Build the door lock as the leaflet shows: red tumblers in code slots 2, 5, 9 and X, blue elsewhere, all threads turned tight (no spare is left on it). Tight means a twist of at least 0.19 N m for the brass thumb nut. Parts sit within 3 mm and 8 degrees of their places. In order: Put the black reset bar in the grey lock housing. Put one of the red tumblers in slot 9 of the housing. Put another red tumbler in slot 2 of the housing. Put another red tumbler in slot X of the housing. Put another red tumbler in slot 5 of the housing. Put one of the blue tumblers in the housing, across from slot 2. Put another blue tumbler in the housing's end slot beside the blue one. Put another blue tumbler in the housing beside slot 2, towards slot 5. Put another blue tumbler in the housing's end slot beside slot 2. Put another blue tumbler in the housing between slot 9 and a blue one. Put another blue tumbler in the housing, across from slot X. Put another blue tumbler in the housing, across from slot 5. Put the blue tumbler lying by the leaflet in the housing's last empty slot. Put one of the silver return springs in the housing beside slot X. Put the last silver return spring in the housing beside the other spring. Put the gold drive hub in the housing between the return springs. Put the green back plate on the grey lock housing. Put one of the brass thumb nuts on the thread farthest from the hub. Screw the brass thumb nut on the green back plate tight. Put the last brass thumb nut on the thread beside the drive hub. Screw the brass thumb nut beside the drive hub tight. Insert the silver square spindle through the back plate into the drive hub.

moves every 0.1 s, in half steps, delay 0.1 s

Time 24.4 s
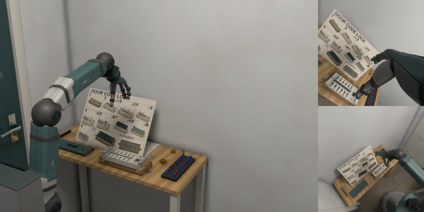C521 R452649636501600500547500588096t515488623i521606624m504606625e401624535

hold
Rm500498500
Ri498500500m500481499
Ri496500500m500456485
Ri495500500m501444462
Rm502458456
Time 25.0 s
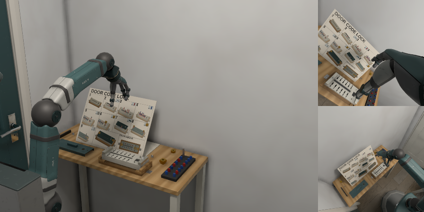C521 R452649636501600500547500588081t515488623i518606624m504562610e401624535

Ri498500500m502481468
hold
Rm501498493
Rm500500495
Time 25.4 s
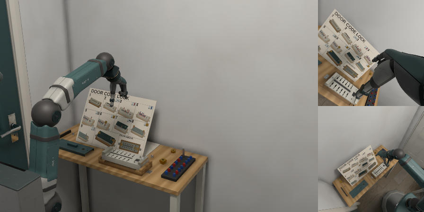C521 R452649636501600500547500588072t515488623i516605624m506543578e401624535

R500498500
R500494500e500494500
R500486500e500486500
R500480500e500478500
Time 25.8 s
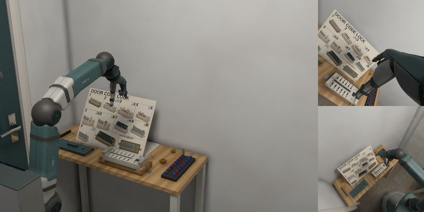C521 R452647636501600500547500588072t515488623i516605624m506544574e401623535

R500474500e500472500
R500468500e500466500
R500462500e500462500
R500456500e500460500
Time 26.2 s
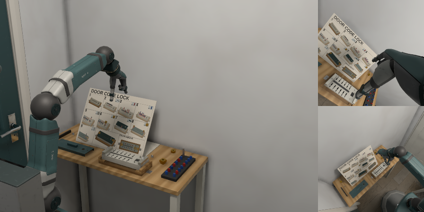C521 R452640636501600500547500588072t515488623i516605624m506544574e401616535

R500450500e501458502
R500448500e502458503
R500452500e501458502
R500458500e500458500
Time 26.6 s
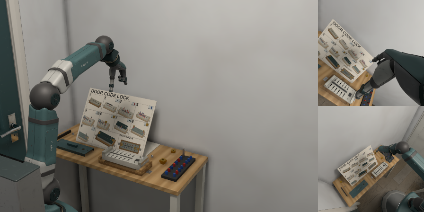C521 R452629636501600500547500588072t515488623i516605624m506544574e401607536

R502462499e500458500
R502460499e500458500
R500458500e500458500
R500458500e500458500
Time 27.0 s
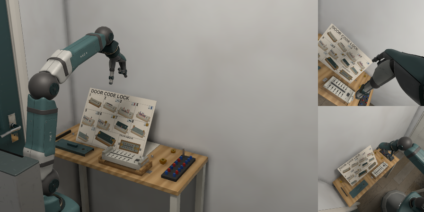C521 R452621636501600500547500588072t515488623i516605624m506544574e401598536

R500458500e500458500
R500460500e500458500
R500458500e500458500
R500458500e500458500
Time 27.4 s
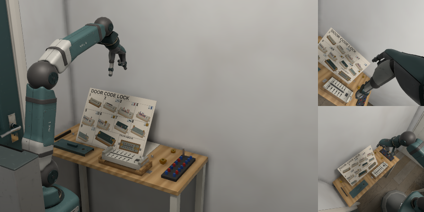C521 R452612636501600500547500588072t515488623i516605624m506544574e401589536

R500460500e500458500
R500458500e500458500
R500456500e500458500
R500458500e500458500
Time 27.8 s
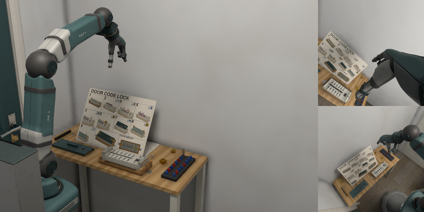C521 R452602636501600500547500588072t515488623i516605624m506544574e401580536

R500458500e500458500
R500458500e500458500
R500460500e500458500
R500460500e500458500
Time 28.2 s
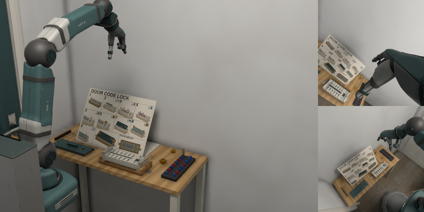C521 R452593636501600500547500588072t515488623i516605624m506544574e401571536

R500456500e500458500
R500458500e500458500
R500458500e500458500
R502460499e500458500
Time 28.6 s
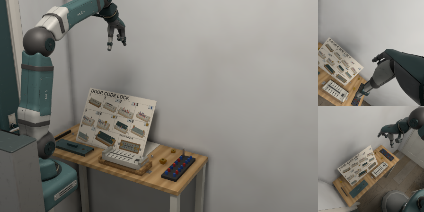C521 R452584636501600500547500588072t515488623i516605624m506544574e401561536

R502458499e500458500
R500456500e500458500
R500458500e500458500
R500460500e500458500
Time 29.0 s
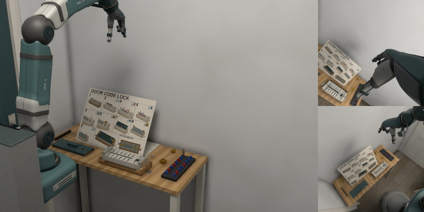C521 R452575636501600500547500588072t515488623i516605624m506544574e401552536

R500460500e500458500
R500458500e500458500
R500456500e500458500
R500458500e500458500
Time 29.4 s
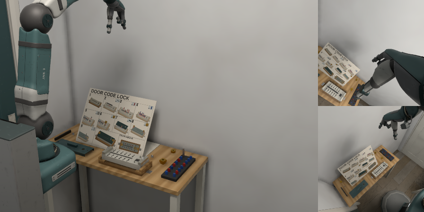C521 R452566636501600500547500588072t515488623i516605624m506544574e401543536

R500458500e500458500
R500460500e500458500
R500458500e500458500
R500458500e499458498
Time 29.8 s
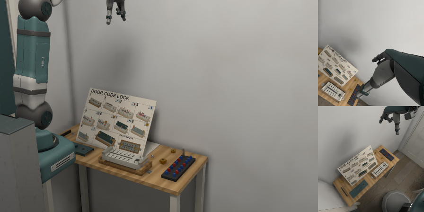C521 R452557636501600500547500588072t515488623i516605624m506544574e401534536

R500464500e499458498
R500470500e498458497
R500476500e498468497
R502482499e499480498
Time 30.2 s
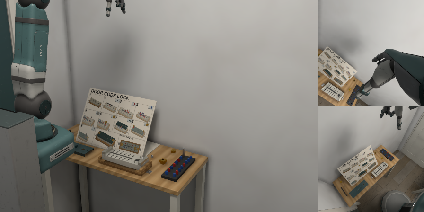C521 R452550636501600500547500588072t515488623i516605624m506544574e401526535

R502490499e500492500
hold
hold
R500496500
R500488500e500488500
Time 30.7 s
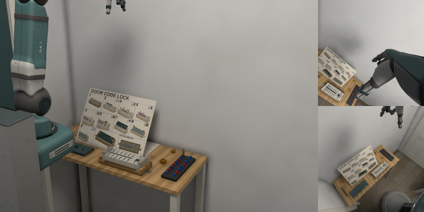C521 R452549636501600500547500588072t515488623i516605624m506544574e401525535

R500474500e500472500
R500458500e500460500
R500448500e501458502
R500446500e502458503
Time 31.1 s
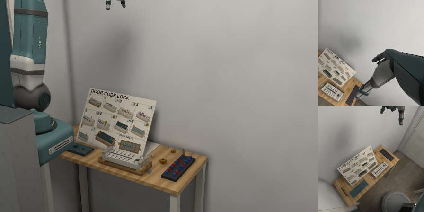C521 R452542636501600500547500588072t515488623i516605624m506544574e401517535

R500454500e500458500
R500458500e500458500
R500458500e500458500
R500460500e500458500
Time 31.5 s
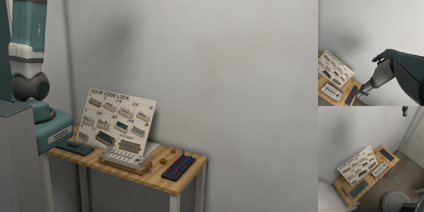C521 R452532636501600500547500588072t515488623i516605624m506544574e401508536

R500466500e498458497
R500478500e496466495
hold
hold
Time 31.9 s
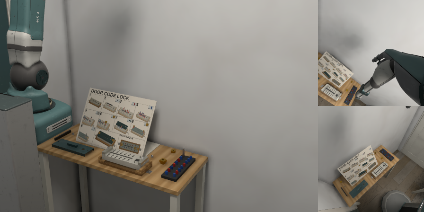C521 R452526636501600500547500588072t515488623i516605624m506544574e401501535

hold
hold
hold
R494510502500496497500t500510501i499490501
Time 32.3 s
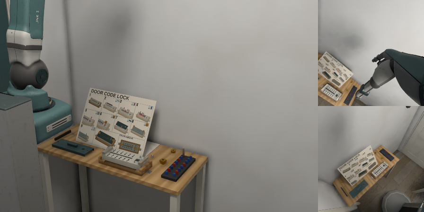C521 R452526636501600500547500588072t515488623i516605624m506544574e401502535

R485526503499490496500t500512501i499489501
R472550509500484493500t500514501i500487501
R459570515500478490500t500512500i500487500
R452584516499474488500t500513500i500487500
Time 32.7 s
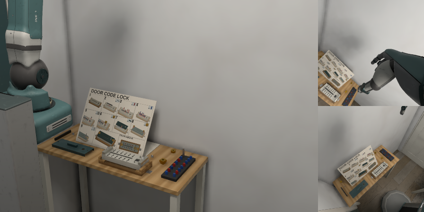C521 R447536638506600500537498593049t515503624i515590625m506544574e398501532

R449590518500474490500t500513500i500488500
R447592519500476490500t500512500i500488500
R444592519501476492500t500511500i500488500
R444592519501476492500t500509500i500488500
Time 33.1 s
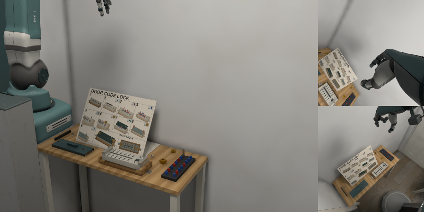C521 R437556642514599501519496598027t515517624i515574625m506544574e397501529

R444592519501476492500t500509500i500495500
R444594519501478492500t500508500i500495500
R446594517502478493500t500501499i500496499
R446594517502478493500t501511497i502485496m500500498
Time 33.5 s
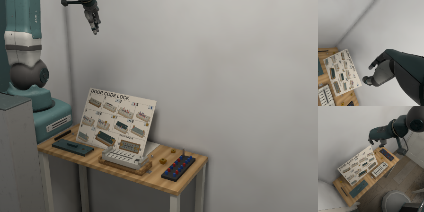C521 R426577646520598505501495600014t515526624i515567625m506544574e397501532

R446592517502478493500t500504499i500496499m500500499
R444592519502478493500t501515496i502488496m500500498
R444594519502478493500t500497501i499506502m500500501
R446594517502480493500t500504499i500496499m500500499
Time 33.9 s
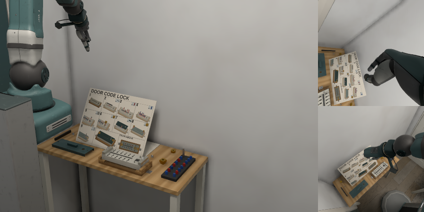C521 R415597650525596510485494599000t516536622i517557622m506544573e397502541

R446592517502480493500t499492503i498509503m500500502
R446592517504480492500t499495502i499505502
R446594517504480492500i499506502
R446594517502480493500
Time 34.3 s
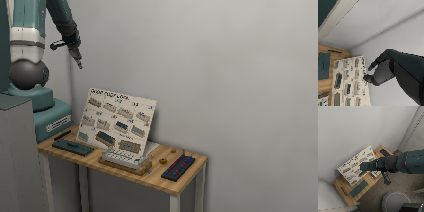C521 R404617654529594516470493595010t515529624i515564626m506544574e397507556

R445594516502480493500
R445594516504480492500
R446594517504480492500
R446592517504480492500
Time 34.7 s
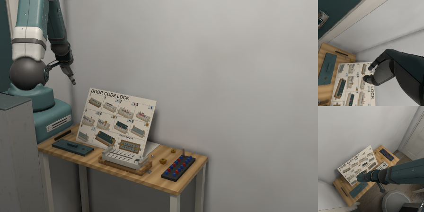C521 R393638657532592522456494589011t515528625i515565626m506544574e394516573

R446592517505482494500
R447594516505482494500
R447594516504482492500
R446592515504480492500
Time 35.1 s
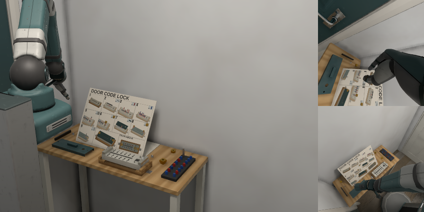C521 R383658661533590529443494582011t515528625i515565626m506544574e388530588

R446594515506482491500
R447594516507482492500
R446594517507482492500
R446592517506482491500
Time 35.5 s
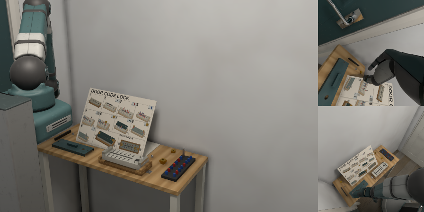C521 R372678665534586537432495573011t515528625i515565626m506544574e381549599

R446592515506482491500
R446594515507480490500
R447594516507480490500
R449588515508482491500
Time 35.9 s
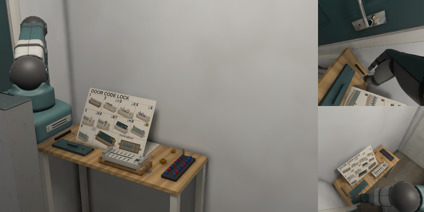C521 R361699669535582546422498562011t515528625i515565626m506544574e374569605

R455578513510482490500
R466558508508484491500
R478536507505490494500
R488516504
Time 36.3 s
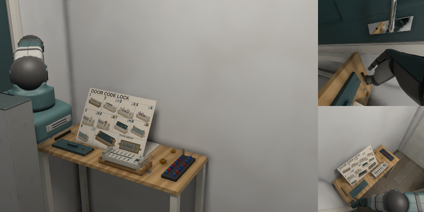C521 R354712672535577554416500554011t515528625i515565626m506544574e370584605

hold
R497498500
hold
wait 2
B504500501
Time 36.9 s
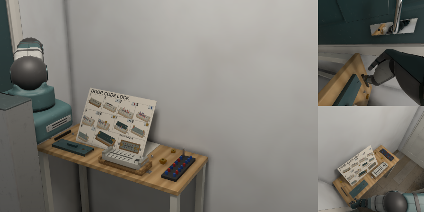C521 R353712672534577554415500553011t515528625i515565626m506544574e369585605

B514500503
B529500506
B543500508
B553500510
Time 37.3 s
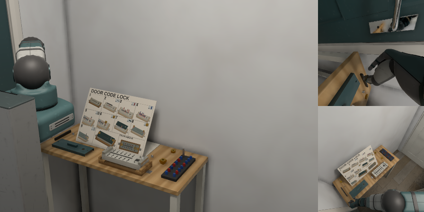C521 R355712678534576555415500552011t515528625i515565626m506544574e373585615

B558501512
B557501513
B553501510
B545500508
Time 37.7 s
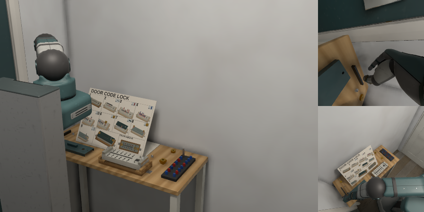C521 R360712699532577556413500549011t515528625i515565626m506544574e380585636

B533500506
B517500504
hold
hold
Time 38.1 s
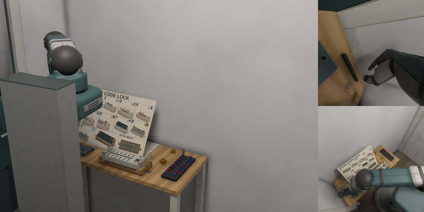C521 R363712710531577556412500548011t515528625i515565626m506544574e383585644

hold
hold
hold
hold
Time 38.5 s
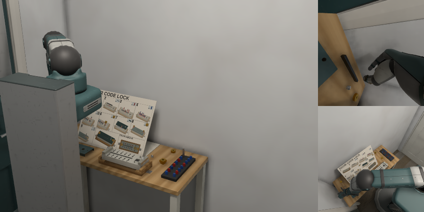C521 R363712709531577556412500548011t515528625i515565626m506544574e383585644

hold
hold
hold
hold
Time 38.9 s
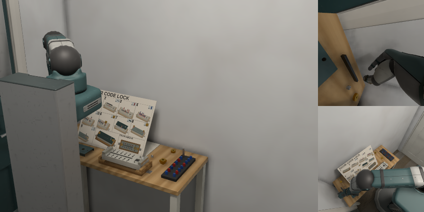C521 R363712709531577556412500548011t515528625i515565626m506544574e383585644

hold
hold
hold
hold
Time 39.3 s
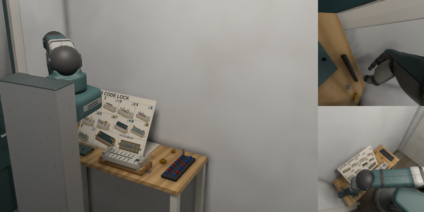C521 R363712709531577556412500548011t515528625i515565626m506544574e383585644

R502506496
R503512491502500499500
R503516491502498499500
R503516491502498499500
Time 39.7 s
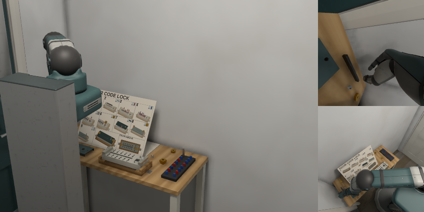C521 R363714708531576557412500548011t515528625i515565626m506544574e383587644

hold
hold
hold
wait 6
R500514500
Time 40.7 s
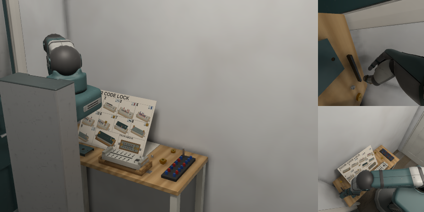C521 R364715707531576558412500547011t515528625i515565626m506544574e383588644

R502528499
R502536499
R500538500
R499534498
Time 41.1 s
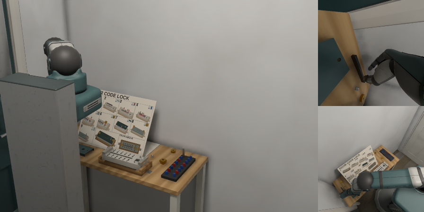C521 R364721707531576557412500547011t515528625i515565626m506544574e383595643

R499526498
R500514500
hold
hold
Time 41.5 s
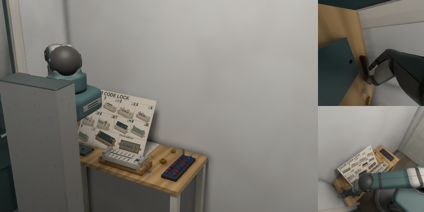C521 R364726707531576558412500547011t515528625i515565626m506544574e383599643

Rt500506500i500494500
hold
Rt501506500i501494500
Rt500505500i501494500
Rt500505500i501494500
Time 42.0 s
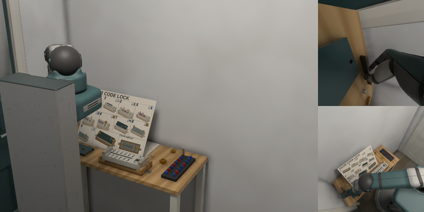C521 R364726707531576558412500547002t515534625i516559626m506544574e383599643

Rt500505500i501494500
Rt500502499i500496499
Rt501506498i501493497m500500498
Rt501510496i502489495m500500497
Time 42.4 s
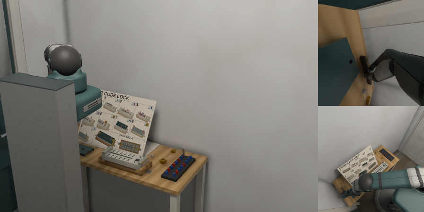C521 R364726707531576558412500547000t515535625i516555626m506544574e383599643

Rt501513495m500500497
Rm500500497
Rt501511496m500500497
Ri501489496m500500497
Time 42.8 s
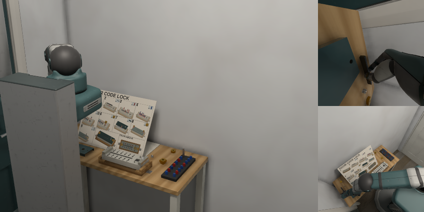C521 R364726707531576558412500547000t515538624i517555626m506544571e383599643

hold
Rt501509497m500500497
hold
R500494500
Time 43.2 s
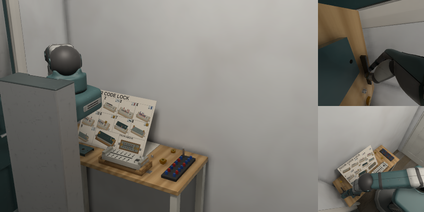C521 R364726707531576558412500547000t515537624i516555626m506544567e383599643

R500486500m500500497
R500480500
R501474497
R499464487m500501498
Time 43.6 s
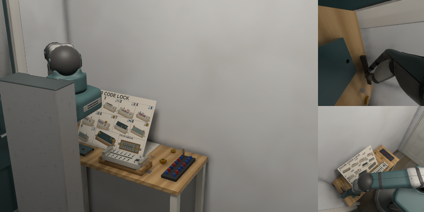C521 R364723707531576558412500547000t515537624i516555626m506544564e383595643

R495450474500498500500
R496432464500496500500
R500416460
R515408460
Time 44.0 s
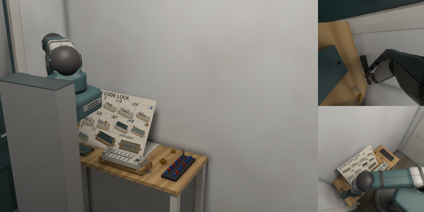C521 R363711701530576558411500545000t515537624i516555626m506545563e381579643

R531408463498504501500
R549410473498508501500
R562416479497510499500
R573422484499514498500
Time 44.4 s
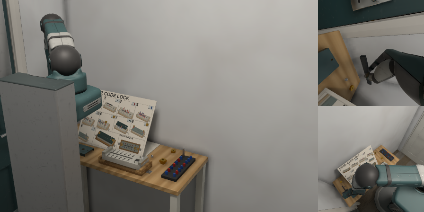C521 R370691694531576557413500548000t515537624i516555626m506545563e386559640

R579426490500516500500
R584430491500518500500
R587434491500518500500
R592438491499520498500
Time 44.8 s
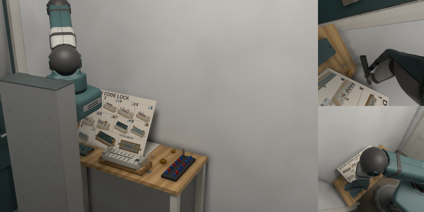C521 R386675691537576553419499558000t515537624i516555626m506545563e396544636

R593442490497520499500
R593444490500522500500
R595448489500522500500
R597450485499522498500
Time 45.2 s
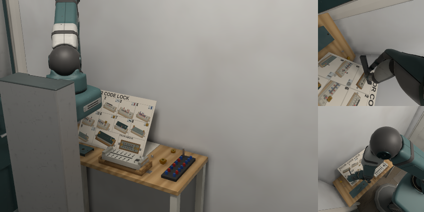C521 R405663688544577546428499570000t515537624i516555626m506545563e408532630

R598450482499522498500
R597452480500524500500
R597454478500524500500
R600456474500524500500
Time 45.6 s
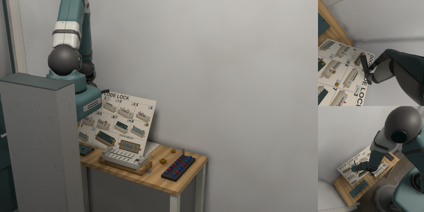C521 R425653684551577538441499580000t515537624i516555626m506545563e418523621

R599456472500524500500
R598460468497524499500
R599460465499524498500
R598462461500526500500
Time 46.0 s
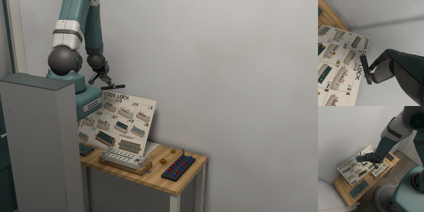C521 R445644677556578528456500590000t515537624i516555626m506545563e426516611

R596464457500526500500
R596464453500526500500
R593466449500526500500
R593468445500526500500
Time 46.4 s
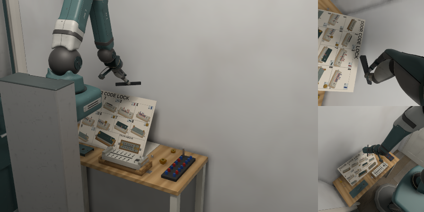C521 R464636667560578517473499596000t515537624i516555626m506545563e430510600

R591470442500526500500
R589472438498526501500
R586472435498528501500
R585474429500528500500
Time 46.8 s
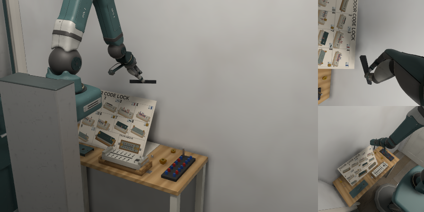C521 R482630655562578505492500600000t515537624i516555626m506545563e433507590

R583478425499528498500
R579480423499526498500
R577480420499528498500
R572484416500528500500
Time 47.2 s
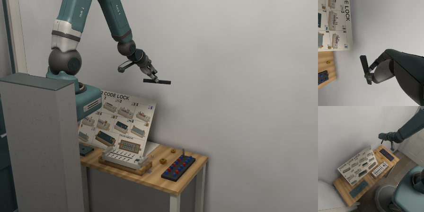C521 R498625639562578493512500599000t515537624i516555626m506545563e434505583

R569486411500528500500
R565488408498528501500
R561492406498528501500
R559496403499528498500
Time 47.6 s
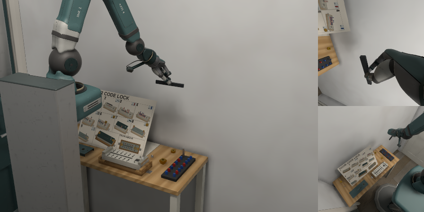C521 R511623621558579480532500595000t515537624i516555626m506545563e435504577

R554500399499528498500
R547506396500528500500
R542512395500528500500
R536520396500528500500
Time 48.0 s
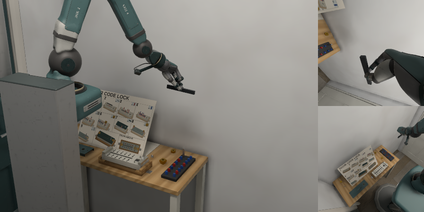C521 R521623600553579469551500586000t515537624i516555626m506545563e439505573

R531528397498526501500
R524534404498524501500
R519538414499522498500
R514530436499516498500
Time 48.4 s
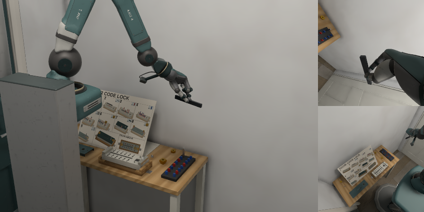C521 R526630580545580460566500575000t515537624i516555626m506545563e447508569

R507520460500510500500
R503510479
hold
hold
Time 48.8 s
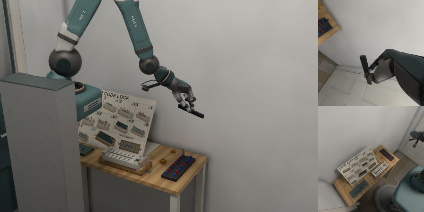C521 R528634573543580457571500571000t515537624i516555626m506545563e451509568

hold
hold
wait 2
R500498500500500500500 B500500503
Rt502509498 B500500510
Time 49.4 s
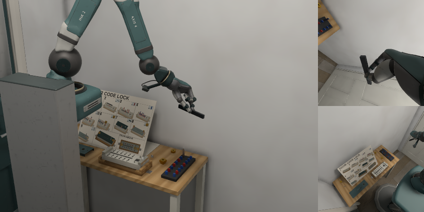C521 R528634573543580457570500571000t515537624i516555626m506545563e450509568

B500500517
B500500524
R498500501 B500500531
B500500538
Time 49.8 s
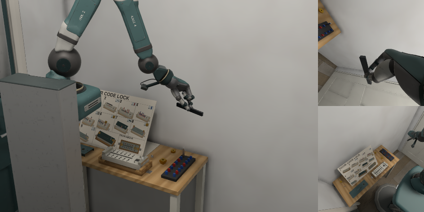C521 R526634581546580460565500576000t516537625i516555626m506545563e449509571

B500500543
B500500549
B500500555
B500500560
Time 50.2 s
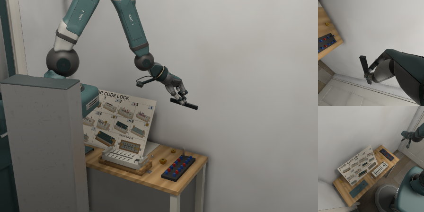C521 R520634598551580468554500584000t516537625i516555626m506545563e446509577

B500500564
B500500569
R499500502 B500500573
B500500577
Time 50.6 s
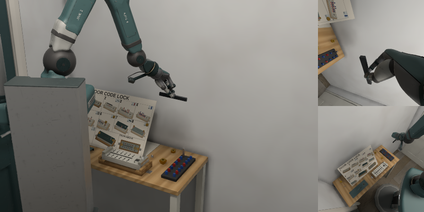C521 R508634620557580479535500594000t516537625i516555626m506545563e439509584

B500500579
B500500581
B500500583
B500500585
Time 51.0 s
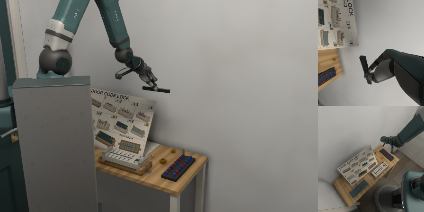C521 R488634643560580493511500599000t516537625i516555626m506545563e430509591

B500500585
B500500585
B500500585
B500500584
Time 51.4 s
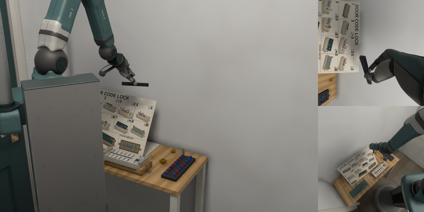C521 R462634660560580509486500599000t516537625i516555626m506545563e419509596

B500500581
B500500579
B500500577
B500500573
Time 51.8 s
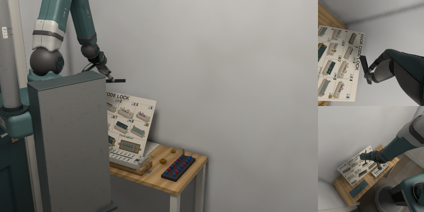C521 R434634670556580523463500593000t516537625i516555626m506545563e408509597

R500498500 B500500569
B500500565
B500500560
B500500555
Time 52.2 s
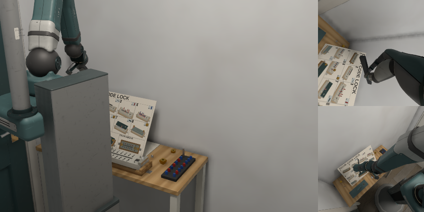C521 R410634673551580533445500584000t516537625i516555626m506545563e399509596

B500500548
R500500500 B500500543
B500500537
B500500531
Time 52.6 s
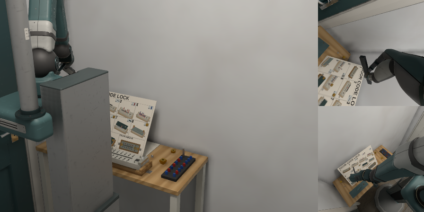C521 R394634672546580540434500576000t516537625i516555626m506545563e393509595

B500500523
B500500517
R503500500 B500500510
B501500502
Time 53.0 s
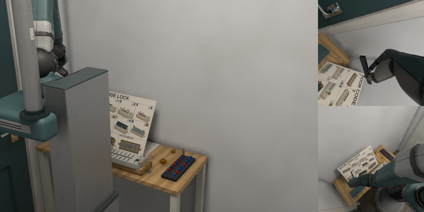C521 R387634671544580542430500572000t516537625i516555626m506545563e390509594

B503500493
B506499484
Rt501510496 B510499473
B514499464
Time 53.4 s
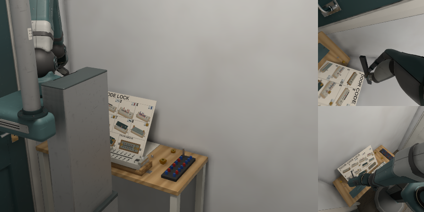C521 R391634673545580540434500575000t516537624i516555626m506545563e390509596

B518499456
R500498500 B521499448
B524498440
R501500501 B526498433
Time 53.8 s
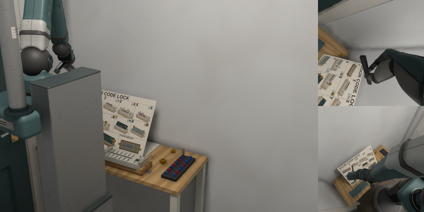C521 R403633678551580533446500584000t516537624i516555626m506545563e390509602

B529498429
R501500501 B530498426
R500500500500500500500 B531497422
B532497420
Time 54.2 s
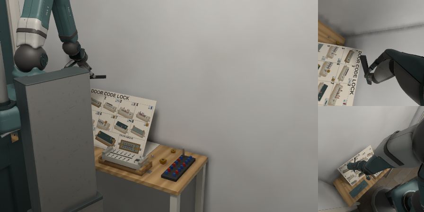C521 R421634683557579520467500594000t516537624i516555626m506545563e391509612

R503500499 B532497421
B531497422
B530497424
B529498429
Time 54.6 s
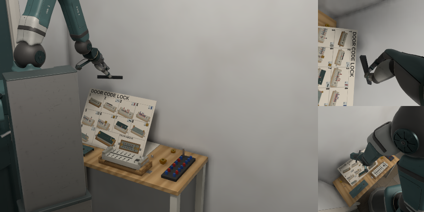C521 R441634683560579506491500600000t516537624i516555626m506545563e395509621

B527498433
R500498500 B525498437
B522498444
B518498453
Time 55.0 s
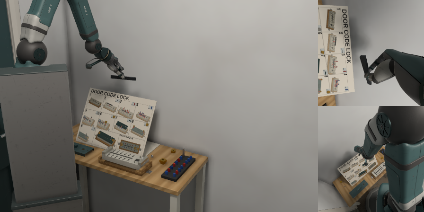C521 R456634680560579494510500600000t516537624i516555626m506545563e399509628

B515499461
R498498498 B512499469
B508499478
B504499488
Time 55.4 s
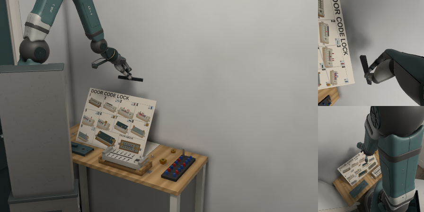C521 R463634678560580489519500598000t516537624i516555626m506545563e401509631

R500500500
hold
hold
hold
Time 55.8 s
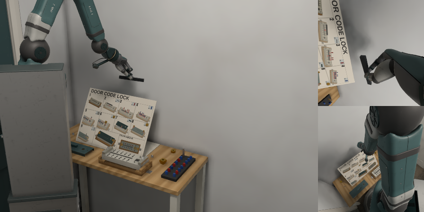C521 R463634678559580488519500598000t516537624i516555626m506545563e402509631

hold
hold
R500500498 B500500500
R504510496500502500500
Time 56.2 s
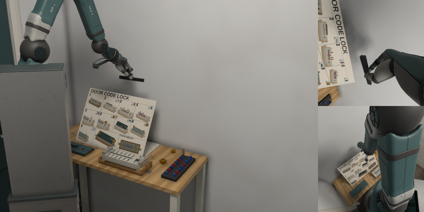C521 R464634678559580488519500598000t516537624i516555626m506545563e402509631

R508526492500504500500t500510498i502489496
R516550482500506500500
R522570472500508500500
R521586464500510500500
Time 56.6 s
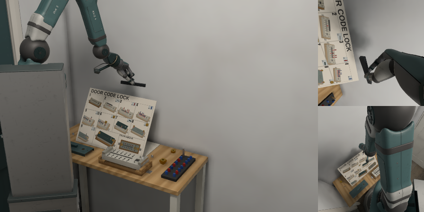C521 R467644674559580486524500597000t515537625i516555626m506545563e411515636

R515592458500510500500
R507592452500512500500
R499590446500512500500
R491588444500510500500
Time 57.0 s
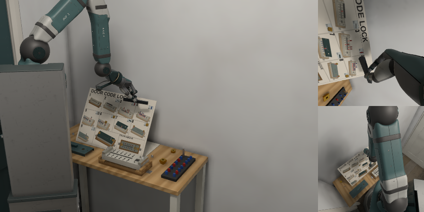C521 R468664664557580481532500595000t515537625i516555626m506545563e428531643

R485586442500510500500
R477582440500512500500
R473580440500512500500
R467578437500512500500
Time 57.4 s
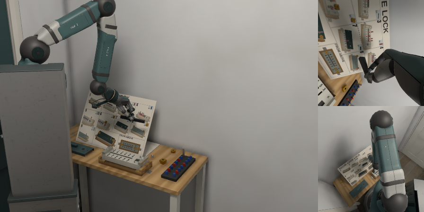C521 R464682651555580477539500592000t515537625i516555626m506545563e441551644

R463574435500512500500
R463568439498512500500
R465558445498510500500
R473542460500508500500
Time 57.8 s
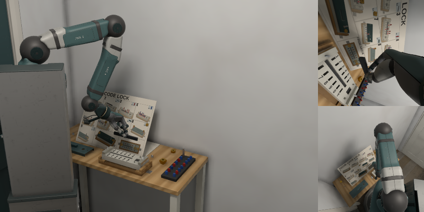C521 R456697639553580472547500588000t515537625i516555626m506545563e450571641

R482526474500506500500t502510496
R492512488
hold
hold
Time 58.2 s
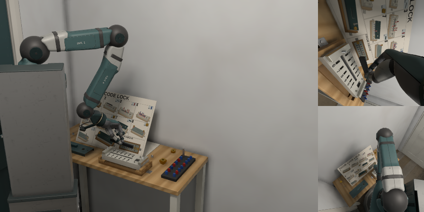C521 R453701635552580470549500587000t515537624i516555626m506545563e452577639

hold
hold
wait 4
R498514498502502500500
R496528498504502498500
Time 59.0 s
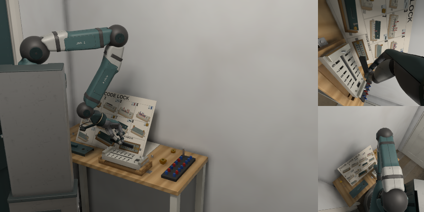C521 R453702635552580471550500587000t515537624i516555626m506545563e452578639

R494542498504504498500
R494548498504504498500
R496540498
R498528500502502500500
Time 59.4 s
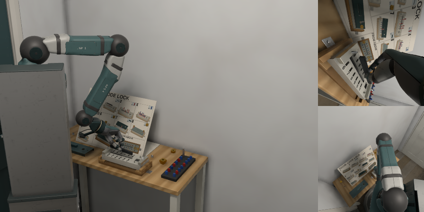C521 R453711635553580472551497586000t515537624i516555626m506545563e452589639

R498516500
R500512500
R500514500
R500516500
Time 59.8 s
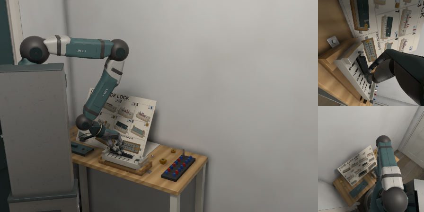C521 R453715634552581472552496585000t515537624i516555626m506545563e452593638

R500510500
hold
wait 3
R500500500
hold
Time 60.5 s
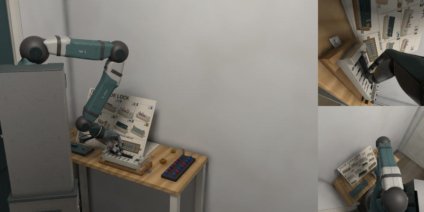C521 R452715634552580472552496585000t515537624i516555626m506545563e452594638

hold
hold
R500500500
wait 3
Rt502507498i501493497
Rt500502499i500498499
Rt500499500i500501500
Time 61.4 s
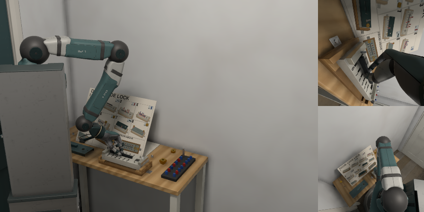C521 R452715634552581472552496585000t515537624i516555625m506545563e452594638

Rt500496500i500503500
Rt500495500i499506500m500500501
Rt500493500i499508500m500501504
Rt500493500i499506500m500498507
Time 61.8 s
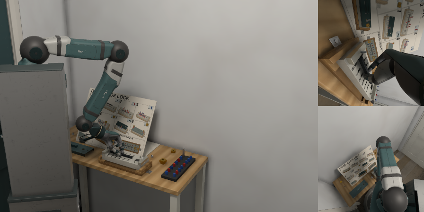C521 R452715634552581472552496585006t515532624i516561625m506545564e452594638

Rt501494500m500499504
Rm500499506
R500496500t501498501m500500505
R500490500
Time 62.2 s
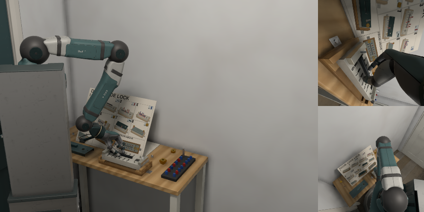C521 R452715634552581472552496585013t515526624i515564625m507544572e452593638

R502480500t500503501i500499500
R504476500t500502500i500501500m500500501
R510476498504506502500
R520478496510514506500
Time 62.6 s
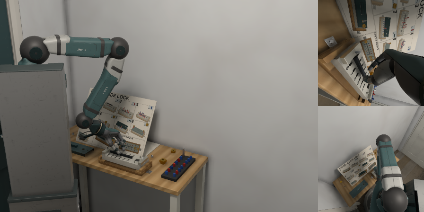C521 R454710634551581472553495584011t515528625i515564625m507544574e452588638

R532478493516522508500
R544476489518526508500
R552476487520528510500
R558480485520530510500
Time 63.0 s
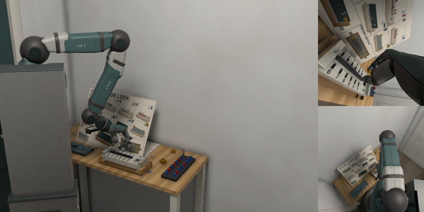C521 R462706633540588474569489572012t515528625i515565625m507544574e454578632

R562484483520530508500
R564486481520530508500
R564490479520530508500
R562492479520528508500
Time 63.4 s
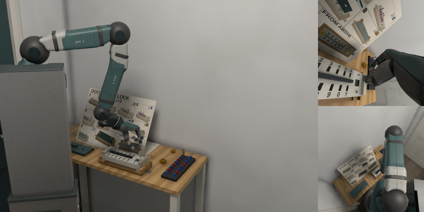C521 R475703629529594480584485553012t515528625i515565625m507544574e455570625

R560492477520528506500
R560494477520530506500
R558496475520530506500
R554498473520528506500
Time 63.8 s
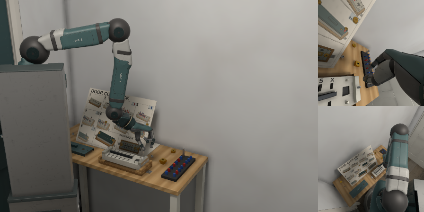C521 R488702625521597490594483531012t515528625i515565625m507544574e455567618

R550500473520530506500
R548500473520530504500
R545502471520530504500
R539504471520530504500
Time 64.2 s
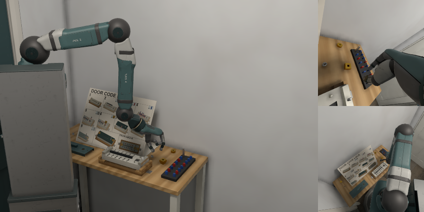C521 R498703619515599501599485507012t515528625i515565625m507544574e456567613

R535506471520528504500
R531508471520530504500
R527510470522530504500
R522512472522530502500
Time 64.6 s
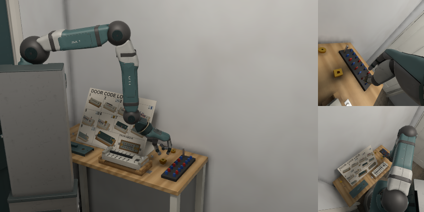C521 R505704614513598514598489482012t515528625i515565625m507544574e456569608

R516516472520528502500
R512522474520528504500
R510526478520528502500
R508526482518524502500
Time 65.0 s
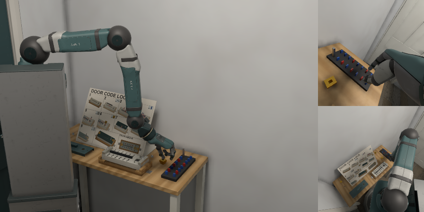C521 R508709610515595527592496461012t515528625i515565625m507544574e457574604

R504520488512516502500
R502514492508510500500
hold
hold
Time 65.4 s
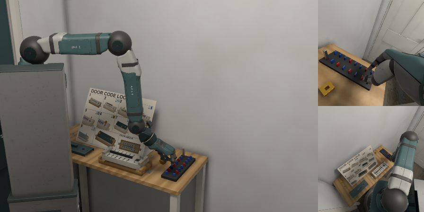C521 R509712608517593532588500453012t515528625i515565625m507544574e458577603

hold
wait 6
R500512504502500500500
R502524510502502500500
R504534512504502500500
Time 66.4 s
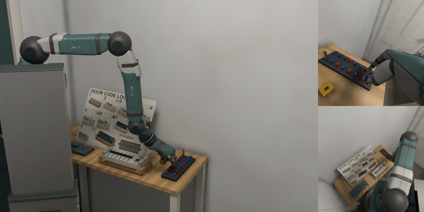C521 R509714609517593532588500453012t515528625i515565625m507544574e458580603

R504538510504502498500
R502536506
R500526502
R498514500
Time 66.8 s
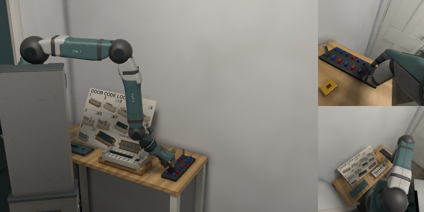C521 R510721611518592534588501452012t515528625i515565625m507544574e458588604

hold
hold
Rt500506500i500495500
hold
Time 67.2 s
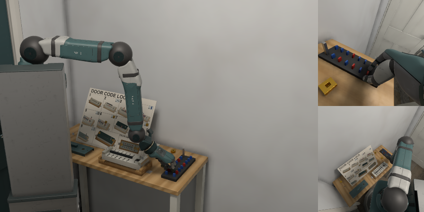C521 R510722611518592534588500452010t515529625i515564626m507544574e458588604

Ri501495500
Rt500505500i501494500
Rt500505500
Rt500503500
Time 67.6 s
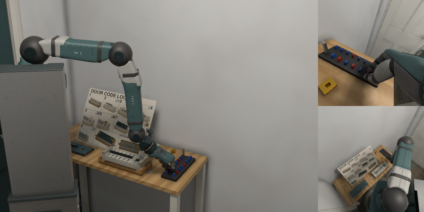C521 R510722611518592534588500452002t515534625i516558626m507544574e458588604

Rt500504498i500496498
Rt500508497i501492497m500500497
hold
Rt501509497i502492497m500500497
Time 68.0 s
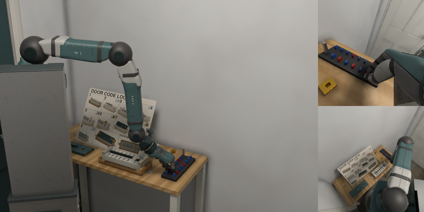C521 R510722611518592534588500452001t515535624i516557625m507544572e458588604

Rm500500497
Rm500500497
Rt501508498i501492498m500500497
R500498500
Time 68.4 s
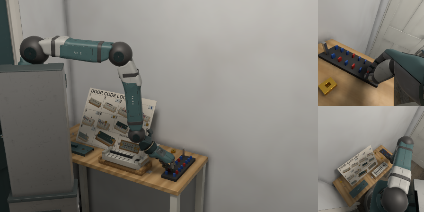C521 R510722611518592534588500452000t515535624i517558625m507544568e458588604

R500494500m500500497
R500488500
R500482500
R500476502500498500500m500500497
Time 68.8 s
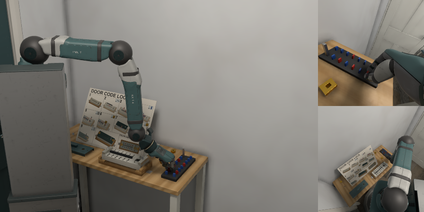C521 R510720610518592534588500452001t515535624i517558626m507544566e458586604

R494466508496494500500
R486456516492488502500
R469448531488480502500t502508498m500501499
R455442543486474502500
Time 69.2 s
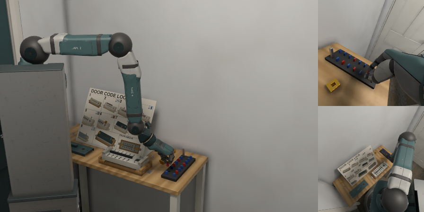C521 R506711614515594530592498460001t515535624i517558626m507544563e458576607

R445446549484470502500
R441454553484468502500
R437464553484468502500
R435470551484468502500
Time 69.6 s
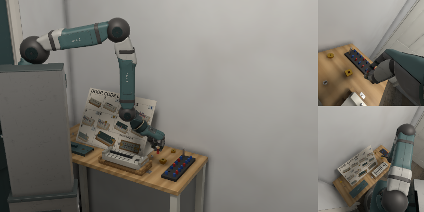C521 R493701623508598520598495482001t516535625i517558626m507545563e455564614

R435478547486470502500
R439488543486470500500
R447502537486470500500
R455516529486474500500
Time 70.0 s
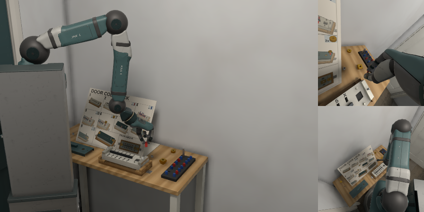C521 R480698631505599510600494505001t516535625i517558626m507545563e453560621

R470520519490482500500
R484518512494490500500
R494512506
R498504502500498500500
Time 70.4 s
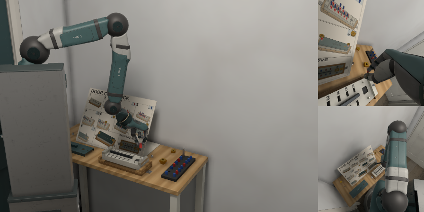C521 R476702634504600506599495515001t516535625i517558626m507545563e453563624

hold
hold
hold
R500500500 B499500502
B494500509
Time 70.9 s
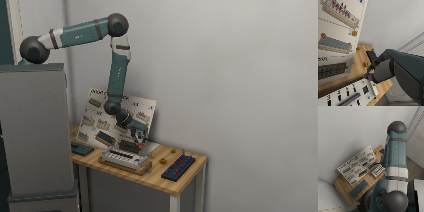C521 R476702634505600506599495515001t516535625i517558626m507545563e453563625

B487500520
B480499530
B475499539
R498500500 B469499547
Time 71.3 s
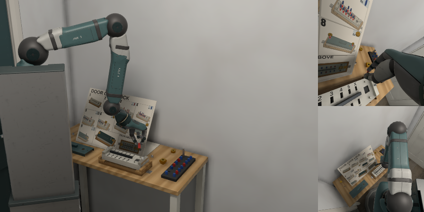C521 R474702635504600506597495524001t516535625i517558626m507545563e452563623

B464498555
R500500500 B459498564
B455497568
B452497573
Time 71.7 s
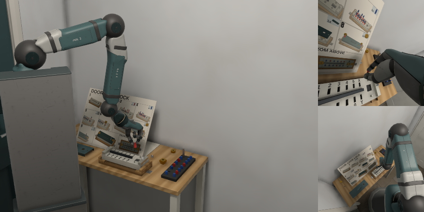C521 R468702636503600507591495541001t516535625i517558626m507545563e449563620

B449496577
B448496579
R500500500 B448496579
B448496579
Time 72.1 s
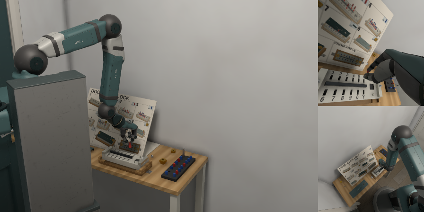C521 R461702635501600507579494562001t516535625i517558626m507545563e446563616

B449496577
B451496574
B455497569
B458497563
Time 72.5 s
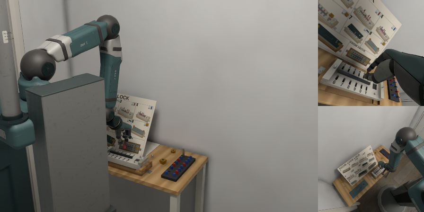C521 R455702633499600508563495578001t516535625i517558626m507545563e445563611

B462497557
B467498549
B474498539
B480499530
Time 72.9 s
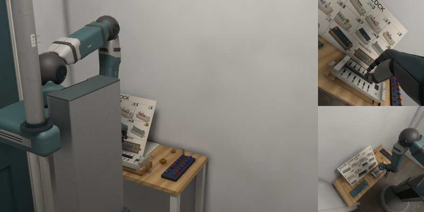C521 R452702630498600507550495586001t516535625i517558626m507545563e445563607

R498500501 B486499521
B492499512
R503500500
hold
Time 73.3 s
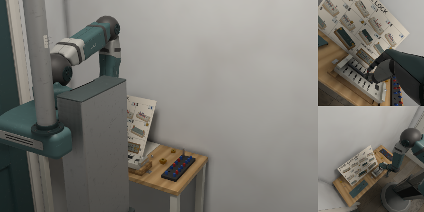C521 R452702630498600507547495588001t516535625i517558626m507545563e446563606

R498500501
hold
hold
hold
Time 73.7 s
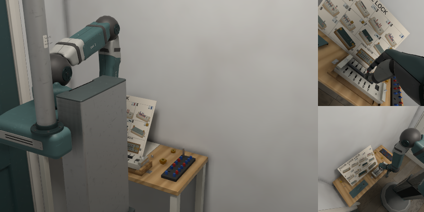C521 R451702630498600507547495588001t516535625i517558626m507545563e445563606

hold
B500500500
hold
hold
hold
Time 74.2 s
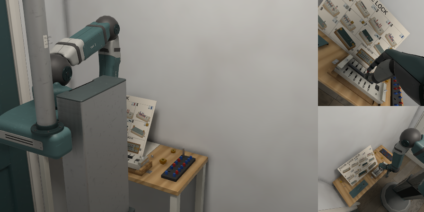C521 R451702630498600507546495588001t516535625i517558626m507545563e445563606

hold
R502512499501502502500
R502524499501504502500
R502534499502506503500
R503538498502506503500
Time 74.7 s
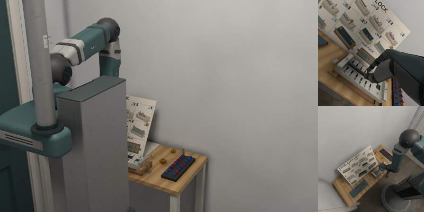C521 R451705630497600508548495587001t516535625i517558626m507545563e446568607

R503532498501504502500
R502522499
R500514500
R500510497
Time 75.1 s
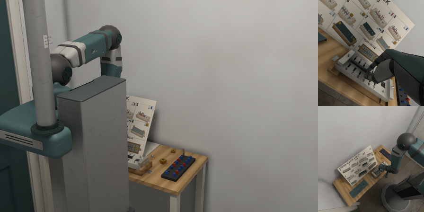C521 R452712630496600509550494586001t516535625i517558626m507545563e447574608

R503506498
R506502498499500498500
R508500497
R507498495
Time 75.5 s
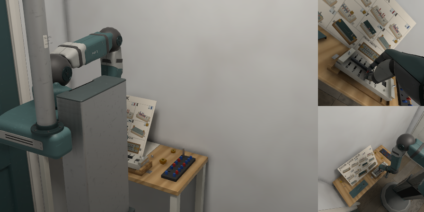C521 R453713629497600508550495586001t516535625i517557626m507545563e448574607

hold
R502500499
R502500499500500500500
hold
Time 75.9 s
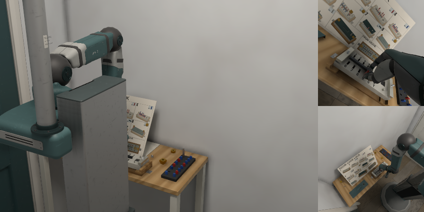C521 R453713629497600508551495586001t516535625i517557626m507545563e448574607

hold
R499500498t500506498i500493498
R498500497t500502499i500498499
Rt500499500i500501500
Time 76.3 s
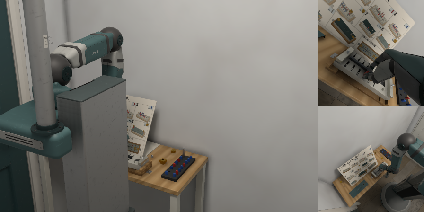C521 R453713628497600508551495586002t516535625i516558626m507545563e448574607

R500498497t500497500i500503500
R502492499t500496500i500504500
R500486500t500499500i500501500
R500480500t500498500i500504500m500499503
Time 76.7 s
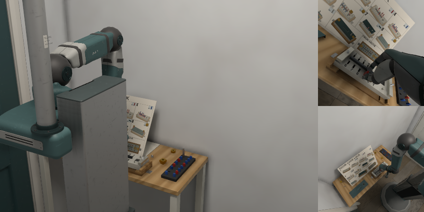C521 R453711628497600508551495586007t516532625i516561626m507545563e448573607

R500474500t499497500i499504500m500500504
R503468505501506504500m500499508
R507464510503512508500
R508470511503512508500m499501504
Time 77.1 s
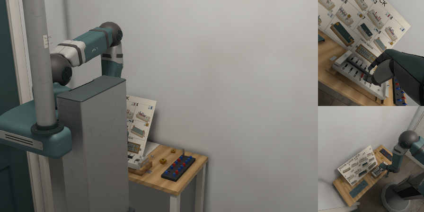C521 R454705629495599509553495584011t515529625i515565626m507544569e448566606

R506478508502508506500m499500502
Rm500500502
R503496500501502502500m500499503
Rm500500502
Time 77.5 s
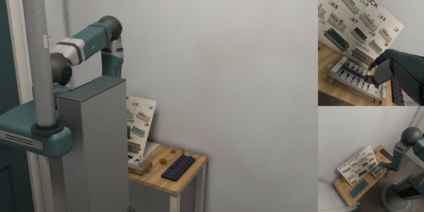C521 R455702630492599511558496582011t515529624i515565626m506544572e448563605

Rm500500502
Rm500500501
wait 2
B500500496
B500500484
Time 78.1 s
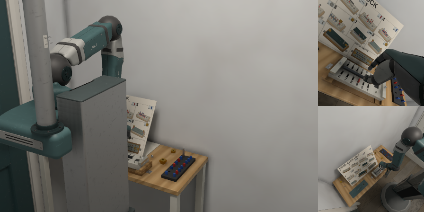C521 R455701630492599511558496581011t515529624i515565626m506543574e448563605

B500500467
R501500502500500500500 B500500451
R503500500 B500500440
B500500434
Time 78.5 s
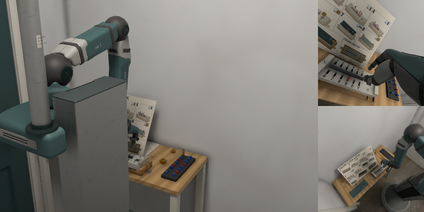C521 R469701625494599512569496573011t515529624i515565626m506543574e459563601

B500500433
B500500437
B500500446
B500500460
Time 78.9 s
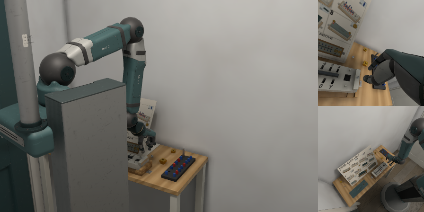C521 R487701615496599513581496559011t515529624i515565626m506543574e473563593

B500500476
R497500501 B500500490
B504500493
B510500484
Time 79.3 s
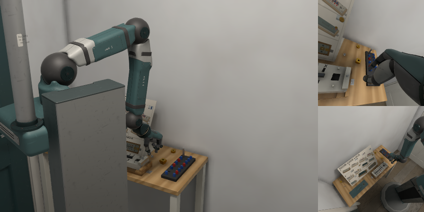C521 R491701612496599513584496555011t515529624i515565626m506543574e475563591

B517500473
R499500502 B523499463
B529499454
B534498447
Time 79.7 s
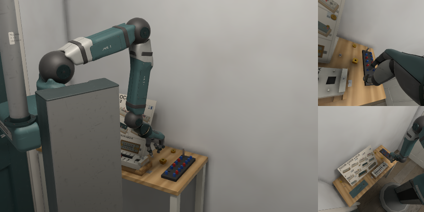C521 R494701612498599513589496545011t515529624i515565626m506543574e477563593

B538498439
R502500501 B542498433
B545497428
B548497422
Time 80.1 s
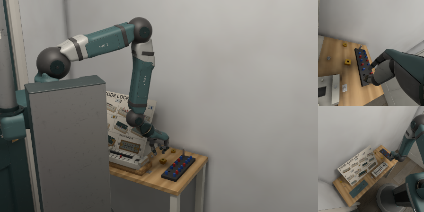C521 R500701611501599513596496526011t515529624i515565626m506543574e479563595

B548496421
B549496420
B548496422
B547497424
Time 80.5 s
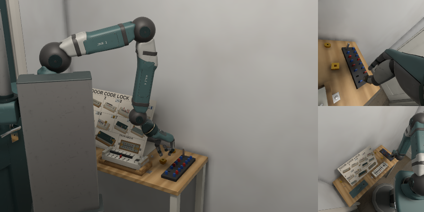C521 R507701607504599513600496502011t515529624i515565626m506543574e482563597

B545497427
B542497431
R500500498 B539497436
B535498445
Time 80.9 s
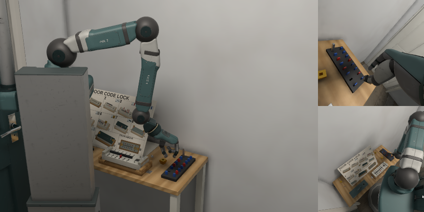C521 R511701603506599512598496481011t515529624i515565626m506543574e485563599

B529498454
R500500500 B524499462
B518499471
B511499481
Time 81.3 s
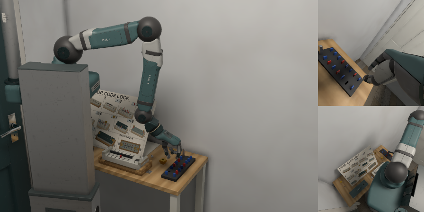C521 R514701602508599511595496470011t515529624i515565626m506543574e487563600

R500500500 B505499490
hold
hold
hold
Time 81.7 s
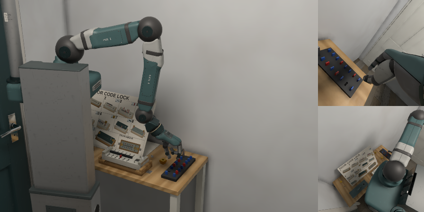C521 R514702601508599511595496468011t515529624i515565626m506543574e487563600

hold
R501502502502502499500 B500500500
R503508501504506499500
R506522504510510499500
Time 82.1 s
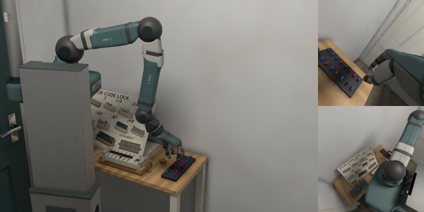C521 R514702601509599512594496466011t515529624i515565626m506543574e488564600

R507534508513514500500
R510540511515516499500
R510538511514516497500
R504526507511512496500
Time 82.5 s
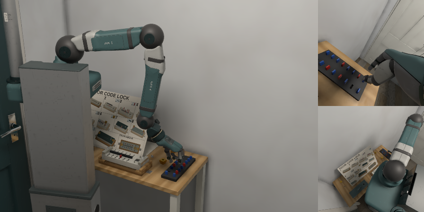C521 R516710604511597522590499456011t515529624i515565626m506543574e490572601

R501514504506508498500
hold
hold
R502500499500500500500
hold
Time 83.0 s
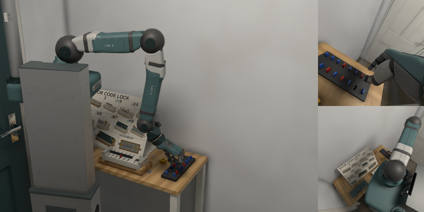C521 R517712604513596524588500453011t515529625i515565626m506543574e490574601

hold
hold
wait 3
R503510503
R506524506502500499500
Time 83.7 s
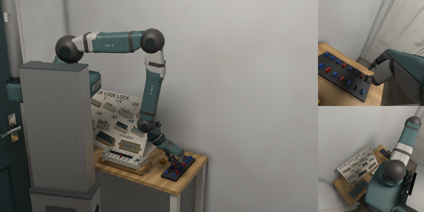C521 R517713605513596524588500453011t515529624i515565626m506543574e490575601

R507534508
R506538506
R503534503
R501526502
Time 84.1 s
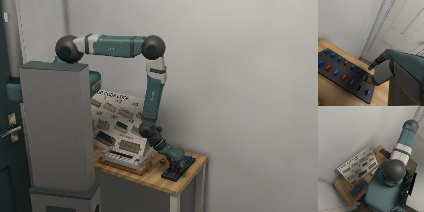C521 R518720606513596525588500453011t515529625i515565626m506543574e491583602

R500514500
hold
hold
Rt500505500i500493500
hold
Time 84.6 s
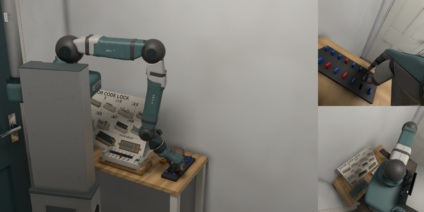C521 R518722606513596525588500453010t515529625i515564626m506543574e491585602

Rt500505500i501493500
Rt500505500i501493500
Rt500505500i501493500
Rt500502499i500496498
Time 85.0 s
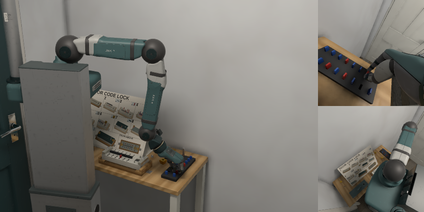C521 R518722606513596525588500453002t515534625i516558627m506543574e491585602

Rt500506498i501492497m500500498
Rt501508497i502491496m500500497
Rt501509497i501492497m500500497
Rt501510497i501491497m500500497
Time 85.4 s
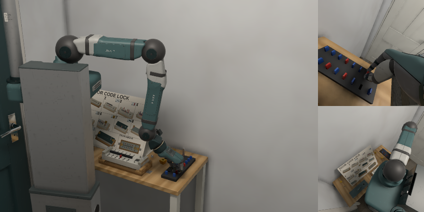C521 R518722606513596525588500453001t515534624i516556626m506543572e491585602

Rm500500497
Rt501509498m500500497
hold
Rm500500497
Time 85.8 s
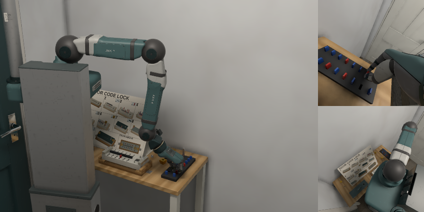C521 R518722606513596525588500453001t515534625i516556626m506544569e491585602

R500494500
R500488500
R500482500m500500497
R501478502
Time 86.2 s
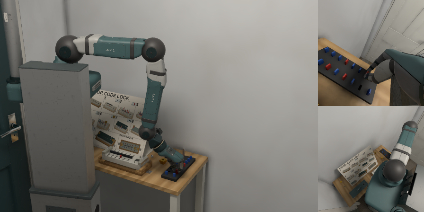C521 R519720606513596525588500453001t515534625i516556626m506544566e491582602

R501474508496494499500
R503472516492486501500m500501498
R502470531490480501500
R501468542488474502500
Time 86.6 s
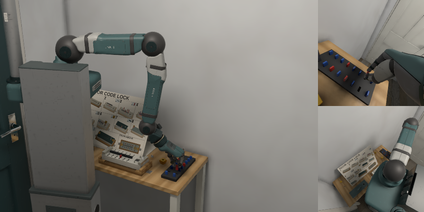C521 R519714609511597522592498461002t515534625i516556626m507545563e491576605

R493470549485470501500
R484474552485468501500
R467476553487470500500
R455476553487470500500
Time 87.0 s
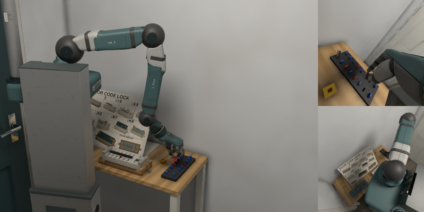C521 R515708619507599513598495483002t515534625i516556626m507545563e490570614

R441478551487468500500
R432478550487468500500
R423480547487468500500
R421484541489470499500
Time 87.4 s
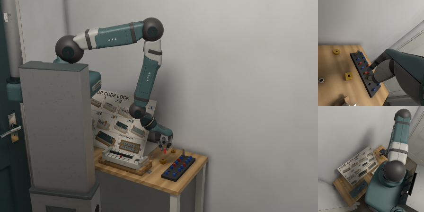C521 R501703629505600504600495508002t515534625i516556626m507545563e489566623

R430490536491472497500
R440496529491474499500
R460500520494482500500
R477502512496490499500
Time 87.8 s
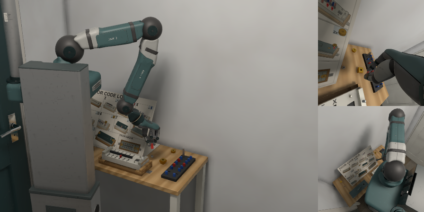C521 R488702634506600497597495526002t515534625i516556626m507545563e488568631

hold
R496500501500498500500
hold
hold
hold
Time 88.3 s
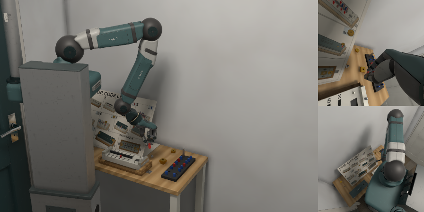C521 R487702635507600497596494528002t515534625i516556626m507545563e488568632

B499500503
B496500510
B492500522
R500500500 B488500534
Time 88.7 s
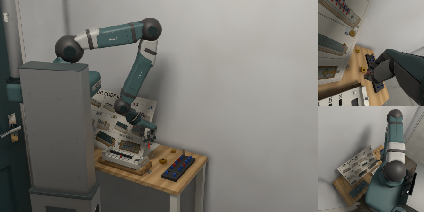C521 R485702636507600497595494531002t515534625i516556626m507545563e486568633

B484499544
B480499553
B477499560
B474499567
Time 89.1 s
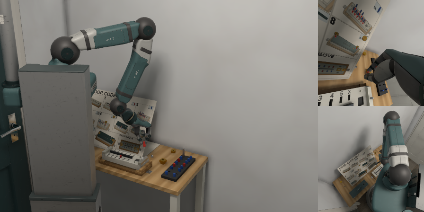C521 R478702640507600498589494545002t515534625i516556626m507545563e479568637

B472498573
B471498577
B471498578
R500500502 B471498578
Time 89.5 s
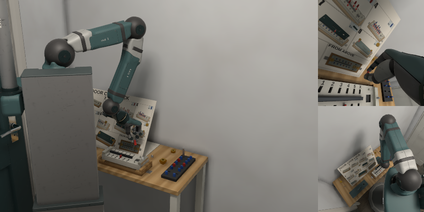C521 R466702643507600500576494564002t515534625i516556626m507545563e468568641

B472498576
B473498573
B475498568
R500500500 B477498560
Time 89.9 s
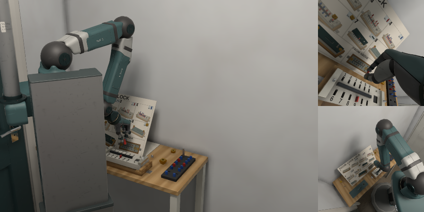C521 R453702644507600502560494580002t515534625i516556626m507545563e456568642

B480499551
B484499542
B488499533
B492499522
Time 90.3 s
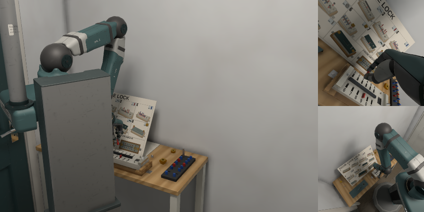C521 R446702643507600503549494587002t515534625i516556626m507545563e449568642

R500500500 B496499510
hold
R502500501
hold
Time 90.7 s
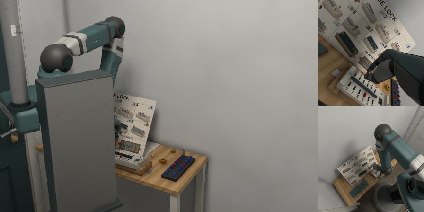C521 R445702643507600503548494588002t515534625i516556626m507545563e448568641

hold
B500500500
Rt502509497
hold
hold
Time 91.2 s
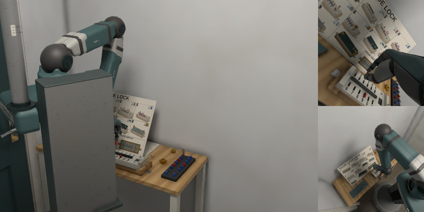C521 R446702643507600503548494588002t516534624i516557626m507545563e448568641

hold
R502510501
R502524501499502502500
R504534502
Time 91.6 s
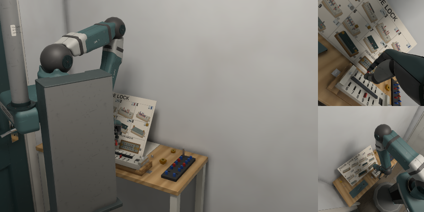C521 R446704643507600502548495588002t516534624i516557626m507545563e449571641

R504538502499504502500
R504530502
R502520501
R501514498500500500500
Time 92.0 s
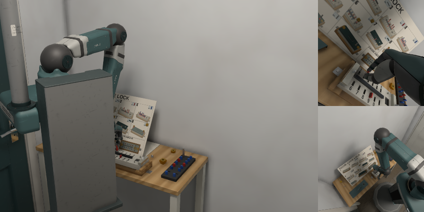C521 R446711643505600502550496587002t516534624i516557626m507545563e449577642

R501510498
R503506499
R504502497498500499500
R506500496
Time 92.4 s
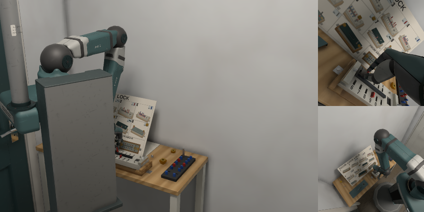C521 R447712643506600501550496587002t516534624i516557626m507545563e450578642

R506500496499500497500
hold
hold
hold
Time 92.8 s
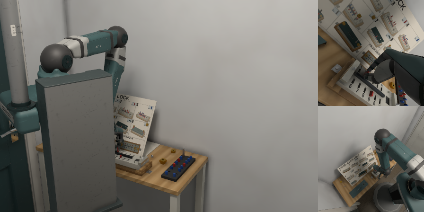C521 R448712642507600501549496587001t516534624i516557626m507545563e451578641

hold
hold
R502500501t500504499i501495499
R503500504t499500500i500499500
R503500504t500498500i500502500
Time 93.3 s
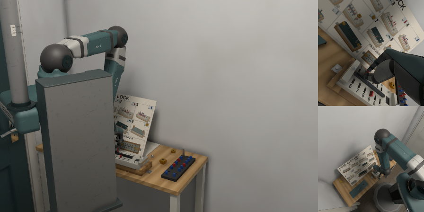C521 R448713643507600501549496587002t516534624i516557626m507545563e451578641

Rt500496500i499504500
R502492501
R500486500t501500500i500500499
R498480499t500499500i500504499m500500502
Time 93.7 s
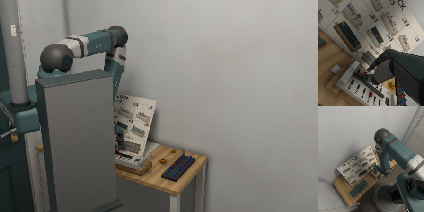C521 R448711643507600501549496587007t516530624i515560626m507545563e451577641

R500474500500502500500t500498500i500506499m500499507
R510470503503508504500m500500505
R520470501505516507500m500497505
R535472502507524508500m500498504
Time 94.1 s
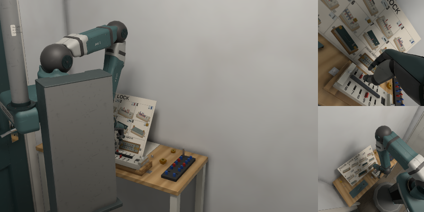C521 R449706643505600502553495585011t516529624i516565625m507544568e452570639

R549474505509530509500m500499504
R559480503511532510500
R563488500511534510500i500499500m500501502
R568494498511534510500
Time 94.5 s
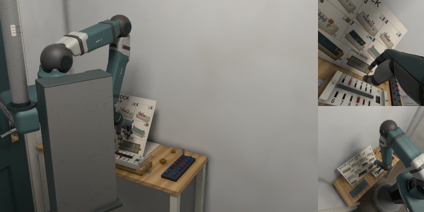C521 R460701644499600509571494570011t516529624i516566625m507543572e458565633

R572500496509534509500m500501502
R574504490510534507500
R574506486512534508500
R573510483512534508500
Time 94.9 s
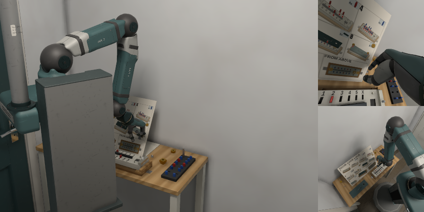C521 R475701644495598518587495550011t516529624i516565625m507544574e466564625

R573514481512532506500
R572518478512532506500
R570524477512532506500
R562532475512530506500
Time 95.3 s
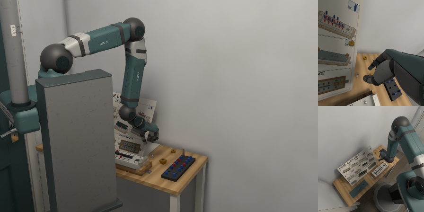C521 R490704641495596528596497526011t516529624i516565625m507544574e473569618

R551536479512528506500
R533532483509520505500
R520524488505512503500
hold
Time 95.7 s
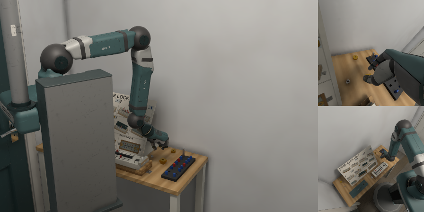C521 R499711637496593537600500509011t516529624i516565625m507544574e477576614

hold
R501500498
hold
hold
hold
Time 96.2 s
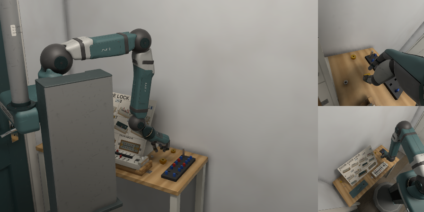C521 R500712637497593537600500508011t516529624i516565625m507544574e477577614

B502500497
B507500487
B514500473
R499500502500502500500 B521499460
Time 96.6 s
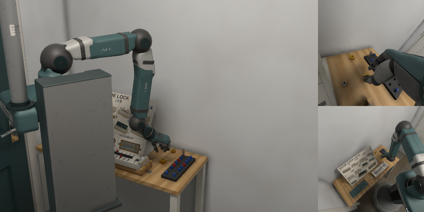C521 R502712635498593537600500504011t516529624i516565625m507544574e477577614

R500500500 B528499449
B533498440
B536498432
B538498429
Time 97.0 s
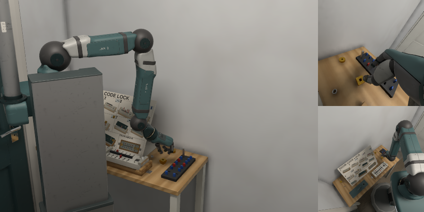C521 R507712630505593537599500485011t516529624i516565625m507544574e479577613

B539497427
B539497427
B537498432
B532498441
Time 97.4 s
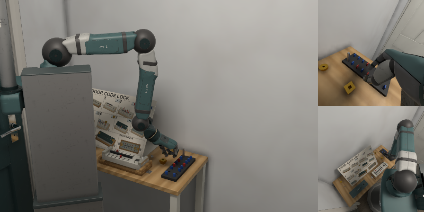C521 R512712623513593535593500464011t516529624i516565625m507544574e482577612

B527498448
B522499459
B515499474
R500500500 B507499487
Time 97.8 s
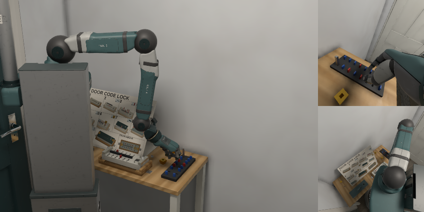C521 R515712618517593533588500453011t516529624i516565625m507544574e483577611

R500500500
hold
hold
hold
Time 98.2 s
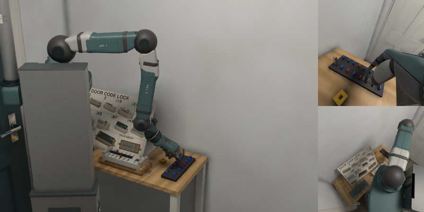C521 R515712618517593533588501452011t516529624i516565625m507544574e483577611

R500500502500500500500 B500500500
hold
hold
hold
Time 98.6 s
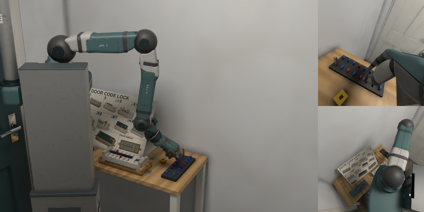C521 R515712618517593533588501452011t516529624i516565625m507544574e483577611

hold
R500502500
R501510506502500498500
R503520514504502498500
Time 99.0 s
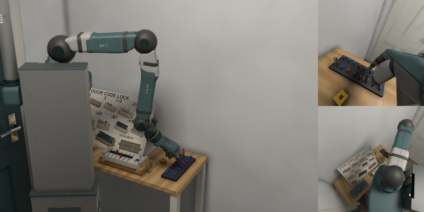C521 R515713618518592534588500452011t516529624i516565625m507544574e483578611

R504532518506502497500
R506538518506502495500
R503534510
R500524502
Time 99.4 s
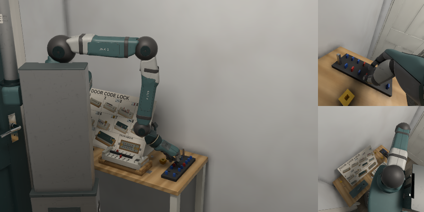C521 R516720622520591537587500451011t516529624i516565625m507544574e483586614

R498514500
hold
hold
Rt500505500i500496500
hold
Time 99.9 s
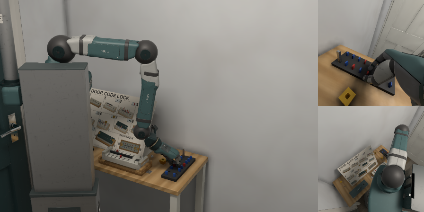C521 R516722622521591537587500451011t516529624i516565625m507544574e483588614

Ri500496500
Rt499505500i500496500
Ri500496500
Rt499504500i500496500
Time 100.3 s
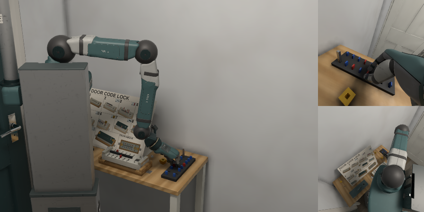C521 R516722622521591537587500451003t515534625i516560625m507544574e483588614

Rt500502499i500499499
Rt501506498i501495498m500500498
Rt501508497i501493497m500500497
Ri501493498
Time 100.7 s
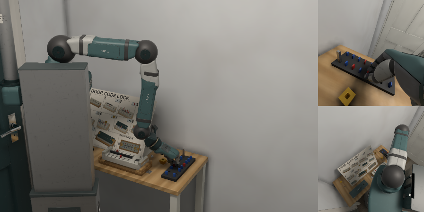C521 R516722622521591537587500451001t515536624i516559625m507544573e483588614

Rm500500497
Rm500500497
Rm500500497
Rm500500497
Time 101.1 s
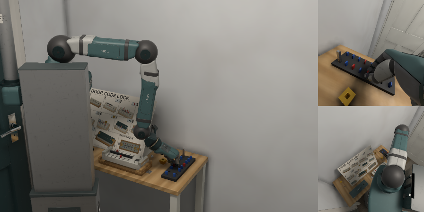C521 R516722622521591537587500451000t515536624i516559625m507544569e483588614

R500494500
R500488500m500500497
R500482500
R502478502m500500497
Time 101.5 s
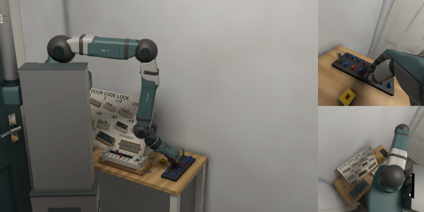C521 R516720622521591537587500451000t515536624i516559625m507544566e483586614

R509470507496494500500
R516464517490486501500m500500497
R523462528486478503500
R526462540482472504500
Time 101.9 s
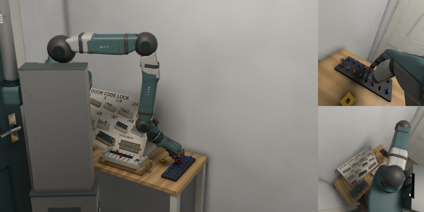C521 R519713625516593533592498460000t515536624i516559625m507544563e483578616

R512464543480468502500
R490464543480468502500
R464466540482468502500
R443470538482468502500
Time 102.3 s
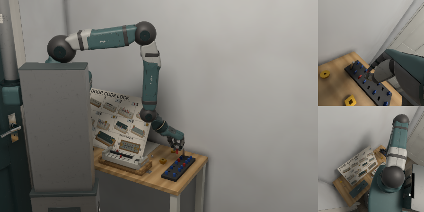C521 R517705633508597522598495483000t515536624i516559625m507544563e481568623

R433476533484470500500
R432484525486474499500
R451492517488480501500
R473500511492488501500
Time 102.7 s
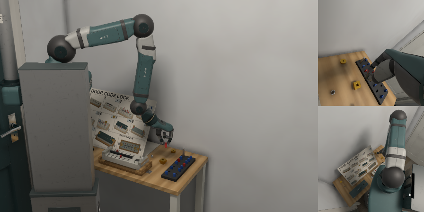C521 R504702637505599512600494503000t515536624i516559625m507544563e479564628

R488502505496494500500
hold
hold
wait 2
B499500502
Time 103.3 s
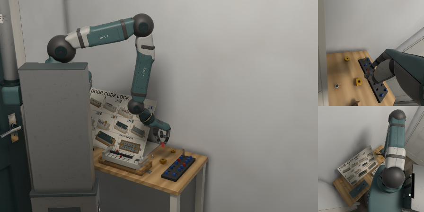C521 R502702638505599510600495506000t515536624i516559625m507544563e479564629

B495500509
B489500518
B482500528
R500498498 B477499536
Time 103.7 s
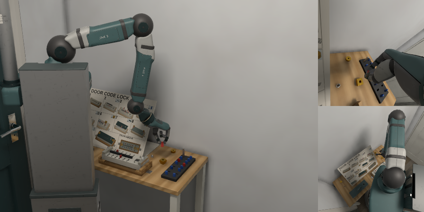C521 R501702639504599510599495510000t515536624i516559625m507544563e478564628

R500500500 B472499545
R498500502500500500500 B467499552
B463498559
B459498567
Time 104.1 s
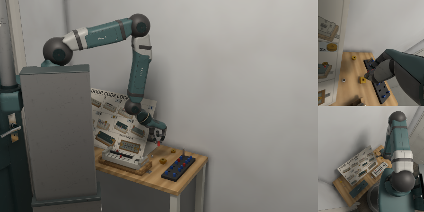C521 R495702641503599511597495524000t515536624i516559625m507544563e474564627

B456497571
B453497576
R500500502 B451496579
B450496580
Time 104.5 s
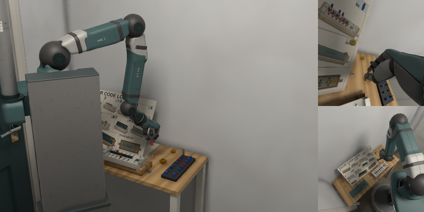C521 R487702641500599511589495545000t515536624i516559625m507544563e469564623

B450496580
B450496579
B451496578
B452496576
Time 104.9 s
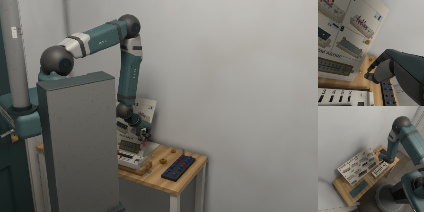C521 R477702640498599511576495565000t515536624i516559625m507544563e464564618

B455497571
B458497566
B462497561
B467498554
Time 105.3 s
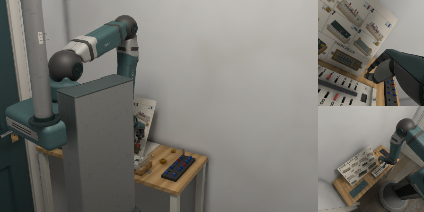C521 R470702637495599510560495580000t515536624i516559625m507544563e462564613

R501500501 B471498545
B476498538
Rt502506498i501493498m500501500 B482499529
B488499519
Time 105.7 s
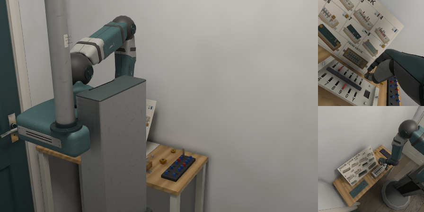C521 R466702634494599510549495587000t515536624i516559625m507544563e461564609

B493499512
R500500500
hold
R500500500
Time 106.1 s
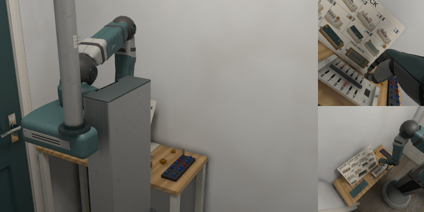C521 R466702634494599509547495588001t516536624i516559625m507545563e461564609

hold
hold
hold
hold
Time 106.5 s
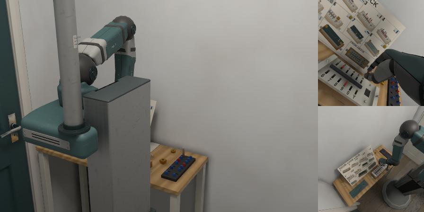C521 R465702634494599509547495588001t516536624i516559625m507545563e461564609

B500500500
hold
hold
Rt500506499
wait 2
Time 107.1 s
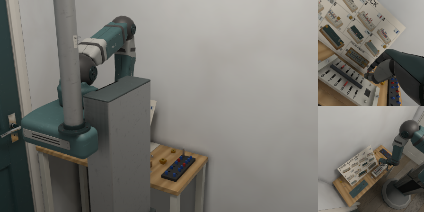C521 R465702634494599509547495588001t516536624i516559625m507545563e461564609

R500510497
R502522493
R504532492500502500500
R504538492
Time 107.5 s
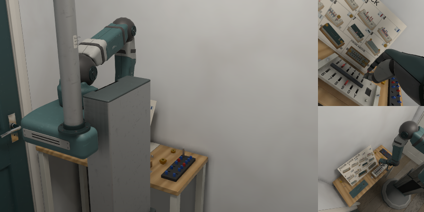C521 R465705633494599509547495588001t516536625i516559625m507545563e462568610

R501534492500502500500
R499524496
R500516500
R502510499
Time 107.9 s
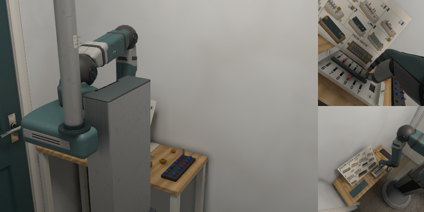C521 R466712632494599509548495588001t516536625i516559625m507545563e463574610

R503504498
R505502496
R506502495499500498500
R506500495
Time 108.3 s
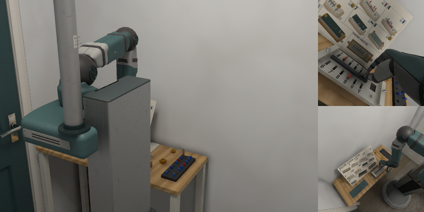C521 R466713631494599509548494588001t516536625i516559625m507545563e463575610

R505500496
hold
Rt499506498
hold
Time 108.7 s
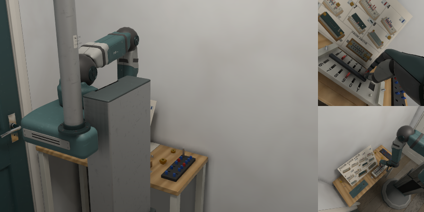C521 R467713631495599509548495588001t516536624i516559625m507545563e464575610

hold
R501500502t500503499i501496499
R504500505t501500500i500499500
Rt501498500i500502500
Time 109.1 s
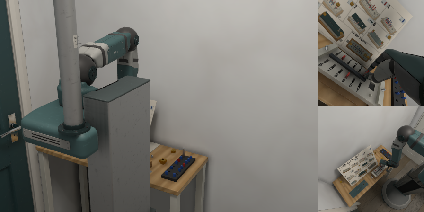C521 R467713631495599509548495588001t516536624i516559625m507545563e464575610

R501498502t500498500i499503500
R500492500
R500486500i500501500
R500478500t500497500i500501500m500498503
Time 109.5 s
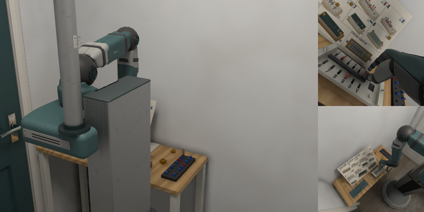C521 R468712632495599509548495588005t516534625i515562625m507545563e464573610

R503474500t500495500i500503500m500497505
R511476504502508503500t499495500m499500506
R523480510503516508500m499500504
R542490519506524511500
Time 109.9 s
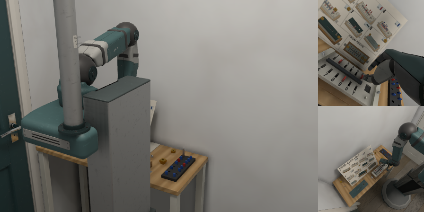C521 R469707632493599510551495586010t516529625i515565625m507543568e465568608

R559498525510530513500m500500502
R569508525510532513500m500500502
R576512525510532513500m500500502
R580516523510534513500m500500502
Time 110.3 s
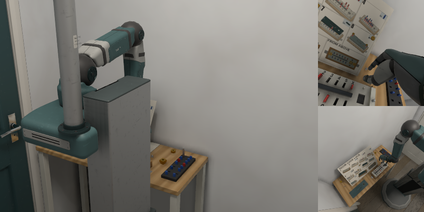C521 R481707638487597519569496572011t515528624i515565625m506543570e472570605

R582516519510534513500m500500502
R576516515510530513500m500500502
R564516509510528510500m500500502
R545514504508520507500
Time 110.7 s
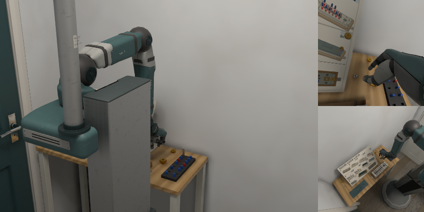C521 R497710643483594529585499553011t515528624i515565625m506543572e480575602

R526512501505512504500m500501502
hold
R503500498501502502500
hold
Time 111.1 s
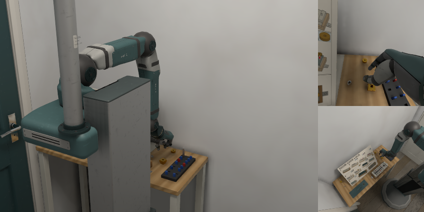C521 R502712644483593534589500547011t515528624i515565625m506544574e481577601

R502500499500500500500
hold
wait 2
B501500498
B506500491
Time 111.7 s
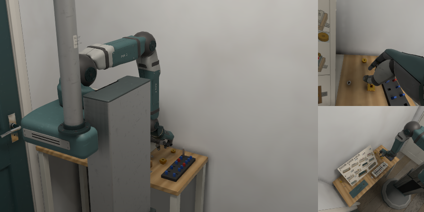C521 R502712643482592534589500546011t515528624i515565625m506544574e481577601

B512500481
B519500472
B525499463
R500500500 B531499454
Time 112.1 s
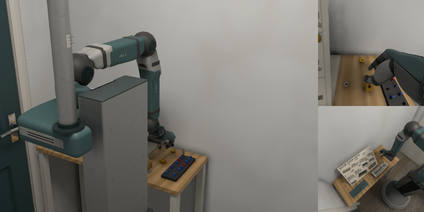C521 R505712642485592535592500540011t515528624i515565625m506544574e481577601

B536498447
R500500500 B541498440
B544497434
R500500500 B547497428
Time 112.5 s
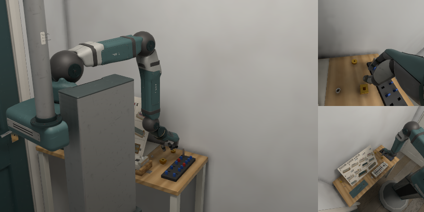C521 R511712639491592537597500524011t515528624i515565625m506544574e480577603

B550497424
B552496422
R500500500500500500500 B553496419
B553496419
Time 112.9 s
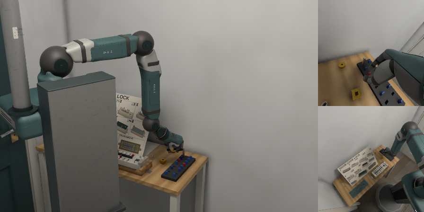C521 R518712633500593538600500500011t515528624i515565625m506544574e479577605

B552496421
B551496423
B549496427
B546497431
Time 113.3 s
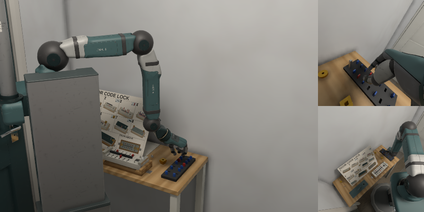C521 R523712626509593537597500477011t515528624i515565625m506544574e479577608

B541497438
R502500500 B537497444
B532498451
R500500500 B526498462
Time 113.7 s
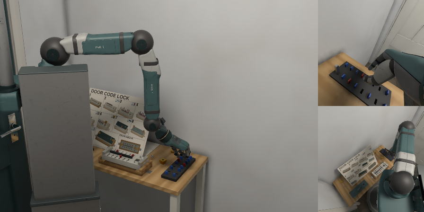C521 R526712619516593535591500459011t515528624i515565625m506544574e479577610

B521499470
R500500498 B515499479
R500500500 B508499488
R500500502
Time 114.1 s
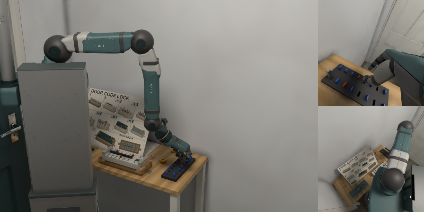C521 R527712617518593533588500452011t515528624i515565625m506544574e479577611

hold
hold
hold
hold
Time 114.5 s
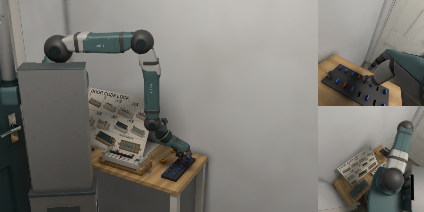C521 R527712617518592533588500452011t515528624i515565625m506544574e479577611

hold
hold
hold
hold
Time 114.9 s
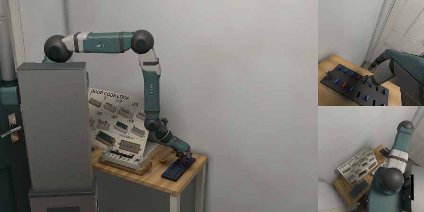C521 R527712617519592533587500451011t515528624i515565625m506544574e479577611

B500500500
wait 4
R500506506502500500500
R503514512502500498500
R503524522504500498500
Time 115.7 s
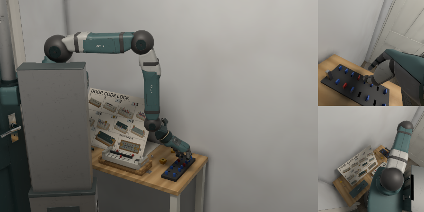C521 R527714618519592534587500451011t515528624i515565625m506544574e480579612

R506530528506502496500
R503532522506502496500
R503528512
R502522504
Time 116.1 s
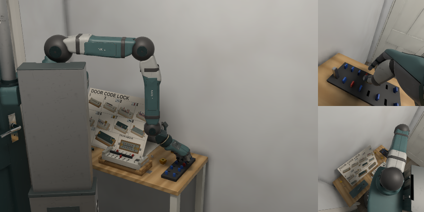C521 R528720623521590537587500451011t515528624i515565625m506544574e480586614

R498518502
R500510500500500500500
hold
hold
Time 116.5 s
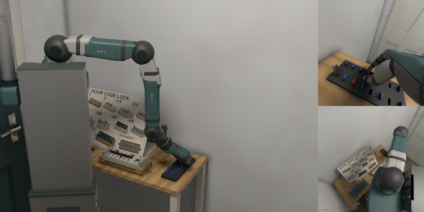C521 R528722623521590537587500451011t515528624i515565625m506544574e480589615

Rt500505500i500495500
hold
Rt500505500i500495500
Rt500505500i501495500
Rt500505500i501495500
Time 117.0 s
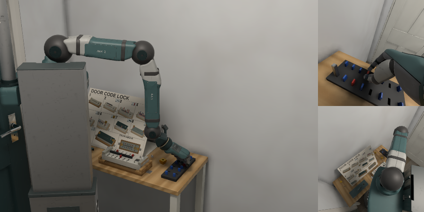C521 R528722623521590537587500451004t515533625i516560626m506544575e480589614

Rt500505500i501495500
Rt500503499i500496499m500500499
Rt501507497i501493497m500500497
Rt501508497i501492497
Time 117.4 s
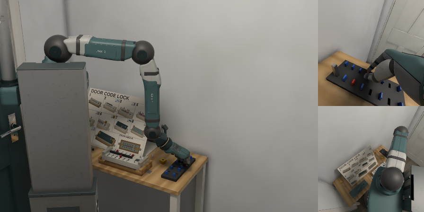C521 R528722623521590537587500451002t515534625i516558626m506544574e480589614

Rt501511497i502491497m500500497
Rm500500497
Rt501510497i501491497m500500497
Rm500500497
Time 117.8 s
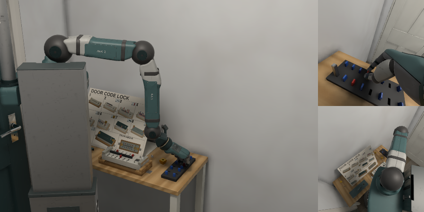C521 R528722623521590537587500451000t515536625i517558626m506544570e480589614

hold
R500494500m500500497
R500488500
R500482500
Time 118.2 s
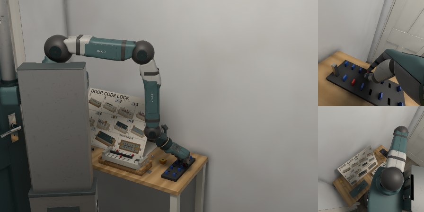C521 R528722623521590537587500451000t515536624i516558626m507544567e480588614

R498478502m500500497
R490470505496494500500
R476466507490488503500
R459462513486482503500m500501498
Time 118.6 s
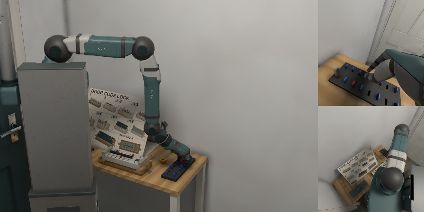C521 R526716623520591536588499453000t515536624i516558626m507544564e480581615

R439460518482476503500
R427462521480474503500
R421464523482472503500
R419468521482472503500
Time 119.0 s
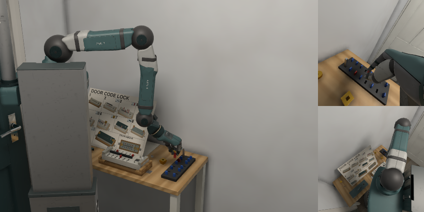C521 R512708626513596526595496470001t515536624i516558626m507545563e478571618

R421470519482472503500
R433476516482474503500
R449486511486478503500
R466494508490484501500
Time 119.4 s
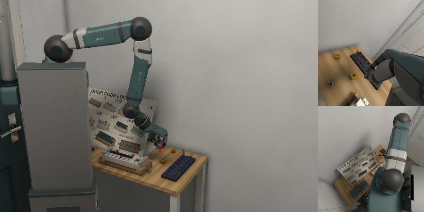C521 R497702629507599515599495490001t515536624i516558626m507545563e477565622

R482500507494490500500
R492502504
hold
hold
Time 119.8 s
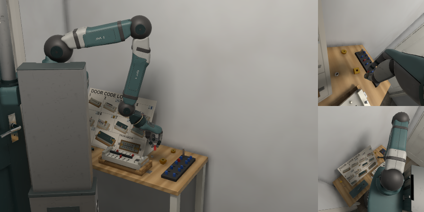C521 R493702630506599511600495496001t515536624i516558626m507545563e477565623

hold
hold
B499500502
B496500508
B491500517
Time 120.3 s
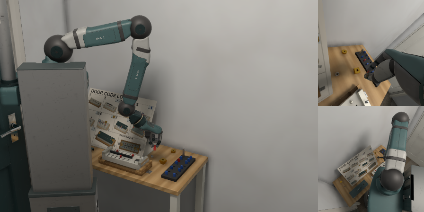C521 R493702630506599511600495497001t515536624i516558626m507545563e477565623

B486500526
B481499534
R500500498500498500500 B477499541
R500500500 B473499547
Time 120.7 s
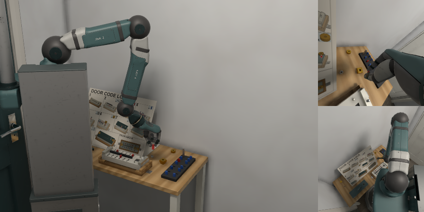C521 R490702632504599512600495508001t515536624i516558626m507545563e475565623

B470499554
R500500500 B466498563
B463498569
B461497572
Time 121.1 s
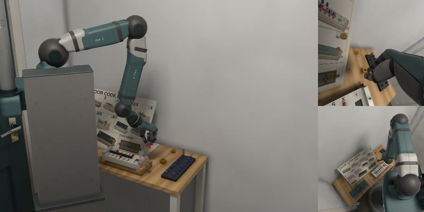C521 R485702635502599512596495526001t515536624i516558626m507545563e472565623

R500500500 B459497576
B458497579
B457497580
B456497582
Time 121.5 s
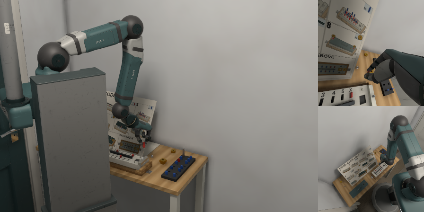C521 R478702637499599512587495548001t515536624i516558626m507545563e467565623

B456496582
B457496581
B458497577
B460497572
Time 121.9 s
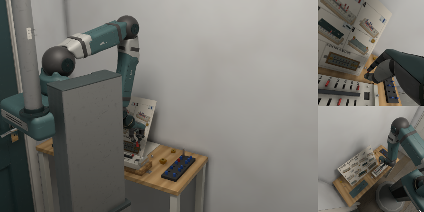C521 R470702637496599512573495568001t515536624i516558626m507545563e464565621

B462497571
B465497566
B468498559
B472498551
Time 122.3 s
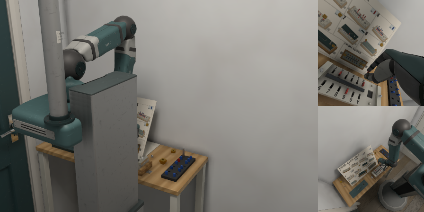C521 R464702636494599511558495581001t515536624i516558626m507545563e461565619

B476498545
B480498538
R500500500 B484499530
B488499521
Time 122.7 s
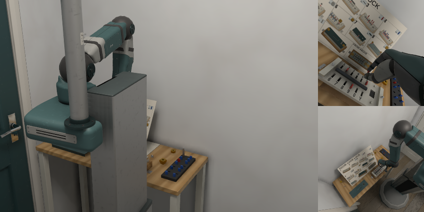C521 R460702635493599510548495588001t515536624i516558626m507545563e459565617

B493499513
R500500500500500500500
hold
hold
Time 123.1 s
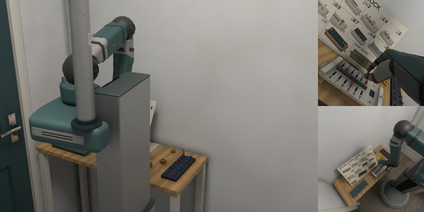C521 R460702634493599510546495588001t515536624i516558626m507545563e460565617

hold
hold
hold
hold
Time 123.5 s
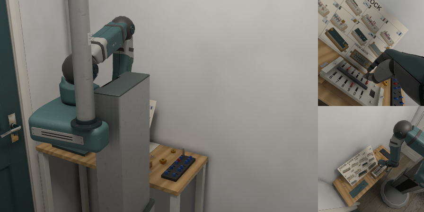C521 R460702634493599510546495589001t515536624i516558626m507545563e459565617

hold
hold
B500500500
hold
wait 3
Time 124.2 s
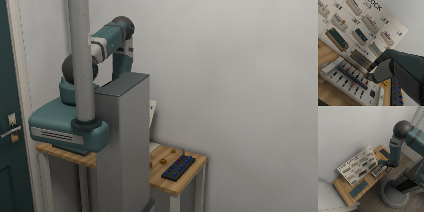C521 R460702634493599510546495589001t515536624i516558626m507545563e459565617

R500502500
R500512500501502502500
R503522501501504502500
R505532502501504502500t501509498i502490497
R505538502502506503500
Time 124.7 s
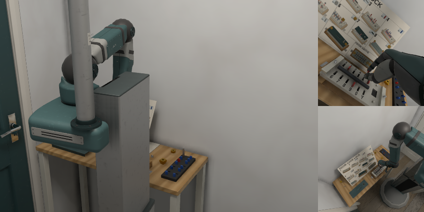C521 R460707635492599510548495588001t515536624i516558626m507545563e460570618

R503532501
R502520499
R502514499
R502510499
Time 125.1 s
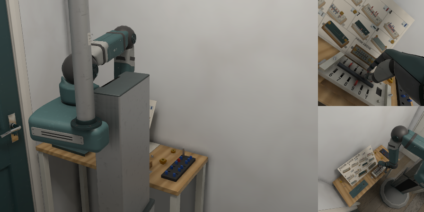C521 R461712635491599511550495587001t515535625i516557626m507545562e461575618

R503506498
R505502497499500498500
R507500496
R504500495
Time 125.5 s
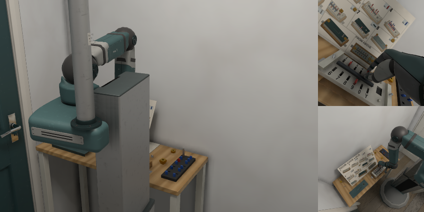C521 R462713634492599511550495587001t516536625i516558626m507545562e462576618

R503500496
hold
hold
hold
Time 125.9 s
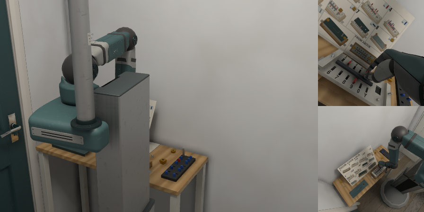C521 R462713634492599511550495587001t516536625i516558626m507545562e462576618

hold
R501500502t500504499i500495499
R502500503t501500500i500499500
R502500503t500498500i500502500
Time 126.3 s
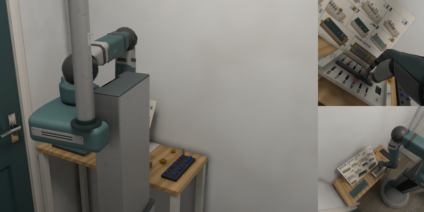C521 R462713634492599511550495587002t516535625i516559626m507545562e462576618

R504498503t500496500i500504500
R503492501t500496500
R500486500t500501500i500499500
R500480500t500497499i500502499m500499505
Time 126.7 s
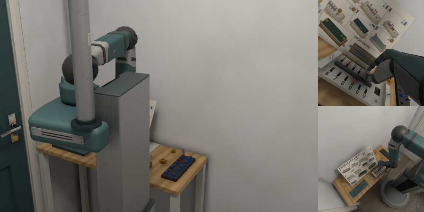C521 R463711635492599511550495587007t516532625i516562626m507545562e462574618

R500474500t499496499i499504499m500499504
R503468498499504503500m500499508
R507464496501510506500i499503500m500500505
R506470494501510506500
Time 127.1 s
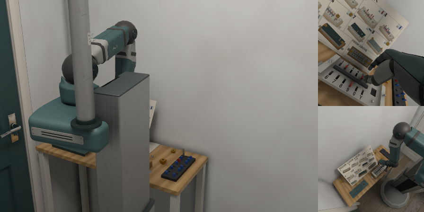C521 R463704634490599511553495585012t515528624i515565625m507544570e462567616

R503480496500508504500m500500502
R502488499501504502500m499500502
hold
R500500500m500500502
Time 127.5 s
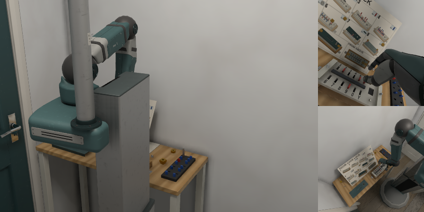C521 R464701634489599512556496583012t515528624i515566625m506544572e463564615

Rm500500502
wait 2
B501500498
B503500493
B506500485
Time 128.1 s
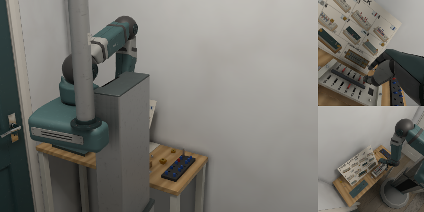C521 R464701634489599513556496582012t515528624i515566625m506544574e463564616

B510500477
R500500500 B513500470
B516500463
B519499456
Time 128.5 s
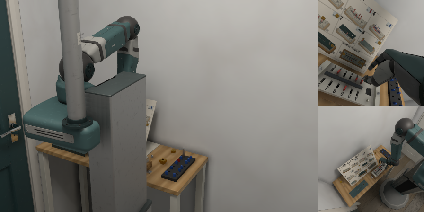C521 R468702634490599513564496577012t515528624i515566625m506544574e465564616

B522499449
B524499444
R500500500 B526499439
B528498433
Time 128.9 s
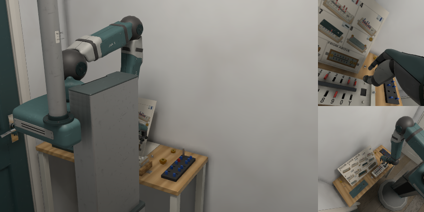C521 R476701633492599515576496565012t515528624i515566625m506544574e469564616

B530498428
B532498425
B534498422
B534497418
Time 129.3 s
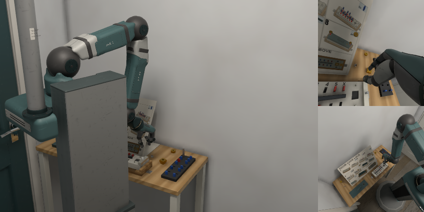C521 R485701630496599516588496546012t515528624i515566625m506544574e475564614

B534497417
R503500499 B535497418
B535497418
B534497418
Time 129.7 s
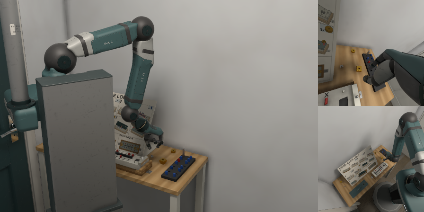C521 R494701624500599517597496523012t515528624i515566625m506544574e481564611

B534497420
B533497423
B532497426
B529498431
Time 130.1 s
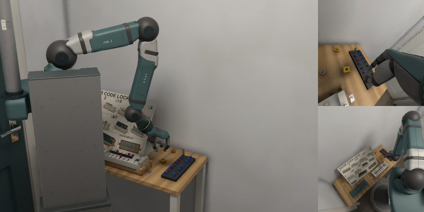C521 R502701616504599516600496499012t515528624i515566625m506544574e485564607

B527498435
B526498439
B524498444
B521498451
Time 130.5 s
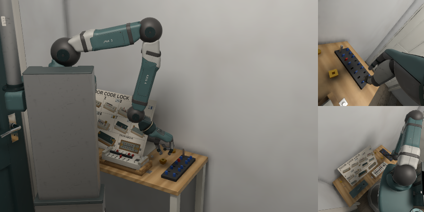C521 R506701609507599515598496480012t515528624i515566625m506544574e488564603

B517499458
R500500500 B514499465
B512499471
B509499478
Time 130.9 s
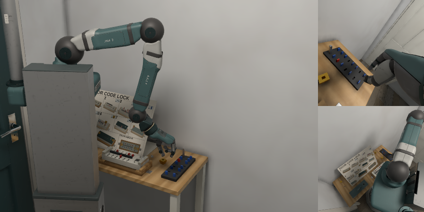C521 R508702605509599514595496470012t515528624i515566625m506544574e489564601

B505499486
hold
R500500498
hold
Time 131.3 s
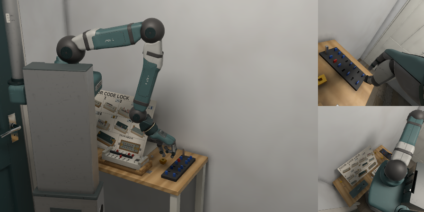C521 R508702604509599514595496468012t515528624i515566625m506544574e490564601

hold
hold
hold
hold
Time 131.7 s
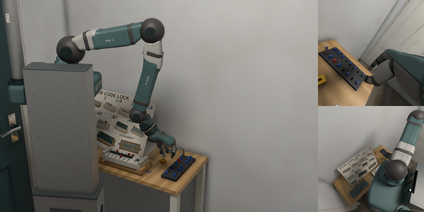C521 R508702604509599514594496467012t515528624i515566625m506544574e490564601

R498506500502504500500 B500500500
R496518499506508500500
R493536498512516499500
R491550496514520498500
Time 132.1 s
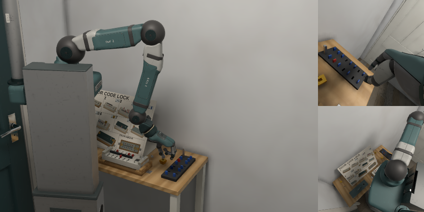C521 R507706604510598518592498461012t515528624i515566625m506544574e491569600

R491542498512516499500
R494524500508510500500
R496510499504506499500
hold
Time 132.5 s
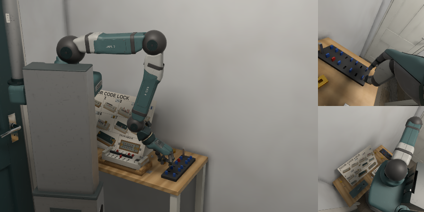C521 R506712604513596524588500453012t515528624i515566625m506544574e492576599

hold
hold
hold
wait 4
R502512501
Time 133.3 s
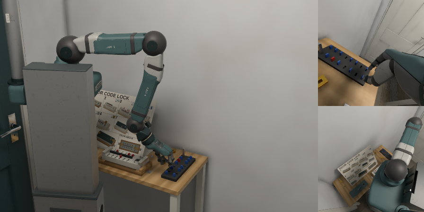C521 R506712604513596524588500453012t515528624i515566625m506544574e492576599

R505524503
R503534505502500500500
R503538505
R500534502
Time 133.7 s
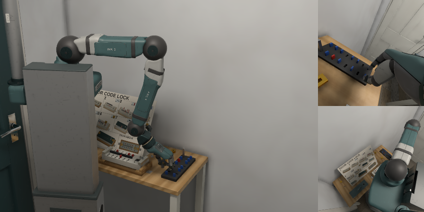C521 R507719605513596525588500453012t515528624i515566625m506544574e492583600

R500526500
R500514500
hold
hold
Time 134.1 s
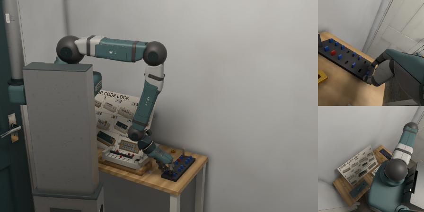C521 R507722605513596525588500453012t515528624i515566625m506544574e492587600

Rt500504500i500495500
hold
Rt500504500i500495500
Rt500504500i501494500
Ri501495500
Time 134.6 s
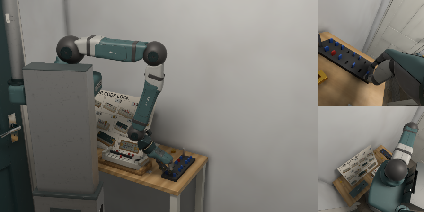C521 R507722605513596525588500453005t515532624i516560626m506544574e492587600

Rt500503500i501494500
Rt500500499i500498499
Rt500504499i500495498m500500499
Rt501508498i501492497m500500497
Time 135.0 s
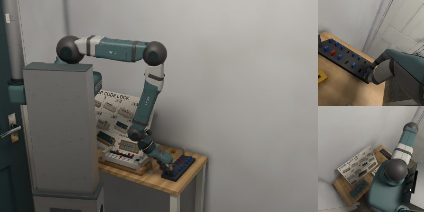C521 R507722605513596525588500453003t515533624i516557625m506544574e492587600

Ri501493498
Rm500500497
Ri501493498m500500497
Rm500500497
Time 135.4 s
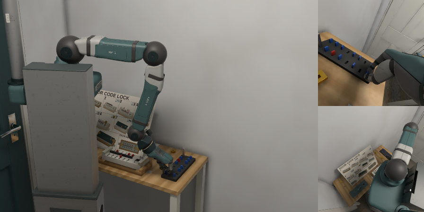C521 R507722605513596525588500453002t515534624i516556626m506544570e492587600

Rm500500497
R500494500
R500488500m500500497
R500482500
R499478502
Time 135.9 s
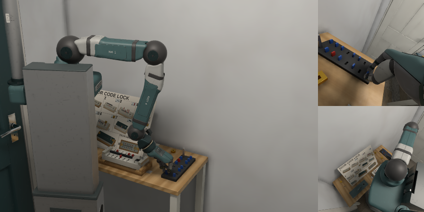C521 R507720605513596525588500453002t515534624i516556626m506544566e492584600

R495470512498494500500m500500497
R490464527494484501500
R483460546490476501500
R474462560490470501500
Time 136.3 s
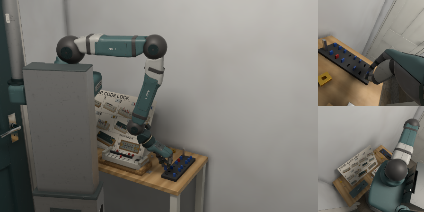C521 R505714609511597523592499460002t515534624i516556626m506544564e492577605

R468466568490468501500
R466468570490466501500
R462470569489466499500
R461472566491466498500
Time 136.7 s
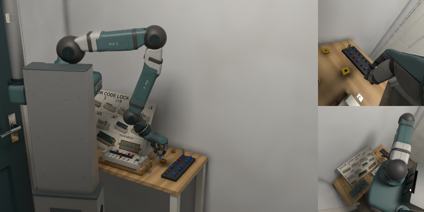C521 R498706622506598517599497484002t515534624i516556626m506544563e492571618

R463476557491468498500
R467482548491472498500
R475492533494478500500
R486498520496486499500
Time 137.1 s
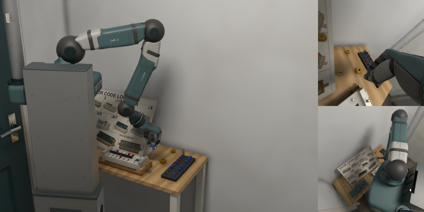C521 R490702633504599511600495506002t515534624i516556626m506544563e490568628

R494500510
hold
hold
hold
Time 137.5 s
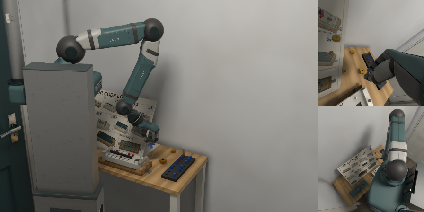C521 R489702634504599510599495511002t515534624i516556626m506544563e489568629

hold
B499500502
B497500509
R500500500 B493500519
B489500529
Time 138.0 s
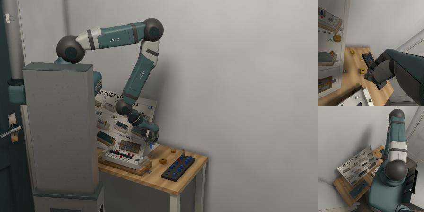C521 R488702635504599510599495512002t515534624i516556626m506544563e488568630

B485500537
R500500500 B481499546
B478499554
R498500500 B476499560
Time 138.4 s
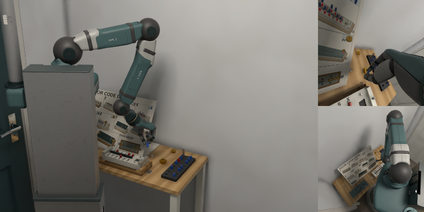C521 R483702638503599510597495525002t515534624i516556626m506544563e483569634

B474499566
B471498573
B469498577
B469498578
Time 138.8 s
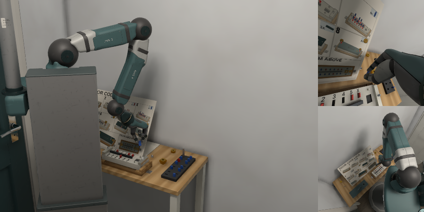C521 R472702641501599511589495544002t515534624i516556626m506544563e473569637

B468498580
B468498581
B469498580
B470498578
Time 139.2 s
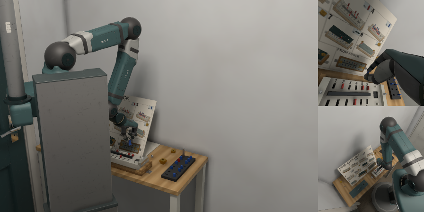C521 R460702642498599511576495564002t515534624i516556626m506544563e461569638

B471498574
B472498569
B474498564
B477498557
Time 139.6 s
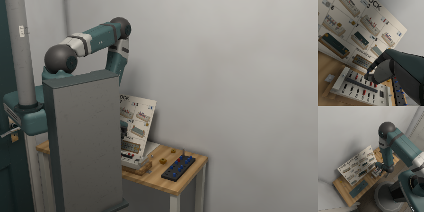C521 R449702640496599510560495580002t515534624i516556626m506544563e451569636

B481499549
B484499540
B487499533
B491499524
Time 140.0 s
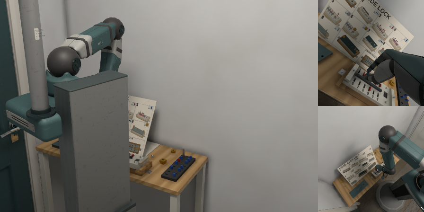C521 R442702637494599509549495587002t515534624i516556626m506544563e446569635

R500500500 B495499514
R501500501
hold
hold
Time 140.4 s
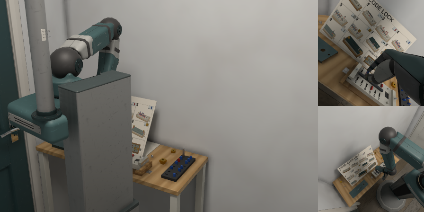C521 R441702637494599509546495589002t515534624i516556626m506544563e445569634

hold
B500500500
hold
hold
hold
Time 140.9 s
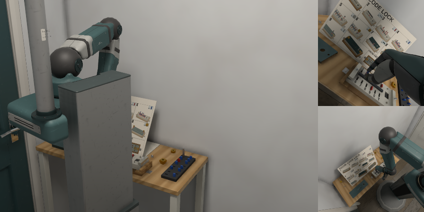C521 R441702637494599509546495589002t515534624i516556626m506544563e445569634

hold
R503510497500502500500
R507524495500504500500
R510534492500504500500
R511538491500504500500
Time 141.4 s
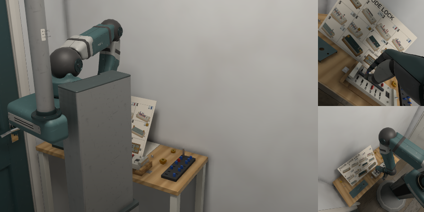C521 R442705636494599509547495588002t515534624i516556626m506544563e447574634

R508532494500504500500
R503522497
R501516499
R501512499
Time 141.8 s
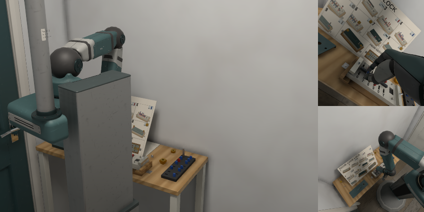C521 R443711635494599509549495587002t515534624i516556626m506544563e448580634

hold
R504502498
R504502498499500499500
R503502497
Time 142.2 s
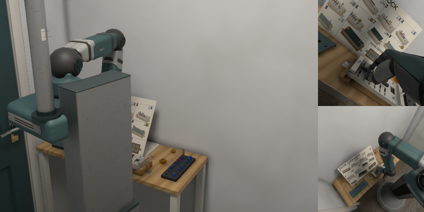C521 R443713635495599509549495587002t516534624i516556626m506544563e449580634

R501500499
hold
hold
hold
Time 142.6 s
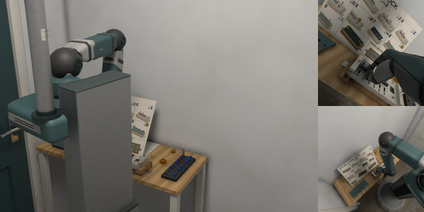C521 R444713634495599509549495587002t516534624i516556626m506544563e449580634

hold
R500500497t500504499i501497499
Rt499500500i500499500
Rt500498500i500502500
R499498499t500497500i499503500
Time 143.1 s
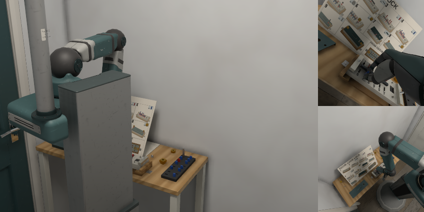C521 R444713634495600509549495587003t515533624i516557626m506544563e449581634

R499492499
R500486500t501500500i499500500
R500480500t500499500i499504500m500498503
R501474501t500498500i500506500m500499507
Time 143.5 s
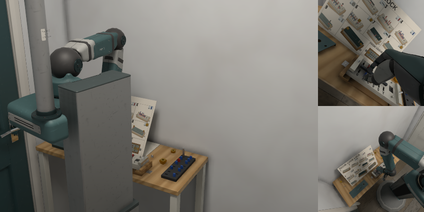C521 R443711634495600509549495587006t516531624i516559626m506544563e449578634

R505468507502508504500m500499507
R508464512505514510500m500500503
R509470511505514510500t500499500m500500502
R506478508503510506500m500500502
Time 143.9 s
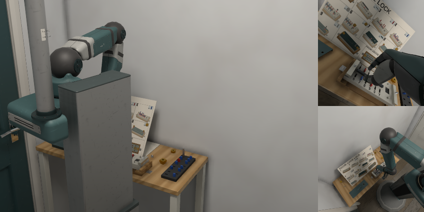C521 R444704636491599511555495584010t515529624i516565626m506543570e449570633

hold
R501496501501502501500m500500502
Rm500500502
R500500500500500500500
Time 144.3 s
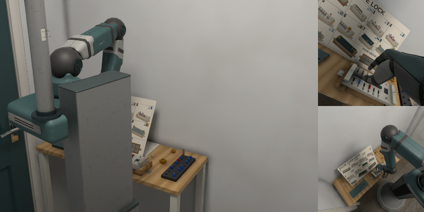C521 R445702637490599513558496582011t515529624i516565626m506543572e449569632

R500500500m500501502
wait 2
B500500498
B502500493
B504500484
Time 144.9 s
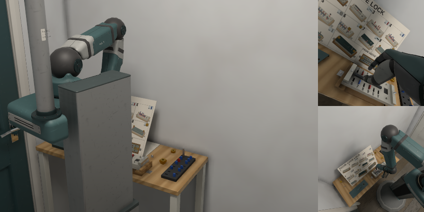C521 R445702637490599513558496581011t515529624i516565626m506544574e450568632

B506500476
B507500468
B509500460
R503500500 B511500453
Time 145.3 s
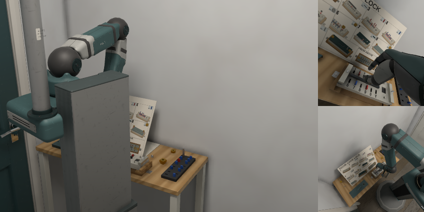C521 R450702637491599513564496577011t515529624i516565626m506544574e455568632

B513499447
B514499440
B515499435
B517499431
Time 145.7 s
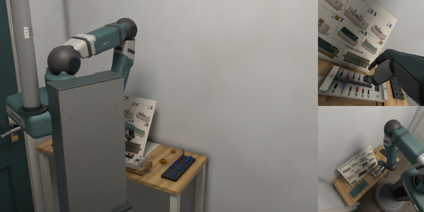C521 R461702635493599515576496565011t515529624i516565626m506544574e466568629

B518499427
B518499422
B518499420
B519498418
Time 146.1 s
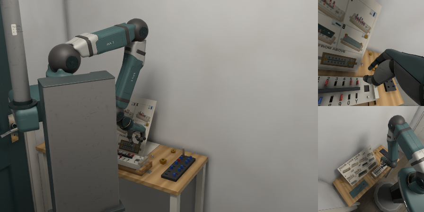C521 R475702631497599516589496546011t515529624i516565626m506544574e478568624

B520498417
R500500500 B520498417
B519498419
B519498420
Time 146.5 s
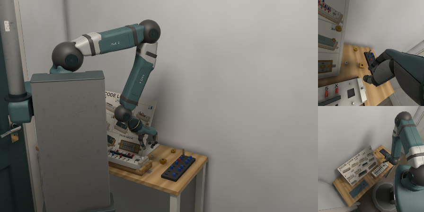C521 R489702622501599516597496522011t515529624i516565626m506544574e490568615

B518498423
B517498426
B516499431
B516499435
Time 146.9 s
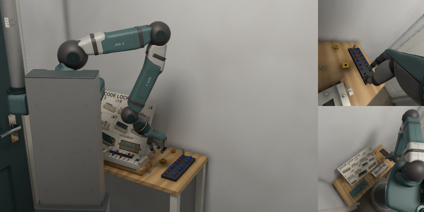C521 R499702611505599515600496499011t515529624i516565626m506544574e498568604

B515499439
B513499445
R500500500 B511499453
B509499459
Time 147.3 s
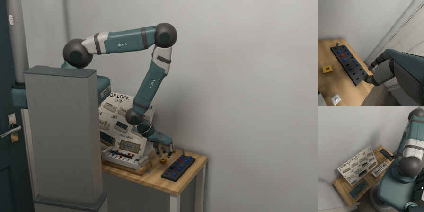C521 R505702602507599514598496482011t515529624i516565626m506544574e503568596

B507499466
B505499475
B504499483
R498500501 B502499491
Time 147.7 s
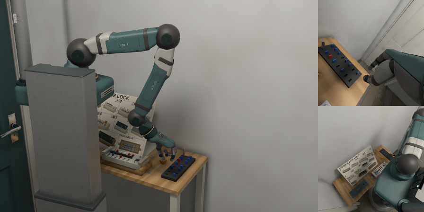C521 R507702597508599514596496473011t515529624i516565626m506544574e505568591

hold
hold
B500500500
R503504501502502499500
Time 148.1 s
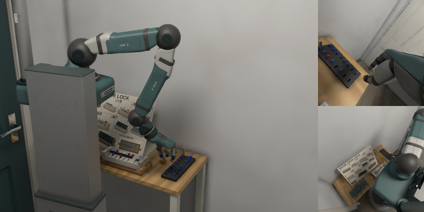C521 R507702596509599514596496472011t515529624i516565626m506544574e505569591

R505508502504506500500
R512522500511512499500
R520534498515518499500
R522540499517520498500
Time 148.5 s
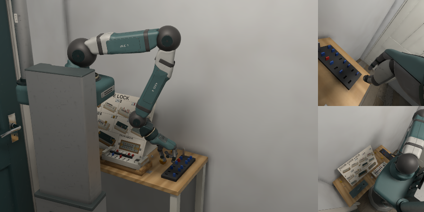C521 R509705597510598519594497465011t515529624i516565626m506544574e506573591

R522538499517520498500
R515526499512514498500
R506512499506508499500
R502504499
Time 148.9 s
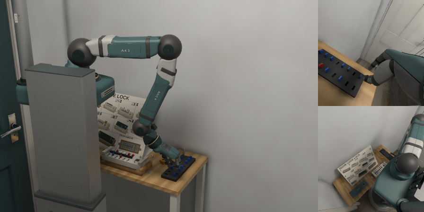C521 R514712597515595527589500454011t515529624i516565626m506544574e506579590

R502502499502502499500
hold
R499500498500500500500
hold
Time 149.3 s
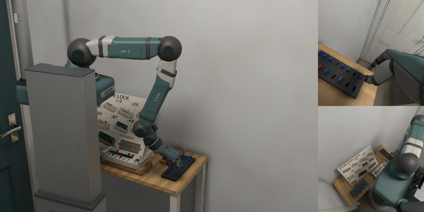C521 R514712597515595528588500452011t515529624i516565626m506544574e506579590

hold
hold
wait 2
R504510507
R505522513502500499500
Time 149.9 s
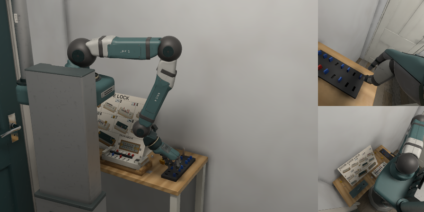C521 R514713597515595528588500453011t515529624i516565626m506544574e506580591

R506534515504500498500
R508540514504500498500
R505536509
R502526504
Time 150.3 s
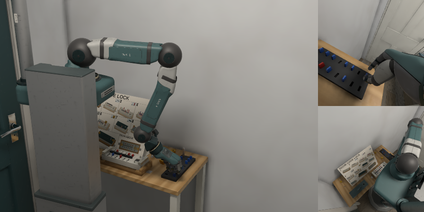C521 R515721600516594530588500453011t515529624i516565626m506544574e507588593

R500512500
R498504501
R500500500
Rt500505500i500493500
hold
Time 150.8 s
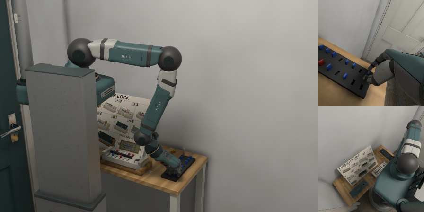C521 R515722600516594530588500453011t515529624i516565626m506544574e507590593

Ri500493499
Rt500504500i501493499
Rt500504500i501494500
Rt500502499i501497499
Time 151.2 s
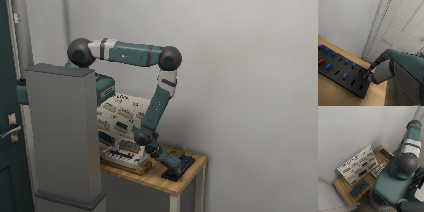C521 R515722600516594530588500453003t515533625i516558626m506544574e507590593

Rt500506498i501494498m500500498
Rt500507497i501493496m500500497
Rt501509497i501492497m500500497
Rm500500497
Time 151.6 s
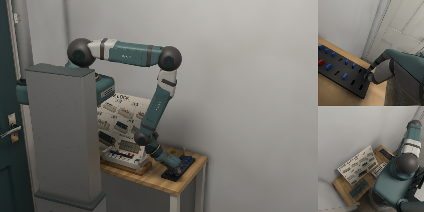C521 R515722600516594530588500453001t515534624i516556625m507544572e507590593

Rt501508498m500500497
Rm500500497
hold
Rm500500497
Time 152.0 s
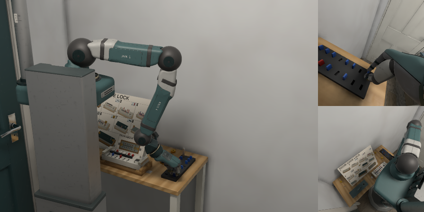C521 R515722600516594530588500453001t515534624i516557625m507544569e507590593

R500494500
R500488500
R500482500m500500497
R499480503
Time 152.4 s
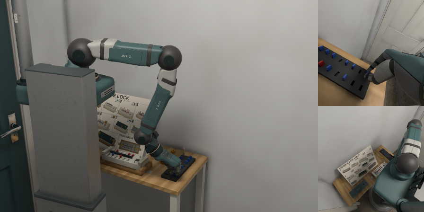C521 R515721600516594530588500453001t515534624i516557625m507544566e507588593

R499480510497494499500
R498482522494486501500m500501498
R498478538491478500500
R497470552489470501500
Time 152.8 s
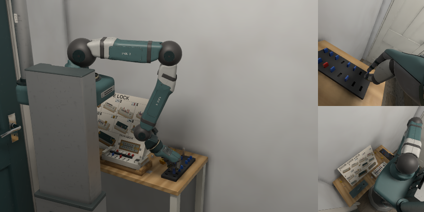C521 R515716603514595528591499459002t515534624i516557625m507545563e507583597

R491466559489468501500
R489464563488468500500
R487464564490468499500
R486464562490468499500
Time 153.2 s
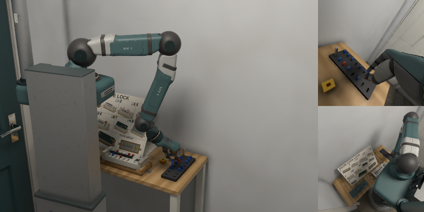C521 R513709615508597522598496482002t515534624i516557625m507545563e505574609

R485468556490470499500
R487474546491474500500
R490482533493480499500
R494490519496488500500
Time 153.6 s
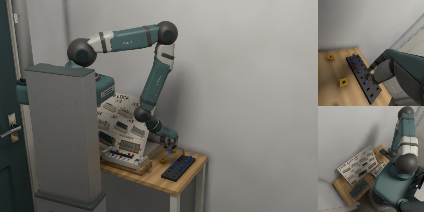C521 R510703625504599516600495503002t515534624i516557625m507545563e503567618

R497496511
R500500504500498500500
hold
R500500500
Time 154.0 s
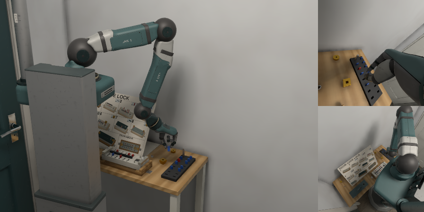C521 R510702627504599515600495507002t515534624i516557625m507545563e502567619

hold
hold
Rt502508498 B499500502
B497500509
B494500518
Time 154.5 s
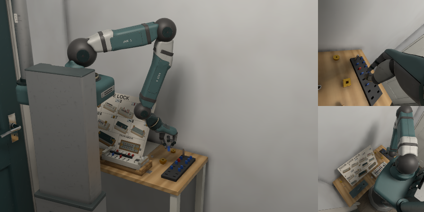C521 R509702628504599515600495508002t516534624i516557625m507545563e502567620

B490500528
B487500537
R497500499 B484499546
R498500501 B481499554
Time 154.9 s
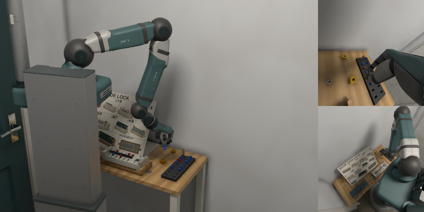C521 R502702632502599515598495519002t516534624i516557625m507545563e496567624

B478499560
B476499565
B475498572
B473498577
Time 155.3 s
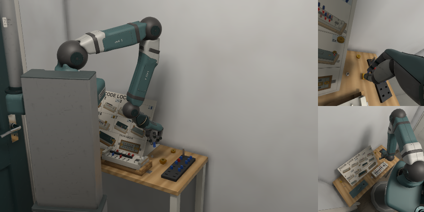C521 R488702639499599516592495538002t516534624i516557625m507545563e484567629

B472498578
B471498579
B472498580
B472498580
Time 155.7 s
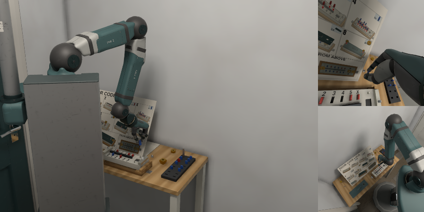C521 R471702642495599515581495559002t516534624i516557625m507545563e468567632

R498500502 B472498579
B473498576
B475498571
B477498566
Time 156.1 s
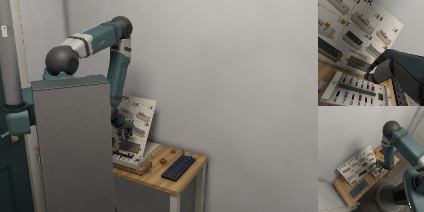C521 R453702642492599514565495576002t516534624i516557625m507545563e453567631

R501500502 B479498559
B481499552
B484499544
R500500500 B487499537
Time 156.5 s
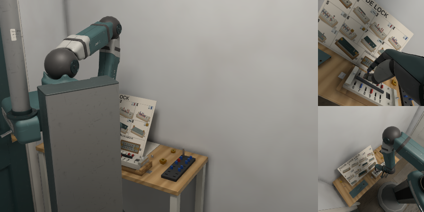C521 R441702639490599512552495585002t516534624i516557625m507545563e443567628

B490499528
B494499518
R502500501 B498499509
hold
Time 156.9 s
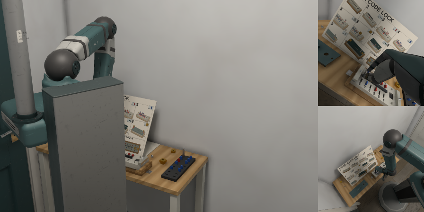C521 R437702637489599511547495588002t516534624i516557625m507545563e440567627

hold
hold
hold
B500500500
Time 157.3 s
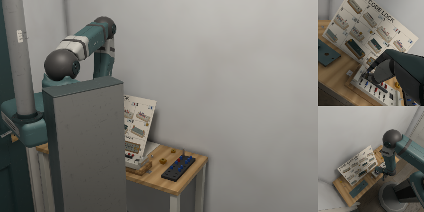C521 R437702638489599511547495588002t516534624i516557625m507545563e440567627

hold
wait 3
R500512500
R501524498
R503534499498500499500
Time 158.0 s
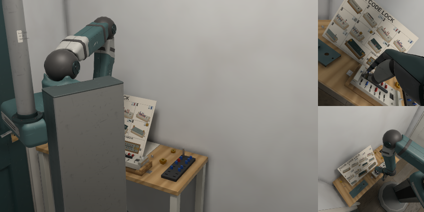C521 R437704638489599511547495588002t516534624i516557625m507545563e440569628

R504536500
R503532499
R501522498
R500514500
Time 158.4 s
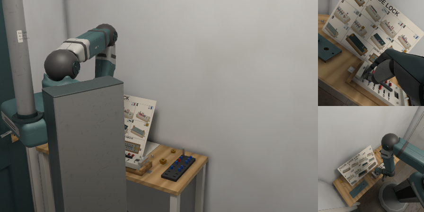C521 R438711638490599511547495588002t516534624i516557625m507545563e441576628

R500510500
R503506499
R504502497499498497500
R504500497
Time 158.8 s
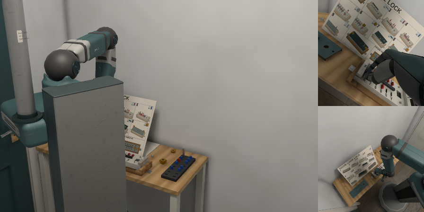C521 R438713637490599510547495588002t516534624i516557625m507545563e441578629

R504500497
R504500497500502500500
hold
R500500500
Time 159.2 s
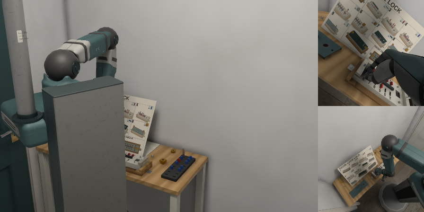C521 R439713637491599510547495588002t516534624i516557625m507545563e442578628

hold
hold
hold
R499500497t500504499i501496499
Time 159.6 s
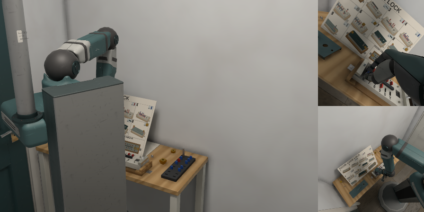C521 R439713637491599510547495588002t516534624i516557625m507545563e442578628

Rt500501500i500499500
R499500497t500498500i500502500
R498498499t500497500i499502500
R498492499
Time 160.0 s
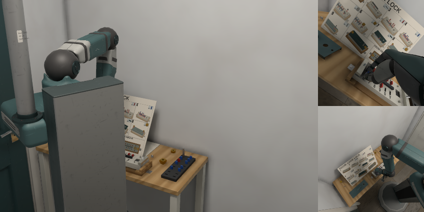C521 R439713637491599510547495588004t516533624i516558626m507545563e442578628

R500486500t500501500i500500499
R500480500t500499500i500504500m500498503
R500474500t499497500i499506500m500498505
R505476496501504503500m500499508
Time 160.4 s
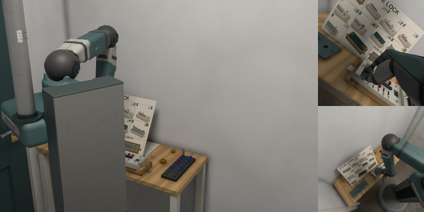C521 R439709637491599510547495588006t516532624i516561625m507544564e441574628

R510478494502510505500
R515476490505516507500m500500504
R516474488505516507500
R512480491503512506500m499500502
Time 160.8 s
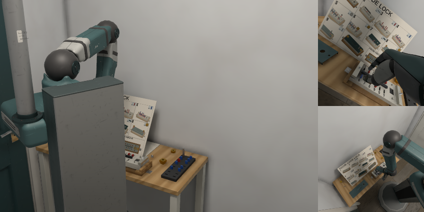C521 R441704635488598514554495584011t515529624i515565625m507543571e444569626

R508488493503508504500m499500502
hold
Rm500501502
hold
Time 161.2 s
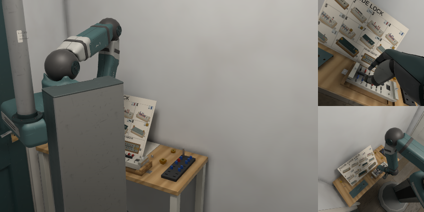C521 R442702634486598516558495581011t515529624i515565625m506543574e445568625

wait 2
B501500498
B503500492
B506500483
B510500474
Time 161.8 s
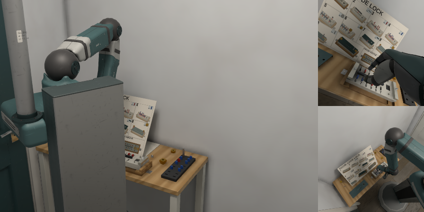C521 R443702634487598516560495580011t515529624i515565625m506544574e447568626

B513500466
R502500501499502502500 B516499458
R502500501 B519499450
R502500501500500500500 B522499444
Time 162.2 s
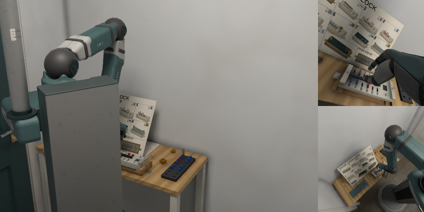C521 R451701636488598517569496572011t515529624i515565625m506544574e454568628

B525499438
B527498432
B528498426
B529498424
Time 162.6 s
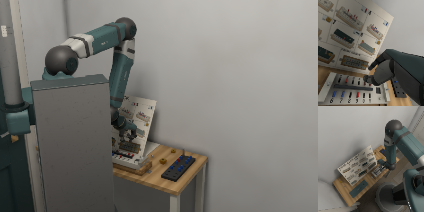C521 R464702638492598519582496557011t515529624i515565625m506544574e466568629

B530498421
B531498419
B531497418
B531497418
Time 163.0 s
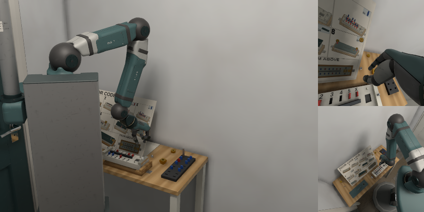C521 R481702637497598520593496536011t515529624i515565625m506544574e481568627

B531498421
B530498424
B529498425
B527498428
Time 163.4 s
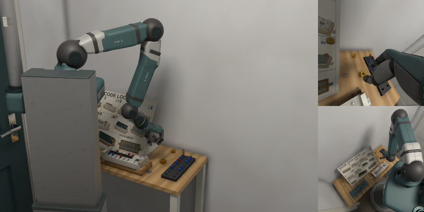C521 R496702632502598521599496513011t515529624i515565625m506544574e494568623

B525498434
B523498440
B520498448
B517499455
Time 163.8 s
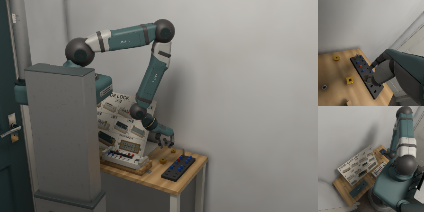C521 R508702625505598520600496493011t515529624i515565625m506544574e503568617

B514499463
B511499470
B508499478
R498500501 B505499487
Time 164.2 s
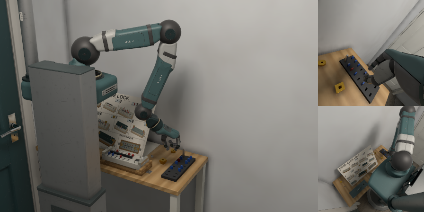C521 R514702621507598519598496483011t515529624i515565625m506544574e508568614

hold
hold
hold
hold
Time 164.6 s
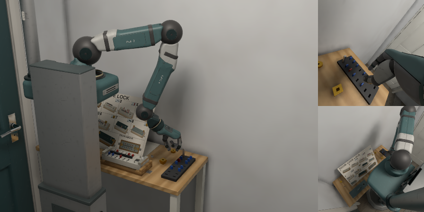C521 R514702620508598519598496482011t515529624i515565625m506544574e508568614

hold
R499502498502502499500 B500500500
R497506495504506499500
R495514489507512500500
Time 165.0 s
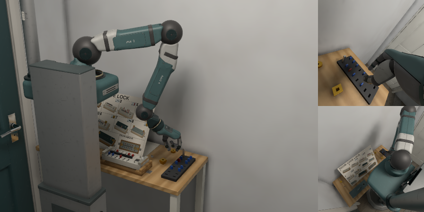C521 R514702620508598520598496481011t515529624i515565625m506544574e508569613

R492522486510518500500
R488530479513522498500
R487534475513524498500
R487532478513524498500
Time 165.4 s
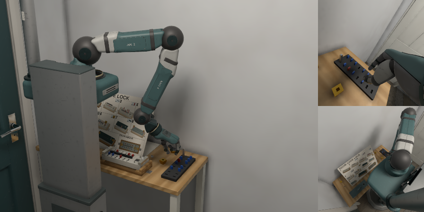C521 R512707617512596527594497467011t515529624i515565625m506544574e510578609

R490526482512520499500
R494518487509514499500
R497510492504510499500
hold
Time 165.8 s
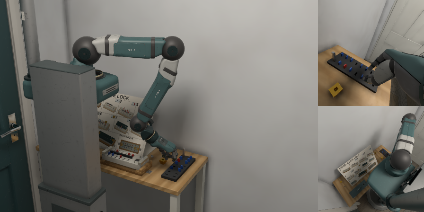C521 R510712614517593532589500455011t515529624i515565625m506544574e510584606

R499500498
R499500498500500500500
R500500500
hold
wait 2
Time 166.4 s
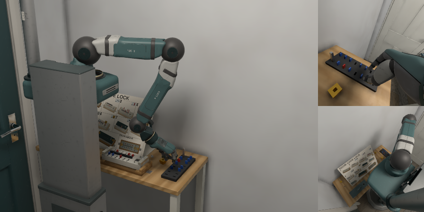C521 R510712613517593533589500454011t515529624i515565625m506544574e510584606

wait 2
R503510505503502498500
R510522510505502497500
R511534512505502497500
R511538512506504498500
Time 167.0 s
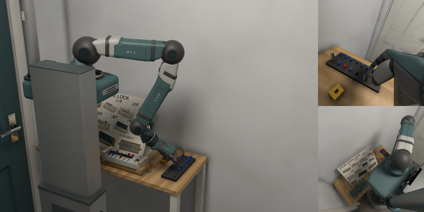C521 R512717615519592535588500453011t515529624i515565625m506544574e510589607

R506534508
R502526503502500499500
R500514500
hold
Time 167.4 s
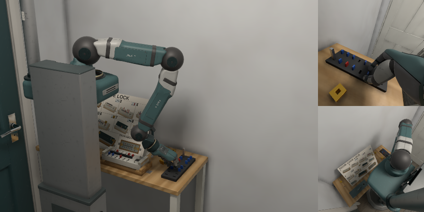C521 R513722616520591537588500452011t515529624i515565625m506544574e510594608

hold
Rt500505500i501495500
hold
Ri501495500
Rt500504500i501495500
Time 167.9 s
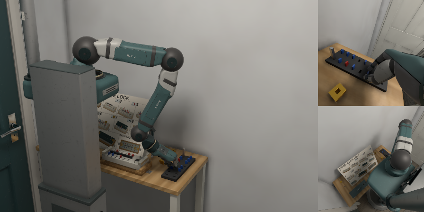C521 R513722616520591537588500452005t515533624i516561626m506544574e510594608

Rt500504500i500495500
Rt500504500i500495500
Rt500502499i500497499
Rt500506498i501493497m500500497
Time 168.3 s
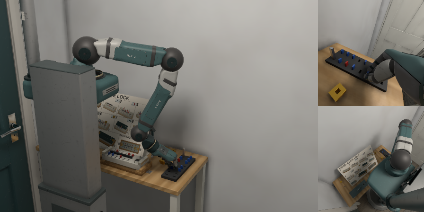C521 R513722616520591537588500452002t515534625i516558626m506544574e510594608

Rt500508497i501493497
Rt500509497i501492497m500500497
Rt501509498m500500497
Rm500500497
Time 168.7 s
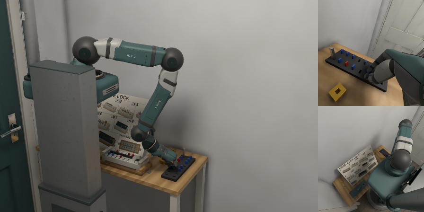C521 R513722616520591537588500452001t515535624i516557625m506544571e510594608

Rm500500497
hold
R500494500m500500497
R500488500
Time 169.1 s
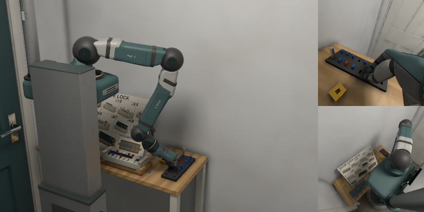C521 R513722616520591537588500452001t515535625i516557625m506544568e510594608

R500482500
R501478502m500500497
R511474505496494501500
R522472511491486501500
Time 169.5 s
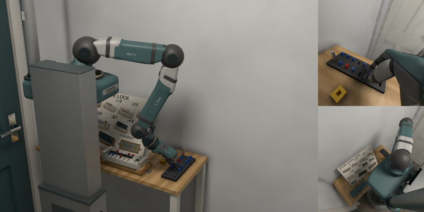C521 R514717617519591536588500453001t515535625i516557625m506545564e510589609

R541468520486478500500
R554466528484474502500
R555468532482472503500
R546470534481470501500
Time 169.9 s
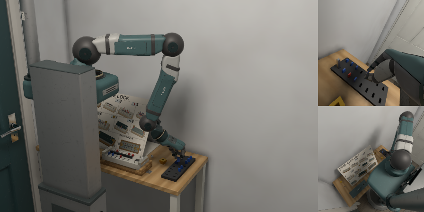C521 R524711622512595528595496470001t515535625i516557625m506544564e509577613

R531470534481470501500
R515472531481470501500
R495474528481470501500
R480476524481470501500
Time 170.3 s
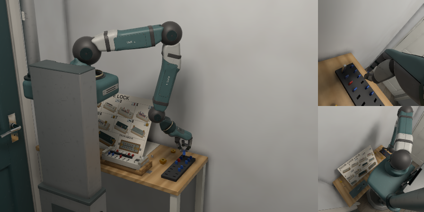C521 R527705627507598516600494494001t515535625i516557625m506544564e507568619

R472480520483472500500
R472488515486476500500
R478496511490482500500
R487500506493488500500
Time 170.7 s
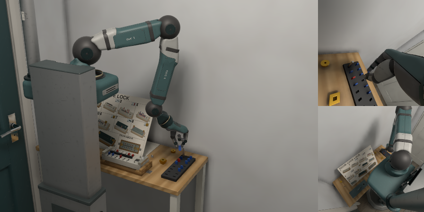C521 R522702630505600506599494512001t515535625i516557625m506544564e506564623

hold
hold
R498502501
hold
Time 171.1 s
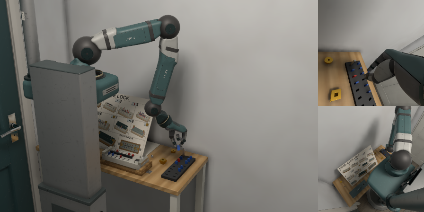C521 R521702630505600504599495515001t515535625i516557625m506544564e506564623

R500500500
hold
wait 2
B498500505
B494500514
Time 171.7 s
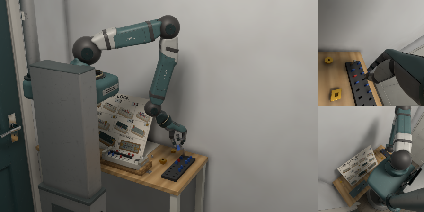C521 R521702631505600504599495515001t515535625i516557625m506544564e506564623

B489500525
R497498499 B485500534
B481499543
B478499552
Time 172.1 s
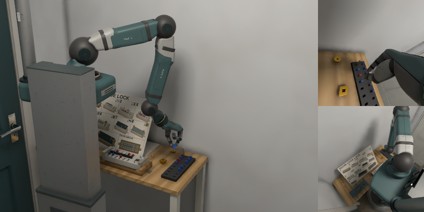C521 R514702635504600505597495525001t515535625i516557625m506544564e500564627

R500500500 B475499559
R500500500 B471498565
B469498571
B468498574
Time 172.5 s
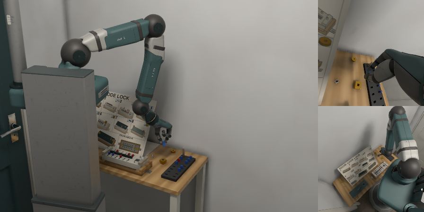C521 R500702642503600506590495543001t515535625i516557625m506544564e487564631

B466498578
B465497580
R500500500 B465497581
B466497578
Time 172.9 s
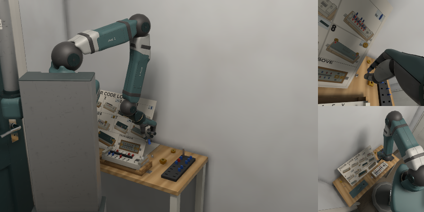C521 R481702646502600506577495563001t515535625i516557625m506544564e472564632

B467498575
B469498572
B471498569
B473498563
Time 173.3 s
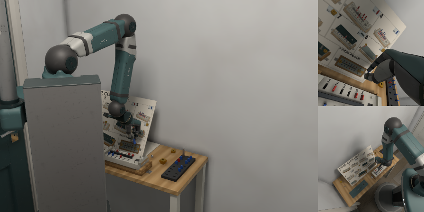C521 R463702646500600507561495579001t515535625i516557625m506544564e457564630

B476498554
B480499546
B484499537
B487499529
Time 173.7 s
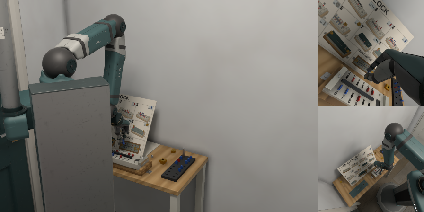C521 R452702643499600507549495587001t515535625i516557625m506544564e448564627

R500500500 B492499520
hold
hold
hold
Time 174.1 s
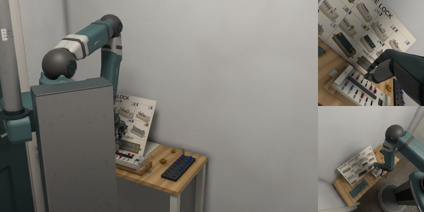C521 R449702642499600506546495588001t515535625i516557625m506544564e446564626

Rt502509497i501493498m500501499
hold
hold
hold
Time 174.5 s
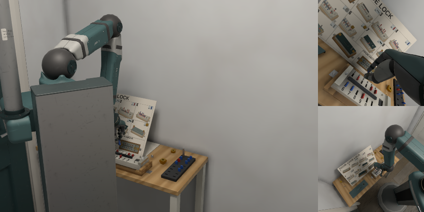C521 R449702642499600506546495588001t516536624i516558626m506546563e446564626

B500500500
hold
hold
hold
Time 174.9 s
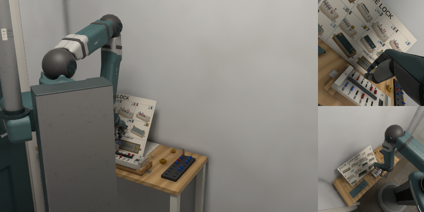C521 R449702643499600506546495588001t516536624i516558626m506546563e446564626

hold
R501510496
R504522493
R508534490498502499500
R508538490
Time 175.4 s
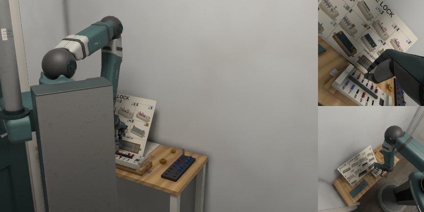C521 R450705642500600506547495588001t516536624i516558626m506546563e448569627

R504532493
R501522496
R501514498t500508498
R503510499
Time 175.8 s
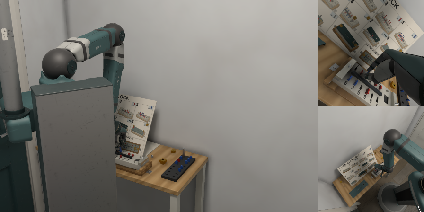C521 R450712640500600505547495588001t516536624i516558626m506546563e449575627

R505506498501500498500
R508502496499498497500
R508500494
R508498494499500497500
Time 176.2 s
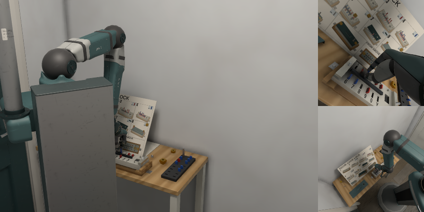C521 R452713640501600505547495588001t516536624i516558626m506546563e450575627

hold
hold
hold
hold
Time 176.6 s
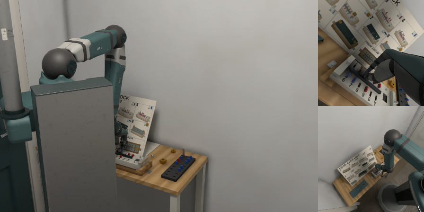C521 R452712639502600505547495588001t516536624i516558626m506546563e450575627

hold
R501500503t500504499i501496499
R502500505t499500500i500499500
Rt500498500i500502500
R502498501t500496500i499504500
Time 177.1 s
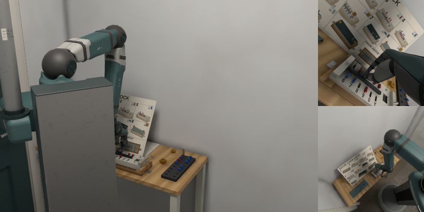C521 R453713640502600505547495588003t515535625i516559626m506546563e450575627

R500492500
R500486500t500501500i500500499m500500501
R500480500t500498500i500502500m500501503
R502474501500502500500t500496500i500504500m500498506
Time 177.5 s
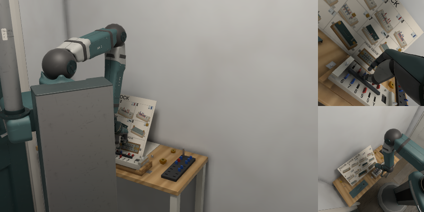C521 R453710640502600505547495588006t515533625i515561625m507546563e450572626

R513472500501508503500m500496506
R527470501504516506500m500498506
R546472501506524508500m500500505
R564474503508530509500
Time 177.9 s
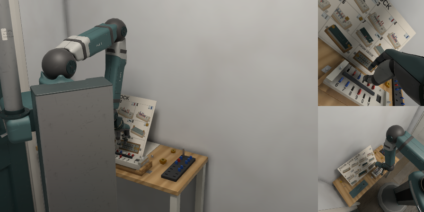C521 R457704640499600507554495584011t515528625i515566626m507543571e453566623

R576480501508532509500
R578488493508534509500m500500502
R579494487508534509500
R579498480508534509500
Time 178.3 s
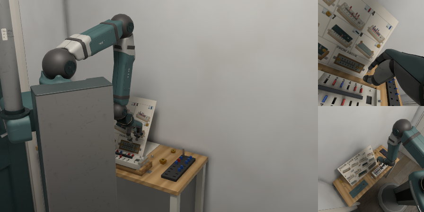C521 R472701640494599513573495568011t515528625i515566626m507543574e462563616

R574502470508534507500
R567506464510534508500
R560510455510534508500
R555514449511534506500
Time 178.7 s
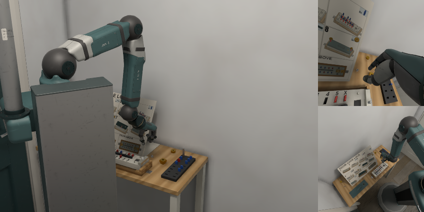C521 R487701634492597522588496547011t515528625i515566626m507543575e471564608

R547520444511532506500
R538524439511532506500
R530532443511530506500
R523536451511528506500
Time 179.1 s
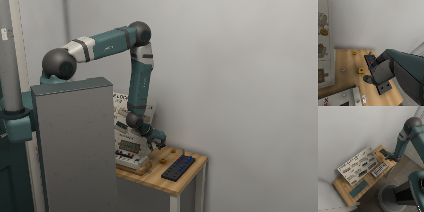C521 R496706623494595532597498524011t515528625i515566626m507543575e480571600

R514532465507520504500
R508524477504512501500
R506512489
R503504497500502500500
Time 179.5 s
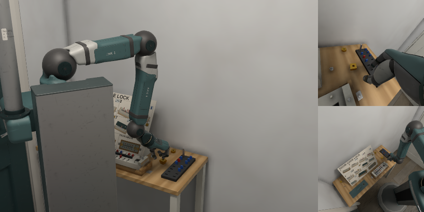C521 R499712617496593537599500511011t515528625i515566626m507543575e483577597

R501500498
hold
hold
hold
B502500497
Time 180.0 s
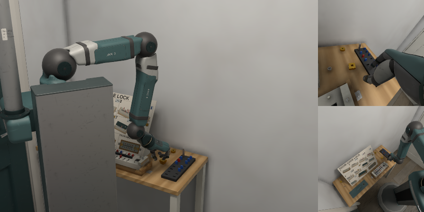C521 R499712617496593537599500511011t515528625i515566626m507543575e483577597

B507500488
B515500474
B523499461
R499500502 B530499450
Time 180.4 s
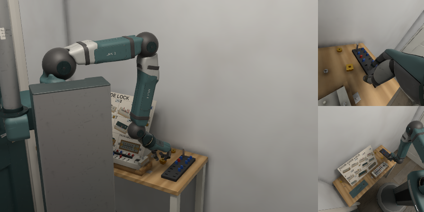C521 R502712616499593537600500503011t515528625i515566626m507543575e484577597

B535498441
B540498433
B543497428
B544497426
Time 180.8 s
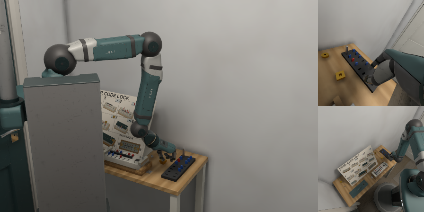C521 R509712613506593537599500484011t515528625i515566626m507543575e489577599

B544497426
B542497430
B538498434
B533498443
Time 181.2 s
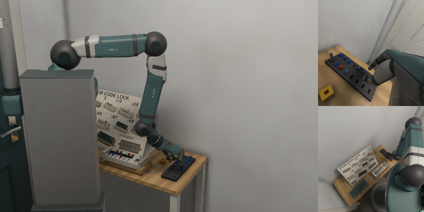C521 R517712609514593534593500463011t515528625i515566626m507543575e493577599

B528498453
B521499465
B513499479
R499500498 B506500490
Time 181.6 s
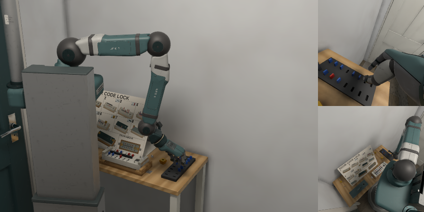C521 R520712607517593533588500453011t515528625i515566626m507543575e496577599

R499500498
hold
hold
hold
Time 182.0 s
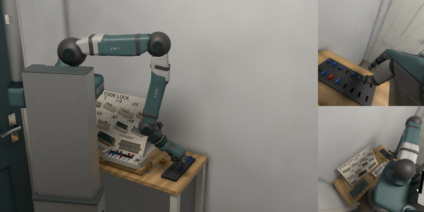C521 R521712606517593533588500453011t515528625i515566626m507543575e496577599

B500500500
hold
hold
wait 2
R501506504502500499500
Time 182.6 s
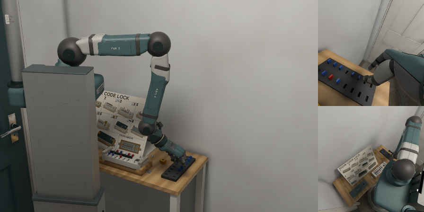C521 R521712606517593533588500453011t515528625i515566626m507543575e496577599

R501514510503500497500
R503524520505502496500
R505532524507502496500
R503532518
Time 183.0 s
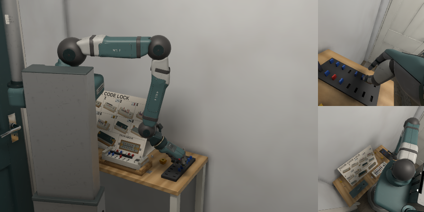C521 R521717610520591536588500452011t515528625i515566626m507543575e496583602

R503526510504500499500
R501522504
R498518501
R500510500
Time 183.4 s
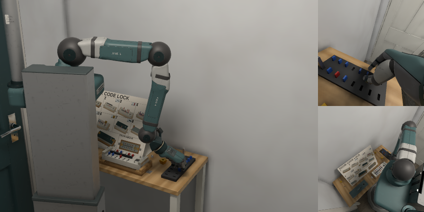C521 R522722612520591537587500451011t515528625i515566626m507543575e496588603

hold
hold
Rt500506500i500494500
hold
Ri500493500
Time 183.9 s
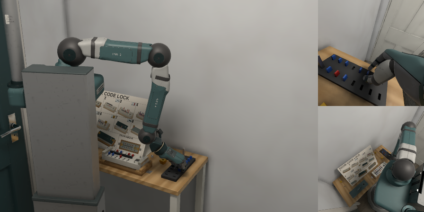C521 R522723612520591537587500452008t515531625i515563626m507543575e496589603

Rt500505500i501493500
Rt500505500i501493500
Rt500501499i501497499
Rt500505498i501494497m500500498
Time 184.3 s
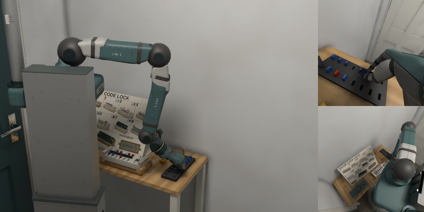C521 R522722611520591537587500452002t515534625i516558627m507543575e496589603

R500500500t501509497i501491496m500500497
Ri501492497m500500497
Rm500500497
Rm500500497
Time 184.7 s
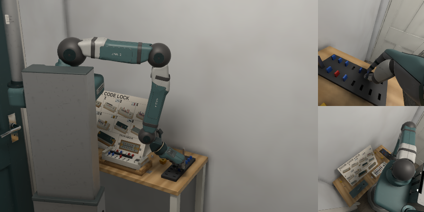C521 R522722612520591537587500452001t515534625i516557625m507543571e496589603

Rm500500497
hold
Rm500500497
R500494500
R500488500
R500482500m500500497
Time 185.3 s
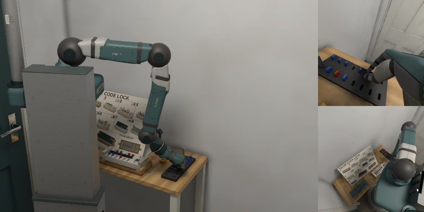C521 R522722612520591537587500452001t515534625i516557625m507544567e496588603

R500478500
R495480504496494499500
R486484510490486501500m500501498
R476478519486480502500
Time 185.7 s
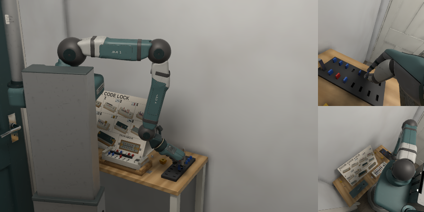C521 R521718612519591536589499454001t515534625i516557625m507544564e496583604

R465470524482474503500
R458464528482470501500
R454462529482470501500
R454464529482470503500
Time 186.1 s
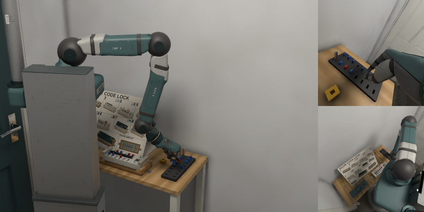C521 R513711616512596526596495473002t515534625i516557625m507545563e496575609

R456464527482470503500
R461468523484472500500
R467474517485474500500
R478484512488482501500
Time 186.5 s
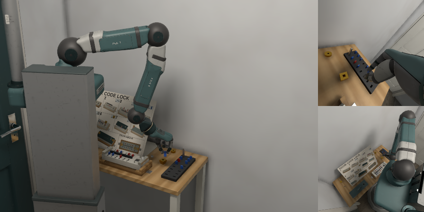C521 R503704621507599515600494495002t515534625i516557625m507545563e494568614

R490492509494488502500
R495498505
R499500502500498500500
hold
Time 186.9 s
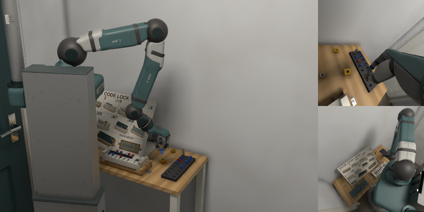C521 R501702622505599511600494503002t515534625i516557625m507545563e493567615

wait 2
B499500502
B498500508
Rt502509497i501493498 B495500518
B492500527
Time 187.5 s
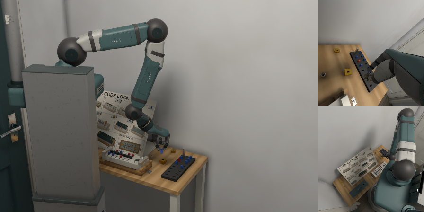C521 R501702623505599511600494504002t515534625i516557625m507545563e492567617

B490500536
R498498498 B488499544
B485499552
R500500502 B483499558
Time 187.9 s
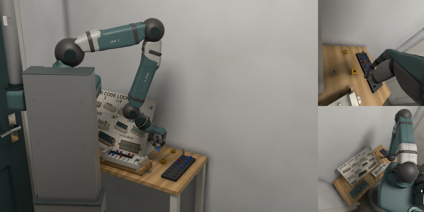C521 R495702629504599512599494516001t516535624i516558626m507545563e488567622

B482499564
R500500500 B480499570
B479498575
B478498578
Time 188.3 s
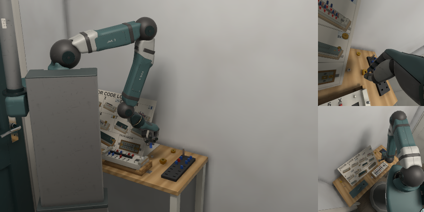C521 R485702637501599512593494535001t516536624i516558626m507545563e478567629

B477498579
B477498580
B477498581
B477498580
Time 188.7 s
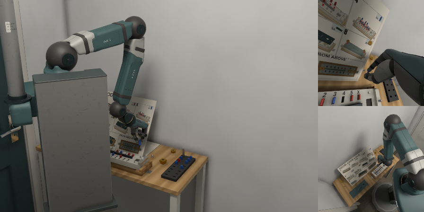C521 R471702644498599512582494557001t516536624i516558626m507545563e466567635

B478498578
B479498576
B480498571
B481498567
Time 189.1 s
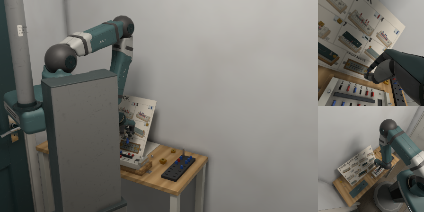C521 R456702647496599512566494574001t516536624i516558626m507545563e454567637

B483499560
B484499554
B486499547
R500500500 B489499540
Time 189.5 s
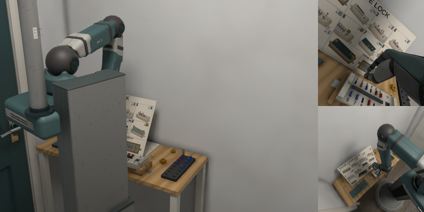C521 R444702647494599511552494585001t516536624i516558626m507545563e445567637

B492499531
B494499522
Rt500507498i502491497 B497499513
R503500500
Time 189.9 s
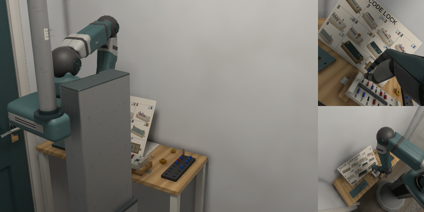C521 R439702646493599510545494589001t516536624i516558626m507545563e441567636

hold
hold
hold
hold
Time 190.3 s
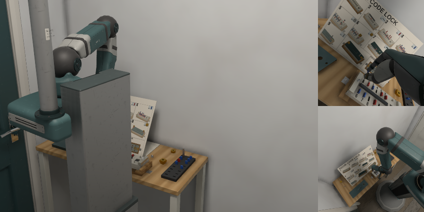C521 R439702646493599510545494589001t516535624i517557626m507545563e441567636

R500500500500500500500 B500500500
hold
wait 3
R504510499501504501500
R510522496500506503500
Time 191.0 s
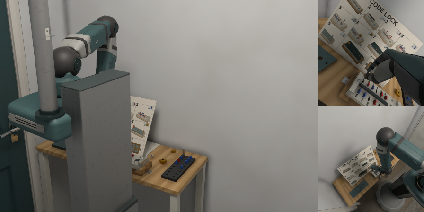C521 R439702646493599510545494589001t516535624i517557626m507545563e441568636

R513534493501510504500
R514538495501510504500
R510532496500506503500
R504522499501504501500
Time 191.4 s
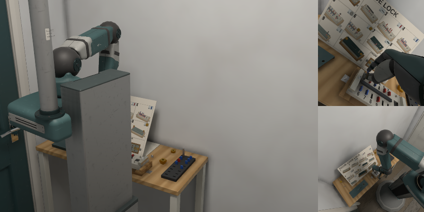C521 R442710645491599511551495586001t516535624i517557626m507545563e444575637

R501514499
R501510499500500500500
R503506497
R504502496499500499500
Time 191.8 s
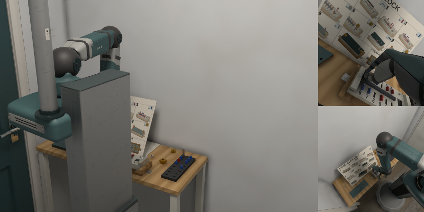C521 R442713645490599512552495585001t516535624i517557626m507545563e445578637

R506500497
R506500497499500499500
hold
hold
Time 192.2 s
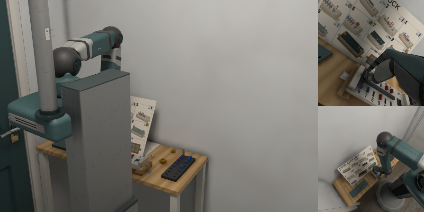C521 R443713645491599511552495585001t516535624i517557626m507545563e446578636

hold
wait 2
R501498501t501504499i500496499
R503498503t499500500i500499500
Rt500498500i500502500
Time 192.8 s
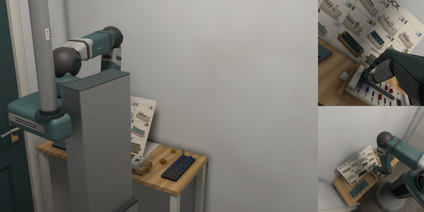C521 R443713645491599511552495585002t516535624i516558626m507545563e446578636

Rt500497500i500503500
R501494501
R500486500t500501500i500500499
R500478500t500498500i499503500m500500503
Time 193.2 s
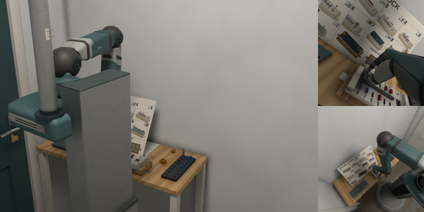C521 R444712645491599511552495585006t516532624i516561626m507545563e446576636

R500472500t500496500i499505500m500500505
R497468497503506506500m500497506
R497466494505512509500m499499506
R497472494505512509500m499501504
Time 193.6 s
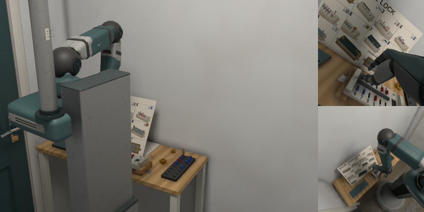C521 R443705645489599512555495584010t516529624i516565626m507543568e446570635

R499478496504510507500m499501504
Rm500500502
R500496500501502501500m500500502
Rm500500502
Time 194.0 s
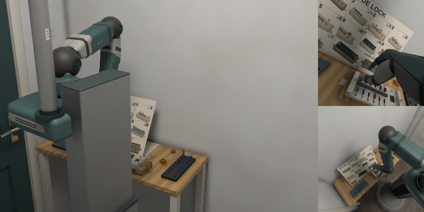C521 R443702644486598516560496580011t516528624i516565626m506543573e446568635

hold
hold
B501500498
B502500492
B504500484
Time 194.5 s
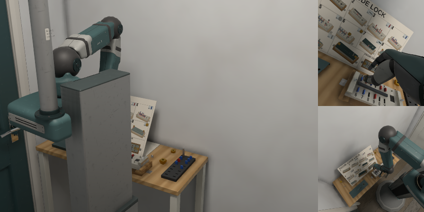C521 R443701644486598516560495580011t516528624i516565626m506543574e446568635

B507500476
B510500468
B512500460
B514499453
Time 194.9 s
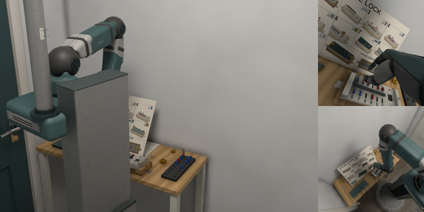C521 R448701644488598517567495574011t516528624i516565626m506543574e451568635

B516499446
R503500500 B517499441
B519499435
B521499430
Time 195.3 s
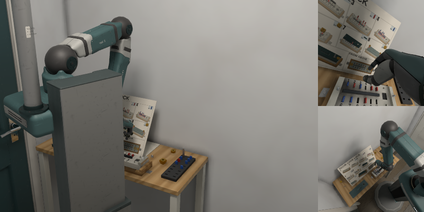C521 R459701644491598519578495562011t516528624i516565626m506543574e460568634

B522498425
B523498422
B523498421
B524498419
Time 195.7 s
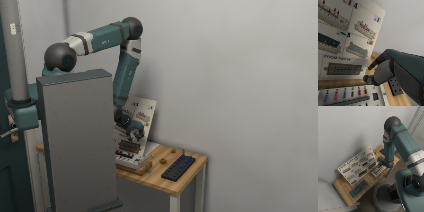C521 R472701640495598520590495542011t516528624i516565626m506543574e472568630

B524498418
B524498418
B523498419
B523498420
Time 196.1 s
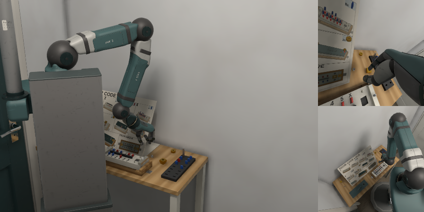C521 R486701633501598521598495519011t516528624i516565626m506543574e483568623

B523498423
B522498427
B520498432
B518498436
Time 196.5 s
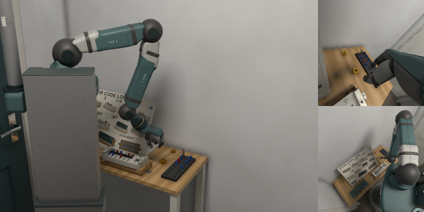C521 R496702624505598520600495496011t516528624i516565626m506543574e491568615

B517498441
R500500500 B515499448
B513499455
B511499462
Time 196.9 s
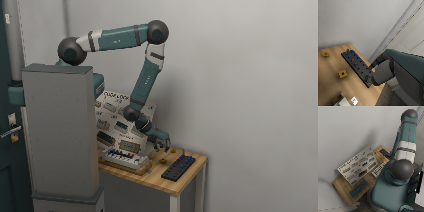C521 R502702616509598519598495479011t516528624i516565626m506543574e495568608

B509499469
B506499478
B503499485
R498500501
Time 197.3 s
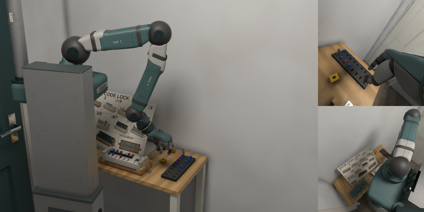C521 R505702612510598518596495471011t516528624i516565626m506543574e497568605

hold
hold
hold
hold
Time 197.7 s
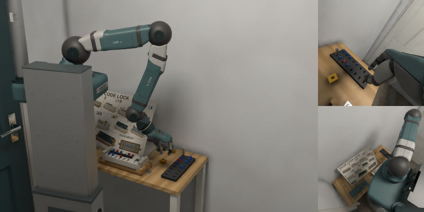C521 R505702611510598518595495471011t516528624i516565626m506543574e497568605

R506504499502502499500 B500500500
R516510502506506499500
R537522505513512499500
R555534506516516497500
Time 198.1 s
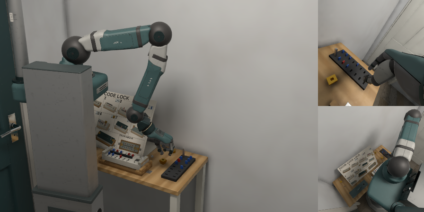C521 R507703611511597521594496467011t516528624i516565626m506543574e497570605

R566540506516518497500
R564538506516516497500
R544526505513514499500
R522514501508510499500
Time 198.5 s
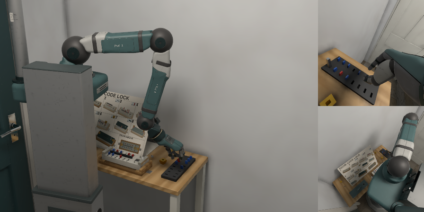C521 R521711613516594531590499456011t516528624i516565626m506543574e498577606

R511504500
hold
hold
hold
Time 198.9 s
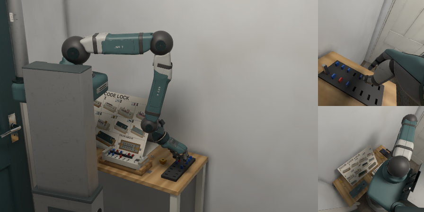C521 R523712614518593533588500453011t516528624i516565626m506543574e499577606

hold
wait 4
R502512505502502499500
R506524513505502498500
R507534516505502498500
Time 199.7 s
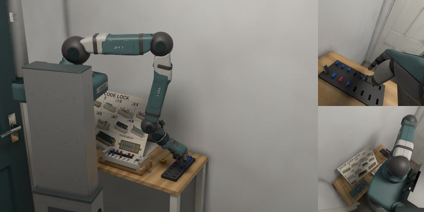C521 R524715615519592534588500452011t516528624i516565626m506543574e499580607

R507538516505502498500
R504534509
R502526504
R500514500
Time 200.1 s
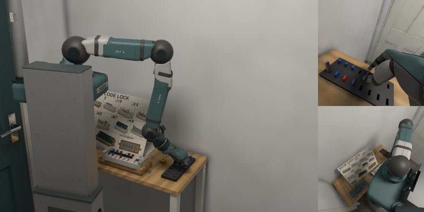C521 R525722617520591537587500452011t516528624i516565626m506543574e499588609

hold
hold
Rt499505500i500493500
R500500500
Rt500505500i501493499
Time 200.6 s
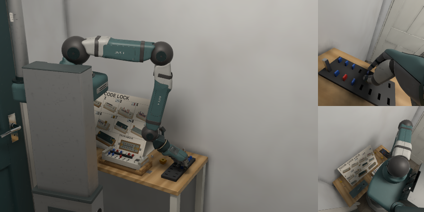C521 R525723617520591537587500452006t515531624i516561626m506543574e499589609

Rt500504500i501493499
Rt500504500i500494500
Rt500502499i500498499
Rt501506498i501494497m500500497
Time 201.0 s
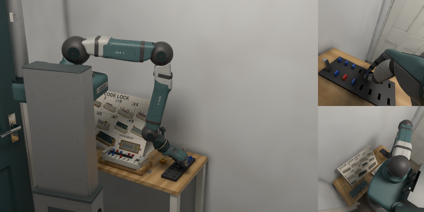C521 R525722617520591537587500452002t515533625i516557626m506543574e499588609

Rt501507497i501493496
Rt501509498i501492498m500500497
Rt501508498i501493498m500500497
Rm500500497
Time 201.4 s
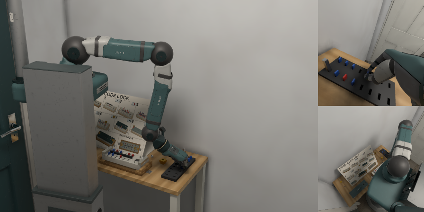C521 R525723617520591537587500452001t515534624i516557626m506544571e499589609

Rm500500497
hold
Rm500500497
R500494500
R500488500
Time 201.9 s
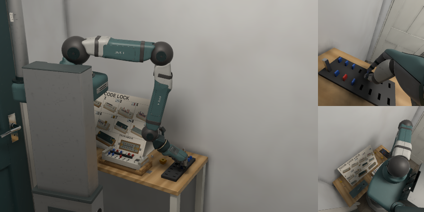C521 R525722617520591537587500452001t515534624i516557625m506544567e499588609

R500482500m500500497
R501478502500498500500
R508480508496492500500
R514484518489486500500m500501498
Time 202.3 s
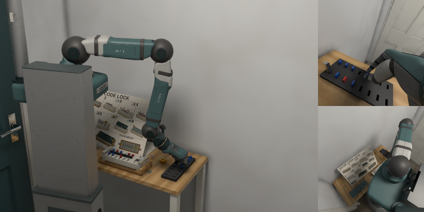C521 R525718617520591536588500452001t515534624i516557625m506544564e499584609

R522478530486476502500
R522470540484470503500
R509464544481468502500
R489462544481468502500
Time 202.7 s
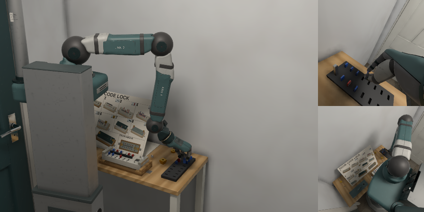C521 R529713624512595528595497469002t515534624i516557625m506545563e498576615

R462460543483468501500
R443462539482468499500
R431468531482468499500
R430476525485472500500
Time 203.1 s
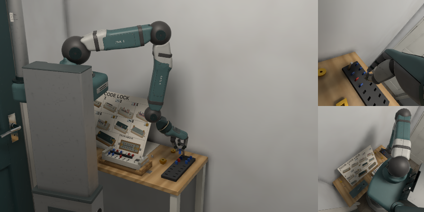C521 R519705631507598517600494494002t515534624i516557625m506545563e496567622

R451484518489480500500
R473492512494486501500
R489496505496494502500
R496500502
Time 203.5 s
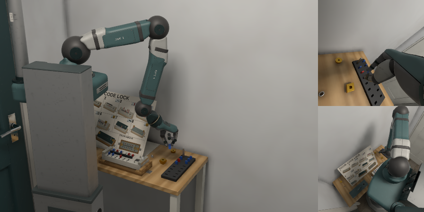C521 R510702634505599510599494508002t515534624i516557625m506545563e495565626

hold
hold
hold
B499500502
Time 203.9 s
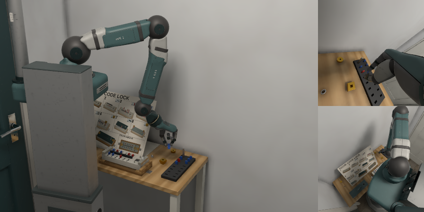C521 R510702634504599510600495508002t515534624i516557625m506545563e495565626

B496500509
B491500518
B486500528
R497498499 B482499537
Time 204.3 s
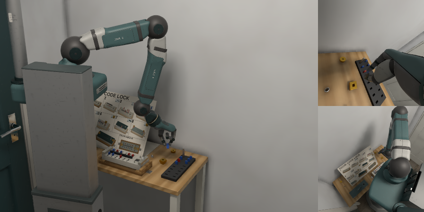C521 R507702636504599510599495513002t515534624i516557625m506545563e492565626

R498498501 B478499545
B474499551
B471499559
B468498566
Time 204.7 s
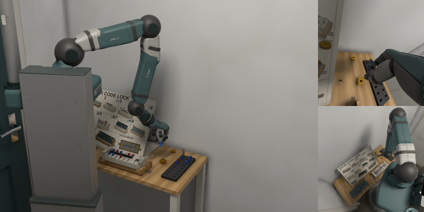C521 R497702640502599511596495529002t515534624i516557625m506545563e484565629

B465498572
B463497575
R500500500500498500500 B462497579
B461497579
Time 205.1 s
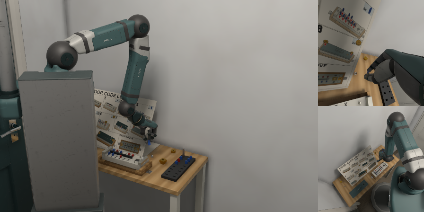C521 R482702643500599511586495550002t515534624i516557625m506545563e472565629

B461497579
B461497580
R500500500 B462497578
B463497576
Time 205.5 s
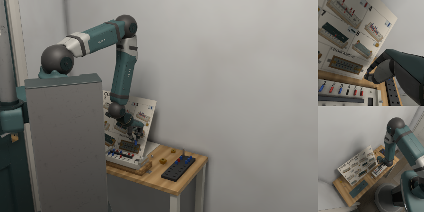C521 R466702642497599510572495570002t515534624i516557625m506545563e459565626

B465497571
B468498565
B471498559
B474498553
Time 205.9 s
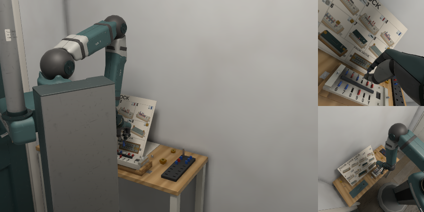C521 R453702638495599510556495583002t515534624i516557625m506545563e449565621

B478499546
B482499536
R502500501 B486499529
R502500501500500500500 B491499519
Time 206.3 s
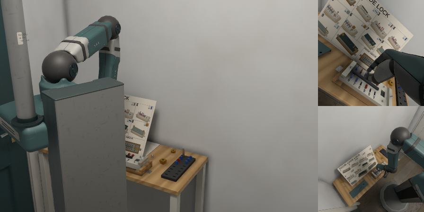C521 R446702635494599509546495589002t515534624i516557625m506545563e444565618

B496499510
hold
hold
hold
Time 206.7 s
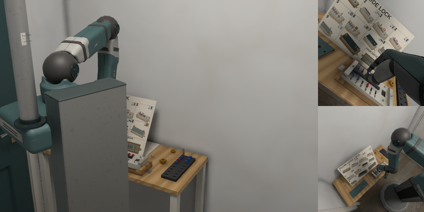C521 R445702635494599509545495589002t515534624i516557625m506545563e444565617

hold
hold
hold
B500500500
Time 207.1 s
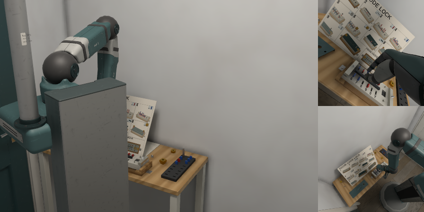C521 R445702635494599509545495589002t515534624i516557625m506545563e444565617

hold
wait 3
R504510498501504503500
R507524493501506503500
R511534491501508503500
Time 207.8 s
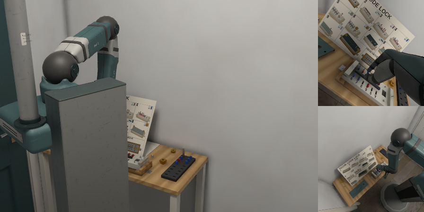C521 R445704634493599509547495588002t515534624i516557625m506545563e445567618

R513538492501510503500
R509532494501508503500
R505522496
R502514497
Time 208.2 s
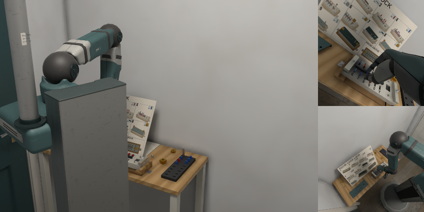C521 R447711633491599510551496586002t515534624i516557625m506545563e447575618

R501510498
R502506497
R505502496
R507500497499500497500
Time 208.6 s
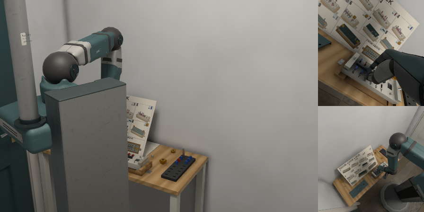C521 R448713632492599510552496586002t515534624i516557625m506545563e448576618

R507500497
hold
hold
hold
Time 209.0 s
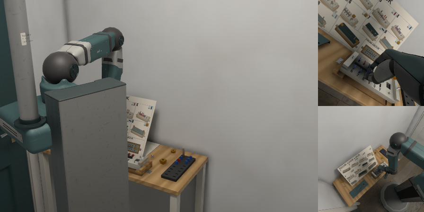C521 R449713632493599510551495586002t515534624i516556625m506545563e448576618

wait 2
R499500497t500504499i501496499
Rt500501500i500499500
R499498497t500498500i500502500
Rt500497500i499503500
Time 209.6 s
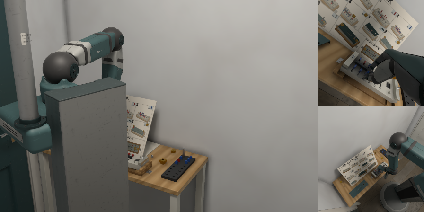C521 R448713631493599510551495586003t515533624i516557626m506545563e448576618

R500494500
R500486500t500501500i500500499
R500478500t500499500i500503500m500501503
R503476499t500497500i499506500m500499507
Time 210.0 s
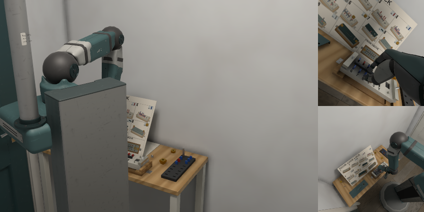C521 R448711631493599510551495586006t515532624i516559625m506545563e448573617

R516478501501508503500m500499504
R533484505504516505500m500499506
R557488509507526507500i500501500m500501504
R575492510508532510500
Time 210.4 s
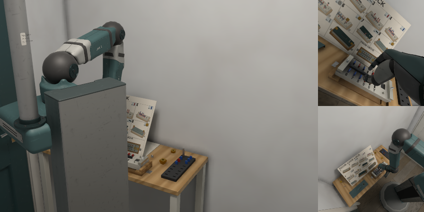C521 R453706632491599512558495581011t515529624i515565625m506544570e453569614

R591496509509534508500m500500502
R598502506509534508500
R601506501509536508500m500499501
R601508494510536507500m500500501
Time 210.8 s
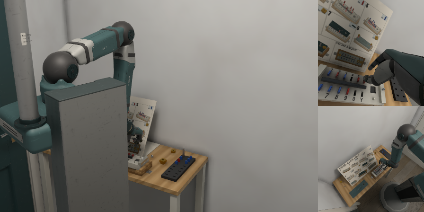C521 R472706635489597521578495563012t515528624i515565625m506544572e464570608

R599510485510534507500m500500501
R598510477510534507500m500500501
R595510470511534505500m500499501
R588510463511534505500
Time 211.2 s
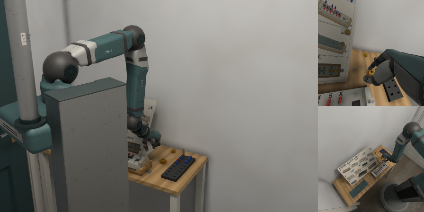C521 R493708632490594532592496540011t515528624i515565625m507544573e475573599

R579512455513534506500
R573512450514534505500
R559514448514532505500
R549514453514528505500
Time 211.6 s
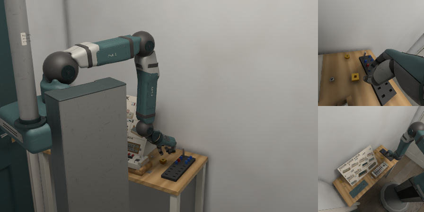C521 R510711624495590543599498516011t515528624i515565625m507543574e483578591

R532512466509520504500
R519508479506512502500
R508504488
R503502495500502500500
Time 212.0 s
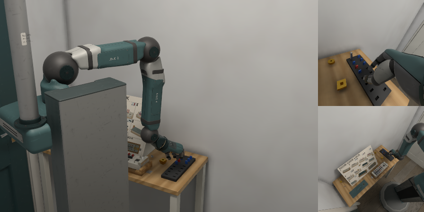C521 R516713618499587549600500502011t515528624i515565625m507543574e486580587

hold
hold
hold
B503500497
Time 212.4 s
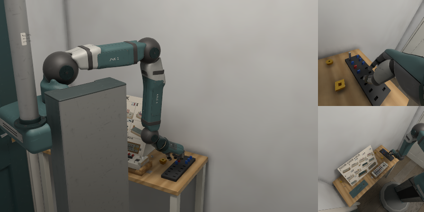C521 R516713618499587549600500502011t515528624i515565625m507543574e486580587

B511500487
B524499474
B536499461
R496500502 B547498452
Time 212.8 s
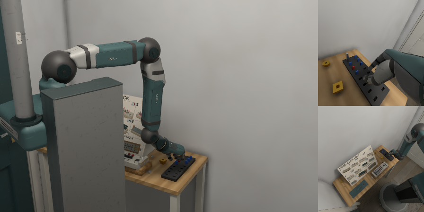C521 R516713617503587549600500494011t515528624i515565625m507543574e484580590

B555497442
B560497435
R502500501 B563496432
B564496430
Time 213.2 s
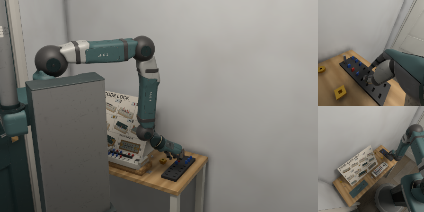C521 R516713618512587547597500475011t515528624i515565625m507543574e479580597

B562496433
B558497439
B550498446
R500500498 B540498456
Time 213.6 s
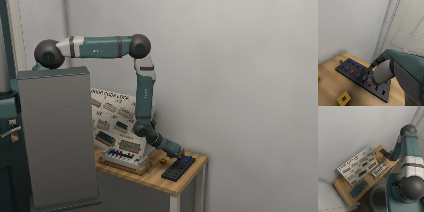C521 R516713620521587544591500458011t515528624i515565625m507543574e476580606

B530499467
R500500498 B518499482
hold
R500500498
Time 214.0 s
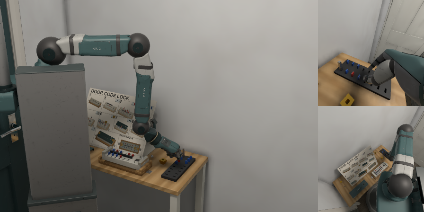C521 R516713622523587542588500452011t515528624i515565625m507543574e475580609

hold
hold
hold
hold
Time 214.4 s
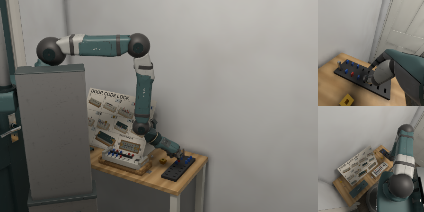C521 R516713621523587543588500452011t515528624i515565625m507543574e476580609

hold
hold
hold
hold
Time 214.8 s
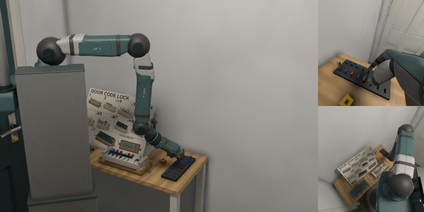C521 R517713621523587543588500452011t515528624i515565625m507543574e476580609

hold
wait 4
R502504506502500500500
R505512514504500498500
R508522525506500496500
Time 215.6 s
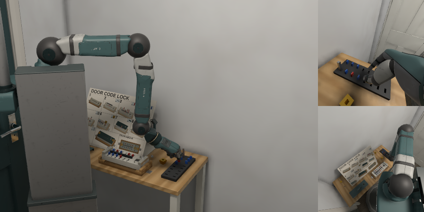C521 R517714622523587543588500452011t515528624i515565625m507543574e476582610

R512526531506500494500
R508528527506500496500
R505528516
R502524506
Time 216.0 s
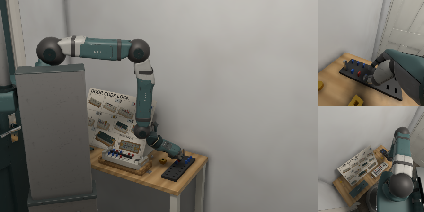C521 R519719627526584547588500452011t515528624i515565625m507543574e475589613

R500518502
R500510500500500498500
hold
hold
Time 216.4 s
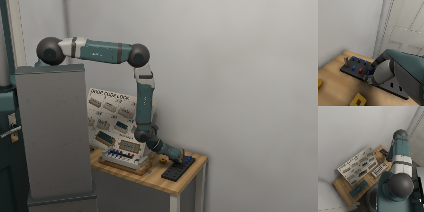C521 R519723628526584548588500452011t515528624i515565625m507543574e475592613

Rt500505500i500495500
hold
Rt500505500i500495500
Rt500505500i501494500
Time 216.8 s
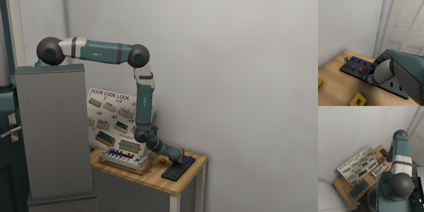C521 R519723628526584548588500452005t515532624i515561626m507543574e475592613

Rt500504500i501495500
Rt500505500i501494500
Rt500503499i500496499
Rt501507497i501493497m500500497
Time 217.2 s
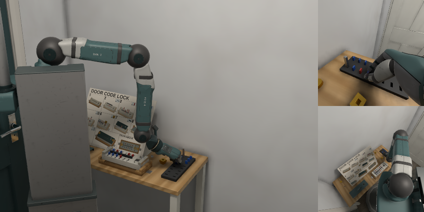C521 R519722628526584548588500452001t515535625i516558627m507543574e475592613

Rt501508497i501492497
Rt501511497i502491497m500500497
Rm500500497
Rm500500497
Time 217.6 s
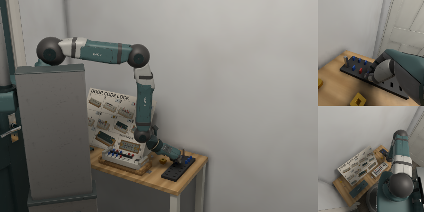C521 R519723628526584548588500452000t515535624i516558626m507543571e475592613

hold
R500498500t501509498i501490497m500500497
R500494500
R500488500
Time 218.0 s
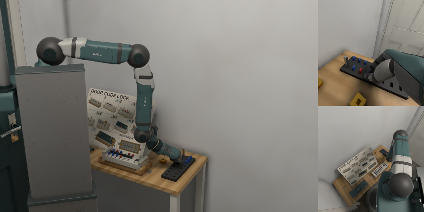C521 R519722628526584548588500452000t515535625i516558626m507544567e475592613

R500482500t501509497m500500497
R498480500
R492482503496494502500
R483486509490488503500m500501498
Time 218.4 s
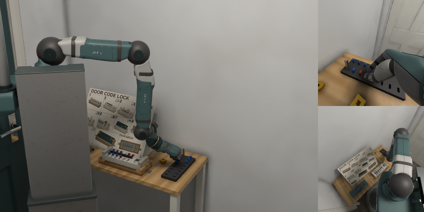C521 R518718628525585547588499453000t515535625i516557626m507544564e475587614

R469482516486482503500
R454476523482476503500
R444470524480474502500
R438468525480472502500
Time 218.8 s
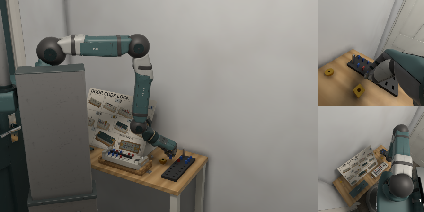C521 R509713631517591539595496469001t515535625i516557626m507545563e475580617

R436468525482472503500
R436468523482472503500
R438470521482472503500
R440470519482472503500
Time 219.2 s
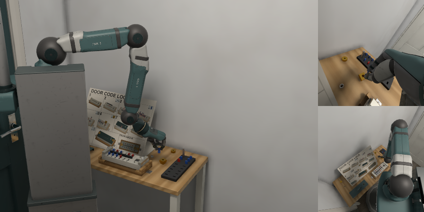C521 R495707635508596528599494490001t515535625i516557626m507545563e472571622

R449476516484474501500
R459482513486478501500
R473488508490484501500
R486494505494490502500
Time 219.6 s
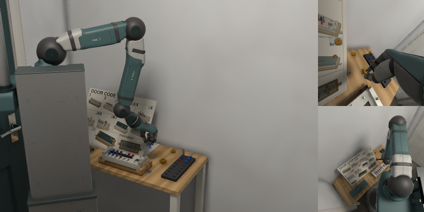C521 R486703637504598518600495507001t515535625i516557626m507545563e470566626

R496496504
R498498502500498500500
Rt502509497i501491497
hold
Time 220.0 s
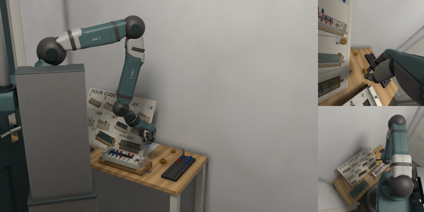C521 R485702637504599517599495509001t515535625i516557626m507545563e470566627

hold
B499500502
B494500509
B488500518
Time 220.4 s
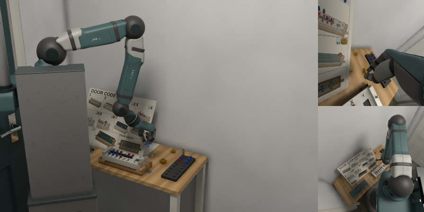C521 R484702638503599517599495511001t516535624i516557626m507545563e470566627

B482500524
R500500498 B476500530
B470499537
B465499545
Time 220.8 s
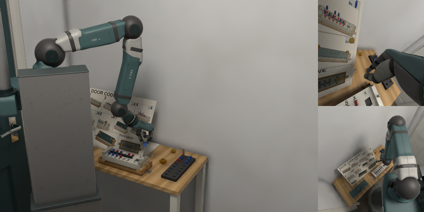C521 R481702639501599517597495522001t516535624i516557626m507545563e467566626

B461499551
B457499558
B454499565
B452498571
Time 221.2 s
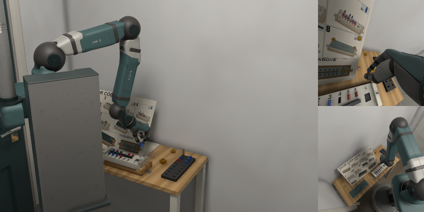C521 R476702636498598517592495540001t516535624i516557626m507545563e465566622

R499500502 B450498576
B449498578
B448497579
B449497580
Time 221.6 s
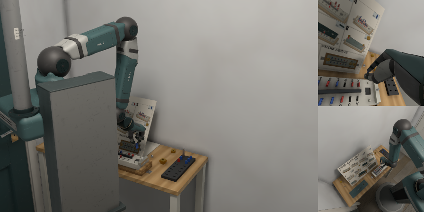C521 R470702634494598516579495561001t516535624i516557626m507545563e463566617

B451497577
B453497574
B455498571
B458498565
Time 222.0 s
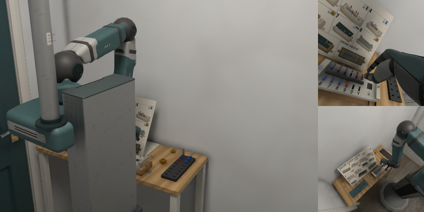C521 R465702629491598515564495577001t516535624i516557626m507545563e462566611

B463498560
B468499552
R500500503 B473499543
B478499535
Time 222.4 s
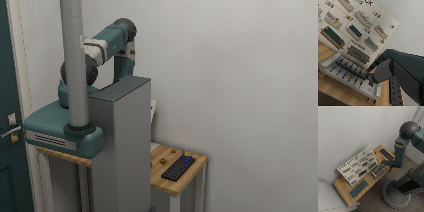C521 R462702626488598513551495586001t516535624i516557626m507545563e462566608

B484499526
B490500515
R500500500 B497500507
hold
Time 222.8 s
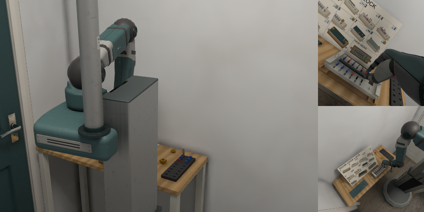C521 R462702625488598512547495588001t516535624i516557626m507545563e462566607

hold
hold
hold
hold
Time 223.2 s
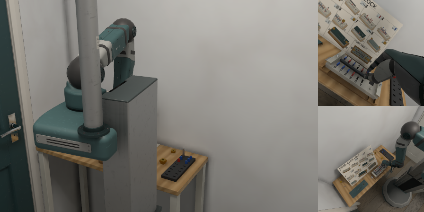C521 R461702625488598512547495588001t516535624i516557626m507545563e462566607

hold
R500500500500500500500
hold
hold
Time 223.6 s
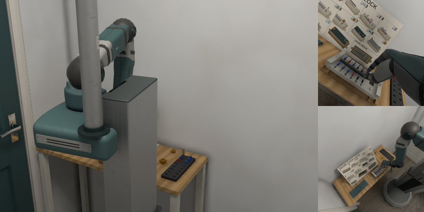C521 R461702625488599512547495588001t516535624i516557626m507545563e462566607

hold
hold
R499510498501502502500
R501524497
R503534496501504502500
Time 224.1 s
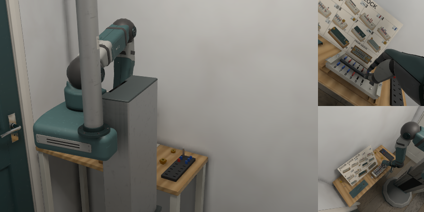C521 R461704625487598513547495588001t516535624i516557626m507545563e462568607

R503538496502506504500
R501532497
R499522498t500509498i502490497
R500514500
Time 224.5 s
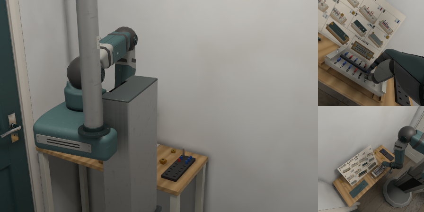C521 R461711624486598514550495587001t516535624i516557626m507545563e463576608

R502512499
R505506497
R507500496499500498500
R507498496
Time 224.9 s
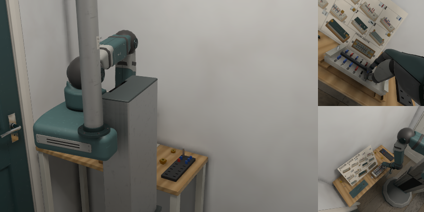C521 R462713624486598514550495586001t515535625i517557626m507545563e463577608

R507498496499500498500
R505500497
hold
hold
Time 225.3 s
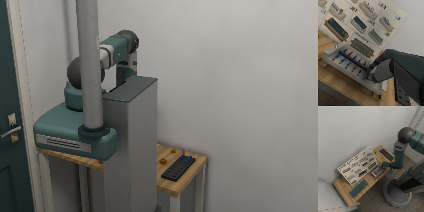C521 R463713623487598513550495587001t515535625i517557626m507545563e464577608

hold
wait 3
R502500499
hold
hold
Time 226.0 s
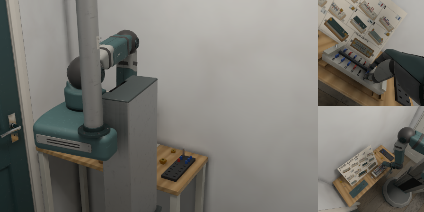C521 R463713623488598513550495586001t515535625i517557626m507545563e464577608

Rt502510497i501491497
hold
Rt501507498i500493498
R499498498t500502499i500498499
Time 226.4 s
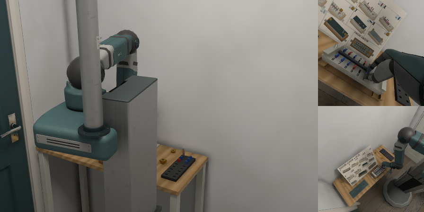C521 R463713623488598513550495586001t516535625i516557626m507545563e464577608

R498498496t499499500i500501500
Rt499497500i500503500
Rt499495500i500505500
R502494499t500496500
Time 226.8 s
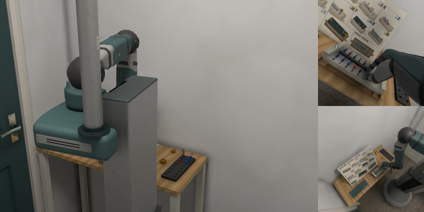C521 R463713623487598513550495587005t515533625i516559626m507545563e464577608

R500486500i500504500m500500502
R500478500m500500504
R498474501t500498500i499503500m500497506
R496476509502502504500m500499507
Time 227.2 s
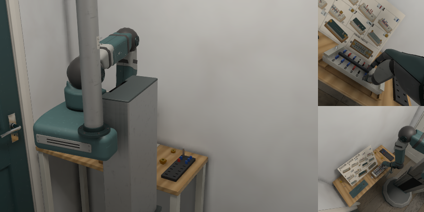C521 R463709623488598513550495586010t515529625i516564626m507544566e464572607

R492478518504504507500i499501499
R488476525504504507500t500500499m499501504
R487474525504504507500
R488480520504504507500m500500502
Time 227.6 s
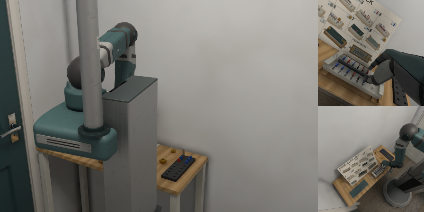C521 R461704627484597516552495585011t515528624i515565625m506543572e461567607

R493488513503504505500m500500502
R497496506
hold
hold
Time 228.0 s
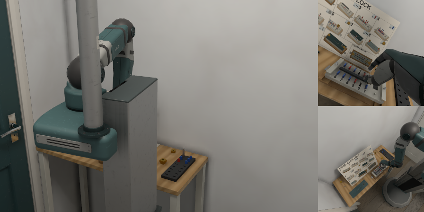C521 R459702630481597518554495584011t515528624i515566625m506543574e460566607

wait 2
B501500498
B503500493
B507500485
B511500477
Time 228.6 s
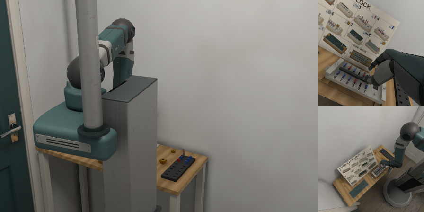C521 R460702630481597518556495583011t515528624i515566625m506543574e461566607

R500500500 B514500470
B517499463
B521499456
B525499451
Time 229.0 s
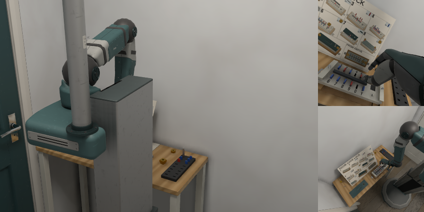C521 R465702631483597520564495577011t515528624i515566625m506543574e463566609

B527499445
B529498439
R503500500 B532498433
B534498430
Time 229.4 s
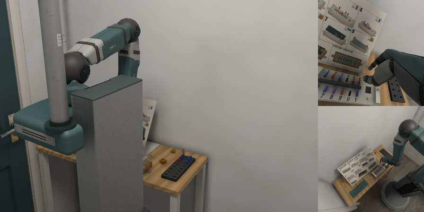C521 R473702632487597523576495565011t515528624i515566625m506543574e468566611

B536498426
B538497422
B539497419
B540497418
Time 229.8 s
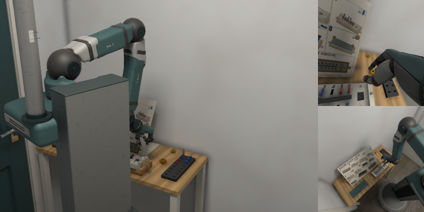C521 R483702632493597525589495546011t515528624i515566625m506543574e473566612

B540497418
B540497416
B540497416
B540497417
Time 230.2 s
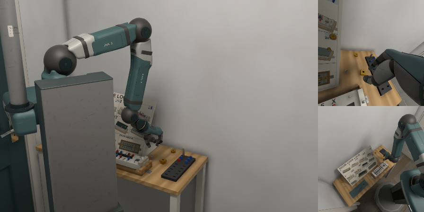C521 R494702629499597526597495522011t515528624i515566625m506543574e480566612

B539497419
B538497422
B536497426
B534497429
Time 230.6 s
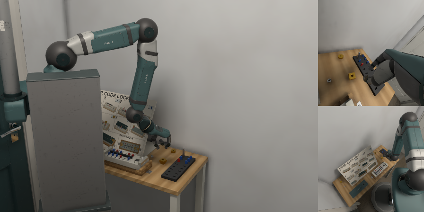C521 R504702623505597525600495498011t515528624i515566625m506543574e486566610

B532497434
B530498439
B527498445
B524498451
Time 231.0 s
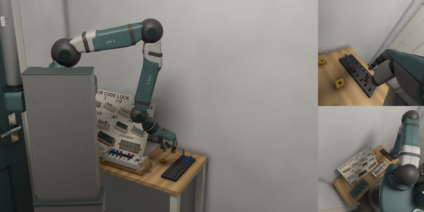C521 R510702617510597524597495478011t515528624i515566625m506543574e490566608

B522498457
B518499464
B514499470
R500498500 B511499476
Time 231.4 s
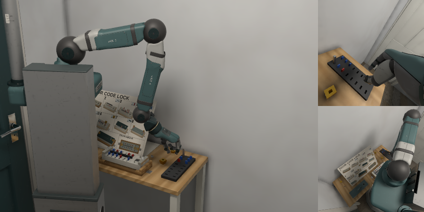C521 R514702613513597522594495466011t515528624i515566625m506543574e492566606

B508499483
R499500502 B504499491
hold
R499500498
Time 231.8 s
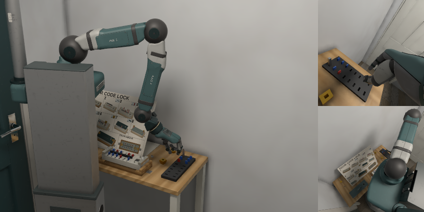C521 R515702612514597522593495463011t515528624i515566625m506543574e493566607

hold
hold
hold
R504504505504502499500 B500500500
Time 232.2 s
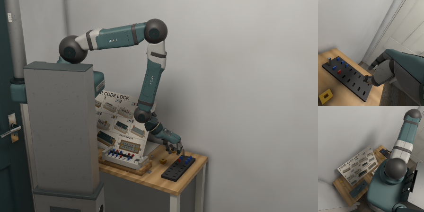C521 R515702611514597522593495463011t515528624i515566625m506543574e493566606

R512510511508504498500
R527522525512506498500
R539534538516508497500
R545540544518508497500
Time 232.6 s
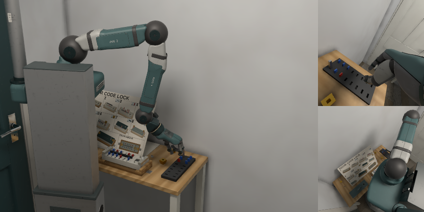C521 R519705615516595528591497459011t515528624i515566625m506543574e494571610

R543538543518508497500
R530528530514508498500
R516514516510506497500
R506504506
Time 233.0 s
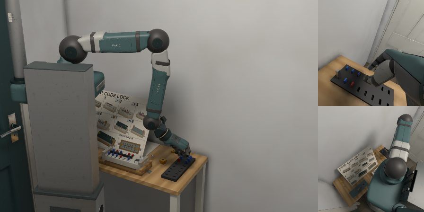C521 R527712623520591537588500453011t515528624i515566625m506543574e495578615

hold
R500500500
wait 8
R501500502
hold
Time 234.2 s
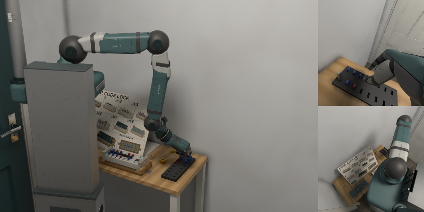C521 R528712624521590538588500453011t515528624i515566625m506543574e495578615

hold
hold
R503506503
R507514510502500499500
R512524517506502498500
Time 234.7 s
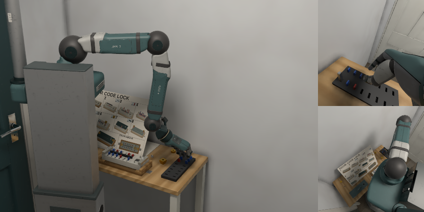C521 R528714625521590539588500453011t515528624i515566625m506543574e495580616

R515530522508502498500
R512532517
R507530508502500499500
R503524503
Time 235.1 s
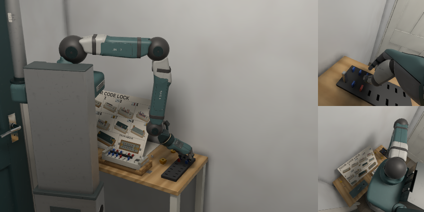C521 R531720629522588542588501452011t515528624i515566625m506543574e495587618

R500518500
hold
hold
R500500500t500504500i500496500
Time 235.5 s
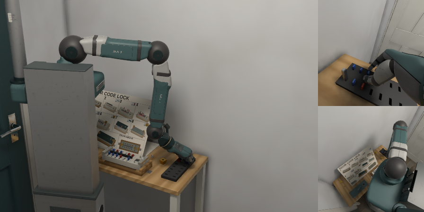C521 R531723629522588542588501452011t515528624i515566625m506543574e495590618

hold
Ri500496500
Rt500503500i500496500
Rt500503500i501496500
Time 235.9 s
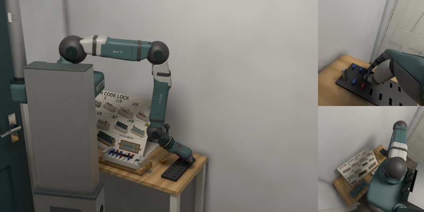C521 R531723629522588542588501452005t515532624i515561625m506543574e495590618

Rt500503500i501496500
Rt500503500i501495500
Rt500500499i500499500
Rt500504499i500496498m500500499
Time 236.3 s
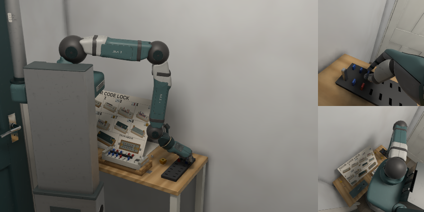C521 R531723629522588542588501452002t515534624i516558626m506543574e495590618

Rt501507498i501493497m500500497
hold
Rt501507498m500500497
Rm500500497
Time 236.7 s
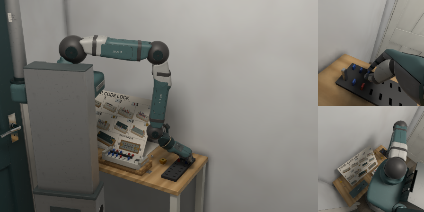C521 R531723629522588542588501452001t515535624i516557625m506543571e495590618

Rm500500497
Rm500500497
R500498500
R500494500m500500497
R500488500
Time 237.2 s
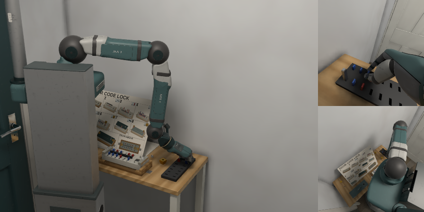C521 R531722629522588542588501452001t515535624i516557625m506544567e495589618

R500482500
R500480500m500500497
R498480501496496499500
R496480501490490501500
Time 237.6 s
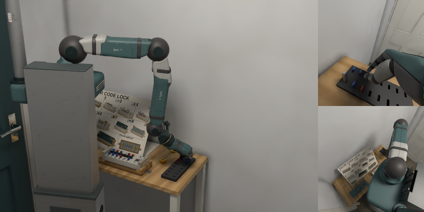C521 R531718629522589541588500453001t515535624i516557625m506544564e495585618

R490470501484484503500m500501499
R485458500482480502500
R484450501480478502500
R484448501480478504500
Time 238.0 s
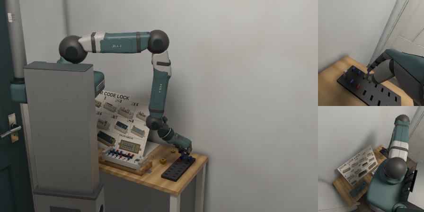C521 R528710628515594531594496466001t515535624i516557625m506545563e494575618

R486456502482478503500
R490466503484480503500
R494478502488486502500
R496488501494492502500
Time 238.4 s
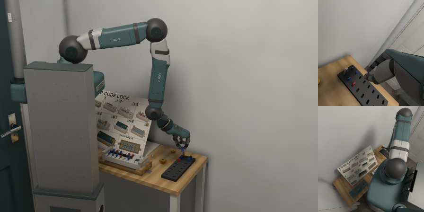C521 R525703628510597522598494480001t515535624i516557625m506545563e493566619

hold
hold
R500500500500500500500
R500500500
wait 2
B499500502
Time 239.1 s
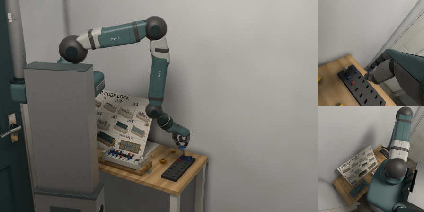C521 R525702628509597521598495481001t515535624i516557625m506545563e492565619

B496500507
B492500515
B487500524
R498500501 B483500532
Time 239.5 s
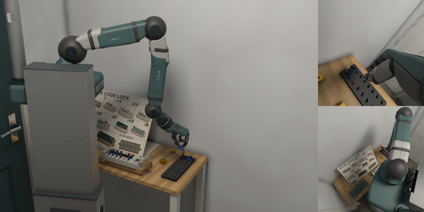C521 R523702630508597521599495486001t515535624i516557625m506545563e491565619

B479499539
B475499546
B471499551
B468498557
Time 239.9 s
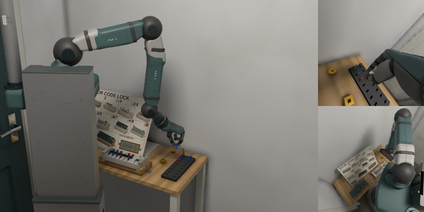C521 R517702635506597522600495499001t515535624i516557625m506545563e486565620

B465498565
R500500502 B463498569
B461497572
B459497577
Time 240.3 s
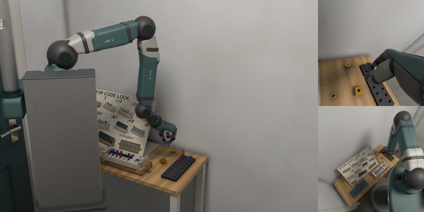C521 R506702641501597523598495520001t515535624i516557625m506545563e479565620

B457497579
B455497581
R500500500500498500500 B455496584
B455496584
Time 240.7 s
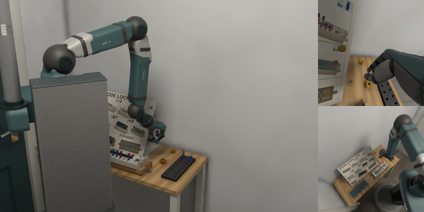C521 R492702644495597522590494543001t515535624i516557625m506545563e471565618

B455496582
R500500500500500500500 B456496579
B458496578
B459497574
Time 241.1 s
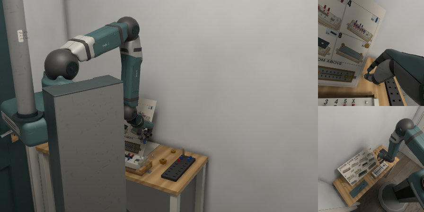C521 R477702644490597520576494565001t515535624i516557625m506545563e463565614

B461497570
B463497568
B466497563
B469498556
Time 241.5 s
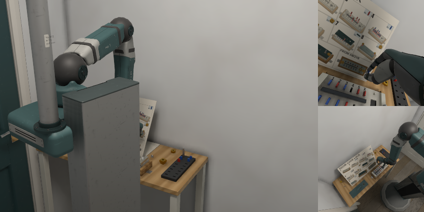C521 R465702641486597518561494579001t515535624i516557625m506545563e458565608

B473498549
R500500503 B476498544
B480498537
R500500500 B484499529
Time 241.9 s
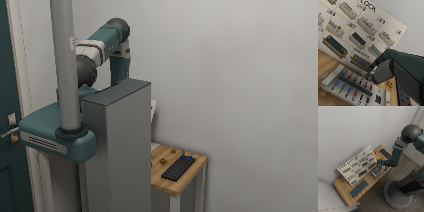C521 R457702638484597516550494587001t515535624i516557625m506545563e455565605

B488499521
R500500500 B493499514
Rt502507498i500495498 B497499507
hold
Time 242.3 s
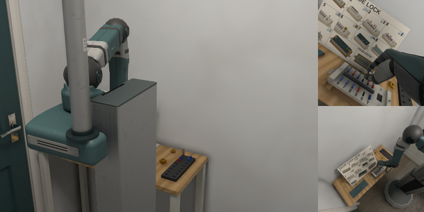C521 R456702637483597515546494589001t515535624i516557625m506545563e455565603

hold
hold
hold
hold
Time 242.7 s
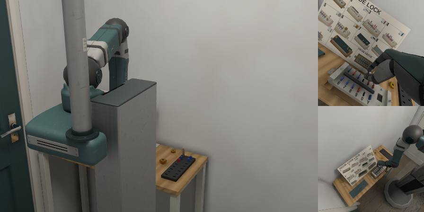C521 R455702637483597515546494589001t516535624i516558625m506545563e455565603

hold
hold
hold
B500500500
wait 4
R500512500t500506498
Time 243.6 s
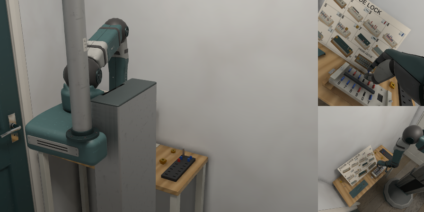C521 R455702637483597515546494589001t516535624i516558625m506545563e454565603

R503524501497498499500
R504534502496498498500
R504538502
R501532502
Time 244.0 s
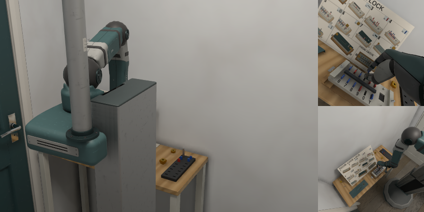C521 R456708637484598513545496589001t516535624i516558625m506545563e455571604

R500522500
R502514499497500499500
R503510501
R504506499
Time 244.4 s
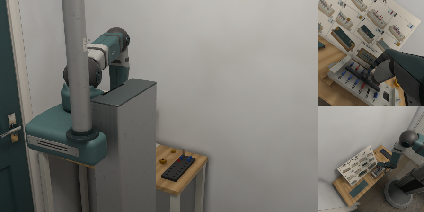C521 R456712637484598512545497589001t516535624i516558625m506545563e455575605

R505502497
R505500497
R505498497501500497500
hold
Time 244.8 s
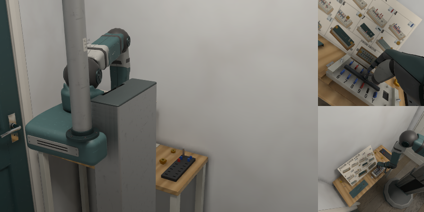C521 R457713637484598512545496589001t516535623i516558625m506545563e456575605

R502500499500500500500
hold
hold
Rt499506498i501493498
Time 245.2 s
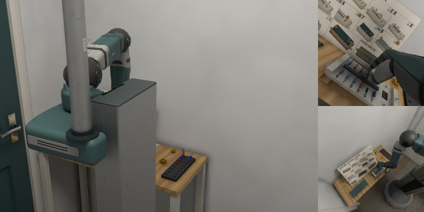C521 R457713637485598512545496589001t516535623i516558625m506545563e456575605

hold
hold
R501500502t500503499i501497499
R502500503t501500500i500501500
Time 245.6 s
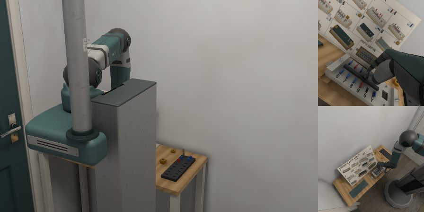C521 R457713637485598512545496589001t515535623i516558625m506545563e456575605

Rt501499500
R501498502
R500492500
R500486500i500501500
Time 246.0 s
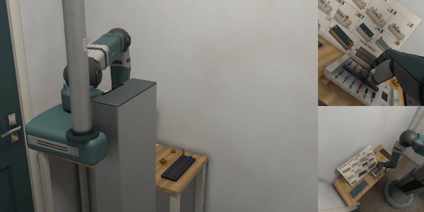C521 R458712637485598512545496589004t516534624i516559625m506545563e456574605

R500478500t500499500
R500474500t500497500i500504500
R501476494502504503500
R503478491505510507500i499503500m500500502
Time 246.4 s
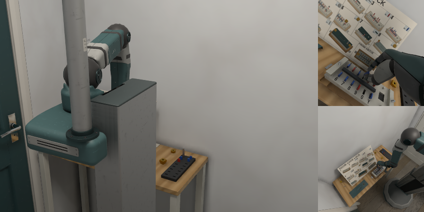C521 R458707637484598513546496589007t516532624i516562625m506545563e456569604

R504478485504514509500t499498500i499502500m500499507
R505474487504514509500t499498500m500500506
R504480488505510507500t499498501i500501500m500500503
R502488492503506505500m500499504
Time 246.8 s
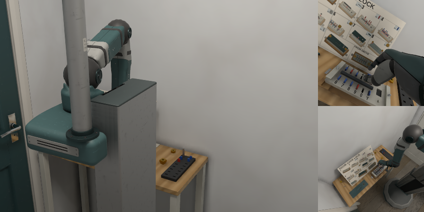C521 R458702634480596518554496584010t515529624i515565625m507544569e457566603

R502496499502504503500
R500500500m500500505
R500500500500500500500m500500502
Rm500501502
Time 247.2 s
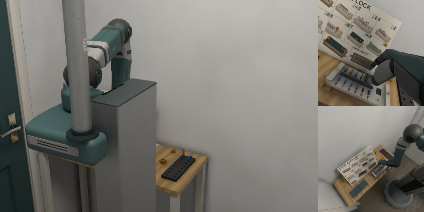C521 R458702634479596519556496583011t515529625i515565625m507543573e458565602

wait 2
B501500498
B504500492
B509500484
B514500476
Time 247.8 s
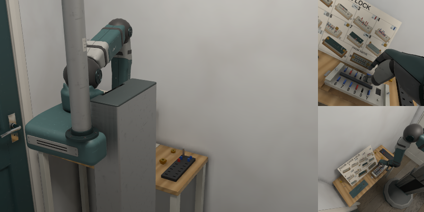C521 R460702634479596519557496582011t515529625i515565625m507544574e458565603

B518500469
R500500500 B522499461
B526499453
B529499448
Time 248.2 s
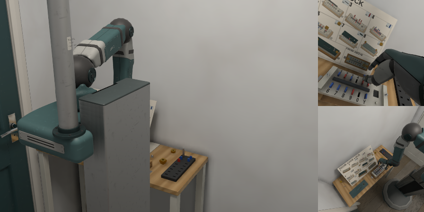C521 R465702637482596521566496575011t515529625i515565625m507544574e461565606

B533498442
R500500500 B536498434
B539498430
B541497426
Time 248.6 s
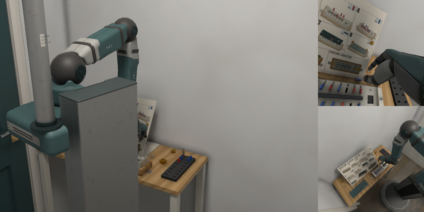C521 R474702639486596524579496562011t515529625i515565625m507544574e465565610

B543497421
R503502499 B544497420
B545497418
B545496417
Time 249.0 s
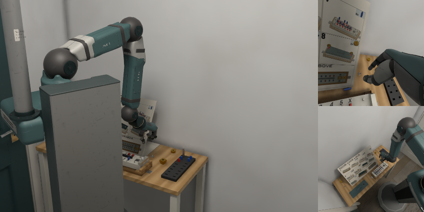C521 R487702640492596527591496541011t515529625i515565625m507544574e471565614

B545496417
B544496420
B543496423
B541497426
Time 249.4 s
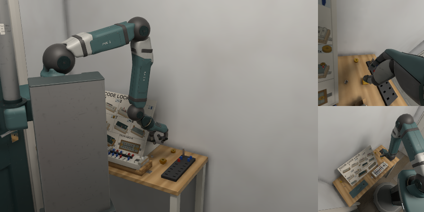C521 R501702637499596528598496517011t515529625i515565625m507544574e478565617

R500500500 B539497430
B537497433
B534497438
B531498445
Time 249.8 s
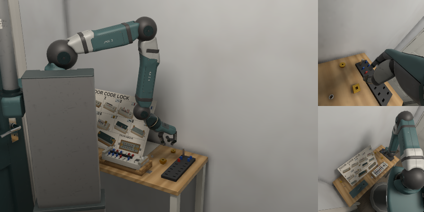C521 R511702633505596528600496496011t515529625i515565625m507544574e485565617

B527498452
B523498458
R500498500 B519498466
B514499475
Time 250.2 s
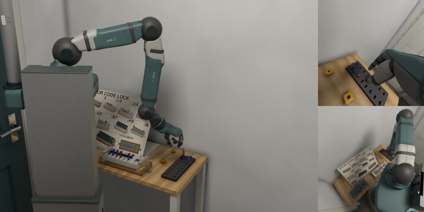C521 R518702629509596527598496481011t515529625i515565625m507544574e489565617

B510499483
R498500500 B505499489
hold
R500500498
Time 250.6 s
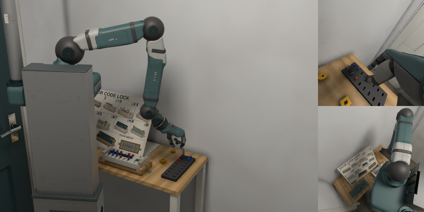C521 R519702628510596526597496478011t515529625i515565625m507544574e490565618

hold
hold
hold
hold
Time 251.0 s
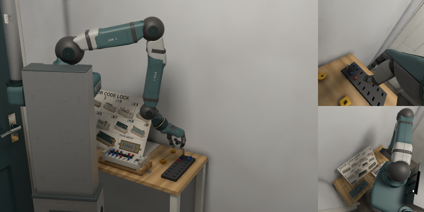C521 R520702628510596526597496477011t515529625i515565625m507544574e490565617

hold
hold
hold
R502502500502502500500 B500500500
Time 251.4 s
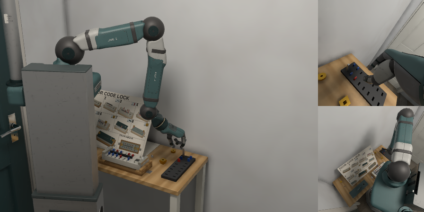C521 R520702627510596526597496477011t515529625i515565625m507544574e490565617

R506506501506506499500
R515514501510510498500
R523522503514516497500
R532532503517520496500
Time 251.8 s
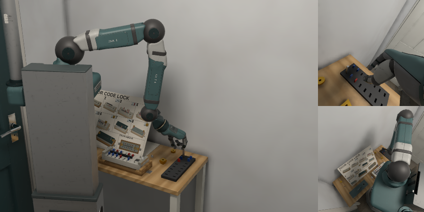C521 R523705628514594532595497469011t515529625i515565625m507544574e491569617

R540536503519522495500
R535534502519520495500
R527528500516516496500
R518516500512512497500
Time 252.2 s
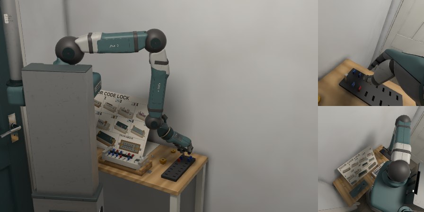C521 R530712629521588542590499456011t515529625i515565625m507544574e492579617

R510508500508508498500
hold
hold
hold
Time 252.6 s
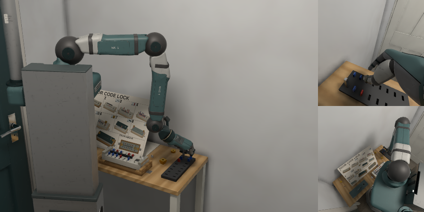C521 R532713629524586544588500453011t515529625i515565625m507544574e492581616

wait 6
R501506504501500498500
R505514511503502497500
R509524519507502496500
R510530524507502496500
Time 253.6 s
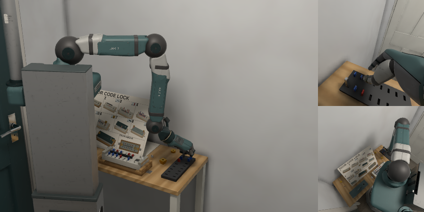C521 R533715631525585546588500452011t515529625i515565625m507544574e492585618

R509530519505502497500
R505528511503500497500
R501524504
R500516500
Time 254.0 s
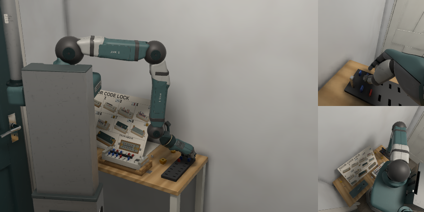C521 R534721634527583549588500452011t515529625i515565625m507544574e492592620

R500510498
hold
R500500500
Rt500506500i500496500
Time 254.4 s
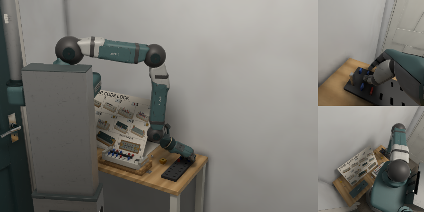C521 R534723634527583549588499452011t515529625i515565625m507544574e492593619

hold
Ri500496500
Rt500505500i500496500
Rt500505500i500496500
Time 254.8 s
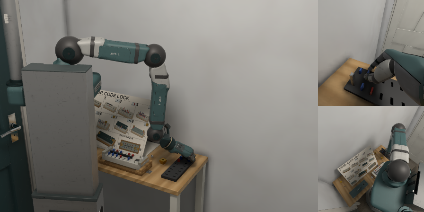C521 R534723634527583549588499452003t515534625i515561625m507544574e492593619

Rt500503500i501495500
Rt500503499i500498499
Rt500507497i501494498m500500498
Rt501509496i501493497m500500497
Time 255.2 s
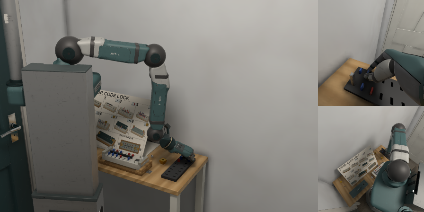C521 R534723634527583549588500452001t515536625i516559625m507544574e492593619

Rt501509497
Ri501492498m500500497
Ri501493498m500500497
Rm500500497
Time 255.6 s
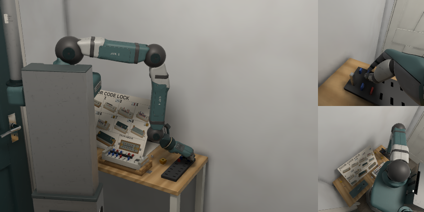C521 R534723634527583549588500452000t515536624i516559625m507544570e492593619

R500498500
R500494500m500500497
R500488500
R500482500
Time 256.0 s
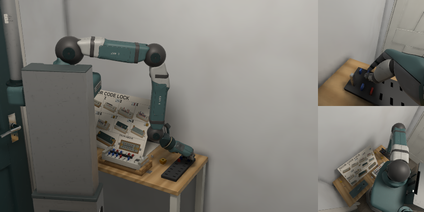C521 R534721634527583549588499452000t515536624i516559625m507544567e492592619

R498478499m500500497
R490470492494496501500
R480460484486492503500
R460454469479486505500m500501498
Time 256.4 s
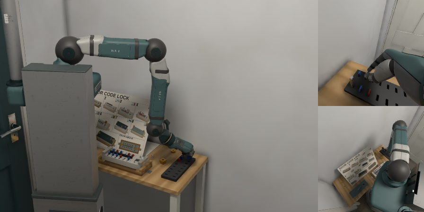C521 R532715632525585546589498454000t515536624i516559625m507544564e492584618

R440452457473484507500
R430454449473484507500
R428458448473484509500
R432466450473484509500
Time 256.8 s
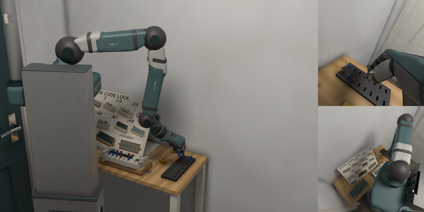C521 R517705621516594530594495466001t515536624i516559625m507545563e491571612

R443474458475484508500
R463486474483488506500
R482498486489492505500
R495502495
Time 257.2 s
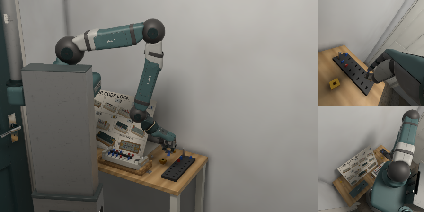C521 R509702614510598518597495476001t515536624i516559625m507545563e491566608

hold
hold
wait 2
R500500500 B499500502
B497500507
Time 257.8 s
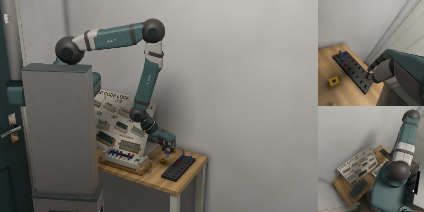C521 R508702614509598518597495476001t515536624i516559625m507545563e490566608

B494500515
B490500522
B486500530
B483499537
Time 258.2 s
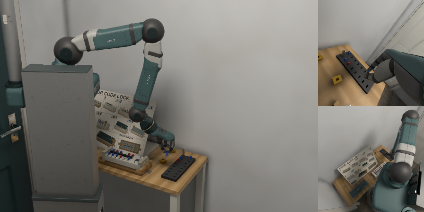C521 R507702617508598518598495482001t515536624i516559625m507545563e489566609

B480499544
B477499549
R500500502 B474499555
R500500502500498500500 B471499562
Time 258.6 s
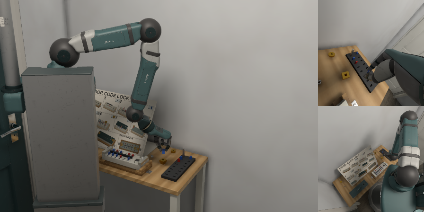C521 R502702622505598520600495497001t515536624i516559625m507545563e486566612

B469498567
B468498572
B466498575
B465497578
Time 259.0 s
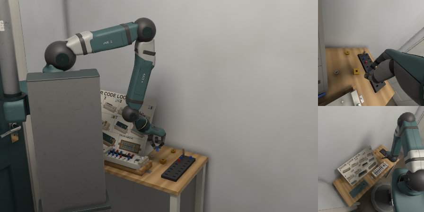C521 R494702627501598520598495519001t515536624i516559625m507545563e480566614

B463497582
B463497582
R500500500 B462497582
B462497583
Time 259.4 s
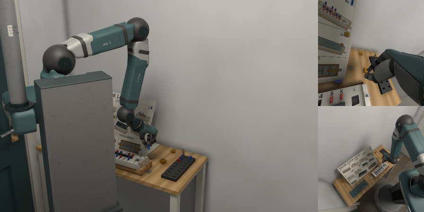C521 R483702632496598520590495543001t515536624i516559625m507545563e473566616

B463497582
B464497581
B464497579
B465497577
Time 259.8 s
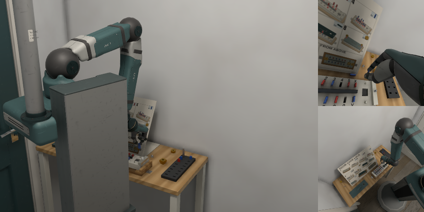C521 R471702633491598518577495564001t515536624i516559625m507545563e466566615

B467497573
B469497568
B471498563
B473498557
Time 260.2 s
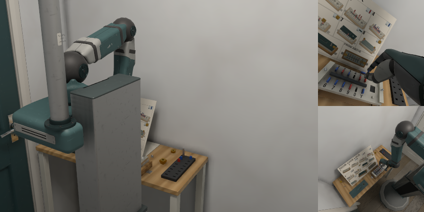C521 R462702632488598516561495579001t515536624i516559625m507545563e460566614

B476498553
B479498547
R500500500 B482499539
B485499532
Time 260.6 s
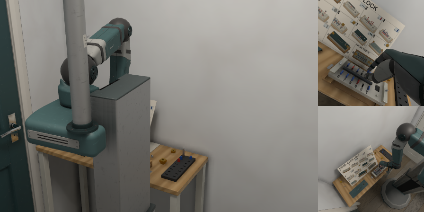C521 R456702631486598514550495587001t515536624i516559625m507545563e456566612

B488499527
B492499520
B496499511
R500500500
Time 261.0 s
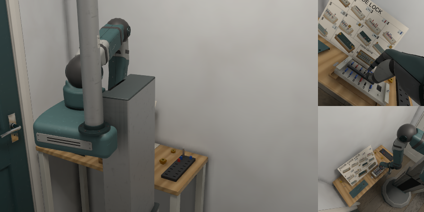C521 R453702629485598513545495589001t515536624i516559625m507545563e455566611

hold
hold
R500500500500500500500 B500500500
hold
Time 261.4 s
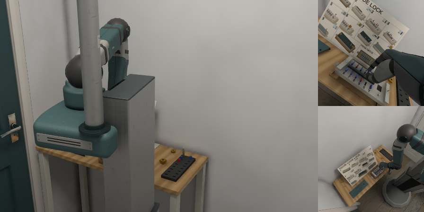C521 R453702630485598513545495589001t515536624i516559625m507545563e455566611

hold
Rt501507498i501492497
hold
R501502497
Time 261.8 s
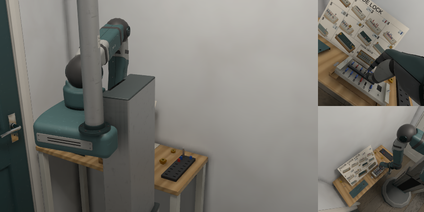C521 R453702630485598513545495589001t515536624i516558625m507545563e455566611

R506512495501504502500
R509524491501506502500
R512536487502508504500
R513538487504508503500
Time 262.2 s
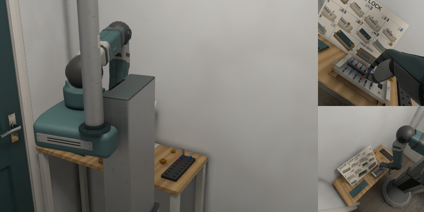C521 R455707628484598514548495587001t515536624i516558625m507545563e457572612

R509532491503506501500
R504522496
R501514497
R502508499
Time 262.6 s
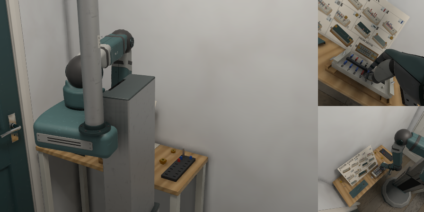C521 R456712627484597516550494586001t515536624i516558625m507545563e459578612

R505504497499500498500
R506500495
R506500495497500499500
R506500495
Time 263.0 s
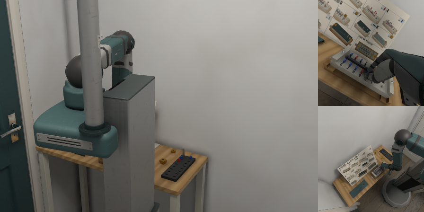C521 R457713626485598515550495586001t515536624i516558625m507545563e460578612

hold
hold
R502500499500500500500
hold
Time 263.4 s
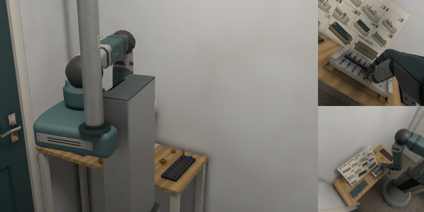C521 R458713626485598515551495586001t515536624i516558625m507545563e460578612

hold
R500500500
R501500502
hold
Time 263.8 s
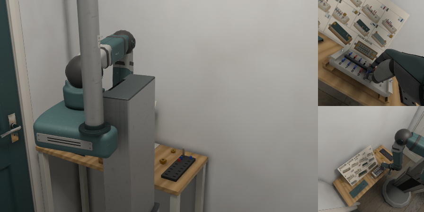C521 R458713626485598515551495586001t516536624i516558625m507545563e460578612

R500502500
hold
R500502500
hold
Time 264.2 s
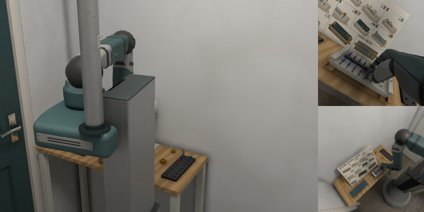C521 R458713626485598515551495586001t516536624i516558625m507545563e460578612

hold
R502500499
hold
hold
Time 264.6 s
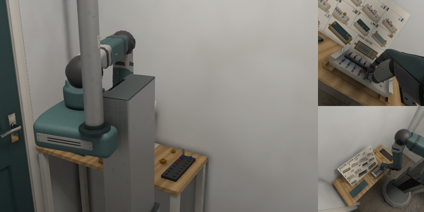C521 R458713626485598515551495586001t516536624i516558625m507545563e460578612

hold
R499500498t500504499i500496499
R499498498t500501500i500499500
R499498498t500498500i500502500
Rt500498500i500502500
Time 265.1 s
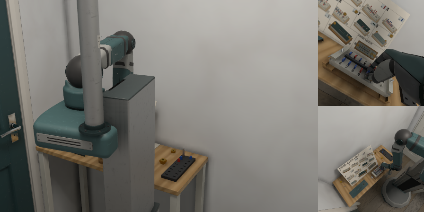C521 R458713626485598515551495586002t515535625i516559625m507545563e460578612

hold
hold
hold
hold
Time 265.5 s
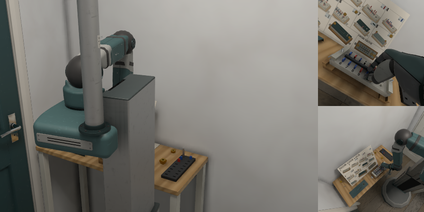C521 R458713626485598515551495586005t515533625i516561625m507545563e460578612

hold
R500494500
R502486499t500497500i499503500
R502480499t500496500i499502500m500499504
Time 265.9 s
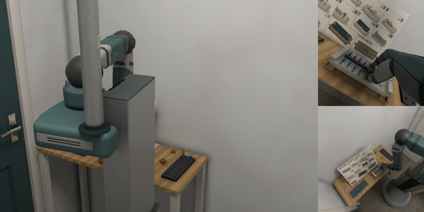C521 R458712626485598515551495586005t515533625i516561625m507545563e460577611

R501474502t500495500i500503500
R504466509i500502500m499499508
R510458520499500498500i500502500m499500505
R514450529m500500504
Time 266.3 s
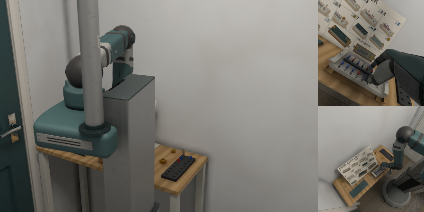C521 R459706627485598515551495586011t515528625i515564625m506544569e460569610

R515446530m500500502
R513456525m500500502
R508470516m500500502
R504486507m500500502
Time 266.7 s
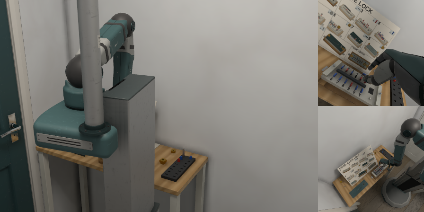C521 R461696632486598514551495586012t515528625i515565625m506544572e460558607

Rm500500502
hold
hold
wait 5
B501500498
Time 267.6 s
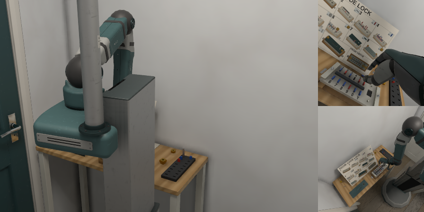C521 R462695633486598514551495586012t515528625i515565625m506544574e460558607

B503500493
B507500486
B512500479
R500500500 B516500472
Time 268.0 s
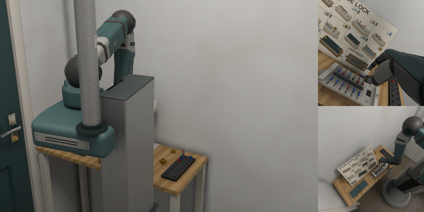C521 R463695633486598515554495584012t515528625i515565625m506544574e461558608

B520499464
B523499457
B527499453
B530499448
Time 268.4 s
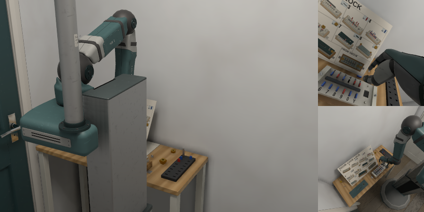C521 R468695635489598516564495577012t515528625i515565625m506544574e462558609

R500500500 B533498440
B536498434
R503500500500500500500 B538498431
B540497427
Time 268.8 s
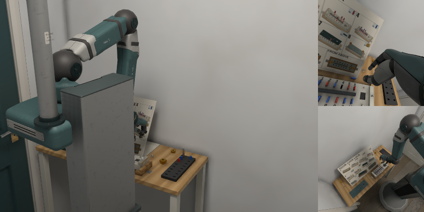C521 R474695635492598518578495563012t515528625i515565625m506544574e464558612

B542497423
B544497421
B544497419
B545496416
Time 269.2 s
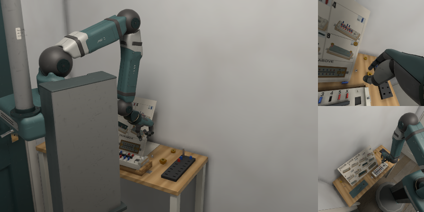C521 R483695634497598520590495542012t515528625i515565625m506544574e467558614

B546496416
B546496418
B546496418
B545496419
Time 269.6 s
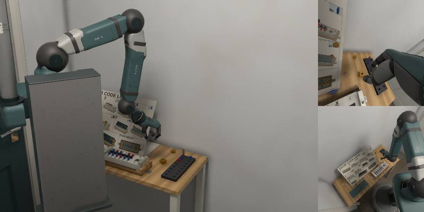C521 R491695631502598520598495518012t515528625i515565625m506544574e471558615

B544496421
B542496424
B540497427
B538497432
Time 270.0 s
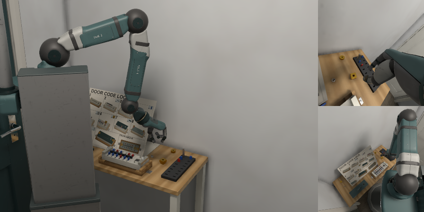C521 R498695627506598519600495494012t515528625i515565625m506544574e474558616

B536497435
B533497440
R500500500 B531498446
B527498453
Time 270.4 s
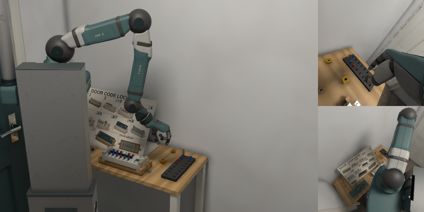C521 R503695622510598517597495476012t515528625i515565625m506544574e478558616

B524498458
B520498464
B516499472
R500500500 B512499479
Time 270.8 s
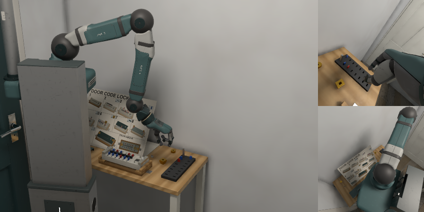C521 R505695619512598516593495465012t515528625i515565625m506544574e479558616

B508499485
R500500500 B504499491
hold
hold
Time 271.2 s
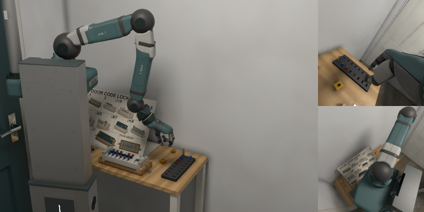C521 R506695618512598516593495463012t515528625i515565625m506544574e480558616

hold
hold
hold
hold
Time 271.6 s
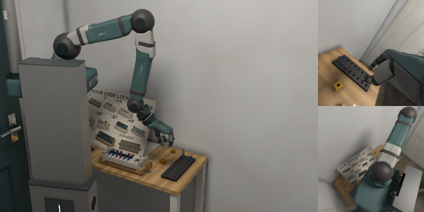C521 R506695618512598516592495462012t515528625i515565625m506544574e480558616

hold
hold
hold
R491504505501500502500t500494500i500506500 B500500500
R479510513503500501500
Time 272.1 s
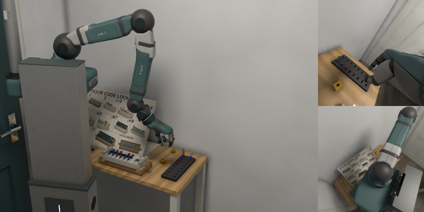C521 R505695618512598516592495462013t515527625i515566625m506544574e480558616

R462520525505500503500
R447528536506498504500
R434534543504494505500t500499500
R427536547506494504500
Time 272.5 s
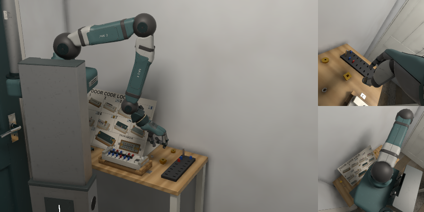C521 R494701625509598519593499464020t515522625i515571625m506544574e482565620

R424538550506492504500
R426538550506490504500
R429536547504490507500
R438532542504492507500
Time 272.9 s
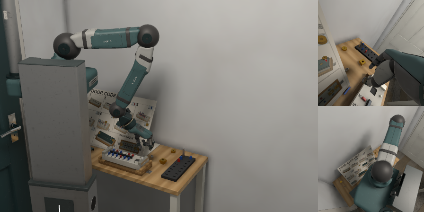C521 R478709635503597523595504470021t515522625i515571625m506544574e485577629

R456522531504494505500
R473514520503496503500
R489506510
hold
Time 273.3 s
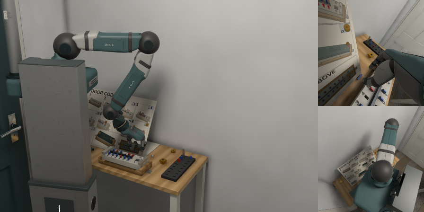C521 R471712640500597525596507473021t515522625i515571625m506544574e485583634

hold
hold
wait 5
R501508502
R501518502
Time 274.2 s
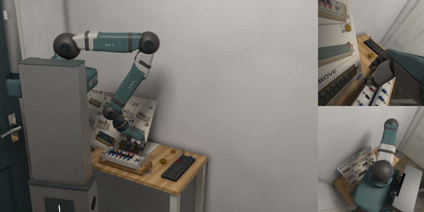C521 R471713640500597526596507473021t515522625i515571625m506544574e485583634

R501530504501500502500
R501536504
R502534506
R502530506
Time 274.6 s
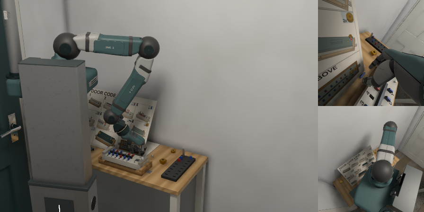C521 R472720641499596526596508473021t515522625i515571625m506544574e485590635

R499524504502500499500
R499518504
hold
hold
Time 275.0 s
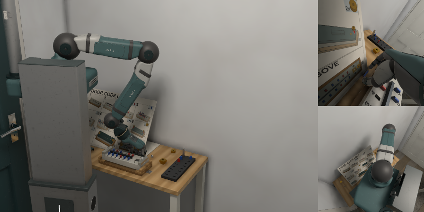C521 R472724642500596527596508473021t515522625i515571625m506544574e485594636

R500500500
hold
R500502500
R500504500
R501506502
R501508502
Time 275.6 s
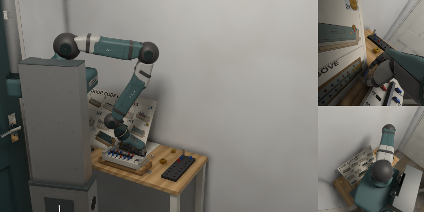C521 R472725642500596527596508474021t515522625i515571625m506544574e485594636

R501510502
R501510502
R501508502
hold
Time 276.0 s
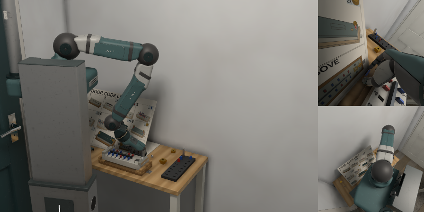C521 R472726642500596527596508474020t515522625i515571625m506544574e485596637

R498500501
Ri499501501
hold
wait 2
Ri500501500
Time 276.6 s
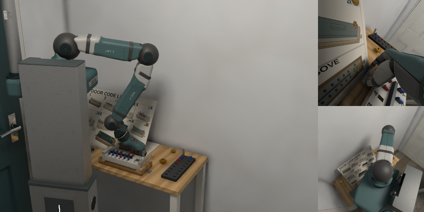C521 R472726642500596527596508474021t515522625i515571626m506544574e485596637

hold
R501500502501502502500
Rt500506500i500499500
R501500502500500500500
hold
Rt500505500
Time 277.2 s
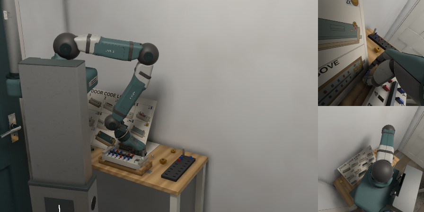C521 R472726643500596528596508473016t515527625i515571626m506544574e485596637

Rt500505500
hold
Rt500505500
Rt500505500
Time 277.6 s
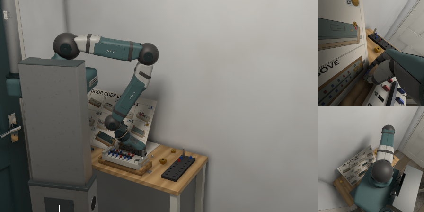C521 R472726643500596528596508473011t515532625i515571626m506544574e485596637

hold
Rt500505500
Rt500503499i500494499
Rt501505498i501492499m500500497
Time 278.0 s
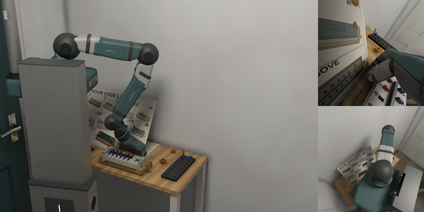C521 R472726643500596528596508473006t515536625i515571626m506544574e485596637

hold
Rt500501499m500500497
R498500501m500500497
Rm500500497
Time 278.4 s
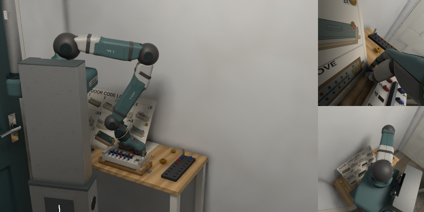C521 R472726643500596528596508473000t516540623i516565625m506544571e485596637

hold
hold
Rt500501500
Ri500498499
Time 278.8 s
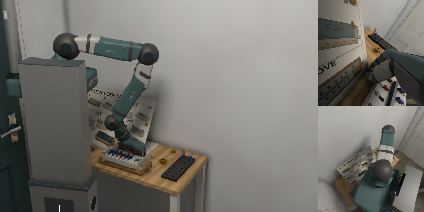C521 R472726643500596528596508473000t515539623i516565625m507544568e485596637

Rt500502500i500497499m500500499
Rt500502500i500496499m500500498
Rt500500501i500499500
Rt500499500m500501500
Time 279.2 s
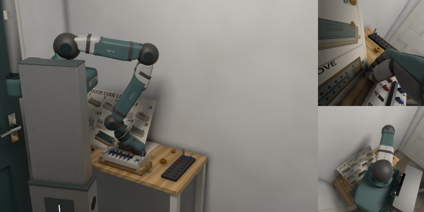C521 R472726643500596528596508473000t516541623i516563624m507544567e485596637

Rt499500500m500500501
Rt500501500
Rt500501500i500499500m500500501
Rt500501500
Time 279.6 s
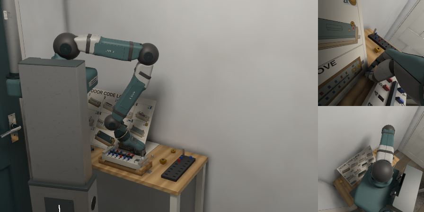C521 R472726643500596528596508473000t515541623i516563624m507544567e485596637

hold
hold
R500500500
R499500498498498501500t500498500m500500501
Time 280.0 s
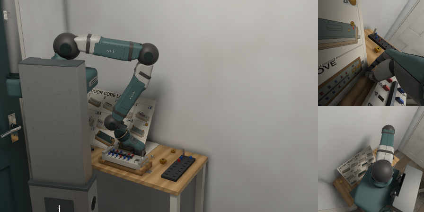C521 R472726643500596528596508473000t515541623i516563625m507544568e485596637

R501500497493490498500t500493501i500500501m500499503
R505500496488482496500t500489501i500501501m500499504
R508502497484476495500m500499504
R508502497484474495500
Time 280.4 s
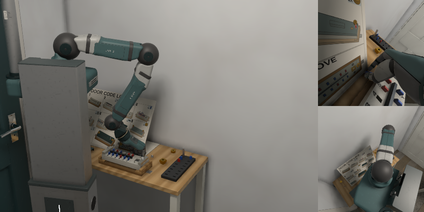C521 R473726642499598521598505482005t515534624i516563625m507543571e485595636

R504500499488484496500m499500502
Rt500499500i499500500m499501502
hold
R501500502500500500500m500501501
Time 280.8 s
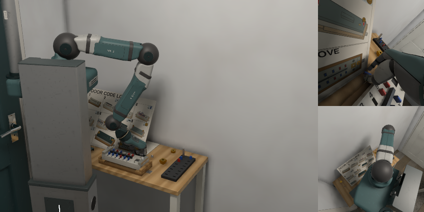C521 R473726641500599514600501491008t515530624i515564626m506543574e485596637

Rt500505500i501495500
R500500500
Rt500505500i501494500
Rt500504500i500494500
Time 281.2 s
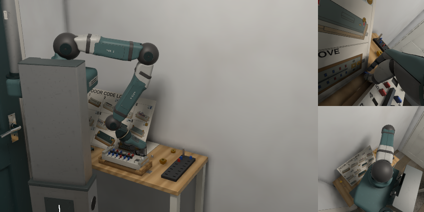C521 R473726641500599514600501492002t515535624i516559626m506544574e485596637

Rt500504500i500495500
Rt500504500i501494500
Ri501495499
Rt500503499i501495498
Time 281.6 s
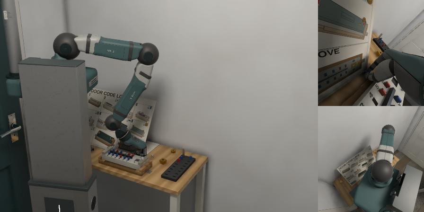C521 R473726641500599514600501491000t515537625i517554626m506544574e485596637

Rt501508497i501492497m500500497
Ri501493497
Rt501509497i501492497m500500497
Rm500500497
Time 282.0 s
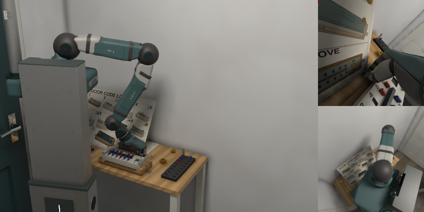C521 R473726641500599514600501491000t515538624i516553625m506544571e485596637

Rm500500497
Rm500500497
hold
R500496500m500500497
R499488498
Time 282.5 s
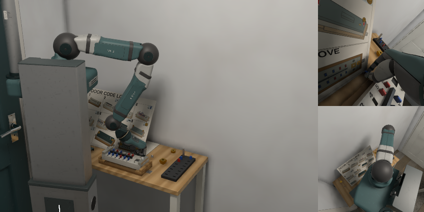C521 R473726641500599514600501491000t515538624i516553625m506544568e485595637

R499476496
R497462497498500501500m500500497
R496452495
R496444493498500501500
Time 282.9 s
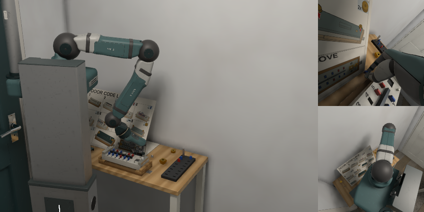C521 R473720641500599514600502492000t515538624i516553625m506544564e485588636

R496448493498500501500
R496462495
R499478496
R499490498
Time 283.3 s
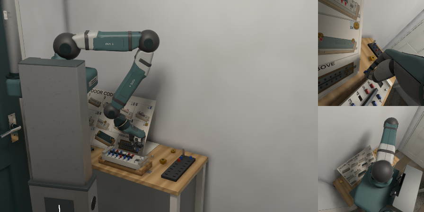C521 R472710639499599513600502491000t515538624i516553625m506544563e485579635

R500498500
hold
hold
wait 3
R506498500501502504500
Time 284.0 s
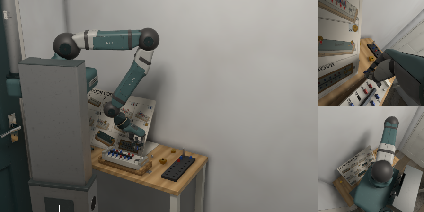C521 R472710639499599512600502491000t515538624i516553625m506544563e485579635

R518494498504506505500
R541486497507514508500
R564480496509520514500
R574476495509522516500
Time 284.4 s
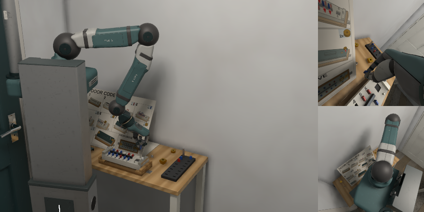C521 R480707639494598518598509482000t515538624i516553625m506544563e484570633

R573476493509522514500
R551484494508516510500
R526492496504510507500
R510496499
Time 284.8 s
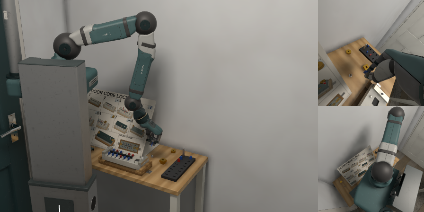C521 R491704638488596524594518471000t515538624i516553625m506544563e482561631

R504498499
Rt502509498i501493498m500501499
hold
hold
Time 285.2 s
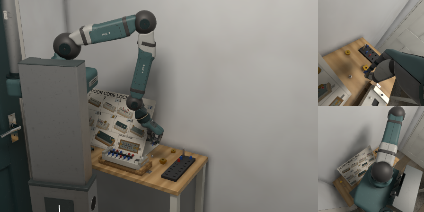C521 R492703638488596524594519471000t515539624i516554626m506545563e482561631

hold
hold
B498500503
B493500512
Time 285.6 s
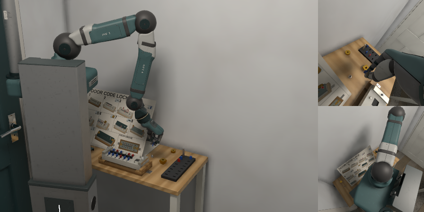C521 R492703638488596524594519471000t515539625i516554626m506545562e482561631

B486500524
R499498498 B478499537
B471499548
B466498557
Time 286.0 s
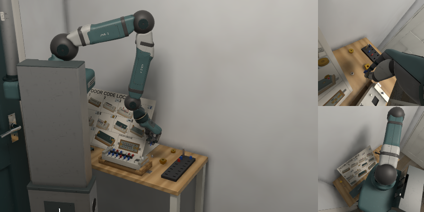C521 R488703639486596523596519481000t515539625i516554626m506545562e478561631

R500500500 B461498565
B457497571
B455497575
B455497576
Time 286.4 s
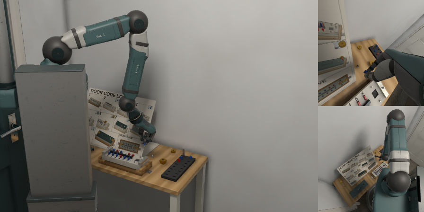C521 R479703640482596519598519502000t515539625i516554626m506545562e472561629

B455497575
R500500502 B457497573
B460497568
B465498559
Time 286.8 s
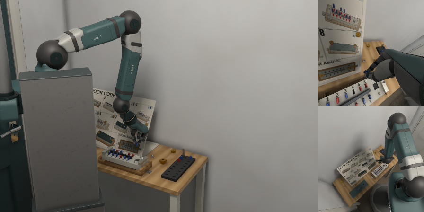C521 R470703638478596515595519523000t515539625i516554626m506545562e465561627

B470498548
B476499539
B484499527
R500500500 B492499515
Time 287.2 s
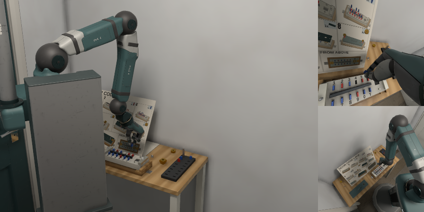C521 R465703636476596512592519535000t515539625i516554626m506545562e462561624

hold
hold
R502500501
hold
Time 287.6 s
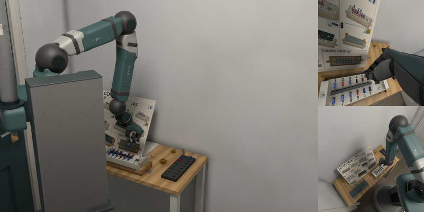C521 R465703636476596512592519535000t515539625i516554626m506545562e462561624

hold
hold
R505488504499502502500 B500500500
R516476510500506504500
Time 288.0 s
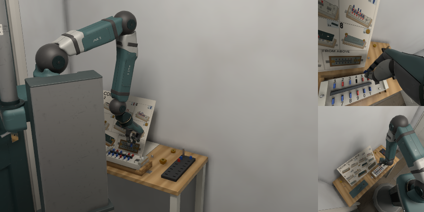C521 R465702636476596512592519535000t515539625i516554626m506545562e461559624

R535460519499512508500
R552448532498516512500
R568444542498518512500
R579450546498520512500
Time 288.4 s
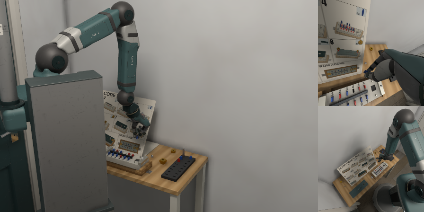C521 R476692643470594514593526525000t515539625i516554626m506545562e459548619

R586458549497522514500
R589464548496524516500
R589478541496526516500
R585498535496530518500
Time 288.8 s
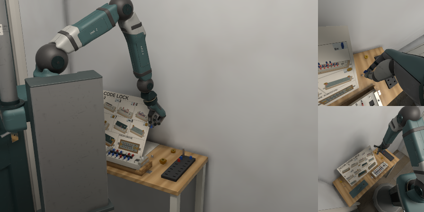C521 R494685653462591518592537507000t516539625i516554626m506545562e460546617

R568532523496530518500
R550566508496528516500
R530592498495524513500
R517602495497518509500
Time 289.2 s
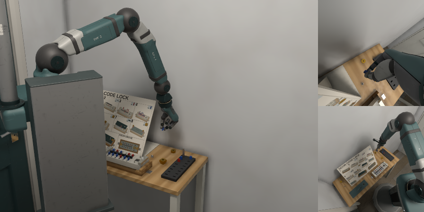C521 R505697657455586524586549487000t516539625i516554626m506545562e467562618

R508600495499512504500
R504590495499508502500
R503568497499506502500
R501542498
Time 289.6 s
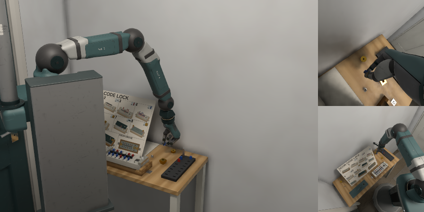C521 R507716656453584526583552480000t516539625i516554626m506545562e470581620

R501518498
hold
hold
R500500500
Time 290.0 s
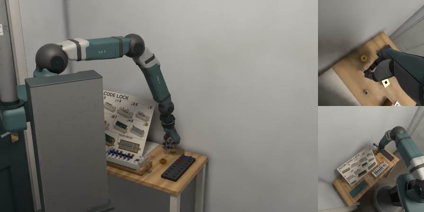C521 R507718656454585526583552480000t516539625i516554626m506545562e470583619

hold
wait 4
R500512500
R500522500
R499526497
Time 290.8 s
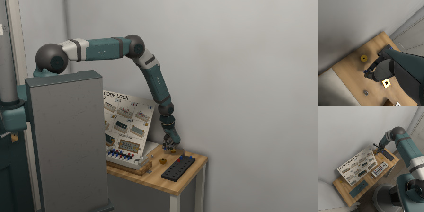C521 R507721656453585526583552480000t516539625i516554626m506545562e470585620

R501524498
R500516500
R500504500
hold
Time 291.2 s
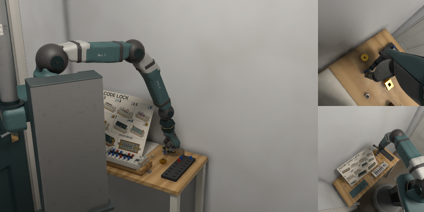C521 R507724656454585526583552480000t516539625i516554626m506545562e470589619

hold
R500500500
R500504500
R500510500
R500512500500502500500
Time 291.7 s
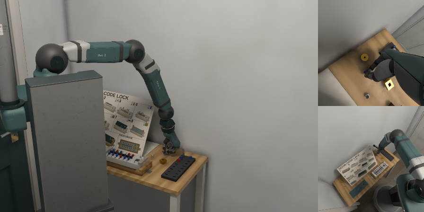C521 R507725656454585526583552480000t516539625i516554626m506545562e470590619

R500510500
R500506500
hold
R500500500
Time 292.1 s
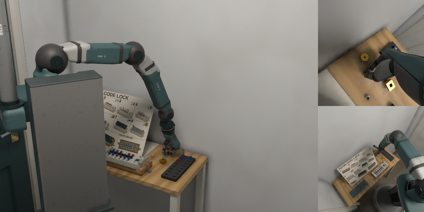C521 R507726656454585527583552480000t516538625i516553626m506545562e470591619

hold
hold
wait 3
R499498502t501505499i501496499
Rt500501500i500499500
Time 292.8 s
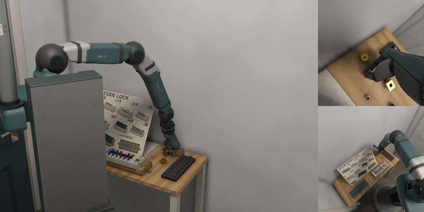C521 R507726656454585527583552480000t516538625i516554626m506545562e470590619

R500496500t500498500i500502500
R503494499t500499500i500500499
R505494498t500498499i500502499
R505494498t500500499i499500500
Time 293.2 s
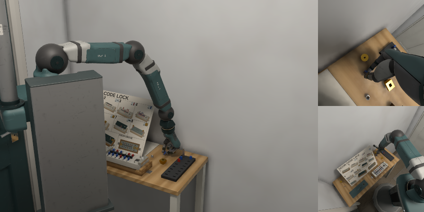C521 R507725656454585527583552479000t515536625i516555625m506545562e470590619

R504488500t500491499i498511500m500499503
R502482501t500494500i499507500m500499505
R500476500t500493500i499509499m500497506
R500470500i500504500m500499506
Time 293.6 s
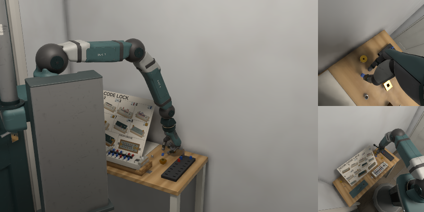C521 R508721656454585527583552479009t515530624i515563625m506543567e470586619

R500462500t500499500m500501504
R500458500m500501504
R500468500
R500480500m500500502
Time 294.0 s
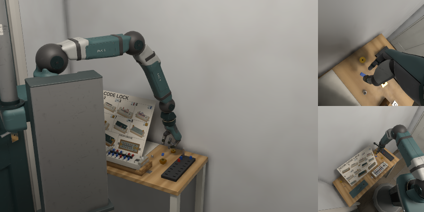C521 R508714656454585527583552479011t515528624i515566626m506543572e470579619

R500490500m500500502
hold
hold
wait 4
R500490500
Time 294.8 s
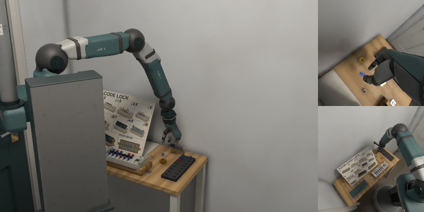C521 R508712656454585527583552479011t515528624i515566626m506543574e470578619

R500480500
R500476500
R500478500
R500486500
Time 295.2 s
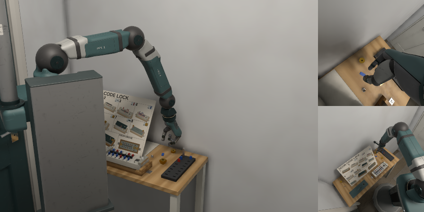C521 R508709656454585527583552479011t515528624i515566626m506543574e469573618

hold
hold
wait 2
Rt500499500i500502500
Rt500490502i499512502
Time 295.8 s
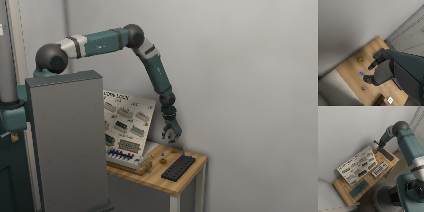C521 R508707656454585527583552479011t515528624i515566626m506543574e469573618

Rt499476502i499524502
Rt500466500i500534499
Rt501470497i501527496
Rt501480496i501516496
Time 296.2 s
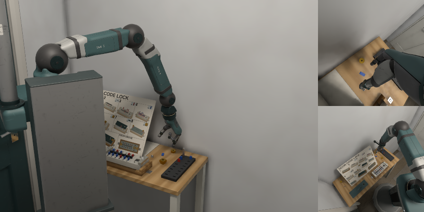C521 R508707656454585527583552479059t515497625i515599626m506543574e469573618

hold
hold
hold
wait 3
R498490495501500496500t500514502i500492501
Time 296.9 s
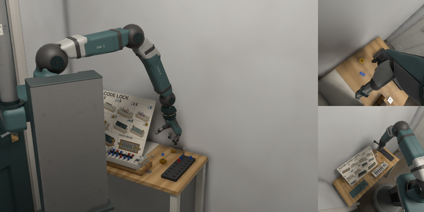C521 R508707656454585527583552479070t516488623i515602625m506543574e469573618

R495480485505502493500t500517500i500488501
R489470462509506486500t500516497
R482462440514508480500t500512490i500496498
R475462423515512476500t500512484i500495491
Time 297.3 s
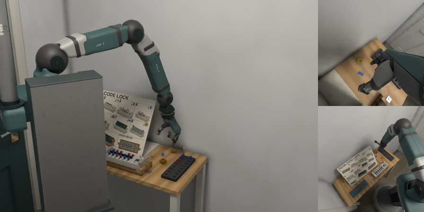C521 R507703650461586532586546480046t516505622i515589626m506543574e469563614

R468464412516514474500t500511486i499491485
R463468410515514471500t501511491i501490483
R460470413515514471500t501510497i501491489
R464478425513514475500t501511499i502490495
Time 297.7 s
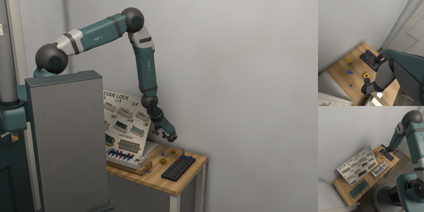C521 R501695632483588545592530475027t517519607i516578610m506543574e471554606

R469486440511512476500t500503500i501490499
R478494460509508482500t500504500i500495500
R489502479504504489500i500495500
R495504492502502494500t499496499i500499499
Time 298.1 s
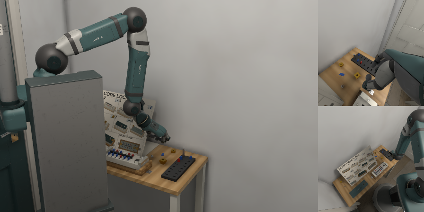C521 R495692621500585552594518470015t517526607i517569608m506543574e473556602

Rt500499500i500497500
Rt500498500i500499500
Rt501502499i501497499m500500498
Rt500500499i500499500m499500500
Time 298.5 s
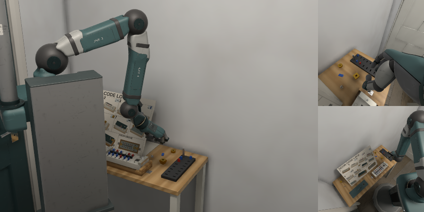C521 R495692620502585553594517470014t517526606i518565607m506543573e474557602

Rt500502499i500497499m500500499
Rt500502501i499501501m500500501
Rt500502500i500499500
Rt500500501i500501501 B500500501
Rt501501500 B502500511
B505500529
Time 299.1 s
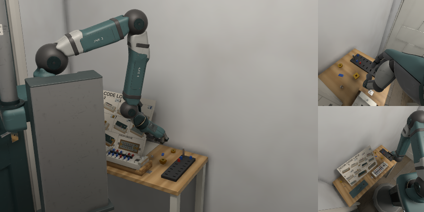C521 R495692622501585553594517471012t517528606i518565608m506543574e473557603

R499500504t500501500 B508500546
B510500554
B510500554
B508500544
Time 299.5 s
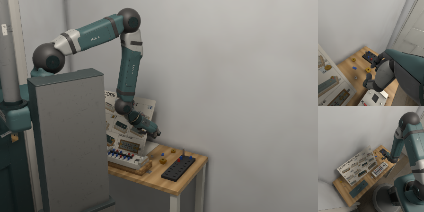C521 R482692638493585552597517485011t517528606i518565608m506543574e463557615

B505500526
hold
R501500498
hold
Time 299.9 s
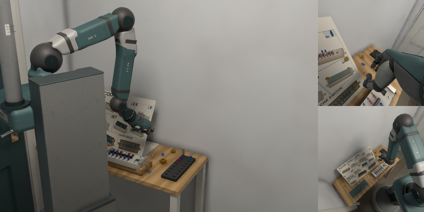C521 R478692642491585552598517490011t517528606i518565608m506543574e460557619

hold
hold
R508498503502500497500
R517502503503502495500
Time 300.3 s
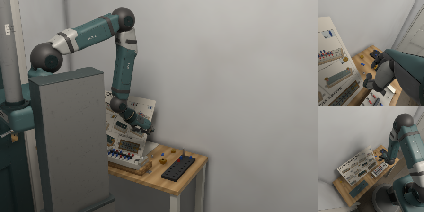C521 R478692642492585553598516489011t517528606i518565608m506543574e460557619

R530520505504504493500
R540540508505504491500
R549556512506504490500
R552568511507504488500
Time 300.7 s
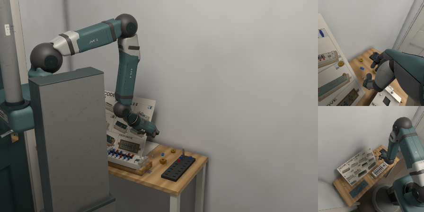C521 R487700644498583556599511487011t517528606i518565608m506543574e464567619

R555572510507504488500
R554570508506506490500
R548564506506504490500
R540556504506504490500
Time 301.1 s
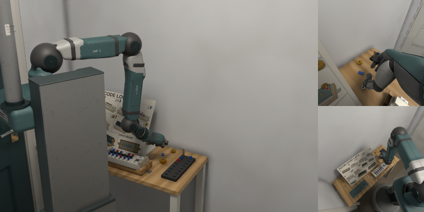C521 R498715647506580560599504485011t517528606i518565608m506543574e467585618

R527540502505502491500
R516526501
R508512498
R502502497501500498500
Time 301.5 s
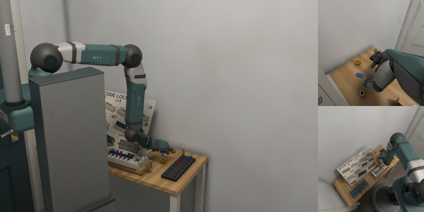C521 R502721648510578561599500484011t517528606i518565608m506543574e467594617

hold
R501500498500500500500
hold
hold
hold
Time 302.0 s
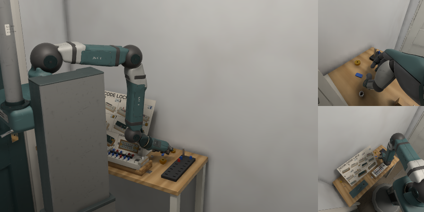C521 R502721647510578562599500484011t517528606i518565608m506543574e467594616

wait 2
R501508510503500499500
R503516521506500499500
R504524535511500497500
R506530544513500498500
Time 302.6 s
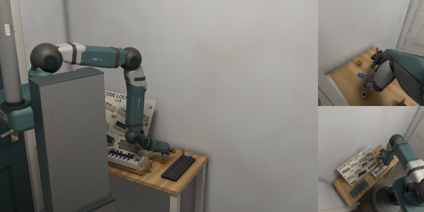C521 R503724652511575565599500484011t517528606i518565608m506543574e466599618

R504528531510500499500
R502522513506500499500
R500520504
R500518500
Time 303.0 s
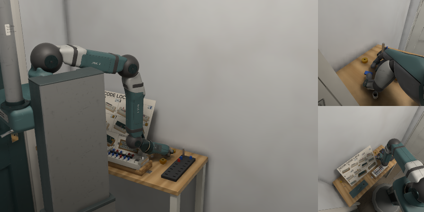C521 R504729656511572569599500484011t517528606i518565608m506543574e463606619

R500510500
hold
hold
hold
hold
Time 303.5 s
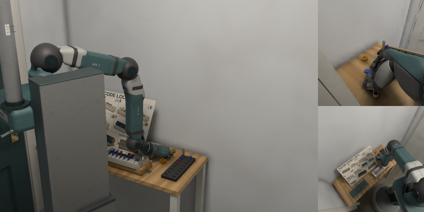C521 R504731656512572569599500484011t517529606i518565608m506543574e463607619

R500502500
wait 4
R500502500
hold
Rt500499500
hold
hold
Ri499501500
hold
hold
Rt500504500i500495500
hold
Rt500504500
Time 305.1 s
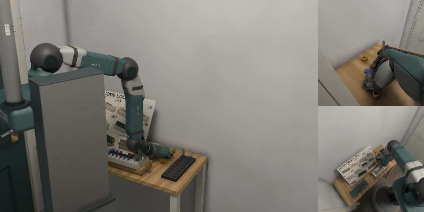C521 R504731656512572568599500484008t518530606i518562608m506543574e463607619

Rt500503500i501495500
Ri501495500
Rt500498500
R500500500t499496500i500495500
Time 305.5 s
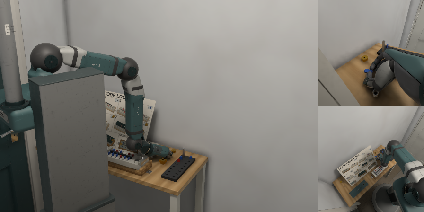C521 R504731656512572568599500484003t518533606i519557608m506543574e463608619

Ri500495500
Ri500495500
R500502500t500501500i500500499
Rt500503500i500500499m500500498
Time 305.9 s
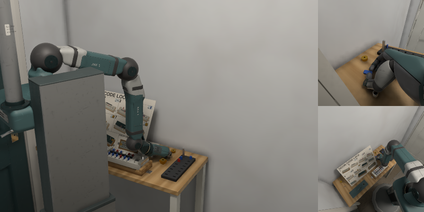C521 R504731656512572568599500484004t518529606i519553608m506543574e463607619

Rm500500497
R500500500i500498499m500500497
Rm500500497
Rm500500497
hold
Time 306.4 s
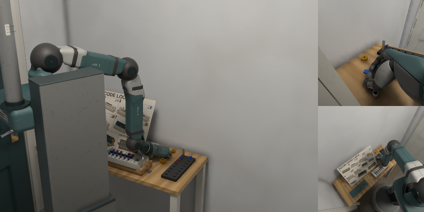C521 R503731656511572568599500484003t518532607i519555608m506544569e463607619

Rt499501499
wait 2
R500498500
R500494500
R500490500
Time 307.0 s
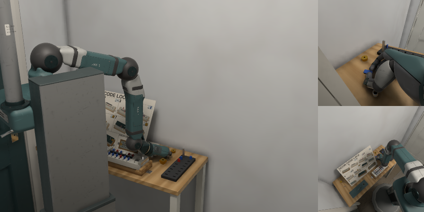C521 R503730656511572568599500484003t518532606i519555608m506543568e463607619

R500488500
R502484501
R502482501
R500482500
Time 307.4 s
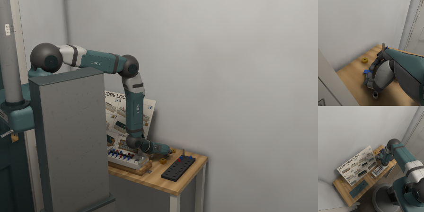C521 R504727656512572568599500483003t518532606i519555608m506543568e464604619

R500482500
R500488500
hold
hold
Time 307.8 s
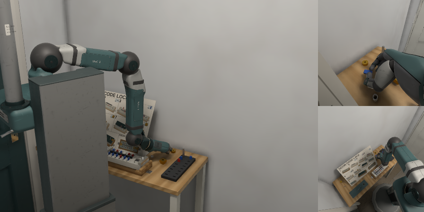C521 R504725656512572568599500483003t518532606i519555608m506543568e464601620

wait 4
R502488504497498498500
R509476508493494496500
R517456515486488492500
R521440520481482488500
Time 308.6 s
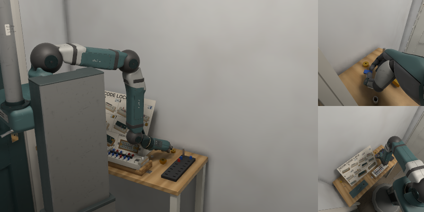C521 R505721657511574566599497487003t518532606i519555608m506543568e465596620

R517436518478480486500
R512440515474478484500
R505446510474476484500
R497452508474476484500
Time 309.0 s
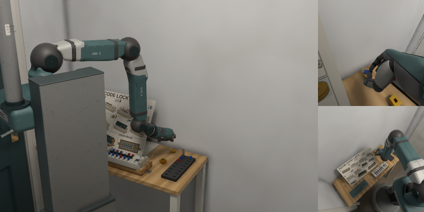C521 R508708660511584554599485504003t518532606i519555608m506543568e465582621

R492460502474476484500
R487464499476478485500
R482466496476478485500
R476470492474476484500
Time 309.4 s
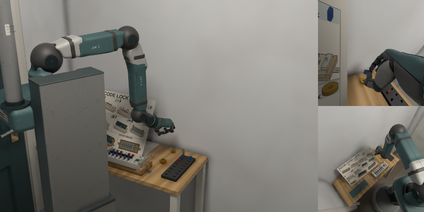C521 R507700659513591539594476524003t518532606i519555608m506543568e463572621

R471474489474476484500
R469478486476476485500
R464480482476476485500
R462484479476476485500
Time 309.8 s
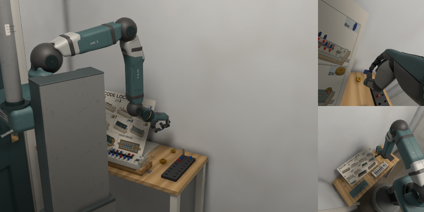C521 R501695656519595525585472545003t518532606i519555608m506543568e461564622

R458488476476476485500
R456490475476476485500
R453494473476476485500
R450496471477476484500
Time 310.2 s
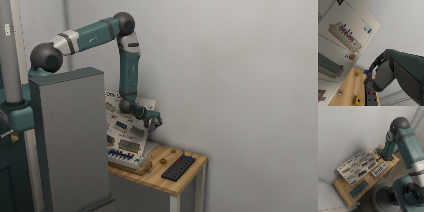C521 R492692650527596511572473564003t518532606i519555608m506543568e459561623

R447500467477476484500
R444506465477476484500
R442512464477474484500
R442518461477474484500
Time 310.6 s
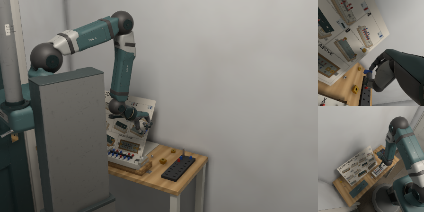C521 R481692642538593501555477581003t518532606i519555608m506543568e458562625

R440526460477476484500
R441534459479476485500
R441542459479476485500
R448546463482478487500
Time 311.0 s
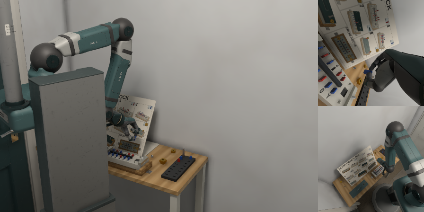C521 R468698633549587494536486592003t518532606i519555608m506543568e459574628

R460538473487484490500
R476524483491490495500
R489512491
R497504498498498499500
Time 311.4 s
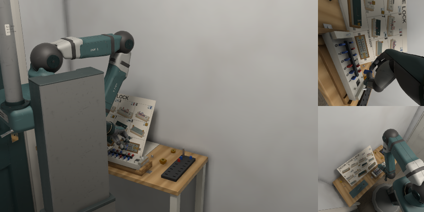C521 R461705628555583492525492596003t518532606i519555608m506543568e458583630

hold
hold
hold
R501500498 B504500496
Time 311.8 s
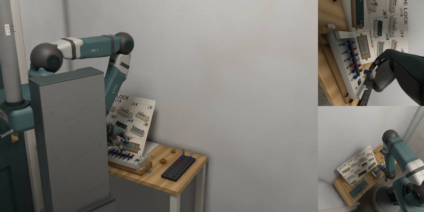C521 R461705628556583492525493597003t518532606i519555608m506543568e458583630

B514500483
R499500502 B528499465
B540498450
R498500504500502500500 B547498443
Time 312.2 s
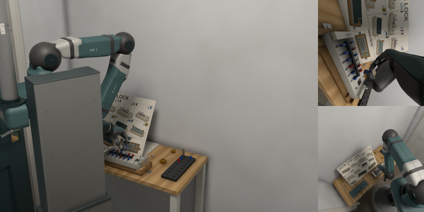C521 R461705630555583487534493594003t518532606i519555608m506543568e458583633

B549498441
B544498445
B535499456
B521499474
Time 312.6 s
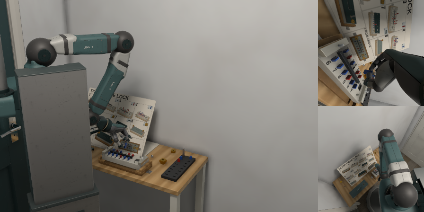C521 R460705636552583478549493587003t518532606i519555608m506543568e458583638

R501500498
R501500496500498500500
hold
R499500502500500500500
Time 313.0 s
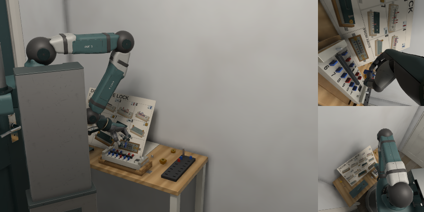C521 R460705636552583477550493586003t518532606i519555608m506543568e458583639

hold
hold
hold
hold
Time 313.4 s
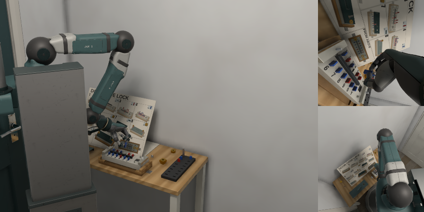C521 R460705636551583477550493586003t518532606i519555608m506543568e458583639

hold
hold
hold
hold
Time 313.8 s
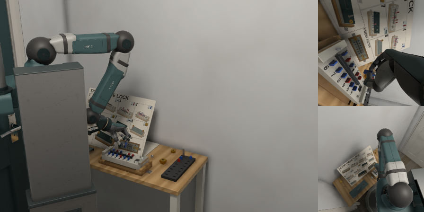C521 R460705636551583477550493586003t518532606i519555608m506543568e458583639

R499510502
R497520503499500502500
R497530503
R499536504501500502500
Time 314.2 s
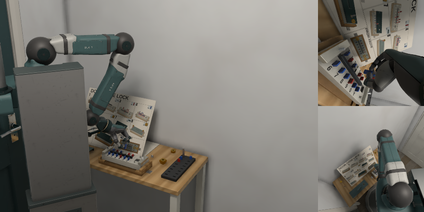C521 R460709636551583477550493586003t518532606i519555608m506543568e458587639

R499530504
R499520504
R498510501
hold
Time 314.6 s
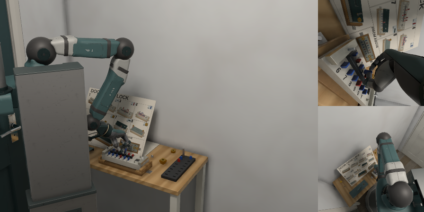C521 R459714637550584478550493586003t518532606i519555608m506543568e457591639

R500500500
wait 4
R500502500
R502504501498500501500
R500506500
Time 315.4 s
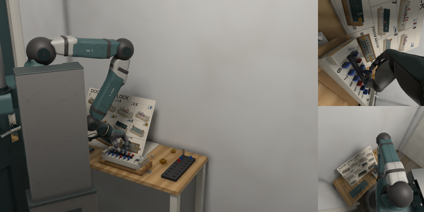C521 R459715637550584477550494586003t518532606i519555608m506543568e457591639

R498508499
R498506501502500501500
R497502503501500502500
R497500503
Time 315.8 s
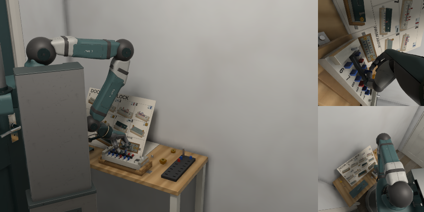C521 R459716637549584477550494586003t517532606i519555608m506543568e457592640

R496500501
hold
hold
hold
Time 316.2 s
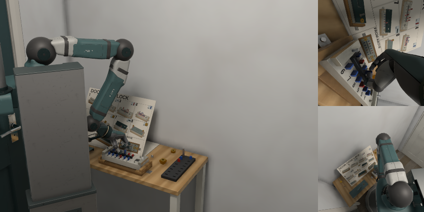C521 R458716637549584478550494586003t517532606i519555608m506543568e457592640

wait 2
Ri500499500
Rt500500499i500499500
Rt500497501i500502500
Rt500496500i500504499
hold
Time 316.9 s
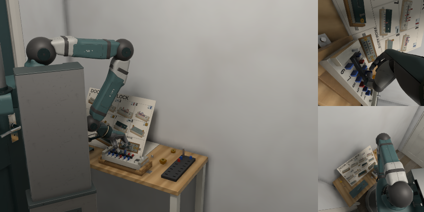C521 R459716637549584478550494586004t517531606i519555608m506543568e457592640

hold
Rt500498501
Rt500498501
Rt500497501
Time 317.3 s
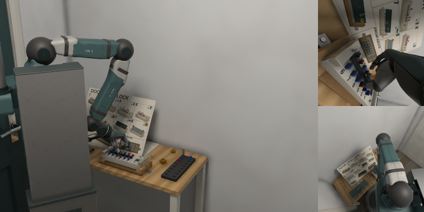C521 R459716637549584478550494586007t517529606i519559607m506543568e457592640

hold
hold
hold
Rt500498502
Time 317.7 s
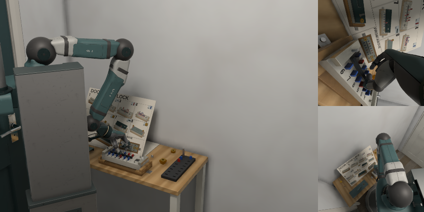C521 R458716637548585477550494586009t517528606i519559607m506543568e457592640

hold
hold
hold
hold
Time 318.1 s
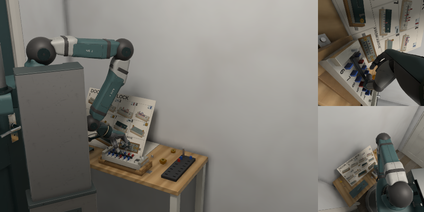C521 R458716637548585477550494586009t517528606i519559607m506543568e457592640

Rt501498501
hold
R499498502
R499492502502500499500
R499486502t501497501i500501501
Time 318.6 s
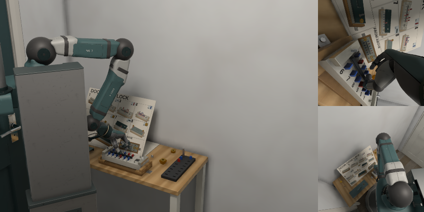C521 R458715637549585478550494586010t517526607i519559607m506543568e457591640

R499478502t500502500i499505501m500500502
R500478500t500504499m500500504
Ri499503500m500500505
Rt500503499
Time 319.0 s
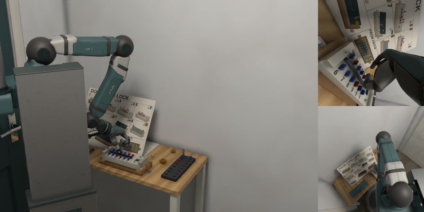C521 R458711637549584478550493586010t518529607i518563608m506543572e457588640

R500500500
hold
Rm500500501
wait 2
Rt500499501i500501501
Rt500495506i498507509
Rt501484515i497522516
Rt500470517i498535514
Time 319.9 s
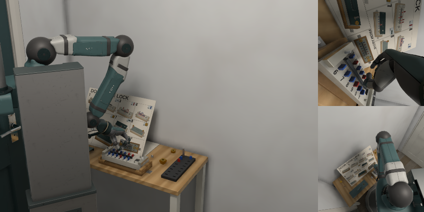C521 R458711638549584478550493586013t518528610i516568614m506543574e457588640

Rt501464511i500530507
Rt498473503
Rt497486498i501508498
Rt497495499i500504499
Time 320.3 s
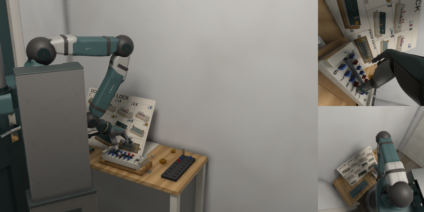C521 R458711638549584478550493586068t518490624i515602625m506543574e457588640

hold
hold
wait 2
R500494500t500514502i500491502
R500488500t500517502i500488502
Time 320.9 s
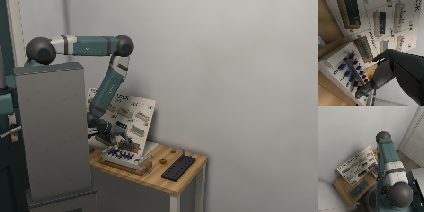C521 R458711638549584478550493586071t515488623i515606624m506543574e457587640

R499490496498500499500t500515501i500484501
R497496489494498498500t500510500i500488500
R498498485492498500500t500509500i500489500
R498498485492496500500t500512500i500488500
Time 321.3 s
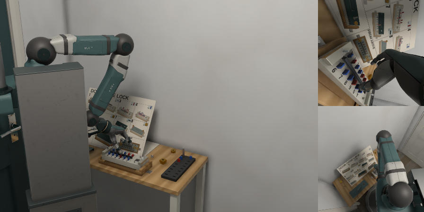C521 R458710636550584476549495587044t515507625i515588625m506543574e458586639

R496498484492496500500t500511500i500488500
R496498486494498498500t500509500i500489500
R498498491496498499500t500509500i500489500
Rt500509500i500495500
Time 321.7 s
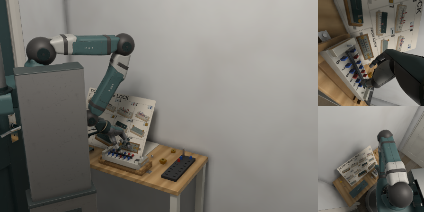C521 R457709633551582473548499588025t515519625i515574626m506543574e458586638

Rt500504500i500495500
Rt500501499
Rt500505499i500492499m500500498
Rt500502500i500499500m499500500
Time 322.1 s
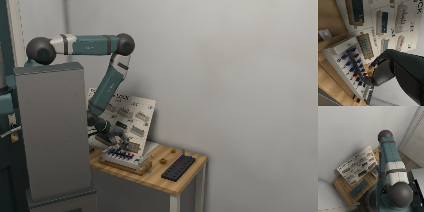C521 R458709633551582473547500588016t515524625i516568626m506543574e458586638

hold
Rm500500501
hold
hold
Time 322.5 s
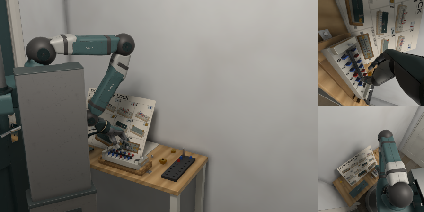C521 R458709633551582473547500588014t515526625i516567626m506543574e458586638

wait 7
R500508500
R500516500
R500522500
R501522502
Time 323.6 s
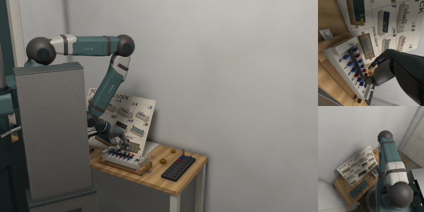C521 R457711633551582473547500588014t515526625i516567626m506543574e458589637

R501514502501500502500
R503506505
R504502507501500502500
R504500507
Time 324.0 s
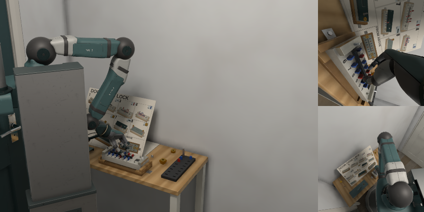C521 R458714633550582473548500588014t515526625i516567626m506543574e458590638

hold
Rt499501499
R500496500
R499490498
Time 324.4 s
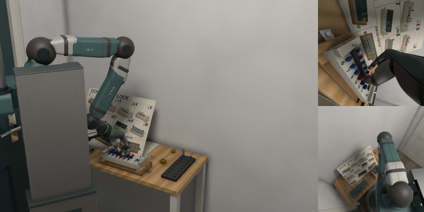C521 R458714634549583473548500588014t515527624i516567626m506543574e458589638

R499480498
R499472498
R499472498
R501480498
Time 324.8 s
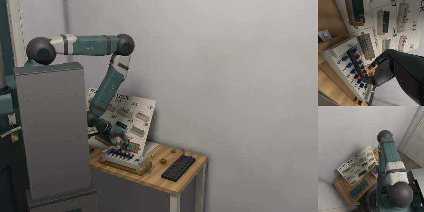C521 R458709634549583473548500588013t515527624i516567626m506543574e458584638

R500490500
hold
R500500500
hold
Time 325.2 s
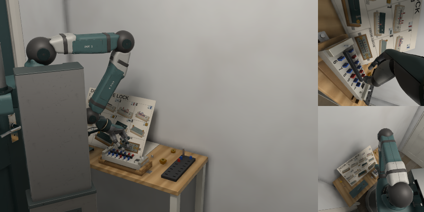C521 R458707634549583473548500588013t515527624i516567626m506543574e458583638

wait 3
R503494505504502501500
R507488512505504504500
R513478527509504507500
R519470537512506510500
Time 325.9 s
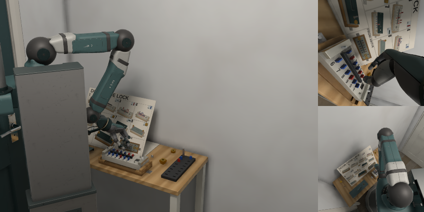C521 R459705636547584475549499587013t515527624i516567626m506543574e457578639

R516474532510506509500
R509482519507504506500
R504492509
R501498504502502501500
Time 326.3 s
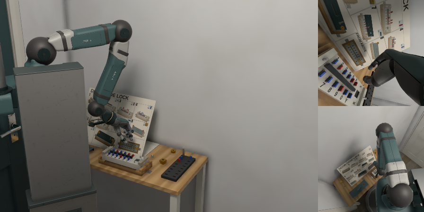C521 R461701641542588478553496585013t515527624i516567626m506543574e455571641

hold
hold
hold
B497500500
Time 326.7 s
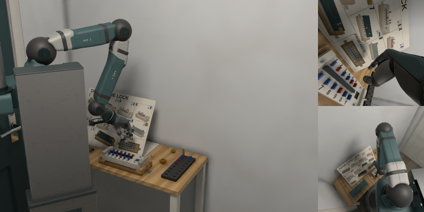C521 R462701642542588479553495585013t515527624i516567626m506543574e455571641

B486500498
B471500492
B458501481
B448502476
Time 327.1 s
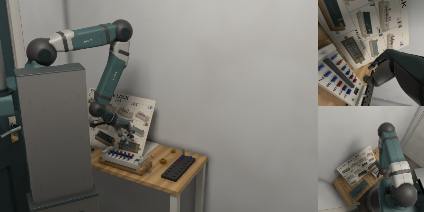C521 R466701632542588479553496585013t515527624i516567626m506543574e460571631

R503500497 B442503477
R500500500 B441503478
B445503481
B453503485
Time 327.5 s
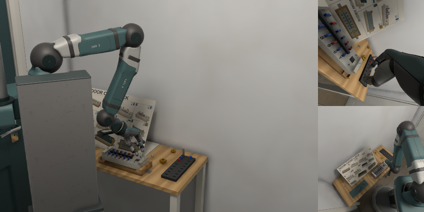C521 R479701605541588477557495582013t515527624i516567626m506543574e472571605

B465503489
B479502494
hold
hold
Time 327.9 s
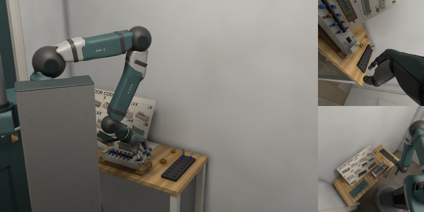C521 R483701594540588476559495581013t515527624i516567626m506543574e477571594

hold
hold
hold
hold
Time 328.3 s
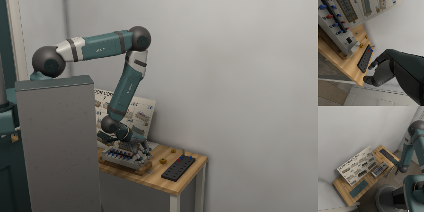C521 R483701594540588476559495581013t515527624i516567626m506543574e477571594

hold
R501494506502502502500 B500500500
R502486511507504506500
R506478530512508509500
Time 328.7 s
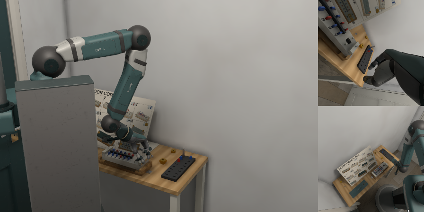C521 R483699596538590477560495580013t515527624i516567626m506543574e476569595

R507476551517510514500
R511486572521512519500
R514500589522510521500
R516510596520510521500
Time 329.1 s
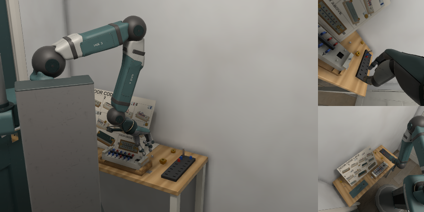C521 R485697610525596488567492574013t515527624i516567626m506543574e471561601

R514518597518510520500
R512524595518512520500
R512530595518514520500
R511536592516514520500
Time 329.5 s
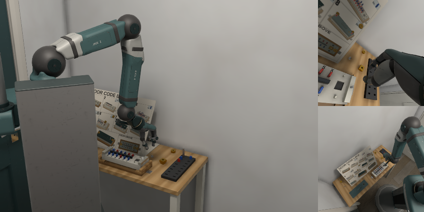C521 R488703631509600499575493566013t515527624i516567626m506543574e466564610

R512542586514516519500
R509548573514518519500
R506548557513518517500
R505540536510514512500
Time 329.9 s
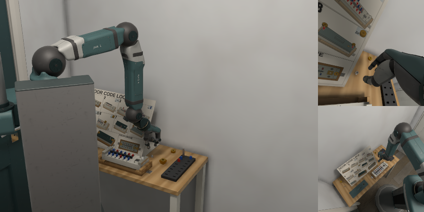C521 R490713647495599509583499556013t515527624i516567626m506543574e463573616

R503526517505508507500
R501512506503504503500
hold
hold
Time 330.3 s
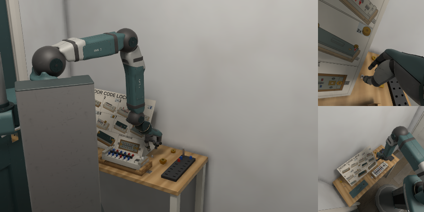C521 R490716650493599512585500552013t515527624i516567626m506543574e463577617

hold
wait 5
R500512500
R500526502
R498536502
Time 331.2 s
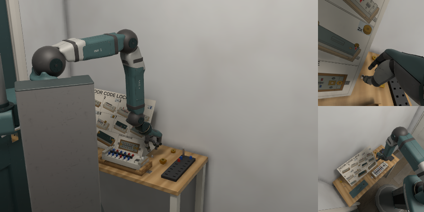C521 R490719650493599512585500552013t515527624i516567626m506543574e463580618

R498538502
R500534502
R500526500
R500514498
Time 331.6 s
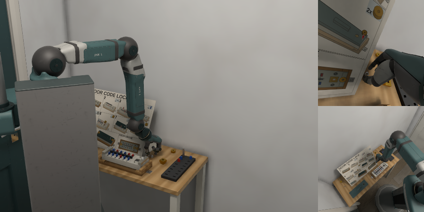C521 R490726650492599512585500552013t515527624i516567626m506543574e463587618

hold
R500500500
Rt500503501i500494500
hold
Rt500504500i500494499
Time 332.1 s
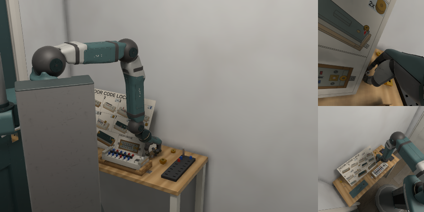C521 R490727650493599512585500552011t515528624i516565626m506543574e463588618

Rt500506500i500493500
Rt500506500
Rt500505500i500495500
Ri501494500
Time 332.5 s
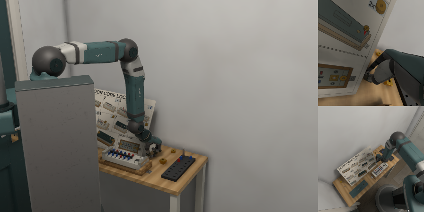C521 R490726650493599512585500552003t515533625i516558626m506543574e463587618

Rt500505498i501494498m500500499
Rt501508498i502492497m500500497
Rt501507497i502492496
Ri501496497m500500497
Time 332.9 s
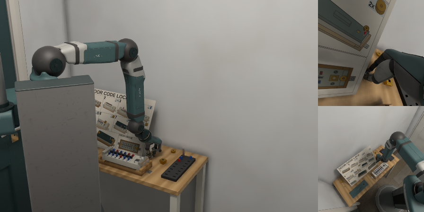C521 R490726650493599512585500552001t515533625i517554626m506543572e463587618

Rm500500497
Rt501507498m500500497
R500498500
R500494500i500493498m500500497
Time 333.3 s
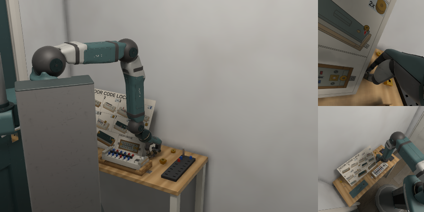C521 R490727650493599512585500552000t515534624i517556625m506543569e463587618

R500488500
R500480500
R502476500i501493498m500501498
R510468500500500498500
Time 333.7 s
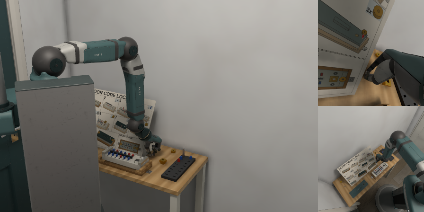C521 R490723650493599512585500552001t515534624i516556626m506544566e463584618

R515460497
R499452475501502496500
R478448450503504497500
R461454436503506497500
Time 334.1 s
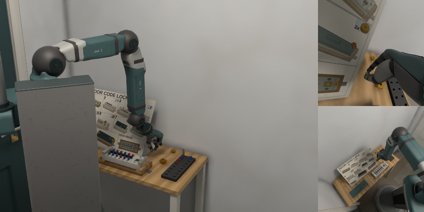C521 R491714646495599513586498551001t515534624i516556626m506545565e464574615

R449464432
R448474436500504498500
R455480445
R466486460500502500500
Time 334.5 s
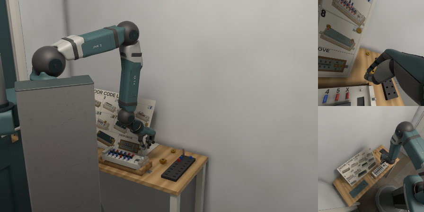C521 R481707633497599514587495548001t515534624i516556626m506545565e465568613

R479492475500502500500
R490496488
hold
Rt502507499m500500499
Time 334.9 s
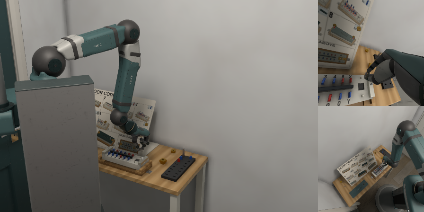C521 R477705628498599514588495547001t515534624i516556626m506545565e465568612

hold
hold
hold
hold
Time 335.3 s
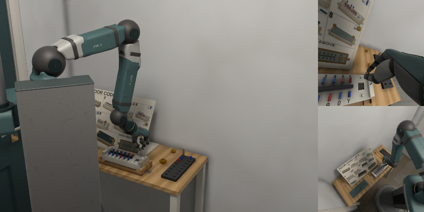C521 R477705628498599514588495547001t515534625i516556626m506545564e465568612

hold
hold
R500514502
R500528502
R500532502502500498500
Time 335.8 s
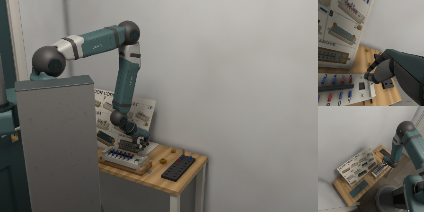C521 R477708628498599514588495547001t515534625i516556626m506545564e466571612

R500532502
R498526500
R500518500
R500514500
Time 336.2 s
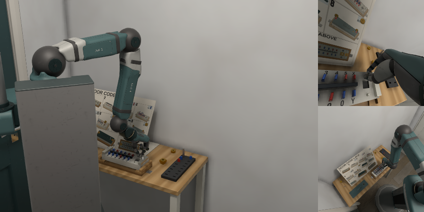C521 R477714628498599515588494547001t515534625i516556626m506545564e466577613

R500510500
R500506500
hold
hold
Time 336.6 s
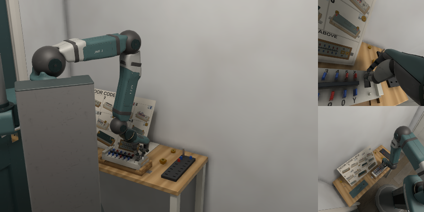C521 R477715628498599515588494547001t516534625i516556626m506545564e466578613

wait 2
Rt501503499i501497499
Rt499500500i500499500
Rt500498500i500502500
Rt500496500i499504500
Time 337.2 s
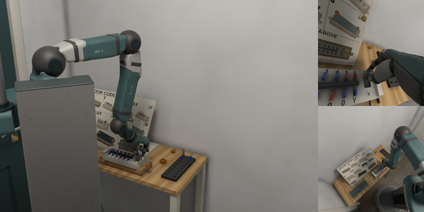C521 R477715629498599515588494547003t515533625i516557626m506545564e466578613

Rt500493500i499508499m500500502
Rt500493500m500498504
Rt500493500m500499503
Ri500502500m500498505
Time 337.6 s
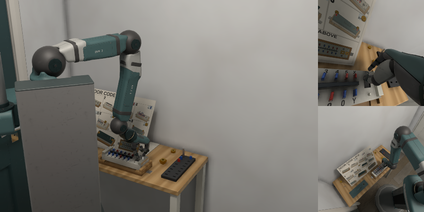C521 R477715629498599515588494547011t515528624i515564625m507543568e466578613

R500498500
R500492500m500499504
R500482500t500501500i500499500
R500476500t500504500m500500502
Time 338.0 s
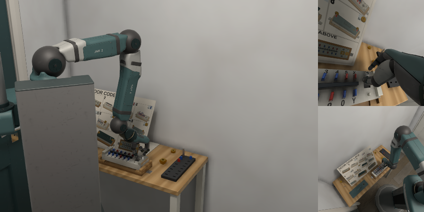C521 R477713628498599515588494547013t515525624i515565625m507542572e466576613

R493470505498496500500t500501500i500502500m500501502
R478464509498490500500
R459456520496484499500t500499500
R438450530495476497500
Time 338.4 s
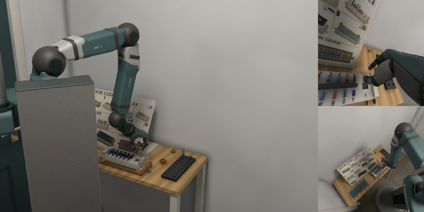C521 R472705630498599513585495553013t515527624i515567625m507543574e463568615

R423450537495468497500
R416456539495466497500
R413462543495466497500
R412466547497464497500
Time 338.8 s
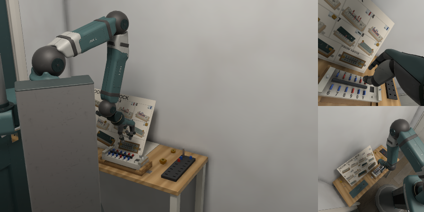C521 R455695638498600509569495572013t515527624i515567625m507543574e450558624

R412470549497464497500
R412474549497464497500
R413476551497464497500
R414478555497464497500
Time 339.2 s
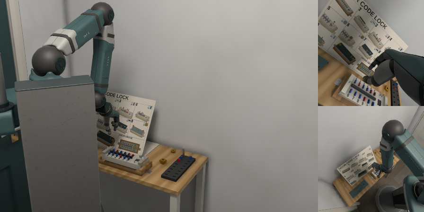C521 R438689648500600505547495588013t515527624i515567625m507543574e434551631

R414482559497464497500
R411486561498464498500
R412488565499466496500
R414492567499468496500
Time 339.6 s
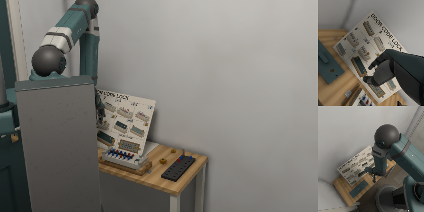C521 R420686661502600503522496598013t515527624i515567625m507543574e417546634

R415496570498470498500
R417500570499470496500
R421508571499472496500
R423514573499474496500
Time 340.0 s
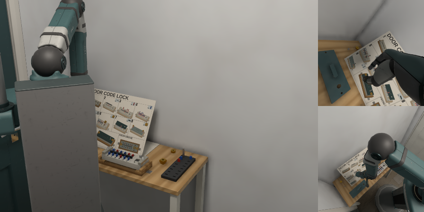C521 R403687676505600503499497600013t515527624i515567625m507543574e404547636

R427522574499478496500
R433530574499480496500
R437538574501482496500
R443546574501484496500
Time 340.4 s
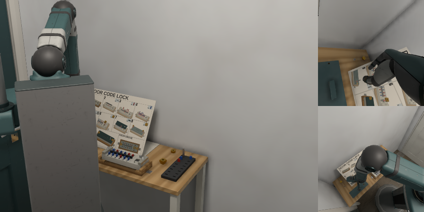C521 R389693692508600502483499599013t515527624i515567625m507543574e395555640

R450558569501486496500
R457568564501488496500
R465572558501490496500
R473572549500492498500
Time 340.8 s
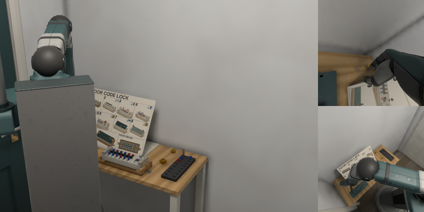C521 R380707706511599502474500597013t515527624i515567625m507543574e390573644

R481560539502494498500
R489540524
R493522513
hold
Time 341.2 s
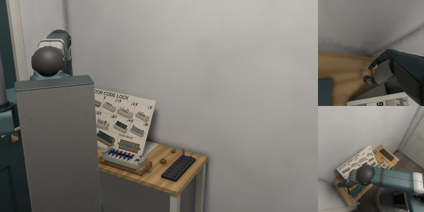C521 R377716712511599503471500596013t515527624i515567625m507543574e388585645

R500500500500500500500
R502500500
hold
hold
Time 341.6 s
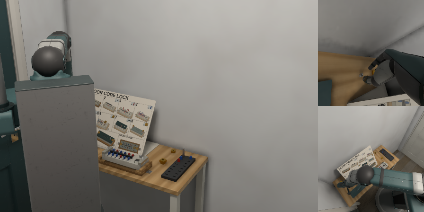C521 R377717713511599503471500596013t515527624i515567625m507543574e388585645

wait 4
R500512500
R502524502
R502534502
R501536504
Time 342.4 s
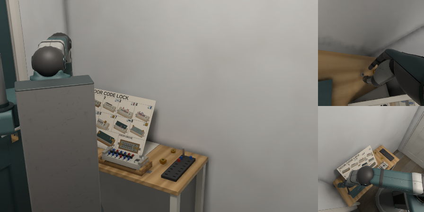C521 R377720713511599503471500596013t515527624i515567625m507543574e388590645

R502534500
R502524500
R500512500502500500500
hold
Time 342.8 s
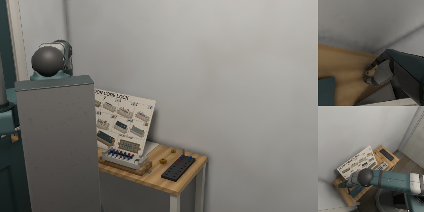C521 R377726713512599503471500596013t515527624i515567625m507543574e389595645

hold
Rt500505500i500496500
hold
Ri500496500
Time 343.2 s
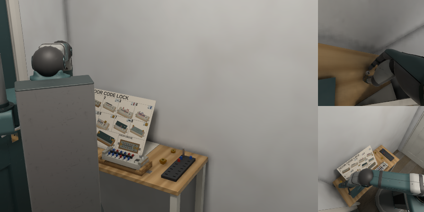C521 R377726713511599504471500596009t515530624i516564625m507543574e388595645

Rt500504500i500496500
Rt500504500i500496500
Ri500496500
Rt500504500i501495500
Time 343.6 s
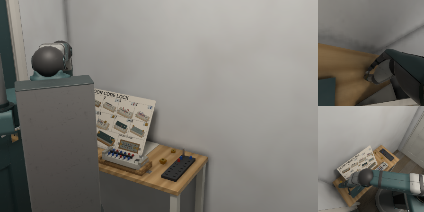C521 R377726713511599504471500596003t515534624i516560625m507543574e388595645

Rt500504500i501495500
Rt499502500i500497500
Rt500503499i500496499
Rt501506497i501494497m500500497
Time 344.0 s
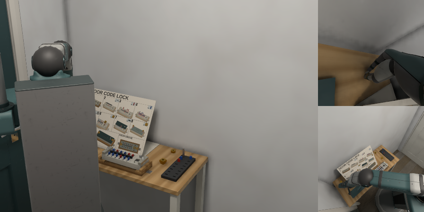C521 R377726713511599504471500596001t515535625i516558626m507543574e388595645

Rt501506498
Rt501508498i501492498m500500497
Rm500500497
Ri501493498m500500497
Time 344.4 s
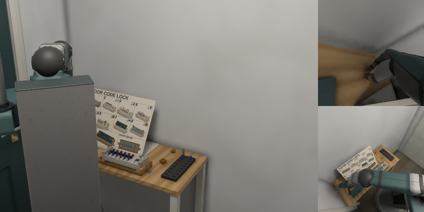C521 R377726713511599504471500596000t515536624i516557626m507543570e388595645

Rm500500497
R500496500
R500488500i501493498m500500497
R500480502
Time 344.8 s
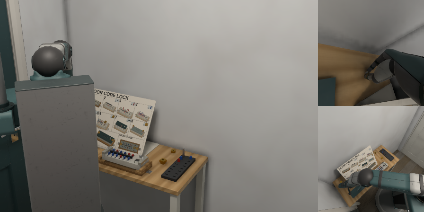C521 R377725713511599504471500596000t515536624i516557625m507543567e388594645

R500476498
R505466487m500501499
R511454476
R517440461500502500500
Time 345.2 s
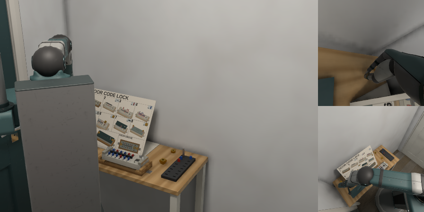C521 R378718710512599504471499596000t515536624i516557626m507544565e389585645

R523428450500504500500
R529426441500504500500
R535430434500506500500
R542438429500508500500
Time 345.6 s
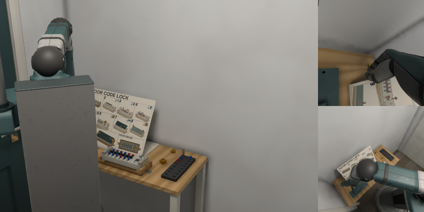C521 R384702698511599505475498597000t515536624i516557626m507544565e392566643

R547446426498508500500
R551454423498510500500
R556460422500512500500
R562468421500514500500
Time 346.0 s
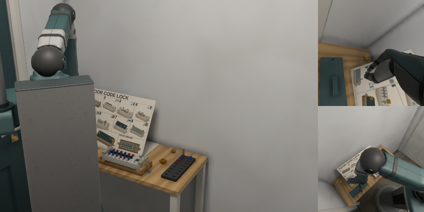C521 R394692682512599504482498598000t515536624i516557626m507544565e398553639

R564474422500516500500
R568482423500518500500
R572488423500520500500
R574492424500522500500
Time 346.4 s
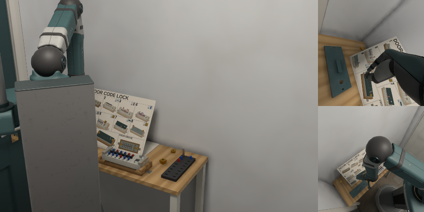C521 R408687665512599503495497600000t515536624i516557626m507544565e407547636

R576496424500524500500
R579500427500526498500
R581504429500528498500
R582508432500530498500
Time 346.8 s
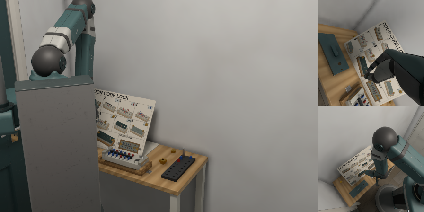C521 R424687649512599502514496599000t515536624i516557626m507544565e422548634

R584512434500530498500
R585516437498532500500
R587518439500534500500
R589520439500534498500
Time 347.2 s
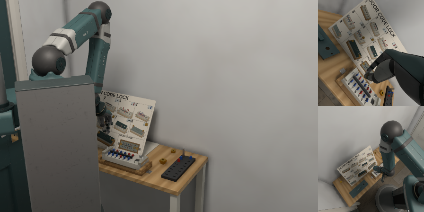C521 R441690635512599499538496593000t515536624i516557626m507544565e440553629

R588524441500534498500
R587530445500534498500
R587536449500532498500
R580542454500528498500
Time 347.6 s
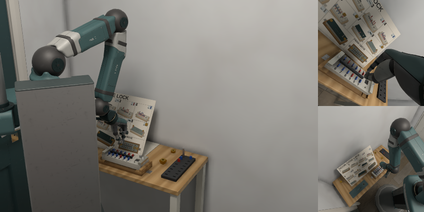C521 R459696624512599497559495580000t515536624i516557626m507544565e457561619

R566544461500522498500
R547536473500516498500
R529524482500508498500
R512512490500504498500
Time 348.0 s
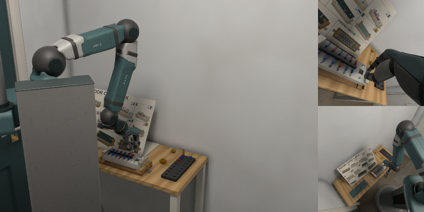C521 R469704618512599496569495573000t515536624i516557626m507544565e465568612

hold
hold
R500500498
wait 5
R500514500
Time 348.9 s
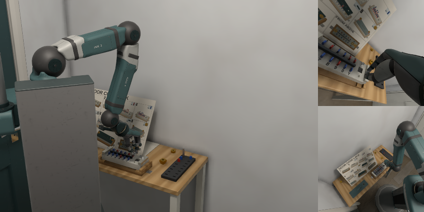C521 R470705618513599496569494572000t515536624i516557626m507544565e466569612

R500526500500500502500
R500532500
R500532498
R498526498500500500500
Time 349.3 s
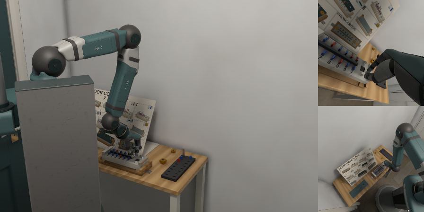C521 R470710617512599495569495572000t515536624i516557626m507544565e467575612

R498518500
R500514500
R500512500
hold
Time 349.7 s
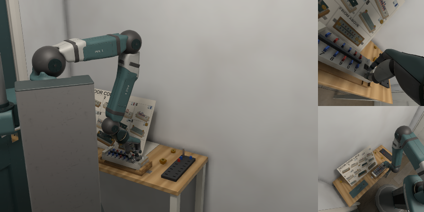C521 R470714617512599495569495572000t515536624i516557626m507544565e467579613

hold
hold
R500500500
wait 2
Rt501504499i500496499
Rt500501500i500499500
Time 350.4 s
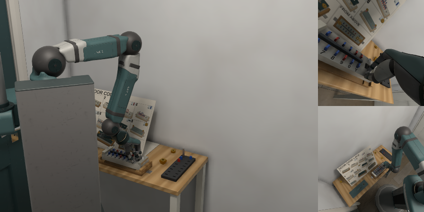C521 R470715617512599495569495572000t515536624i516558626m507544565e467579613

Rt500498500i500502500
Rt500496500i500504500
Rt500493499i499507499m500500502
Rt500495500m500501504
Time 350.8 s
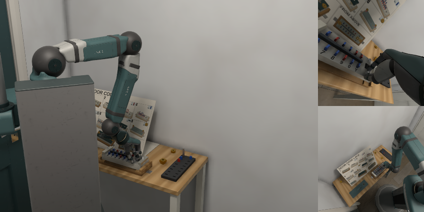C521 R470715617512599495569495572006t515532624i516562626m507544565e467579613

Ri500503500m500500504
Rm499500504
R500496500i500499500
R500490500
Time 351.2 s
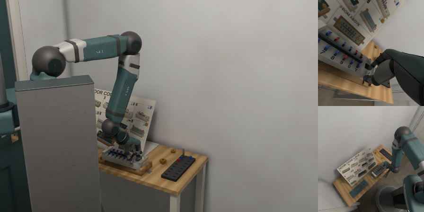C521 R470714617512599495569495572011t515529625i516565626m506544570e467579613

R500482500m500500502
R498476500m500500502
R503470503t500491500i500509500m500500502
R513466507498498500500m500500502
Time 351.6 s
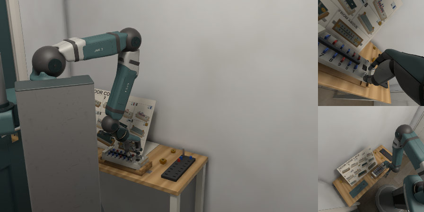C521 R470709618512599495569495572013t515527625i515566625m506544572e467574612

R529464518496496499500i500508500
R551468531494496499500
R566478543494494499500m500500501
R576492547495494497500
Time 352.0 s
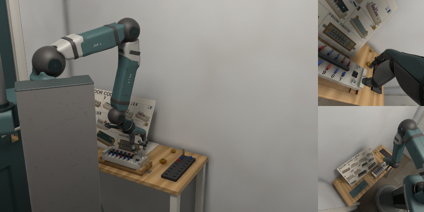C521 R480703624513599492567497574024t515520625i515574625m506544574e465564611

R576508547495494497500
R576520547494494499500
R566532543494494499500
R552542534497494497500
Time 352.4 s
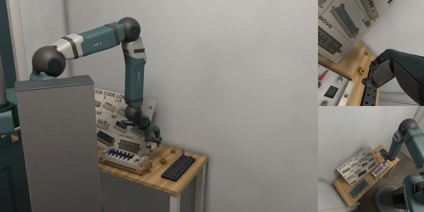C521 R496707633515598488563500577024t515520625i515574625m506544574e467567610

R534540522497496497500
R518530512
R507518506
hold
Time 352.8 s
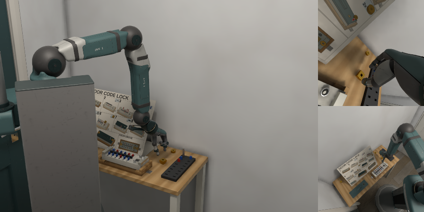C521 R501714637516598487562500579024t515520625i515574625m506544574e468574611

hold
R498500500
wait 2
B502500495
B508500484
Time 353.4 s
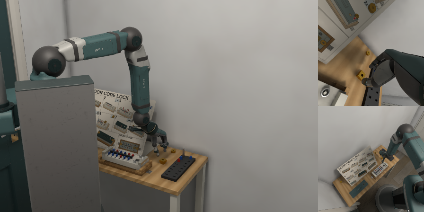C521 R501714636516598487562500578024t515520625i515574625m506544574e468575611

B513500474
B512500475
B506500486
hold
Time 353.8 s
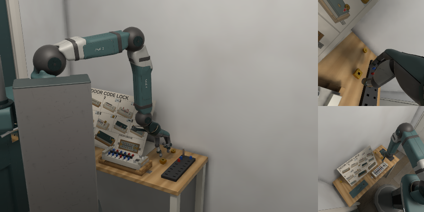C521 R505714635515598486567500574024t515520625i515574625m506544574e470575611

hold
hold
hold
hold
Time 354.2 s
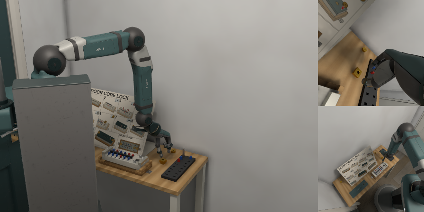C521 R505714635515598486567500574024t515520625i515574625m506544574e470575611

hold
hold
hold
hold
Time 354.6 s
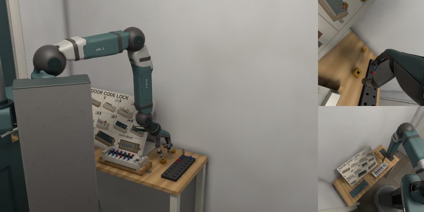C521 R505714634515598486567500574024t515520625i515574625m506544574e470575611

hold
hold
hold
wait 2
R500512500
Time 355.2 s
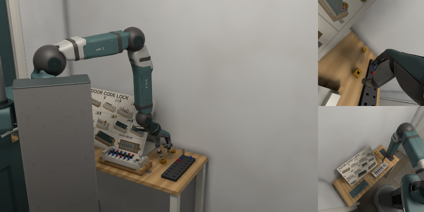C521 R505714634515598486567500574024t515520625i515574625m506544574e470575611

R500526500
R498536498
R500538500
R500534500
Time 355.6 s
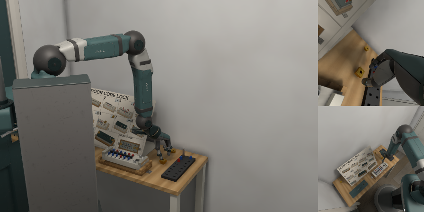C521 R505720634515598486567500574024t515520625i515574625m506544574e471581611

R500526500
R500514500
R498504500
hold
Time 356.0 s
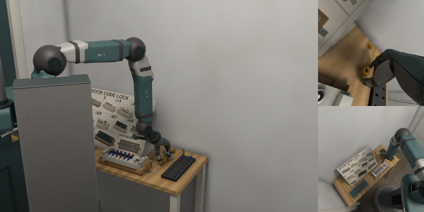C521 R505725634515598486567500574024t515520625i515574625m506544574e471585611

Rt500506500i500495500
hold
Rt500506500i500495500
Rt500505500i500495500
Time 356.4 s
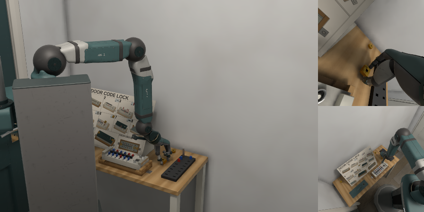C521 R505725634515598486567500574017t515525625i515569625m506544574e471585611

Rt500504500i500495500
Rt500505500i500495500
Rt500501500i500499500
Rt501509498i501491498m500500499
Rt501517494i502483494m500500497
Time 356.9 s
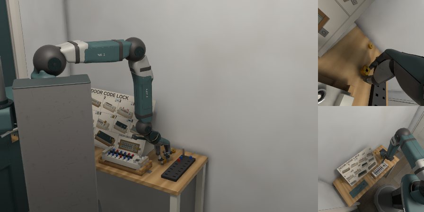C521 R505725634515598486567500574012t515528625i515566626m506544574e471585611

Rt502524491i503477491
Rm500500497
Rt502524492i504478492m500500497
Rt502523492m500500497
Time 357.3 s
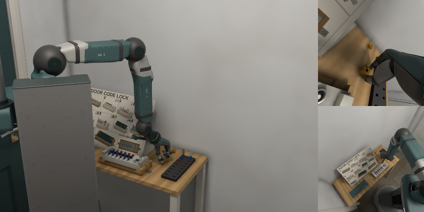C521 R505725634515598486567500574010t515530624i515564625m506544570e471585611

Rm500500497
hold
Rm500500497
R500494500
R500488500
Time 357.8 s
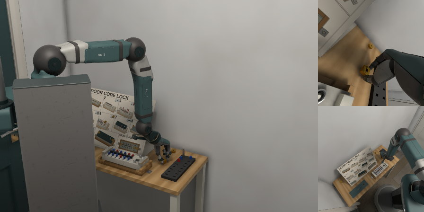C521 R505725634515598486567500574010t515530624i516564625m506544566e471585611

R500480500m500500497
R498474500
R488462502500498500500
R473450504498494500500
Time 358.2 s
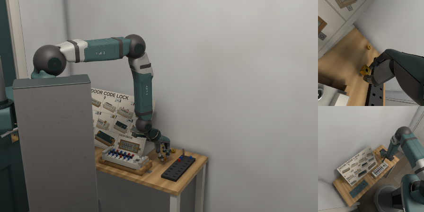C521 R505720634515598486567500574010t515530624i516564625m507544563e471579612

R450442509498488498500
R430440512498484498500
R413444513498482500500
R405452514498480500500
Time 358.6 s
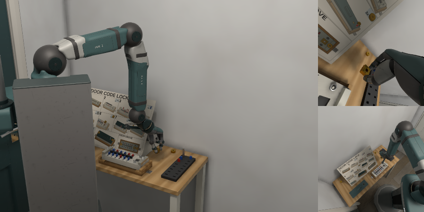C521 R493707636518597487559500580010t515530624i516564625m507544563e465566616

R398460517498478498500
R396470517498476498500
R401488516498474498500
R411504515498476498500
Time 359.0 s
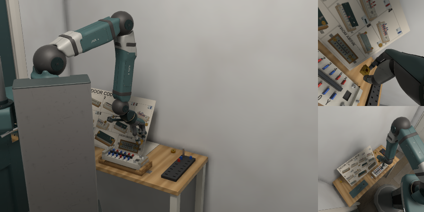C521 R472700639522597489544500590010t515530624i516564625m507544563e455560624

R438516511500484500500
R465520507500490500500
R485516504
hold
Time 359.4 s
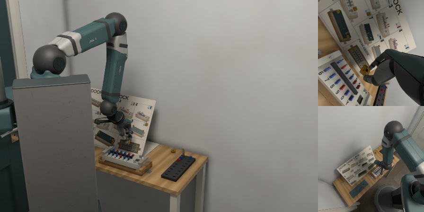C521 R460703641524597491534500594010t515530624i516564625m507544563e451564629

hold
hold
hold
hold
B498500495
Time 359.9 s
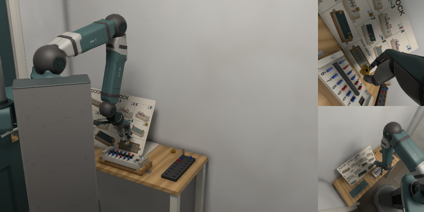C521 R460703641524597491534500594010t515530624i516564625m507544563e451564630

B491500481
B482501464
B477501454
B479501457
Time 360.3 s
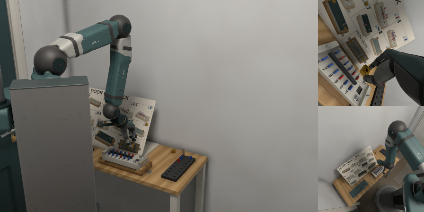C521 R470703629523597489543500590010t515530624i516564625m507544563e460564618

B485500470
hold
hold
R500500502
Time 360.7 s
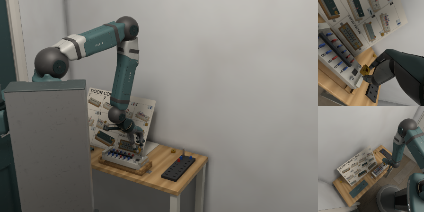C521 R475703622523597488547500588010t515530624i516564625m507544563e464564612

hold
hold
hold
hold
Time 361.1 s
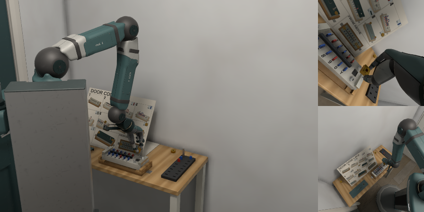C521 R475703622523597488547500588010t515530624i516564625m507544563e464564612

hold
hold
hold
R498508500
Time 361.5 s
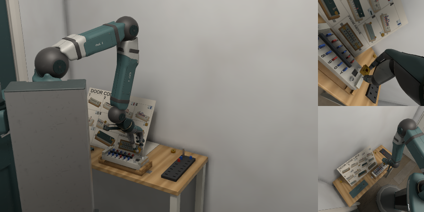C521 R475703622523597488547500588010t515530624i516564625m507544563e464564612

R498520500502502502500
R500532498502504502500
R500536498504504502500
R498532498
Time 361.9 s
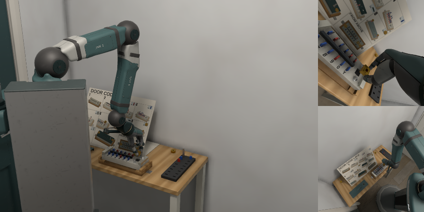C521 R475709622521597489550499587010t515530624i516564625m507544563e465571613

R500522500502502500500
R500510500
R500502500500500500500
Rt503523492m500501500
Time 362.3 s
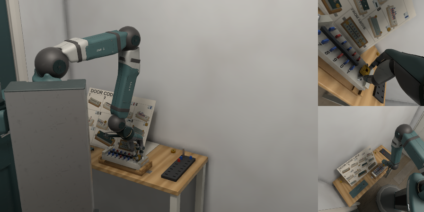C521 R475712622521597489550499586010t515530624i516564625m506545563e466574613

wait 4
R500502500
R500506500500498498500
R500508500
R500510500
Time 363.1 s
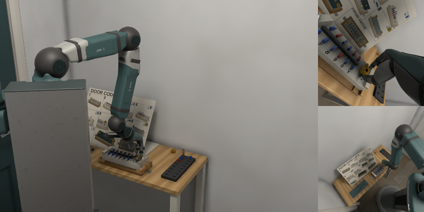C521 R475713622522597489549498587010t515530624i516564625m507545563e466576613

R500508500
hold
hold
hold
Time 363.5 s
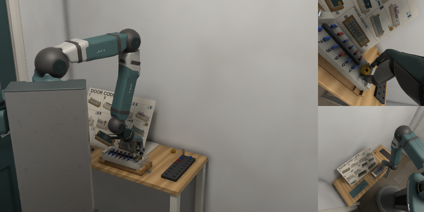C521 R475715622522597489549498587010t515530624i516564625m507545563e466577613

Rt501512497i501488497
Rt501500500i500499500
R502500498t500498500i500502500
R504498498t500497500i500503500
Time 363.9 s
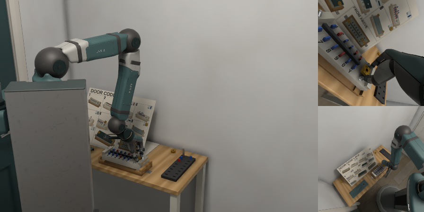C521 R475714622522597489549498587012t515529624i515566626m507545563e466577613

R504498498500500498500
Ri500501500
R500496500
R500490500t500499500m500499505
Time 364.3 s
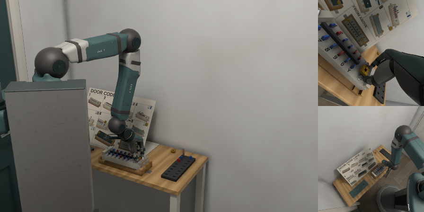C521 R476714622523597489549498587015t515526624i515568626m507545563e466576613

R500482500m500500506
R498476500m500500506
R500472498502504502500t501498500i500501500m500501504
R506468494504510504500t500499500m500500502
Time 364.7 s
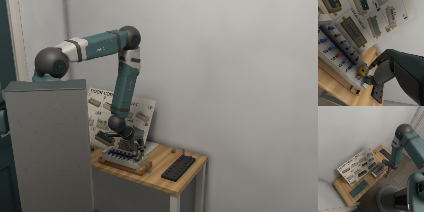C521 R476710622523597489550498587016t515526624i515568626m507545569e466571612

R510466490506516508500t500499500m500500502
R514464484508524510500m500500502
R520464480510528510500
R522468476512530512500m500500502
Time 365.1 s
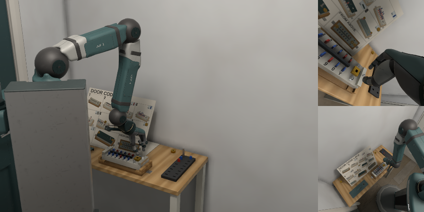C521 R478702619515599492562497579018t515525624i515569626m507545572e467563608

R522470474512530510500
R520472474510530510500
R518476476510528510500m500499501
R516482478510526510500
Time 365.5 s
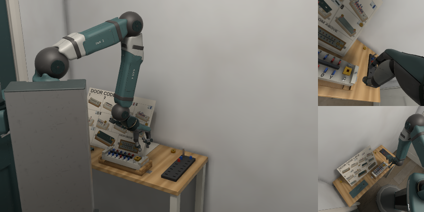C521 R482696614506600498578496563018t515525624i515569626m507545573e470557601

R512490484508520508500
R508498490506514504500
R504500494504508502500
hold
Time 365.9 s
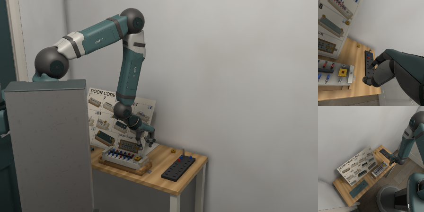C521 R483695612501600504586497551017t515525624i515569626m507544574e471555599

hold
hold
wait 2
B500500503
B500500511
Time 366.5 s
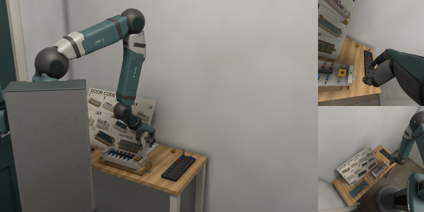C521 R483694612501600504586497551017t515525624i515569626m507544574e471555599

B500500523
B500500536
R498500502 B500500547
B500500556
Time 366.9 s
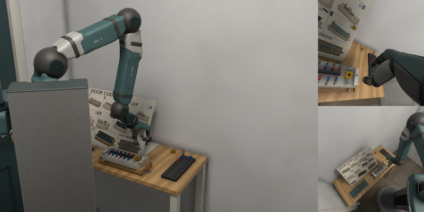C521 R476694619501600504581497559017t515525624i515569626m507544574e465555605

B500500564
B500500570
B500500575
B501500577
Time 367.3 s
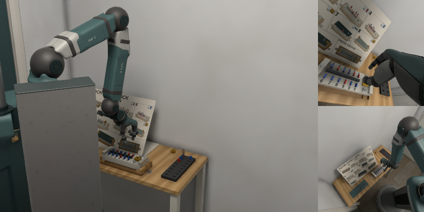C521 R458694632500600504567497575017t515525624i515569626m507544574e450555615

B501500577
B500500576
B500500573
B501500567
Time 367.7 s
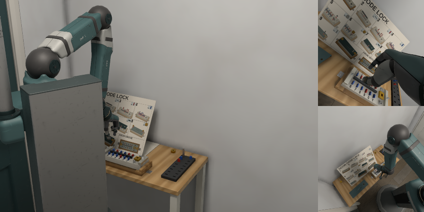C521 R436694641499600504548497588017t515525624i515569626m507544574e432555624

B501500560
B500500552
B500500542
R501500498 B501500529
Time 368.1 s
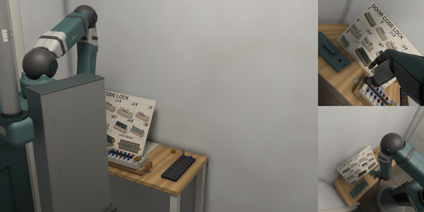C521 R420694645498600504533497594017t515525624i515569626m507544574e419555627

B501500517
R502500501 B502500507
R501500501 B510500503
B525500504
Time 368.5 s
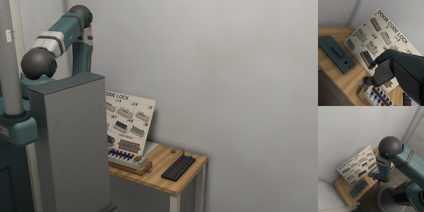C521 R416694646498600504531497595017t515525624i515569626m507544574e415555628

B540500510
B550501515
B556501517
B557501515
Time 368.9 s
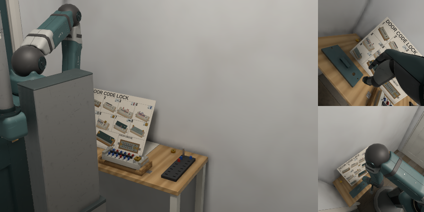C521 R396695660498600503527497596017t515525624i515569626m507544574e396556641

B553501513
B544501511
B532500507
B517500503
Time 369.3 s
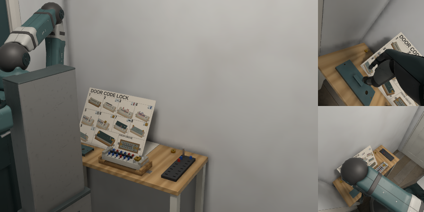C521 R378695672499600503525497597017t515525624i515569626m507544574e379555653

hold
hold
hold
hold
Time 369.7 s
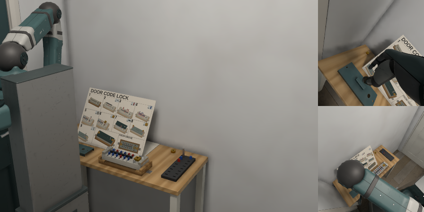C521 R377694672498600504524497597017t515525624i515569626m507544574e377555654

hold
hold
hold
hold
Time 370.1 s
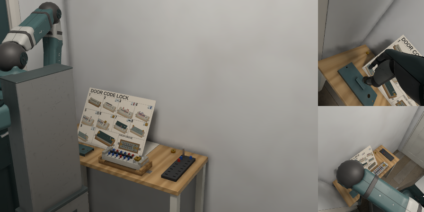C521 R377694672498600504524497597017t515525624i515569626m507544574e377555654

hold
R503506500500504503500
R508516500501508504500
R520536500501514507500
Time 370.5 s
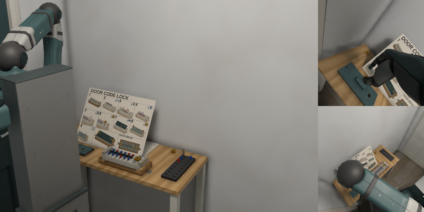C521 R378696672497600504527497596017t515525624i515569626m507544574e378557654

R530556502500520508500
R535566502500524511500
R534564500501524510500
R525544497503518509500
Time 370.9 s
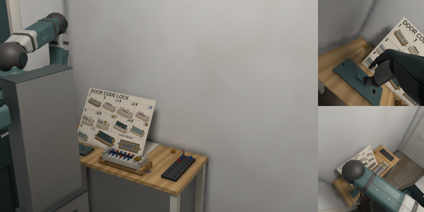C521 R384709672490599505543500590017t515525624i515569626m507544574e385570656

R514522497501512504500
R507510499
hold
hold
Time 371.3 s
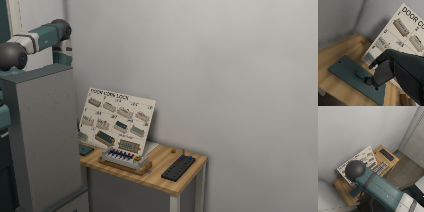C521 R386712672488599506547500588017t515525624i515569626m507544574e386574656

R500498500500500500500
hold
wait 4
R500512500
R503526500
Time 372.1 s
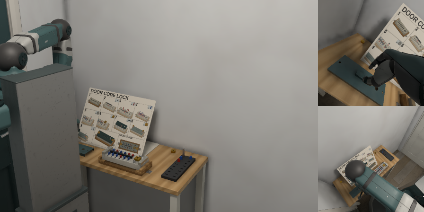C521 R386713672488599506547500588017t515525624i515569626m507544574e386575656

R503536500
R501540499
R501536499
R501526499
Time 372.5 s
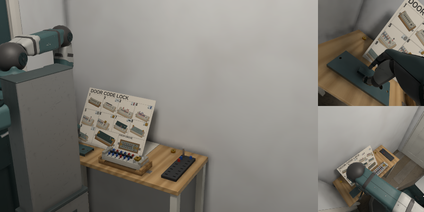C521 R386721672488599506548500588017t515525624i515569626m507544574e387583657

R500512500
hold
R500500500
Rt500504500i500495500
hold
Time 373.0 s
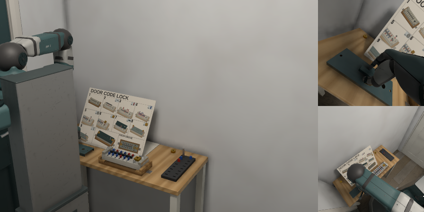C521 R386723672488599506548500588016t515525624i515569626m507544574e387584657

Rt500504500i500494500
Rt500504500i500494500
Rt500504500i500494500
Ri501494500
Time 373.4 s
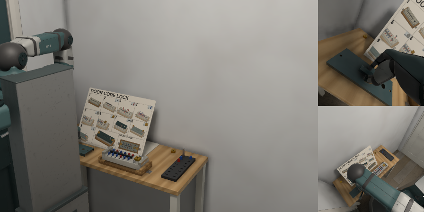C521 R386723672488599506548500588007t515530624i516561626m507544574e387584657

Rt500504500i501494500
Rt500501500i500497499
Rt501511497i502488496m500500499
Rt502521492i504479490m500500497
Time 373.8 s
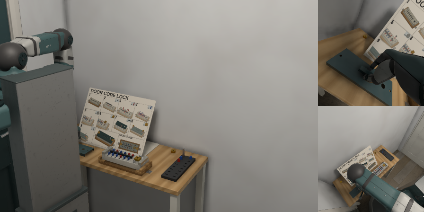C521 R386723672488599506548500588005t515531625i516558626m507544574e387584657

Rt503528488i505473486
Rm500500497
Ri500473487m500500497
Rt506526489i503473487m500500497
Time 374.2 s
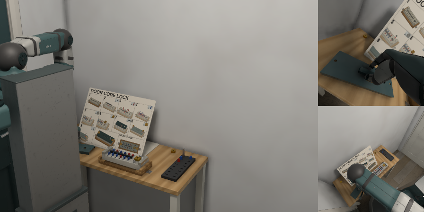C521 R386723672488599506548500588002t513533624i517557625m507544570e387584657

Rm500500497
hold
R500494500t508527489m500500497
R501490499
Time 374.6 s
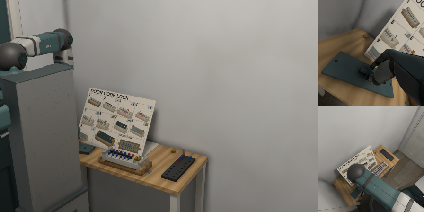C521 R386723672488599506547500588003t513533624i516557625m507544567e387584657

R501484499
R500480500m500500497
R500474500
R503470500
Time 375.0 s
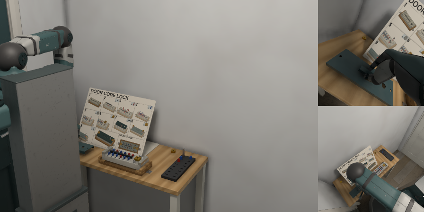C521 R386718672488599506547500588003t516533624i516557625m507544563e387580657

R517462500500504500500
R533452502500508500500
R549436505500512500500
R562424503499514499500
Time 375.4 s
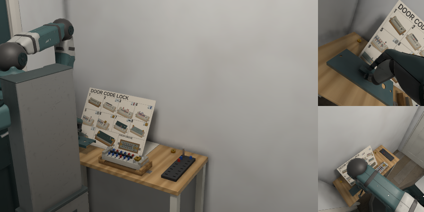C521 R392708673489599507552500585003t516533624i516557625m507544563e391569654

R565420503499514499500
R558426502499512499500
R544446502499510499500
R528466500
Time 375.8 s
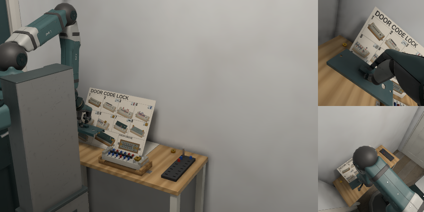C521 R404693673490599507560500580003t516533624i516557625m507544563e396553646

R514484500
hold
hold
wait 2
B497500501
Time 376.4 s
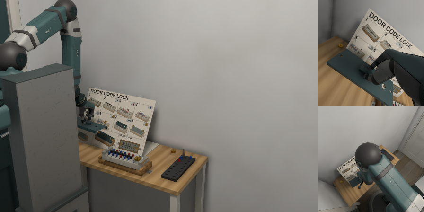C521 R406691673490599507560500580003t516533624i516557625m507544563e397551645

B490500503
R501498499 B479500506
B468500509
B458500512
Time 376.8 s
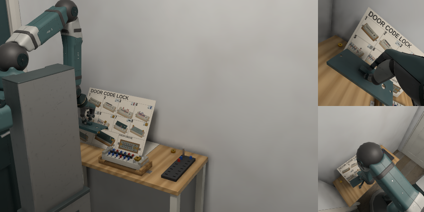C521 R409691670490599507559500581003t516533624i516557625m507544563e402551640

B450499515
B443499518
B438499518
B434499519
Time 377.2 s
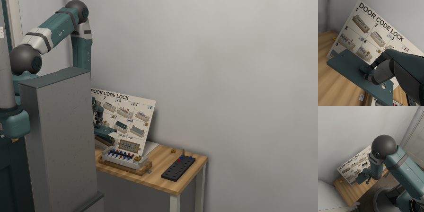C521 R423691659490599506555500583003t516533624i516557625m507544563e418551628

B433499520
B433499520
B436499520
B440499519
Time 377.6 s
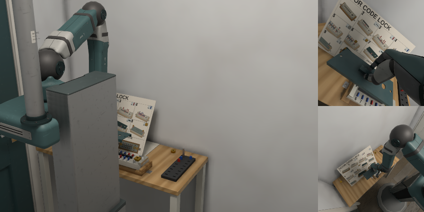C521 R442691646489599506550500587003t516533624i516557625m507544563e438551615

B447499517
B455499514
B464499510
B474500507
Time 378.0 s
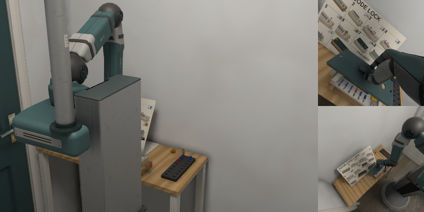C521 R455691636489599505546500589003t516533624i516557625m507544563e452551606

B485500503
hold
hold
hold
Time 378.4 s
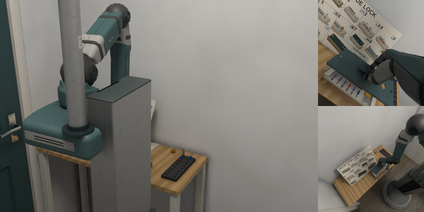C521 R460691634489599505545500589003t516533624i516557625m507544563e455551604

hold
hold
R506498505
R510498515500502500500
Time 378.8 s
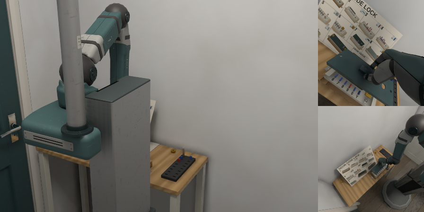C521 R459691634489599505545500589003t516533624i516557625m507544563e455551604

R520498525500504500500
R527498530500504500500
R524500525500504500500
R515500519
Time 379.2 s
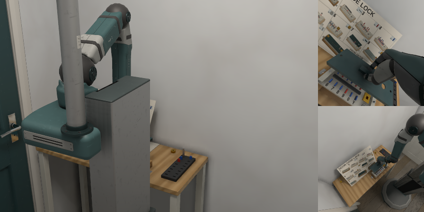C521 R464691640489599505547500588003t516533624i516557625m507544563e457552604

R507498510
R503498501
hold
R502498499
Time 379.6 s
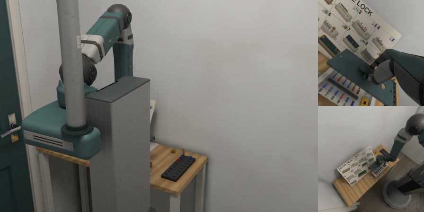C521 R465691641489599505548500588003t516533624i516557625m507544563e458552604

hold
hold
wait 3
R495504493
R488512486
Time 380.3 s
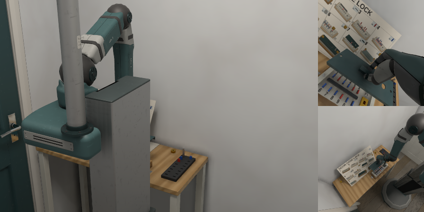C521 R465692641489599506548500588003t516533624i516557625m507544563e458552604

R480524475503500501500
R474532465503498501500
R472534463
R477534470501498502500
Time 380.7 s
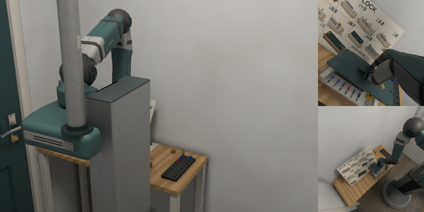C521 R460698634489599507547499588003t516533624i516557625m507544563e457558607

R485532479
R493526490
R498522497
R500518500
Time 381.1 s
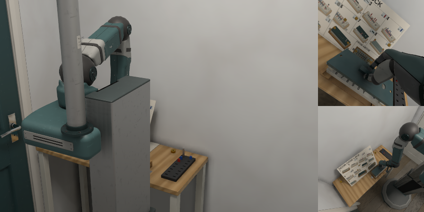C521 R458704631488599507547499589003t516533624i516557625m507544563e457565609

R500510500
hold
hold
hold
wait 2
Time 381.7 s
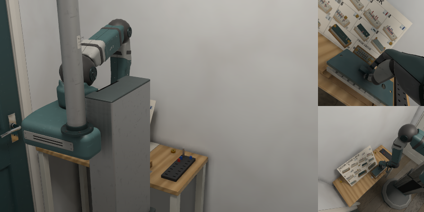C521 R458706632488599507547499589003t516533624i516557625m507544563e457567609

hold
R500500500502498499500
R500504500501498497500
R500510500499498498500
R500512500
R500510500
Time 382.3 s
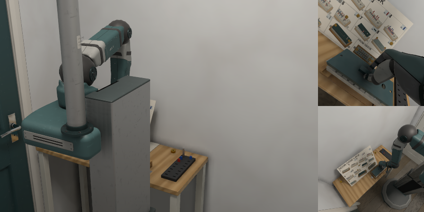C521 R458708631489599507545499589003t516533624i516557625m507544563e457569610

R500508500
R500510500
R500510500
R500510500
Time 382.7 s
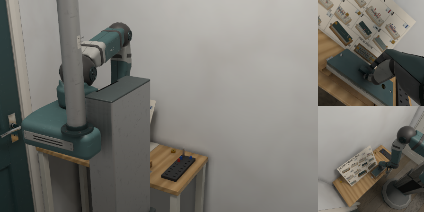C521 R458710632489599507545499589003t516533624i516557625m507544563e457571610

hold
hold
hold
R500500500t502516495i503485494m500501500
Rt500501500i500499500m500501500
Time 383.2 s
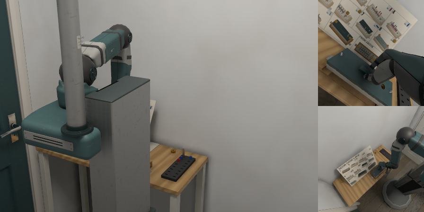C521 R458711632489599507545499589004t516532624i516558625m507544563e457572610

Rt500498500i500502500m500499500
Rt500496500i499504500m500499500
Rt500493499i499508499m500500502
Rt500494500i499509500m500500502
Rt500497500i500506500m500499507
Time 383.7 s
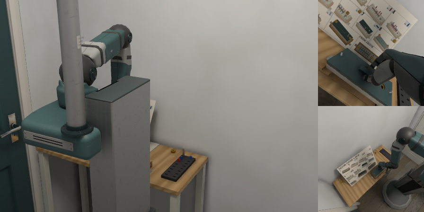C521 R458711632489599507545499589012t516527624i515564625m507544564e457572610

Rt499500500i500502500m500499504
R499496498m499500506
R499490498m499500505
R500482500
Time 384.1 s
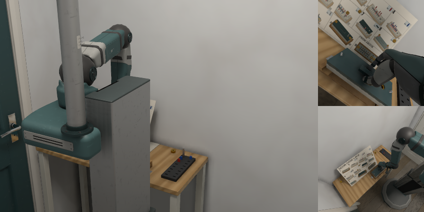C521 R458711631489599507545499589015t515526624i515568625m506543570e457571610

R500476500
R498470501499498498500t500495500i500505500m500501502
R492466503499494498500
R488466503498492497500
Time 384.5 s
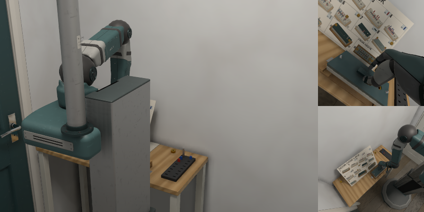C521 R458705632490599506544499590018t515524624i515570625m506543574e456565609

R491472504499492496500
R494482502499494498500i500501500
hold
hold
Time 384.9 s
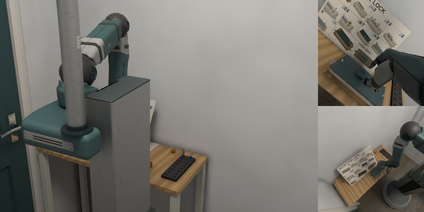C521 R456700632492600505540499592023t515521624i515573625m506544574e454560608

R498500501500500500500
hold
hold
hold
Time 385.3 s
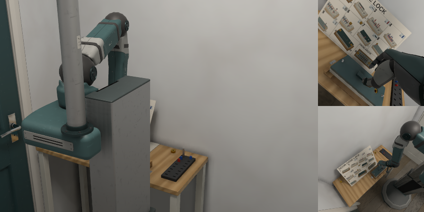C521 R456700632492600505540499592023t515521624i515573625m506544574e454560608

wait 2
B504500498
B512500497
B522500495
B531500492
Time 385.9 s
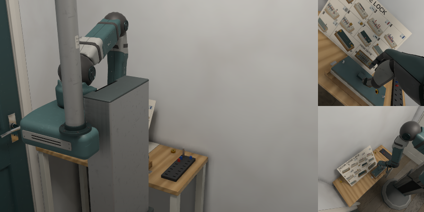C521 R453700634491600505540499591023t515521624i515573625m506544574e451560610

B539500489
B546499488
B553499487
B559499487
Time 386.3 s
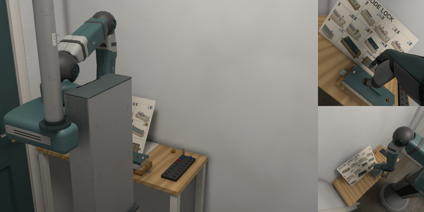C521 R439700643492600505544499590023t515521624i515573625m506544574e436560619

R498500501 B564499486
B567499484
B569499484
B570499483
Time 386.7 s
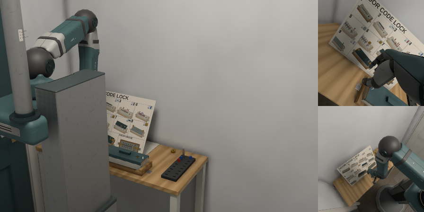C521 R419700656492600506548499588023t515521624i515573625m506544574e415560632

B569499483
B567499484
B563499485
B559499486
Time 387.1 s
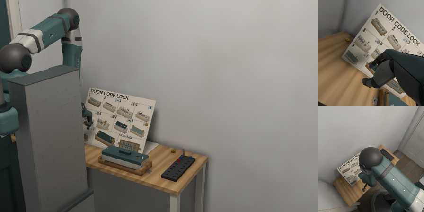C521 R400700670493600506552499585023t515521624i515573625m506544574e395560646

B554499488
B547499489
B539500491
B531500494
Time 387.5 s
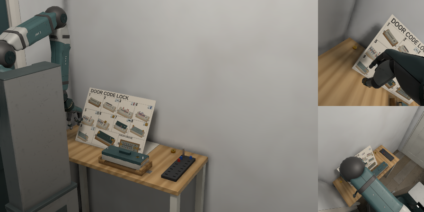C521 R386700681493600506555499584023t515521624i515573625m506544574e381560657

B522500495
B512500496
hold
hold
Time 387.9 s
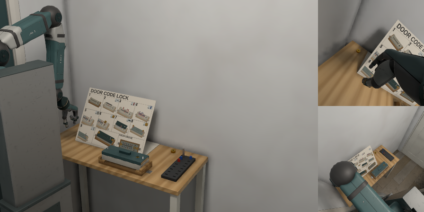C521 R382700685493600506556499583023t515521624i515573625m506544574e376560661

hold
hold
hold
hold
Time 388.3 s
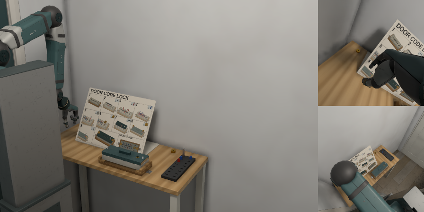C521 R383700685493600506556499583023t515521624i515573625m506544574e377560661

hold
R499488501500498500500
R497474503499496499500
R491454506497492497500
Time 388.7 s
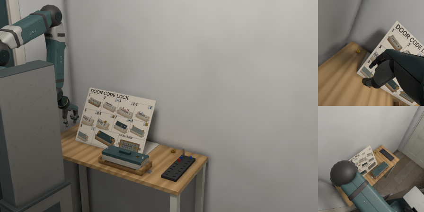C521 R383697685493600506555499584023t515521624i515573625m506544574e376557660

R487434513497486494500
R483428531497480492500
R481436552494474491500
R487466575493474490500
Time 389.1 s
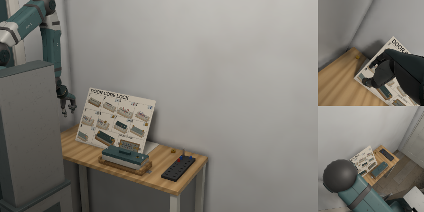C521 R380683691499600502542499591023t515521624i515573625m506544574e369543656

R497500590494478491500
R505530591497484494500
R510548583499488496500
R510562572499490496500
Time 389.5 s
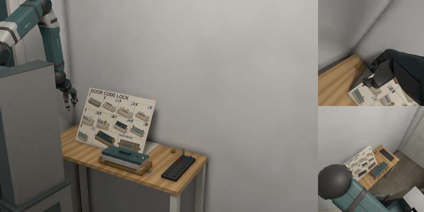C521 R381688710503600499530500595023t515521624i515573625m506544574e366550661

R510570564499492496500
R511578557500494497500
R511580551500496497500
R511578542501496499500
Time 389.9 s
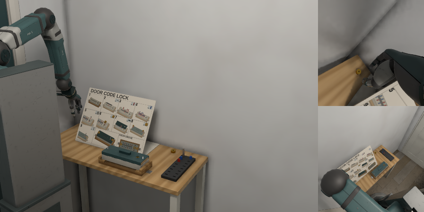C521 R383704722506600498525501597023t515521624i515573625m506544574e367568667

R508570534503498497500
R507552524501498499500
R503532514
R501514507
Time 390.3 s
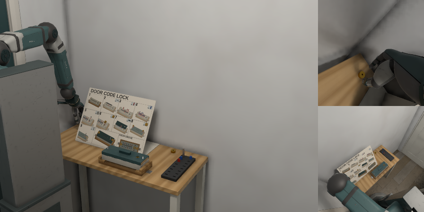C521 R385715728507600498523501597023t515521624i515573625m506544574e367581669

hold
hold
hold
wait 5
R504512501
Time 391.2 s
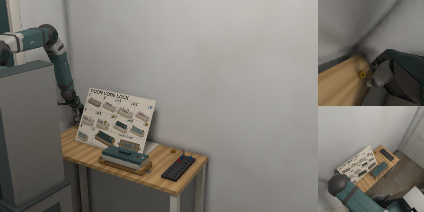C521 R385716729507600498523500597023t515521624i515573625m506544574e367581669

R506526503501500499500
R507536504
R508540503
R504536501
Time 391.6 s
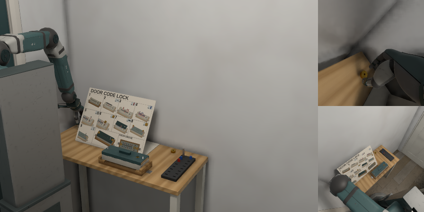C521 R386722729507600498523500597023t515521624i515573625m506544574e368589669

R501526499
R500514500
hold
hold
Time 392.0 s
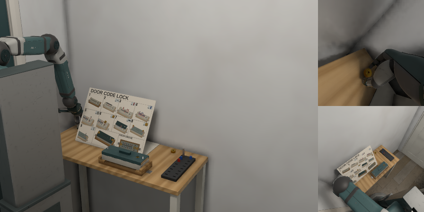C521 R386727729508600499523500597023t515521624i515573625m506544574e368593669

Rt500504500i499496500
hold
Ri500496500
Rt500503501i500495500
Ri500495500
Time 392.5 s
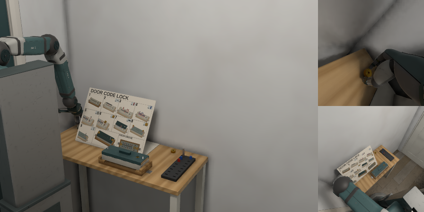C521 R386726729508600499523500597017t515524624i515570625m506544574e368593669

Rt500503500i500495500
Rt500505500i500495500
Rt500506500i500495500
Rt500501500i500499500
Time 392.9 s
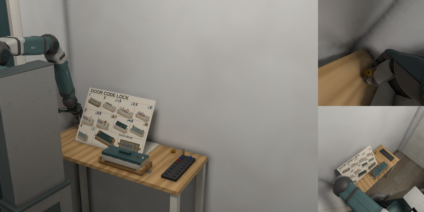C521 R386726729508600499523500597012t515527625i515565626m506544574e368593669

Rt501504499i501495499m500500499
Rt501508497i502491497m500500497
Rt501511497i502489497
Rm500500497
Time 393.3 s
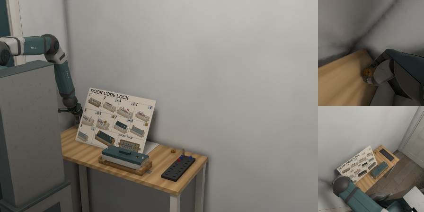C521 R386726729508600499523500597011t515528624i516563625m506544573e368593669

Rt501511497i501490497m500500497
Rm500500497
Rm500500497
hold
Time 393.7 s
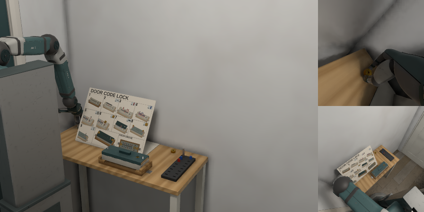C521 R386726729508600499523500597010t515529624i516563625m506544568e368593669

R500498500m500500497
R500494500
R500488500
R500480500m500500497
R499476496
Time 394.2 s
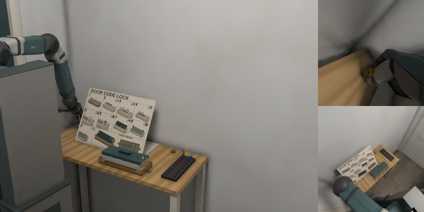C521 R386725730508600499523499597010t515529624i516563625m506544566e368590669

R492474480
R480472460
R469464438500498500500
R461456423
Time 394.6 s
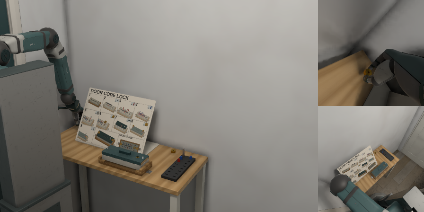C521 R384719723507600499523499597010t515529624i515563625m506544563e367581669

R457452416500496500500
R458454415497496500500
R459456419497496500500
R462460428
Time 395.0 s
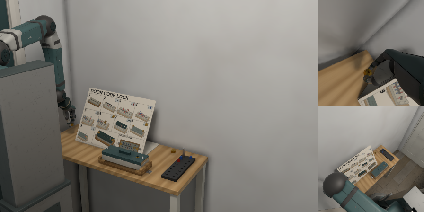C521 R375708706508600499521499598010t515529624i515563625m506544563e365567668

R472470446499498501500
R483482466
R493492484
hold
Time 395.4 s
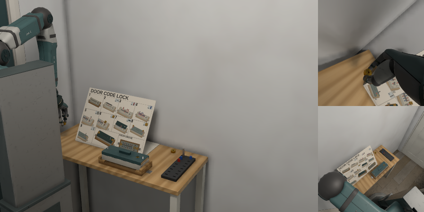C521 R370703695508600499519499598010t515529624i515563625m506544563e364562667

hold
hold
hold
B498500501
B492500503
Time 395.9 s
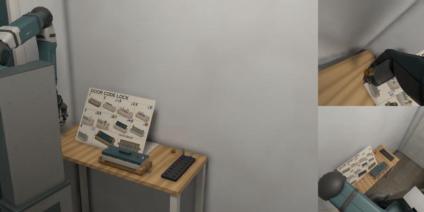C521 R370703695508600499519500598010t515529624i515563625m506544563e364562666

B482500506
B472500509
R503498497 B463500512
B456499516
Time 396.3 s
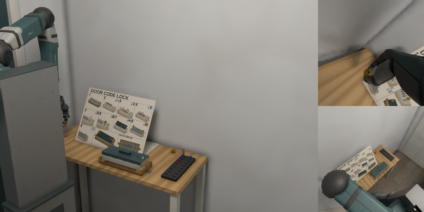C521 R375703690508600499518500598010t515529624i515563625m506544563e371562660

B449499518
B442499519
B437499520
B434499522
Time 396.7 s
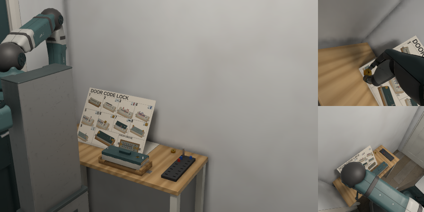C521 R387703678508600499512500599010t515529624i515563625m506544563e386562647

B432499522
R497500500 B430498523
B430498523
B432498521
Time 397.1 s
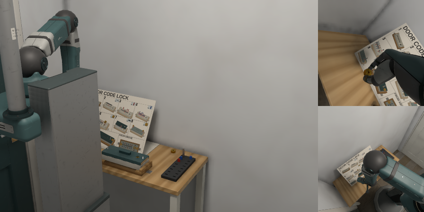C521 R405703663508600500505500600010t515529624i515563625m506544563e406562633

B436499519
B440499519
R499500503 B445499518
B452499516
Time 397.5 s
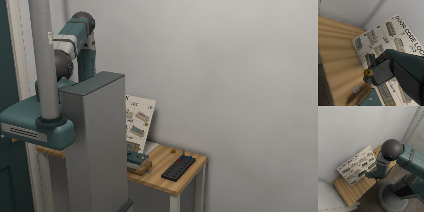C521 R422703651507600500499500600010t515529624i515563625m506544563e424562621

R500500500 B460499512
B468499510
B476500507
B486500503
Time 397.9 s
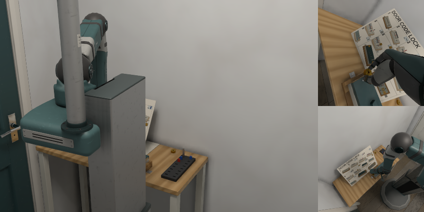C521 R433703644507600501495500600010t515529624i515563625m506544563e435562615

hold
hold
B500500500
hold
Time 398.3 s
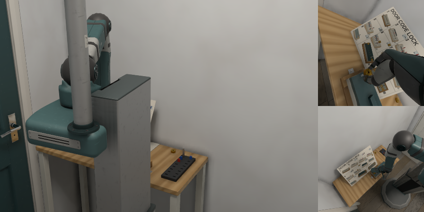C521 R434703643508600500495500600010t515529624i515563625m506544563e436562614

hold
hold
hold
R498502501
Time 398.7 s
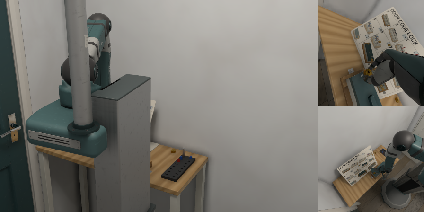C521 R435703643508600501495500600010t515529624i515563625m506544563e436562614

R504510500502500499500
R507520500
R505524501502500499500
R504522502t502511498m500501499
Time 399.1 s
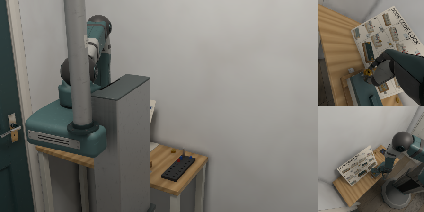C521 R436706644508600501495499600010t515529624i515563625m506544563e437566615

R501512502
hold
hold
R502500499
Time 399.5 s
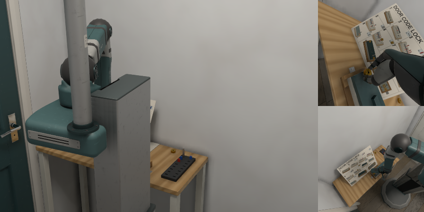C521 R436708644508600502495499600011t516529625i515563625m506545562e437567616

R502502499
R503506498502500499500
R502508499
R500510500
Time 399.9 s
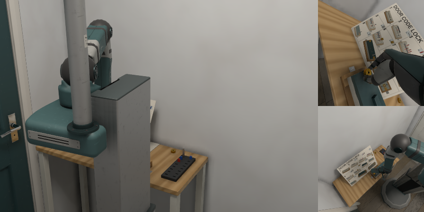C521 R436709644509600502495498600011t516529625i515563625m506545562e437569616

R501510502
R503508501
hold
hold
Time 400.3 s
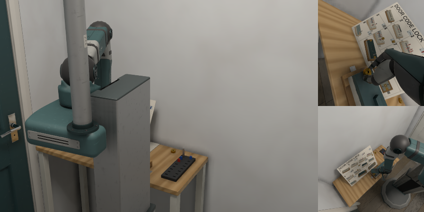C521 R436710644509600503495498600010t517529625i516563625m506545562e437570616

R500500500
hold
hold
hold
R500500500t499510497
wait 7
Rt499509498i501492498
Rt500503499i501497499
Rt500499500i500501500
Rt500497500i500503500
R500500500t500497500i500503500
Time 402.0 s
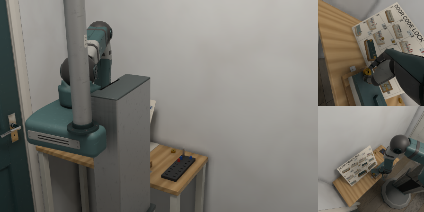C521 R436710644509600502495498600012t517527624i516564625m506545562e437570616

Ri500502500
Ri500502500m500499502
Rt499500500m500499506
Rm500498507
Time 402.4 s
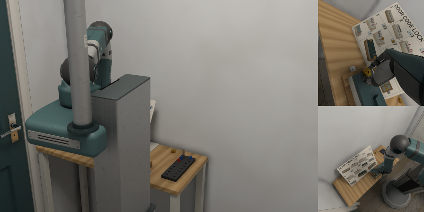C521 R436710644509600503495498600016t516525624i516567625m506544565e437570616

R500502500499502503500m500499507
R503504501498506504500m500500505
R504502500498512508500m500501504
R503500501499516510500m500500502
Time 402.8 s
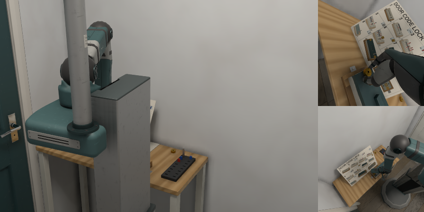C521 R437711644505600501500499600016t516525624i516568625m507543572e438570616

R502498499499514510500m500500502
R499498498500508507500t500501500
R484500500499500503500
R468500501500494500500
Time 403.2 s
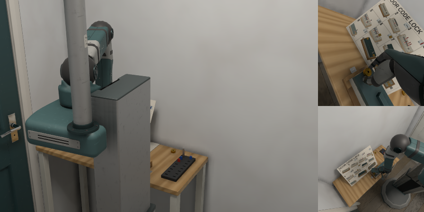C521 R435710644500600500506500600015t516526624i516568625m507543574e437570616

R473500486500494500500
R488500472
R514500485500504500500
R535500505500508500500i499500500
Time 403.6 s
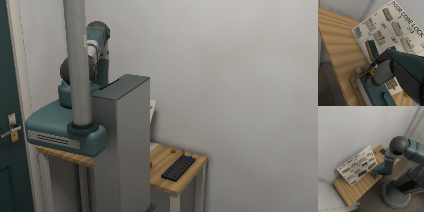C521 R433710641500600501504499600016t516526624i516570626m507543574e436570616

R544500499500512500500
R545500485500512500500i499495499
R534500510500508500500i500494499
R518500550
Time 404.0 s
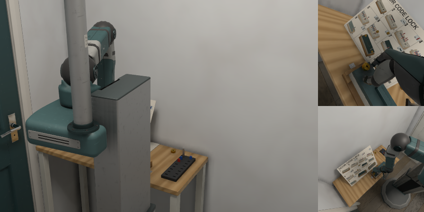C521 R441710641500600501512499599015t516526624i515568625m507543574e442570616

R491500540499496498500i500499500
R466500506499490498500i500501500
R453500500500488500500
R453498512500490500500
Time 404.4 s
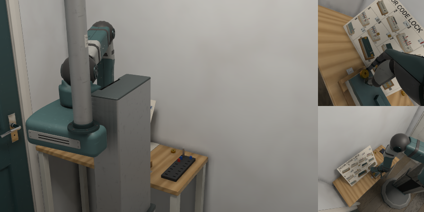C521 R436710646500600500506500600019t510521625i515567625m507543574e437570616

R468500489501494502500t507505500
R487500454t506508499
R514500461500504500500t502505499
R534500494500508500500t500501500
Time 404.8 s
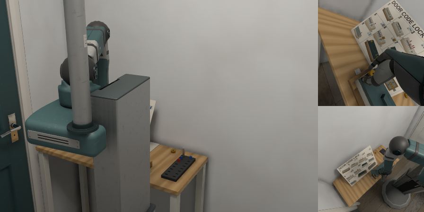C521 R433710641500600501504499600015t517526624i516570626m507543574e436570616

R543502498500512500500t498499500
R545500485500512500500i499495499
R534500510500508500500i500494499
R518500550
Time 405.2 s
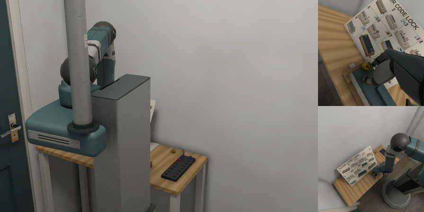C521 R441710642500600501511499599015t515526624i515568625m507543574e441570616

R491500540500496500500i500499500
R466500506499490498500i500501500
R455500499500488500500
R453498512500490500500t505501500
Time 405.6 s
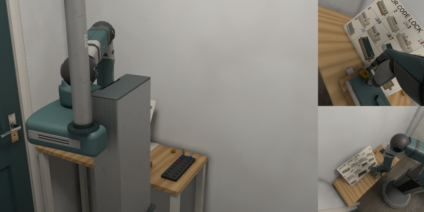C521 R436711646500600500506500600019t509521624i515567625m507543574e438570616

R466498490500494500500t508505500
R487500454t507509500
R514502461500504500500t503505500
R534500494501510502500t499501500
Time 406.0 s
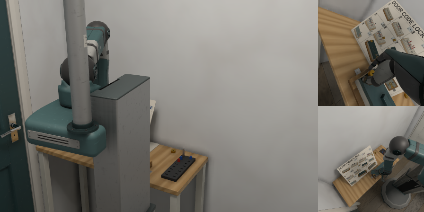C521 R433710641500600500504500600015t517527625i516570625m507543574e436570616

R542500496500512500500i499498500
R545500485500512500500t498499500i499495500
R535500512i500494500
R518500550
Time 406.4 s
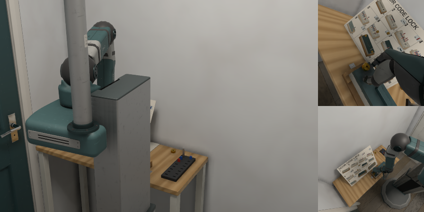C521 R441710642500600501511499599015t515526624i515568626m507543574e442570616

R490500538500496500500i500499500
R466500506500492500500i500501500
R454500502500488500500
R453500512500488500500t505501500
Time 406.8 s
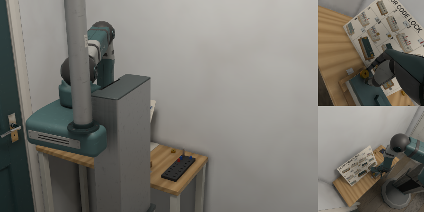C521 R436711646500600500506500600019t509521625i515567626m507543574e438570616

R467500487t508505500
R487500454t507509499
R515500463500504500500t503505499
R535500493500508500500t499501500
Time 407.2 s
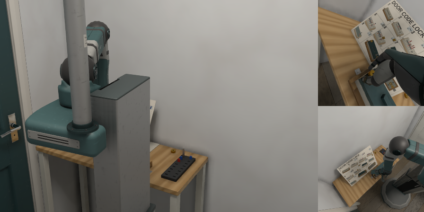C521 R433710641500600501504499600015t517527624i516570626m507543574e436570616

R542500496500512500500
R545500485498512501500i499495499
R535500512500508500500i499494499
R518500550i500496499
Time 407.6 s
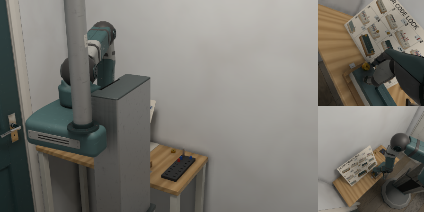C521 R441710642500600501511499599015t515526625i515568626m507543574e442570616

R490500538500496500500i500499500
R466500506498492501500i500501500
R454500502500488500500i500501500
R453498514500488500500
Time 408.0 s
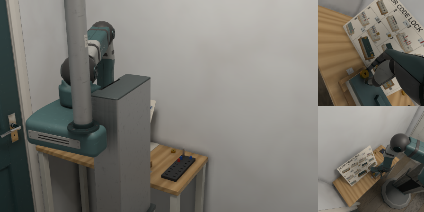C521 R436711646500600500506500600019t509521625i515568625m507543574e438570616

R467500519500492500500t508505499
R486500515t507509499
Rt504510498
Rt501507499
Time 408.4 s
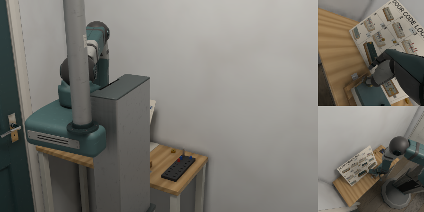C521 R432711649500600500503500600015t518526624i515568625m507543574e435570616

R500500496
R498500469t498502500
R500500442
R517500458500504500500t497497500
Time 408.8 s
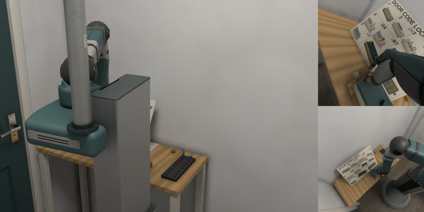C521 R432711642500600500503500600011t517529624i515568625m507543574e435570616

R534500494500510500500
R543502498500512500500t499497501
R546502484500512500500i500495499
R536500509500508500500i500494499
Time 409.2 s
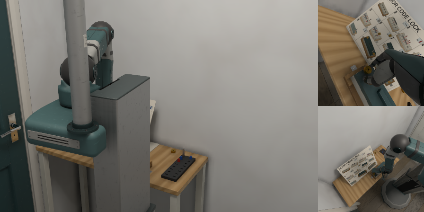C521 R439711640500600500510500599016t515526624i515570626m507543574e441570616

R518498550
R490500541500496500500i500499500
R466500506500490500500i500501500
R455500499500488500500
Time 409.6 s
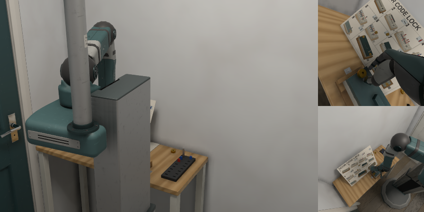C521 R438711646500600500508500600015t511525625i515567625m507543574e439570616

R453500512500490500500
R466500490500494500500t507505499
R487500454t506508498
R514500461500504500500t502505499
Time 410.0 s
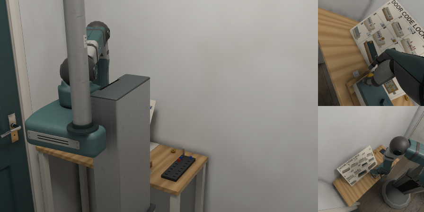C521 R432711642500600500503500600015t516526624i515568625m507543574e435570616

R534500494500508500500t500501500
R543500498500512500500t498499501i499498500
R545500485500512500500i499495500
R534500510500508500500t499499500
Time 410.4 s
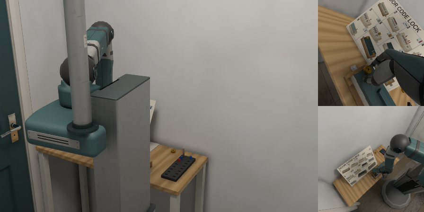C521 R439711640500600500510500599016t515526625i515570626m507543574e441570616

R518500550
R491500540500496500500
R466500506500492500500i500500499
R453500500500488500500i500501500
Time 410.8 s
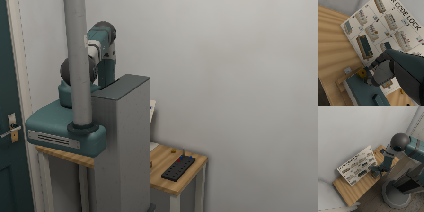C521 R438711646500600500509500600016t511525624i515567626m507543574e439570616

R453500512500488500500t505501500i500501500
R468500489t507505500
R487500454t506509500
R514500461500504500500t502505500
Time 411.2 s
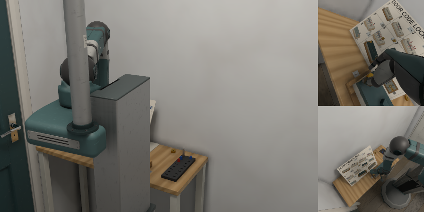C521 R432711642500600500503500600016t516525625i515568626m507543574e435570616

R535500493500508500500t500501500
R542500496500512500500t499499500
R545500485500512500500i500495499
R535500512500508500500t499499500i500494499
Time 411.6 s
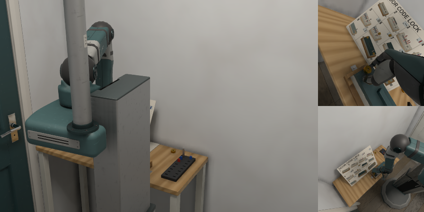C521 R439711640500600501510499599016t516526625i515570626m507543574e441570616

R518500550
R490500541500496500500i499499500
R466500506500490500500
R455500499500488500500i500501500
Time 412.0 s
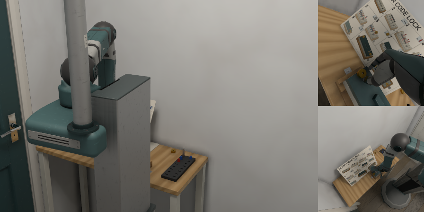C521 R438711646500600500508499600016t511525624i515567625m507543574e439570616

R453500512500490500500t505501500
R466500490500494500500t507505500
R487500454t506509499
R514500461500504500500
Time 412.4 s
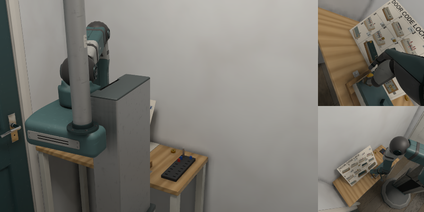C521 R432711642500600500503500600016t516525625i515568625m507543574e435570616

R535498493500510500500t500501500
R542500496500512500500
R544500483500512500500t498499500i499495499
R530500496i500494499
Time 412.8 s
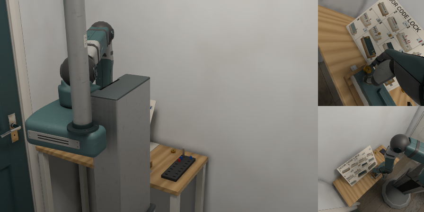C521 R439711640500600500510500599016t516526625i515570626m507543574e441570616

R513500522
R489500525500496500500i500499500
R470502513500492500500
R474500504500494500500i500501500
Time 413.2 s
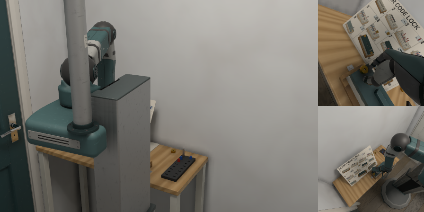C521 R438711644500600501509499600014t515526624i515567625m507543574e439570616

hold
hold
hold
hold
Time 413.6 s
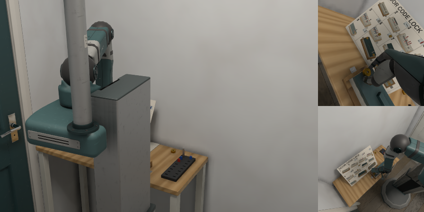C521 R437711644500600500508500600015t515526624i515568625m507543574e438570616

R480500502500494500500
R463500501500490500500
R470500485
R490500471
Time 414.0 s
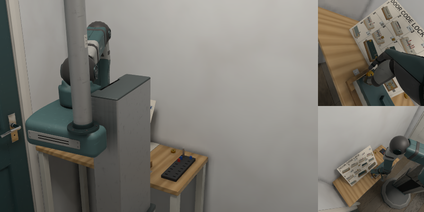C521 R431711643500600500503500600015t515526624i515568625m507543574e435570616

R517498485500504500500
R535500505500508500500
R544500499498512501500i499498500
R546500487498512501500
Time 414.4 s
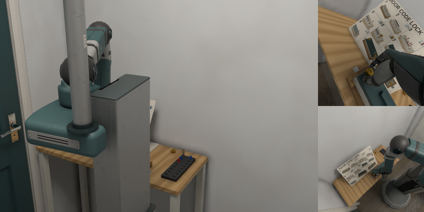C521 R437711641500600500508500600017t515526624i515572626m507543574e439570616

R534500515i499495499
R516500551
R488500538500496500500i500499500
R465500504500490500500
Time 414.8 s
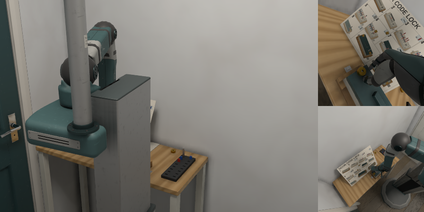C521 R440711647500600500510500599015t513526624i515567625m507543574e440570616

R453500500500488500500t502500500
R454500509500488500500t507501500
R467500484t510506500
R490500455t509510500
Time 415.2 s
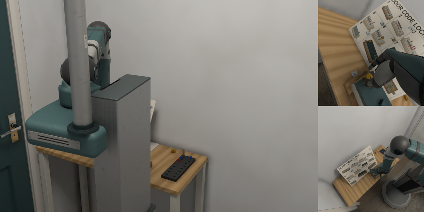C521 R431711645501600500502500600018t515523624i515568625m507543574e435570616

R516500465501506502500t502504500
R536498495501510502500t499501500
R544500495500512500500t498499500
R545500482500510500500t498499500
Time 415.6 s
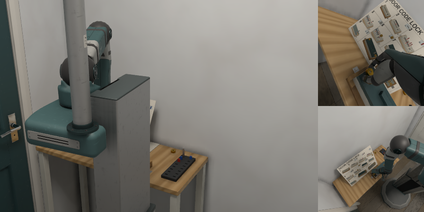C521 R437711641500600500508500600016t516527625i515572626m507543574e439570616

R531500498500506500500i500495499
R512500523i500496499
R485502525500496500500i500499500
R469502511497492499500
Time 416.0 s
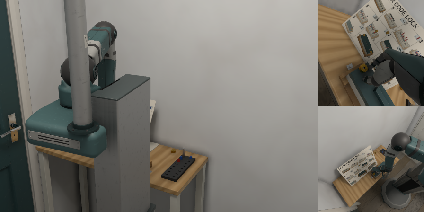C521 R439711644500600500510500600014t515526625i515567625m507543574e440570616

R478500502i500501500
R491498501500498500500
R497500499
hold
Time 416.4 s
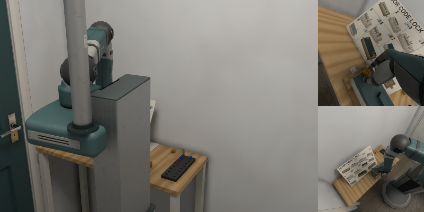C521 R436711644500600500507500600015t515526625i515568625m507543574e438570616

hold
hold
Rt500506500i500496500
hold
Rt500503500i500496500
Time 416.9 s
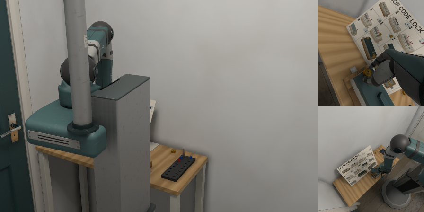C521 R436711644500600500507500600012t515528625i515566625m507543574e438570616

Rt500500499i500496500
Rt500506498i500497499
Rt501513497i501492498m500500498
Rt501519495i502487495m500500497
Ri502486496m500500497
Rm500500497
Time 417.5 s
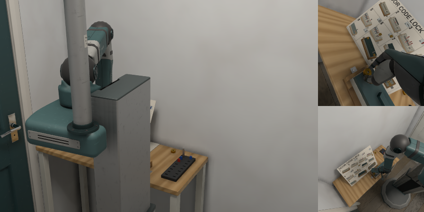C521 R436711643500600500507500600009t515530624i515563625m507543571e438570616

Rm500500497
Rm500500497
Rm500500497
hold
Rm500500497
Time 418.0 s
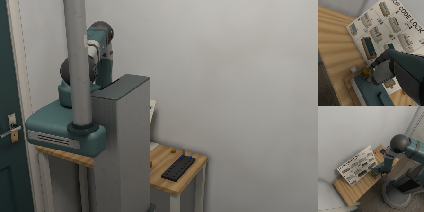C521 R436711644500600500507500600009t515529625i515563625m507544567e438570616

hold
Rm500500497
hold
hold
Ri502486495m500501499
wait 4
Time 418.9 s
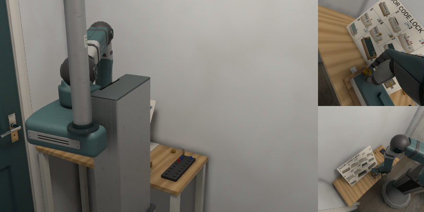C521 R436711644500600500507500600010t515529625i515563625m507545563e438570616

Rt501509498i502492498m500500501
Rt500496500i500504500m500500502
Rt498495500i501505500m500500503
Rt493497500i506503500m500500503
Rt488502500i512498500m500500503
Rt486506500i514494500
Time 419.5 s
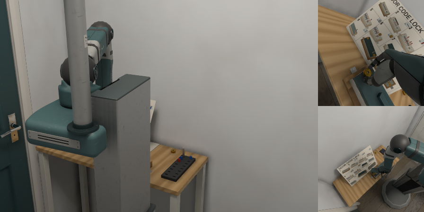C521 R436711644500600500507500600015t509525625i522566625m507544567e438570616

Rt490508500i509493500
R500500500t499511500i501491499m500500501
Rt509514498i494486496
Rt513516497i492484494m500500501
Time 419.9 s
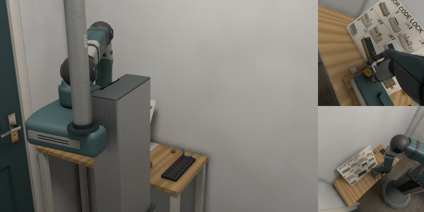C521 R436711644500600500507500600001t502535625i529558625m507544568e438570616

Rt514509499i493488496
Rm500500501
Rt514510498i494488495
Rt514511497i494487494
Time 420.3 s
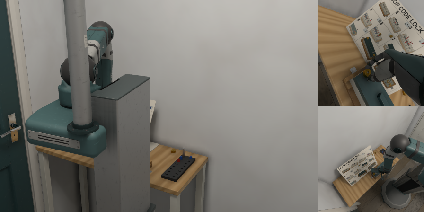C521 R436711644500600500507500600002t504534625i526559625m507544569e438570616

Rt515512496i494487494
Rt515513496i494487494
Rt515515495i495486494m500500501
Rt515516495i496486494
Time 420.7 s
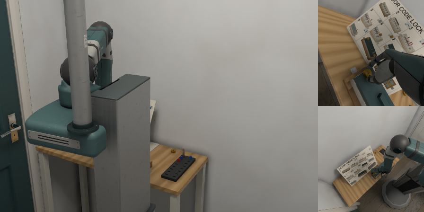C521 R436711644500600500507500600006t505531624i520561625m507544569e438570616

hold
Rt509498501i496502500
Rt508495500i497505500
Rt507495500i499505500
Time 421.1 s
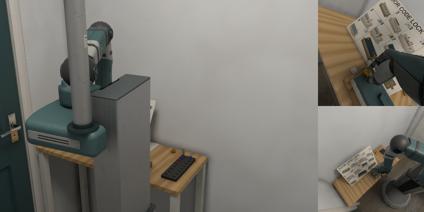C521 R436711644500600500507500600012t511527625i516565625m507544570e438570616

Rt500497500i504503500
Rt491501500i510499500
Rt486505500i513495500
Rt487508500i511493500
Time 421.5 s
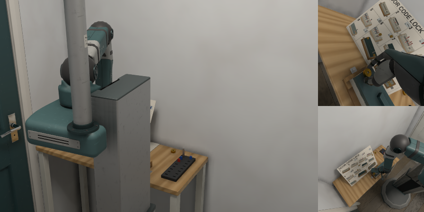C521 R436711644500600500507500600014t506526625i525565625m507544570e438570616

Rt496509500i505492499
Rt506513499i497488497
Rt512516498i492484495
Rt514510499i492486496
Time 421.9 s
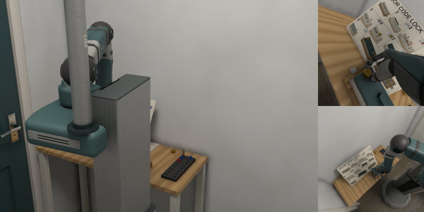C521 R436711644500600500507500600000t502536625i529558625m507544570e438570616

hold
Rt514509498i494487495
Rt514510497i494487494
Rt515511496i494487493
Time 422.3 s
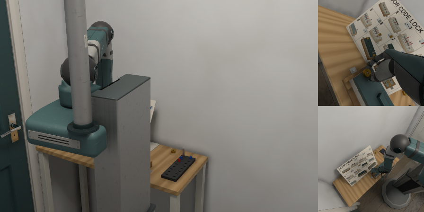C521 R436711644500600500507500600002t503535624i525559626m507544570e438570616

Rt515512496i494487493
Rt516513496i495487494
hold
Rt517514496i498486495
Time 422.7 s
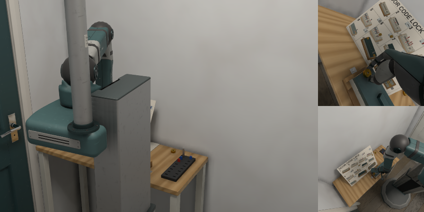C521 R436711644500600500507500600004t503534623i519560625m507544570e438570616

Rt513513497
Rt513506499i499493497
Rt512495501i498503500
Rt512491501i498507500
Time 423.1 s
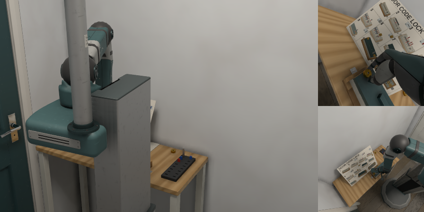C521 R436711644500600500507500600006t503532623i517561625m507544570e438570616

Rt512492502
hold
hold
hold
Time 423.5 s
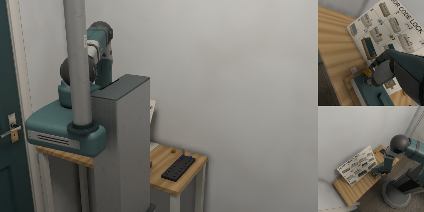C521 R436711644500600500507500600017t515524625i515567625m507544570e438570616

hold
Rt500501500m499499503
Ri500501501m499499504
Rt500499500i500503501
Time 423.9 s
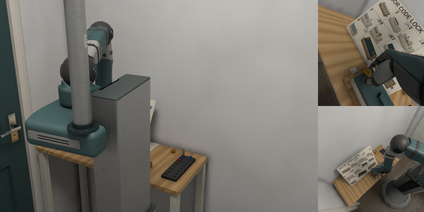C521 R436711644500600500507500600016t515525625i515568625m506543573e438570616

Rt500498499i500503500
Ri500502500
hold
hold
R500494500
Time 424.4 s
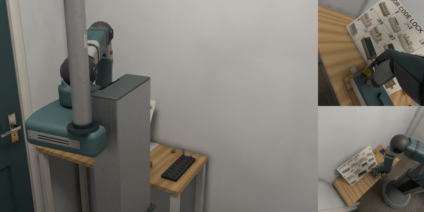C521 R436711644500600500507500600020t515523624i515571626m506543574e438570616

R500488500
R500482500
R500474500t501498501i500502500
R506464499
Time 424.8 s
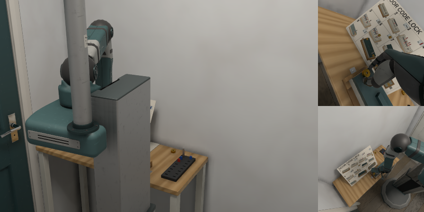C521 R436708644500600500507500600020t515523624i515571626m506543574e438566615

R514452496502502499500
R535440493503508498500t500499500
R559434486503514498500
R583444483505518497500
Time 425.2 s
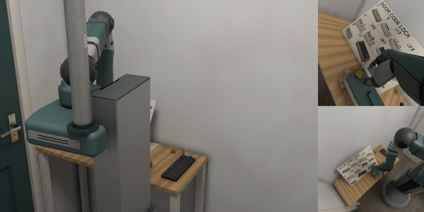C521 R442697643501600501511498599023t515521625i515573626m506543574e443555611

R597464484504520495500
R606484490502522496500
R611496499502524496500
R611508506504522495500
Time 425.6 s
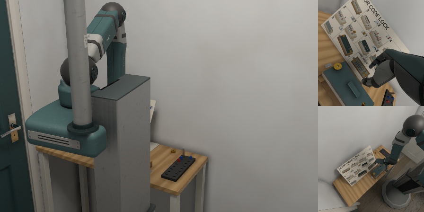C521 R462690640504600504527495596023t515520625i515573626m506543574e457551606

R610516513504520495500
R607522523501516495500
R603528529501514495500
R599534534502512496500
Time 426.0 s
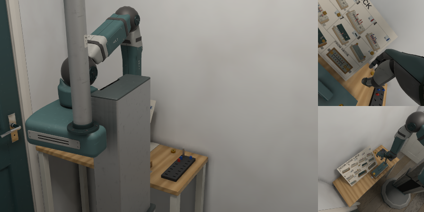C521 R485694645508600505539492592023t515520625i515573626m506543574e469557604

R593540540504510495500
R587548544504508495500
R580554548502506496500
R571558549502504496500
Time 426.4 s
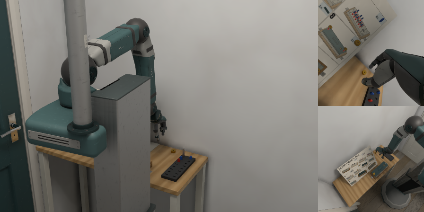C521 R504703654511599506546490588023t515520625i515573626m506543574e477571603

R560560546502502496500
R543550537
R524534525
R512518512502500499500
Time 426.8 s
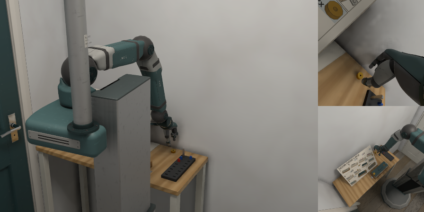C521 R516715663513599506547489587023t515520625i515573626m506543574e480585603

R505506504
hold
hold
hold
hold
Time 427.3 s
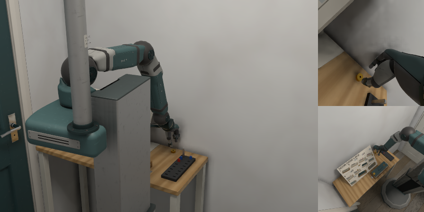C521 R517716664513599507547488587023t515520625i515573626m506543574e480587603

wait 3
R499512498
R499526498
R499536498
R499540498
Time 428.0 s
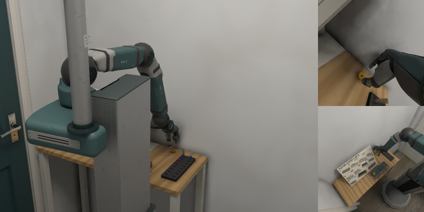C521 R517720664513599507547488587023t515520625i515573626m506543574e480592603

R499534498
R500526500
R500514500
R499508498499498498500
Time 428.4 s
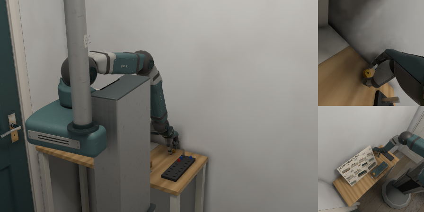C521 R517726664513599507547488587024t515520624i515573626m506543574e479597603

Rt500505500i500494500
hold
Ri500494500
Rt500506500i500494500
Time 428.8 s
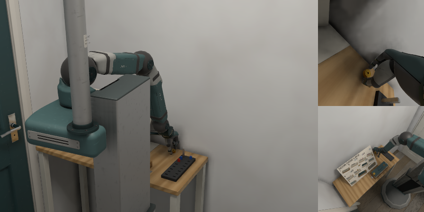C521 R517726663513599506547488588020t515521625i515569626m506543574e479597603

Ri500494500
Rt500506500i500494500
Rt500506500i500493500
Rt500507500i500497500
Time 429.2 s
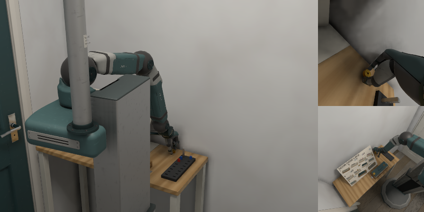C521 R517726663513599506547488588015t515524625i516563626m506543574e479597603

Rt500505499i500496499
Rt500509498i501492497m500500498
R500508500t501513497i502488496m500500497
Rt501513497
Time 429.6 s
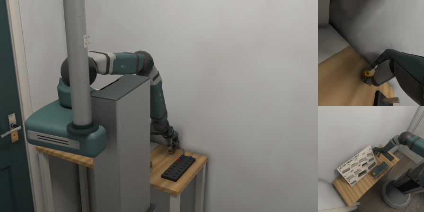C521 R517726663513599506547488588013t515524625i515560626m506544573e479597603

Rt501514497i502489497m500500497
Rm500500497
Rm500500497
Rm500500497
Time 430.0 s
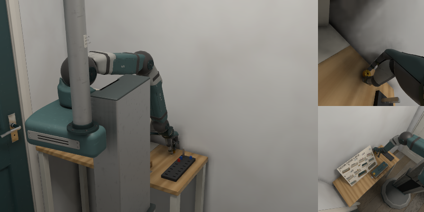C521 R517726663514599506547488588012t515525625i516560626m506544570e479597603

hold
R501500502500500500500m500500497
hold
Rm500500497
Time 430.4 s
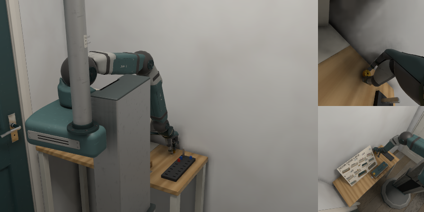C521 R517726664513599506547488588012t515525625i516560626m506544566e479597603

hold
Rt501512497i501490496m500500498
Rt500505499i500495499m500501500
Rt500499500i500501500m500500501
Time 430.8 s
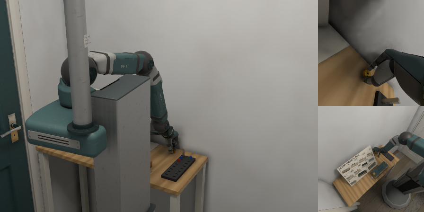C521 R517726664514599506547488588012t515525625i515561626m506544564e479597603

Rt500497500i500502500
Rt500495500i500504500
Rt500490499i500513499m500499503
Rt500490499m500498504
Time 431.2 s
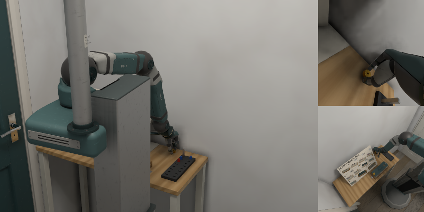C521 R517726664514599506547488588019t515521625i515566626m506544566e479597603

Rt500491499i500508499m500498504
Ri500502500m500501506
R499498498i500499500
R499492498t501499501m500501504
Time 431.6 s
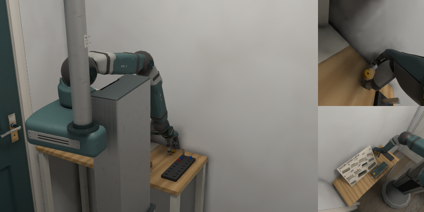C521 R517726663513599506547488588031t515513624i515574625m506543572e479596603

R500484500502500499500t501504501
R500476500t500508501m500500501
R497480495502506503500
R494490485503512510500
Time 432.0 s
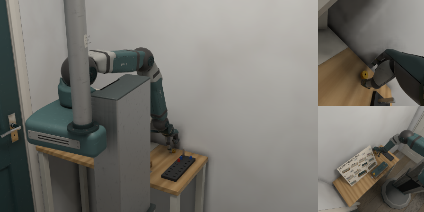C521 R516722663513599507548487587025t515519625i516574625m506543574e480592603

R487492470506518515500
R482490457509524518500
R484490458510526520500
R492490470510528520500
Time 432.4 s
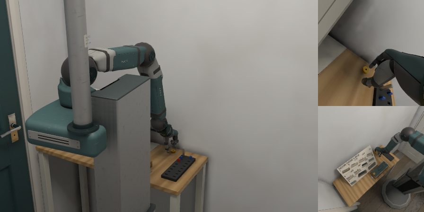C521 R513720655502599512563489577024t515520625i516574625m506543574e481587602

R506488490511528522500
R518488508511528522500
R527490521510526520500
R529492529509524518500
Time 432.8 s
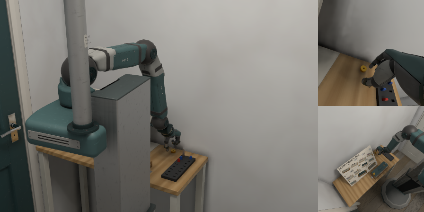C521 R515717657490597521579495561024t515520625i516574625m506543574e483585601

R524494525506520515500
R515496514503512510500
R508498505502506503500
hold
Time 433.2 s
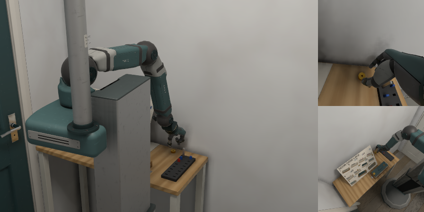C521 R519716661485596525585500553024t515520625i516574625m506543574e483586601

hold
hold
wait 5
R496512505501500502500
R493524509
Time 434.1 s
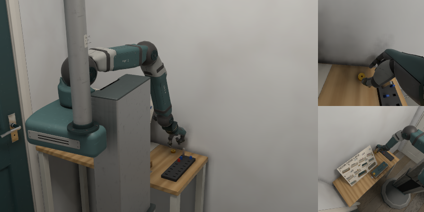C521 R518717661484595526585500553024t515520625i516574625m506543574e483588601

R492534510501500502500
R493538509
R496534505501502502500
R498526501
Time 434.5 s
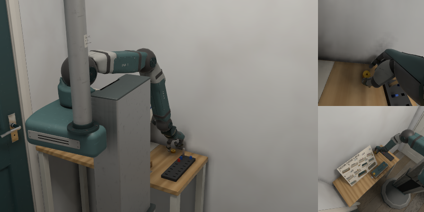C521 R517725663483595526585501552024t515520625i516574625m506543574e482596601

R500514500502500499500
hold
hold
Rt500505500i500496500
hold
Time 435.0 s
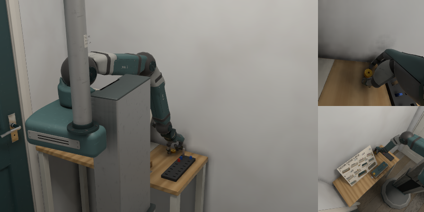C521 R517726663484595527585500552024t515520625i516574625m506543574e481597601

Ri500496500
Rt500506499i500496500
Rt500506499i500496500
Ri500496500
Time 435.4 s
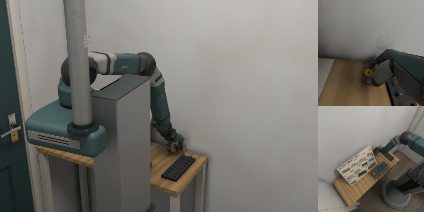C521 R517726663483595527585500552016t516525624i516569625m506543574e481598601

Rt499504500i499495500
hold
Rt499500500i500495500
Rt500502499i501497499
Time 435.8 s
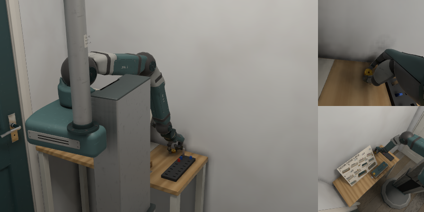C521 R517726663484595527585500552011t515528625i515565626m506543574e481598601

Rt500506498i501493498m500500498
Rt501511497i502491497m500500497
Rt500507498i500495498m500500497
Rt500504499i500498499m500500497
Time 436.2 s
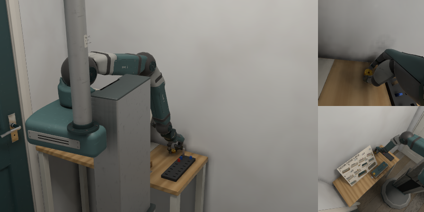C521 R517727663484595527585500552010t516529624i516563625m506544572e481598601

Rm500500497
Rt500503500m500500497
Ri501496499m500500497
hold
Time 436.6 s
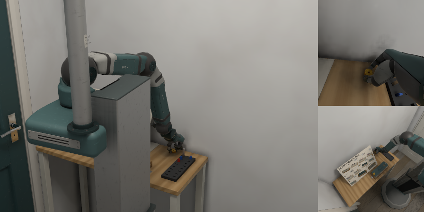C521 R517727663484595527585500552011t515529624i515564625m506544569e482598601

R499494498
R499488498
R500482500
R499476498
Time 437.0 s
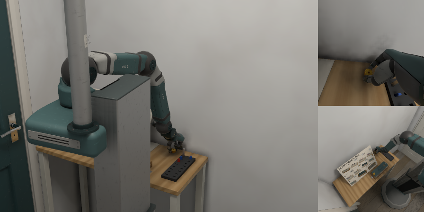C521 R517725663484595527585500552011t515528624i516564625m506544567e482595601

R490470487
R479466473
R466458458
R454450446498498501500t501506498i500495499
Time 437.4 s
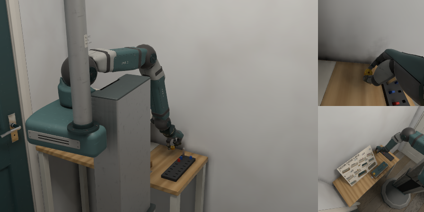C521 R514718659484595527585500552011t515528624i516564625m506544567e482585602

R444452438t501507498i500494499m500501499
R439458436500496500500t501508498i501493498m500501498
R433466435i501492498m500500497
R432472433498496501500t501508498i502490497m500500497
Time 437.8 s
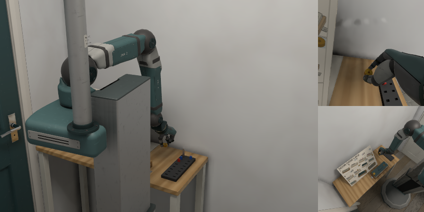C521 R502708645484595527584499554010t516529624i515564625m507545566e480571601

R430478433498496501500t500509498
R428482434498494501500m500501499
R428486434498494501500i501491498
R427488436498492501500
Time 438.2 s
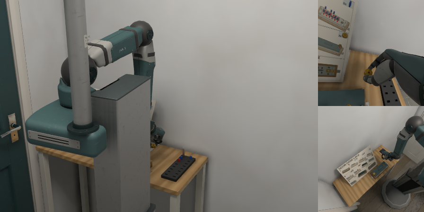C521 R488703630483595525582500557010t515529624i516563625m507545563e477566602

R429492442500492500500
R436496452500490500500
R453504468498492501500
R472508480498496501500t502508498i501492498
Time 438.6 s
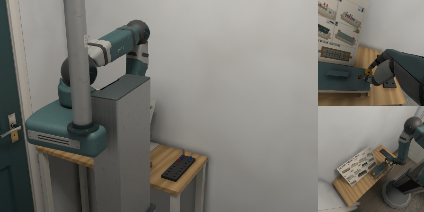C521 R474702618482595524579500562010t515529624i516564625m507545563e474567604

R486508492500498500500t501504499i500495499
Rt501503499i500496499m500499501
R498500501m500499502
Rm500499503
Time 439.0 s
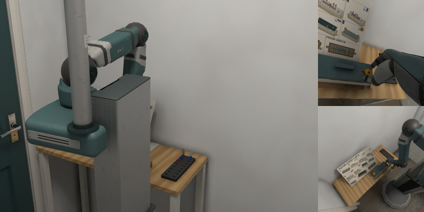C521 R471703616481595523578500563011t516529624i515564625m507544564e473569605

hold
hold
B502500497
B507500488
B514500476
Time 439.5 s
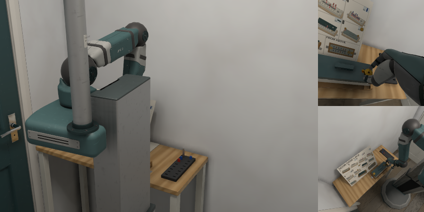C521 R472703616482595524579500562011t516529624i515564625m507544566e473569605

R498500501 B521499463
B527499452
R500500500 B533498443
B538498435
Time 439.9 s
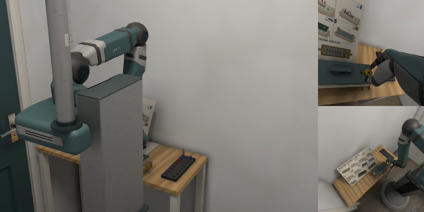C521 R474703617485595526586500550011t516529624i515564625m507544566e474569606

B541497429
B543497425
B544497424
B544497425
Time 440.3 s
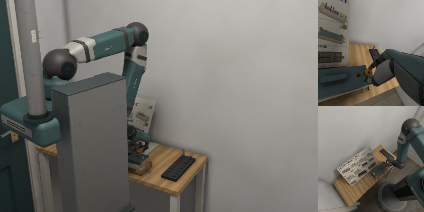C521 R477703617491595528595500530011t516529624i515564625m507544566e474569606

B542497428
B539497433
B535498441
B530498450
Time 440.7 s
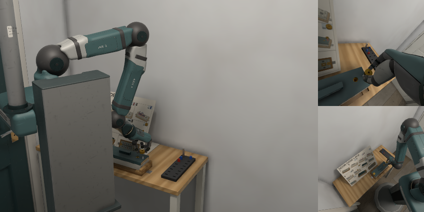C521 R479703617497596530600500510011t516529624i515564625m507544566e475569607

B523499461
B516499472
B509499484
R500500500
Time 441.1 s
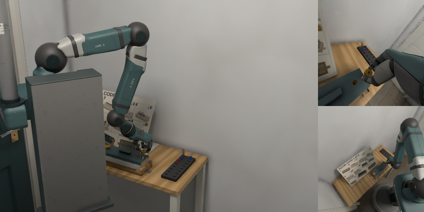C521 R481703617500596530600500501011t516529624i515564625m507544566e475569607

hold
hold
R500498500
hold
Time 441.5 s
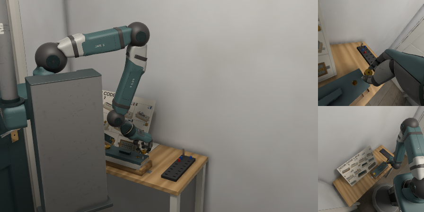C521 R481703617500595530600500501011t516529624i515564625m507544566e475569607

hold
hold
hold
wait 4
R496510505501496498500t499504499m500500501
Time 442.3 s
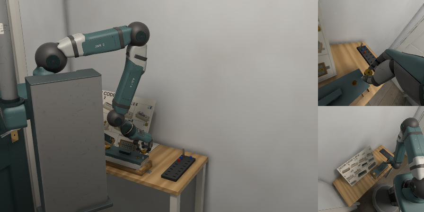C521 R481703617500595530600500501011t516529624i515564625m507544566e475569607

R494518511500494496500
R494522511500494496500
R497522507
R497514501501498498500
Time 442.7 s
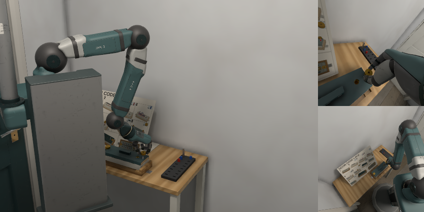C521 R480707619501596530600497504010t515529624i515564625m507544567e475575609

hold
R500500500
hold
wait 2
R498502499
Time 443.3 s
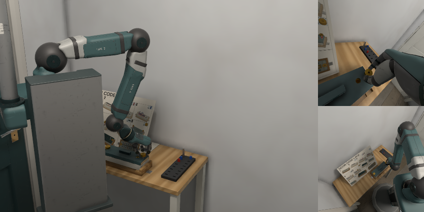C521 R480708619502595530600497505010t515529624i515564625m507544567e475576609

R498504499
R500508500502502501500
R502510501
R500508500500500500500
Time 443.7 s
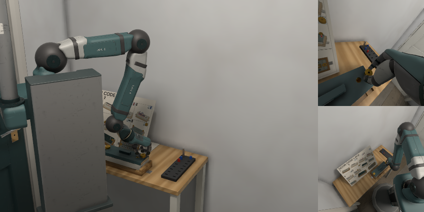C521 R480710619502595530600497504010t515529624i515564625m507544567e476577610

R500508500
R500506500
Rt501505499
Rt501506499i501495499
Rt501507499i501494499m500501499
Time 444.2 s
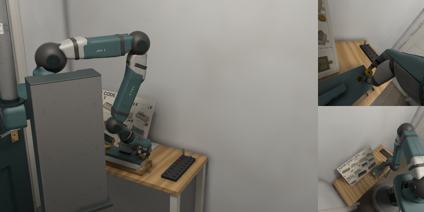C521 R480710619502595530600497504010t515529624i515564625m507544566e476578610

Rt501508498i501493498m500501498
R500500500i501492498m500501497 B500500500
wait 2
Rm500500499
R500500500
hold
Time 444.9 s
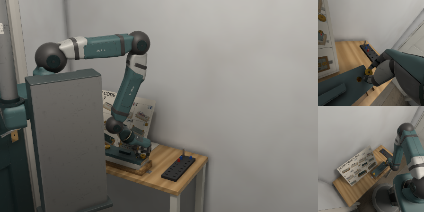C521 R480710619502595530600497504012t515528624i515565626m507545563e476578610

hold
hold
Rt501505499i501494499
Rt500502500i500498500
Rt500499500i500501500
Rt500497500i500503500
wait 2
Ri500502500m500499503
Rm500499507
Rm500498507
R500500500498496499500m499500506
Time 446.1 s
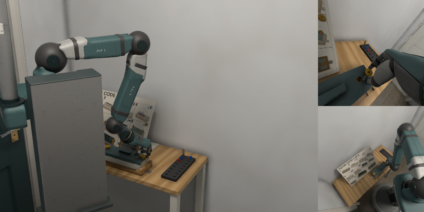C521 R480710619502595530600497504015t515526624i515568626m507544567e476578610

R499502502494492500500m500500502
R501502503489488500500m500500502
R501500503485484499500m500500502
R501498503482478497500
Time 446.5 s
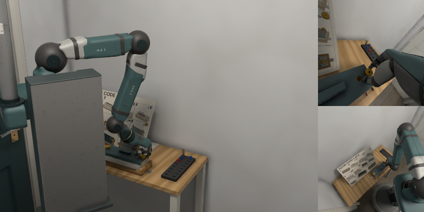C521 R480711619500597525599497511015t515526624i515568626m507543571e475577610

R499498504480476497500m500500502
R500498504480474497500
R499498504482474497500
R499498504484478498500m500501501
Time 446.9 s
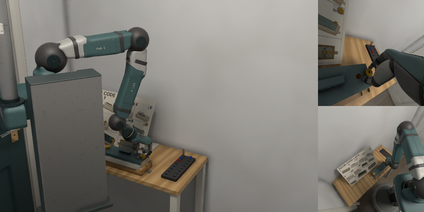C521 R480711619499599510595498530015t515526624i515568626m507543573e474574611

R499498502485480499500
R501500503490486498500
R498500506494490500500i500498499
R491500518497490501500i500499500
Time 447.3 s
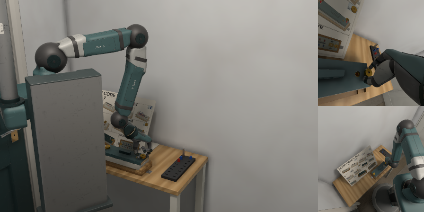C521 R480710620500600501591500542016t515526624i515568626m507544574e473572612

R481500527500490500500
R472500513500492500500
R473500492500498500500
R500500478500506500500
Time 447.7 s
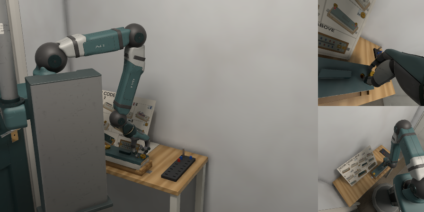C521 R475710622500600500588500548015t515526624i515568626m507544574e472572616

R522500470500512500500
R519500460500514500500
R510500457500514500500i499496499
R530500482
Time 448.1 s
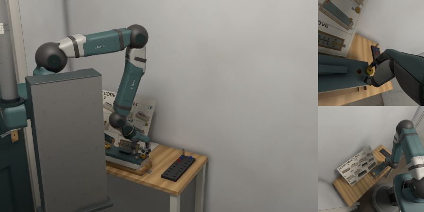C521 R478710616500600500591500540017t515526624i515572626m507544574e475573610

R549500512i499495499
R523500530500494500500i500499500
R485500535500488500500
R480500542500486500500t503501501i500501500
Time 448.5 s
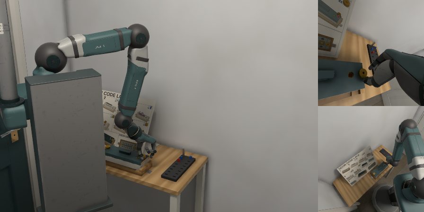C521 R483710619500600500591500541017t510524624i515567625m507544574e474571612

R487500544500488500500t507504501
R470498517t507507500
R455498483t505508499
R480500467500506500500t500502499
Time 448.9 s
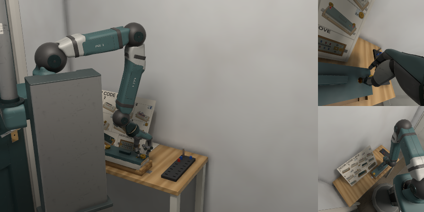C521 R477710624500600500588500547016t516526625i515568625m507544574e472572616

R513500466500512500500
R516502459500514500500
R512502457500514500500t499499500i500495499
R532500482i500494499
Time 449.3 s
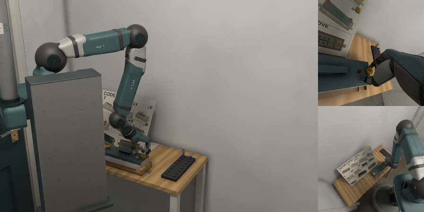C521 R478710616500600500592500540017t516527624i515572626m507544574e475573609

R549500512
R521500529500494500500i500499500
R485500535500488500500
R479498543500486500500i500501500
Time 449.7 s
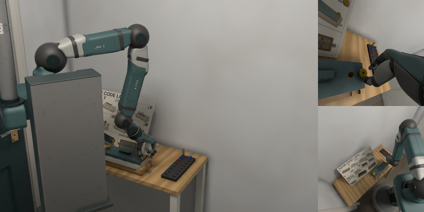C521 R483711619500600500591500541017t510524624i515567625m507544574e474571611

R486498544500486500500t507504500
R470500517t507507500
R456500481t504507499
R480500467500506500500t501502500
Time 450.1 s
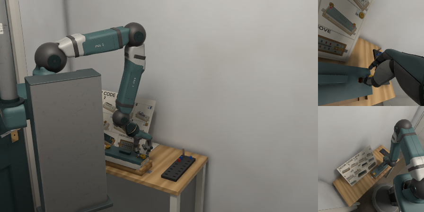C521 R477711624500600500588501548015t516526624i515568625m507544574e472572616

R515500467502512501500t499500500
R517502461500514500500t498499500
R510502457500514500500i499496500
R530500482i499494499
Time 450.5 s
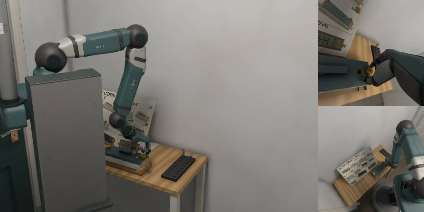C521 R478711616500600500591500540017t516526624i515572626m507544574e475573609

R549500512
R521500529500494500500i500499500
R485500535500488500500
R481498544500486500500
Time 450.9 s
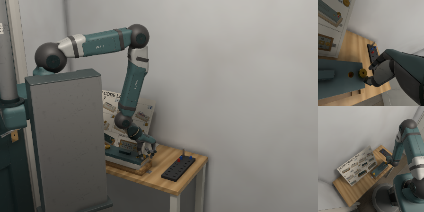C521 R483711619500600500591500541017t510524624i515567625m507544574e474571612

R487498544500488500500t507503500
R470498517501492498500t507507500
R455500483500498500500t505508500
R480500467500506500500t500502500
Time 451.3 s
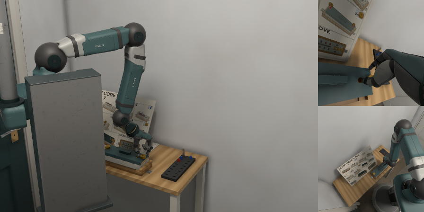C521 R477710624500600500588500548016t516525624i515568626m507544574e472572616

R513500464500512500500
R516502459500514500500
R503502454500514500500t499499500
R495500468i500494499
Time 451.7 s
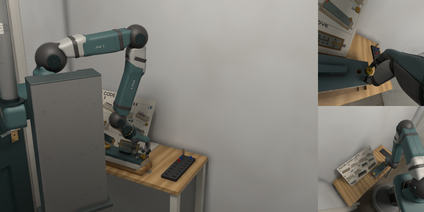C521 R478711616500600500592500540017t516526624i515572626m507544574e475573609

Ri501494499
R501500498i500499500
hold
hold
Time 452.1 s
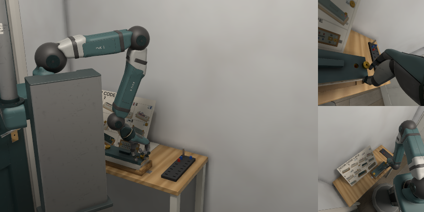C521 R477710613500600500592500538015t515526625i515567625m507544574e476573608

hold
hold
R500500500
hold
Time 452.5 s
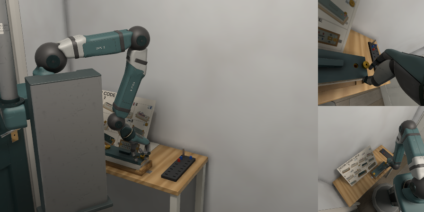C521 R477710613500600500592500538015t515526625i515568626m507544574e476573608

R501500498
hold
hold
R521500508
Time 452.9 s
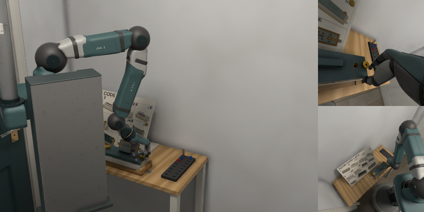C521 R478711613500600500592500538015t515526625i515568626m507544574e476573608

R552500522
R540500530500496500500
R495500530499492502500
R477498538500488500500
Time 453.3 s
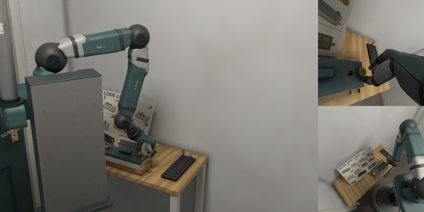C521 R484711618500600500592500540016t513525624i515568626m507544574e474571610

R485498550500486500500
R479500533500490500500t507504500
R456500496t506508499
R464500471501502498500
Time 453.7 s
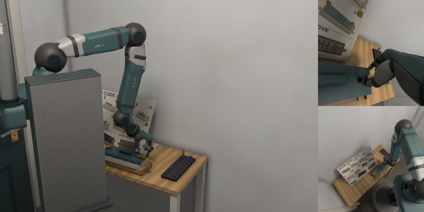C521 R479711624500600500588501547017t515524625i515568626m507544574e472572616

R501500468501508498500t500501500
R517500466500514500500t498500500
R509500454499516502500t498499500
R519502467499512502500i500495499
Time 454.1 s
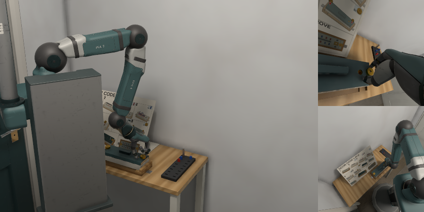C521 R478710617500600500591499541017t516526624i515572626m507544574e475573610

R546502498i500494499
R538500523498498499500i500498499
R499498532498490499500
R480498537500486500500i500501500
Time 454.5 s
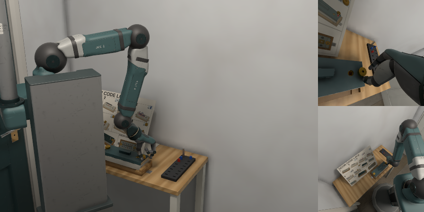C521 R484711618500600500592500540016t513525624i515567625m507544574e474571610

R486500548500486500500t505502500
R479500533501490498500t507505500
R456498498t506508499
R464500471500504500500
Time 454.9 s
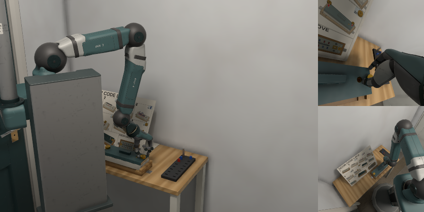C521 R478711624500600500588500548017t515524625i515568625m507544574e472572616

R502500467500510500500t499501500
R520500465500514500500
R511502455499514502500
R518502468499512502500t499499500i499494499
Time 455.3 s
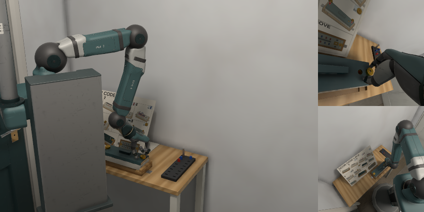C521 R478710617500600500591499541017t516526624i515572626m507544574e475573610

R546500498i500494499
R538500523500498500500i500498500
R497500531498490499500
R480498537500486500500i500501500
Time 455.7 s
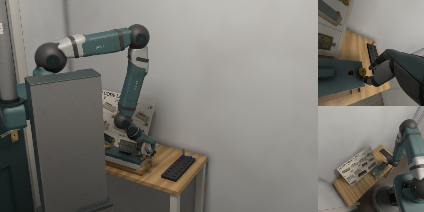C521 R484711618500600500592500540016t512525624i515567625m507544574e474571610

R488498549500486500500t505502500
R481500533501490498500t507505500
R456500496t506509499
R464500471500502500500
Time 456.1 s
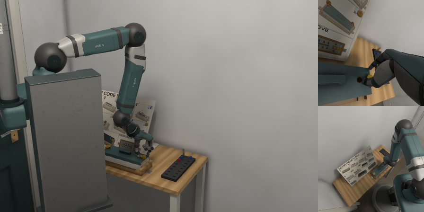C521 R479711624500600500588500547017t516524625i515568625m507544574e472572616

R501500468500510500500t499501500
R518500464500514500500t498499500
R509502454499514502500
R518502468499510502500i500494499
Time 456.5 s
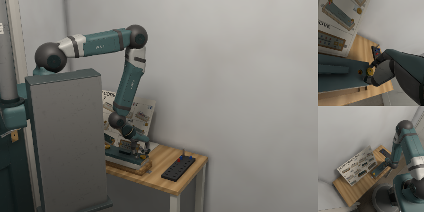C521 R478711617500600500591500541017t516527624i515572626m507544574e475573610

R548500499500506500500
R540498524500498500500
R497500531500490500500i500500501
R478500536500486500500
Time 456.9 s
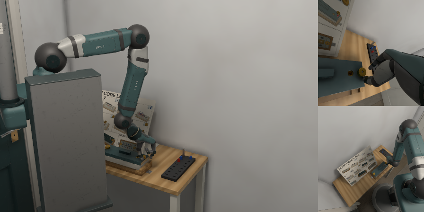C521 R484711618500600500592500540015t512525624i515567625m507544574e474571610

R486500548500486500500t506501500i500501500
R481500533501490498500
R456498496t507508500
R464500471500504500500t503505500
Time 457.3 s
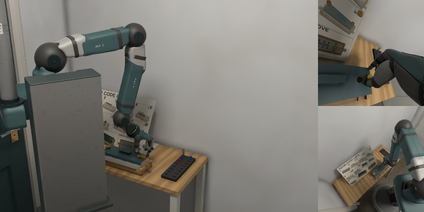C521 R479711624500600500588500548017t515524624i515568625m507544574e472572616

R501500468500510500500t500501500
R518500464500512500500t498500500
R509502454499514502500t498499500i499497500
R509502465499512502500i499494499
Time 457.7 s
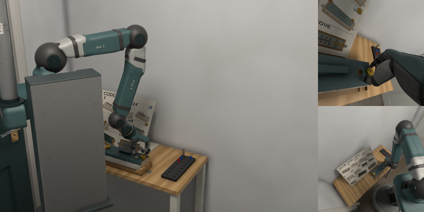C521 R478711617500600500591499542017t516526624i515573626m507544574e475573610

R521500489i500493499
R520498516500498500500i500497500
R501500532500490500500i500500501
R492500527500490500500i500501500
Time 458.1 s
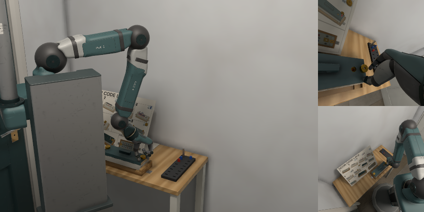C521 R481711617500600500592500540015t516526624i515567625m507544574e474572611

R493500512
hold
hold
hold
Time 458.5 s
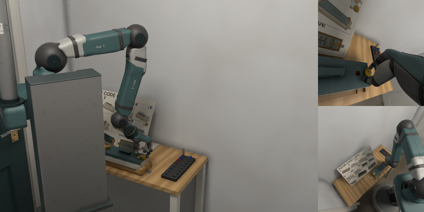C521 R480711619500600500590500543015t515526624i515567625m507544574e474572612

hold
R499500502500498500500
R492500516500494500500
R483500528500490500500
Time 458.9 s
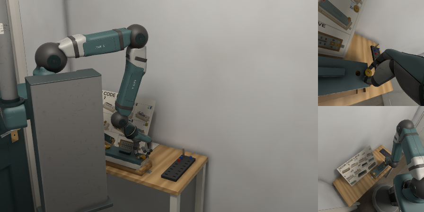C521 R479711620500600500590500544015t515526624i515567625m507544574e473572613

R473500515500492500500
R471500493
R497498480500504500500
R523500472500510500500
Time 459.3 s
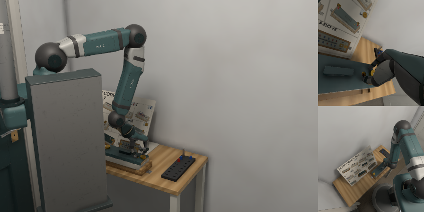C521 R474711621500600500588500547015t515526624i515568625m507544574e472573615

R521500461500514500500
R511500453500514500500
R530500477500510500500i500495499
R550500510i500495500
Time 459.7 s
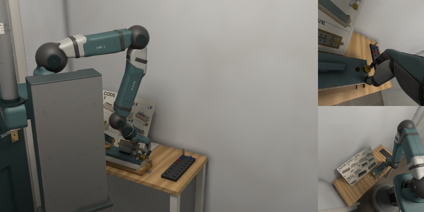C521 R479711614500600500592500539016t515526624i515569625m507544574e475573609

R525500529500496500500i500499500
R487500534500488500500
R480498542500486500500
R487498546500486500500t507503500
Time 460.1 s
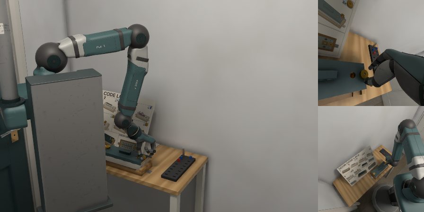C521 R482711620500600500590500543019t509522624i515567625m507544574e473571613

R471500519t509507500
R453500484t506509499
R476500467501506498500t501503499
R513500466501512498500t499500500
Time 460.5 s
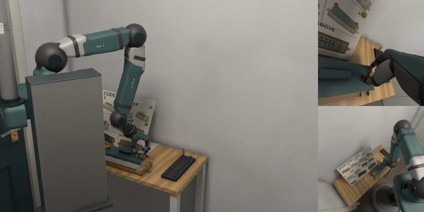C521 R475711622500600500588500547014t517527624i515567625m507544574e472573615

R519500462500514500500t498498500
R510500452499514502500
R514500469i499494499
R524500498t499500500i500494499
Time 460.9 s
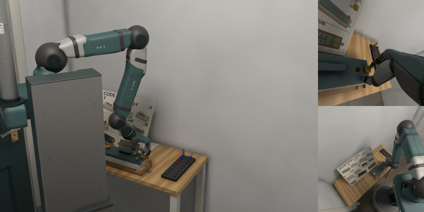C521 R478711614500600500592500539016t516526624i515570626m507544574e475573609

R514500525500496500500i500498500
R496502533500490500500i500501500
R492502521i500501500
R495500507
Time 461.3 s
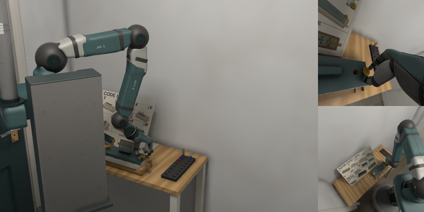C521 R480711619500600500590500543015t515526624i515567625m507544574e474572612

hold
hold
hold
hold
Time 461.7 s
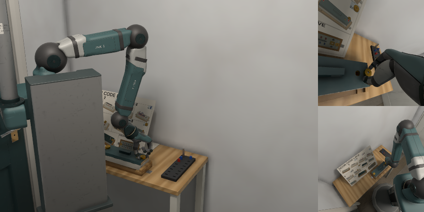C521 R480711619500600500590500543015t515526624i515567625m507544574e474572612

Rt500505500i500496500
hold
Ri500496500
Rt500501500i500501500
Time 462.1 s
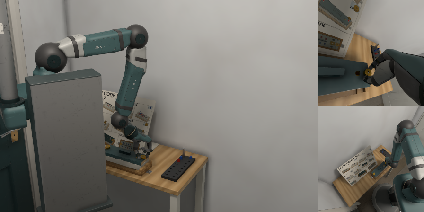C521 R480711619500600500590500543011t515528625i515565625m507544574e474572612

Rt501506499i501495499m500500499
Rt501512497i502489497m500500497
Rt501516495i502485495
Rm500500497
Rt502516495i502486495m500500497
Ri502486496m500500497
Rm500500497
Rm500500497
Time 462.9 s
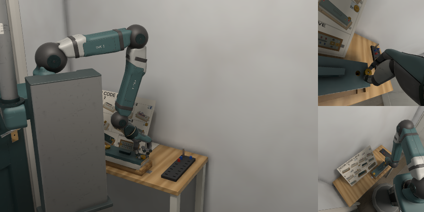C521 R480711619500600500590500543009t515530624i515563625m507544569e474572612

hold
Rm500500497
hold
Rm500500497
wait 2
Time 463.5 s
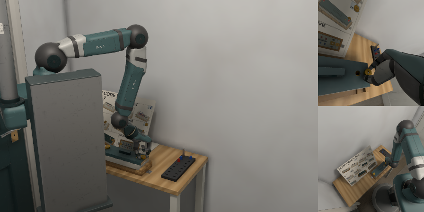C521 R480711619500600500590500543009t515530624i515563625m507544564e474572612

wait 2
Rt501508498i502492498m500500501
Rt500496500i500504500m500500502
Rt498495500i501505500m500500503
Rt493497500i506503500m500500503
Rt488502500i511498500m500500503
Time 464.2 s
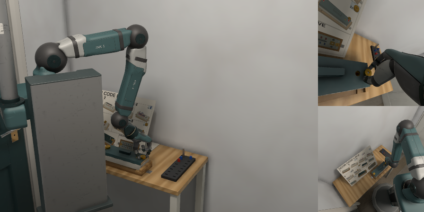C521 R480711619500600500590500543015t513526624i517567625m507544566e474572612

Rt486506500i513494500
Rt490508500i509493500m500500502
Rt500510500i502491499
Rt509514499i495486497
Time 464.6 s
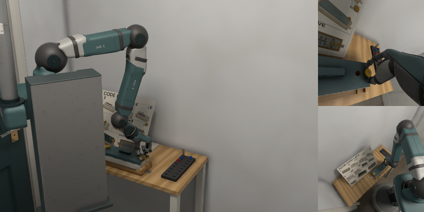C521 R480711619500600500590500543004t500533624i530560625m507544569e474572612

Rt513516497i492484494m500500501
Rt513510499i493488496
Rt514510498
Ri494488495
Rt514511496i494488494m500500501
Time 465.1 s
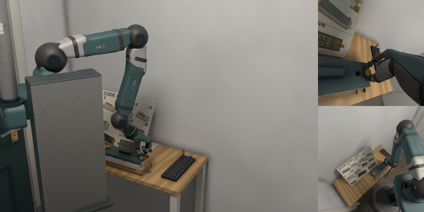C521 R480711619500600500590500543002t503535624i526558626m507544570e474572612

Rt515512496
Rt516513496i494487494
Rt517514496
Rt517515495
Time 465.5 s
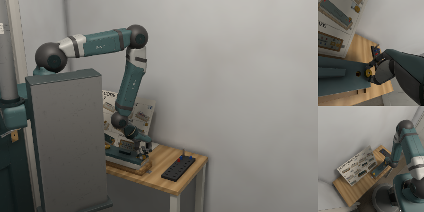C521 R480711620500600500590500543004t503533623i521560625m507544570e473572613

Ri498486494
Rt512497501i496504500
Rt512494501i497507500
Rt510495501i498506500
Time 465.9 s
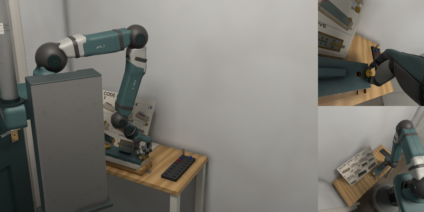C521 R480711620500600500590500544010t507529624i517564625m507544570e473572613

Rt500498500i503502500
Rt491501500i509499500
Rt486505500i513495500
Rt488507500i512493500
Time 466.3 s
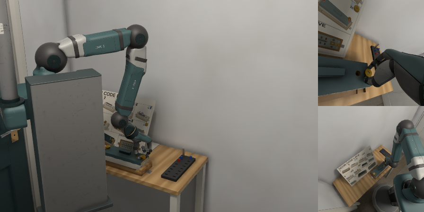C521 R480711619500600500590500543015t508526624i522566625m507544571e474572612

Rt496509500i505492499
Rt505513499i497488497
Rt512516498i492484495
Rt514511499i493487496
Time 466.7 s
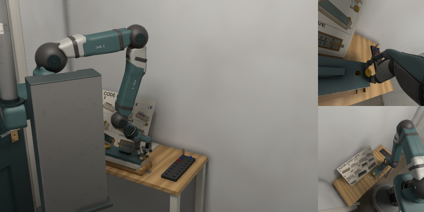C521 R480711619500600500590500543001t502535624i529558624m507544571e474572612

Ri494488496
Rt513511497i494488495
Rt514512497i494488495
Rt514512496i493488494
Rt515513496
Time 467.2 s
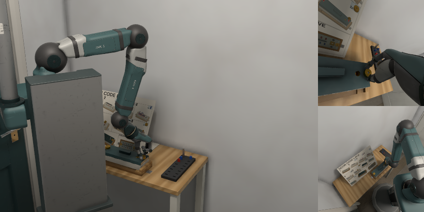C521 R480711619500600500590500543003t503534624i525559625m507544571e474572612

Rt515514495i494487494
Rt516515495
hold
Rt512515496
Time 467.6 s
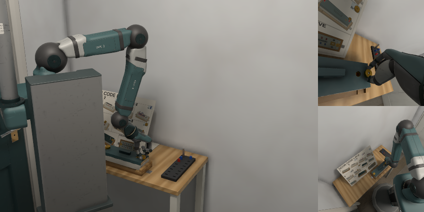C521 R480711620500600500590500543006t504531623i519561625m507544571e473572613

Rt512508498i499493497
Rt511498501i497503500
Rt511494501i497507500
Rt510495501
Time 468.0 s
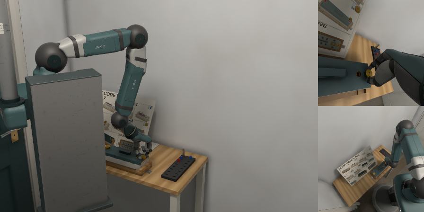C521 R480711620500600500590500543013t510527624i516565625m507544571e473572613

hold
hold
hold
hold
Rm499500502
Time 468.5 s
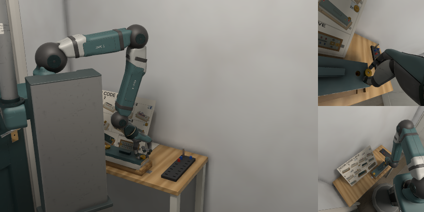C521 R480711619500600500590500543016t515525624i515568625m507544571e474572612

hold
Rt500503500m499500503
Rt500505500i500497500
Rm500500502
Rt500502500
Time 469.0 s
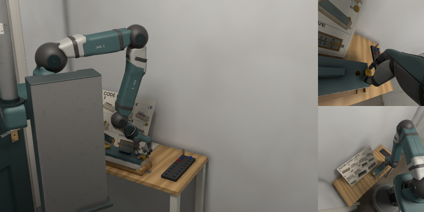C521 R480711619500600500590500543013t515528624i515566625m506544574e474572612

Rt500499500i500497500
hold
Ri500497501
Rt500503500i500499500
Rt501509498i501494498m500500498
Rt501515496i501488496m500500497
Rt501516495i502486495
Rt501516496i502486496m500500497
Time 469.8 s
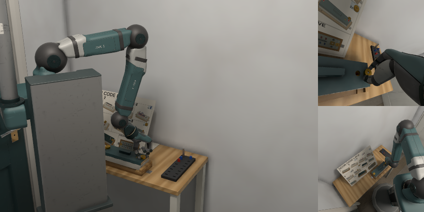C521 R480711619500600500590500543009t515529624i515563625m506544572e474572612

Rm500500497
Rm500500497
Rm500500497
hold
Ri502486495m500500497
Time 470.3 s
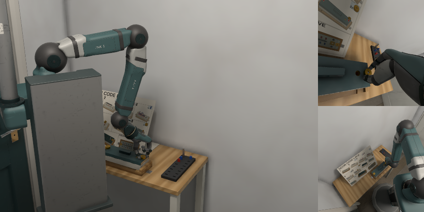C521 R480711619500600500590500543010t516529624i515563625m506544567e474572612

hold
Rm500500497
hold
Rm500501497
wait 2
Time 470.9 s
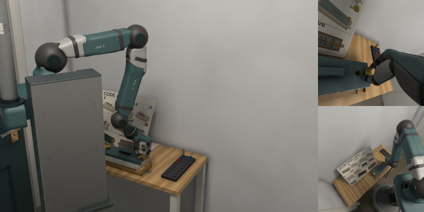C521 R480711619500600500590500543010t515529624i515563625m506545563e474572612

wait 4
Rt501513496i502488496m500500501
Rt500499500i500501500m500500502
Rt499495500i500505500m500500503
Rt495496500i505504500
Rt489500500i510500500m500500502
R499500502t486505500i514495500m500500502
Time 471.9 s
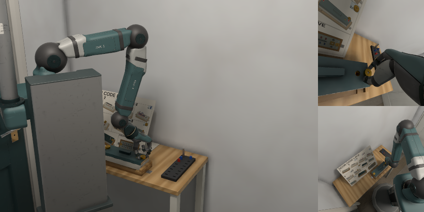C521 R480711619500600500590500543016t511525625i520567625m506545566e474572612

Rt488507500i512493500
R500500500t496509500i504491499m500500502
Rt506513499i496488497
Rt512516498i491484495
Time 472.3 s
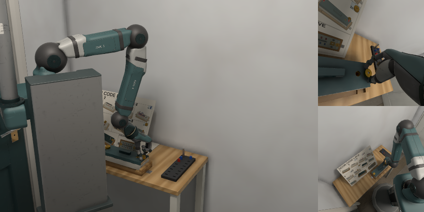C521 R480711619500600500590500543003t501534625i529557624m506545568e474572612

Rt515511499i493488496
hold
Rt514511498i495489495m500500501
Rt514512497i494488495
Rt515513496i494488494
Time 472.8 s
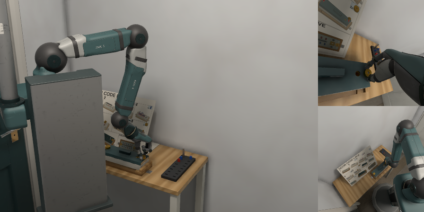C521 R480711619500600500590500543003t503533625i526558625m506545569e474572612

Rt515513495i494488494
Rt516514495i495487494
Rt516515495i495487494
Ri497486495
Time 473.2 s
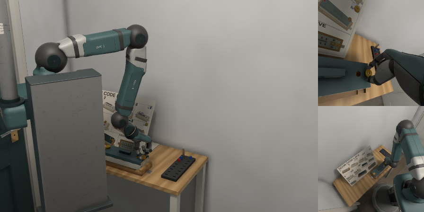C521 R480711620500600500590500543007t504531624i520560625m506545569e473572613

Rt511498501i495503500
Rt511496501i497505500
Rt511495501i498507500
Rt503498500i503503500
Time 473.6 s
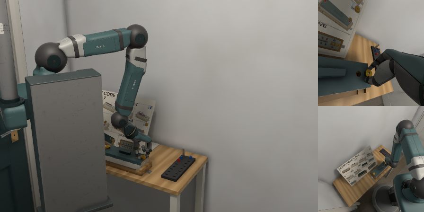C521 R480711620500600500590500543014t514526625i515566625m506545569e474572612

Rt493500500i508501500
Rt487504500i513496500
Rt486507500i512493500
Rt493508500i507492500
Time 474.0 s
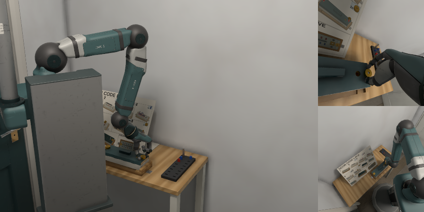C521 R480711619500600500590500543012t503528625i528564625m506545569e474572612

Rt502511499i499489498
Rt510515498i493485496
Rt512516497i492485494
Rt514511499i494488496
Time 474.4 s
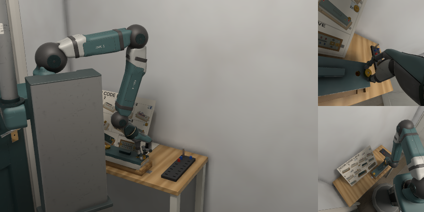C521 R480711619500600500590500543002t503535625i527558625m506545569e474572612

Rt514511498i494488495
Rt514511497
Rt514512496i493488494
Rt515513496
Rt515514496i494487494
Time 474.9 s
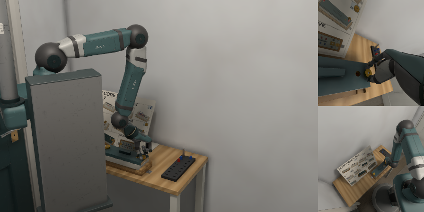C521 R480711620500600500590500543005t504532624i523559625m506545569e474572612

Rt516515495i496487494
Rt516516495i496486494
hold
Rt512512497i499490496
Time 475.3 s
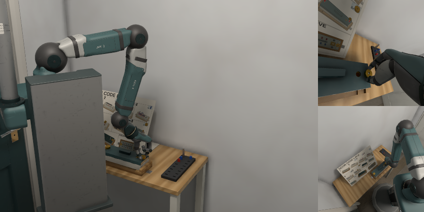C521 R480711620500600500590500544008t504530624i517561625m506545569e473572613

Rt511502500i499500499
Rt512495501i499507500
Rt511495501
hold
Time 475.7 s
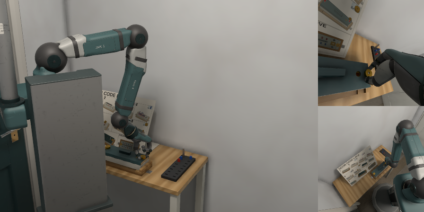C521 R480711620500600500590500543015t514526624i516567624m506545569e474572612

hold
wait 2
Ri500500501m500500502
hold
Ri500500501m500500502
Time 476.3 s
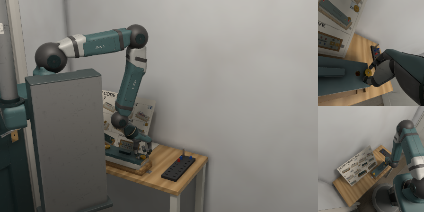C521 R480711619500600500590500543017t515525624i515568625m506545570e474572612

Rt500498500i500503500m500500502
hold
Rm500500502
hold
R500496500t500499500m500499501
R500490500m500499501
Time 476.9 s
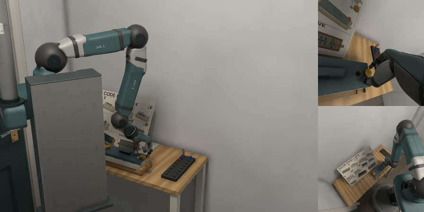C521 R480711619500600500590500543020t515523624i516571625m506545573e474572612

R500484500
R500476500
R503474503499496497500t500505500i500495500m500500501
R511478506496492494500
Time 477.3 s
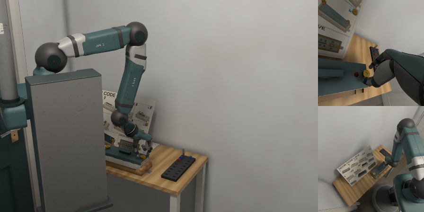C521 R480707619500600500590500543020t515522624i516571625m506544574e473567612

R524482516493486491500t500505500i500495500
R540486524490480486500i500497499
R554488531489476483500t501509498i501491498m500500498
R565494537488476481500t500503499i500496499m500500499
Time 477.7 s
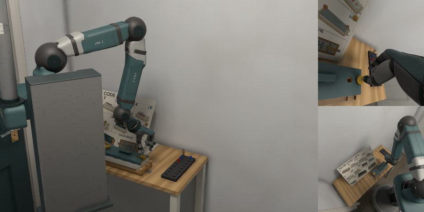C521 R487703623509599495584495554012t515528624i516565625m506544574e471564613

R572498542488476481500t501510497i501490497m500500498
R575502545488476481500t499500500i499501500m500500501
R577504546486476480500t500506499i500495499m500500499
R579504545487476478500t499494502i499507502m500500501
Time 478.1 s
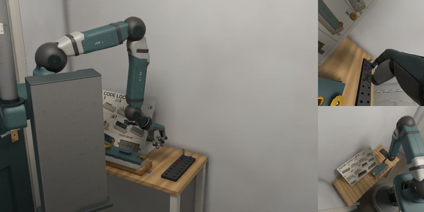C521 R503703632525596489571490569002t516535623i516559623m507544573e471567615

R577502544487478478500i499506502
R572504542487478478500
R564504539486480480500
R550508532488482481500
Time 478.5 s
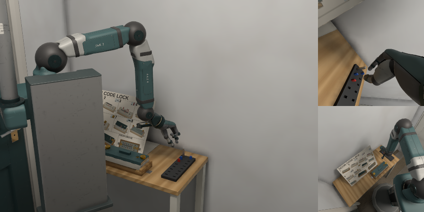C521 R520704641542590485557488581009t515530624i515564625m507544574e472572616

R535508522489486483500t500499500
R520508514493490489500
R510504508497494492500
R501502503
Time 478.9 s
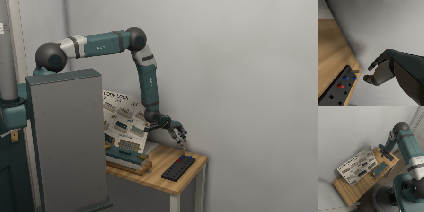C521 R528705645552584483547488587010t515529624i515565625m507544574e472577617

hold
hold
R500500500
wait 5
R502512501
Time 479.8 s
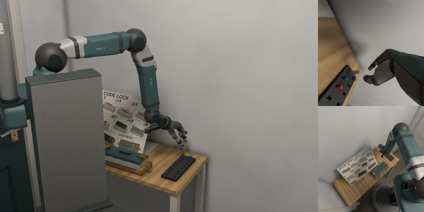C521 R528705645553583483547488588010t515529624i515565625m507544574e472577617

R503524503
R501534503499500502500
R501538503
R499536502
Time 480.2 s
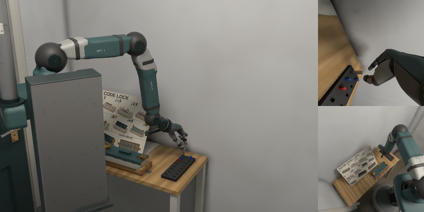C521 R528711646553583483547488588010t515529624i515565625m507544574e472584618

R499526502
R499512502
hold
hold
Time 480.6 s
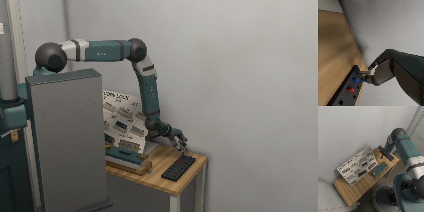C521 R528716646553583483547488588010t515529624i515565625m507544574e472587618

Rt500505500i500495500
R500500500
Ri501495500
Rt500504500i501494500
Rt500504500i501495500
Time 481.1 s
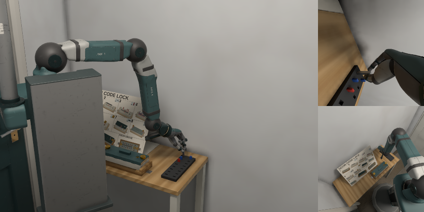C521 R528716646553583483547488588003t515534624i516560626m507544574e472587618

Rt500504500i500494500
Rt500502500i501494500
Rt500503499i500496498
Rt501507497i502493496m500500498
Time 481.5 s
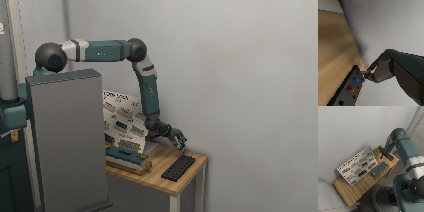C521 R528715646553583483547488588000t515535625i516555627m507544574e472587618

Rt501511496i501491496m500500497
Rm500500497
Ri501491497m500500497
Rm500500497
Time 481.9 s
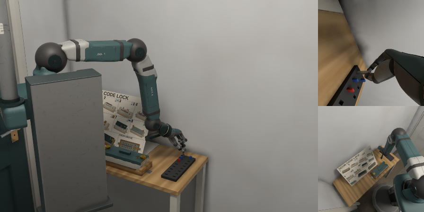C521 R528716646553583483547488588000t515537624i516555625m507544570e472587618

Rm500500497
hold
R500496500m500500497
R500490500
R500484500
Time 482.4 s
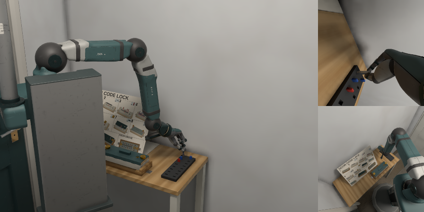C521 R528715646553583483547488588000t515537624i516555625m507544566e472586618

R500478500m500500497
R494470493
R486462486500502500500
R473458470502504501500
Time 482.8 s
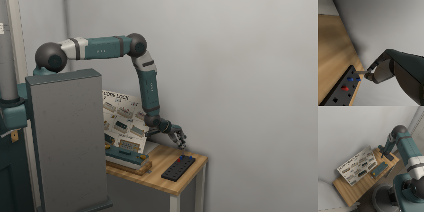C521 R527708645553583483547488587000t515537624i516555625m507544564e472580617

R456456453502506501500
R445454441500506500500
R441456435499506502500
R440460432499508502500
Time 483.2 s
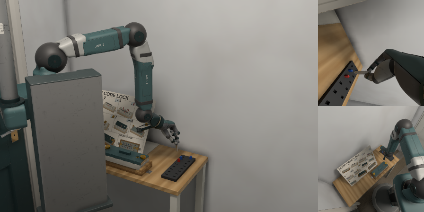C521 R516698633551584482551488585000t515537624i516555625m507544563e472568614

R440460432501510503500
R444462434502510501500
R446468439500508500500
R457478450499508502500
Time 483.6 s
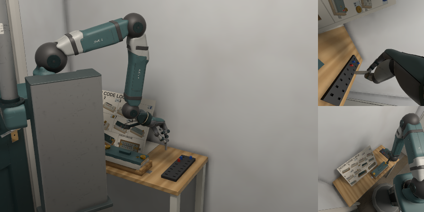C521 R503690620549584479556487582000t515537624i516555625m507544563e472560609

R471488463
R484496479500504500500
hold
hold
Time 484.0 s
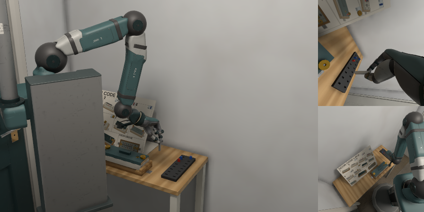C521 R499689615548585478559487580000t515537624i516555625m507544563e472559607

hold
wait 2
B500500504
B501500518
B503500536
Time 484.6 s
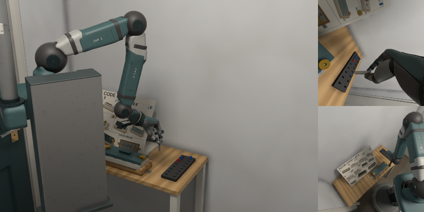C521 R498689616548585478558487580000t515537624i516555625m507544563e471559608

R497500501 B504500551
R497500503 B504500560
B504500563
B504500559
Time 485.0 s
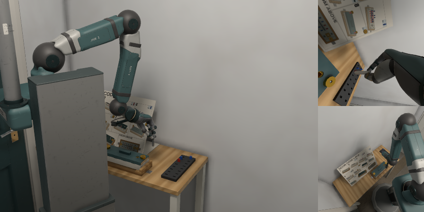C521 R488689631551585486545487589000t515537624i516555625m507544563e462559620

B504500548
B502500532
R500500500 B501500514
R502500497
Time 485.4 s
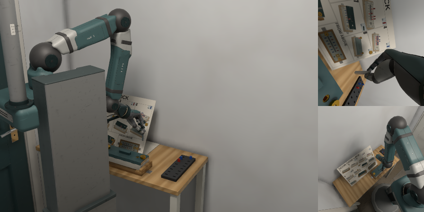C521 R478689642553585493533487594000t515537624i516555625m507544563e455559627

Rt502510497m500501499
hold
hold
R497502490500502500500 B500500500
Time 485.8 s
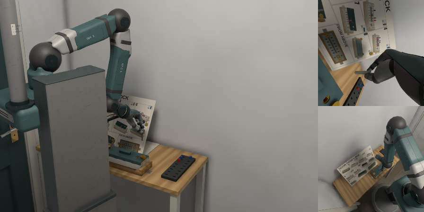C521 R478689642553585493533487593000t515537624i516555625m507545563e455559627

R494506478502504501500
R490512460500508503500
R485518443500512503500
R484520435502514501500
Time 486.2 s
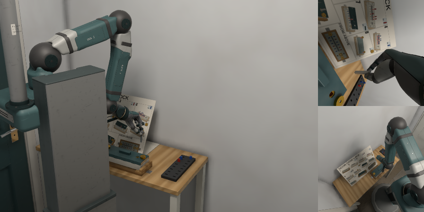C521 R476691636551585491538488592000t515537624i516555625m507545563e458562624

R484520435502514501500
R489516451502512501500
R494510468500508503500
R497504485499504502500
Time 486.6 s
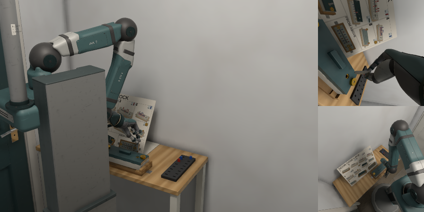C521 R473695624549586487546487588000t515537624i516555625m507545563e463568620

hold
R501500498
hold
hold
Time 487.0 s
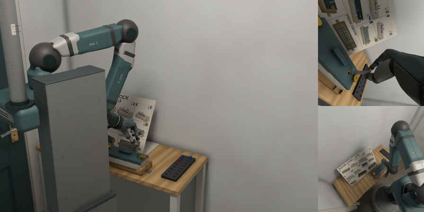C521 R473695623548586486547487587000t515537624i516555625m507545563e463568619

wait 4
R502504501500500503500
R503510502498502506500
R506518502496502509500
R506524502496502512500
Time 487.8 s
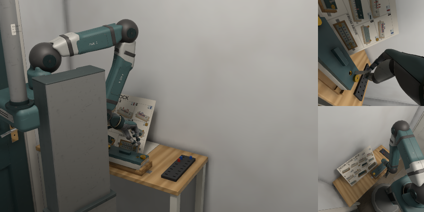C521 R474697623545588484549491587000t515537624i516555625m507545563e464568619

R503524502
R502518501499500504500
R500510500499500502500
hold
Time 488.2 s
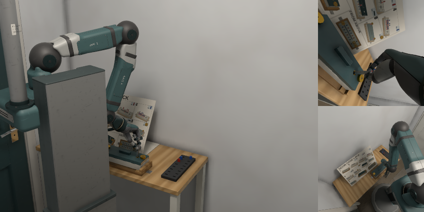C521 R474701623541589483550494587000t515537624i516555625m507545563e464570619

hold
R500500500
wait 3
R500504500
R498508499
R497510500
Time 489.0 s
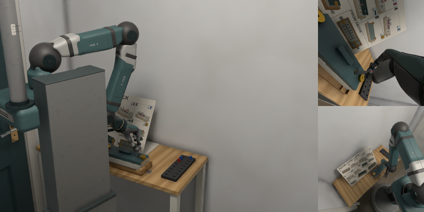C521 R474702623541589483550494587000t515537624i516555625m507545563e464571619

R499510502502500501500
R499510502
R499510502
R497510500
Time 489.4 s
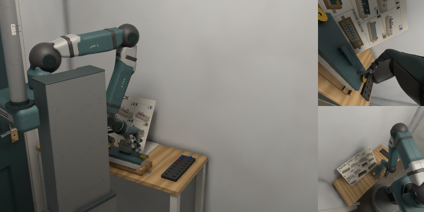C521 R474705623541590483550494587000t515537624i516555625m507545563e464574620

R497510500
hold
R500502500
hold
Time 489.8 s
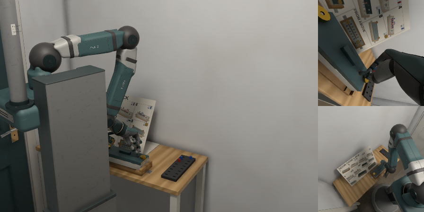C521 R473706623541590483550494587000t515537624i516555625m507545563e464575620

hold
Rt501506498i501494498
Rt500501500i500499500
Rt500498500i500502500
Rt500496500i500503500
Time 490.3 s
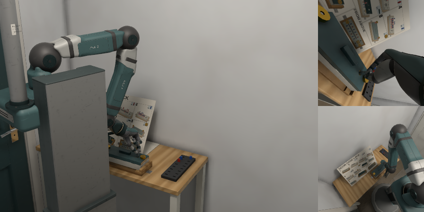C521 R473706623541590483550494587000t515535624i516556626m507545563e464575620

Rt500494500i499508500m500500501
Rt500493500i499508500m500499505
Rt500497500m500499504
Rt500499500m500499507
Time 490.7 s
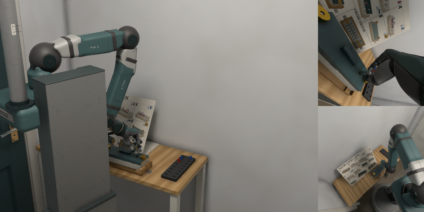C521 R473706623541590483550494587010t515529624i515564625m507544566e464575620

R500498500m499501504
R500492500m499501504
R500482500m500500502
R500474500m500500502
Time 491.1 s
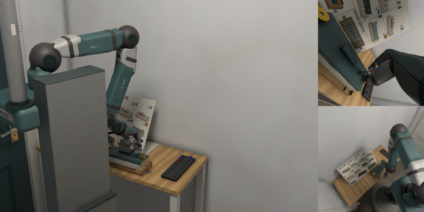C521 R473704623541590483550494587011t515529624i515565626m506545571e464573620

R502470501500502503500t500492500i500507500m500500502
R504472501502506507500m500500502
R509466502503510512500
R515448507504514518500m500499501
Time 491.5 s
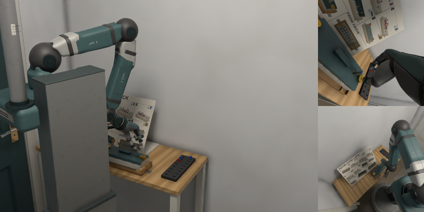C521 R474698624536592483554495584021t515522624i515571626m506544573e463564619

R520428510505518519500m500499501
R523416510504520521500
R523418510504520521500
R521430509504518518500
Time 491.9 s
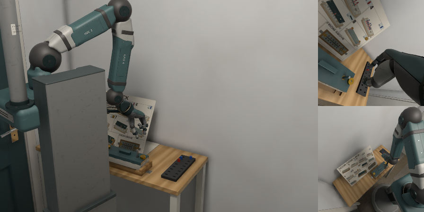C521 R478681626519597483565501576021t515521624i515572626m506543574e455541612

R517446508503516515500
R512466504501512511500
R506484502501508508500
hold
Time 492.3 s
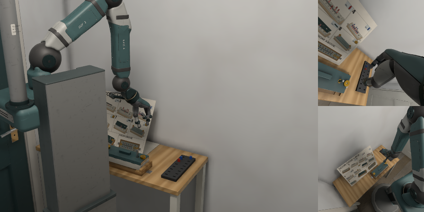C521 R480673627508598483571506570021t515521624i515572626m506543574e449532608

R500498500500500500500
hold
hold
hold
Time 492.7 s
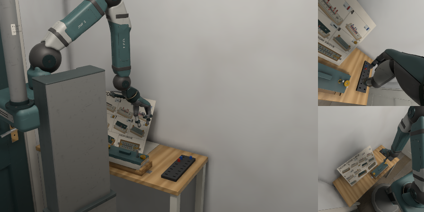C521 R480673627508598483571506570021t515521624i515572626m506543574e449531608

hold
hold
hold
hold
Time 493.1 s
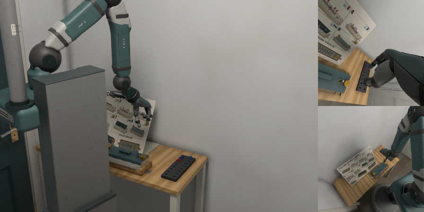C521 R480673627508598483571506570021t515521624i515572626m506543574e449531608

done
